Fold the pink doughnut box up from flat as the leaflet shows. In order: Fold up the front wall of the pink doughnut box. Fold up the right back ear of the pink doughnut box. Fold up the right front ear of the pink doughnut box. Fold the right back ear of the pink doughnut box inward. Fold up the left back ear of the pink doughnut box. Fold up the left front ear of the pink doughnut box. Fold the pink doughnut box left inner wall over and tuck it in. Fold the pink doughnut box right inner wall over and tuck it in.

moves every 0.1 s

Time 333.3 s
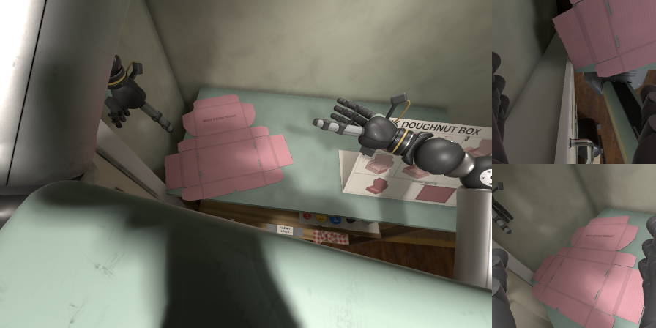C563 R553598340423516562562541566126t500425645i523574647m500574647r477574647e607616228 L427613346500600500597500474126t500576645i523426647m500426647r477426647e479495317

R499499499 L499499499
R499496499 L499497499
R499490499e500491502 L499490499e500491500
R499482499e500482501 L499482499e500483501
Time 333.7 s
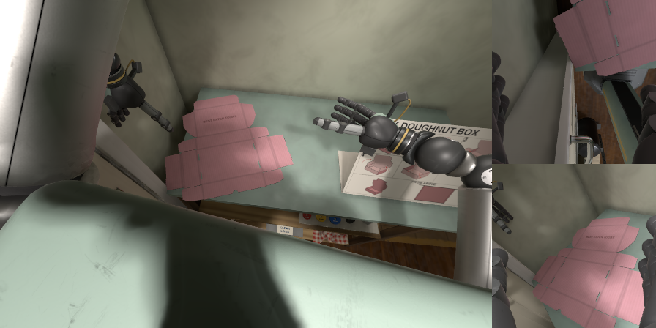C563 R553598340423516562562542566126t500425645i523574647m500574647r477574647e607617228 L427612346500600500597500474126t500576645i523426647m500426647r477426647e479496316

R499476498e501478502 L499477499e500479500
R499476498e501479503 L499476498e501480499
R499478499e500480502 L499478499e500480500
R499485499e498481500 L499486499e499484504
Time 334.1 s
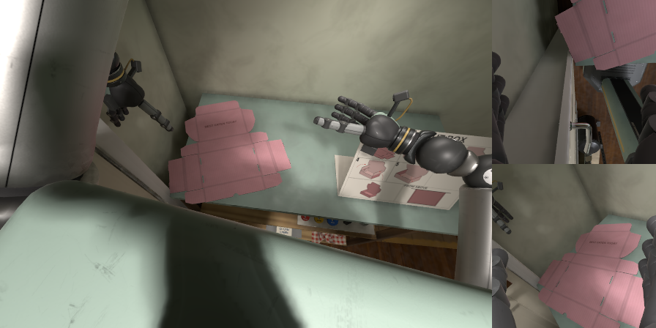C563 R553597340423516562562541566126t500425645i523574647m500574647r477574647e608617229 L427611347500600500597500474126t500576645i523426647m500426647r477426647e479495316

Re498489500 L499494500
hold
hold
hold
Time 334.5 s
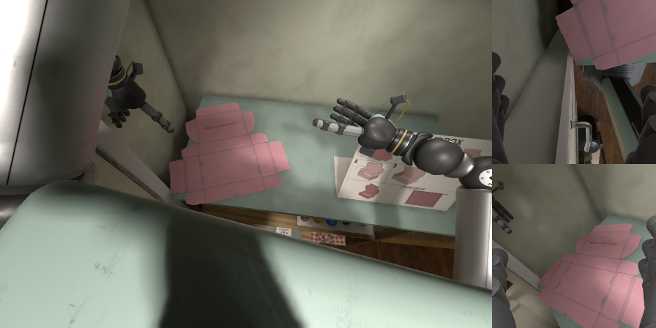C563 R553599340423516562562542566126t500425645i523574647m500574647r477574647e607616228 L427613346500600500597500474126t500576645i523426647m500426647r477426647e479495317

hold
Rt500502500i500498500m500498500r500498500 L507501505505501498500t500498500i500502500m500502500r500502500
Rt500505500i500495500m500495500r500495500 L516504513509503496500t500494500i500506500m500506500r500506500
Rt500508500i500492500m500492500r500492500 L522506519512504495500t500491500i500509500m500509500r500509500
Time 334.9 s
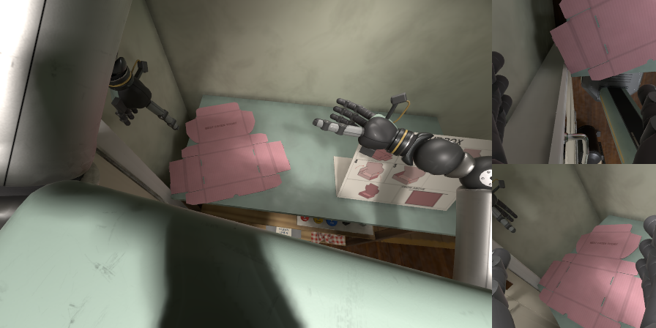C563 R553598340423516562562541566124t500428645i523570647m500570647r477570647e607616228 L431614351504600509596498471123t500572645i523430647m500430647r477430647e479495317

Rt500510500i500490500m500490500r500490500 L524507523514505495500t500490500i500510500m500510500r500510500
Rt500510500i500490500m500490500r500490500 L527509526516506494500t500490500i500510500m500510500r500510500e500504503
Rt500508499i500490499m500490499r500490499 L529512530518506493500t500492500i500510500m500510500r500510500e496507508
Rt500507499i500489499m500489499r500489499 L532518536521507491500t500494500i500511500m500511500r500511500e492515516
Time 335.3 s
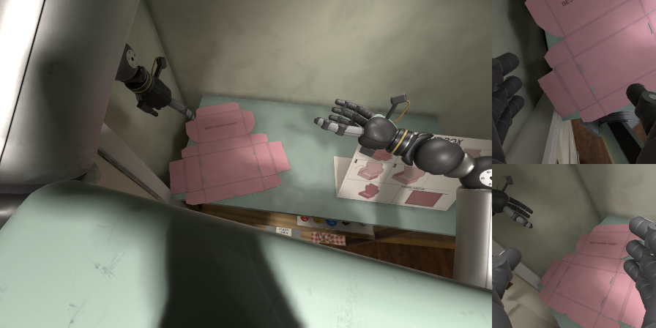C563 R553599340423516562562541566100t500439645i523556647m500556647r477556647e607616228 L445619364516593532592498462100t500561646i523443647m500443647r477443647e480497318

Rt500506500i500489500m500489500r500489500 L536525543525508489500t500494500i500511500m500511500r500511500e487526525
Rt500506500i500489500m500489500r500489500 L538531550528509488500t500493500i500511500m500511500r500511500e481539533
Rt500508500i500489500m500489500r500489500 L540534555530510488500t500492499i500511500m500511500r500511500e486559536
R499499500t500509500i500489500m500489500r500489500 L540536556531511488500t500492499i500511500m500511500r500511500e486572534
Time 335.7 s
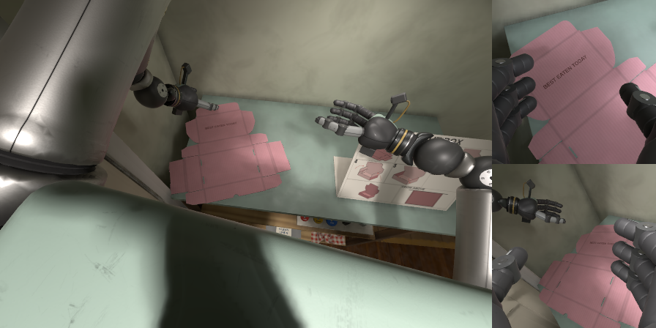C563 R553599340423516562562541566079t500446645i523543646m500543646r477543646e607616228 L463632388537568563586500448079t500553645i523457647m500457647r477457647e475514331

Rt500510500i500489500m500489500r500489500 L540537555531510487500t500491500i500505500m500505500r500505500e485583528
Rt500510499i500495500m500495500r500495500 L536534552530509488500t500491500i500505500m500505500r500505500e496590516
Rt500510500i500495500m500495500r500495500 L535533548528509489500t500490500i500504500m500504500r500504500e503590503
Rt500510500 L532528540524508490500t500490500e499576496
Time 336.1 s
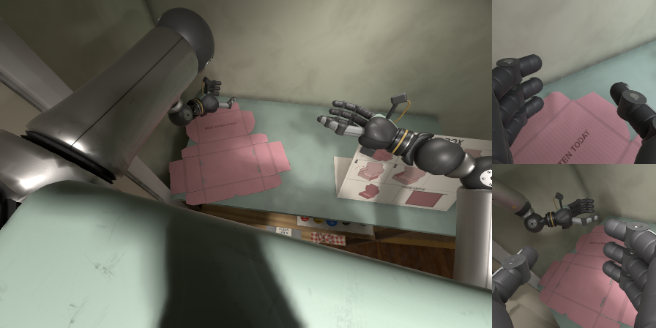C563 R553599340423516562562541566061t500457645i523535647m500535647r477535647e607616227 L480647410556530577578510439063t500544645i523463647m500463647r477463647e472551337

Rt500510500i500497500m500497500r500497500 L528524533520507491500t500499500e488561495
Rt500505500i500496500m500496500r500496500 L524521530517505493500t500491499i500507499m500507499r500507499e479553494
Rt500501500i500499500m500499500r500499500 L520519528515504494500t500498500i500501500m500501500r500501500e474551492
Rt500502500 L516515524513504495500t500497500i500501500m500501500r500501500e474550488
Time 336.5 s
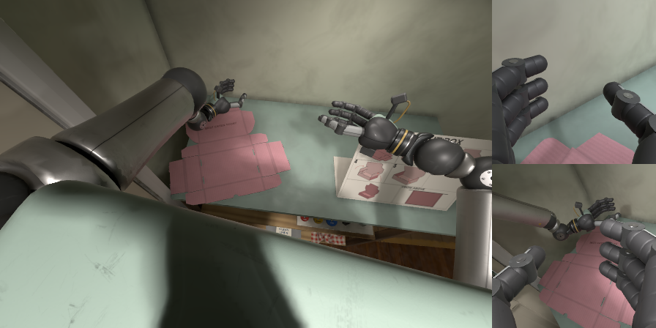C563 R553598340423516562562541566052t500463645i523533647m500533647r477533647e607616227 L490655424565505576574517435054t500538645i523466647m500466647r477466647e465575335

L512512518511503496500t500499500i500498500m500498500r500498500e475547485
L507506510e483530489
Rt500502500 L501501503502499499500e493512495
Li500499500m500499500r500499500
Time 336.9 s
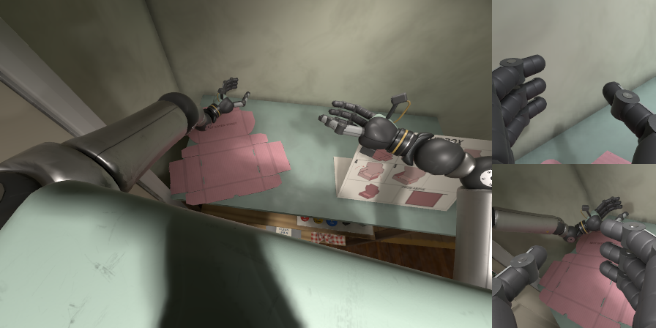C563 R554598340423516562562541566051t500464645i523533647m500533647r477533647e607616227 L493657428566496575574520435054t500537645i523465647m500465647r477465647e459588330

hold
hold
hold
R498499499 L499498498
R498498498 L498498497
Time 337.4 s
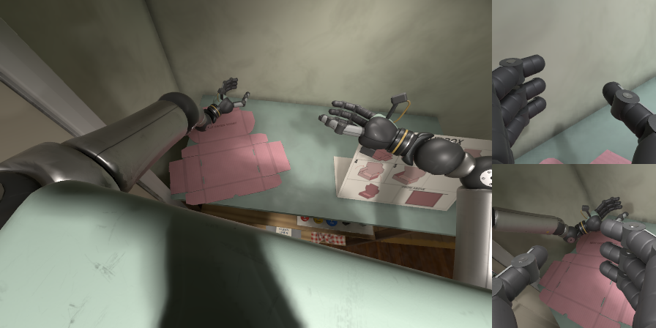C563 R553598340423516562562542566050t500465645i523533647m500533647r477533647e607616227 L493657428566496575574520436055t500537645i523465647m500465647r477465647e459587331

hold
hold
hold
hold
L499499499500501501500
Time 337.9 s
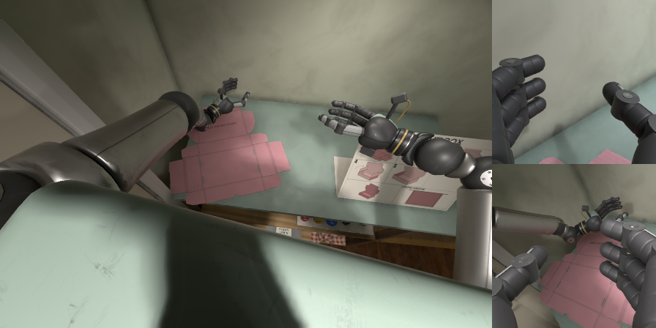C563 R553598340423516562562542566050t500465645i523533647m500533647r477533647e607616227 L493657427566497575574520436055t500537645i523465647m500465647r477465647e459587331

L498499498
L497500498499501501500
L497500498499502501500
L496500498499503502500
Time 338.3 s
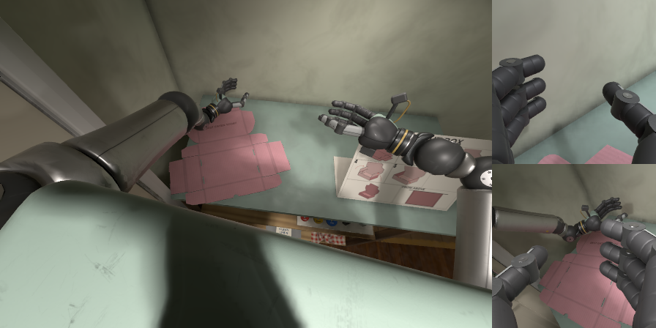C563 R553598340423516562562541566050t500465645i523533647m500533647r477533647e607616228 L492658427568499573572520434055t500537645i523465647m500465647r477465647e458587331

L494501497499503502500
L494502498498503503500e499503499
L493502498498503504500
L493502497498504504500
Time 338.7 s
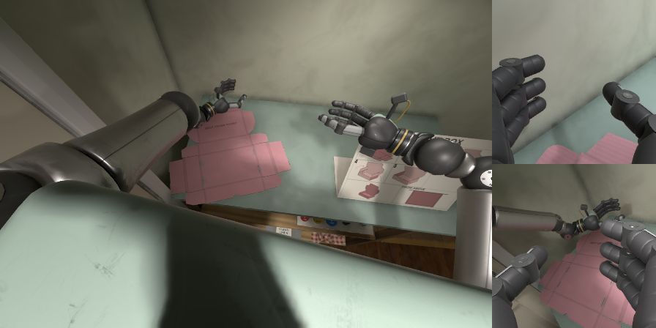C563 R553598340423516562562541566050t500465645i523533647m500533647r477533647e607616227 L490659427571504570568522430055t500537645i523465647m500465647r477465647e458587331

L492502497497505504500
L491502497497505505500e498503499
L491502498497505506500e500502499
L491502498496505506500e498502499
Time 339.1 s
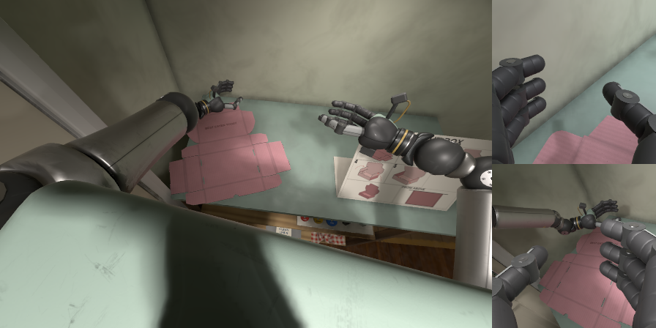C563 R553598340423516562562541566050t500465645i523533647m500533647r477533647e607616227 L486661426576514563560524423055t500537645i523465647m500465647r477465647e458588331

L490501498496505506500e496502500
L490501498496506507500e496502500
L489501498495506508500e497502500
L490501498495506508500e497501500
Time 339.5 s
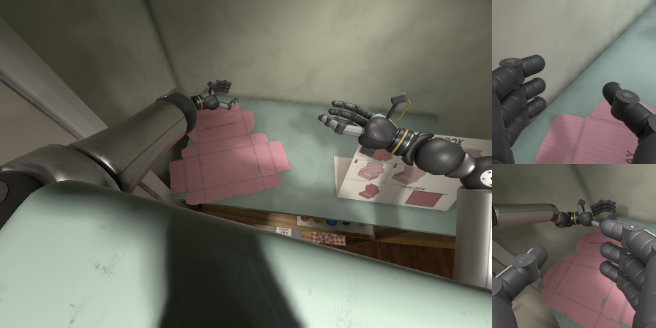C563 R553598340423516562562542566050t500465645i523533647m500533647r477533647e607616227 L482662426579527555550524417055t500537645i523465647m500465647r477465647e458588331

L489500499494506509500e497500500
L489499499494505510500e497499501
L490497499494505510500e498499501
L490497500494505511500e498500500
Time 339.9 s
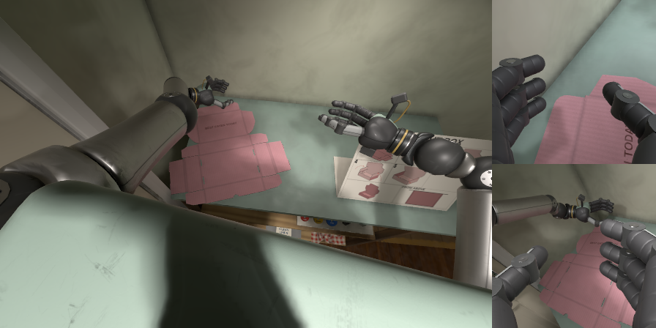C563 R553598340423516562562541566050t500465645i523533647m500533647r477533647e607616227 L477663425578543545539522411055t500537645i523465647m500465647r477465647e458588331

L491497500494505512500e498500500
L492496500494505512500e498499501
L493495501494504513500e499500501
L494494502494503513500e502499500
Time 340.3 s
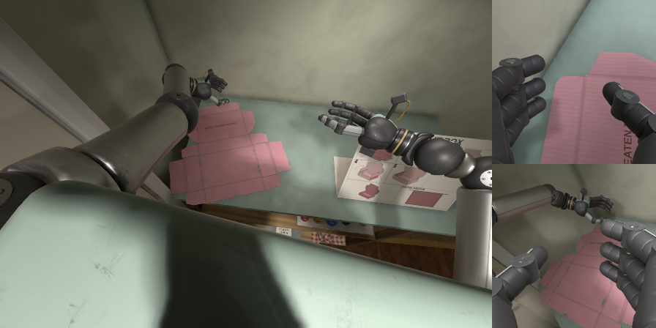C563 R553598340423516562562542566050t500465645i523533647m500533647r477533647e607616227 L474662426571562535528520406055t500537645i523465647m500465647r477465647e459588331

L495493501495503514500e501498501
L496493501495503514500e501499500
L498492501495503514500e501499500
L500492501496502515500e502499500
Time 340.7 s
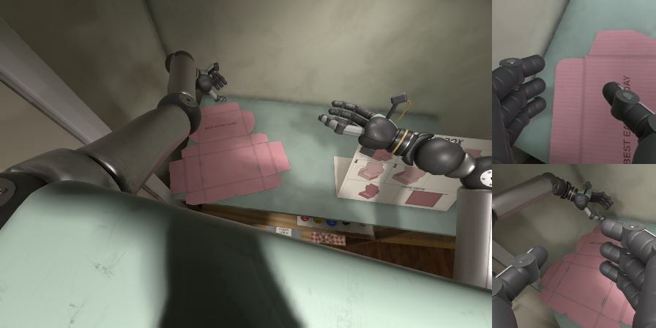C563 R553598340423516562562541566050t500465645i523533647m500533647r477533647e607616227 L472660427557578526520518404055t500537645i523465647m500465647r477465647e460588330

L501491502497501516500e503498501
L503492501497501516500e503498500
L504491500498501516500e504499500
L506491500499500516500e506499499
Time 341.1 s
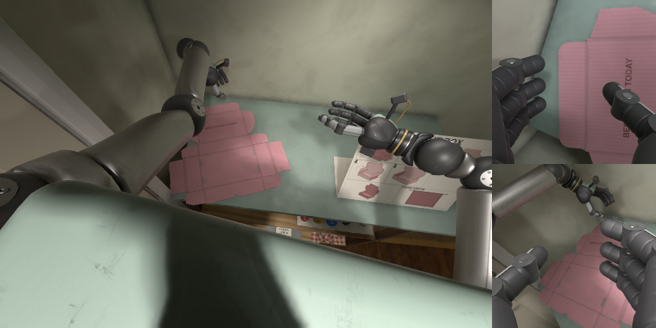C563 R553598340423516562562542566050t500465645i523533647m500533647r477533647e607616227 L473657428536591522514518403055t500537645i523465647m500465647r477465647e463588329

L508491500499500515500e505499499
L509491499500500515500e504499499
L510492499501500516500e505500498
L512493498502500516500e506500498
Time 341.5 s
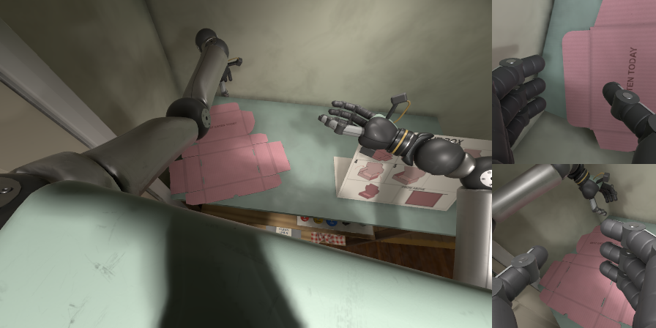C563 R553598340423516562562541566050t500465645i523533647m500533647r477533647e607616227 L477654428516596522510521403055t500537645i523465647m500465647r477465647e465589328

L513494497503500515500e507500498
L514494496504500514500e507501497
L515495495504500514500e507500497
L516495494505500514500e507500497
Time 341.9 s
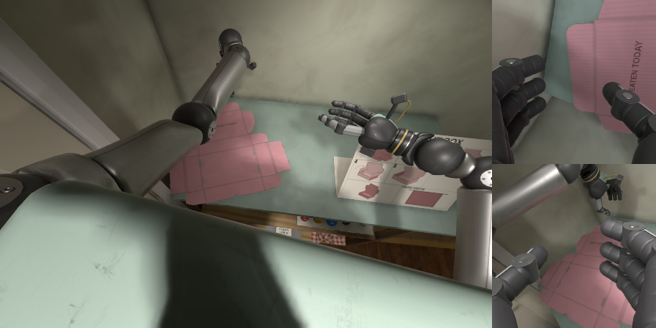C563 R553598340423516562562541566050t500465645i523533647m500533647r477533647e607616227 L483652427494596527505528404055t500537645i523465647m500465647r477465647e468591326

L516496494506501513500e507501497
L517497493506501512500e507502496
L517499492507501511500e507503496
L517500492507501511500e507502495
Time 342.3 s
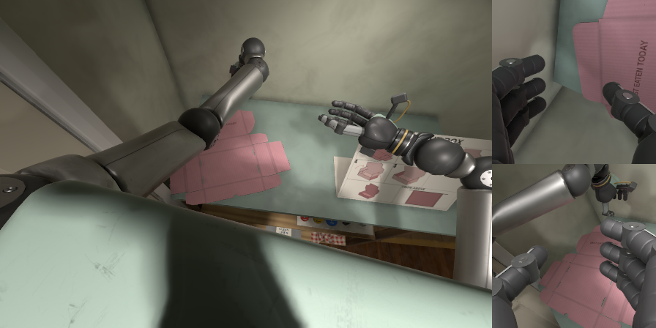C563 R553598340423516562562542566050t500465645i523533647m500533647r477533647e607616227 L491651425474589538497538408055t500537645i523465647m500465647r477465647e470593324

L517500491507502510500e507502496
L517500490508502509500e507503495
R498499499 L517501490508502508500e506502495
L515502490508502508500e506502495
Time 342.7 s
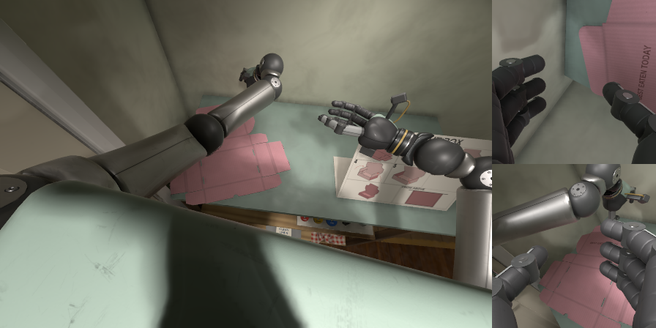C563 R553598340423516562562541566050t500465645i523533647m500533647r477533647e607616227 L498652422463579548488548413055t500537645i523465647m500465647r477465647e472595321

L514503489507503507500e506503495
L514503489507503507500e505504495
L513503489507503506500e505503496
L511504489507503505500e505503495
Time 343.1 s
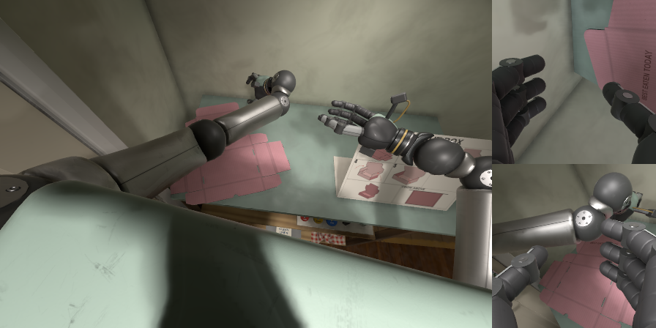C563 R553598340423516562562542566050t500465645i523533647m500533647r477533647e607617228 L505653418458570558479555419055t500537645i523465647m500465647r477465647e474597319

L511503490506503504500e505502495
L510503490506503504500e504502496
L509503490506503504500e504502496
L507504491505503504500e504503496
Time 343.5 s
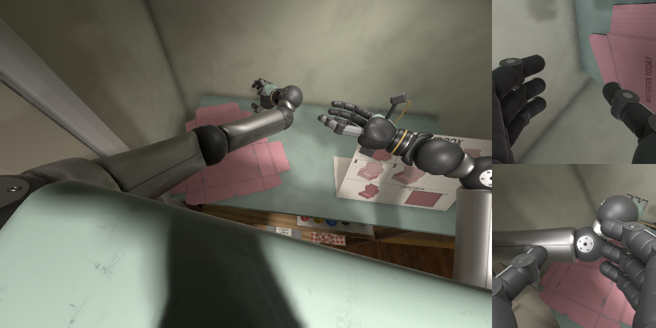C563 R553598340423516562562541566050t500465645i523533647m500533647r477533647e606616228 L510655414457561566472561426055t500537645i523465647m500465647r477465647e475599317

L507504491505502503500e503502497
L506503491504502502500e503502497
L504502493503502502500e503501497
L504502493503502502500
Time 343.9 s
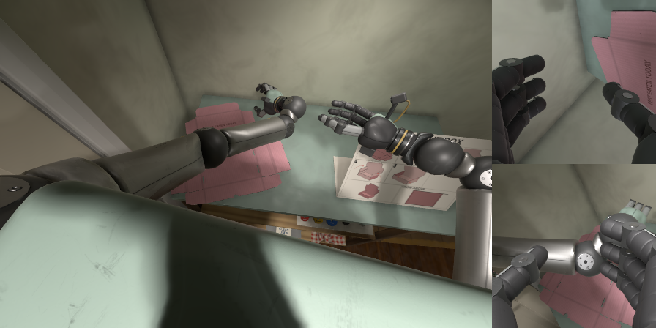C563 R553598340423516562562542566050t500465645i523533647m500533647r477533647e607616228 L513657411456555571467564430055t500537645i523465647m500465647r477465647e475600316

L503501494503502501500
L502501495502502501500
L501501497502501501500
L500500497
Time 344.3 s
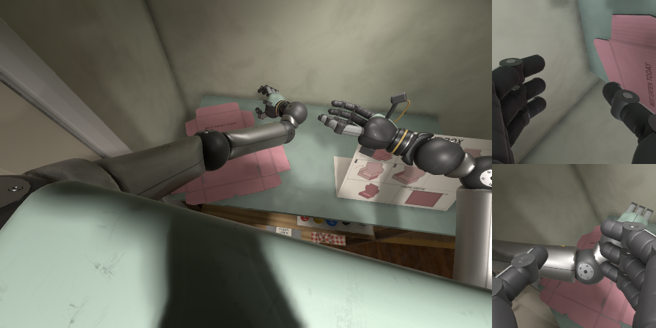C563 R553598340423516562562541566050t500465645i523533647m500533647r477533647e607616228 L514658410457552574464566433055t500537645i523465647m500465647r477465647e476601315

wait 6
L498498499
hold
hold
hold
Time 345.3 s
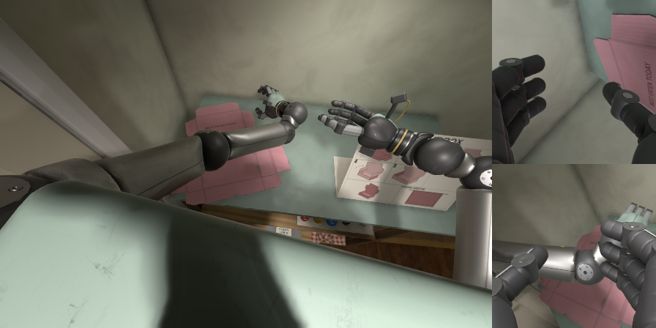C563 R553598340423516562562542566050t500465645i523533647m500533647r477533647e607616228 L514657410457552574465566433055t500537645i523465647m500465647r477465647e476601315

B498496505
B493489516
B486480530
B481471543
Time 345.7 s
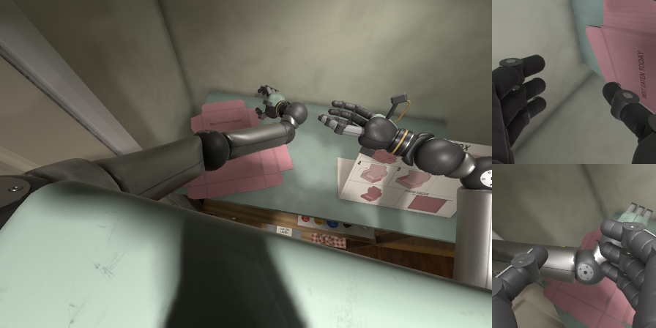C563 R553598339423517562562542566050t500465645i523533647m500533647r477533647e606616226 L515658409457552574465565433055t500537645i523465647m500465647r477465647e477601315

B477463553
B473456562
B470452568
B469449573
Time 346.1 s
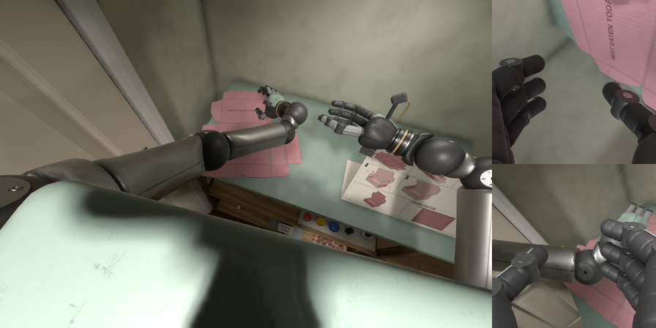C563 R553598340423516562562541566050t500465645i523533647m500533647r477533647e605616227 L515657410457552574465566433055t500537645i523465647m500465647r477465647e476601318

B469448575
B470449573
B471452569
B474456563
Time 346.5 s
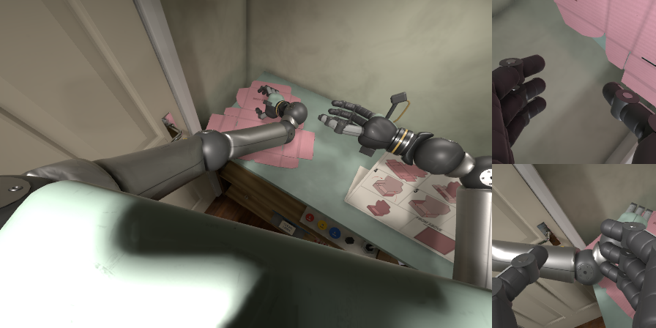C563 R553598341423516562562541567050t500465645i523533647m500533647r477533647e605616228 L514657410457552574464566433055t500537645i523465647m500465647r477465647e476601318

B477463554
B481470544
B486479532
B492488519
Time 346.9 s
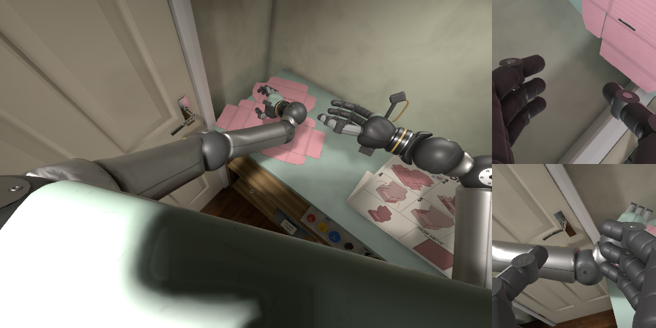C563 R552598341423516562562542566050t500465645i523533647m500533647r477533647e605617229 L514657411457552574464566433055t500537645i523465647m500465647r477465647e475601317

hold
hold
hold
hold
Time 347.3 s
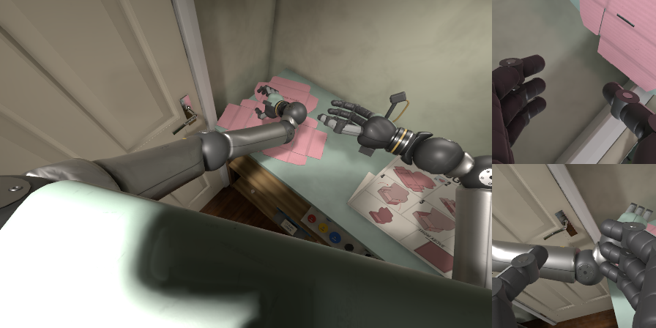C563 R553598340423516562562542566050t500465645i523533647m500533647r477533647e607616228 L514658410457552574465565433055t500537645i523465647m500465647r477465647e476601314

hold
hold
hold
hold
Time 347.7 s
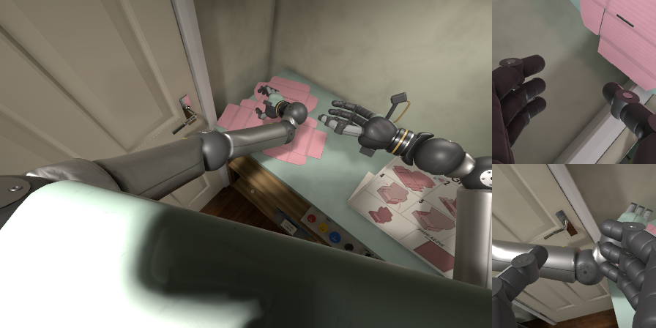C563 R553598340423516562562541566050t500465645i523533647m500533647r477533647e606616228 L514657410457552574464566433055t500537645i523465647m500465647r477465647e475601315

hold
L498499499 B499502500
B493511500
B485524500
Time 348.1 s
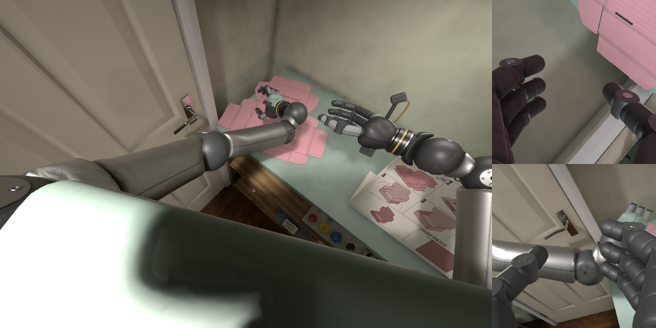C563 R552599340423516562562542566050t500465645i523533647m500533647r477533647e605616227 L513658409457552574464565433055t500537645i523465647m500465647r477465647e474601314

B478534500
B476538501
B479533501
B487521500
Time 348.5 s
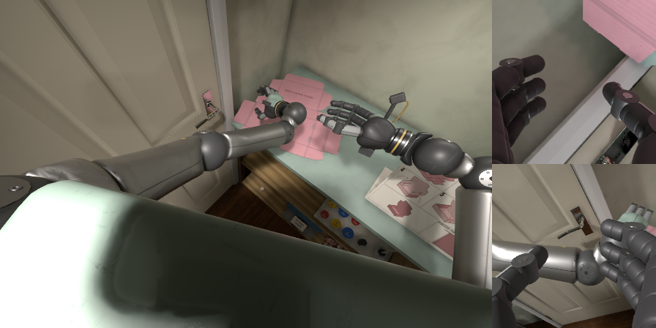C563 R553597340423517562562541567050t500465645i523533647m500533647r477533647e611617229 L515657410458552574465566433055t500537645i523465647m500465647r477465647e480601316

hold
hold
hold
hold
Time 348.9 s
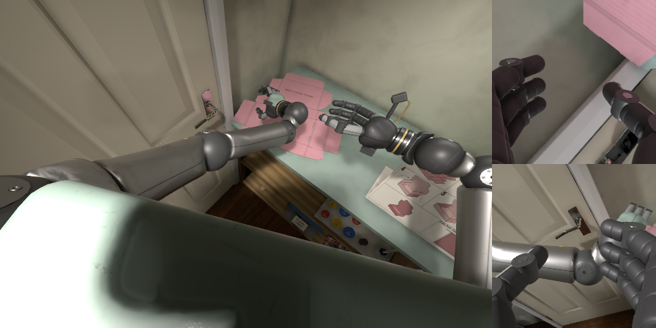C563 R553599340423516562562542566050t500465645i523533647m500533647r477533647e604616227 L514658410457552574464565433055t500537645i523465647m500465647r477465647e474600314

hold
hold
hold
hold
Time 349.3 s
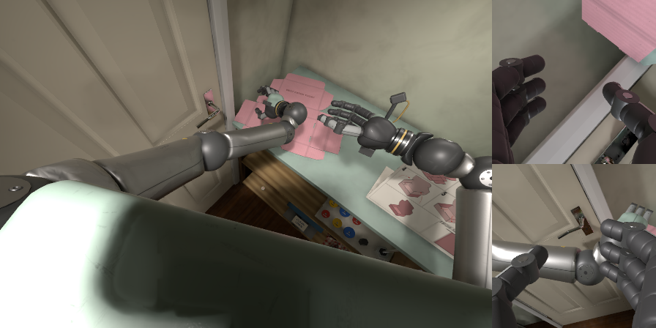C563 R553598340423516562562541566050t500465645i523533647m500533647r477533647e608617228 L515657410457552574465566433055t500537645i523465647m500465647r477465647e476601315

hold
hold
R505506505500500495500 L499501488500503497500
R510513512500499490500 L498503475500506493500
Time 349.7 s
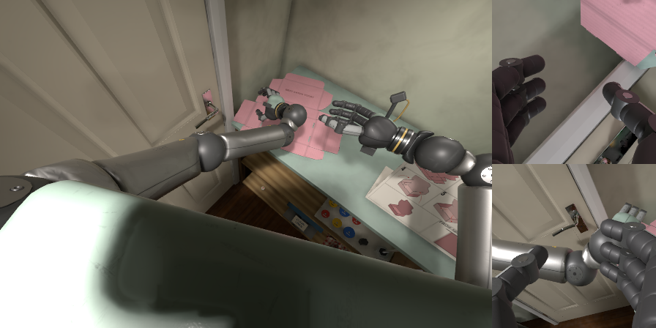C563 R555600342424520562564539567050t500465645i523533647m500533647r477533647e607616229 L514658406461553575464567434055t500537645i523465647m500465647r477465647e472602315

R514519518500498487500 L496507465500508490500
R518525523500498484500 L498509457501511487500
R520530527499498482500 L500511447501513485500
R519534530499499479500 L501512441500514483500
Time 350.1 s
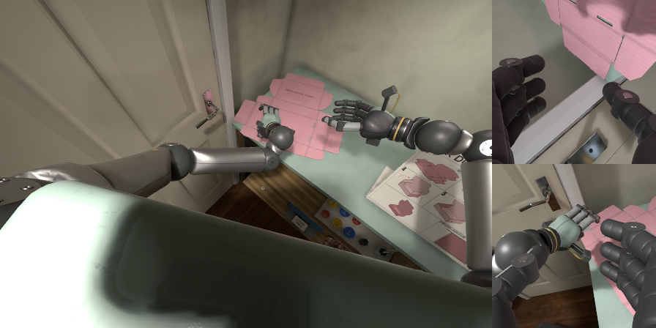C563 R564613353429538559569523569050t500465645i523533647m500533647r477533647e614609239 L516662386487558580468574441055t500537645i523465647m500465647r477465647e451611313

R514543535500498476500 L501513439500515482500e446521476
R507550540500498473500 L501512440501515483500e448517472
R497555543499498472500 L501512445501514484500e455513472
R488556542499498472500 L501510454500512486500e462508476
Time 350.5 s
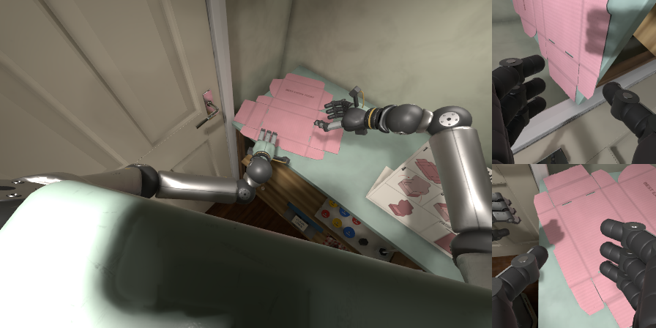C563 R566636372447564556570495571050t500465645i523533647m500533647r477533647e613604257 L517668362519557580475581447055t500537645i523465647m500465647r477465647e429619302

R485552538500498475500 L500508463500509489500e470503482
R485545532500498479500 L500506472500507491500e479501488
R486539527500499481500 L500503484
R487533524500499484500 L500501494
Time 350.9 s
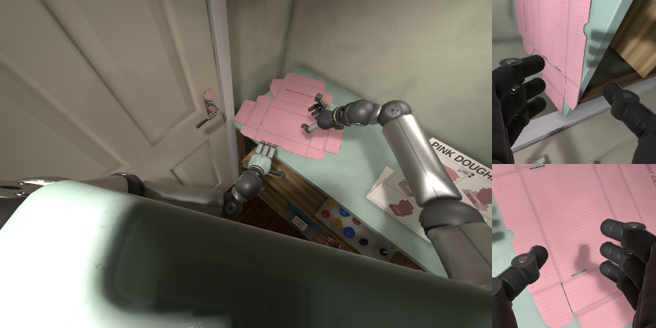C563 R561656386468578554563475574050t500465645i523533647m500533647r477533647e603603272 L518670353531555578480584449055t500537645i523465647m500465647r477465647e420620296

R489527520500499487500
R491521515500500490500
R494511507501500494500
hold
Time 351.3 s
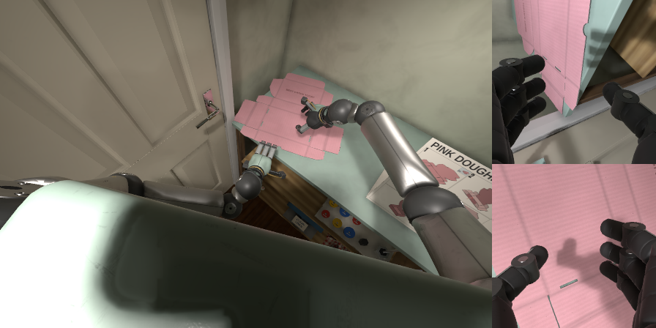C563 R558664391477581554558467574050t500465645i523533647m500533647r477533647e596603278 L518670352531555578480584449055t500537645i523465647m500465647r477465647e420620295

hold
hold
hold
hold
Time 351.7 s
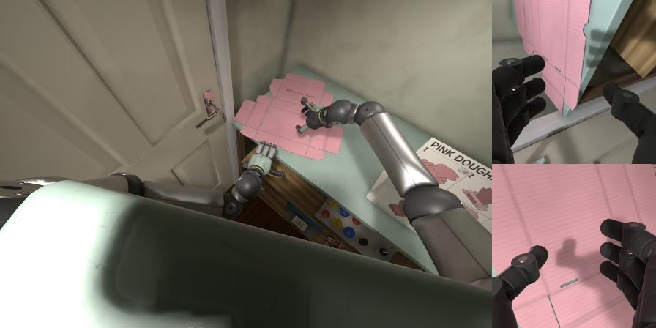C563 R558664391477581554558467574050t500465645i523533647m500533647r477533647e596603278 L518670353531555578480584449055t500537645i523465647m500465647r477465647e419620296

L500499500
L500500500
hold
R500499499
hold
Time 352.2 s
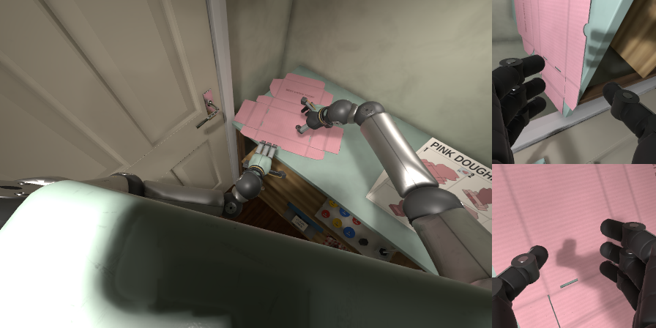C563 R558664391477581554558467574050t500465645i523533647m500533647r477533647e596603278 L518670353531555578480584449055t500537645i523465647m500465647r477465647e420620296

hold
R489517502
R479535505
R476540506
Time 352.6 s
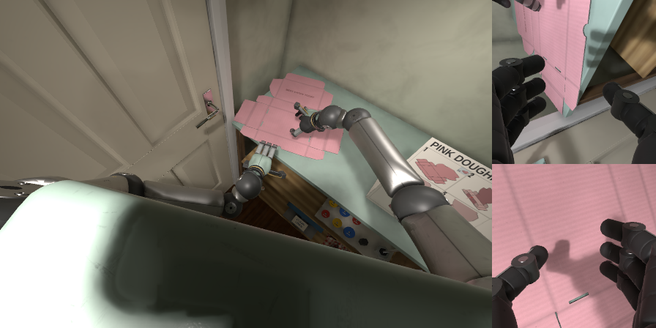C563 R553674393477581554558467574050t500465645i523533647m500533647r477533647e591604280 L518670353531555578480584449055t500537645i523465647m500465647r477465647e419620296

R481535505
R488527502
R494520500
R498516499500501500500
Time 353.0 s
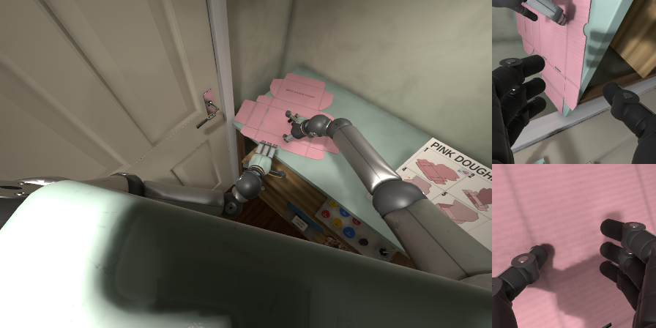C563 R548686395477581554559467574050t500466645i523533647m500533647r477533647e583606283 L518670353531555578480584449055t500537645i523465647m500465647r477465647e420620296

R500513498
R501511498t500499500
L500500501
Rt500496501
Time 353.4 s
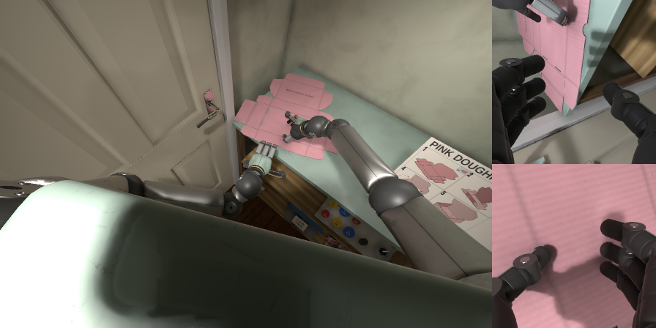C563 R548686396476581554559468574047t500469644i523533647m500533647r477533647e581606286 L518670354531555578480584449055t500537645i523465647m500465647r477465647e420620297

Rt500495502
R502509498t500495502
R501509494t500494502
R499509488
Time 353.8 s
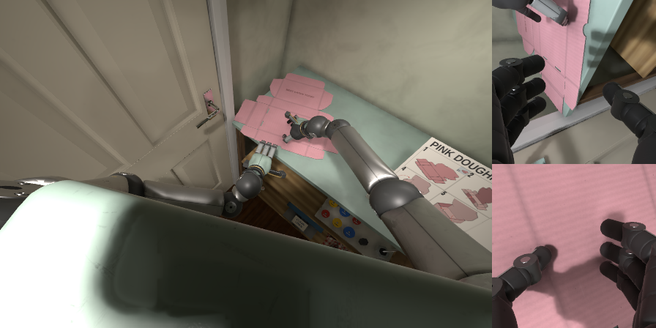C563 R548686395476581554559468574045t500470644i523533647m500533647r477533647e581606285 L518670354531555578480584449055t500537645i523465647m500465647r477465647e420620297

R498509481t500492503e510509485
R496508475t500489503e513511481
R495508471t500485503
R494508471t500483503
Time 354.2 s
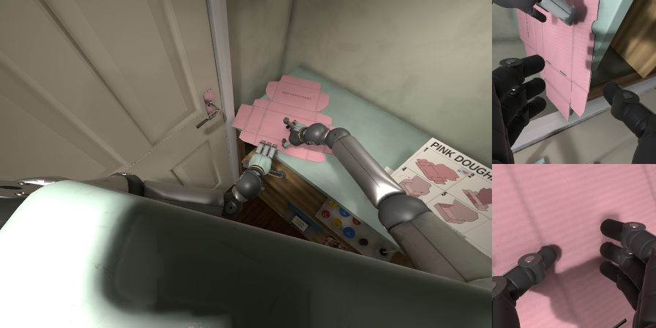C563 R546687387477580555560467573041t500474644i523533647m500533647r477533647e586610277 L518670353531555578480584449055t500537645i523465647m500465647r477465647e420620296

R494508472t500481503 L500498500
R494508473t500480503
R494508475t500479502
R495509478t500478502
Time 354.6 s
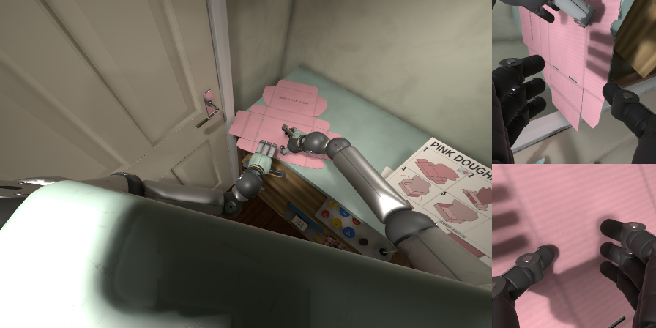C563 R544686379477580555560467573044t500472644i523533647m500533647r477533647e590614269 L518670353531555578480584449055t500537645i523465647m500465647r477465647e420620296

R496509483t500477502 L500500499
R498508486t500477501 L500502499
R499501490t500476501 L499511502500501500500
R501494495 L499520504
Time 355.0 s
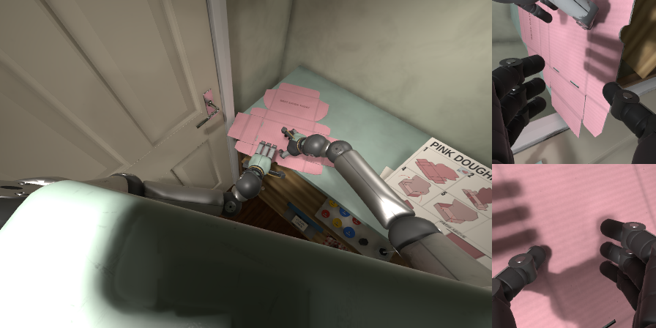C563 R543685375477581554560468573055t500460645i523533647m500533647r477533647e592615266 L518674354531555578479584449055t500537645i523465647m500465647r477465647e420620296

R506490506500498499500t500482500 L499523505
R513489517500498499500t500490500e502488517 L500522505
R520490528500498499500t500507500e498482527 L500521505
R524494535500498500500t500515500 L501520504
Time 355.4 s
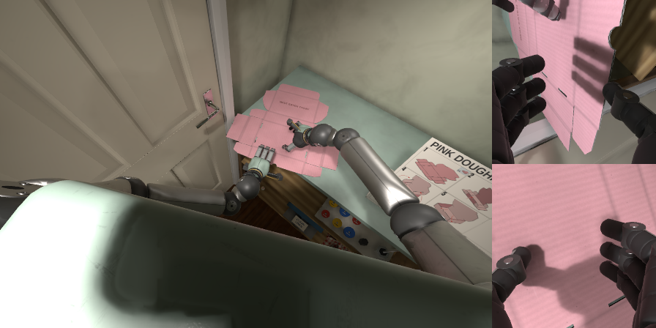C563 R548682382476581554557467575067t500449646i523533647m500533647r477533647e592611272 L518683356531555578479584449055t500537645i523465647m500465647r477465647e422621294

R525496536500498500500t500516499 L502519504
R524498533500498500500t500511499 L501517503e508502501
R516503520 L500509501
R507509508t500503500 L500502500
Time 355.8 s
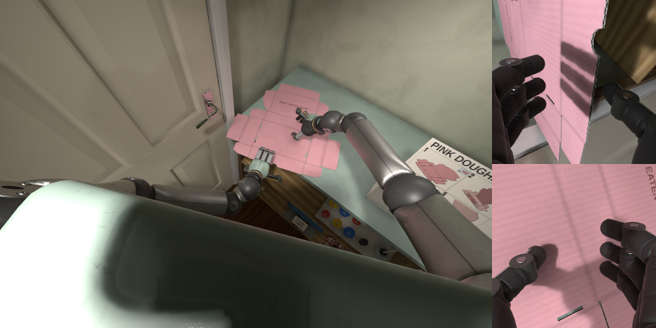C563 R558683396474581553555468577051t500464645i523533647m500533647r477533647e587602285 L519690358531555578479584449055t500537645i523465647m500465647r477465647e424622293

R502514500
R500513499
R500508498
R501508498500500499500
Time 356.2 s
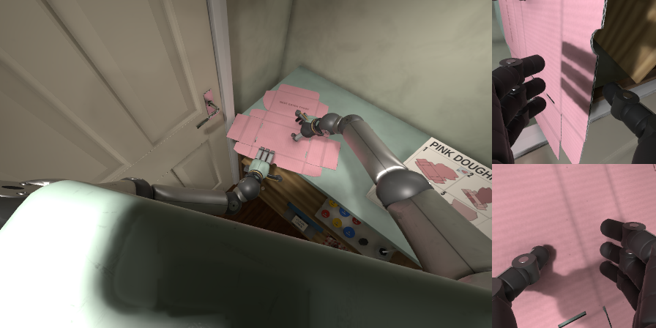C563 R558686398474581553555468577048t500467644i523533647m500533647r477533647e584601289 L519689358531555578479584449055t500537645i523465647m500465647r477465647e425622295

hold
hold
Rt500497501
hold
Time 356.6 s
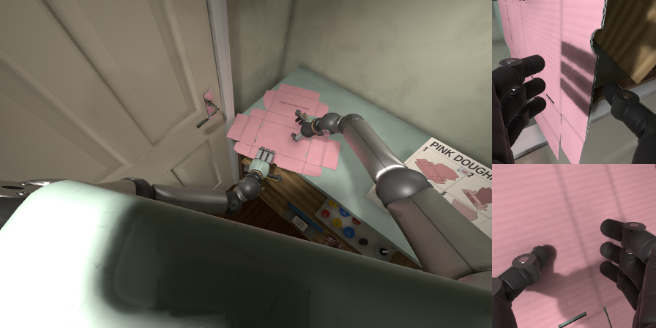C563 R558686398473581552555468577048t500467644i523533647m500533647r477533647e583601289 L519690359531555578479584449055t500537645i523465647m500465647r477465647e425622294

R501509498t500496502 L501499504500499500500
R501512498 L504499510500498500500
R502514498t500495502 L505496512500497500500
L504490509
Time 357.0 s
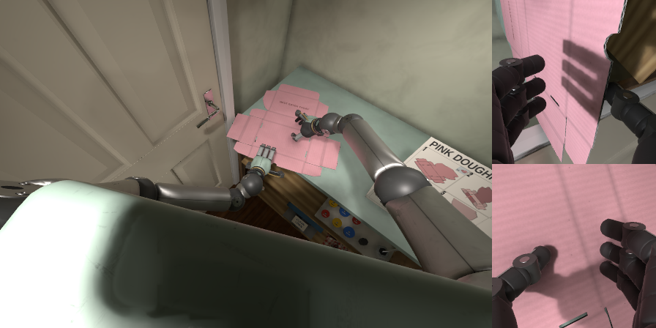C563 R558686398473581552555469577047t500468644i523533647m500533647r477533647e582600291 L520688363529555579481584449055t500538645i523465647m500465647r477465647e428623296

Rt500493502 L501486505
L500484502
Rt500492503 L501483502
L502483503
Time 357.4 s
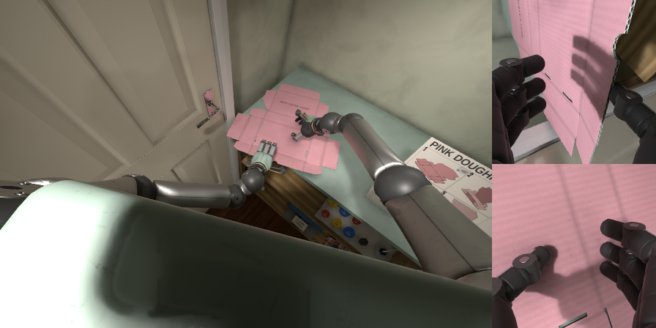C563 R558686398472581552555469578047t500468644i523533647m500533647r477533647e582600291 L521682363529555579481584449059t500542645i523465647m500465647r477465647e426622297

Rt500491503 L503482506t500494499
Rt500491503 L503482508e498494509
Rt500490503 L504483511t500491499e500494510
L506485515t500490499e502496509
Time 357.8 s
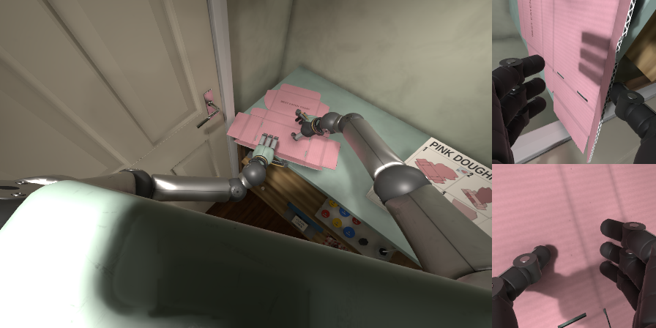C563 R558686398473581552555469577046t500469645i523533647m500533647r477533647e582599291 L522675367529555579481584449060t500543645i523465647m500465647r477465647e425620300

Rt500489502 L508488518499500499500t500489499e503497507
Rt500487502 L509491520499500498500t500488499e504497506
Rt500486502 L509495522498501496500t500488499e503497505
Rt500486502 L508500524496502494500
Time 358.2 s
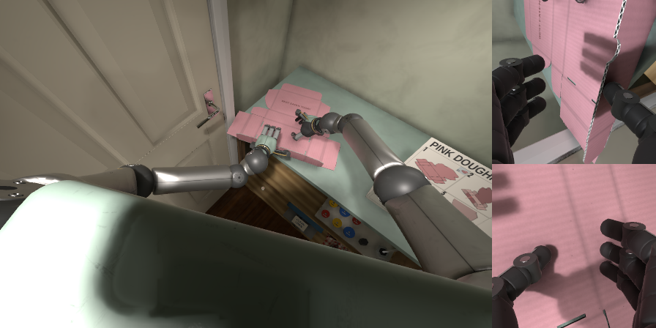C563 R558686399473580553555468577047t500469645i523533647m500533647r477533647e582600291 L525672376531555577483583447054t500537645i523465647m500465647r477465647e427618302

Rt500485502 L507504523495502494500
R502514495t500485502 L506506519495502495500t500492499
Rt500484502 L505508516496502496500t500494499
L504509514497502496500
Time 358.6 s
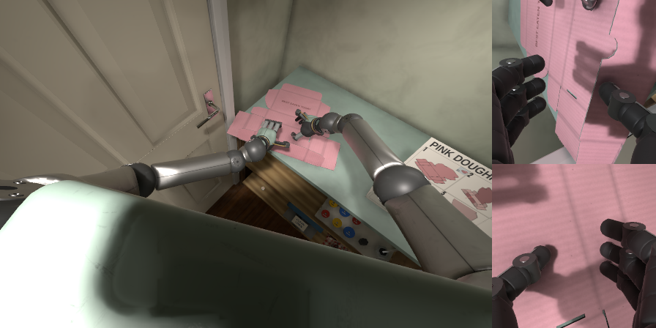C563 R558686399473580553556468577047t500468644i523533647m500533647r477533647e582600291 L527675383538558572487580442050t500533644i523465647m500465647r477465647e428618303

Rt500483502 L502508510497501497500t500497499
L501506505
Rt500483502 Lt500499500
Rt500483502 Lt500501501
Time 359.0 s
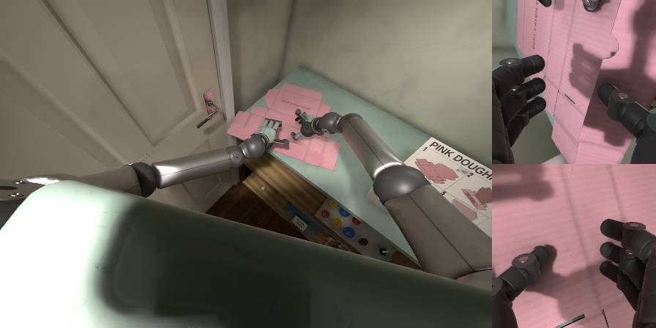C563 R558686399473580553556468577048t500468644i523533647m500533647r477533647e582600291 L528676385539559571489579440049t500532644i523465647m500465647r477465647e428618303

Lt500502501
Rt500479501i500503500m500503500r500503500 L497500497498503500500t500497501i500503500m500503500r500503500
Rt500475500i500506500m500506500r500506500 L492495490494507500500t500496501i500507500m500507500r500507500
Rt500470499i500510500m500510500r500510500 L488495484491508501500i500510500m500510500r500510500
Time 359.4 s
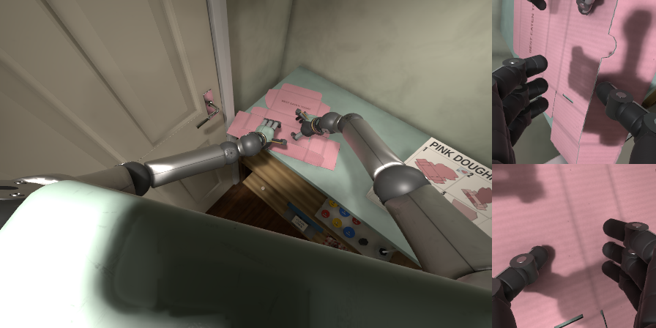C563 R558686399473580553556468577054t500465644i523537647m500537647r477537647e581600291 L525674382544563564485576436044t500530645i523469647m500469647r477469647e424617303

R501514493t500469499 L489499479490506502500t500496500i500505500m500505500r500505500
R502511492t500469498i500505500m500505500r500505500 L495506477490505502500t500496500i500505500m500505500r500505500
R505506491t500469498 L501511478491504502500i500501500m500501500r500501500
R509499490 L506512481493504502500t500496499i500502500m500502500r500502500
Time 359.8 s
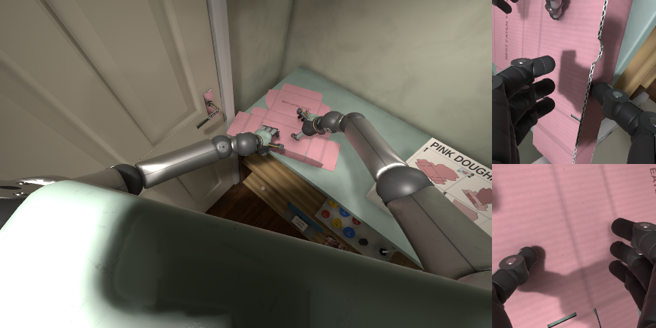C563 R560685398473581553556468577074t500451644i523543647m500543647r477543647e583600289 L524676372546572552478566428035t500527645i523474647m500474647r477474647e420617300

R515490491501500498500 L511511485493505502500t500494498i500503499m500503499r500503499e509501504
R522482490503500497500t500486498 L513510489494505502500e513500507
R529476488506500496500t500507501 L514508490494505501500t500495499i500503499m500503499r500503499
R536477484509500496500t500518502 L515508490494505501500t500496500i500503500m500503500r500503500
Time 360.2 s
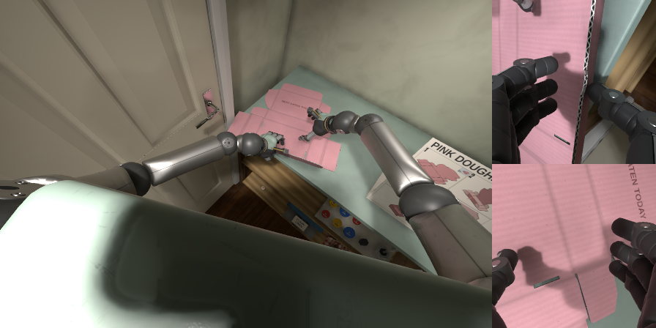C563 R568678394477579556555463575089t500436643i523543647m500543647r477543647e594602279 L529680367548577543472560425027t500522643i523477646m500477646r477477646e424617301

R540480480510501496500t500519502e537503464 L514508491494505501500t500504502i500500501m500500501r500500501
R532485484508501496500 L511506493496504501500i500499501m500499501r500499501
R514493492
Rt500504500 L499501499
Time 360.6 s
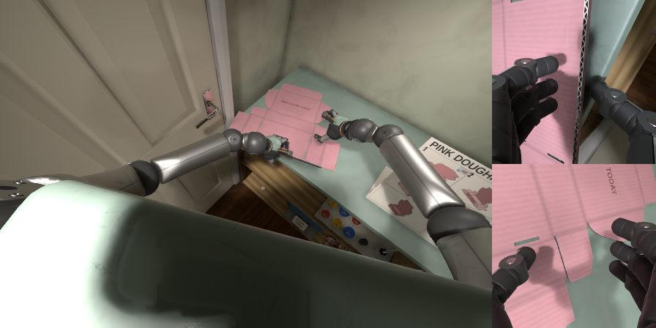C563 R581672389481574565553452570071t500454645i523543647m500543647r477543647e605604268 L533683365549580536467555423030t500525645i523477647m500477647r477477647e428618303

Rt500502500
R498499500
hold
hold
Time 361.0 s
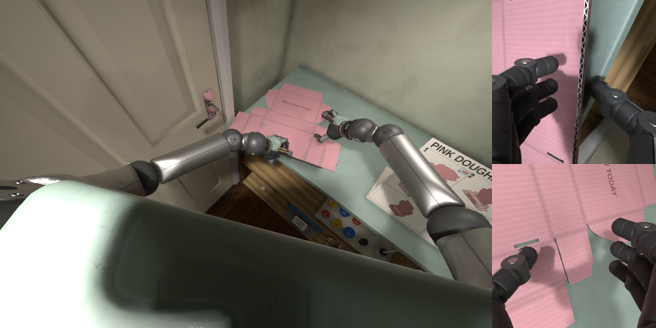C563 R581672389481574565553452570070t500455645i523543647m500543647r477543647e606604267 L534683365549580536467555423031t500525645i523477647m500477647r477477647e429618303

L500500498
L500500498
hold
R499499499 L499499499
hold
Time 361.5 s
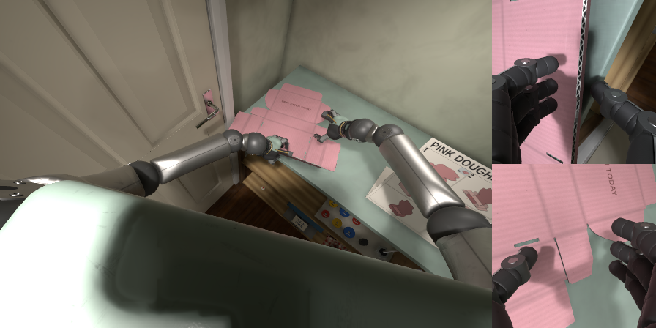C563 R581672389481574565553452570070t500455645i523543647m500543647r477543647e606604268 L534683365549580536467555423031t500525645i523477647m500477647r477477647e429618303

R503498497501500499500 Lt500498500i500502500m500502500r500502500
R518493490505500498500 L500500497t500495500i500505500m500505500r500505500
R534489483509501496500 L500500495t500495500
R543492478512501494500 Lt500495500i500505500m500505500r500505500
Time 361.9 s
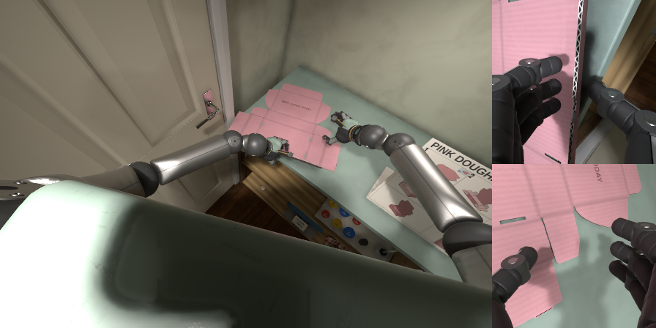C563 R592669384485569571551444565070t500455645i523543647m500543647r477543647e611604260 L534683364549580536467555423023t500522645i523481647m500481647r477481647e429618302

R544498477513501493500 Lt500495500i500505500m500505500r500505500
R544504478513501493500 Lt500495500i500505500m500505500r500505500
R540506481513501494500 Lt500495500i500505500m500505500r500505500
R524504488508501496500 Lt500495500i500505500m500505500r500505500
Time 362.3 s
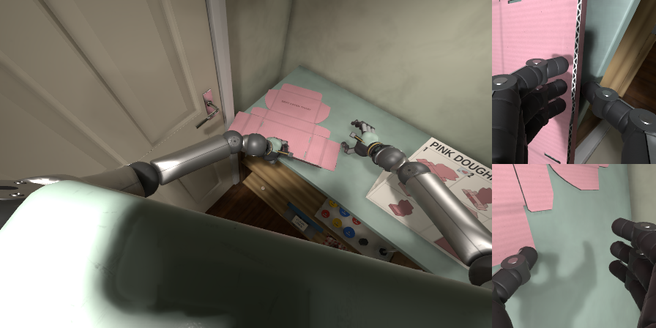C563 R610671376493556583546428552070t500455645i523543647m500543647r477543647e618604245 L534683364549580536467555423012t500516645i523486647m500486647r477486647e428618303

R507501495 Lt500495500i500505500m500505500r500505500
R499499500501500500500e501498503 Lt500495500i500505500m500505500r500505500
Lt500495500i500505500m500505500r500505500
Lt500495500i500505500m500505500r500505500
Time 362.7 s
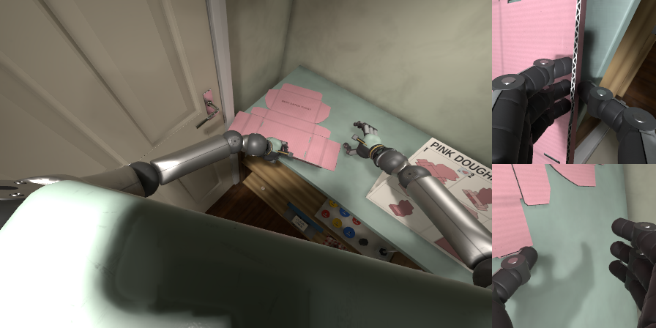C563 R611671376493554584546427551070t500455645i523543647m500543647r477543647e619604243 L534684364549580536467555423003t500512645i523491647m500491647r477491647e429618303

Lt500499500i500501500m500501500r500501500
Lt500492496i500504498m500503498r500503498
Lt500484491i500508495m500507496r500506496
Lt500480488i500511494m500510495r500509495
Lt500481490
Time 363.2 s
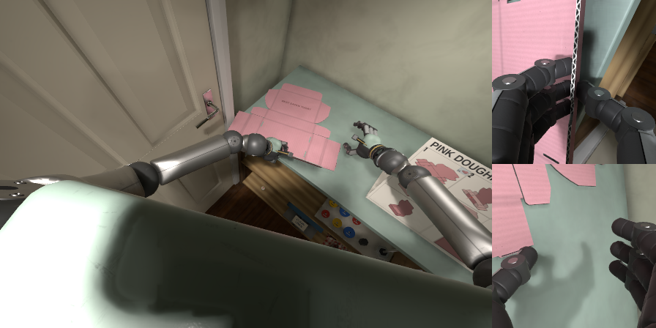C563 R611671376493554584546428551070t500455645i523543647m500543647r477543647e619604244 L534684364549580536467555423000t500509644i523493646m500494646r477494645e429618303

hold
hold
Lm500510496
R498498499
L498499500
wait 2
L499499499
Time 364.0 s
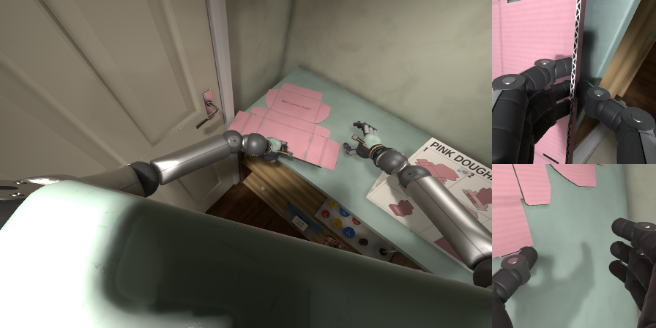C563 R610671376493554584546428551070t500455645i523543647m500543647r477543647e619604243 L534683364549580536467555423000t500509644i523493646m500494646r477494645e428618303

L496492498499503501500
L489480496496508502500
L483476494496511502500
L481482491497513501500
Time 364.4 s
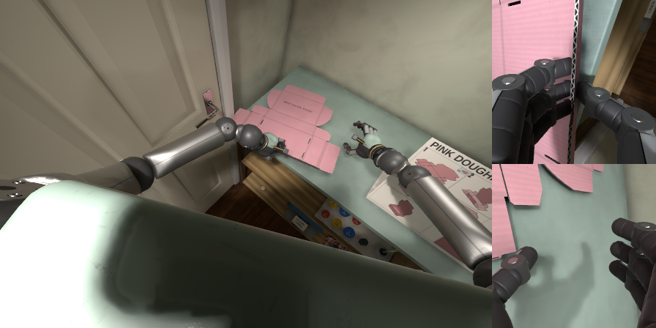C563 R610671376493554584546428551070t500455645i523543647m500543647r477543647e618604243 L530677363550582528459551425000t500509644i523492646m500494646r477495645e425616305

L479488490499513500500
L479490490499514500500
R499499499 L480492490499514500500
L483490492500513500500
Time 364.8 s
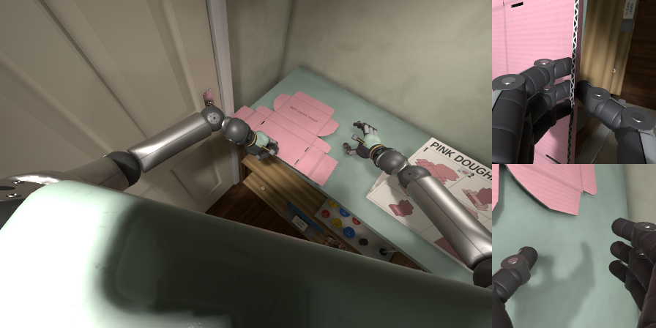C563 R610671376493554584546428551070t500455645i523543647m500543647r477543647e619604243 L521673358555582515443550435000t500509644i523492646m500494646r477495645e418612307

L486486494499511501500
L493479498498508502500
L499472502497504503500
L505467505497502504500i500512495r500507497
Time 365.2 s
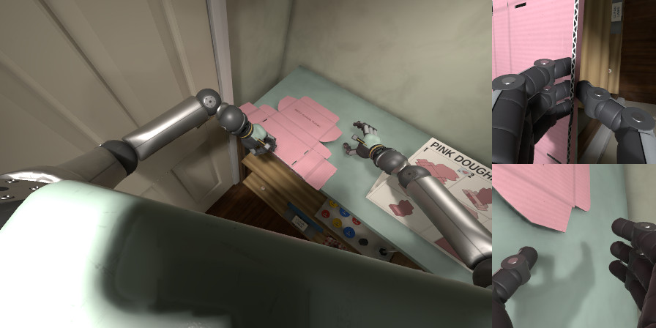C563 R611671376493554584546428551070t500455645i523543647m500543647r477543647e619604243 L519663358553584507435546439000t500509644i523492646m500494646r477495645e417608312

R499508499 L508464507497501504500e517477529
R499524499 L508463507496500504500e515469533
R494527503 L505472505497500503500e511472527
R487514512 L502487502
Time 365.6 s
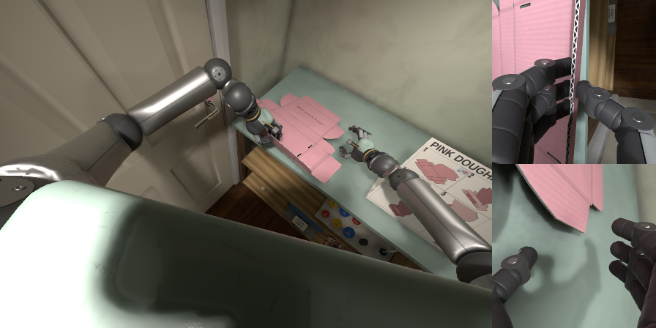C563 R609680377492554584546428551070t500455645i523543647m500543647r477543647e614607246 L522650360549587504433540438000t500509644i523493646m500494646r477495645e422597324

R481503517
R479500518 L498498499500500500500
R480499519 L499505499501500499500
R481500519 L501517500503501497500
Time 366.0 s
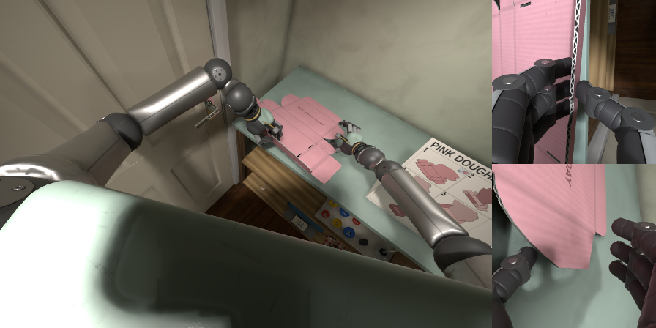C563 R601681386493554584546428551070t500455645i523543647m500543647r477543647e609609254 L522652360550587504433541438000t500509644i523493646m500494646r477495645e422597324

R487499516501498496500 L501526500504501495500
R496498511501495490500 L501527500505500494500
R502497508502493487500 L501527500505500495500
R504497506502492486500 L501527500505500495500
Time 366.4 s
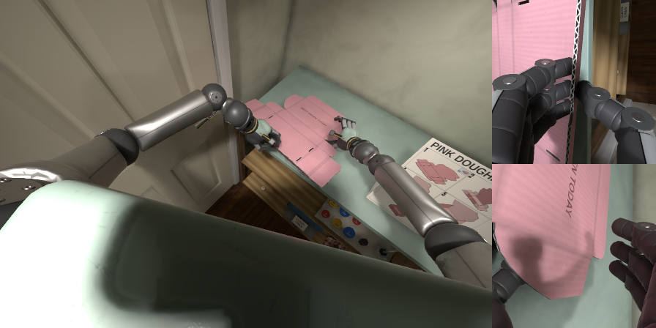C563 R599680391494554584530421553070t500455645i523543647m500543647r477543647e606609260 L523664361556582509436550441000t500509644i523493646m500494646r477494645e419603317

R504496506502492486500 L501527500505500495500
R504496506502492486500 L501527500505500495500
R503497507502492485500t500501500 L500527501505500495500
R503497507502492486500 L500526500504499495500
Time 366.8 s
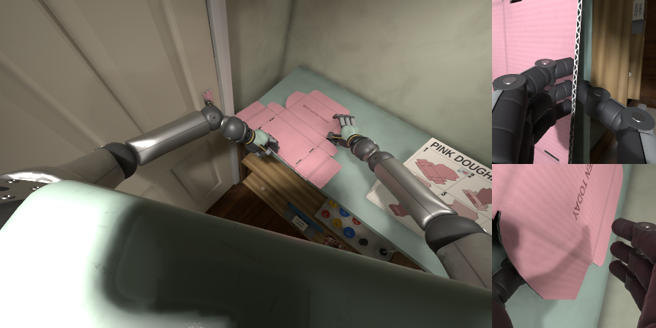C563 R601680394495553585509415553070t500455645i523543647m500543647r477543647e606606264 L524675362561578514440558445000t500509644i523493646m500494646r477494645e417608311

R502497505502494489500 L500523500503499497500
R501498501 L500519499502500498500
L500513498
R500498499500500500500 L500505499501500500500
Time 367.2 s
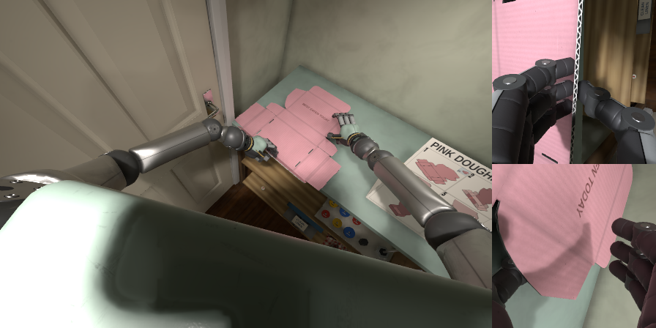C563 R601679396496551586498414551070t500455645i523543647m500543647r477543647e605605266 L524684362564575517442561446000t500509644i523493646m500494646r477494645e417611307

hold
hold
hold
R500500498i500497500m500497500r500497500 Lt500491496i500505498m500505498r500504499
R499501497500499499500i500493500m500493500r500493500 Lt500499500i500501500m500501500r500501500
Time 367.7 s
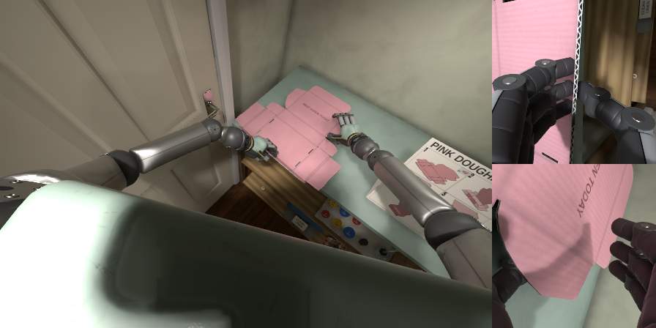C563 R602679396496552586497414551069t500455645i523542647m500542647r477542647e605605266 L524684362564575517442561446000t500510644i523493646m500494646r477494646e418612307

R499501496i500490500m500490500r500490500 Lt500501500i500499500m500499500r500499500
R499501497501499499500i500489500m500489500r500489500
R499501497501499499500t500500501i500488500m500488500r500488500 Lt500500499i500499499m500499499r500499499
R498501497500499499500t500506500i500500499m500500499r500500499 L499498498t500501500i500499500m500499500r500499500
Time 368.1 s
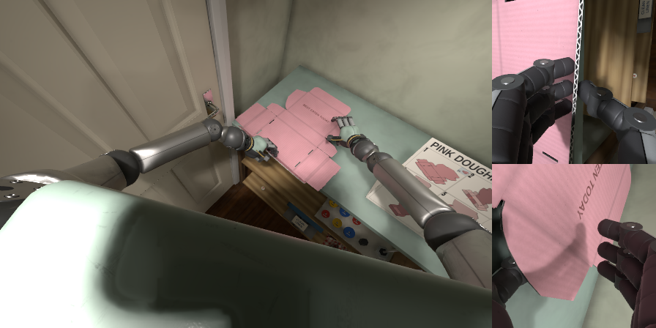C563 R601681395495551586495414551056t500455645i523529647m500529647r477529647e605606265 L524684362564575517442561446001t500512645i523492646m500492646r477493645e418612307

R499500497500499498500t500514499i500499499m500499499r500499499 L496492496t500504499i500494500m500494500r500495500
R499501497t500521496i500497498m500497498r500497498 L493487493t500510500i500491501m500490501r500490501
R499501497501499499500t500520496i500494499m500494499r500494499 L490481491t500512500i500488501m500488501r500487501
R498501497501499499500t500520495i500488498m500488498r500488498 L490477489i500490500m500490500r500489500
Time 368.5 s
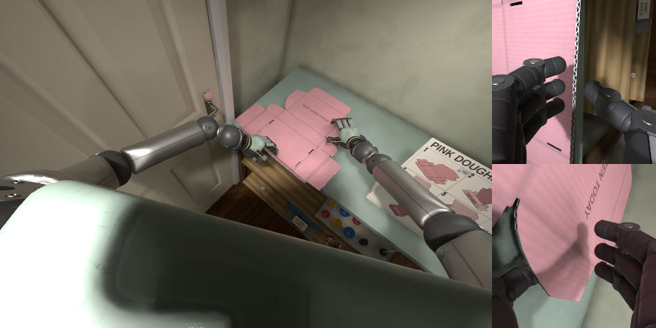C563 R601682394495550586493414550034t500474642i523526645m500526645r477526645e605606265 L521677359564575517442562446020t500520645i523482647m500482647r477482646e413610306

R499500497500499499500t500516496i500488498m500488498r500488498 L490472491m500493500r500493500e485490503
R499501497500499499500i500489499m500489499r500489499 L493469496500499500500i500497500
R499501497501499499500t500491505i500505503m500505503r500505503 L499472510499497502500
R499501497501499499500t500485506 L505480524499495503500
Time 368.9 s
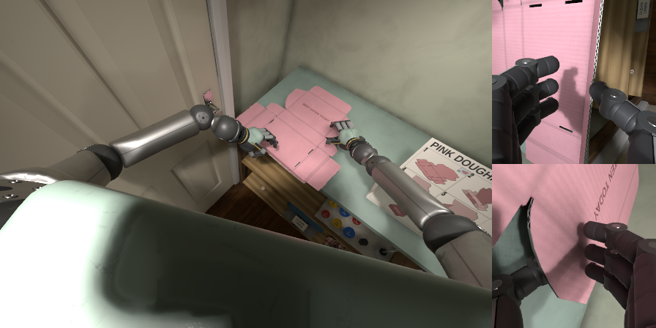C563 R601682393494550587491413549021t500481642i523520646m500520646r477520646e605607265 L520665362562576519443560444029t500524645i523477647m500477647r477478646e409607309

Rt500484506i500508502m500508502r500508502 L511487537498494503500
R500500499t500488503 L513495544498493502500
L514504546498493498500
L513513545497493495500
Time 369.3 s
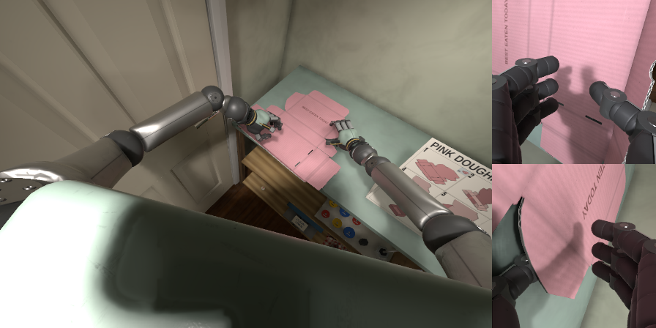C563 R601683393494550587490413549041t500467647i523525647m500525647r477525647e605607264 L525666381560577522449558436029t500524645i523477647m500477647r477478646e421604317

Rt500499500 L511521540498491494500
Rt500502500 L510526537499489494500
Rt500504499 L508529528500489495500
Rt500505499 L506528520500491497500
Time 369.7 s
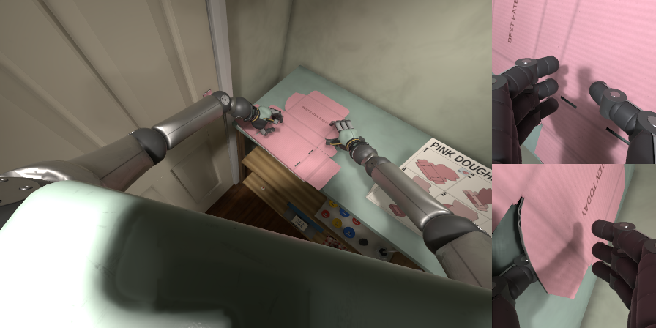C563 R601683393494550587490413549040t500468646i523525647m500525647r477525647e605607264 L530677395563573529464560428029t500524645i523477647m500477647r477478646e435605319

Rt500505499 L502525509500494499500
Rt500505499 L500521502
Rt500504499 L499519498
Rt500504499 L499517499
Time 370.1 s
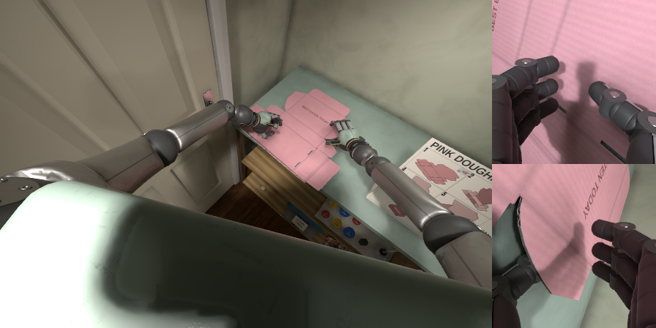C563 R601683393494550587490413549036t500472645i523525647m500525647r477525647e605607264 L530687398562572531467560427028t500523644i523477647m500477647r477478646e442606319

L498512499
Rt500503499 Lt500504502
Rt500503499 Lt500507503
Lt500509503
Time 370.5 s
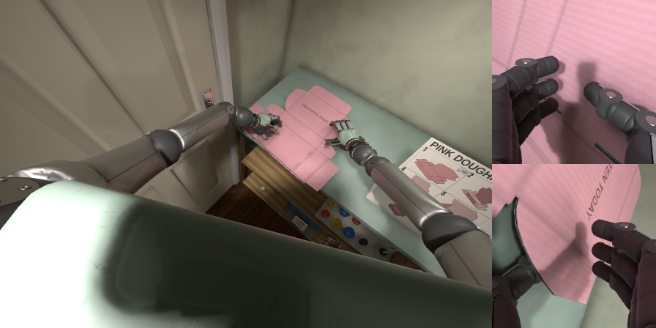C563 R601683393494549587490413549034t500473645i523525647m500525647r477525647e604607265 L530688398562572531467560427024t500519643i523477647m500477647r477478646e444606319

R499498499500499499500 Lt500510504
R494497496500496493500 Lt500511504
R490496492501492488500 Lt500512504
R487496491502490486500e509495496 L498504499t500513504
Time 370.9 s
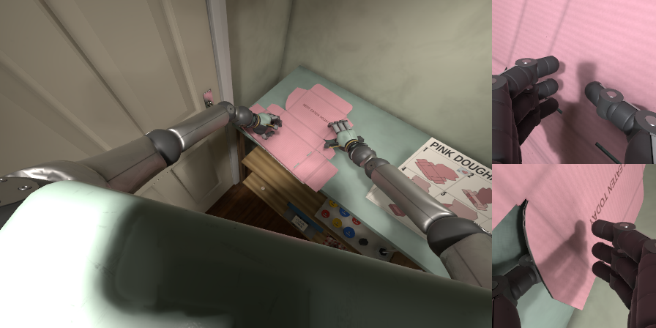C563 R598682391493549587476415546034t500473645i523525647m500525647r477525647e606606263 L530688398562572531467560427025t500520643i523477647m500477647r477478646e444606319

R487496491502490485500 Lt500514504
R486495492502489485500 Lt500514504
R485495493502489486500 Lt500515504
R485495493502489486500 Lt500515503
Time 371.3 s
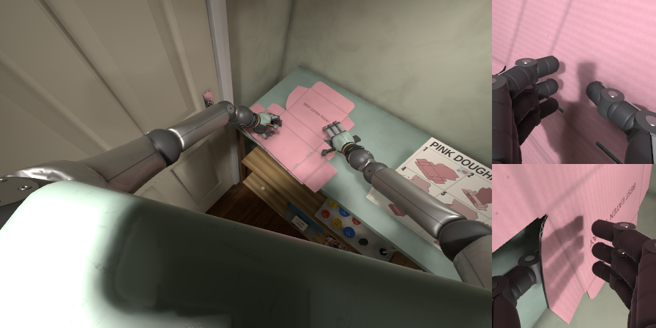C563 R593681388490548587450422537035t500472645i523525647m500525647r477525647e610604262 L530687398562572531467560427026t500521644i523477647m500477647r477478646e444606319

R485495493503489486500 Lt500516503
R484495493503489486500 Lt500516503
R483495493502489486500 Lt500516503
R484495492502489487500 Lt500516503
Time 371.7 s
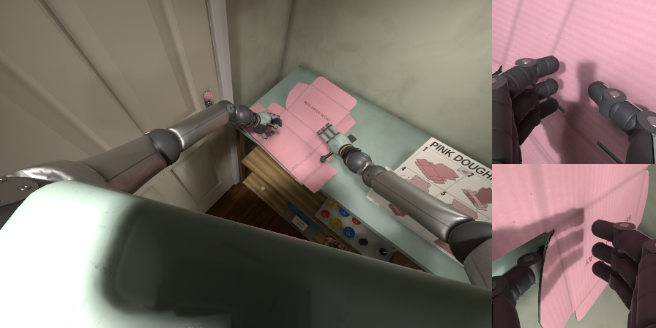C563 R587679385486547587429434524036t500472645i523525647m500525647r477525647e613602261 L530687399562572531467560427028t500523644i523477647m500477647r477478646e444606320

R484495492503489487500 Lt500516503
R484495492503489487500t500505500 Lt500516503
R485495492502489487500 Lt500516503
R485495491502489487500 Lt500516503
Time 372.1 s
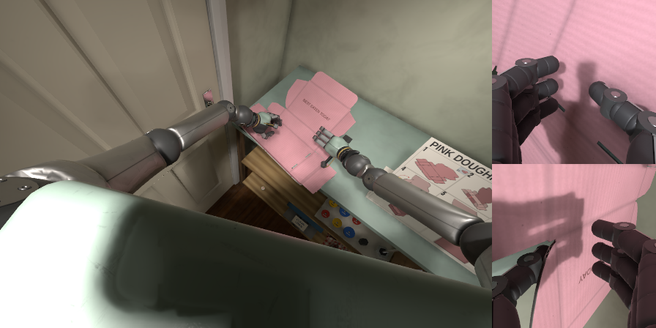C563 R582678381481547586414449508036t500471645i523525647m500525647r477525647e616600260 L530687399562572531467560427029t500524644i523477647m500477647r477478646e444606320

R483494489503489487500t500506499
R481492487503490488500e508491500
R479492485503491489500
R478494484503492490500t500507499
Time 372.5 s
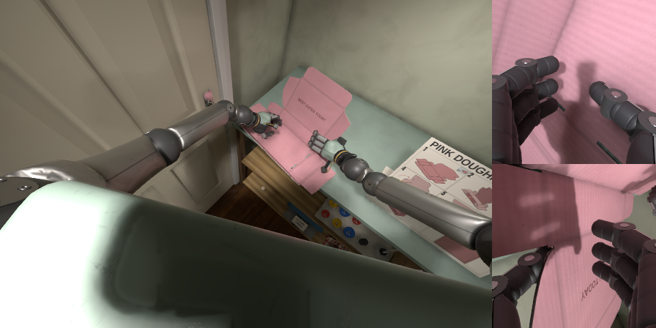C563 R576675376477547586407464495036t500472645i523525647m500525647r477525647e620596259 L530687399562572531467560427029t500524644i523477647m500477647r477478646e444606320

R478497484502494490500t500507498
R480500486502496491500
R484502488501498494500
R490502493500499497500 Lt500515503
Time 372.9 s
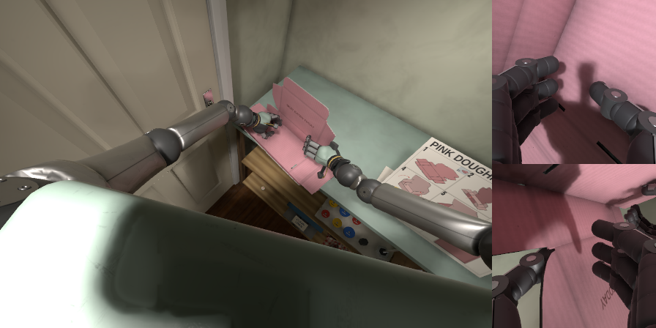C563 R568674370478547586403477488033t500474645i523525647m500525647r477525647e621596257 L530687399562572531467560427029t500524644i523477647m500477647r477478646e444606320

R497502499500500500500t500504499
R505500506499502504500
R512499511497505508500 Lt500514503
R518500515495507510500t500502500
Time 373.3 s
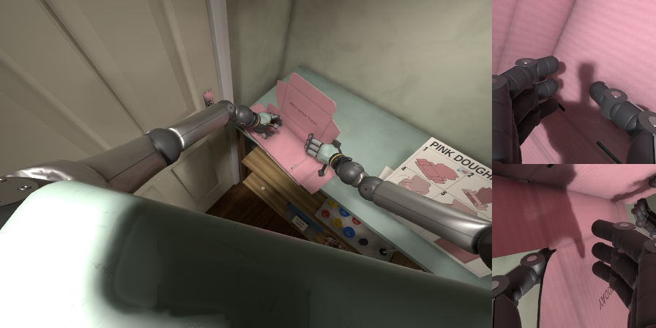C563 R572674373478547585405470493032t500475644i523525647m500525647r477525647e620596257 L530687399562572531467560427029t500524644i523477647m500477647r477478646e444606320

R522502516494508511500
R526504511495509509500t500501500
R528505503495509506500t500499500
R528507495495507504500
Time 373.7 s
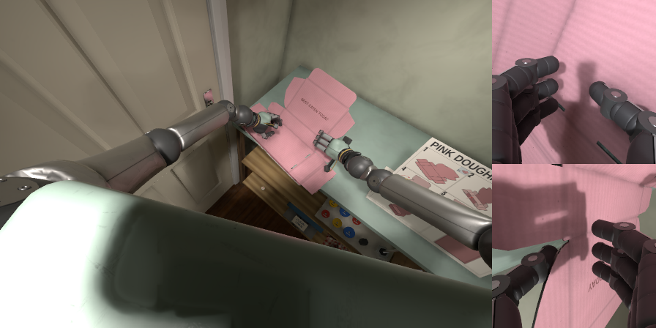C563 R584676376483552584409458507032t500476644i523525647m500525647r477525647e621596258 L531687399562572531467560427029t500524644i523477647m500477647r477478646e444606320

R529507492497506504500t500498500 Lt500513504
R527510488499504506500e505498492
R524511488500502508500t500498501
R515507493500500506500
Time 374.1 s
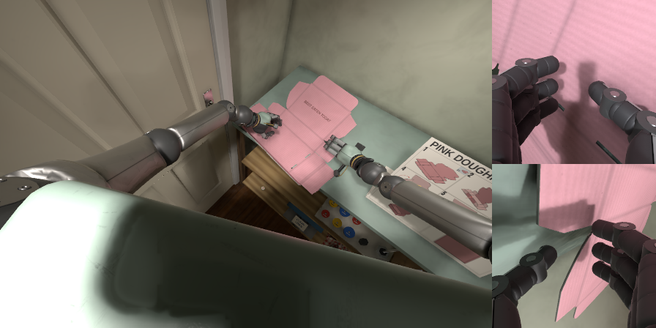C563 R594680372483552584414451512033t500474645i523525647m500525647r477525647e623595254 L530687399562572531467560427028t500523645i523477647m500477647r477478646e444606320

R505502498500500502500
Lt500514503
hold
R499500500
hold
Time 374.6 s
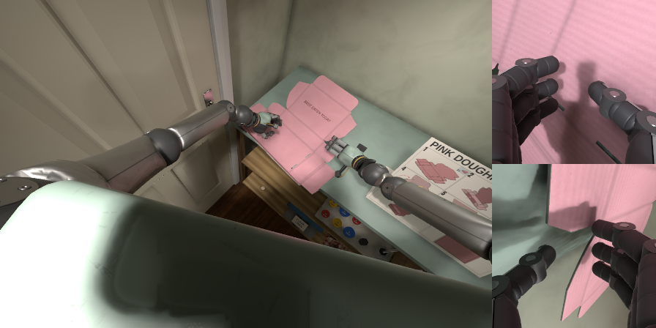C563 R595681372482552584415450512034t500473645i523525647m500525647r477525647e623595254 L530687399562572531467560427028t500523645i523477647m500477647r477478646e444606320

hold
R500501501 Lt500514502
hold
hold
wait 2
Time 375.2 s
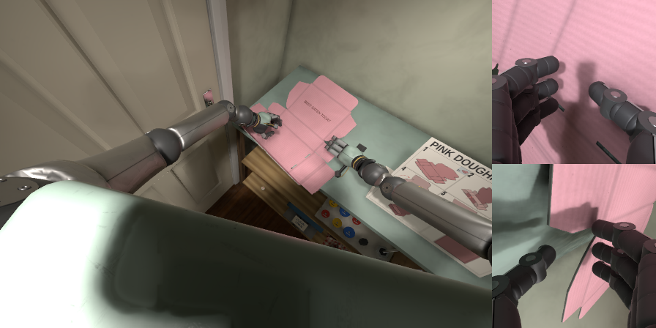C563 R595681372482552584415450512034t500473645i523525647m500525647r477525647e623595254 L530687399562572531467560427029t500523644i523477647m500477647r477478646e444606320

R497505492500504500500
R494510486500507500500
R491509487501505502500
R490504491502502503500
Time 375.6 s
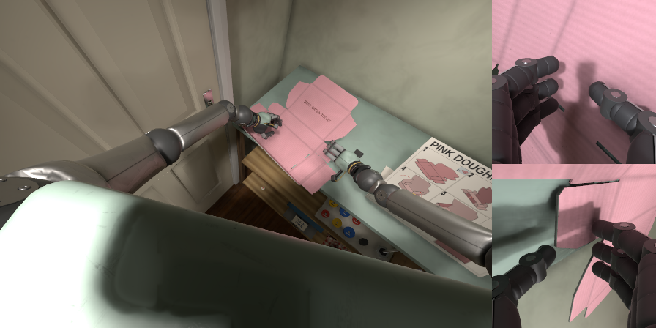C563 R593684367487551585416448518034t500473645i523525647m500525647r477525647e622598251 L530687399562572531467560427029t500523644i523477647m500477647r477478646e444606320

R489503492502500504500
R488502493501501504500
R487494494496506504500 Lt500513504
R485485496492511503500
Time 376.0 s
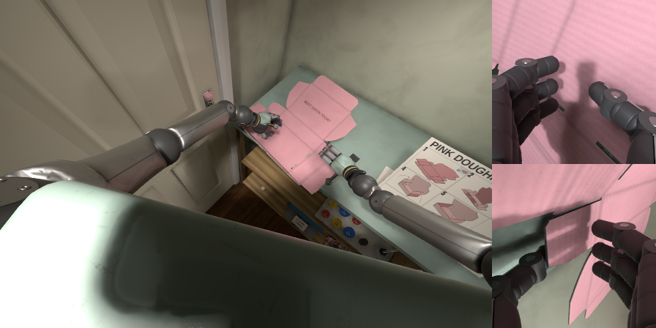C563 R589685365486550586419444519034t500473645i523525647m500525647r477525647e622599248 L530687399562572531467560427029t500523644i523477647m500477647r477478646e444606320

R483479499491513504500
R482477503491514506500
R482478507493514508500t500500499
R482479510495514509500
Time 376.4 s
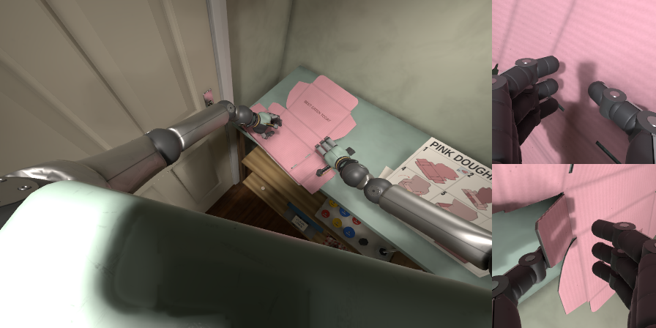C563 R581675365499561580432441544035t500472645i523525647m500525647r477525647e622598249 L530687399562572531467560427028t500523644i523477647m500477647r477478646e445606320

R483483512497514510500t500501499e491504513
R484487515498514512500e489506514
R486492517499514512500
R488496518499514511500
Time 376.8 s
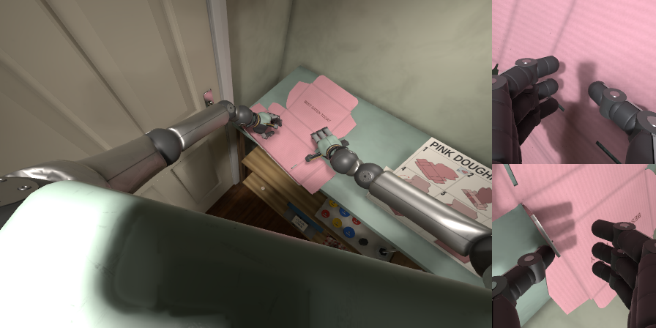C563 R575669371505564577455433559035t500472645i523525647m500525647r477525647e618601255 L530687399562572531467560427028t500523644i523477647m500477647r477478646e445606320

R490499519500514511500t500502500
R492503520500514512500
R495508521500514512500
R496511522500514511500
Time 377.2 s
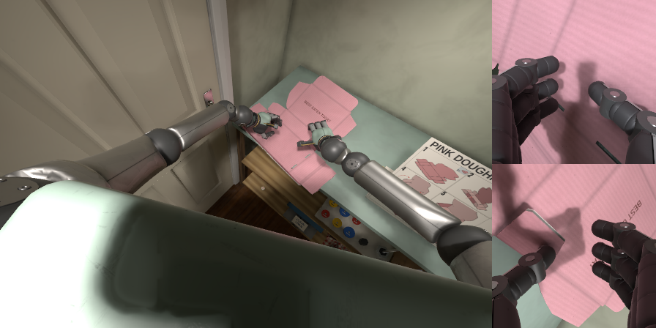C563 R572671380510566575481427566034t500473645i523525647m500525647r477525647e609607260 L530687399562572531467560427028t500523644i523477647m500477647r477478646e445606320

R498513521501513510500
R500514518501512509500
R501510511500509507500 Lt500514503
R501503503500506505500
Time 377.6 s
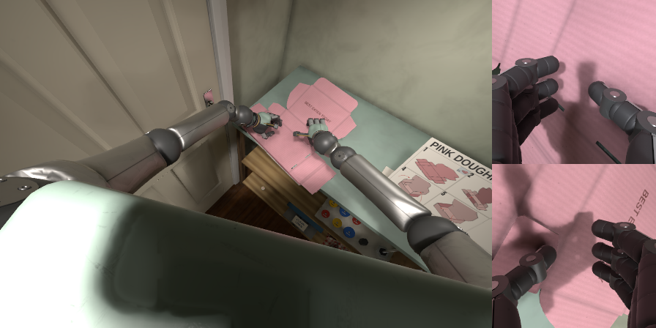C563 R572676387513567573501426567034t500474645i523525647m500525647r477525647e599611266 L531687399562572531467560427028t500523644i523477647m500477647r477478646e445606320

R503496495500506504500
R503491489500508506500
R505487483501511508500e507503486
R507486480501514510500t500499500e508504483
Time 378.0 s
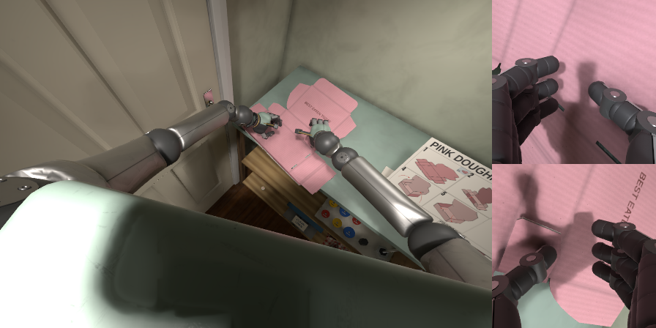C563 R573673383516568571518427566033t500474645i523525647m500525647r477525647e601612261 L531687399562572531467560427028t500523644i523477647m500477647r477478646e445606320

R509486480500515511500
R510488480500515511500
R512490481501515510500
R514492481501515509500
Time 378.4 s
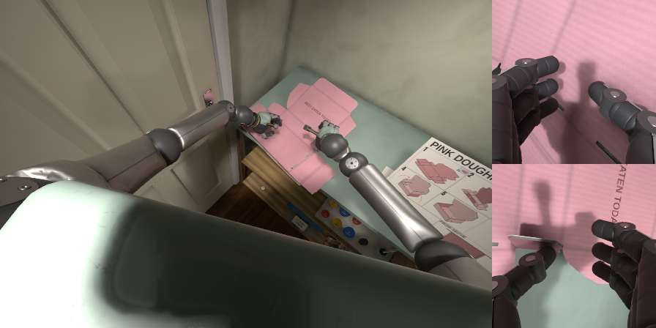C563 R578667374520571568545432558034t500473645i523525647m500525647r477525647e602615252 L531687399562572531467560427028t500523644i523477647m500477647r477478646e445606320

R515493481500515510500
R514493482500514509500
R508496489500508505500 Lt500514502
R503499497501503502500
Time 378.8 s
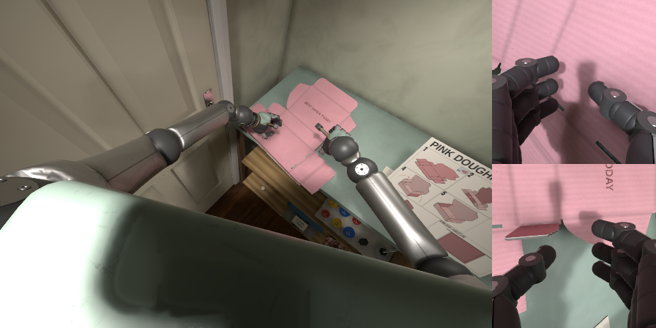C563 R583665367524573564562438548034t500473645i523525647m500525647r477525647e601618245 L530687399562572531467560427028t500523644i523477647m500477647r477478646e445606320

hold
hold
R501483490t500498500i500502500m500502500r500502500
R502469479t500495500i500505500m500505500r500505500
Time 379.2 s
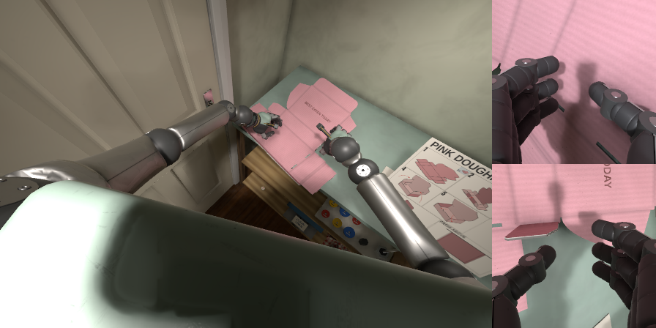C563 R584662365524573564563438547035t500473645i523525647m500525647r477525647e602618243 L531687398562572531467560427029t500524643i523477647m500477647r477478646e445606320

R498474475501502501500t500492500i500509500m500509500r500509500 Lt500513504
R491487476502504501500t500491500i500509500m500509500r500509500e512494488
R482499478503505502500r500506500e519487497
R477507479503506502500i500503500m500503500
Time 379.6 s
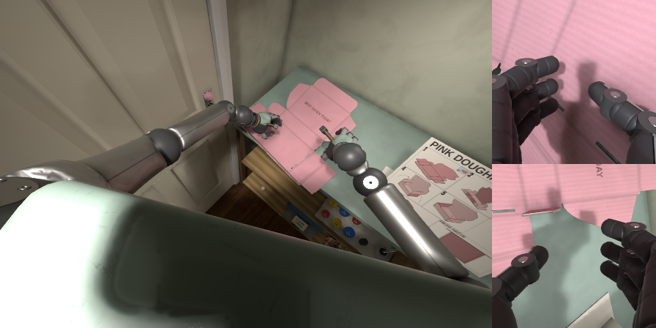C563 R580655355525571565567438542052t500465645i523534647m500534647r477534647e608615237 L530687399562572531467560427028t500523644i523477647m500477647r477478646e445606320

R475512478503507502500
R475512478504507503500
R476512478504507503500e507484532
R477512478503507502500
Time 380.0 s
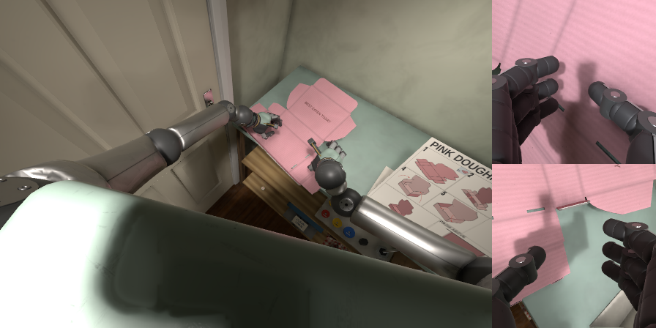C563 R569660345529569566573439531054t500463645i523535647m500535647r477535647e615607247 L530687399562572531467560427028t500523644i523477647m500477647r477478646e445606320

R478511480503506502500
R481510482503505502500
R480509482502505502500 Lt500514504
R482508484501505502500e474472564
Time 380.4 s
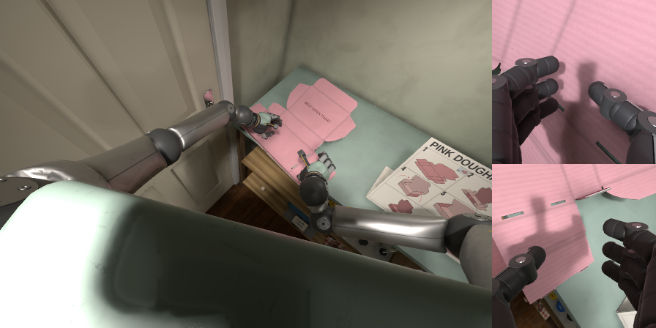C563 R560665337532567567577441522054t500463645i523535647m500535647r477535647e610601268 L530687399562572531467560427028t500523644i523477647m500477647r477478646e445606320

R484507487501504501500e472465564
R488506489502504501500e471469550
R485507486502505501500e470478538
R482510482502506502500e471488526
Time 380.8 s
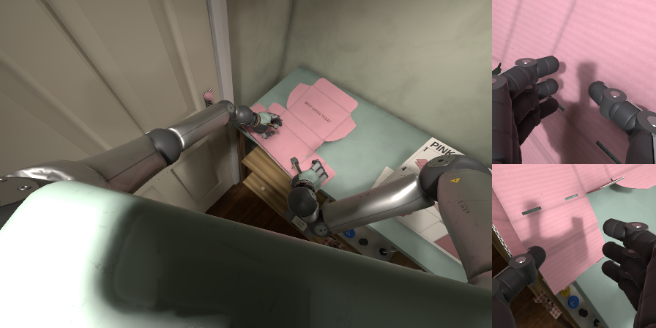C563 R554668331535565567580442516054t500463645i523535647m500535647r477535647e597587292 L531687399562572531467560427028t500523645i523477647m500477647r477478646e445606320

R481514481502506503500e479501511
R486520484502506503500e490514497
R495523489502507504500e500520487
R505519497501507505500e512521479
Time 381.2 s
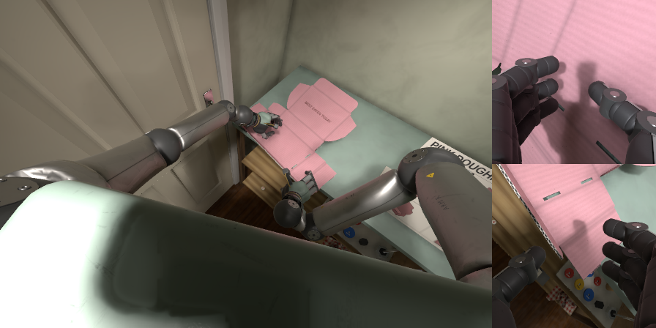C563 R549676325539564566583445505054t500463645i523535647m500535647r477535647e590590294 L531687399562572531467560427028t500523645i523477647m500477647r477478646e445606320

R513511504501506506500e523517474 Lt500514503
R519500510501507508500e533513469
R519490515500507509500e536514461
R514486521500506509500e532521452
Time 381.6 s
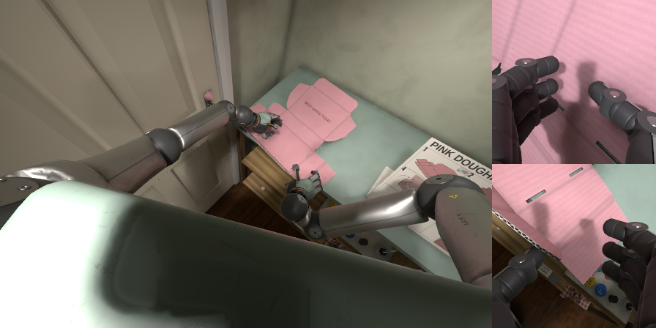C563 R554677329538567563588453497055t500463645i523535647m500535647r477535647e602597281 L531687399562572531467560427028t500523645i523477647m500477647r477478646e445606320

R510486525500505508500e523525449
R504488528499504507500e510527453
R496490530499503507500e496527463
R489494530498502506500e482528474
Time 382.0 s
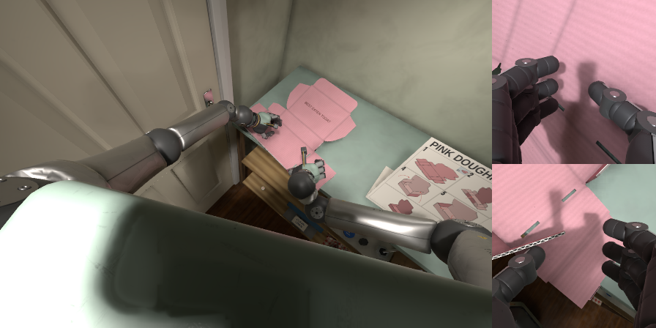C563 R557672341534574558593464491055t500463645i523535647m500535647r477535647e607608261 L530687399562572531467560427028t500523645i523477647m500477647r477478646e445606320

R482497529496501505500e469529485
R477502523495501505500e464526494 Lt500514502
R474507518494501505500e462522499
R475509512494500504500
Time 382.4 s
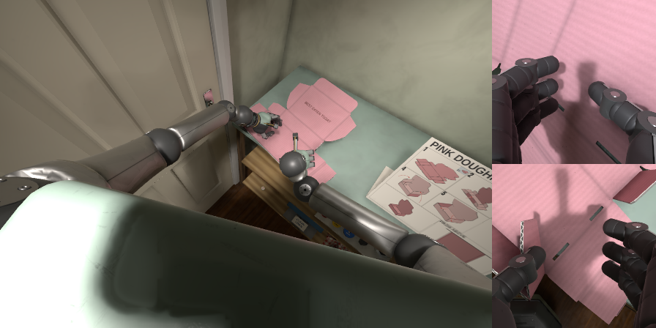C563 R548673351529581551595470492054t500463645i523535647m500535647r477535647e592619257 L531687399562572531467560427028t500523644i523477647m500477647r477478646e445606320

R480508507495500503500
hold
R501498500501500500500
R513493496504500498500
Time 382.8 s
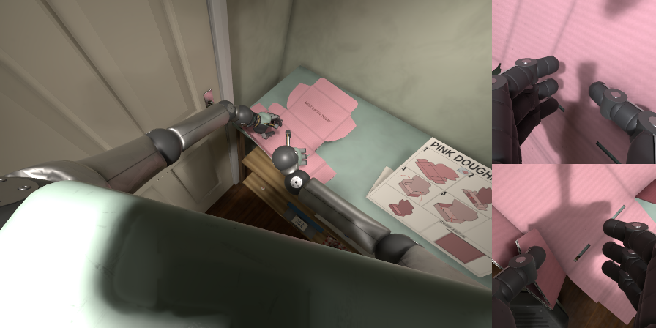C563 R544675353528583548596472493054t500463645i523535647m500535647r477535647e586622258 L531687399562572531467560427028t500523644i523477647m500477647r477478646e445606320

R522490492506500497500
R527490488507500496500 Lt500513504
R526491484507500496500
R522493483507500496500
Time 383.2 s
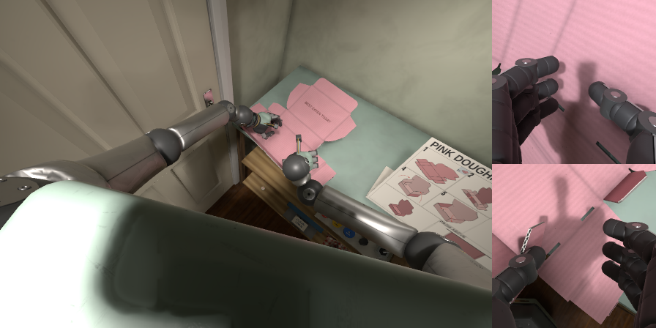C563 R554671348532576556594468490054t500463645i523535647m500535647r477535647e600614258 L531687399562572531467560427028t500523644i523477647m500477647r477478646e445606320

R516495484506500497500
R512496486504500497500
R510496488504500497500
R507497492 Lt500514503
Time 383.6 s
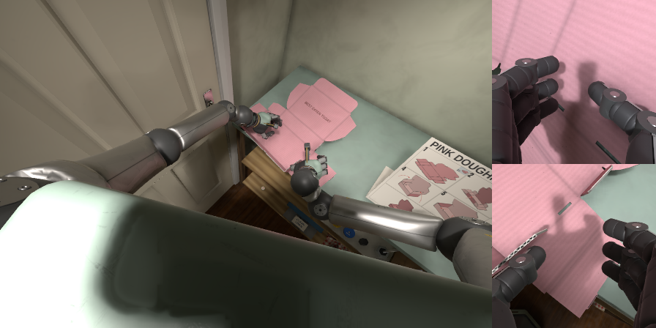C563 R560669342535570562593465488054t500463645i523535647m500535647r477535647e610603265 L531687399562572531467560427028t500523644i523477647m500477647r477478646e445606320

hold
hold
hold
hold
hold
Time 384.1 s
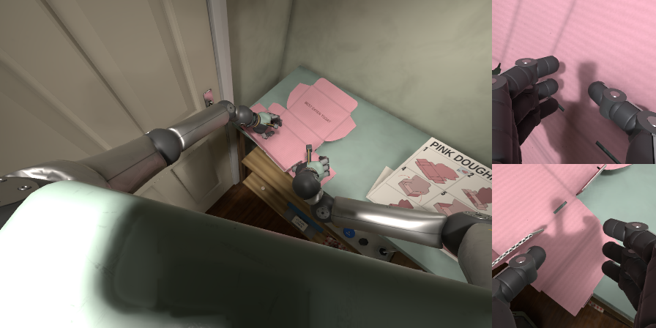C563 R560668341535570562593464488054t500463645i523535647m500535647r477535647e611602266 L531687399562572531467560427028t500523644i523477647m500477647r477478646e445606320

Re492509497
Re487515493
Re483521489
R499500499e484520488
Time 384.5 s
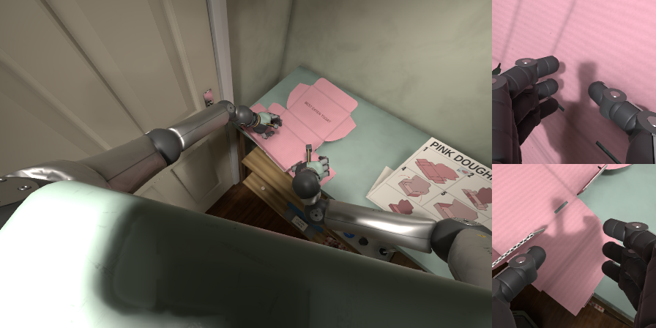C563 R560669341535570562593465488054t500463645i523535647m500535647r477535647e607607263 L531687399562572531467560427028t500523644i523477647m500477647r477478646e445606320

Re484519487
Re483520483
Re481522479
R499500499e479522476
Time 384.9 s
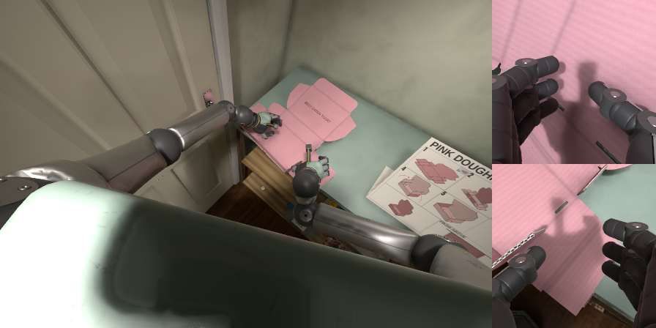C563 R560668341535570562593465488054t500463645i523535647m500535647r477535647e600616255 L531687399562572531467560427028t500523644i523477647m500477647r477478646e445606320

Re477522474
Re475521473
R499500500e473519473
Re470517472
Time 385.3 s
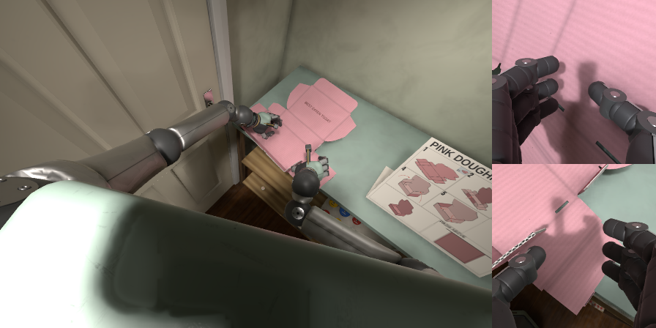C563 R560668341535570562593464487054t500463645i523535647m500535647r477535647e589625244 L531687399562572531467560427028t500523644i523477647m500477647r477478646e445606320

Re467516472
Re466516472
hold
Lt500515503
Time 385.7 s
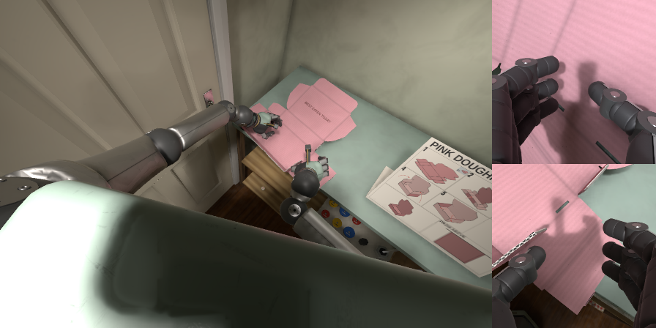C563 R561668341536570562593464487054t500463645i523535647m500535647r477535647e579630236 L531687399562572531467560427028t500523644i523477647m500477647r477478646e446606320

hold
hold
R506483499t500502500i500498500m500498500r500498500e496501498
R511468499501501501500t500505500i500495500m500495500r500495500e485504496
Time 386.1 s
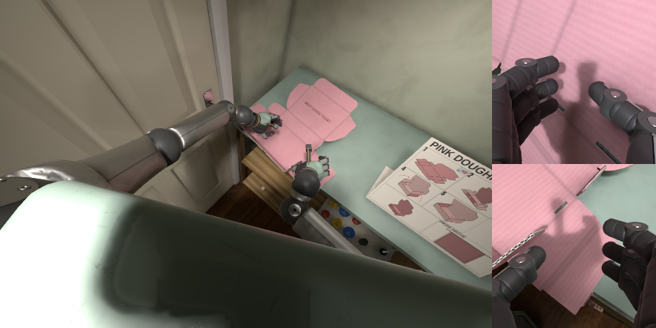C563 R561666341536569562592464487054t500463645i523535647m500535647r477535647e578630235 L531687399562572531467560427028t500523644i523477647m500477647r477478646e445606320

R511472502502505504500t500508500i500491500m500491500r500491500e476506498
R509484507502509505500t500510500i500495500m500495500r500495500e472505503
R507494513503512507500t500505500i500495500m500495500r500494500e469503507
R505502515504513508500t500505500i500495500m500495500r500495500e467503508 Lt500514503
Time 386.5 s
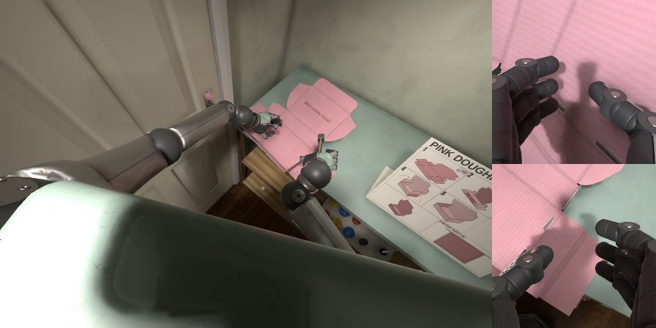C563 R566658344537570561593472475039t500471645i523528647m500528647r477528647e567632236 L531687399562572531467560427028t500523644i523477647m500477647r477478646e445606320

R504506516504514508500t500504499i500496499m500496499r500496499e466502509
R504506517504515509500t500501500i500499500m500499500r500499500e466499512
R505505517504515509500t500503500i500498500m500498500r500498500e468497514
R505505517504514509500t500508498i500496499m500496499r500495499e476496516
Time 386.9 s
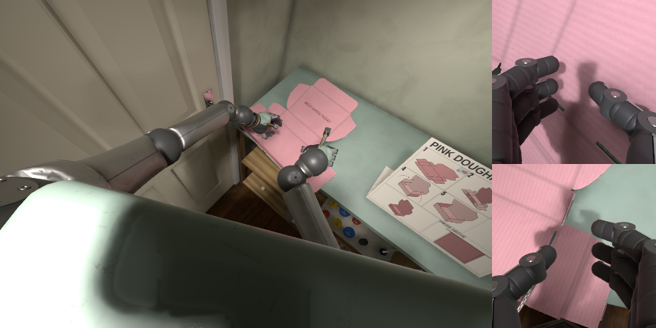C563 R568660351541572556588487454033t500474645i523525647m500525647r477524647e552632241 L531687399562572531467560427028t500523644i523477647m500477647r477478646e445606320

R504505517505514508500t500501500i500499500m500499500r500499500
R505505517505514508500r500501500
R505506517504514509500t500497501e496495521
R506506516504513509500e505495522
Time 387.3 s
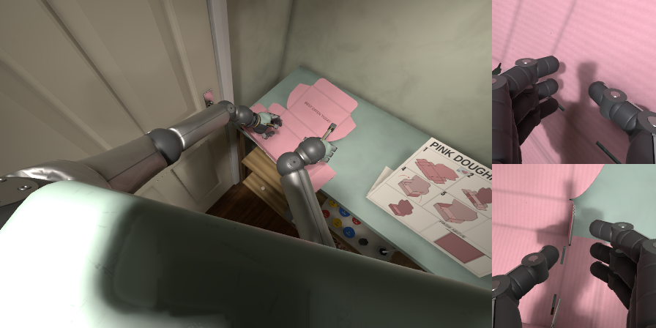C563 R570663358542574552576501436030t500476644i523523646m500523646r477523646e547629249 L531687399562572531467560427028t500523644i523477647m500477647r477478646e445606320

R507508515503511507500e508496519
R507511514502509505500e505496514
R508515513502506504500e507497510
R509518511e511499505
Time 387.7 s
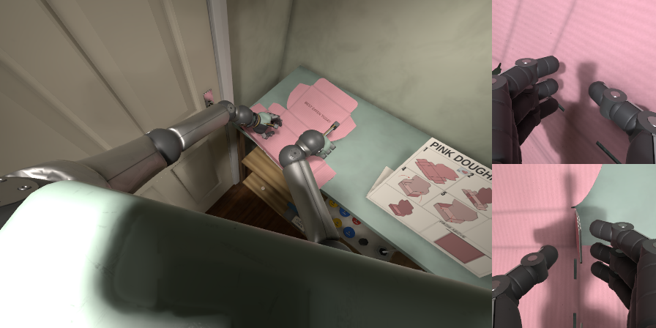C563 R573668365543576549566510426031t500475645i523523647m500523647r477524646e550628255 L531687399562572531467560427028t500523644i523477647m500477647r477478646e445606320

R510520510e508499504
R510519509e503499504
R505511505
hold
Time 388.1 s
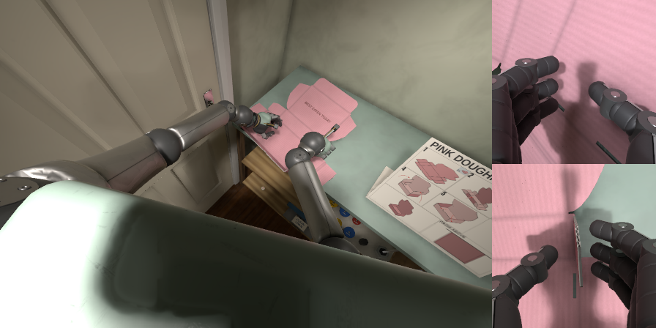C563 R576675369543576549566510425031t500475645i523523647m500523647r477524646e552627257 L531687399562572531467560427028t500523644i523477647m500477647r477478646e445606320

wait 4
R501500500
hold
hold
hold
Rt500503500i500497500m500497500r500497500
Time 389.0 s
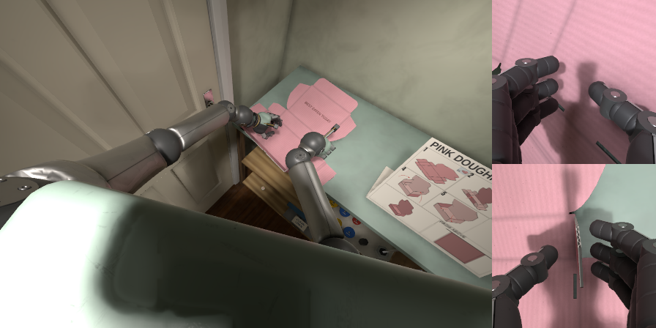C563 R576675369543576549566511426031t500475645i523523647m500523647r477524646e552627256 L531687399562572531467560427028t500523644i523477647m500477647r477478646e445606320

Rt500505500i500495500m500495500r500495500
hold
Rt500505500i500495500m500495500r500495500
Rt500505500i500495500m500495500r500495500 Lt500514504
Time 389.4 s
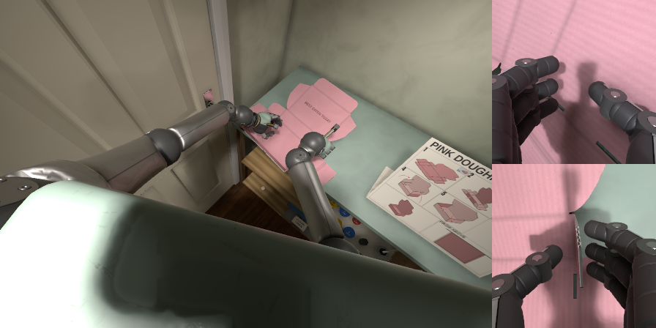C563 R576675369543576549566511426021t500480645i523519647m500519647r477519646e552627256 L531687399562572531467560427028t500523644i523477647m500477647r477478646e445606320

Ri500495500m500495500r500495500
Rt500504500i500495500m500495500r500495500
Rt500504500i500495500m500495500r500495500 Lt500514503
Rt500504500i500495500m500495500r500495500
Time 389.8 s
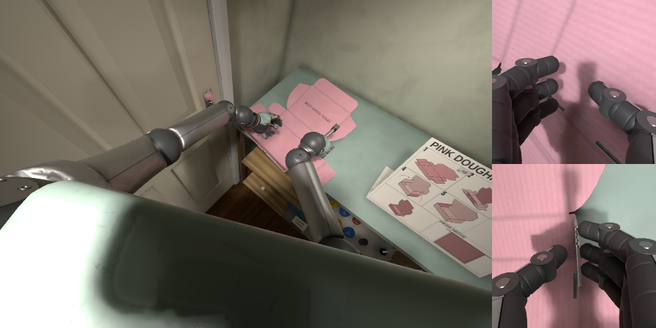C563 R577675369543576549566511426011t500484645i523513647m500513647r477513647e552627256 L531687399562572531467560427028t500523645i523477647m500477647r477478646e445606320

Rt500504500i500495500m500495500r500495500
Rt500504500i500495500m500495500r500495500
Rt500504500i500495500m500495500r500495500
Rt500504500i500495500m500495500r500495500
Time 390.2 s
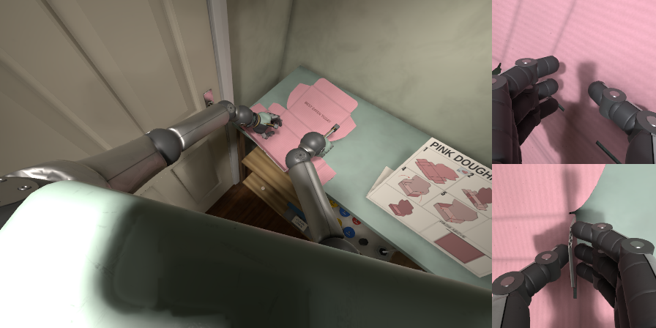C563 R577675369543576549566511426001t500489645i523507647m500507647r477507647e552627256 L531687399562572531467560427028t500523645i523477647m500477647r477478646e445606320

Rt500501500i500499500m500499500r500499500
Rt500509496i500496498m500496498r500496498
R501500500t500517491i500492496m500492496r500492496
Rt500522487i500489494m500488494r500489494
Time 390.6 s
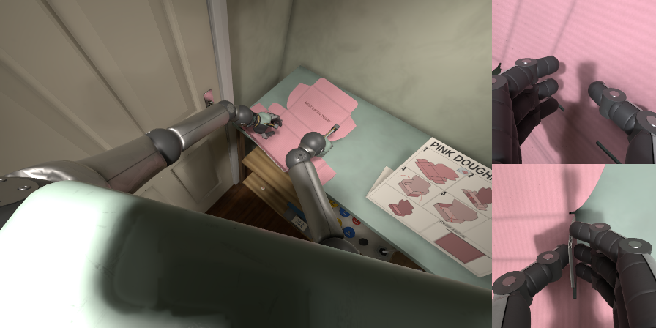C563 R577675369543576549566511426000t500490644i523505646m500506647r477506646e552627256 L531687399562572531467560427028t500523645i523477647m500477647r477478646e445606320

Rt500521488
R500499499i500489495m500488494r500488495 Lt500514502
R498499499499501499500
R496499499498501498500
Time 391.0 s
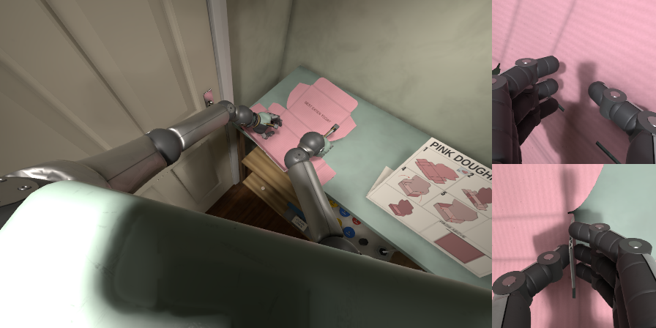C563 R576675369544576548566509425000t500491644i523505646m500506646r477506647e552627257 L531687399562572531467560427028t500523644i523477647m500477647r477478646e445606320

R494498499498501498500
R493499498498501498500t500518491i500491496m500489495r500489495 L499506497t500514503
R493499499497502497500t500519490i500490496m500488495r500489494e500495512 L499505497
R492499498497503497500t500521489r500488494e503494514 L499503497
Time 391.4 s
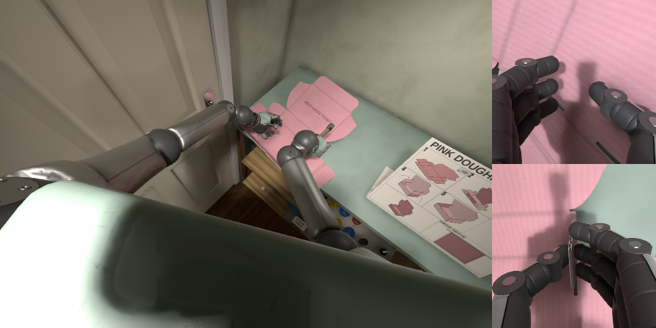C563 R574675368549576544564503423000t500490644i523505646m500506647r477506647e551626260 L531687398562572531467560427029t500524644i523477647m500477647r477478646e445606319

R492499498497503498500m500488494e501494513 L499502497
R495499497498502498500e500496509 L501502495t500513503
R499499495 L502502492500499500500
R503500492499500499500 L506503487500498500500t500511503
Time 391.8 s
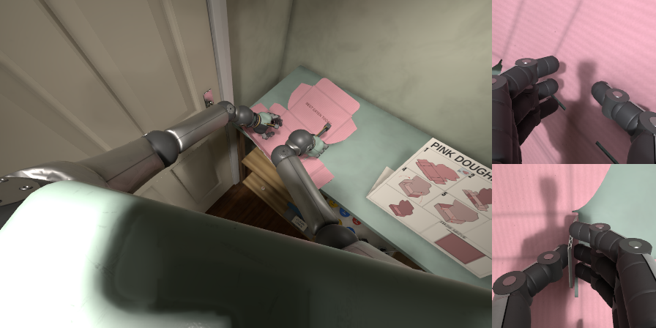C563 R572675366552575541562500421000t500490644i523505646m500506646r477505646e552624263 L531686397562572532468560427031t500526645i523477647m500477647r477478646e443607318

R507500488498500499500e499502494 L510503482500497500500e497507492
R511501484498500499500t500519490i500490496m500489495r500491496 L514503476500497500500t500509502
R514502482499499499500t500520489i500488495m500488494r500490495 L517504472500496500500
R517503480499499498500t500518490i500489495m500488495r500492496 L519504470500494500500t500508502
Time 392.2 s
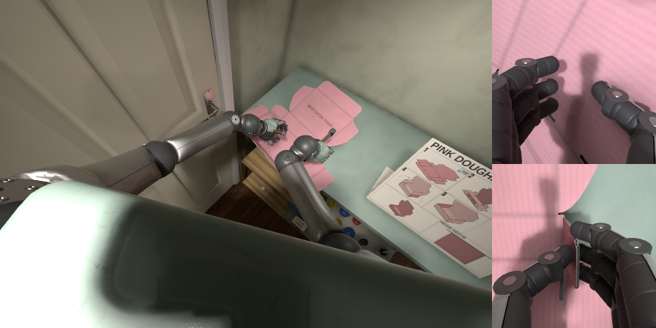C563 R577676360554575540562497422000t500491644i523506647m500506647r477504646e554627258 L537686389559572536472560425031t500526645i523477647m500477647r477478646e441611314

R519504478t500520489i500487494m500487494r500491496 L521503468500494500500t500508502
R519504477501501499500m500486493 L521503467500494500500t500507502
R517505478502502499500t500513493i500492496m500488494r500494497 L520503469500494500500
R514505480502504500500t500513494i500493497m500487494e509504484 L518503471499495500500t500507502
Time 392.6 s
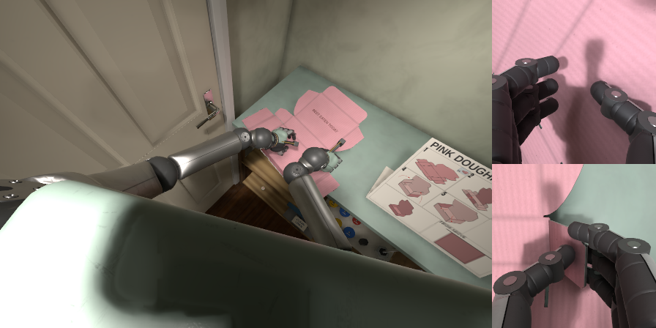C563 R585678351555573540561497421000t500492643i523504646m500508648r477504646e558630249 L545686377556572541479560423031t500525645i523477647m500477647r477478646e441617306

R511506482503505501500t500515493i500492496m500485493r500493497 L515503475499496500500
R507507486504506501500t500517491i500491495m500483491r500492495 L512502481500497500500t500507501
R502509490505508502500t500518491m500482490r500490495 L508502486500498500500
R499510493506508503500m500481490 L504505491t500506501
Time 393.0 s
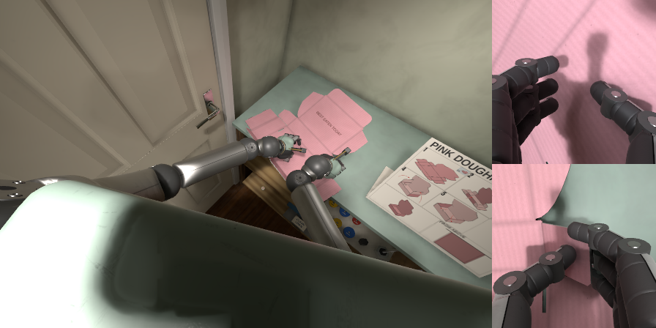C563 R587680346557571541553506415000t500493643i523504646m500510648r477507647e559631243 L550687371554572543483560422030t500525645i523477647m500477647r477478646e443620302

R496512495505507504500t500517491i500491496m500480489r500487494 L502509495500499500500
R496514497503506503500t500518490m500484492r500487494 L501510497
R496516498501504502500
R495517499 L500507498t500511503
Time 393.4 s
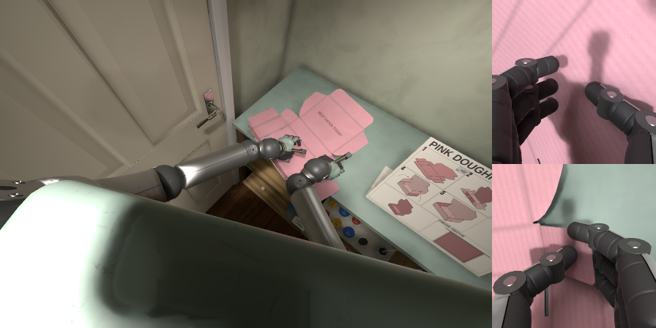C563 R588681347558570543548514413000t500494642i523504646m500512649r477509647e557632242 L550688372554572544484561422025t500519643i523477647m500477647r477478646e445620303

R495519499 Lt500513503
R495517499
R495513499t500515493i500487493 Lt500515503
Ri500495497m500477491r500491496 Lt500516504
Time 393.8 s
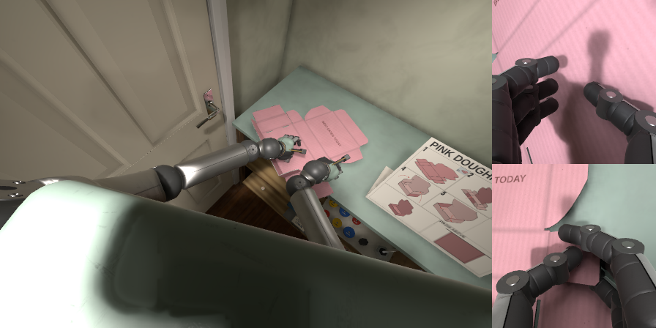C563 R587684346558570542547514413001t500499640i523495641m500518650r477502645e556632241 L550688371554572544484560422024t500519643i523477647m500477647r477478646e444620302

Lt500517504
Lt500518504
L500500497t500519504
L500490498t500520504
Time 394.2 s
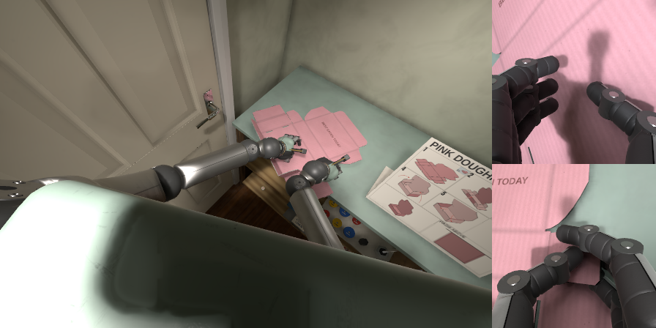C563 R587684346558570542547513413001t500499640i523494641m500518650r477502645e556632241 L550687371554572544483560422029t500524644i523477647m500477647r477478646e444620302

L498485507499503500500t500518504
L495487522499506500500e501488519
L493490536499507499500t500498500e507481527
L493494542499508499500t500490498
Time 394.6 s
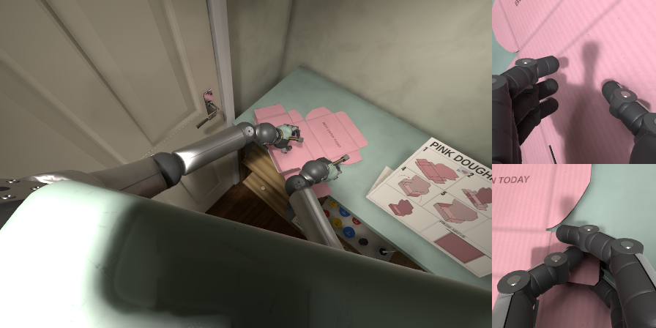C563 R587684346558570541547513413001t500499640i523494641m500518650r477501645e556632241 L548682382558572538477559423041t500536647i523477647m500477647r477478646e444616308

L495500533499507499500t500488498
L497507517499504500500t500491498
L499513505500502500500
L500515501
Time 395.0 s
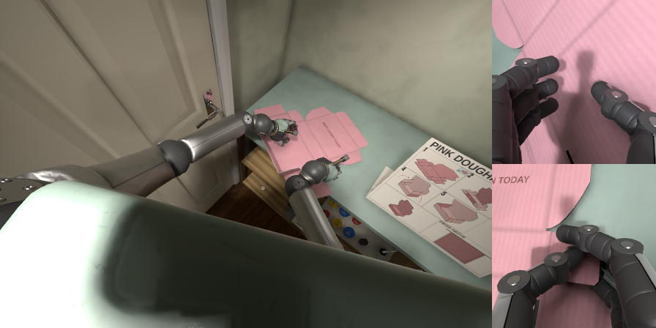C563 R586684345558570541547513413001t500499640i523494641m500518650r477501645e556632241 L547686389560572534473559424031t500526645i523477647m500477647r477478646e450610314

R497502499 L500512499
R498497500 L499507499
R499496501
R501497502498499500500 L498504500500499501500t500505502
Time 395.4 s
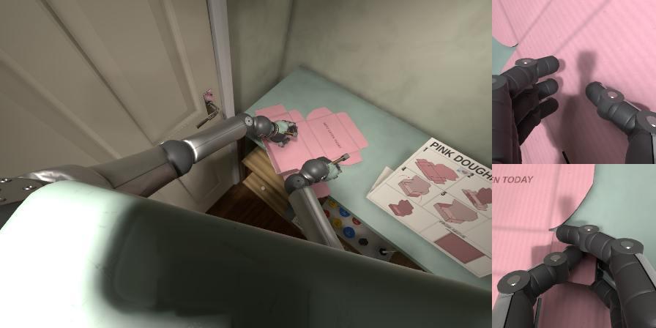C563 R586683346557571541547512413000t500498641i523494641m500516650r477501645e556632241 L547688389561572534473559424025t500520643i523477647m500477647r477478646e452610314

R504499504499497500500i500500501m500478491 L498503500500498501500t500506503
R508500507500494500500m500479491e513501499 L498503500500497500500t500507503
R511500511500492500500e517501497 L498503499500497500500t500508503
R514500514499490500500 L498503498500496501500t500509503
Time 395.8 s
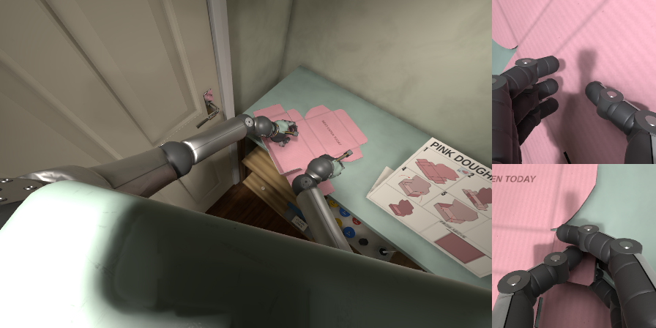C563 R589682350553571546555512417000t500499641i523494642m500515650r477501645e560632240 L547687389560572536476559423026t500520644i523477647m500477647r477478646e452611314

R515501518499488500500 L497504498500495501500t500510503
R515501521500486500500 L497504498500495501500t500510503
R514501523500485500500 L497504498500494501500t500511503
R514501526500484500500 L498504498500494501500t500512503
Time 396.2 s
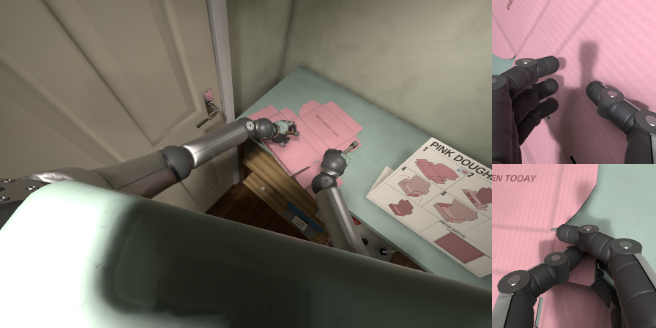C563 R595682358545571554569512428000t500499640i523494642m500516650r477501645e566631240 L547687390557572541482559421026t500521644i523477647m500477647r477478646e451613312

R513501528500483501500e515496508 L498505497500494501500t500512503
R511502529500483501500e515495512 L498505498500494500500t500513503
R509502529500484500500 L498505497500494500500
R507502528500485500500 L498505497499494501500t500514502
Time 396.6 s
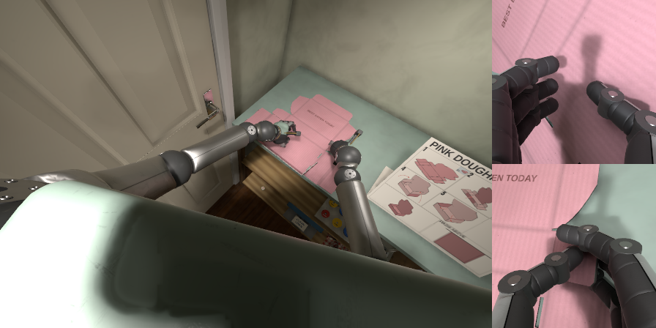C563 R600682372529571564585512449000t500499640i523494642m500516650r477501645e572630245 L546687390553571546490559420027t500521645i523477647m500477647r477478646e451615310

R504502527500485500500 L498505497499494501500t500515502
R502502524500486500500 L498505497500495501500
R501502521500488501500 L498505497500496501500t500515503
R500502518500490501500 L499505497500497501500t500515503
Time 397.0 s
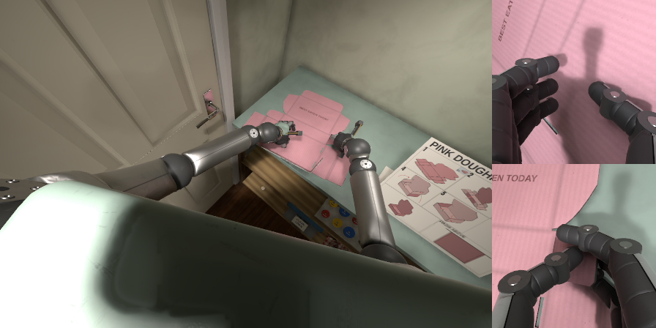C563 R602682381517571568593512465000t500499640i523494642m500516650r477501645e576627253 L546687390549572549495559420028t500523644i523477647m500477647r477478646e451616308

R498502514500493500500 L499506497500497500500
R497502509499495500500 Lt500515503
R497502505 L498506497499499501500
hold
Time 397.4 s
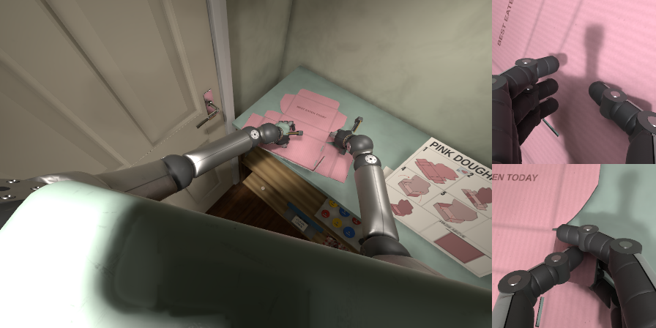C563 R602682384513571569595512470000t500500640i523494642m500516650r477502645e577625257 L546687390548572550497559419029t500524644i523477647m500477647r477478646e451616307

R497502502500499500500 Lt500516503
Rt500511494r500492496
hold
R497502502500499500500 Lt500515502
R497502504500498500500
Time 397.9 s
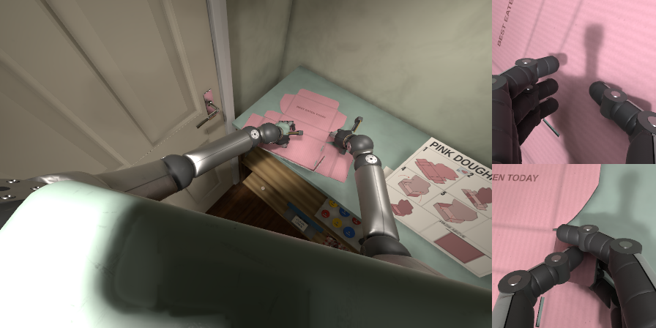C563 R602682385512571569595512471000t500500640i523494642m500516650r477502645e578625257 L546687390548572550497559419029t500524644i523477647m500477647r477478646e452616307

R497502507500496500500
R497503512500494500500
R497503514500493500500 Lt500514503
R497502512499494500500
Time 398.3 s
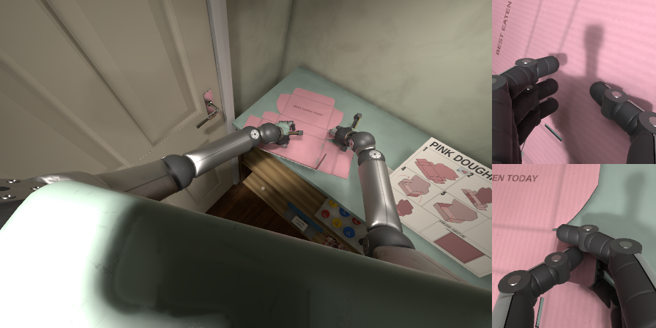C563 R602682389507571570597511479000t500500640i523494642m500516650r477501645e579622262 L546687390548572550497559419030t500525644i523477647m500477647r477478646e452616307

R497502508499495501500
R496502505 Lt500513503
R496502502500499500500m500479492r500491495
hold
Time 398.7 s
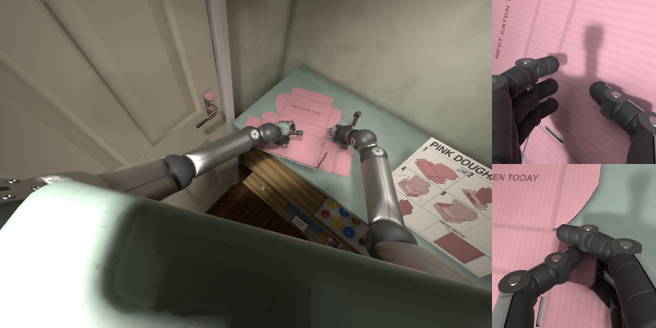C563 R602682391505571570598512481000t500500640i523494642m500516650r477501645e580621264 L546687390548572550497559419029t500524644i523477647m500477647r477478646e451616307

Lt500513503
Rt500508496m500485495r500494497
Rt500502499m500496499r500498499
Rt500499500m500501500r500501500 Lt500512503
Ri500501500
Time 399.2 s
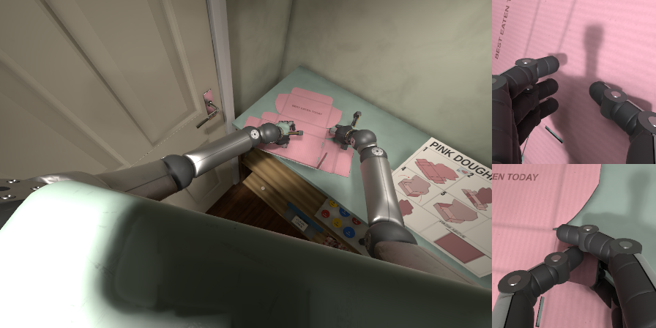C563 R601683391505571570598512481001t500500640i523494642m500518650r477503645e580621264 L546687390548572550497559419029t500524644i523477647m500477647r477478646e451616307

Rt500498500i500502500m500500499
Rt500498500r500501499
Rt500495500i500504500m500502499r500503499
Rt500488503i500512502m500503498r500511500
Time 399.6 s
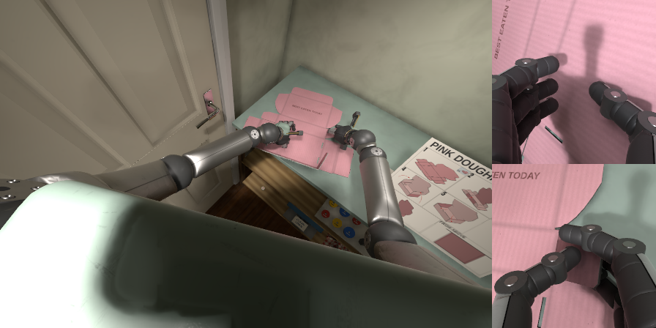C563 R601683391504571570598512482005t500496640i523497642m500519649r477505645e580621264 L546687389548572550497559419029t500524644i523477647m500477647r477478646e451616307

Rt500480504i500516503m500504497r500514501
Rt500481504i500517503m500505498r500515502 Lt500512503
Rt500483503i500516503m500506499r500513502
Rt500490502i500518503m500504499
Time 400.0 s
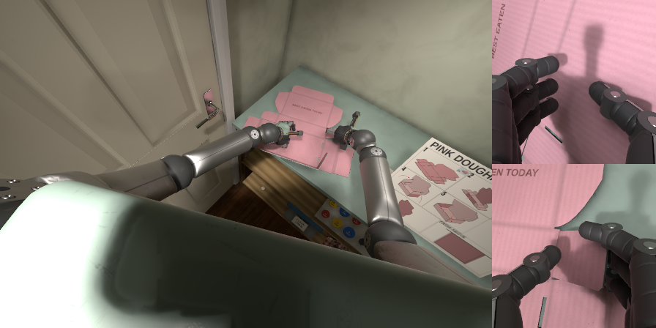C563 R601683391504571570598512482031t500476644i523516645m500525647r477522647e580621264 L546687389548572550497559419029t500524644i523477647m500477647r477478646e451616307

Rt500495501i500519502
Ri500509501m500500499r500502500
R500498499i500501500m500499500
R500491497 Lt500512503
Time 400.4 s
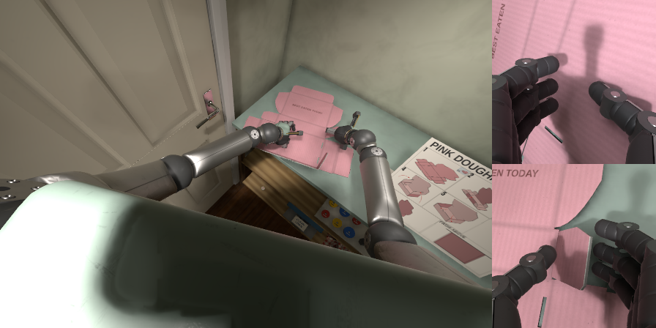C563 R601682390504571570598512482035t500474645i523527647m500526646r477525647e580621264 L546687389548572550497559419029t500524644i523477647m500477647r477478646e451616307

R499485494i500497500e504503492
R499482493m500499500
R499482493
R499482494
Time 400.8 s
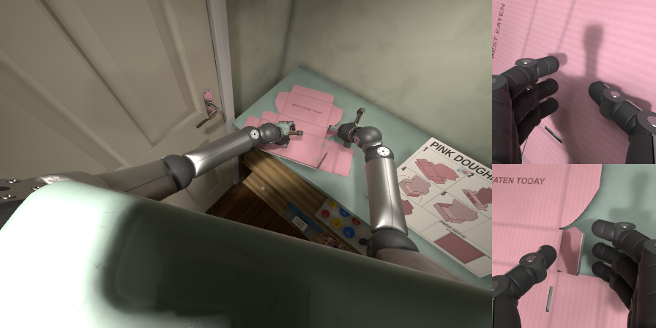C563 R601674388505571570598512482034t500474645i523525647m500525646r477525647e581622260 L546687389548572550497559419028t500523644i523477647m500477647r477478646e451616307

R497484493500501501500
R494485491500502502500
R491487490499503504500
R490488489498504505500
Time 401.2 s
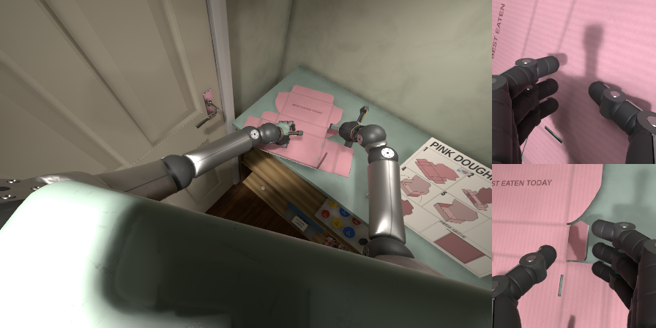C563 R598668384504572569596516478034t500474645i523525647m500525646r477525647e579625256 L546687389548572550497559419028t500523644i523477647m500477647r477478646e451616307

R489489488498505505500
R488490488499505505500
R489491489499504505500
R494495494499503503500
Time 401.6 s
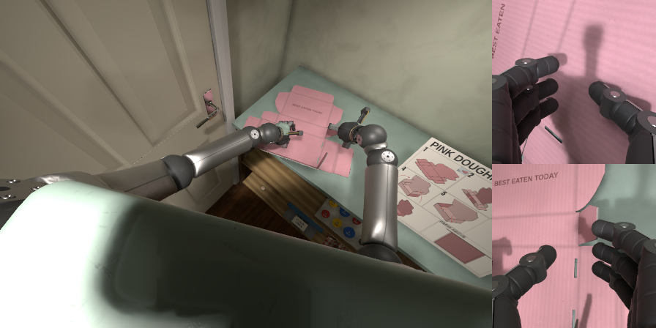C563 R594664379503574567593522471034t500474645i523525647m500525646r477525647e574627253 L546687389548572550497559419029t500523645i523477647m500477647r477478646e451616307

hold
R500500500
hold
R502501501500500501500
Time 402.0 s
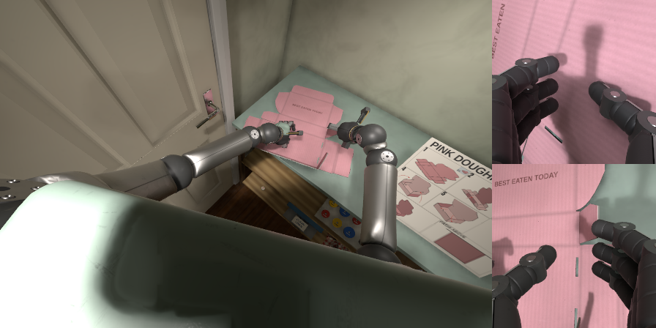C563 R594664379503574567593523470034t500474645i523525647m500525646r477525647e573627252 L546687389548572550497559419029t500523645i523477647m500477647r477478646e451616307

R509507506498500508500e503493518 L498509498
R515512510496500514500 L498510498
R516514513495499516500 L498510498
R512516513496499515500 Lt500513503
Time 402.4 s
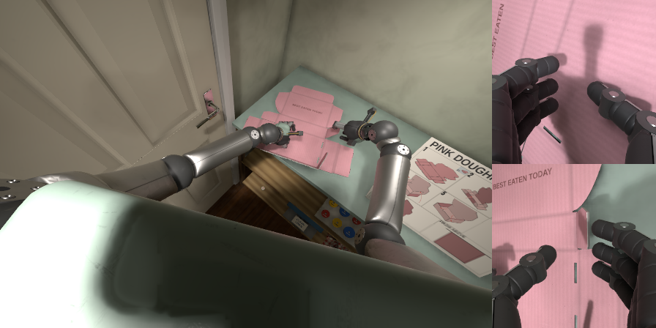C563 R600670384488577563587539469034t500474645i523525647m500525646r477525647e575622264 L546687389548572550497559419027t500522644i523477647m500477647r477478646e452616307

R506515512498500510500 Lt500514503
R501515510
R498515510 Lt500515503
R497513510499500499500
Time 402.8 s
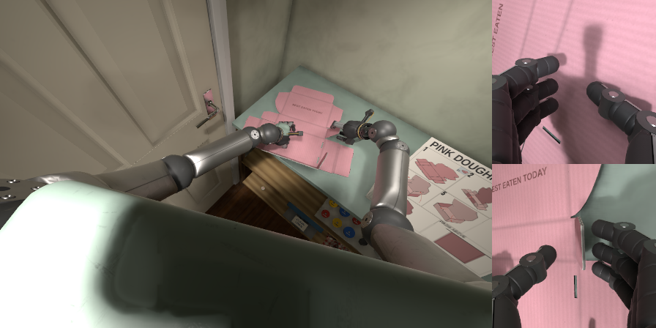C563 R600677388483577562584544469034t500474645i523525647m500525646r477525647e578617272 L546687389548572550496559419027t500521644i523477647m500477647r477478646e452616307

R496510509498500496500 Lt500516503
R495506507497501491500
R492502505495501487500 Lt500516504
R491499503494501484500 Lt500516504
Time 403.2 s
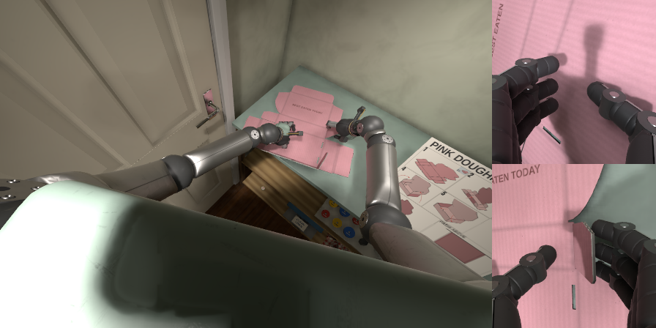C563 R597679391495582557589529466034t500474645i523525647m500525646r477525647e577616273 L546687389548572550497559419027t500522643i523477647m500477647r477478646e452616307

R491497503493502483500 Lt500517504
R491497503494501485500
R495497502497500491500 Lt500517504
hold
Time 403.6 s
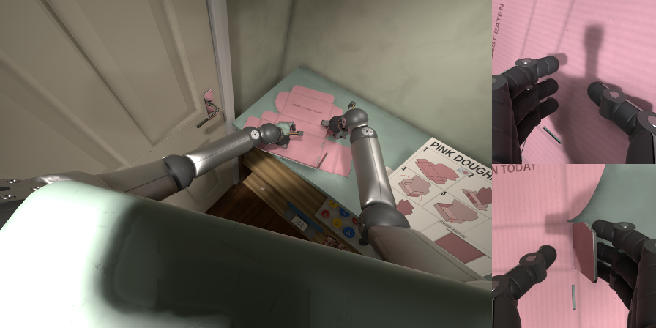C563 R595678392511585551593510464034t500474645i523525647m500525646r477525647e577616273 L547687389548572550497559419027t500522644i523477647m500477647r477478646e452616307

Lt500517504
hold
R500500500t500502500i500497500m500498500r500497500 Lt500518504
R500501500501501502500t500505500i500495500m500495500r500495500
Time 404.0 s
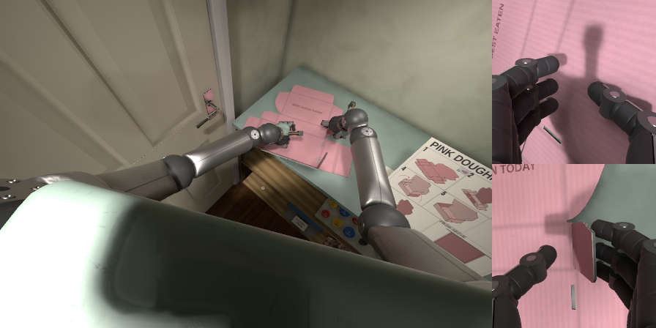C563 R595678392510585552592511463032t500474645i523524647m500524646r477524647e577616273 L546687389548572550497559419028t500523644i523477647m500477647r477478646e452616307

R501501500501501503500i500495500r500495500
Rt500505500i500494500m500495500r500495500
R500499500501500501500t500505500i500494500m500495500r500494500
Rt500505500i500494500m500495500r500494500
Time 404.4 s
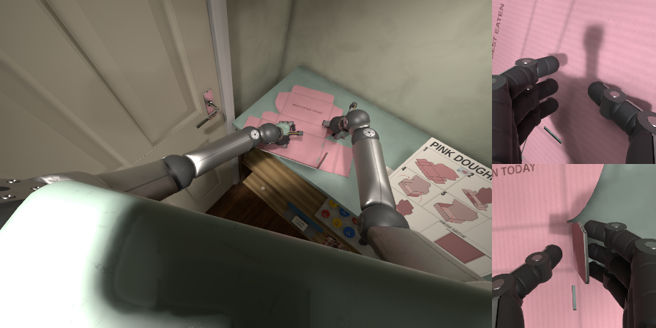C563 R595679392509585552592514463022t500479645i523518647m500519646r477518647e576617273 L546687389548572550497559419028t500523644i523477647m500477647r477478646e452616307

Rt500505500i500494500m500495500r500494500
Rt500505500i500494500m500495500r500494500 Lt500518504
Rt500505500i500494500m500495500r500494500
Rt500505500i500494500m500495500r500494500
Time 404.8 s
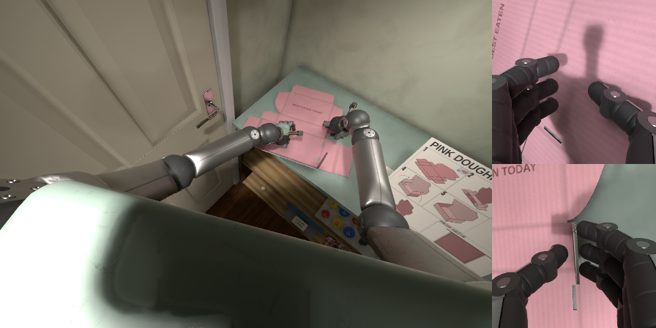C563 R595678392508585553592514463009t500486645i523511647m500513647r477510647e576617273 L546687389548572550497559419028t500523644i523477647m500477647r477478646e452616307

R499500500t500505500i500494500m500495500r500494500
Rt500505500i500494499m500495500r500495499
Rt500505500m500495500
Rt500499500i500499499m500495500r500499499
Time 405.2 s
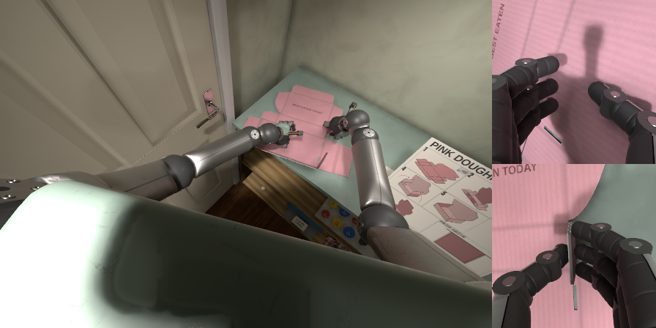C563 R595678392508585553592514463001t500489646i523507647m500507647r477507647e576617273 L546687389548572550497559419028t500523644i523477647m500477647r477478646e452616307

Rt500506497i500496498m500498499r500496498
Rt500514493i500491496m500495497r500491496
R499499498500499500500t500522488i500488495m500491495r500488495
R498498496501498500500t500522488i500488495r500488495
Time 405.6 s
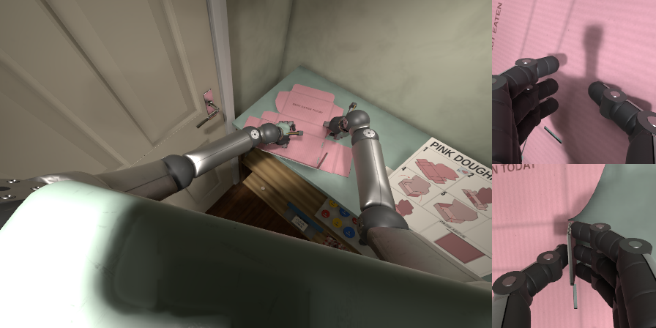C563 R595678391508584553592514464000t500490644i523505646m500506646r477506647e576617272 L546687389548572550497559419028t500523644i523477647m500477647r477478646e452616307

R498497494502498500500r500487494
R497497492503498500500
R497497491503497500500i500488495
R496497491502497500500
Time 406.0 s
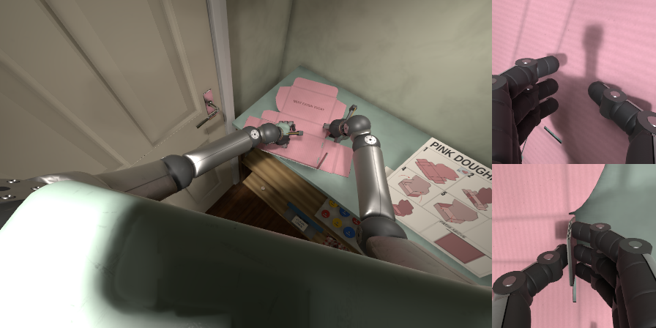C563 R594677388507582557593515468000t500490644i523505646m500506646r477506647e576620267 L546687389548572550497559419028t500523644i523477647m500477647r477478646e451616307

R496497490502497499500
R494498491501498497500e504504489
R492499492500501494500
R491499492499503493500
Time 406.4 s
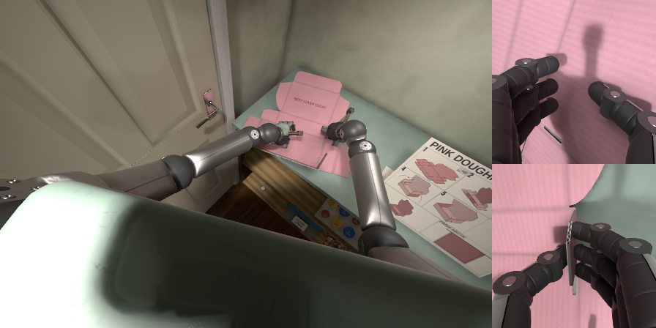C563 R591677386512580559594510467000t500490644i523505646m500506646r477505647e577623262 L546687389548572550496559419028t500523644i523477647m500477647r477478646e451616307

R490500491498504493500
R490501492499505493500
R490502493500506494500
R491503493499506496500
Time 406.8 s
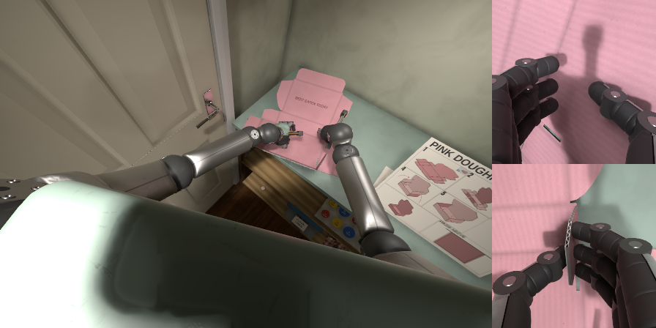C563 R589677383523578558592502460000t500490645i523505646m500506646r477505647e578624259 L546687389548572550496558419028t500523644i523477647m500477647r477478646e451616307

R492503494499505497500
R494503496
R496502497499501500500
hold
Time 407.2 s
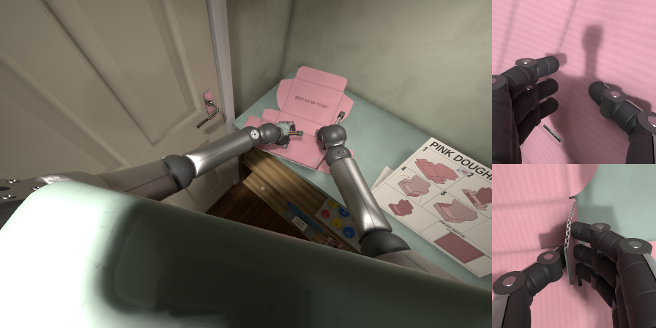C563 R587678382529577557589499455000t500490645i523505646m500506646r477506647e578623260 L546687389548572550496558419028t500523644i523477647m500477647r477478646e452616307

Lt500517503
Rt500520489i500489496
R499501500497500500500t500510495i500495498m500496498r500494497
R501499502494500501500t500499500i500499500m500501500r500501500
R503498504491500502500i500501500
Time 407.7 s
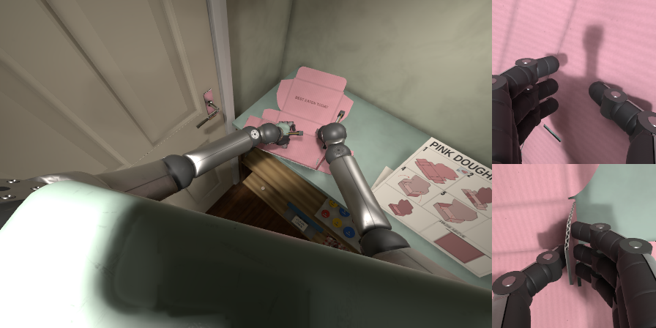C563 R588678383529579554589498455000t500489645i523506646m500506646r477506647e578623262 L546687389548572550496558419029t500524644i523477647m500477647r477478646e452616307

R504498505491500502500m500501500r500501500
R505498506491499503500t500500499i500501500m500501500r500501500
R506497506490499506500t500499500i500501500m500502500r500502500
R508497506488498509500t500495500i500506500m500505500r500506500
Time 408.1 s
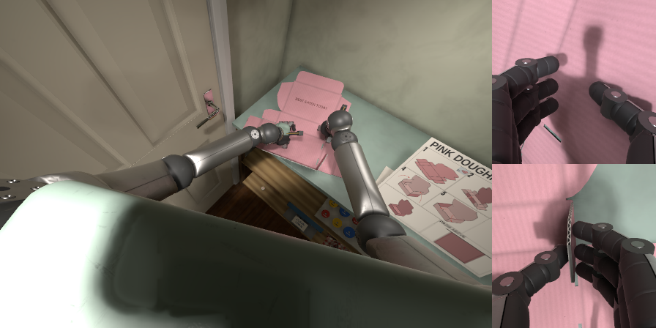C563 R590677385524587543590497457002t500488645i523508647m500508646r477508647e575619270 L547687389548572550497558419029t500524644i523477647m500477647r477478646e452616307

R508497507487497511500t500491500i500511500m500509501r500510500 Lt500516503
R507497506487497511500t500489500i500513500m500512501r500512500
R507497506487497512500m500510500r500510500
R505498504491497509500t500495500
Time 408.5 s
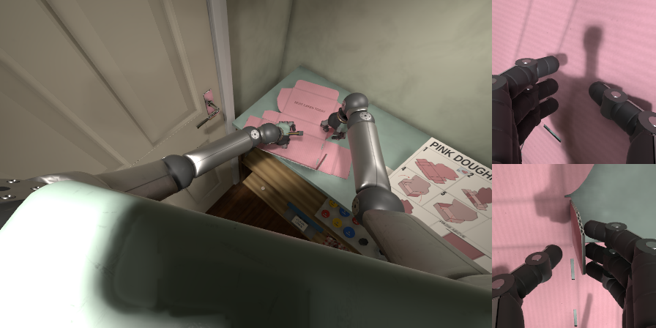C563 R593676387506597525592504461023t500478645i523519647m500519647r477519647e573609284 L547687389548572550497558419029t500524644i523477647m500477647r477478646e452616307

R501498502496499504500t500498500m500503500 Lt500515504
hold
R501499500500500500500
R501500500
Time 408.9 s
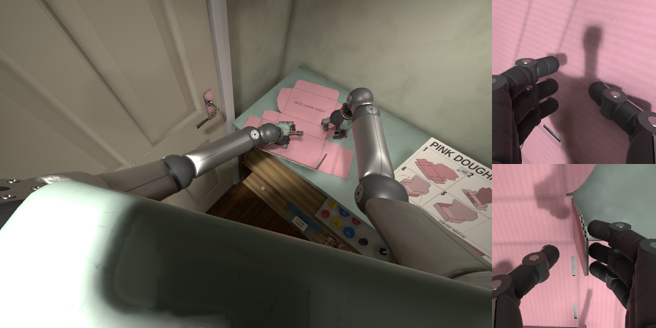C563 R593676387502598522592506462027t500476645i523522647m500522647r477522647e573606287 L546687389548572550496558419028t500523644i523477647m500477647r477478646e452616307

Ri500499500r500499500
R503501502499500501500t500504500i500496500m500496500r500495500
R505502505497500504500t500505500i500495500m500495500r500494500
R506503508496500505500t500505500i500495500m500495500r500494500
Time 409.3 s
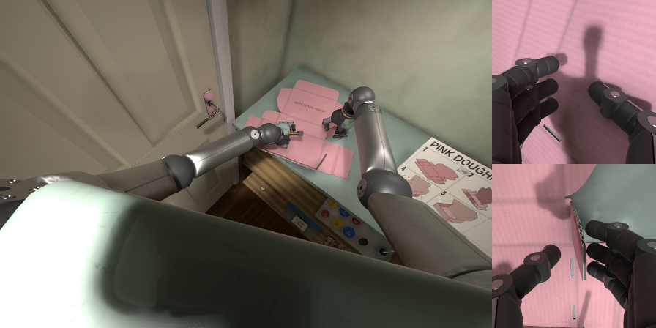C563 R594676389500598520592508462022t500479645i523519647m500519647r477519647e575602291 L546687389548572550497558419028t500523644i523477647m500477647r477478646e452616307

R506503508496500505500t500505500i500495500m500495500r500494500
R504501504498500504500t500505500i500495500m500495500r500494500
R500499500t500505500i500495500m500495500r500494500
Rt500505500i500494500m500495500r500494500
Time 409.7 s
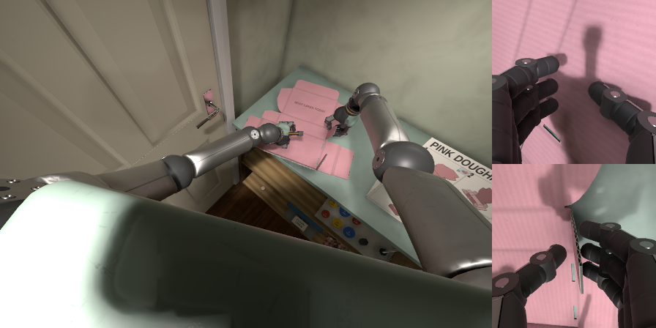C563 R595677391494598516592512462011t500484645i523513647m500513647r477512647e578590299 L546687389548572550496558419028t500523644i523477647m500477647r477478646e452616307

Rt500505500i500494500m500495500r500493499
Rt500505500i500494500m500495500r500494499
Rt500505500i500494500m500494500
Rt500501500i500499500m500497500r500499500
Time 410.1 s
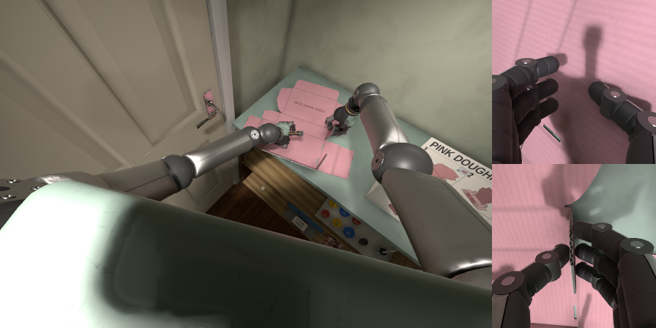C563 R595677391494598516592512462002t500488645i523507647m500508647r477507647e578590299 L546687389548572550496558419028t500523644i523477647m500477647r477478646e452616307

Rt500509496i500496498m500496498r500495498
Rt500517491i500492495m500493496r500490495
Rt500522488i500488494m500490495r500487494
Rm500490495
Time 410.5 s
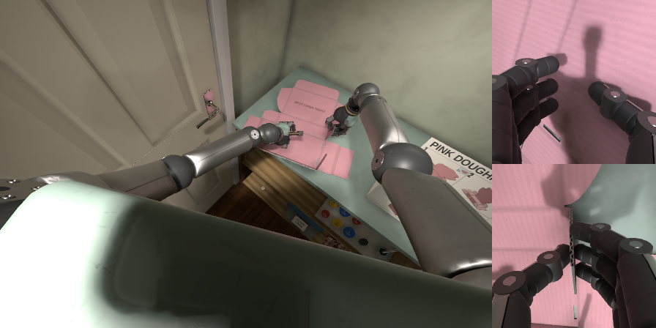C563 R595677391494598516592512462000t500491644i523505646m500506646r477506646e578590299 L546687389548572550496558419028t500523644i523477647m500477647r477478646e452616307

Rm500489495r500487494
hold
R500499498
hold
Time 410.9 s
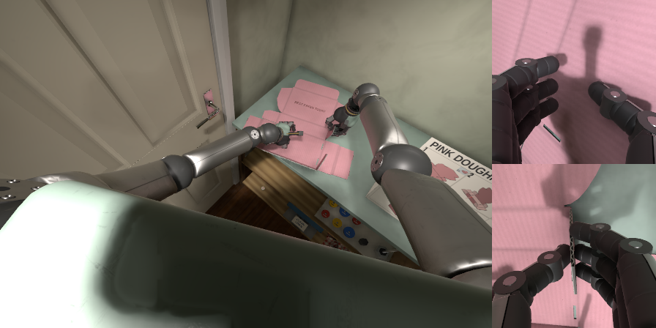C563 R595677391494598516592512462000t500491644i523505646m500506646r477506646e578591298 L546687389548572550496558419028t500523644i523477647m500477647r477478646e452616307

hold
R499499498499500500500
R497498496499501498500 L497512500
R493496492499501495500e495522487 L497514500t500515503
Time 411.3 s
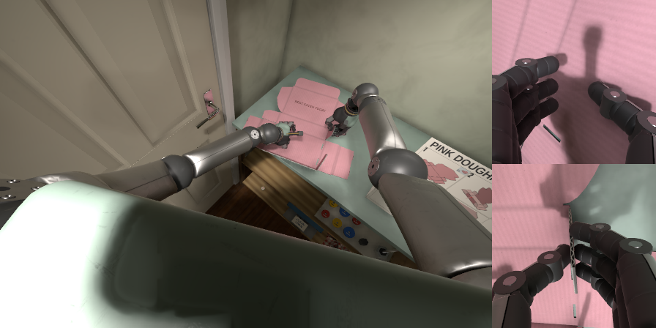C563 R595677390497599516592509461000t500491644i523505646m500506646r477506647e577593297 L546687389548572550496558419028t500523644i523477647m500477647r477478646e452616307

R491497490499502494500e494525483
R490498489500503493500
R489499490503503493500 Lt500517504
R490501490507504492500t500521488i500491496m500490495r500486493
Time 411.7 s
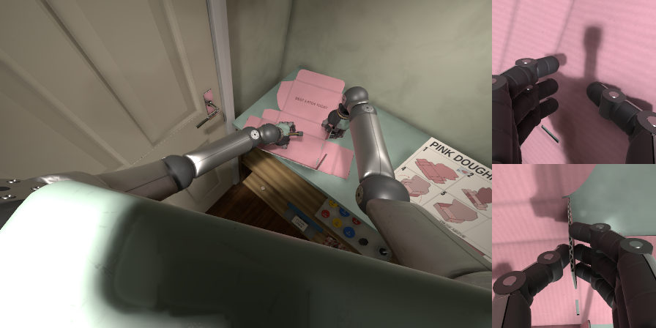C563 R591676386509598520590501457000t500491644i523505645m500506646r477506647e574606287 L546688389548572549496558419026t500521643i523477647m500477647r477478646e452616307

R490502490510504491500
R490503490511504490500 Lt500518505
R491504491511505491500 Lt500519505
R491505491512505491500
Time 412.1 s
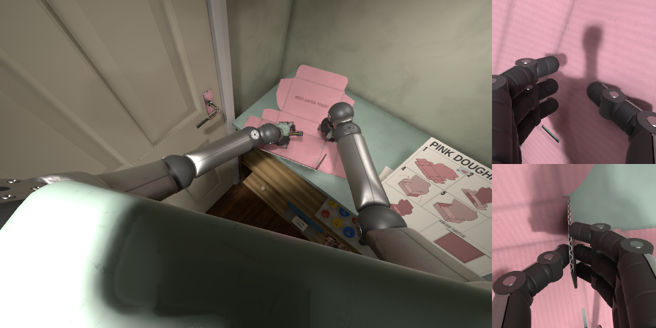C563 R588676383523591534587496451000t500491644i523505645m500506646r477506647e575617273 L546688389548572550496558419027t500522643i523477647m500477647r477478646e452616307

R490506492512505491500
R491507492512505492500
R491508492513505492500 Lt500519504
R492508492512505492500i500491497r500485492e512500493 L497513500
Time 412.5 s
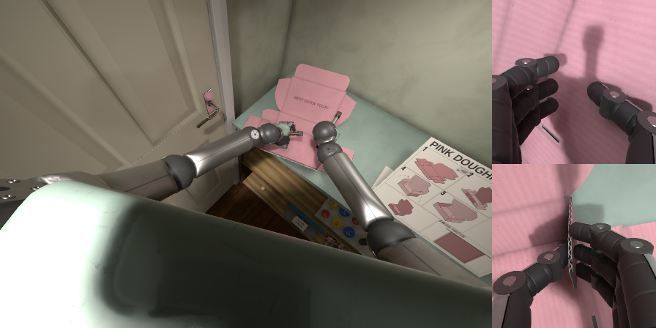C563 R585678380540577551582496442000t500490644i523505645m500506646r477506647e581620265 L547687390548572550497558419027t500522644i523477647m500477647r477478646e452616308

R495506495507503496500e507499498 Lt500520505
R498504498502501499500
hold
hold
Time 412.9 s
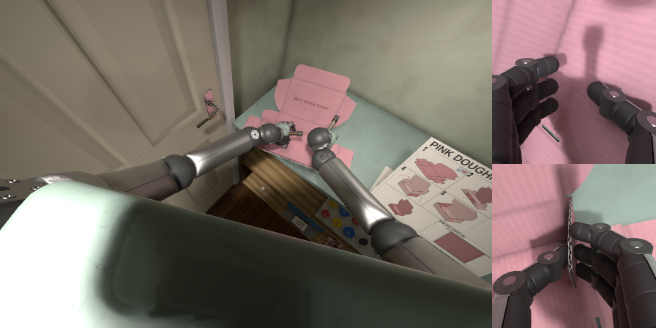C563 R584678380543573553580496441000t500491644i523505645m500506646r477506647e584620265 L547687389548572550497558419027t500522644i523477647m500477647r477478646e452616308

R495505496500503501500
R491507494502507502500
R489510493504509504500 Lt500521504
R490511493505508506500
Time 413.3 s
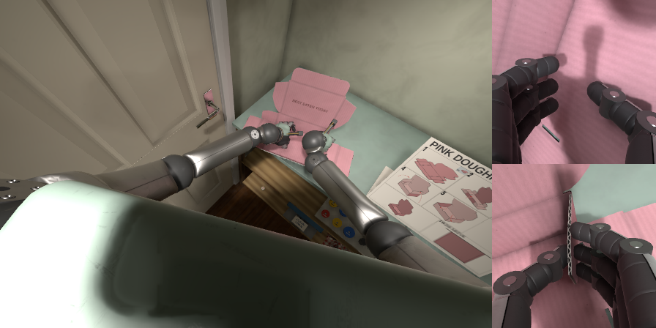C563 R581681378546572553574503433000t500491644i523505646m500506646r477506647e581620265 L547687389548572550496558419027t500522644i523477647m500477647r477478646e452616308

R492512494504507506500
R493512496504506506500i500492497m500491496r500484492
R495512497503504504500
R497511498
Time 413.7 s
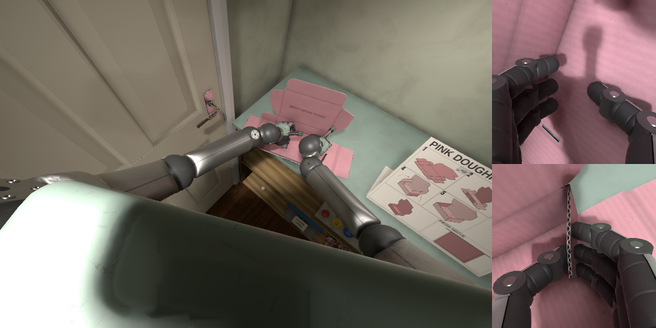C563 R580684377546571554568512428000t500491644i523505646m500506646r477506647e577622264 L547687390548572550497559419027t500522644i523477647m500477647r477478646e452616308

R498508499499500502500
Lt500522504
hold
hold
R498509499 L491502503500499500500t500525503i500497500m500497500r500496500
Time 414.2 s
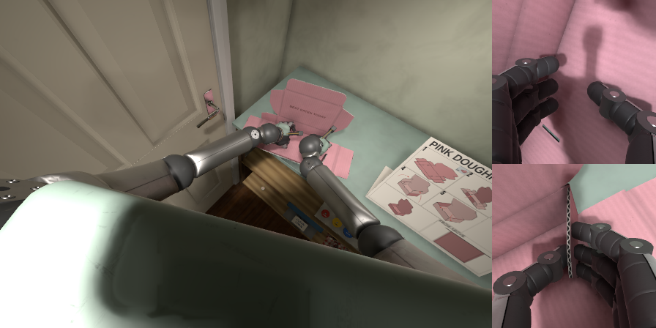C562 R580684377545571554568512427000t500491644i523505646m500506646r477506647e577622264 L547687390548572550497559419027t500522644i523477647m500477647r477478646e453616308

R498511499 L483492507499498500500t500530502i500493500m500494500r500493500
Ri500488495m500489495r500487494 L473487510497496498500t500531499i500490500m500491500r500490500
L467485513494493495500t500527497i500490500m500490500r500490500e475500502
L463484517492491492500t500517497
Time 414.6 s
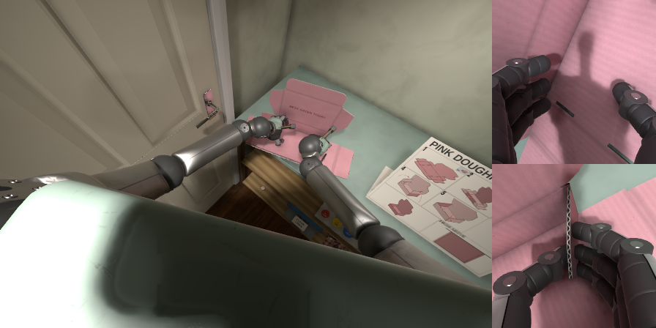C563 R579684377545571554568513427000t500491644i523506646m500506646r477507647e577622263 L537682393548572549504554416065t500551645i523468647m500469647r477468646e444617308

L460484520491490491500t500493500
L461488519490490491500t500483501
L465488521491490491500t500482501
L476491523493492493500t500488500
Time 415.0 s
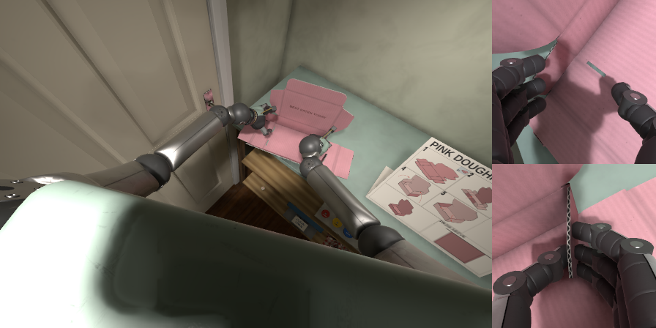C563 R580684377545571554568512427000t500491644i523506646m500506646r477507647e577622263 L520676402551572547524540412061t500544645i523465647m500465647r477465646e436616308

L488494525495494496500
L502497526497497498500
L510501525499499499500
L512508520
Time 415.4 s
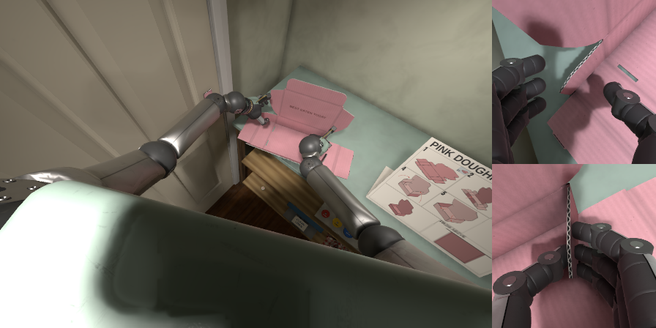C563 R579684376545571554568512427000t500491644i523506646m500506646r477507647e577622263 L519675413552572546531534411055t500538645i523465647m500465647r477465646e443610315

L510515513
L507523505
L504526496500499500500
L499519481498497498500
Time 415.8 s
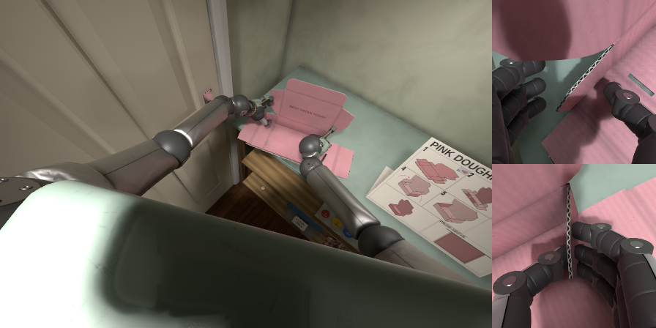C563 R579684376545571554568513427000t500491644i523506646m500506646r477507647e577622263 L523684415552572546531534411055t500538645i523465647m500465647r477465646e451606319

L494508468496495497500e475527472
L497501465495493497500e476526470
L505498468494492497500e488520474
L508497475494492498500e496513480
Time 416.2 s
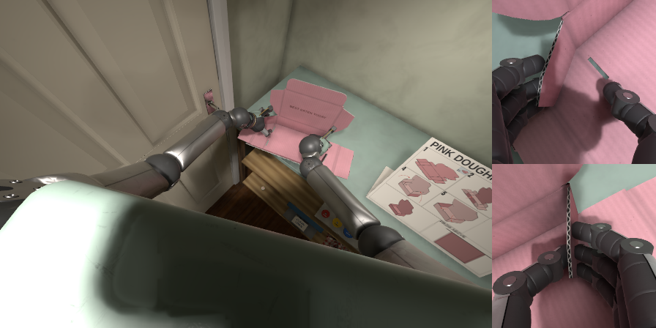C563 R580684376545571554568512427000t500491644i523506646m500506646r477507647e577622263 L523685402550573546541526413055t500538645i523465647m500464647r477463646e443617307

R499508499 L508497480495494498500
R499504499497500501500 L508497485496495499500
R500500500496500502500 L508497487496495499500
R500499500496499502500 L510497487497496499500
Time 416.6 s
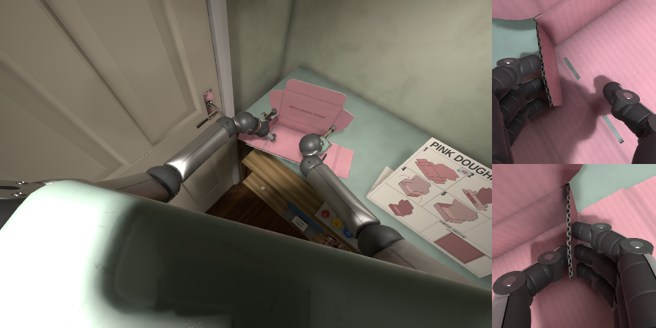C563 R579684376544573552567511427000t500491644i523506646m500506646r477507647e577622263 L525684394548575545550519415056t500538645i523462647m500464647r477464646e443621300

R500498500 L512497486i500503500
L517497486499498500500i500504499
R500501499 L521497487498496500500
R500504498501500500500 L526499491499497500500i500504499
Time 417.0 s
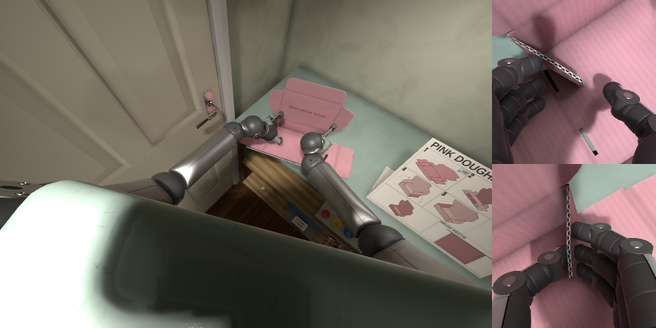C563 R579683376543575551568510427000t500491644i523506646m500506646r477507647e577622262 L532683388546577545554516417056t500538645i523464646m500464647r477464646e446623297

R500507498502500499500e500499501 L527501496500498500500
R500510498502500499500 L525502501i500503500
R501510498502500499500 L520503504
R501510498
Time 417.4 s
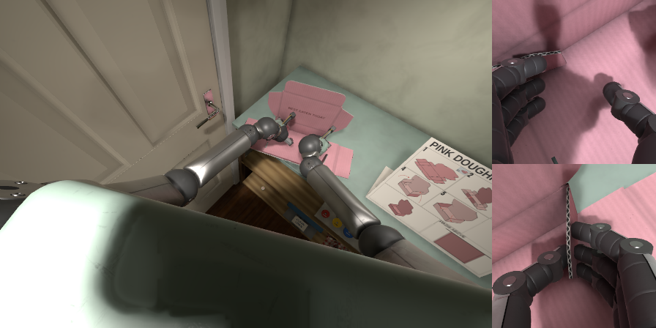C563 R579684376544572554568512427000t500491644i523505646m500506646r477507647e577622263 L542684388545577546555516418056t500538645i523467646m500464647r477464646e455621300

L497501501i500499501
R501510498 L485500500
L477499499i500497501
L473497502e479504498
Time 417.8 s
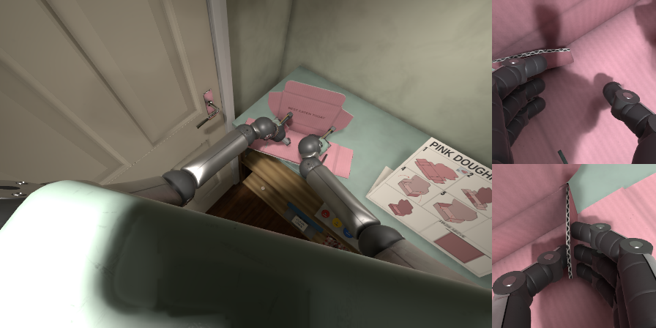C563 R579684377545571554568513427000t500491644i523505646m500506646r477507647e577622263 L538684389545577546555517418056t500538645i523467647m500464647r477464646e452622298

L472494507i500498500e480501501
L477488510i500498500e485499503
L483482511
L490476510
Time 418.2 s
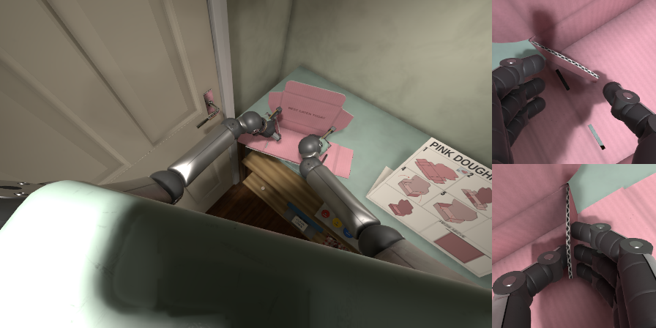C563 R579684377545571554567513427000t500491644i523505646m500506646r477507647e577622263 L528679393545576546555517418056t500538645i523465647m500464647r477464646e445622299

L494474507
L498483503
hold
hold
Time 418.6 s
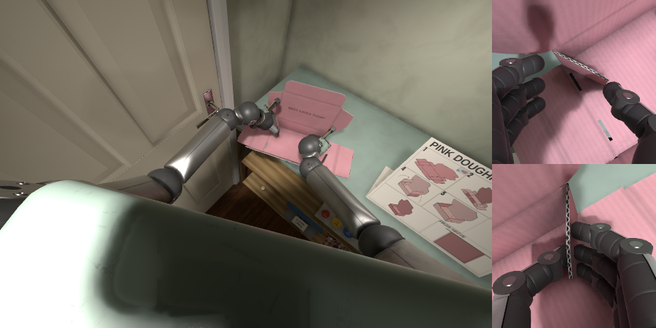C563 R579684377545571554568513427000t500491644i523505646m500506646r477507647e577622263 L526672394545577546555516418056t500538645i523464647m500464647r477464646e444621300

L500500500
L498499498
L485496489501501501500
L472494480503503502500
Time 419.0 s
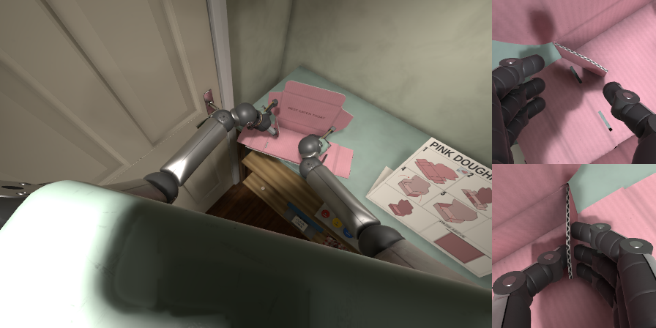C563 R579684376545571554567513427000t500491644i523505646m500506646r477507647e577622263 L522670391545576546554518418056t500538645i523464647m500464647r477464646e441623298

L469497477507507503500
L473501477510510504500
L476503478511511505500e459500483
L478503479512512505500
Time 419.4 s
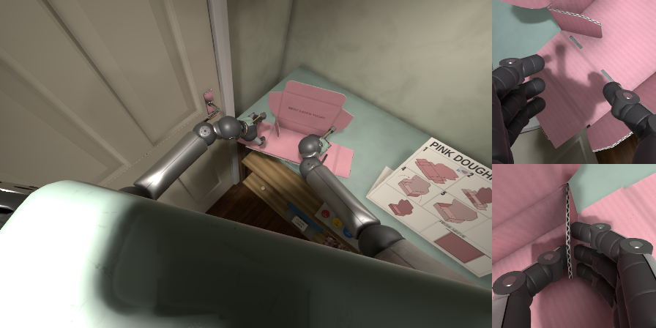C563 R579684377545571554567513427000t500491644i523505646m500506646r477507647e577622263 L510670382547572551540534415056t500538645i523464647m500464647r477464646e425625289

L477504479512512505500
L477505479512512505500
L479506480512511505500
L481508483510510504500
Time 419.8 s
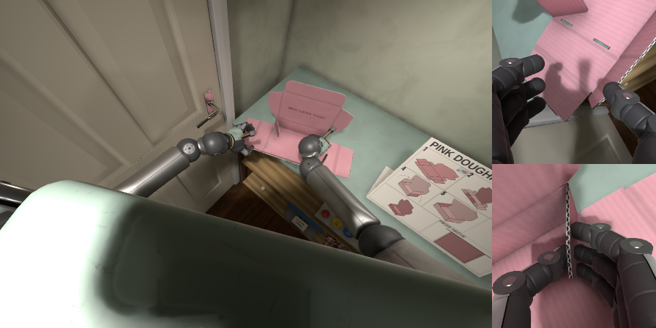C563 R579684377545571554567513427000t500491644i523505646m500506646r477507647e578622263 L500672373551566555521552417055t500538645i523464647m500464647r477464646e408622281

L486515490506505502500
L492520500502500500500
L498517509497496498500
L503509516495494497500
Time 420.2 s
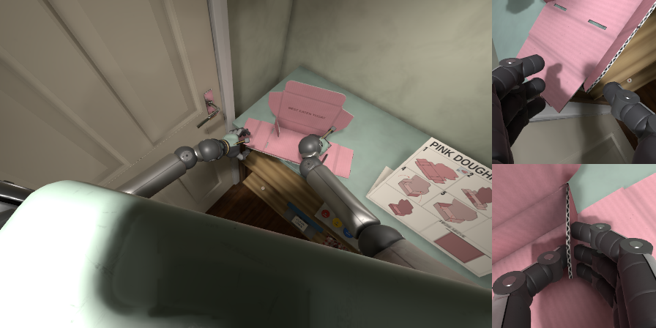C563 R579684377545571554567513427000t500491644i523505646m500506646r477507647e578622264 L497679374551565556523552418055t500538645i523464647m500464647r477464646e406622278

L508498521493493497500
L512489524492493498500
L519485522492494498500
L525485517491494498500
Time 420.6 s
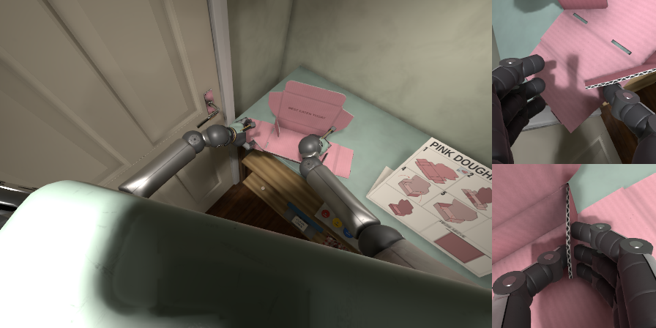C563 R579684377545571554567513427000t500491644i523505646m500506646r477507647e578622263 L503675383549570553533541415056t500538645i523464647m500464647r477464646e416623286

L529489510491495500500t500499500e528500521
L532492503493497501500
L533496496494498503500
L531500489494499504500
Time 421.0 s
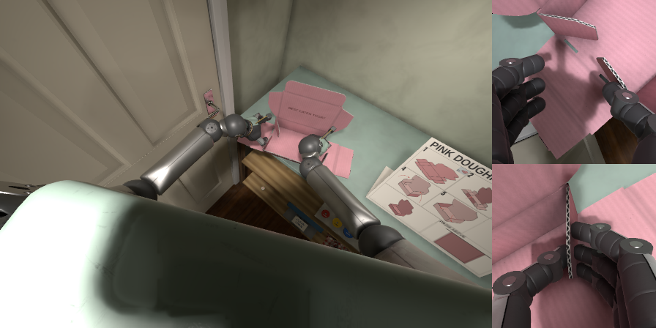C563 R579684377545571554567513427000t500491644i523505646m500506646r477507647e577622263 L517673383544576547536533413055t500537645i523464647m500464647r477464646e428624293

L527505483494499505500
L522509479494500505500t500500499
L516509480495500505500
L510507485496500504500
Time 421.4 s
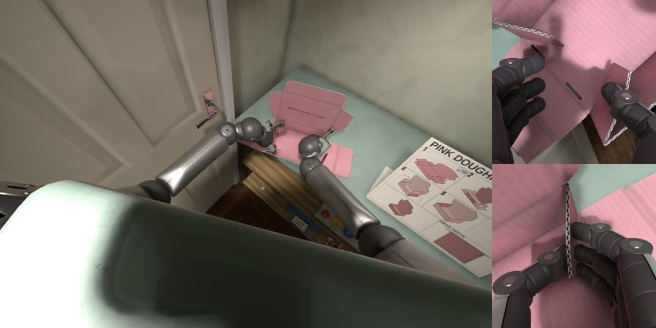C563 R579684377545571554567513427000t500491644i523505646m500506646r477507647e577622263 L525676375539583541534528410054t500536644i523464647m500464647r477464646e436625293

L503503495499500501500t500501500
L497499505501500499500
L490494514503500497500t500502501
L485490520504500495500e486496505
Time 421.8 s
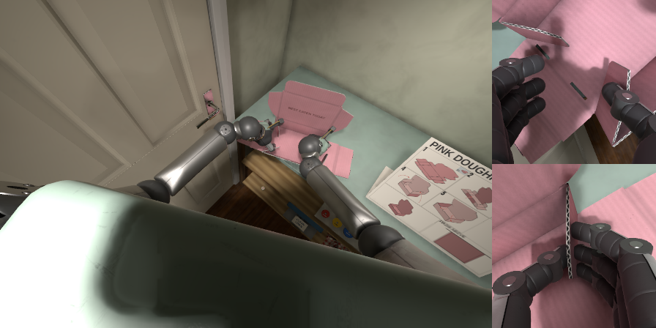C563 R579684377545571554567513427000t500491644i523505646m500506646r477507647e577622263 L523675378541581543535529411055t500537645i523464647m500464647r477464646e436625293

L481491520505500495500
L478492518506500495500
L478494513506500495500
L481495510505500495500t500499500
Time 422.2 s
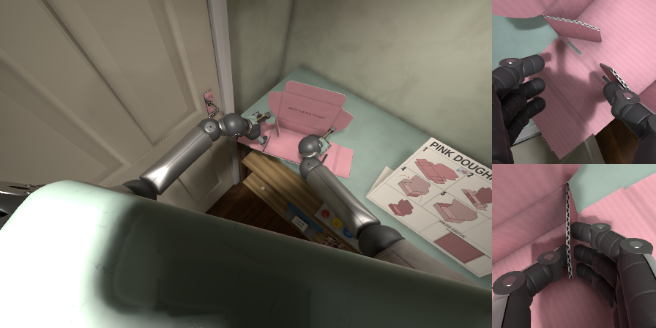C563 R579685377545571554567513427000t500491644i523505646m500506646r477507647e577622263 L514671385547574549537534414056t500538645i523464647m500464647r477464646e428624293

L484496508504500496500
L487497505504500497500
L493498503
hold
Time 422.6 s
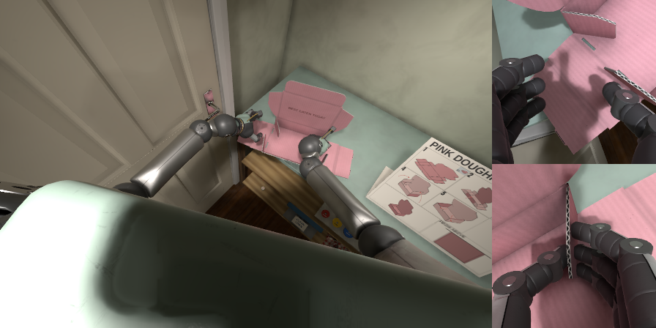C563 R579685377545571554567513427000t500491644i523505646m500506646r477507647e577622263 L509670388549570552539536415055t500537645i523464647m500464647r477464646e423623291

L501500500
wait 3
L501500500
L502501501
hold
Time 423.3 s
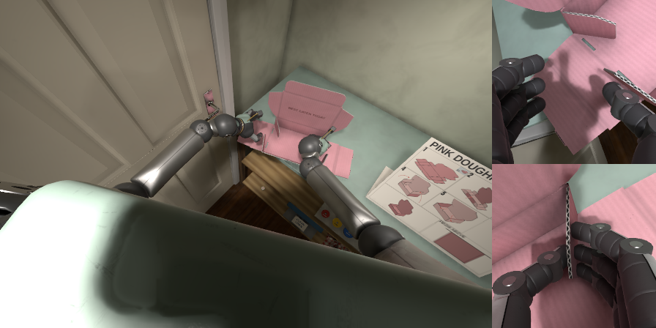C563 R579685377545571554567513427000t500491644i523505646m500506646r477507647e577622263 L509670388549570552539536415055t500537645i523464647m500464647r477464646e423623291

hold
hold
Le494497505
Le486490513
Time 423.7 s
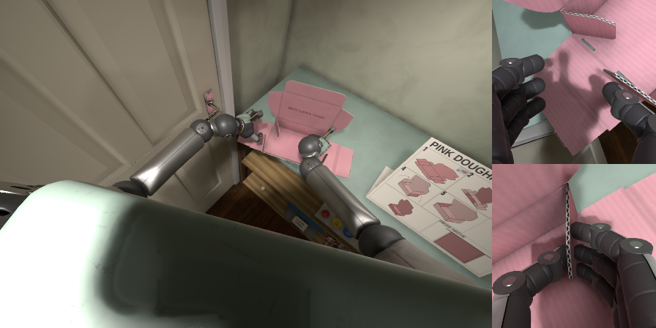C563 R579684377545571554567513427000t500491644i523505646m500506646r477507647e577622263 L509670388549570552539536415055t500537645i523464647m500464647r477464646e422623292

L501500500e482485519
L500500500e482483520
Le484483520
Le486482520
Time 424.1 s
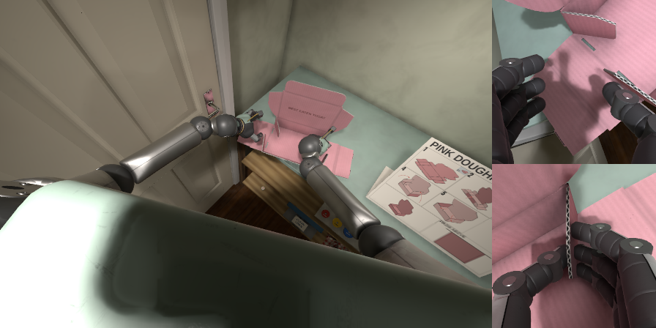C563 R579684377545571554567513427000t500491644i523505646m500506646r477507647e577622263 L510670388549570552539537415055t500537645i523464647m500464647r477464646e414616300

L501501499e488481520
Le489480520
L500500500e491481518
L499500500499500500500e496489510
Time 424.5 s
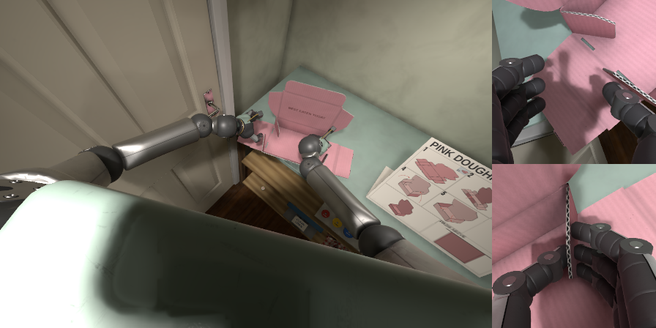C563 R579684377545571554567513427000t500491644i523505646m500506646r477507647e577622263 L509670388549569553539537415055t500537645i523464647m500464647r477464646e410607309

L500500500e499497503
hold
hold
hold
L490502496505496495500
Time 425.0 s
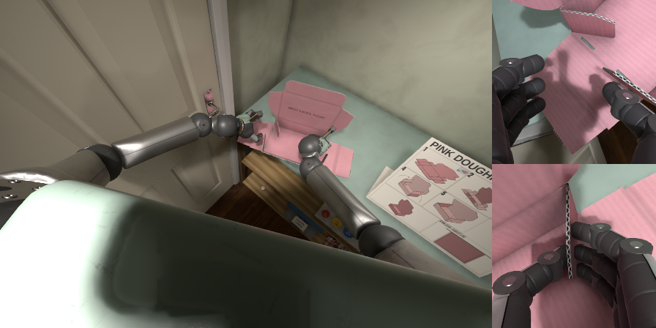C563 R579684377545571554567513427000t500491644i523505646m500506646r477507647e577622263 L509670388549570552539536415055t500537645i523464647m500464647r477464646e409607309

L478505492509492490500
L471507489511491489500
L472505490511491489500
L473506490511490489500
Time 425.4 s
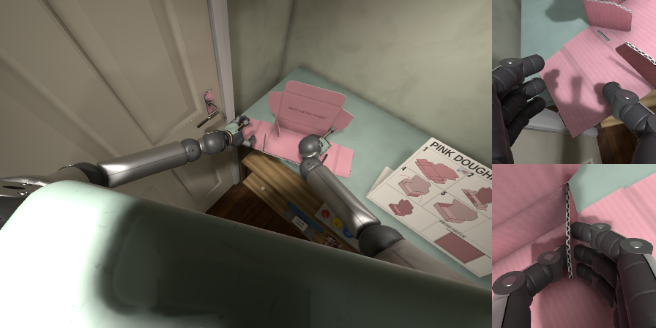C563 R579684377545571554567513427000t500491644i523505646m500506646r477507647e578622263 L500672385551556565553540425055t500537645i523464647m500464647r477464646e399610297

L475505491511490489500e492509474
L474506490511490489500e496510475
L475507491511490490500e501512476
L479512492509491491500
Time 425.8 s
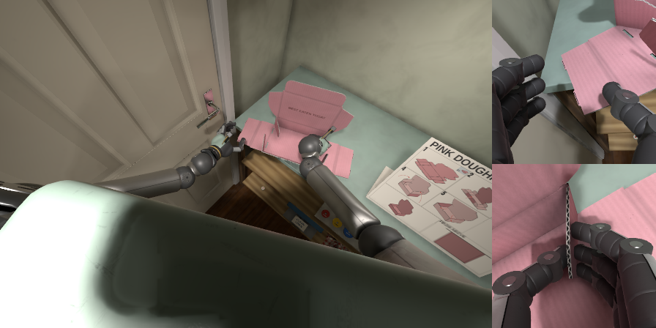C563 R579684377545571554567513427000t500491644i523505646m500506646r477507647e578622263 L488674381548536580569541440055t500537645i523464647m500464647r477464646e397614286

L485517493507493493500
L492525495504496496500
L499533496502499499500
R501511498498499498500 L502535498
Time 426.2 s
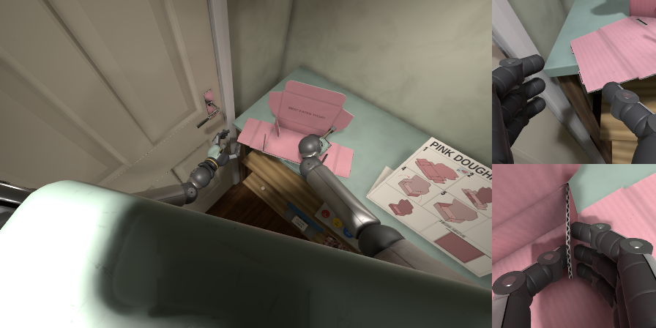C563 R579684377545571554567513427000t500491644i523505646m500506646r477507647e578622264 L482685378544524586577539450055t500537645i523464647m500464647r477464646e404620280

R501512498497499496500 L503533500
R501512498497500496500 L506523508
R501513498497500496500 L509513517
R501514498496500496500 L510506524
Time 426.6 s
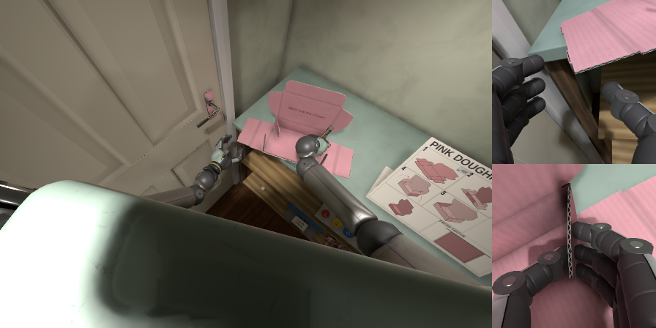C563 R579685377549569553568508427000t500491644i523506646m500506645r477506646e577621266 L484695382544524587577540450055t500537645i523464647m500464647r477464646e415624282

R501514498496499496500 L511501527e519499519
L511499527e518498520
R502513498 L511497526
L508490517
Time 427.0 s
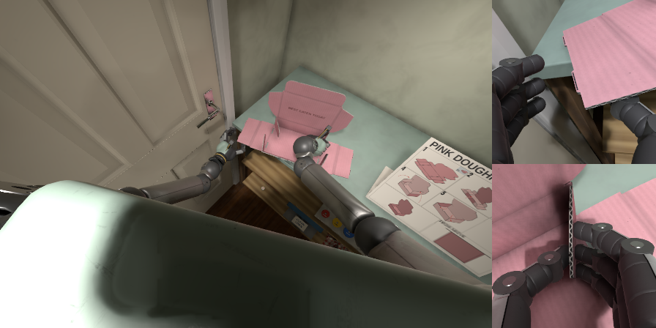C563 R579685377551568552568504427000t500491644i523507646m500506646r477505646e576621268 L489695393544524587577539450055t500537645i523464647m500464647r477464646e423624290

L505483509
L501479505
L502477504500501500500
L504479505500503500500
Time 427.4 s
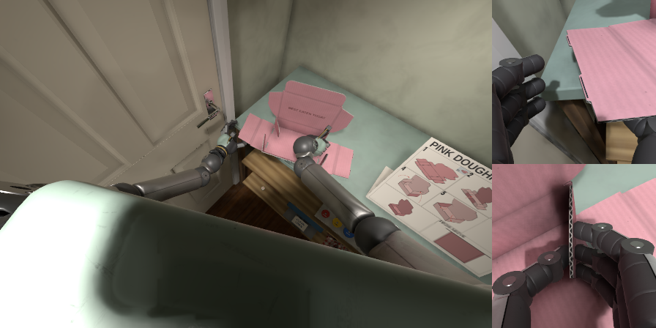C563 R579685377551569552568504427000t500491644i523507646m500506646r477505646e576621268 L490687396544524586577540449055t500537645i523464647m500464647r477464646e418622291

L506480507500504499500
L509481508499504499500
L511482507498504498500
L514483505498505498500e493492511
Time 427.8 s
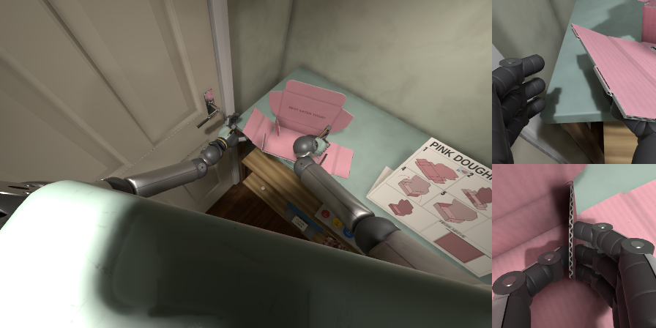C563 R579685377551568552568504427000t500491644i523507646m500506646r477505646e576621268 L493679399550524583574538444055t500537645i523464647m500464647r477464646e414619294

L515484504499506498500e495492512
L517485503499506498500t500500499
L516487502499505499500
L510492501
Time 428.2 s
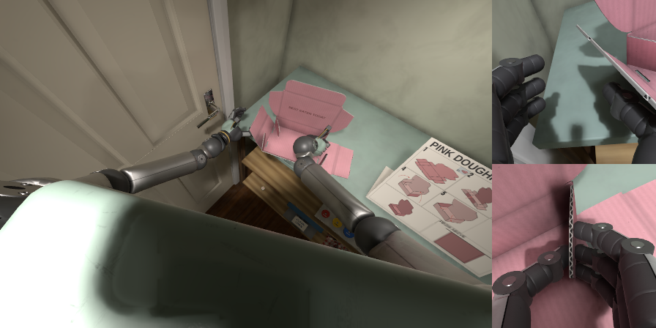C563 R579685377551568552568504427000t500491644i523507646m500506646r477505646e576621268 L499673400557524579570536438055t500537645i523464647m500464647r477464646e412616298

L504497500499501500500
hold
hold
R502507498496500500500 Lt500500501
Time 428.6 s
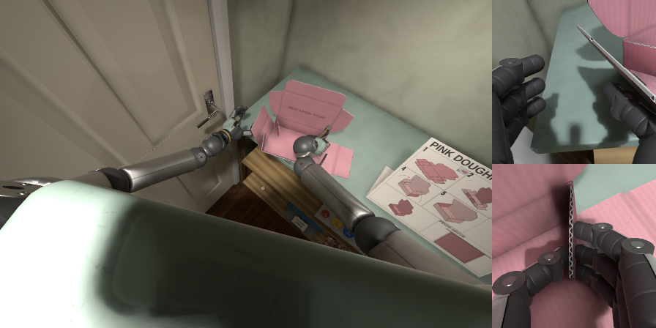C563 R579685377551568552568504427000t500491644i523507646m500506646r477505646e576621268 L501671400558524577569535437055t500537644i523464647m500464647r477464646e412616298

R503502499494500501500
R503499500494499502500 L501500500
R503497500495499502500 L502499499500500499500
R502497499 L509493497498501496500
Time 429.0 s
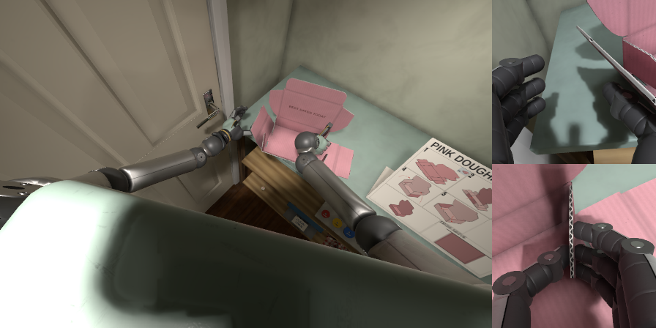C563 R579684376550573547568500427000t500491644i523507646m500506646r477505646e576620267 L500671399559524577569535437055t500537645i523464647m500464647r477464646e411616297

L516489495496502493500t500501500
R501500499 L519488494496500491500
L520491492495498490500
L520493490494497489500
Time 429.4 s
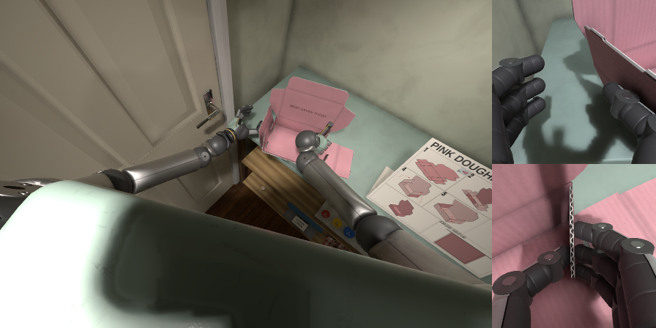C563 R579684376549574546568500427000t500491644i523507647m500506646r477505646e576620267 L508667397562521576572521435055t500537645i523464647m500464647r477464646e413617296

R501501499 L520495490494496489500
R501503499501500499500 L512498493497497494500
R501506498502500499500 L505499497499498498500
R501508498503500499500
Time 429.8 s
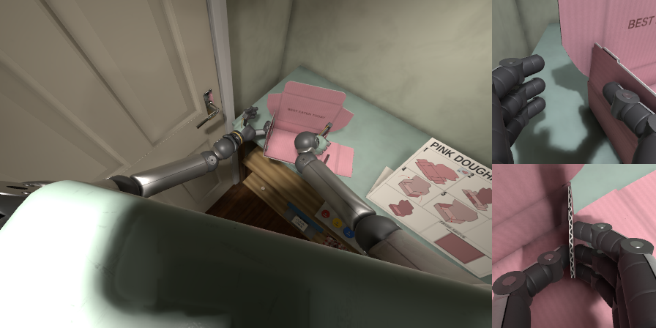C563 R579685376550572547568501427000t500491644i523507646m500506646r477505646e575620267 L513666395561519577577510437055t500537645i523464647m500464647r477464646e417620294

R501509498503500499500
R502511498502499499500
R502513498501499499500
hold
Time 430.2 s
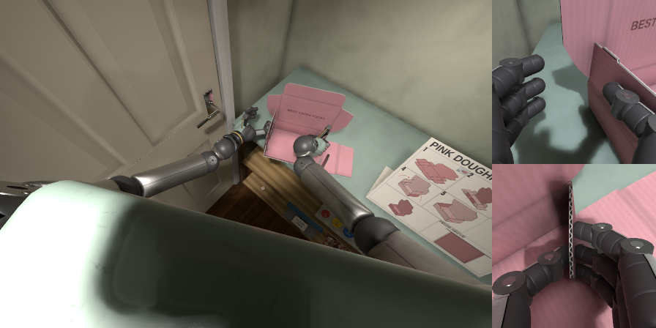C563 R579685377551569551568503427000t500491644i523507646m500506646r477505646e575621268 L514666395561519577577510437055t500537645i523464647m500464647r477464646e418620295

hold
Lt500500499
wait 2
L501500500
L502501497500498497500e501502498
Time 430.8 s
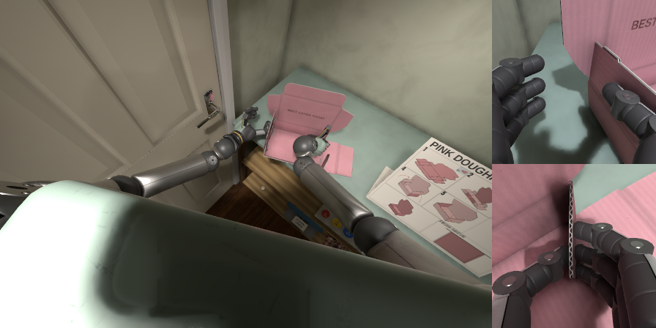C563 R579685377551569551568504427000t500491644i523507646m500506646r477505646e575621268 L514666396561519577577510437055t500537644i523464647m500464647r477464646e418620295

L503503490498494492500e507508489
L504504485497491489500t500500501
L504503484497490488500
L505504484497490488500
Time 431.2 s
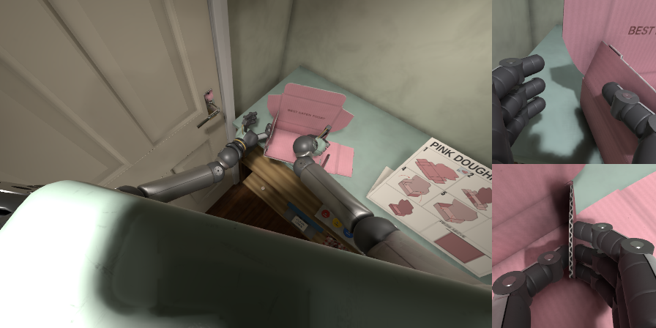C563 R579685377551569551568504427000t500491644i523507646m500506646r477505646e575621268 L514667391555514582583498444054t500537645i523464647m500464647r477464646e422624288

L505504484496490488500t500501500
L505505484496490487500
L504505485497491487500
L505507485498491487500t500502500
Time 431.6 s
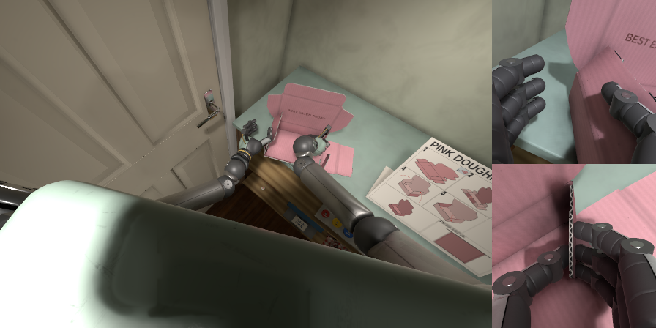C563 R579685377551569551568504427000t500491644i523507646m500506646r477505646e575621268 L515669384545509589588476458054t500536645i523464647m500464647r477464646e430629278

L506507485498491486500
L507507485498492486500
L506507488498492487500t500502500e525504486
L507507491498492487500
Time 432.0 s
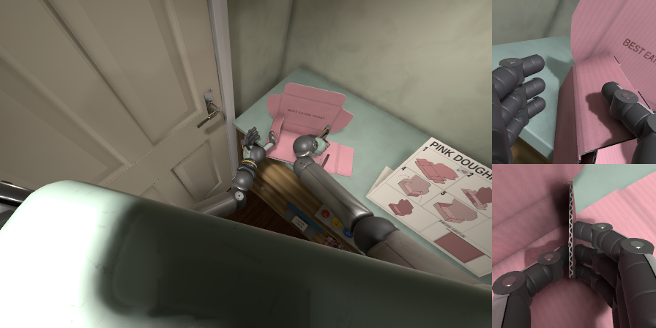C563 R579685377551569551568504427000t500491644i523507646m500506646r477505646e575621268 L516672378535504594585457470054t500536645i523464647m500464647r477464646e440632271

L508507495498492486500
L509506498499493487500t500503500
L509505501499494490500
L508504505499495494500
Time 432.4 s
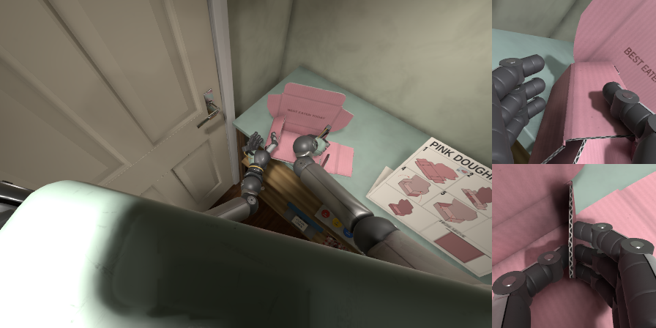C563 R579685377551569551568504427000t500491644i523507646m500506646r477505646e575621268 L519674377526500597578441479055t500538645i523464647m500464647r477464646e452632268

R502512497 L507503510499497497500
L507501513
L506501515
L505502513500498501500t500499500
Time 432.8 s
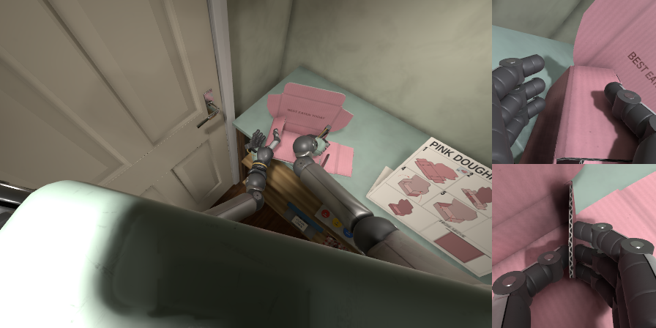C563 R579685377551569552568504427000t500491644i523507646m500506646r477505646e575621268 L521675382524500597576438481057t500539645i523464647m500464647r477464646e458630271

L505502514
L504504512
Lt500498500
L501505504
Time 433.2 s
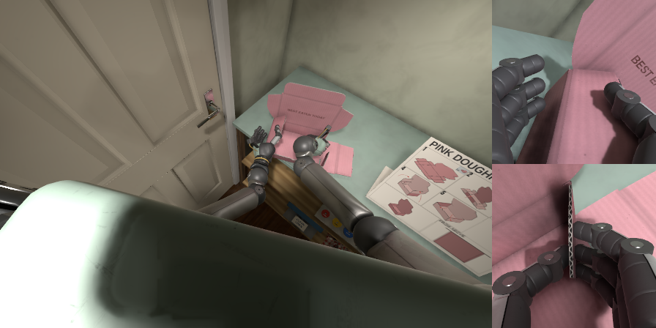C562 R579685378551569552568504427000t500491644i523507646m500506646r477505646e575621269 L523674386524504597577438484056t500538645i523464647m500464647r477464646e459630274

L500505503t500498499
hold
hold
hold
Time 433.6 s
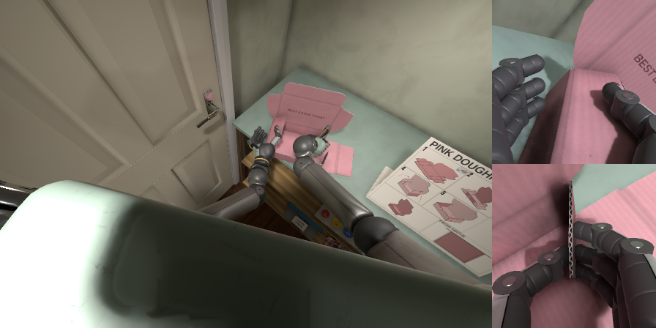C563 R579685377551569552568504427000t500491644i523507646m500506646r477505646e575621268 L523675386523502597577438483054t500537644i523464647m500464647r477464646e461629274

R502511497 Li500501500
R502507498496500500500 Lt500497501i500504500m500504500
R503502499495500501500e503498503 L501501501502499501500t500493501i500505500m500505500
R502499500495500501500 L503503501502500506500t500496501i500505500m500505500
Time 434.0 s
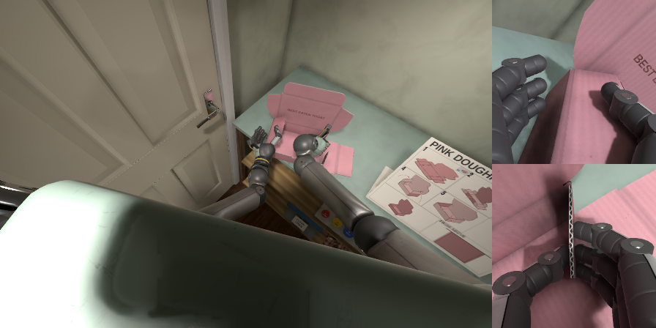C563 R579685377551571549568502427000t500491644i523507646m500506646r477505646e575620268 L523675385523502597577439483050t500535645i523467647m500467647r477464646e461629274

R502497500496500501500 L505504500501502511500t500495500i500505500m500505500
R501497500 L505504499500503514500t500495500i500506500m500505500
L504503498500503514500t500499500i500501500m500501500
L503502498500503514500t500491498i500504499m500503499r500505500e494499508
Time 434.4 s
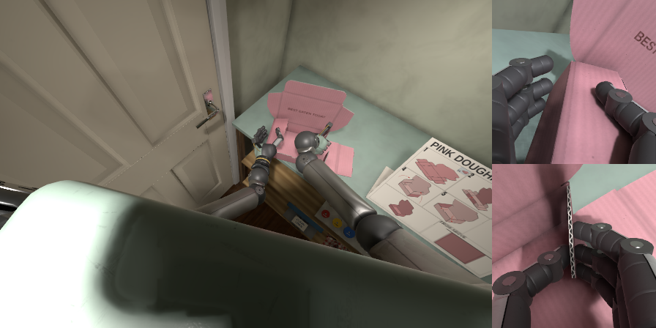C563 R579684376550573546568500427000t500491644i523506646m500506646r477506647e575620268 L525677385526506596585451480040t500530645i523472647m500472647r477464646e458630274

L502502499499503514500t500481494i500509497m500509497r500512498
L501502499499503514500t500476492i500513497m500513497r500515498
L500504499498503514500m500511498
L500504499497504514500t500490497
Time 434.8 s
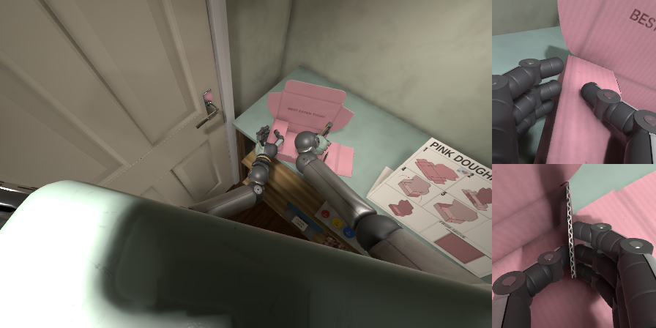C563 R579684376550573546568499427000t500491644i523506646m500506646r477506647e575620268 L526678385529514595593471476015t500514641i523483644m500481644r477474645e454630276

L500505499496505513500t500497501i500502501m500503501r500505500
L500507499494505512500t500501502i500499501m500502501r500503500
L499508498492505511500t500503502r500502500
L499509499491505511500t500503502i500499501m500502500r500501500
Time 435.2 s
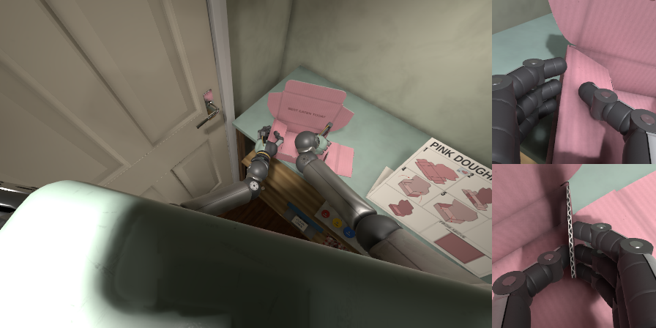C563 R579684376550573546568499427000t500491644i523506646m500506646r477506647e576620268 L527679385532527591595485471015t500514642i523484645m500481646r477477646e448630279

L500510499491505511500t500503502i500499501m500501500e488498512
L499509501490505511500t500503502i500499501r500500501
L497509503490505511500i500499501m500501500r500499501
Ri500488495r500486494 L497508504490505510500t500502501
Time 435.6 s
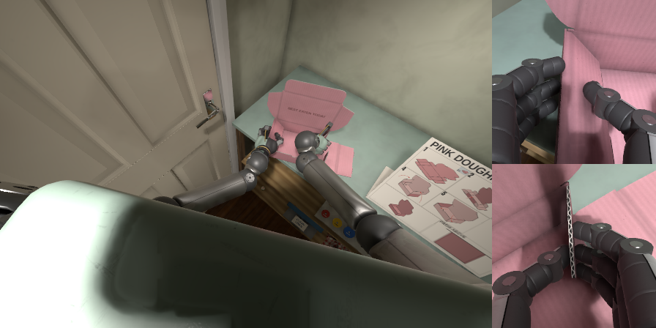C563 R579684376550573546568499427000t500491644i523506646m500506646r477506647e576620268 L527682386533543584594495466021t500518644i523483646m500480646r477476646e443629283

L496506504490505510500i500499500m500501500
L495506503489504511500m500500501
L496505502489504510500m500501500
L496504502489504509500t500499500
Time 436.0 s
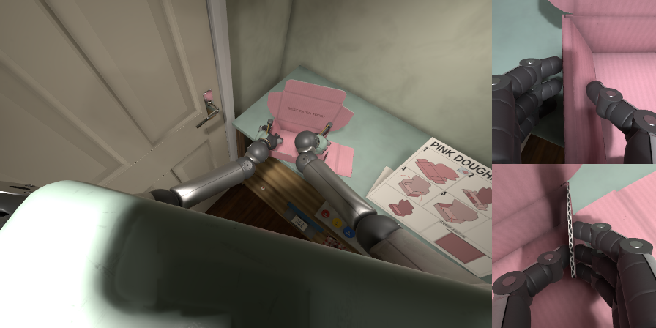C563 R579684376550573546568499427000t500491644i523506647m500506646r477506647e576620268 L526684387531560574592502460023t500521645i523481646m500480647r477476647e442627288

L496505502489503508500
L497506502488502508500t500499500
L497506502488501507500r500499500
L498504501492500504500
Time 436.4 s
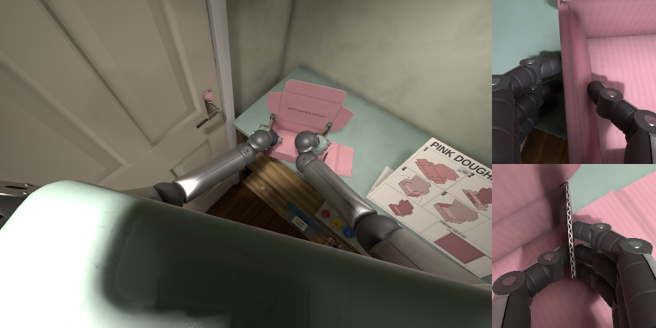C563 R579684376550573546568499427000t500491644i523506647m500506646r477506647e576620268 L526686387526575561590504456023t500522645i523481646m500481647r477476647e445625291

L498502500
hold
L498501499i500501500
Lt500497499i500502500r500501500
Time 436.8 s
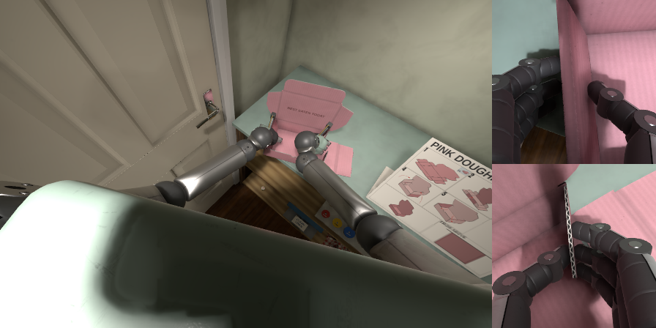C563 R579684376550573546568499427000t500491644i523505646m500506646r477506647e576620268 L526686387525577559590504456023t500522645i523480647m500481647r477475647e446625292

L498501499t500490497i500505499m500504499r500505499
Lt500482493i500510497m500509497r500509498
Rt500520489i500490495r500485492 L497500500t500477490i500513496m500511496r500511497
Li500514495
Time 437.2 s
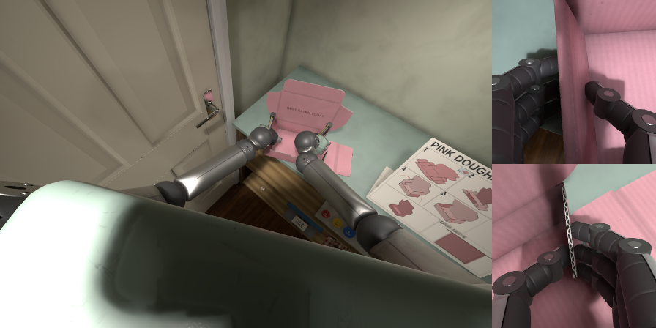C563 R579684376550573546569499427000t500491644i523505646m500506646r477506647e576620268 L525686387525577559590504457017t500518644i523480647m500483646r477483645e446625292

L497500499t500479490i500516495m500511496r500506498
L497499499i500517495m500512496
L497499499
L497499499
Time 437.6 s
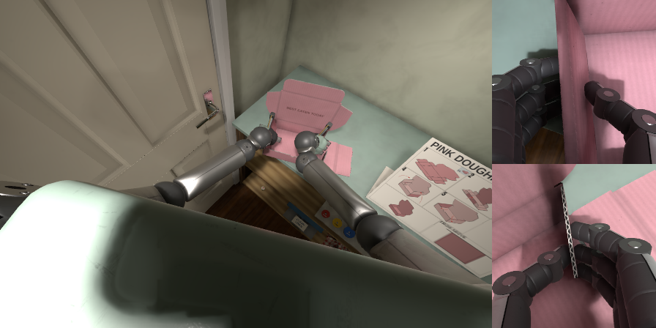C563 R579684376550573546569499427000t500491644i523505646m500506646r477507647e576620268 L525686387525577559590504457016t500518644i523481647m500484646r477486644e446625291

L497500500
L497500500
L497499499
Ri500492497r500483492 L497499499e497498504
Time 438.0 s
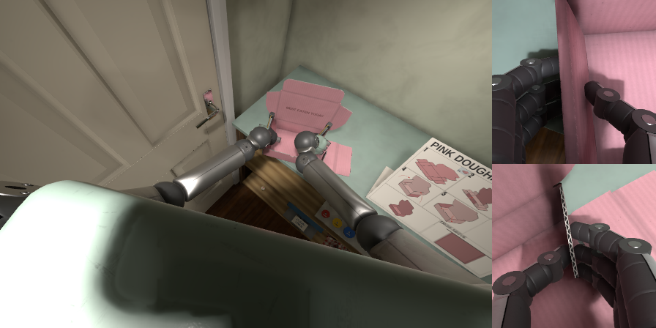C563 R579684376550573546569499427000t500491644i523505646m500506646r477507647e576620268 L525686387525577559590504457016t500518644i523481647m500484646r477486644e445625291

hold
hold
hold
hold
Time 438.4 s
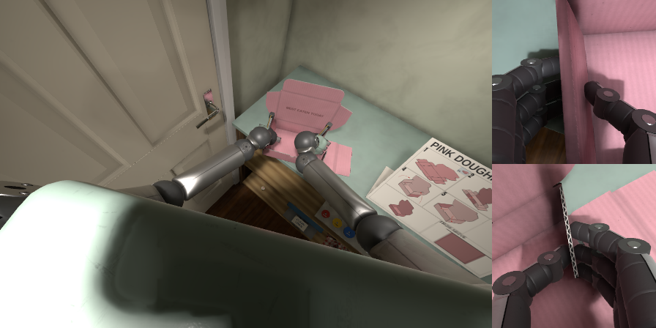C563 R579684376550573546569499427000t500491644i523505646m500506646r477507647e576620268 L525686387525577559590504457015t500518644i523482647m500485646r477487644e445625292

hold
hold
hold
hold
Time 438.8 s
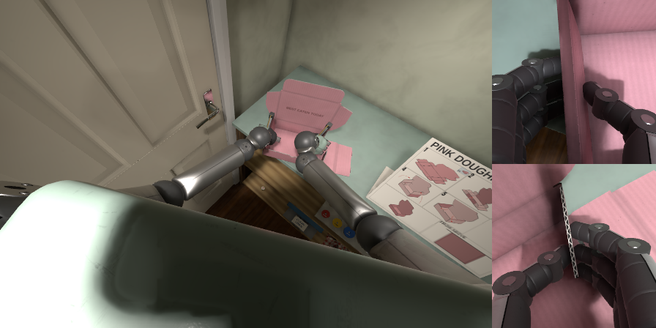C563 R579684376550573546569499427000t500491644i523505646m500506646r477507647e576620268 L524686387525577559590504457012t500516643i523483646m500486646r477487644e445625292

Lt500481492i500516494
hold
hold
Li500516494m500510497r500502500
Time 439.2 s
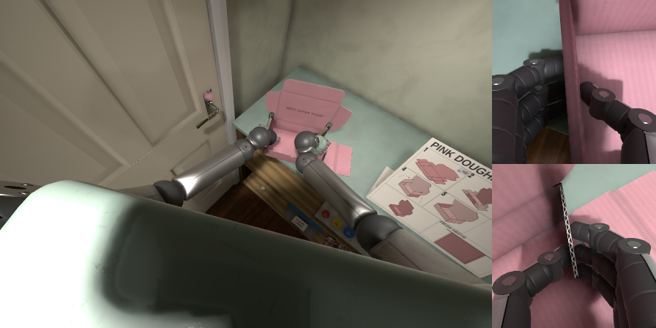C563 R579684376550573546569499427000t500491644i523505646m500506646r477507647e576620268 L524686387525577559590504457007t500512643i523485646m500487645r477488643e445625292

hold
L499499499500501499500
L499498499498501495500t500485493i500515494m500509497r500502499
R501500500 L499498499497500492500
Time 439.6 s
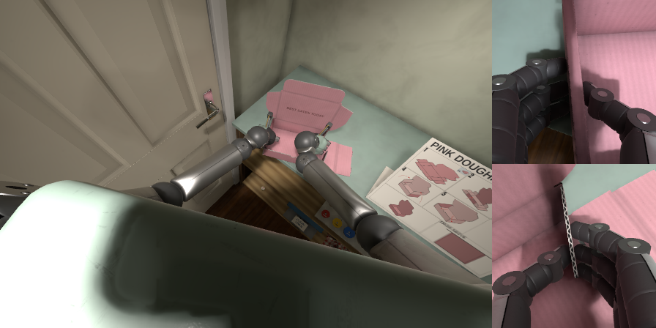C563 R579684376550573546569499427000t500491644i523505647m500506646r477507647e576620268 L524686387529576558590499457005t500511643i523487645m500489645r477490643e444625291

hold
hold
hold
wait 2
L499498499
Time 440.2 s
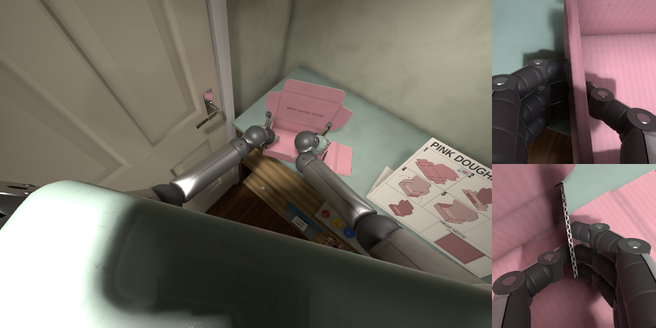C563 R579684376550573546568499427000t500491644i523505647m500506646r477507647e576620268 L524686387531576557590496457005t500512643i523488645m500489645r477490643e444626290

Rt500520490r500482491 Lt500484492i500513495r500503499
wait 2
Lt500489496i500508497m500506498r500501500
Lt500497499i500502499m500501500r500501500
Lt500501500i500499500m500499500r500499500
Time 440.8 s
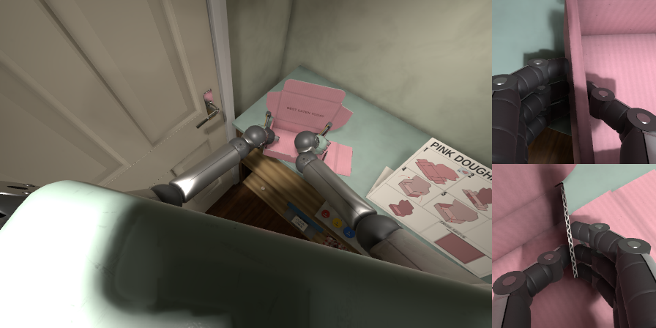C563 R579684376550573546569499427000t500491644i523505647m500506646r477507647e576620268 L524686387531576557590496457006t500513644i523487645m500489645r477490643e444626290

L500498499
Lt500500499i500499500m500499500r500498500
L500499499t500500499i500499500m500499500r500498500
Lt500503499i500496500m500496500r500496500
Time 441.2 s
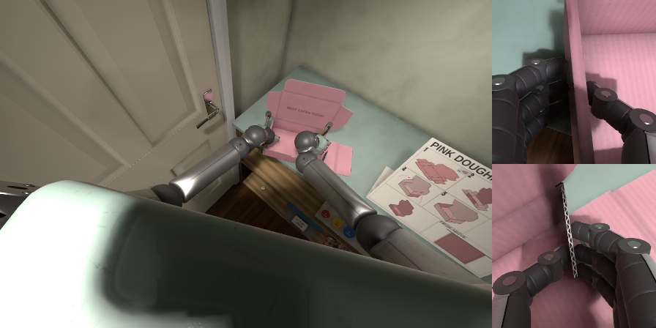C563 R579684376550573546568499427000t500491644i523505647m500506646r477507647e576620268 L524686387531576557590496457010t500515644i523486646m500487645r477488643e444626290

Lt500508500i500493500m500492500r500491501
Lt500511501i500493501m500491501r500491503
Lt500508501i500495501r500493503
Lt500504501i500497501m500496501r500496502
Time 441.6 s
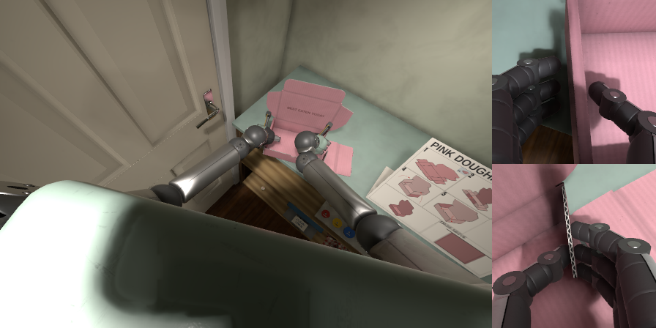C563 R579684376550573546568499427000t500491644i523505647m500506646r477507647e576620268 L524686387531576557590496457028t500524644i523478646m500478646r477479646e444626290

hold
L500496499501500499500r500498500
L500485499502500499500
L500476499503500499500
L499472499504501499500
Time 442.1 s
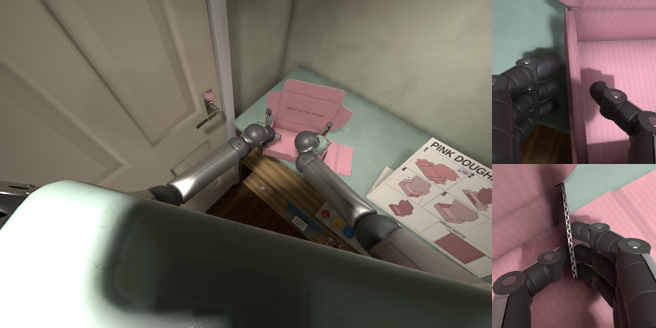C563 R579684376550573546568499427000t500491644i523505647m500506646r477507647e576620268 L524682387532575559590496456029t500525645i523478647m500478646r477477646e442626289

L498475499505502500500
L495483501506505503500e486497505
L491491503507509505500
L489495504507511507500
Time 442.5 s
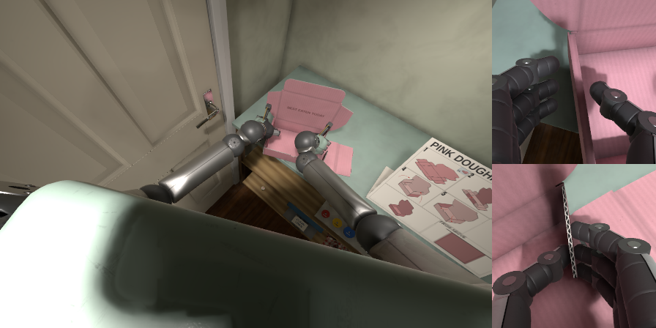C563 R579684376550573546568499427000t500491644i523505647m500506646r477507647e576620268 L522672388534570563586504449029t500525645i523478647m500478646r477477646e436626290

L490497503506510506500
L493502502504507504500
L497506501
L499508500
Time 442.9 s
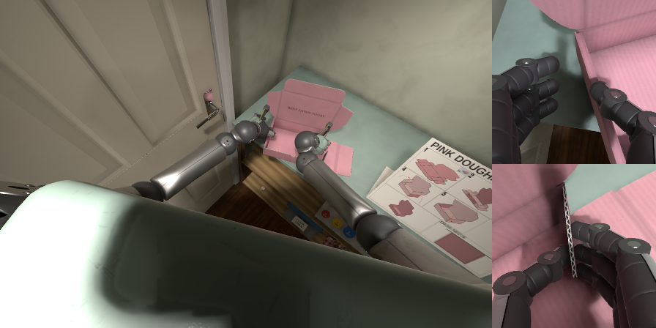C563 R579684376550573546568499427000t500491644i523505647m500506646r477506647e576620268 L519673390536568563580512441029t500525645i523478647m500478646r477477646e432625291

L501509499
L500512498r500500501
L499514499t500502501
Lt500504502
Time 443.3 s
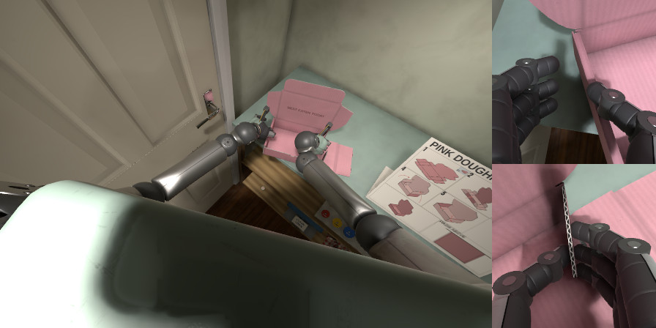C563 R579684377550573547568499427000t500491644i523505647m500506646r477506647e576620269 L519674391538567564580511441025t500521643i523478647m500478646r477477647e432625292

Lt500505503
L497513500t500506503
Lt500507504
Lt500508504
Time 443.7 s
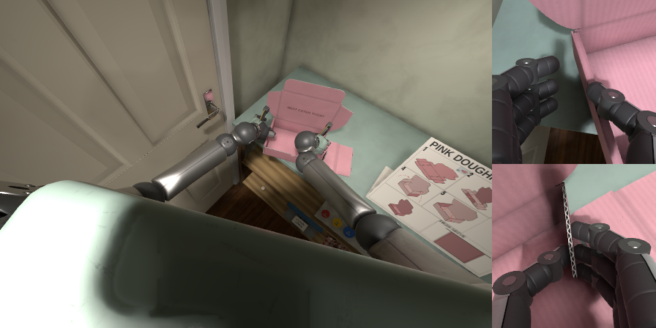C563 R579684377550573547568499427000t500491644i523505647m500506646r477506647e576620269 L520674391538567564580511441025t500521643i523478647m500478646r477477647e433625292

Rm500490496 Lt500508504
Lt500509504
hold
Lt500509503
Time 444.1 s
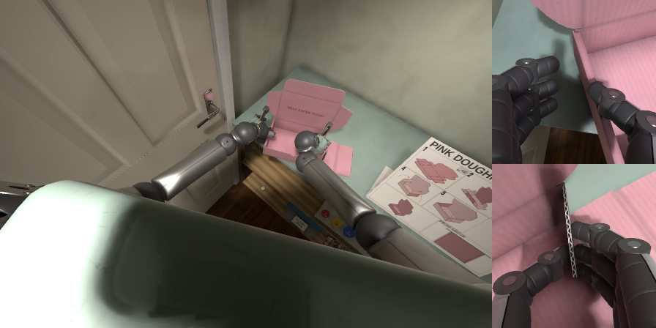C563 R579684377550573547568499427000t500491644i523505647m500506646r477506647e576620269 L519674391538567564580511441027t500523645i523478647m500478646r477477647e432625292

Lt500509503
hold
Lt500510503
R500499500t500515493i500493497m500492497r500487494
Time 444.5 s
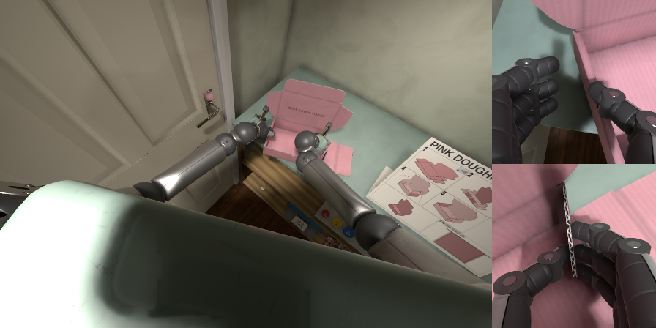C563 R579684377550573546568499427000t500491644i523505647m500506646r477506647e576620269 L519674391538567563580510441027t500523645i523478647m500478646r477477647e432625292

R499493501500502500500t500505498i500498499m500497499r500495498
R499487502500503500500t500499500i500501500m500501500r500501500 Lt500511503
R499484502500503501500
R501484501500501501500i500501500m500501500 L500513499500500503500t500512503
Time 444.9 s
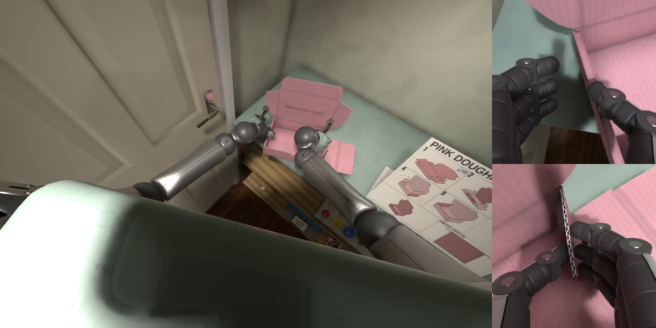C563 R579679377552573545566500425001t500489645i523506647m500508647r477509647e576619271 L519674391538567564580511441027t500523644i523478647m500478646r477477647e433625292

R504485500500495500500t500500499i500502500r500500499
R506487498500488499500t500497499i500503500m500503499r500502499 Lt500511503
R507488496500484499500t500493500i500509500m500507500r500508500
R508487496501483497500t500489501i500512500m500511500r500510500e526503475 Lt500511503
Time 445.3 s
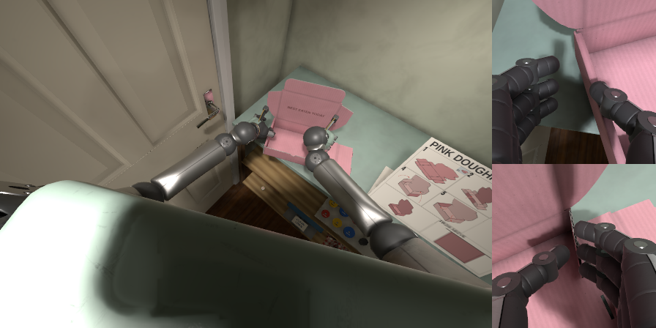C563 R581673376544572554578498438009t500485644i523511647m500512646r477513647e583620264 L519674391539567564580511440029t500524645i523478647m500478646r477477647e432625292

R508485496502483495500t500488501i500513500m500512500r500512500e528499477
R508484494503483494500t500487501i500513500m500513500r500512500
R510486489504485492500t500487500i500512500m500512500r500512500
R513491482505488490500t500487500i500512500m500512500r500512500
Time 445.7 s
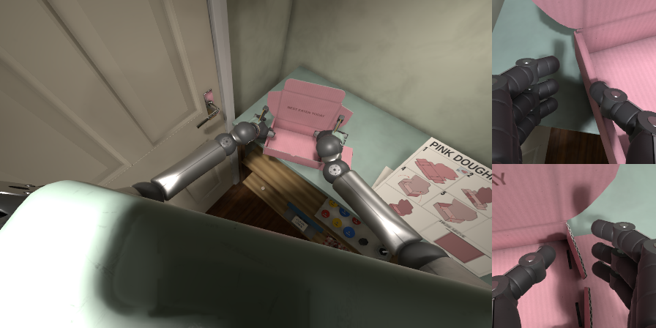C563 R585666373538564567590491458038t500471645i523527647m500526646r477527647e596619254 L519674391539567564580511440029t500524645i523478647m500478646r477477647e432625292

R517496472506490488500t500489500i500511500m500511500r500511500
R521502462507492486500r500507500
R523505457508494486500t500497500 L499512499t500510503
R524506455508495486500e521489473 L498510499499499502500
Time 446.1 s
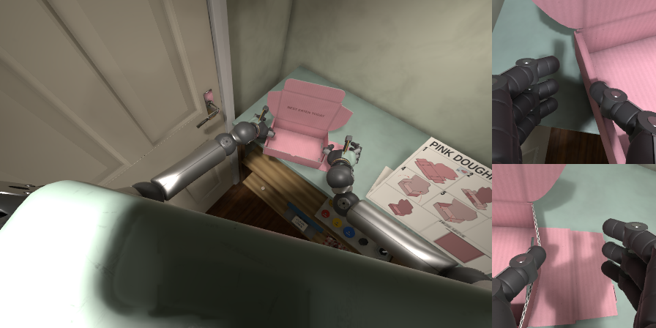C563 R594666356541548577591477467054t500463645i523535647m500535646r477535647e609614241 L519674391538567564580511441029t500525645i523478647m500478646r477477647e432625292

R524505454509496485500e517491473 L497510499498499501500
R524506455509496485500e511494473 L496510500498500500500t500509502
R521509457508496486500e506496475 L495511500498500499500
R518512462507496488500 L495511500498499498500
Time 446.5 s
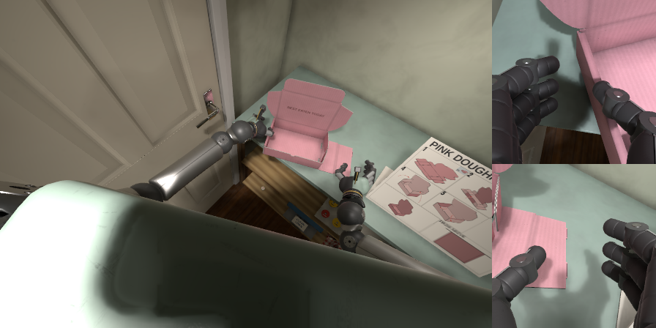C563 R604669337543530585587461469054t500463645i523535647m500535646r477535647e615610229 L517674392541567562580506440032t500528646i523478647m500478646r477477647e431625292

R510520474505498492500 L495511499498499498500t500505501
R503528485503499496500 L494511499498500498500t500504501
R497532493 L494511499498500498500t500502501
R495532495 L493511499498500498500t500501501
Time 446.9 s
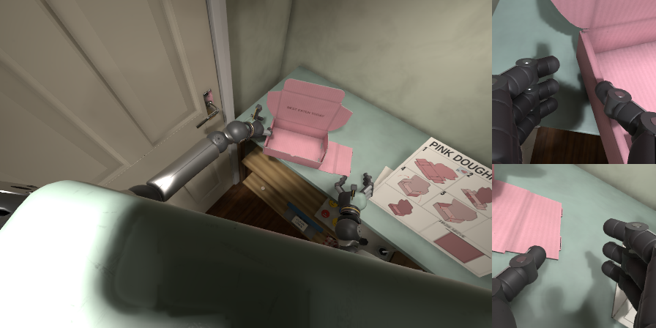C563 R605680331543524587585458469054t500463645i523535647m500535646r477535647e609615226 L516675392545565561581500441034t500530646i523478647m500478646r477477647e430625290

R496520497 Lt500499501
Lt500497500
Lt500495500
Lt500494499
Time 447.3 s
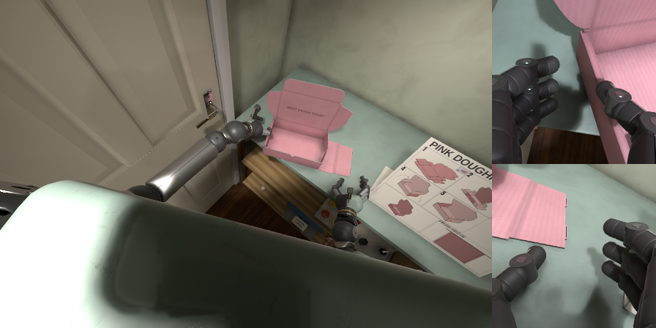C563 R604685330544524587585458469054t500463645i523535647m500535646r477535647e606617226 L516675392547564561580498440035t500531646i523478647m500478646r477477647e430625290

Lt500493499
Lt500493499
R499499501 Lt500493499
R499500502 Lt500493499
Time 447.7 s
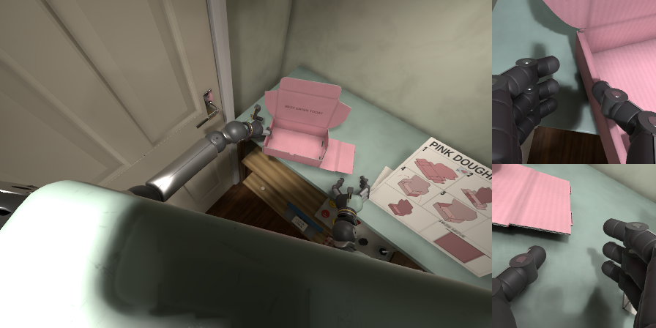C563 R604685330544524587585458469054t500463645i523535647m500535646r477535647e606617226 L516675392547564561580498440031t500527646i523478647m500478646r477477647e430625290

Lt500494499
L497509499
hold
hold
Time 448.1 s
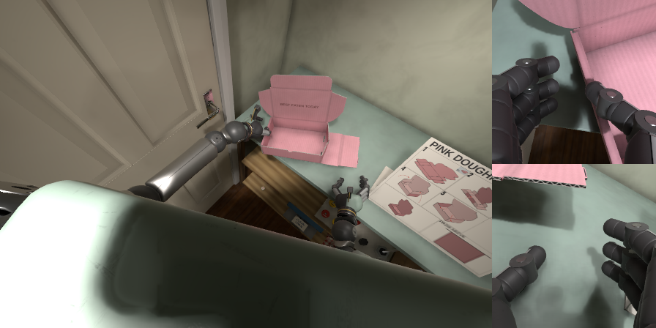C563 R604685330544524587585458469054t500463645i523535647m500535646r477535647e606617226 L516676392546565560580498440024t500520644i523478647m500478646r477477647e430625290

Lt500502501
Lt500504501
Lt500505502
R502499506e501500506 Lt500506502
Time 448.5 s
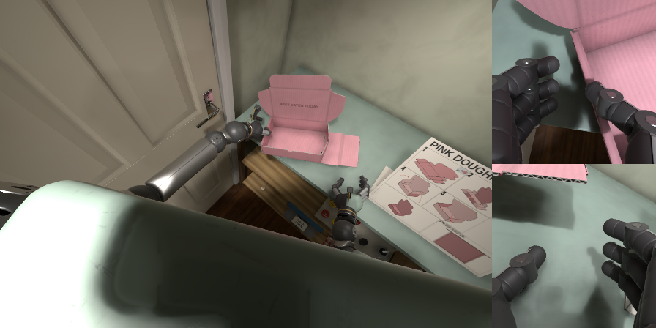C563 R604685331544524587585458469054t500463645i523535647m500535646r477535647e606617226 L516676392546565561580499440025t500520644i523478647m500478646r477477647e430625290

R506499516e501500512 Lt500506502
R508499524e499500515 Lt500507502
R509500526e498501515
R509500525500501500500e498501515 Lt500505502
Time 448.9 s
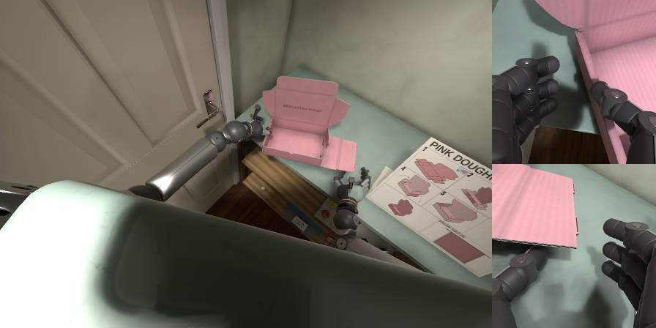C563 R608685341544524587585458469054t500463645i523535647m500535646r477535647e606617232 L516675392547565561580498440030t500526645i523478647m500478646r477477647e430625290

R509499525
R509499525 L498508498500500504500e500498503
R509499526 L501507497501500506500t500501501e502498505
R506499520499500500500 L504505496502499508500e504499504
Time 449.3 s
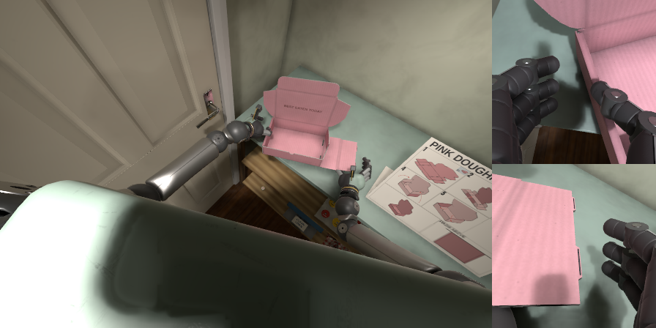C563 R612685351544524586585458468054t500463645i523535647m500535646r477535647e604618239 L516675392545565561580501440030t500525645i523478647m500478646r477477647e430625291

R503499509 L505504496502499509500t500502501
L505502496502500508500
L505497496501500507500
Rt500499499 L505491497501501505500
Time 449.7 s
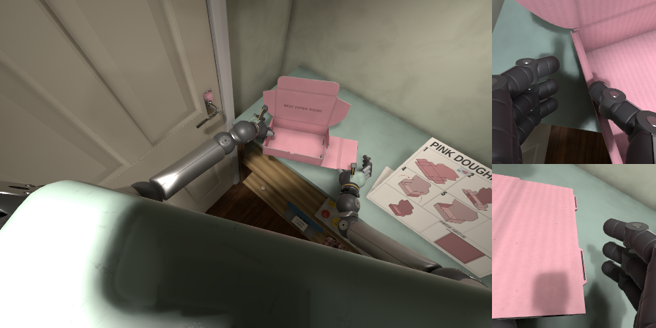C563 R613685353544524586585458468054t500463645i523535647m500535646r477535647e604617240 L518674390537568563579511440029t500525645i523478647m500478646r477477647e431625291

L504484498502502504500t500503501
L505483499503505504500t500499500
L509490498503510506500
L512495498504514508500t500498499
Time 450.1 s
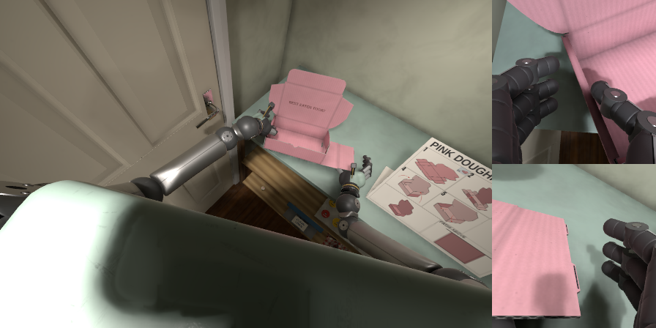C563 R613685352544524586585458468055t500462644i523535647m500535646r477535647e604617240 L522668390539569561571520433030t500526646i523478647m500478646r477477647e431623294

Rt500500501 L513498498505515509500
L514498499505516509500
L514498498504516509500e504490518
L513498498504515509500
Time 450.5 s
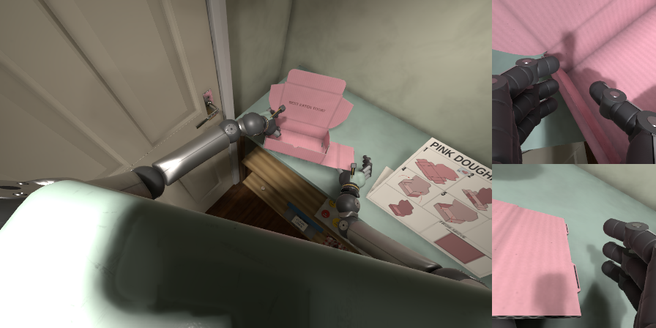C563 R613685352544524586585458468055t500462645i523535647m500535646r477535647e604617239 L529668389543570557549534420029t500524645i523478647m500478646r477477647e432620300

L513498498505515509500
L514498498505515509500
L514497499505515509500
L515504497504514507500
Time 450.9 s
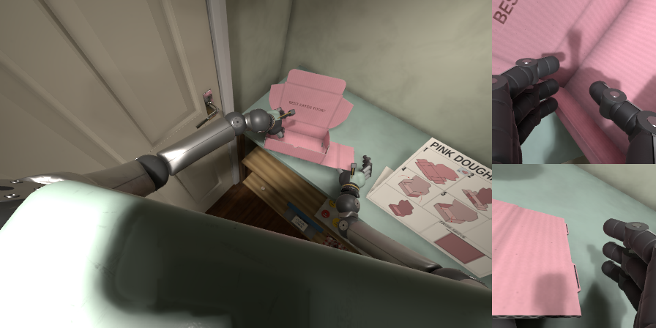C563 R613685352544524586585458468055t500462645i523535647m500535646r477535647e604617239 L535667389546572552525546415029t500524645i523478647m500478646r477477647e435616307

L517514496503511505500
L517524495501506504500
L515531494501502502500
L511531495
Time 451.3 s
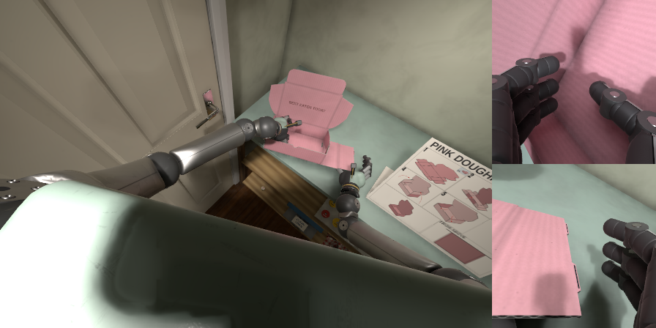C563 R613685352544525586585458468055t500462645i523535647m500535646r477535647e604617239 L542679387546573550516548414029t500524645i523478647m500478646r477477647e442615308

L504526497e512500500
L500520499
Rt500501500 L498519499
L498516498
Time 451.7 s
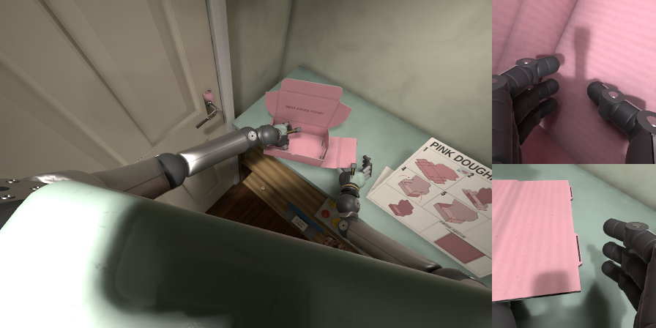C563 R613685352544524586585457468055t500462645i523535647m500535646r477535647e604617239 L544687387547573550516549414026t500522644i523478647m500478646r477477647e447616308

L497510499t500503501
Lt500505502
Rt500501499 L496505500t500507503
Lt500508503
R502497504500498501500 L496506500t500510503
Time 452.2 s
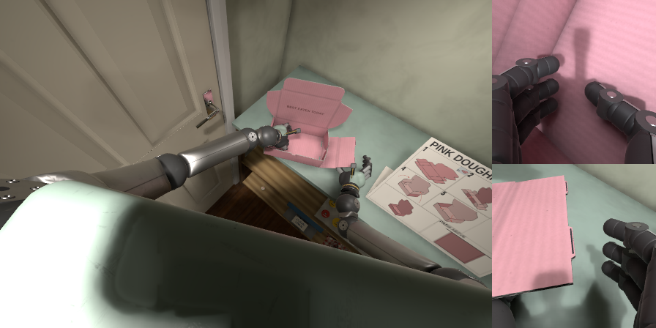C563 R613685353545524586585457468054t500463645i523535647m500535646r477535647e604617240 L544688387547573550516548414024t500520643i523478647m500478646r477477647e447616308

R508493510501493502500 L496508500
R510487513501490502500t500499500 L496510500t500512504
R505483510500489503500 Lt500513504
R497481509500488504500 Lt500515505
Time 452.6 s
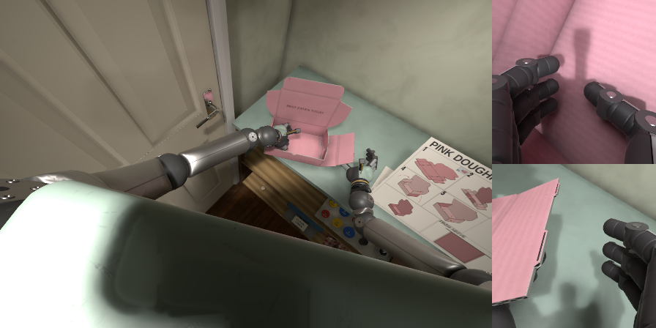C563 R615679358530524592590460481054t500463644i523535647m500535646r477535647e611612240 L544688387547572550516549414023t500519643i523478647m500478646r477477647e448616308

R491480508500487504500 Lt500516505
R487480508500487504500 Lt500517505
R486480509500487503500t500499501 Lt500518505
R488485507500490502500e513485503 Lt500519504
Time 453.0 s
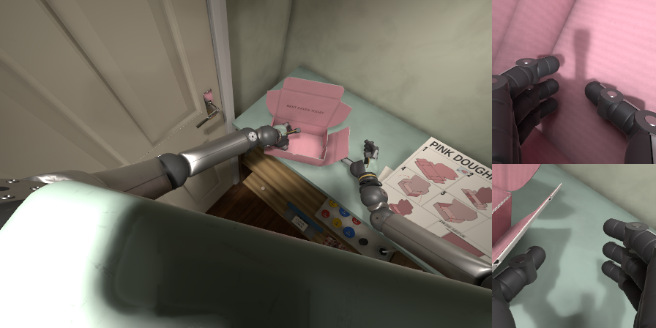C563 R610671362511524596593464499055t500463645i523535647m500535646r477535647e620604238 L544688388548572550516548414024t500520644i523478647m500478646r477477647e448616309

R494493503500495502500 Lt500520504
Lt500520504
L496510498t500521504
Lt500522504
R495497502499498500500t500504500i500496500m500497500r500496500 Lt500522504
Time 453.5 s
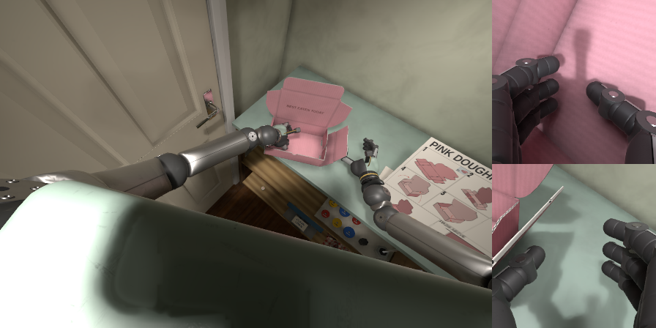C563 R609670362508524597594466501055t500462645i523535647m500535646r477535647e621602239 L544688388547572550517549414026t500521644i523478647m500478646r477477647e448616308

R487493507497494501500t500507500i500495500m500493500r500495500 Lt500522504
R482490510495492501500t500505500i500495500m500495500r500495500 Lt500522504
R480489510494492501500t500506500i500495500m500495500r500495500
R479490509494494502500t500506500i500494500m500495500r500495500 Lt500523504
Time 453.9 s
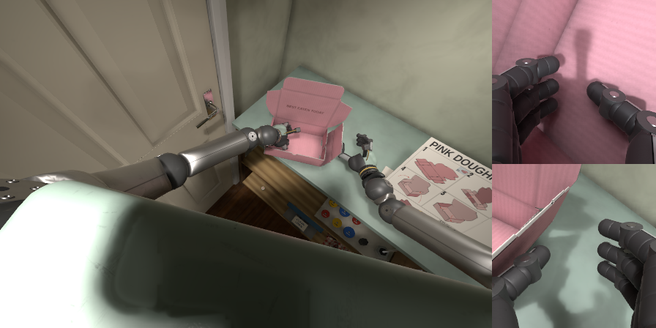C563 R602667366497530595593467513044t500468645i523530647m500530646r477530647e624598240 L544688388547572550517549414026t500522644i523478647m500478646r477477647e448616308

R478491508495497503500t500502499i500499500m500499500r500499500
R478493508494500503500t500507498i500496499m500497499r500496499
R477496508493501503500t500513497i500493499m500494499r500493499
R478499507492504504500t500514496i500492498m500493499r500492498e497500512
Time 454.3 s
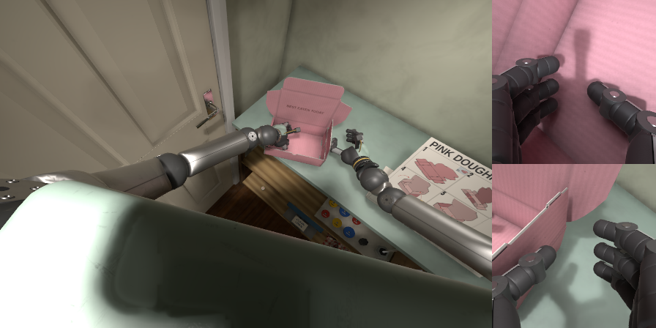C563 R593664369494538592594472518033t500475644i523525646m500526646r477525646e625597243 L544688388547572550517549414027t500522644i523478647m500478646r477477647e448616308

R479505507491507506500t500497501i500500501m500500501r500500501e494503514
R480509507490509507500t500491502i500503501m500502501r500503501
R482512505489511508500t500488503
R485515504490512507500t500491502 Lt500523504
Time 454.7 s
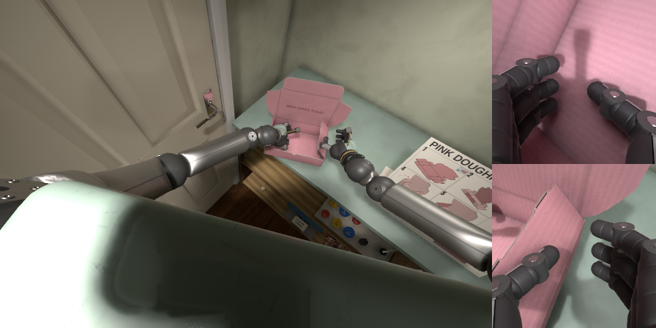C563 R586667371499549587598483511030t500477644i523524647m500525646r477524647e622599248 L544688388547572550517549414027t500522644i523478647m500478646r477477647e448616308

R487520503491512507500t500491502
R490523502492512506500t500491502 Lt500523503
R495524501492511504500t500491502
R500523501492510503500 Lt500523503
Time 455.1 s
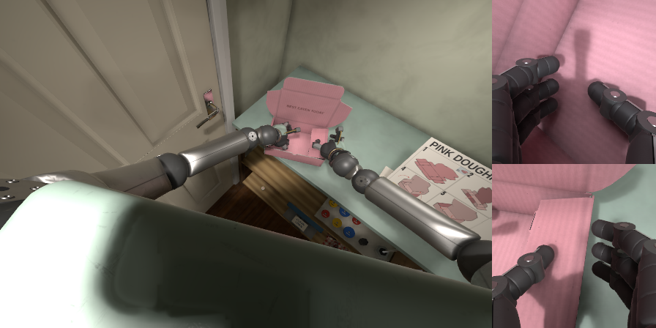C563 R582677372509562578600494493037t500470646i523525647m500525647r477525647e615605253 L544688388547572550517549414027t500523644i523478647m500478646r477477647e448616308

R505519501492507502500
R506517500490504501500t500499500e486511504
R504515502487502501500t500501500e482513506
R503512501488501501500t500503500e485509508
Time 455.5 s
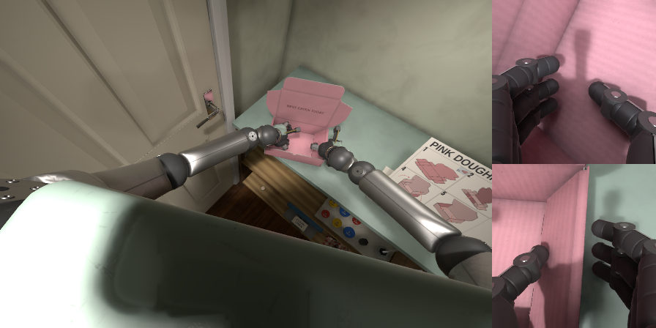C563 R583684373512573567599496487041t500466646i523525647m500525647r477525647e608610255 L544688388548572550517549414028t500523644i523478647m500478646r477477647e448616308

R502506500494500501500t500504499
R502502499498500500500t500505499
R501501499t500506499 Lt500521504
Rt500506499
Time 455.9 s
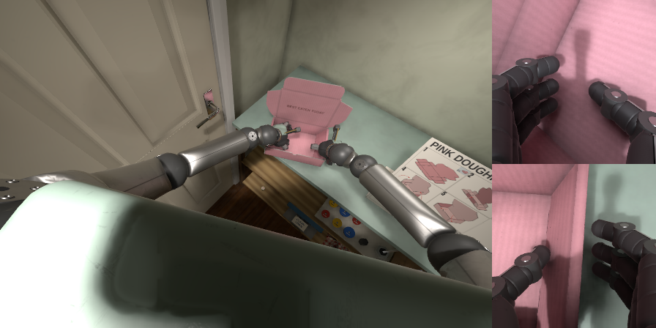C563 R584685373512577563599496487039t500468646i523525647m500525647r477525647e607610256 L544687388548572550517549414028t500523644i523478647m500478646r477477647e448616308

Rt500503499i500499500m500499500r500499500
Rt500501499i500495500m500496500r500495500
R502499499m500495500e497503498
Ri500495500m500495500r500495500e496505496
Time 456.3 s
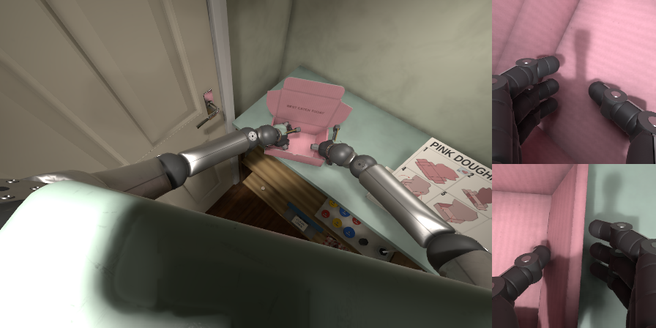C563 R584685373512577563599496487037t500468645i523522647m500522647r477522647e606611256 L544688388548572550517549414028t500523644i523478647m500478646r477477647e448616308

Rt500501500i500495500m500495500r500495500 Lt500520504
R502499499i500495500m500495500r500495500
Ri500495500m500495500r500495500
R502500499t500501499i500495500m500495500r500495500
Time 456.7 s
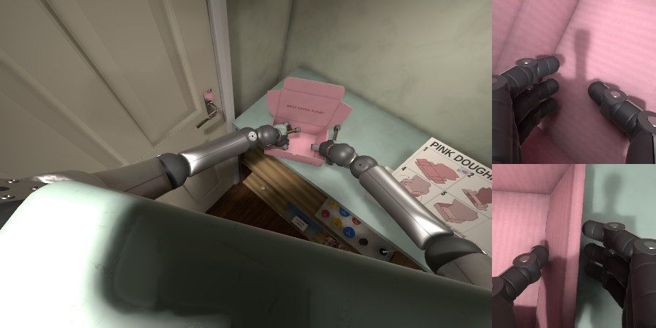C563 R584685372512577563599496487032t500466646i523516647m500516647r477516647e606612255 L544687388548572550517549414027t500523644i523478647m500478646r477477647e448616308

R502500499i500495500m500495500r500495500
R502500499i500494500m500495500r500495500
R502499499t500501500i500499500m500495500r500495500
Rt500501500m500495500r500495500
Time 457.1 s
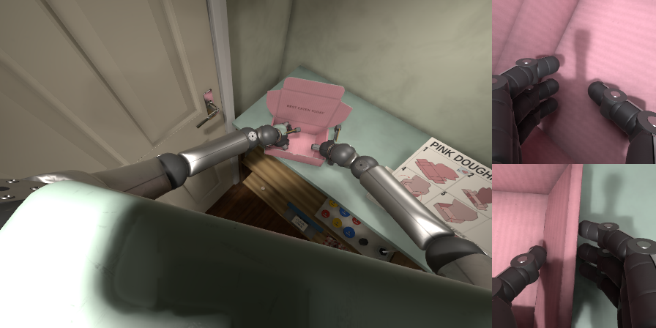C563 R585685372512577563599496486029t500464645i523513647m500511647r477511647e606611255 L544687388548572550517549414027t500523644i523478647m500478646r477477647e448616308

Rt500501500i500501499m500495500r500495500
R501500500m500495500r500495500
R501500500t500509498i500495498m500497498r500497498
Rt500519496i500490497m500494497r500494497
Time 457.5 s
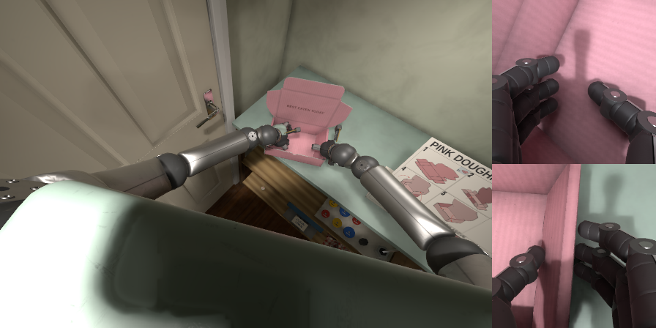C563 R585685372512577563599496487026t500463645i523512646m500507647r477505646e606611255 L544688388548572550517549414027t500523644i523478647m500478646r477477647e448616308

Rt500527492i500487495m500490494r500491495
Rt500520494i500490496m500491495r500493496
Rt500519494i500489496m500490495r500493496
Ri500489495
Rt500520494i500486495m500488495r500491496 Lt500520503
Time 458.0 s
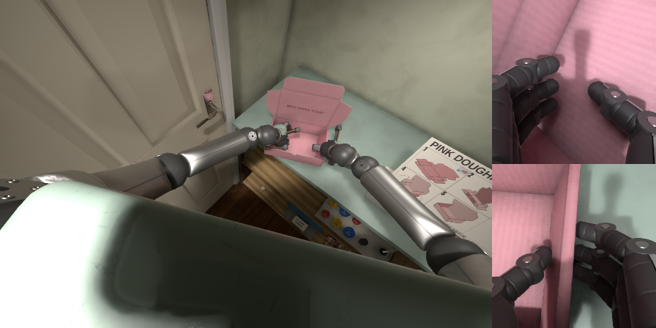C563 R585685372512577563599496486017t500471644i523509646m500506645r477503644e606611255 L544687388547572550517549414027t500523644i523478647m500478646r477477647e448616308

hold
hold
hold
R499499500500499501500 Lt500520504
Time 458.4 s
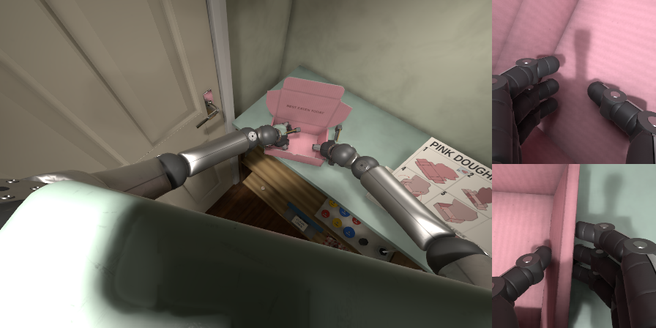C563 R585685372512576563599496486017t500471644i523508646m500505646r477502645e606611254 L544688388547572550517549414027t500522644i523478647m500478646r477477647e448616308

R499499500501499505500
R499498499502500508500e496506492
hold
hold
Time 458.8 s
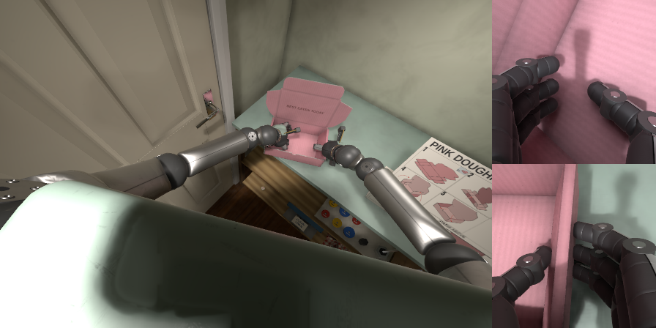C563 R585685372506576565599504486016t500471644i523507646m500505646r477503645e605613252 L544688388547572550517549414027t500522644i523478647m500478646r477477647e447616308

hold
R498498500500499501500t500510498i500494498m500494498r500495498
Rt500499500i500499500m500499500r500499500 Lt500521504
Ri500501500m500501500r500501500
hold
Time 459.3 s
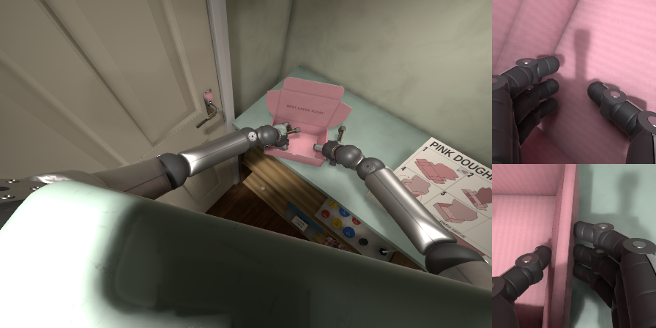C563 R585685372505576565599505487019t500469645i523508646m500506647r477504646e606613252 L544688388547572550517549414027t500522644i523478647m500478646r477477647e448616308

Rt500500499i500501499m500501499r500501499
Rt500500499
Rt500498500i500502499m500502499r500502499
hold
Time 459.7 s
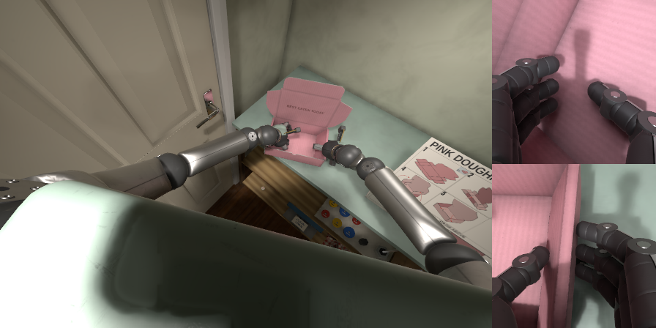C563 R585684372505576565599505487024t500467644i523511646m500509646r477506645e606613252 L544688388547572550517549414027t500523644i523478647m500478646r477477647e448616308

R500501501497500499500t500499500
R500502501491500499500e487504513
R501502501486500499500e480506519
R500503501484499499500i500499500e477504524
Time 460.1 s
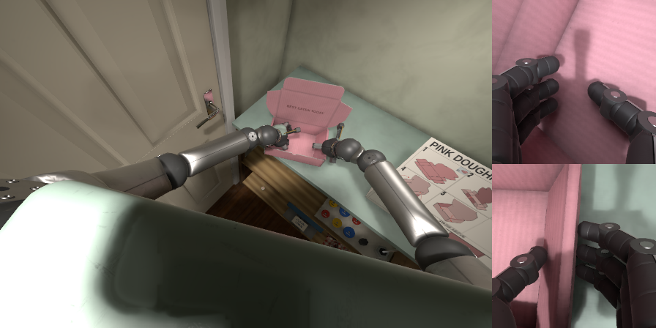C563 R585685373505583556599502487027t500465644i523512646m500510646r477507645e601614256 L544688388547572550517549414027t500523644i523478647m500478646r477477647e448616308

R500504501484499498500t500502500
R500503501484500498500
R500502501488500499500
hold
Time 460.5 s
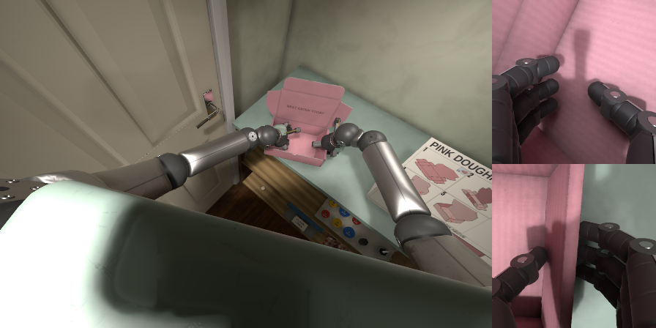C563 R585687372507593537599498488027t500465644i523512646m500510646r477507645e594613268 L544688388548572550517549414027t500523644i523478647m500478646r477477647e448616308

Rt500503499
hold
hold
Rt500499501i500502501m500500501r500502502
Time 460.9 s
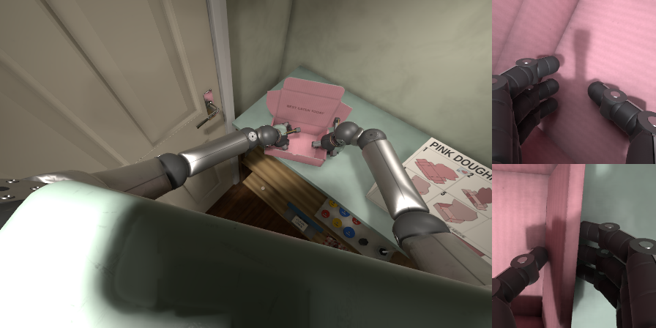C563 R585687372506593536599498488026t500466644i523512646m500510646r477507645e593613268 L544688388548572550517549414027t500523644i523478647m500478646r477477647e448616308

Rm500497501r500499502
Lt500521505
Rm500495500r500496500
Rt500502500i500499500m500499500r500499500
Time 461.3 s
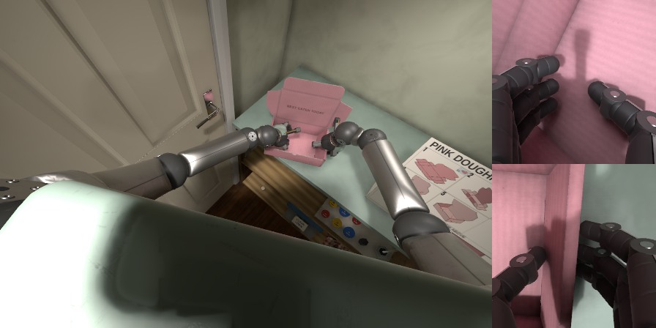C563 R585687372507593536599498488026t500464645i523514647m500508647r477506647e594613268 L544688388548572550517549414027t500523645i523478647m500478646r477477647e448616308

Rt500512498i500494498m500496498r500496498
Rt500521495i500490496m500491495r500492496
Rt500524493i500489495m500489494r500490495 Lt500521503
Rt500518495i500491496m500490495r500493496
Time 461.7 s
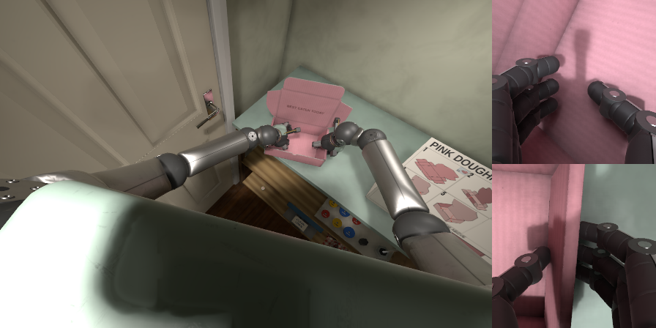C563 R585687372507593536599498488020t500469644i523511646m500507646r477503645e593613268 L544688388548572550517549414027t500523645i523478647m500478646r477477647e448616308

Rt500519494i500490496m500489495r500492496
hold
Rt500521494i500488496m500486495r500490496
hold
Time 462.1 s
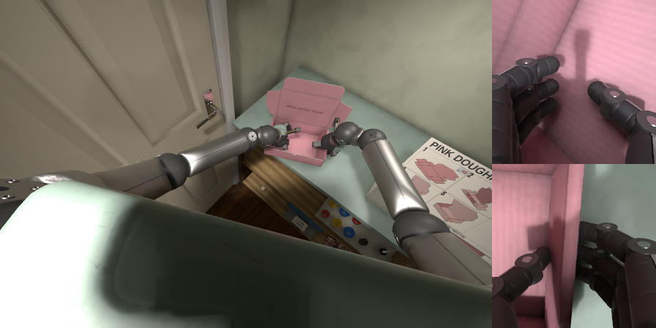C563 R585687372507593536599498488019t500470644i523510646m500506646r477503645e593613268 L544688388548572550517549414027t500523644i523478647m500478646r477477647e448616308

hold
Lt500520503
hold
hold
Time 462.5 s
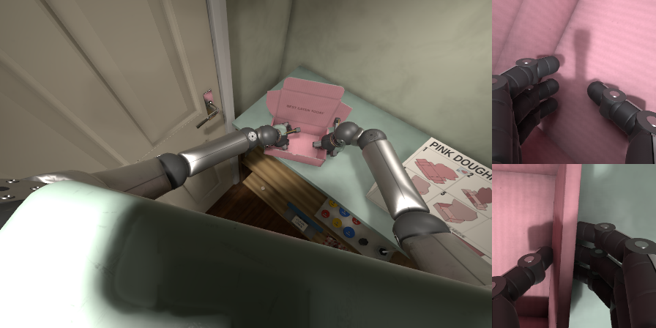C563 R586687372507593536599498488014t500473644i523509646m500505646r477501645e593613268 L544688388547572550517549414027t500522644i523478647m500478646r477477647e448616308

Lt500521503
hold
hold
hold
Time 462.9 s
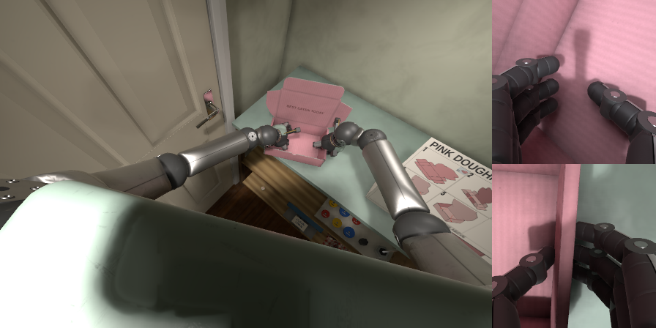C563 R586687372507593536599497488012t500475644i523508645m500504646r477501645e593613268 L544688388547572550517549414027t500522644i523478647m500478646r477477647e448616308

Rt500518494i500487495m500485493r500489496
hold
hold
hold
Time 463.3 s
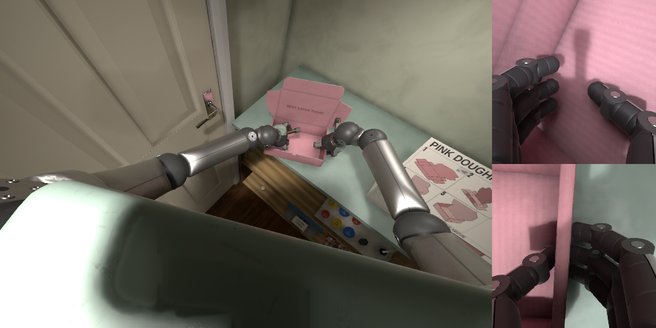C563 R586687372507593536599497487005t500479643i523505645m500501645r477498645e593613268 L544688388547572550517549414027t500522644i523478647m500478646r477477647e447616308

Rr500491495
Rt500515494i500488495m500485493r500489495
R496499500500499502500
R496499500501499506500
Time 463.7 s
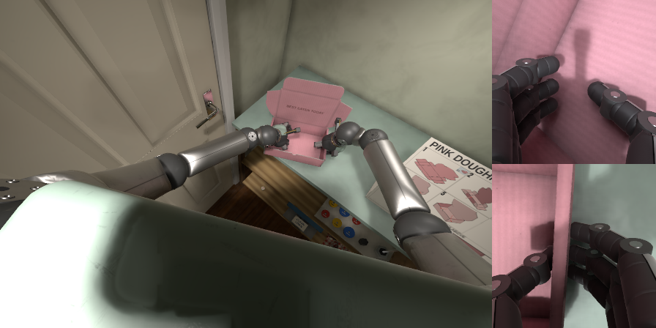C563 R586687372506593535599498487004t500479643i523504645m500501646r477497645e593613268 L544688388547572550517549414027t500522644i523478647m500478646r477477647e447616308

R496499500502499509500m500486493
R496499500503500509500
R496499500503500509500
R496498500503499510500
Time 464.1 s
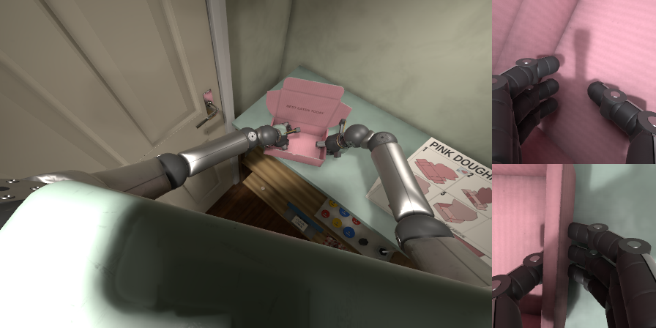C563 R587687372494592539598512487004t500478644i523503645m500500646r477498645e594613267 L544688388547572550517549414027t500522644i523478647m500478646r477477647e447616308

R496498500502499508500i500491496
hold
R495498501501500502500
Lt500521504
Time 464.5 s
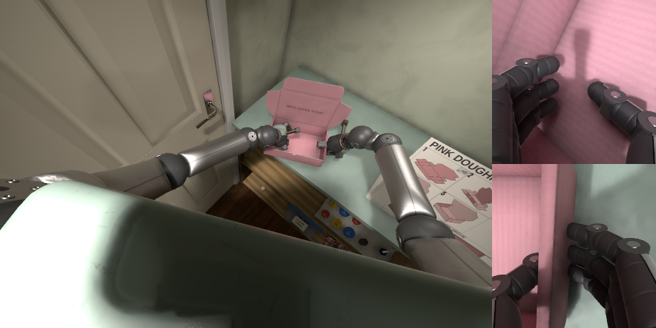C563 R587687372489591540598517488004t500478644i523502645m500500645r477498645e594613266 L544688387547572550517549414027t500523644i523478647m500478646r477477647e447616308

hold
Rt500518493i500493497m500487494
hold
R494497501500499500500
R493497501499499496500
R492497502499499493500
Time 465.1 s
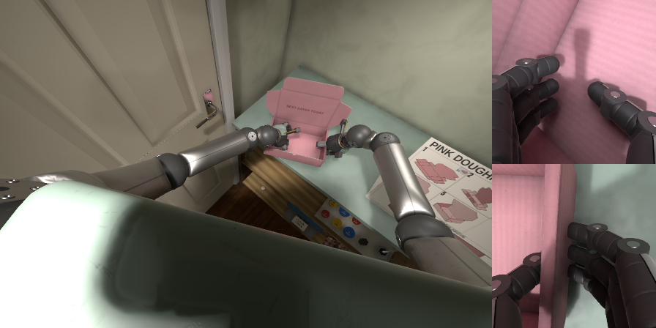C563 R586687372494592539599512488004t500478644i523503645m500500646r477498645e594613266 L544688387547573550516549414027t500522644i523478647m500478646r477477647e447616308

R492497502498500492500
R492498502498500492500
R491498502498499492500
R491498502498499494500
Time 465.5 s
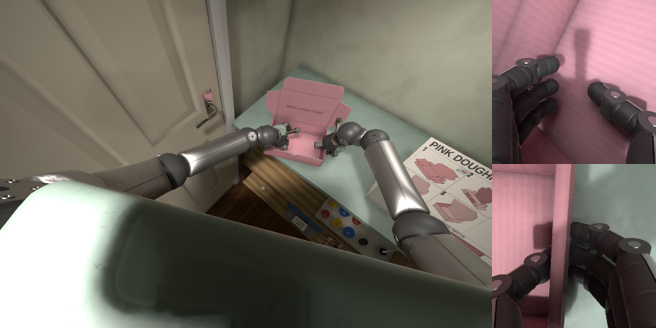C563 R586687372506593535599499487004t500479644i523504646m500501647r477498645e593613268 L544688388547572550517549414027t500522644i523478647m500478646r477477647e447616308

R492498502499499497500t500516493i500489495m500486492r500488494
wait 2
Rt500509497i500493497m500491496r500493496 Lt500522504
Rt500501500i500499500m500499500r500499500
Rt500499500i500501500m500501500r500501500
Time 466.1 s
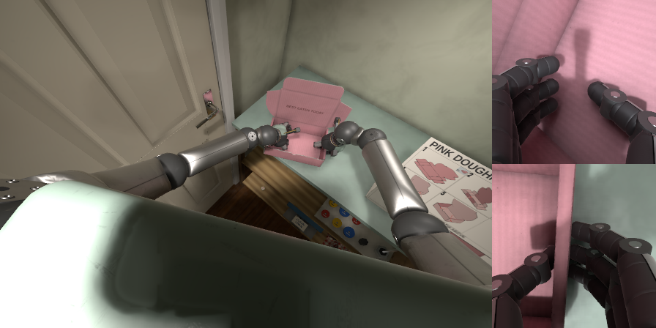C563 R586687372507594535599497487005t500479644i523506646m500502647r477499646e592613269 L544688388547572550517549414027t500523644i523478647m500478646r477477647e447616308

hold
Rt500499500i500499499m500499499r500500499 L497511497499500501500
Rt500498500i500499499m500499499
Rt500495500i500502498m500501498r500502498
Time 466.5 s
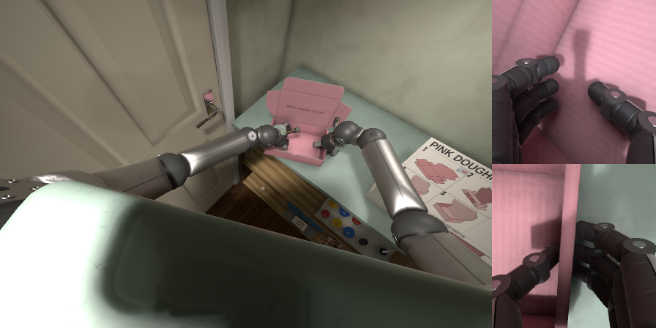C563 R585687372507594535599497488010t500478644i523509647m500506648r477502647e592613269 L544688388548572550517548414027t500523644i523478647m500478646r477477647e448616308

Rt500490501i500510499m500509499r500510499
Rt500490501i500515499m500511499r500518500
Rt500493501i500515499m500513498r500515499
Rt500497500i500507500m500513499r500514500 Lt500521504
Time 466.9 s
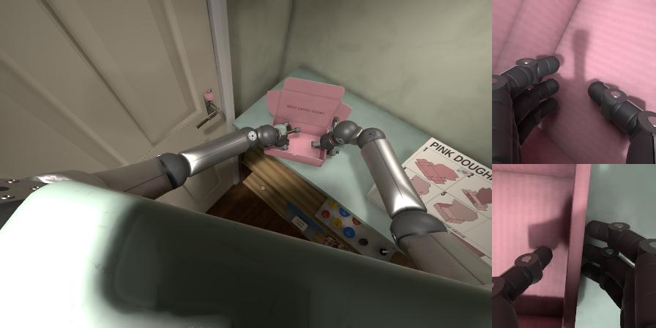C563 R584686373507593535599498488029t500469645i523522646m500516646r477516646e592613269 L544688388548572550517548414027t500523644i523478647m500478646r477477647e448616308

Rt500500501i500501500m500508500r500507500
Rt500501500i500498501m500503501
Rt500502500r500501501
Rt500503500
Rt500503500
Rt500504500
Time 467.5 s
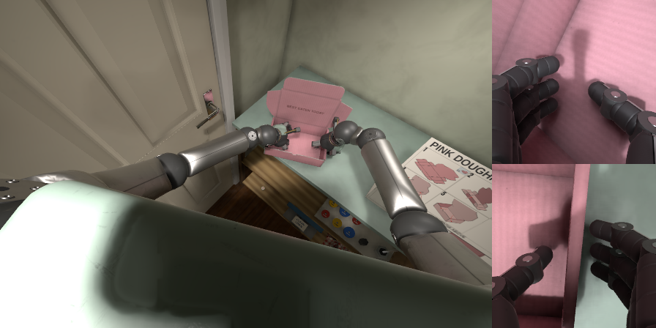C563 R585686373507593535599498488035t500470645i523523647m500523646r477523647e592613269 L544688388548572550517548414027t500523644i523478647m500478646r477477647e448616308

hold
Rt500503500 Lt500520504
Rt500503500
R500494500501500500500
R499482500503500499500e500505493
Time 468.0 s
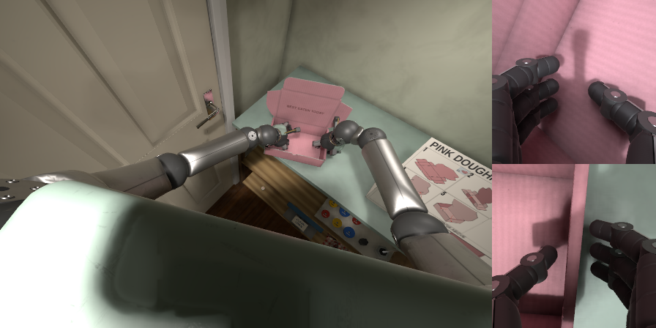C563 R585684373507593536599497488030t500475645i523523647m500523646r477523647e593613268 L544688388548572550517548414027t500523644i523478647m500478646r477477647e448616308

R499473500504500499500e498507490
R500471499504500499500
R502474500506499498500
R504484498509496497500
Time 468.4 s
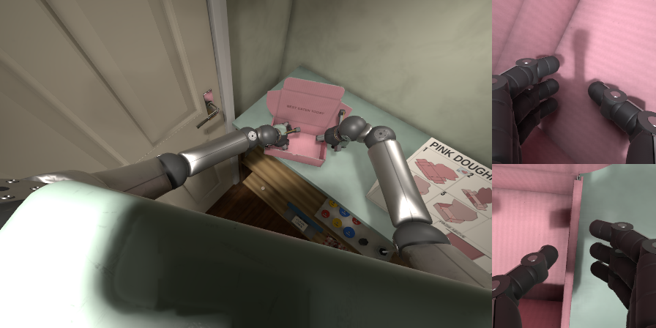C563 R585673373509589544599496489030t500475645i523523647m500523646r477523647e594616263 L544688388548572550517548414027t500523644i523478647m500478646r477477647e448616308

R506492498512494497500
R508496497514492497500
R507498497515491496500
R507499496516491496500 Lt500519505
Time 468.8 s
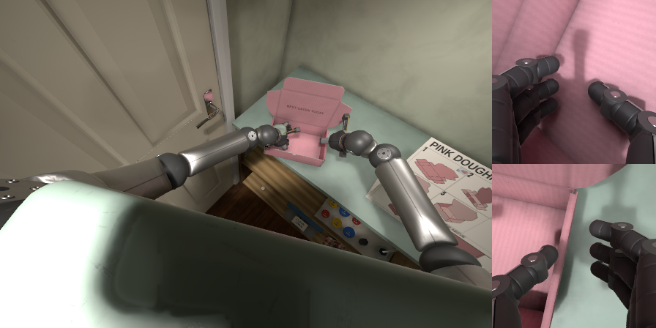C563 R588671372507578563600491500030t500475645i523523647m500523646r477523647e603615251 L544688388548572550517548414027t500523644i523478647m500478646r477477647e448616308

R506501497514493497500
R505504498510495498500
R503506499506497498500 Lt500520504
R501509500
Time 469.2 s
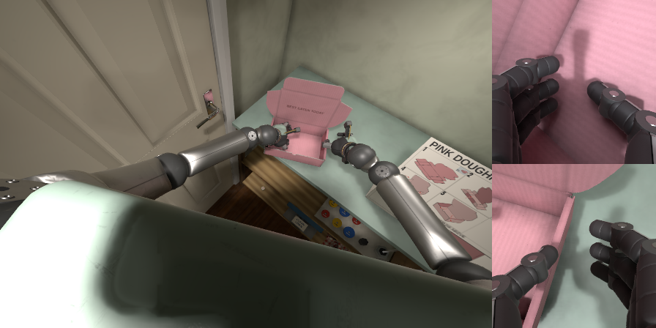C563 R590672371505568573599487505030t500475645i523523647m500523646r477523647e608614244 L544688388548572550517548414026t500522645i523478647m500478646r477477647e448616309

R500511500e500500501 Lt500520503
R500514499500500500500
R501516499
Rt500497502
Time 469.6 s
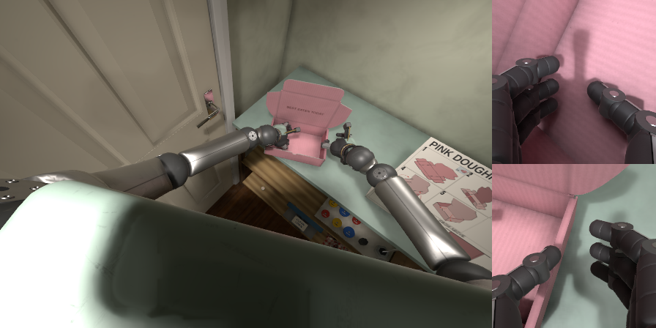C562 R590673373504566575599489505027t500479643i523523647m500523646r477523647e609614244 L544688389548572550517548414026t500522645i523478647m500478646r477477647e449616310

Rt500496502
Rt500495503
Rt500494503 Lt500521503
R504509498t500489503i500503500m500503500r500503500
R506498496t500484503i500507500m500507500r500507500 L498509497t500521502
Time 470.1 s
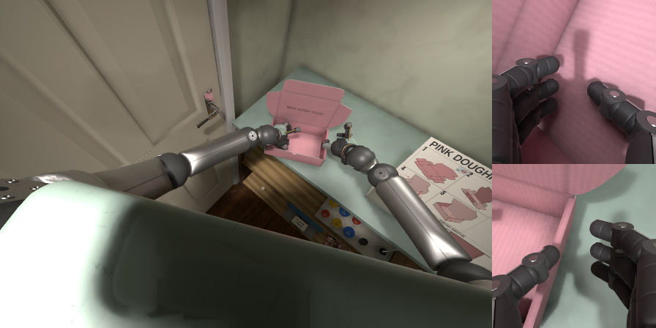C563 R591673372504567574599489505031t500475645i523524647m500524647r477525647e609614244 L544688388548572550517548414027t500522644i523478647m500478646r477477647e449616309

R508487491t500480502i500510500m500510500r500510500 L497507497
R508475483t500478500i500511500m500511500r500511500 L497505497
R510467475t500489499i500512500m500512500r500511500e521485479 L499505497t500519503
R512465469t500497499 L503505500t500517503
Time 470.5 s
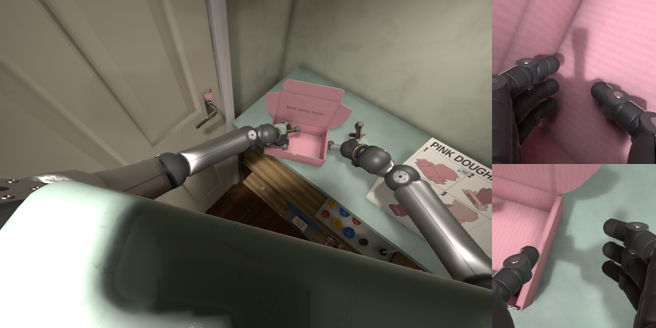C563 R594662362505568573599487505064t500456646i523537647m500537647r477537647e615610236 L544687388547573550517548414030t500526644i523478647m500478646r477477647e448616308

R513465467i500505500m500505500 L507506504t500516503
R514467467 L509506508
R512473475 L509507510t500513503
R505487489t500501500 L508508510t500511503
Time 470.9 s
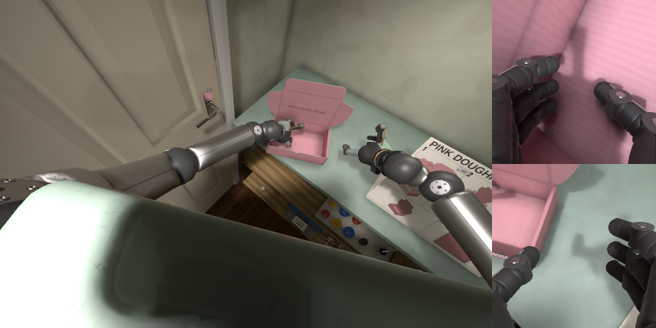C563 R600649351505568573599487505065t500457645i523540647m500540647r477540647e624601225 L548687392547573549516548414033t500529645i523478647m500478646r477477647e454613311

L507508511t500509503
R499500501 L507508511t500508502
L505508508t500507502
L501508503t500506502
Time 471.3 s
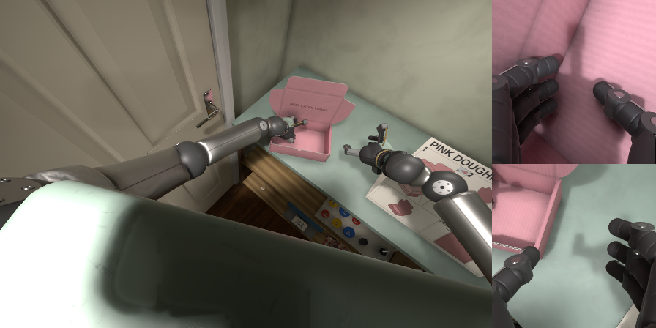C563 R600649350505568573599487505065t500457645i523540647m500540647r477540647e624600224 L552687396547573549516547413032t500528645i523478647m500478646r477477647e461610313

R499500500 Lt500506502
Lt500506502
L496507500t500506502
L496503499t500509502i500496500m500496500r500496500
L496494497t500514501i500492500m500492500r500493500
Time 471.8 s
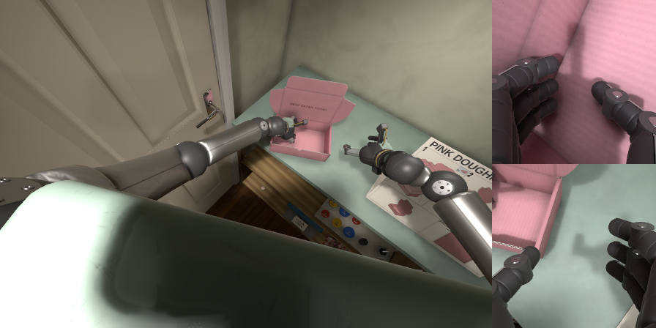C563 R600649350505568573599487505065t500457645i523540647m500540647r477540647e624600224 L552687396547573549516547413031t500526645i523478647m500478646r477477647e461610313

L495483494t500518500i500490500m500489500r500490500
L496473491t500520499i500489500m500489500r500489500e480503502
L496465490t500510499i500488500m500489500r500488500
L494460488t500502499m500492500
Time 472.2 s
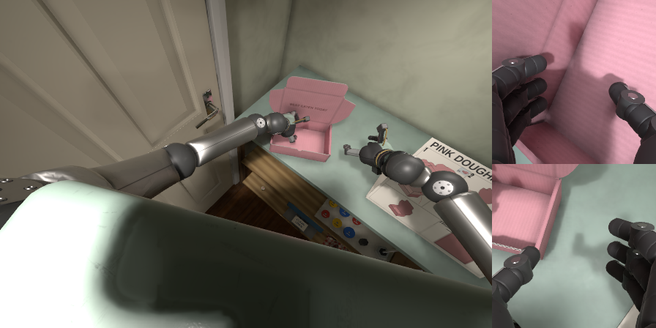C563 R599649350505568573599487505065t500457645i523540647m500540647r477540647e624600223 L550677392547573550516548414063t500545645i523465647m500465647r477464647e452611312

L490459484t500497500i500495500
L483463481t500497500
L475469477
L468475474e465507489
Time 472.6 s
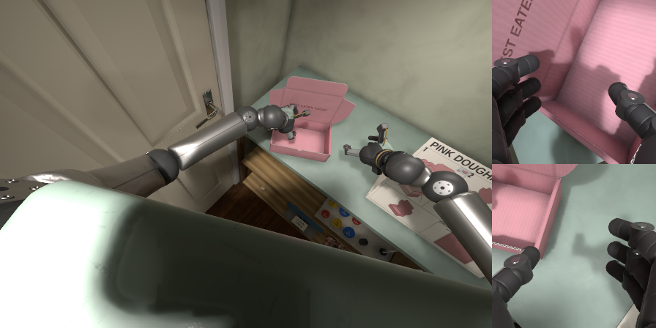C563 R599649350505568573599487505065t500457645i523540647m500540647r477540647e624600223 L543661384546573550516548414065t500543645i523460647m500460647r477459647e440615309

L463478472
L462479472
L470483477
L484492488
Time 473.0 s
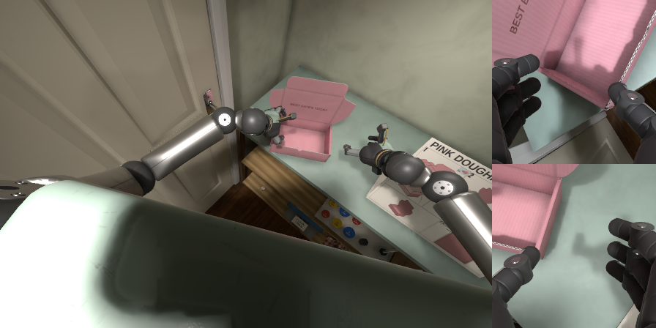C563 R600649350505568573599487505065t500457645i523540647m500540647r477540647e625600223 L529651373547573550516549414065t500543645i523460647m500460647r477459647e425618302

hold
hold
hold
hold
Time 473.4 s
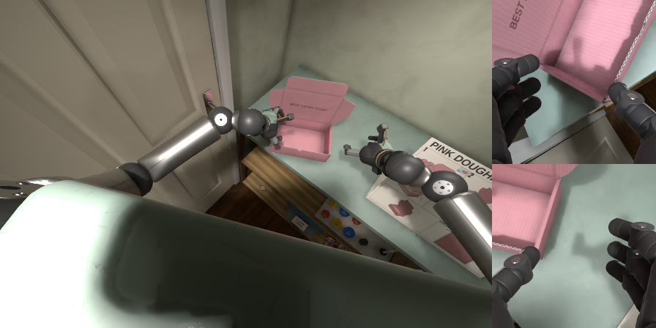C563 R599649350505568573599487505065t500457645i523540647m500540647r477540647e624600223 L528651372546573550516548414065t500543645i523460647m500460647r477459647e424618302

hold
L497499499
hold
hold
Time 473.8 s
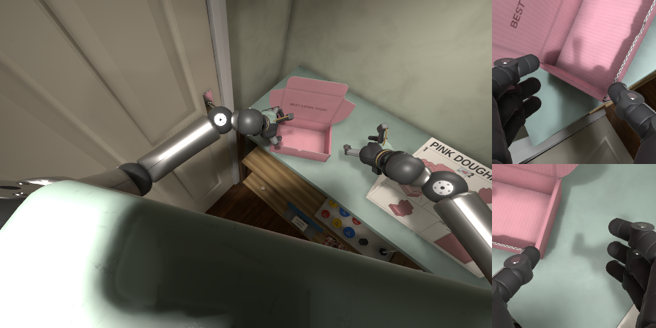C563 R600649350505568573599487505065t500457645i523540647m500540647r477540647e624600223 L528651373547573550516548414065t500543645i523460647m500460647r477459647e424618302

hold
hold
hold
hold
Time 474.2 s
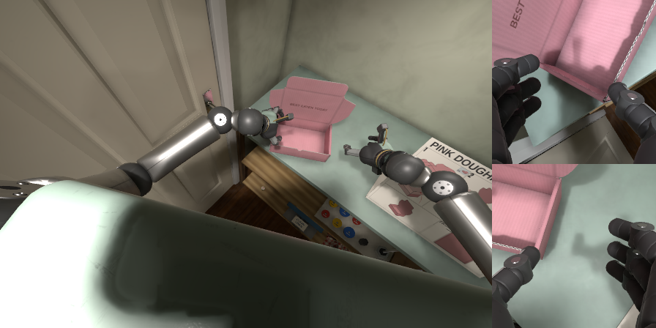C563 R600649350505568573599487505065t500457645i523540647m500540647r477540647e624600223 L528651373547573550516548414065t500543645i523460647m500460647r477459647e424618302

hold
hold
hold
hold
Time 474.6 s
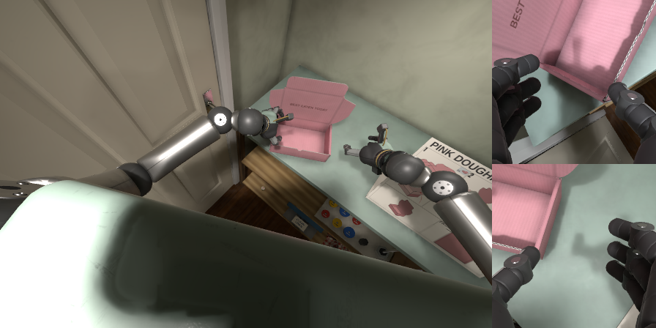C563 R600649350505568573599487505065t500457645i523540647m500540647r477540647e624600223 L528651373547573550516548414065t500543645i523460647m500460647r477459647e424618302

done
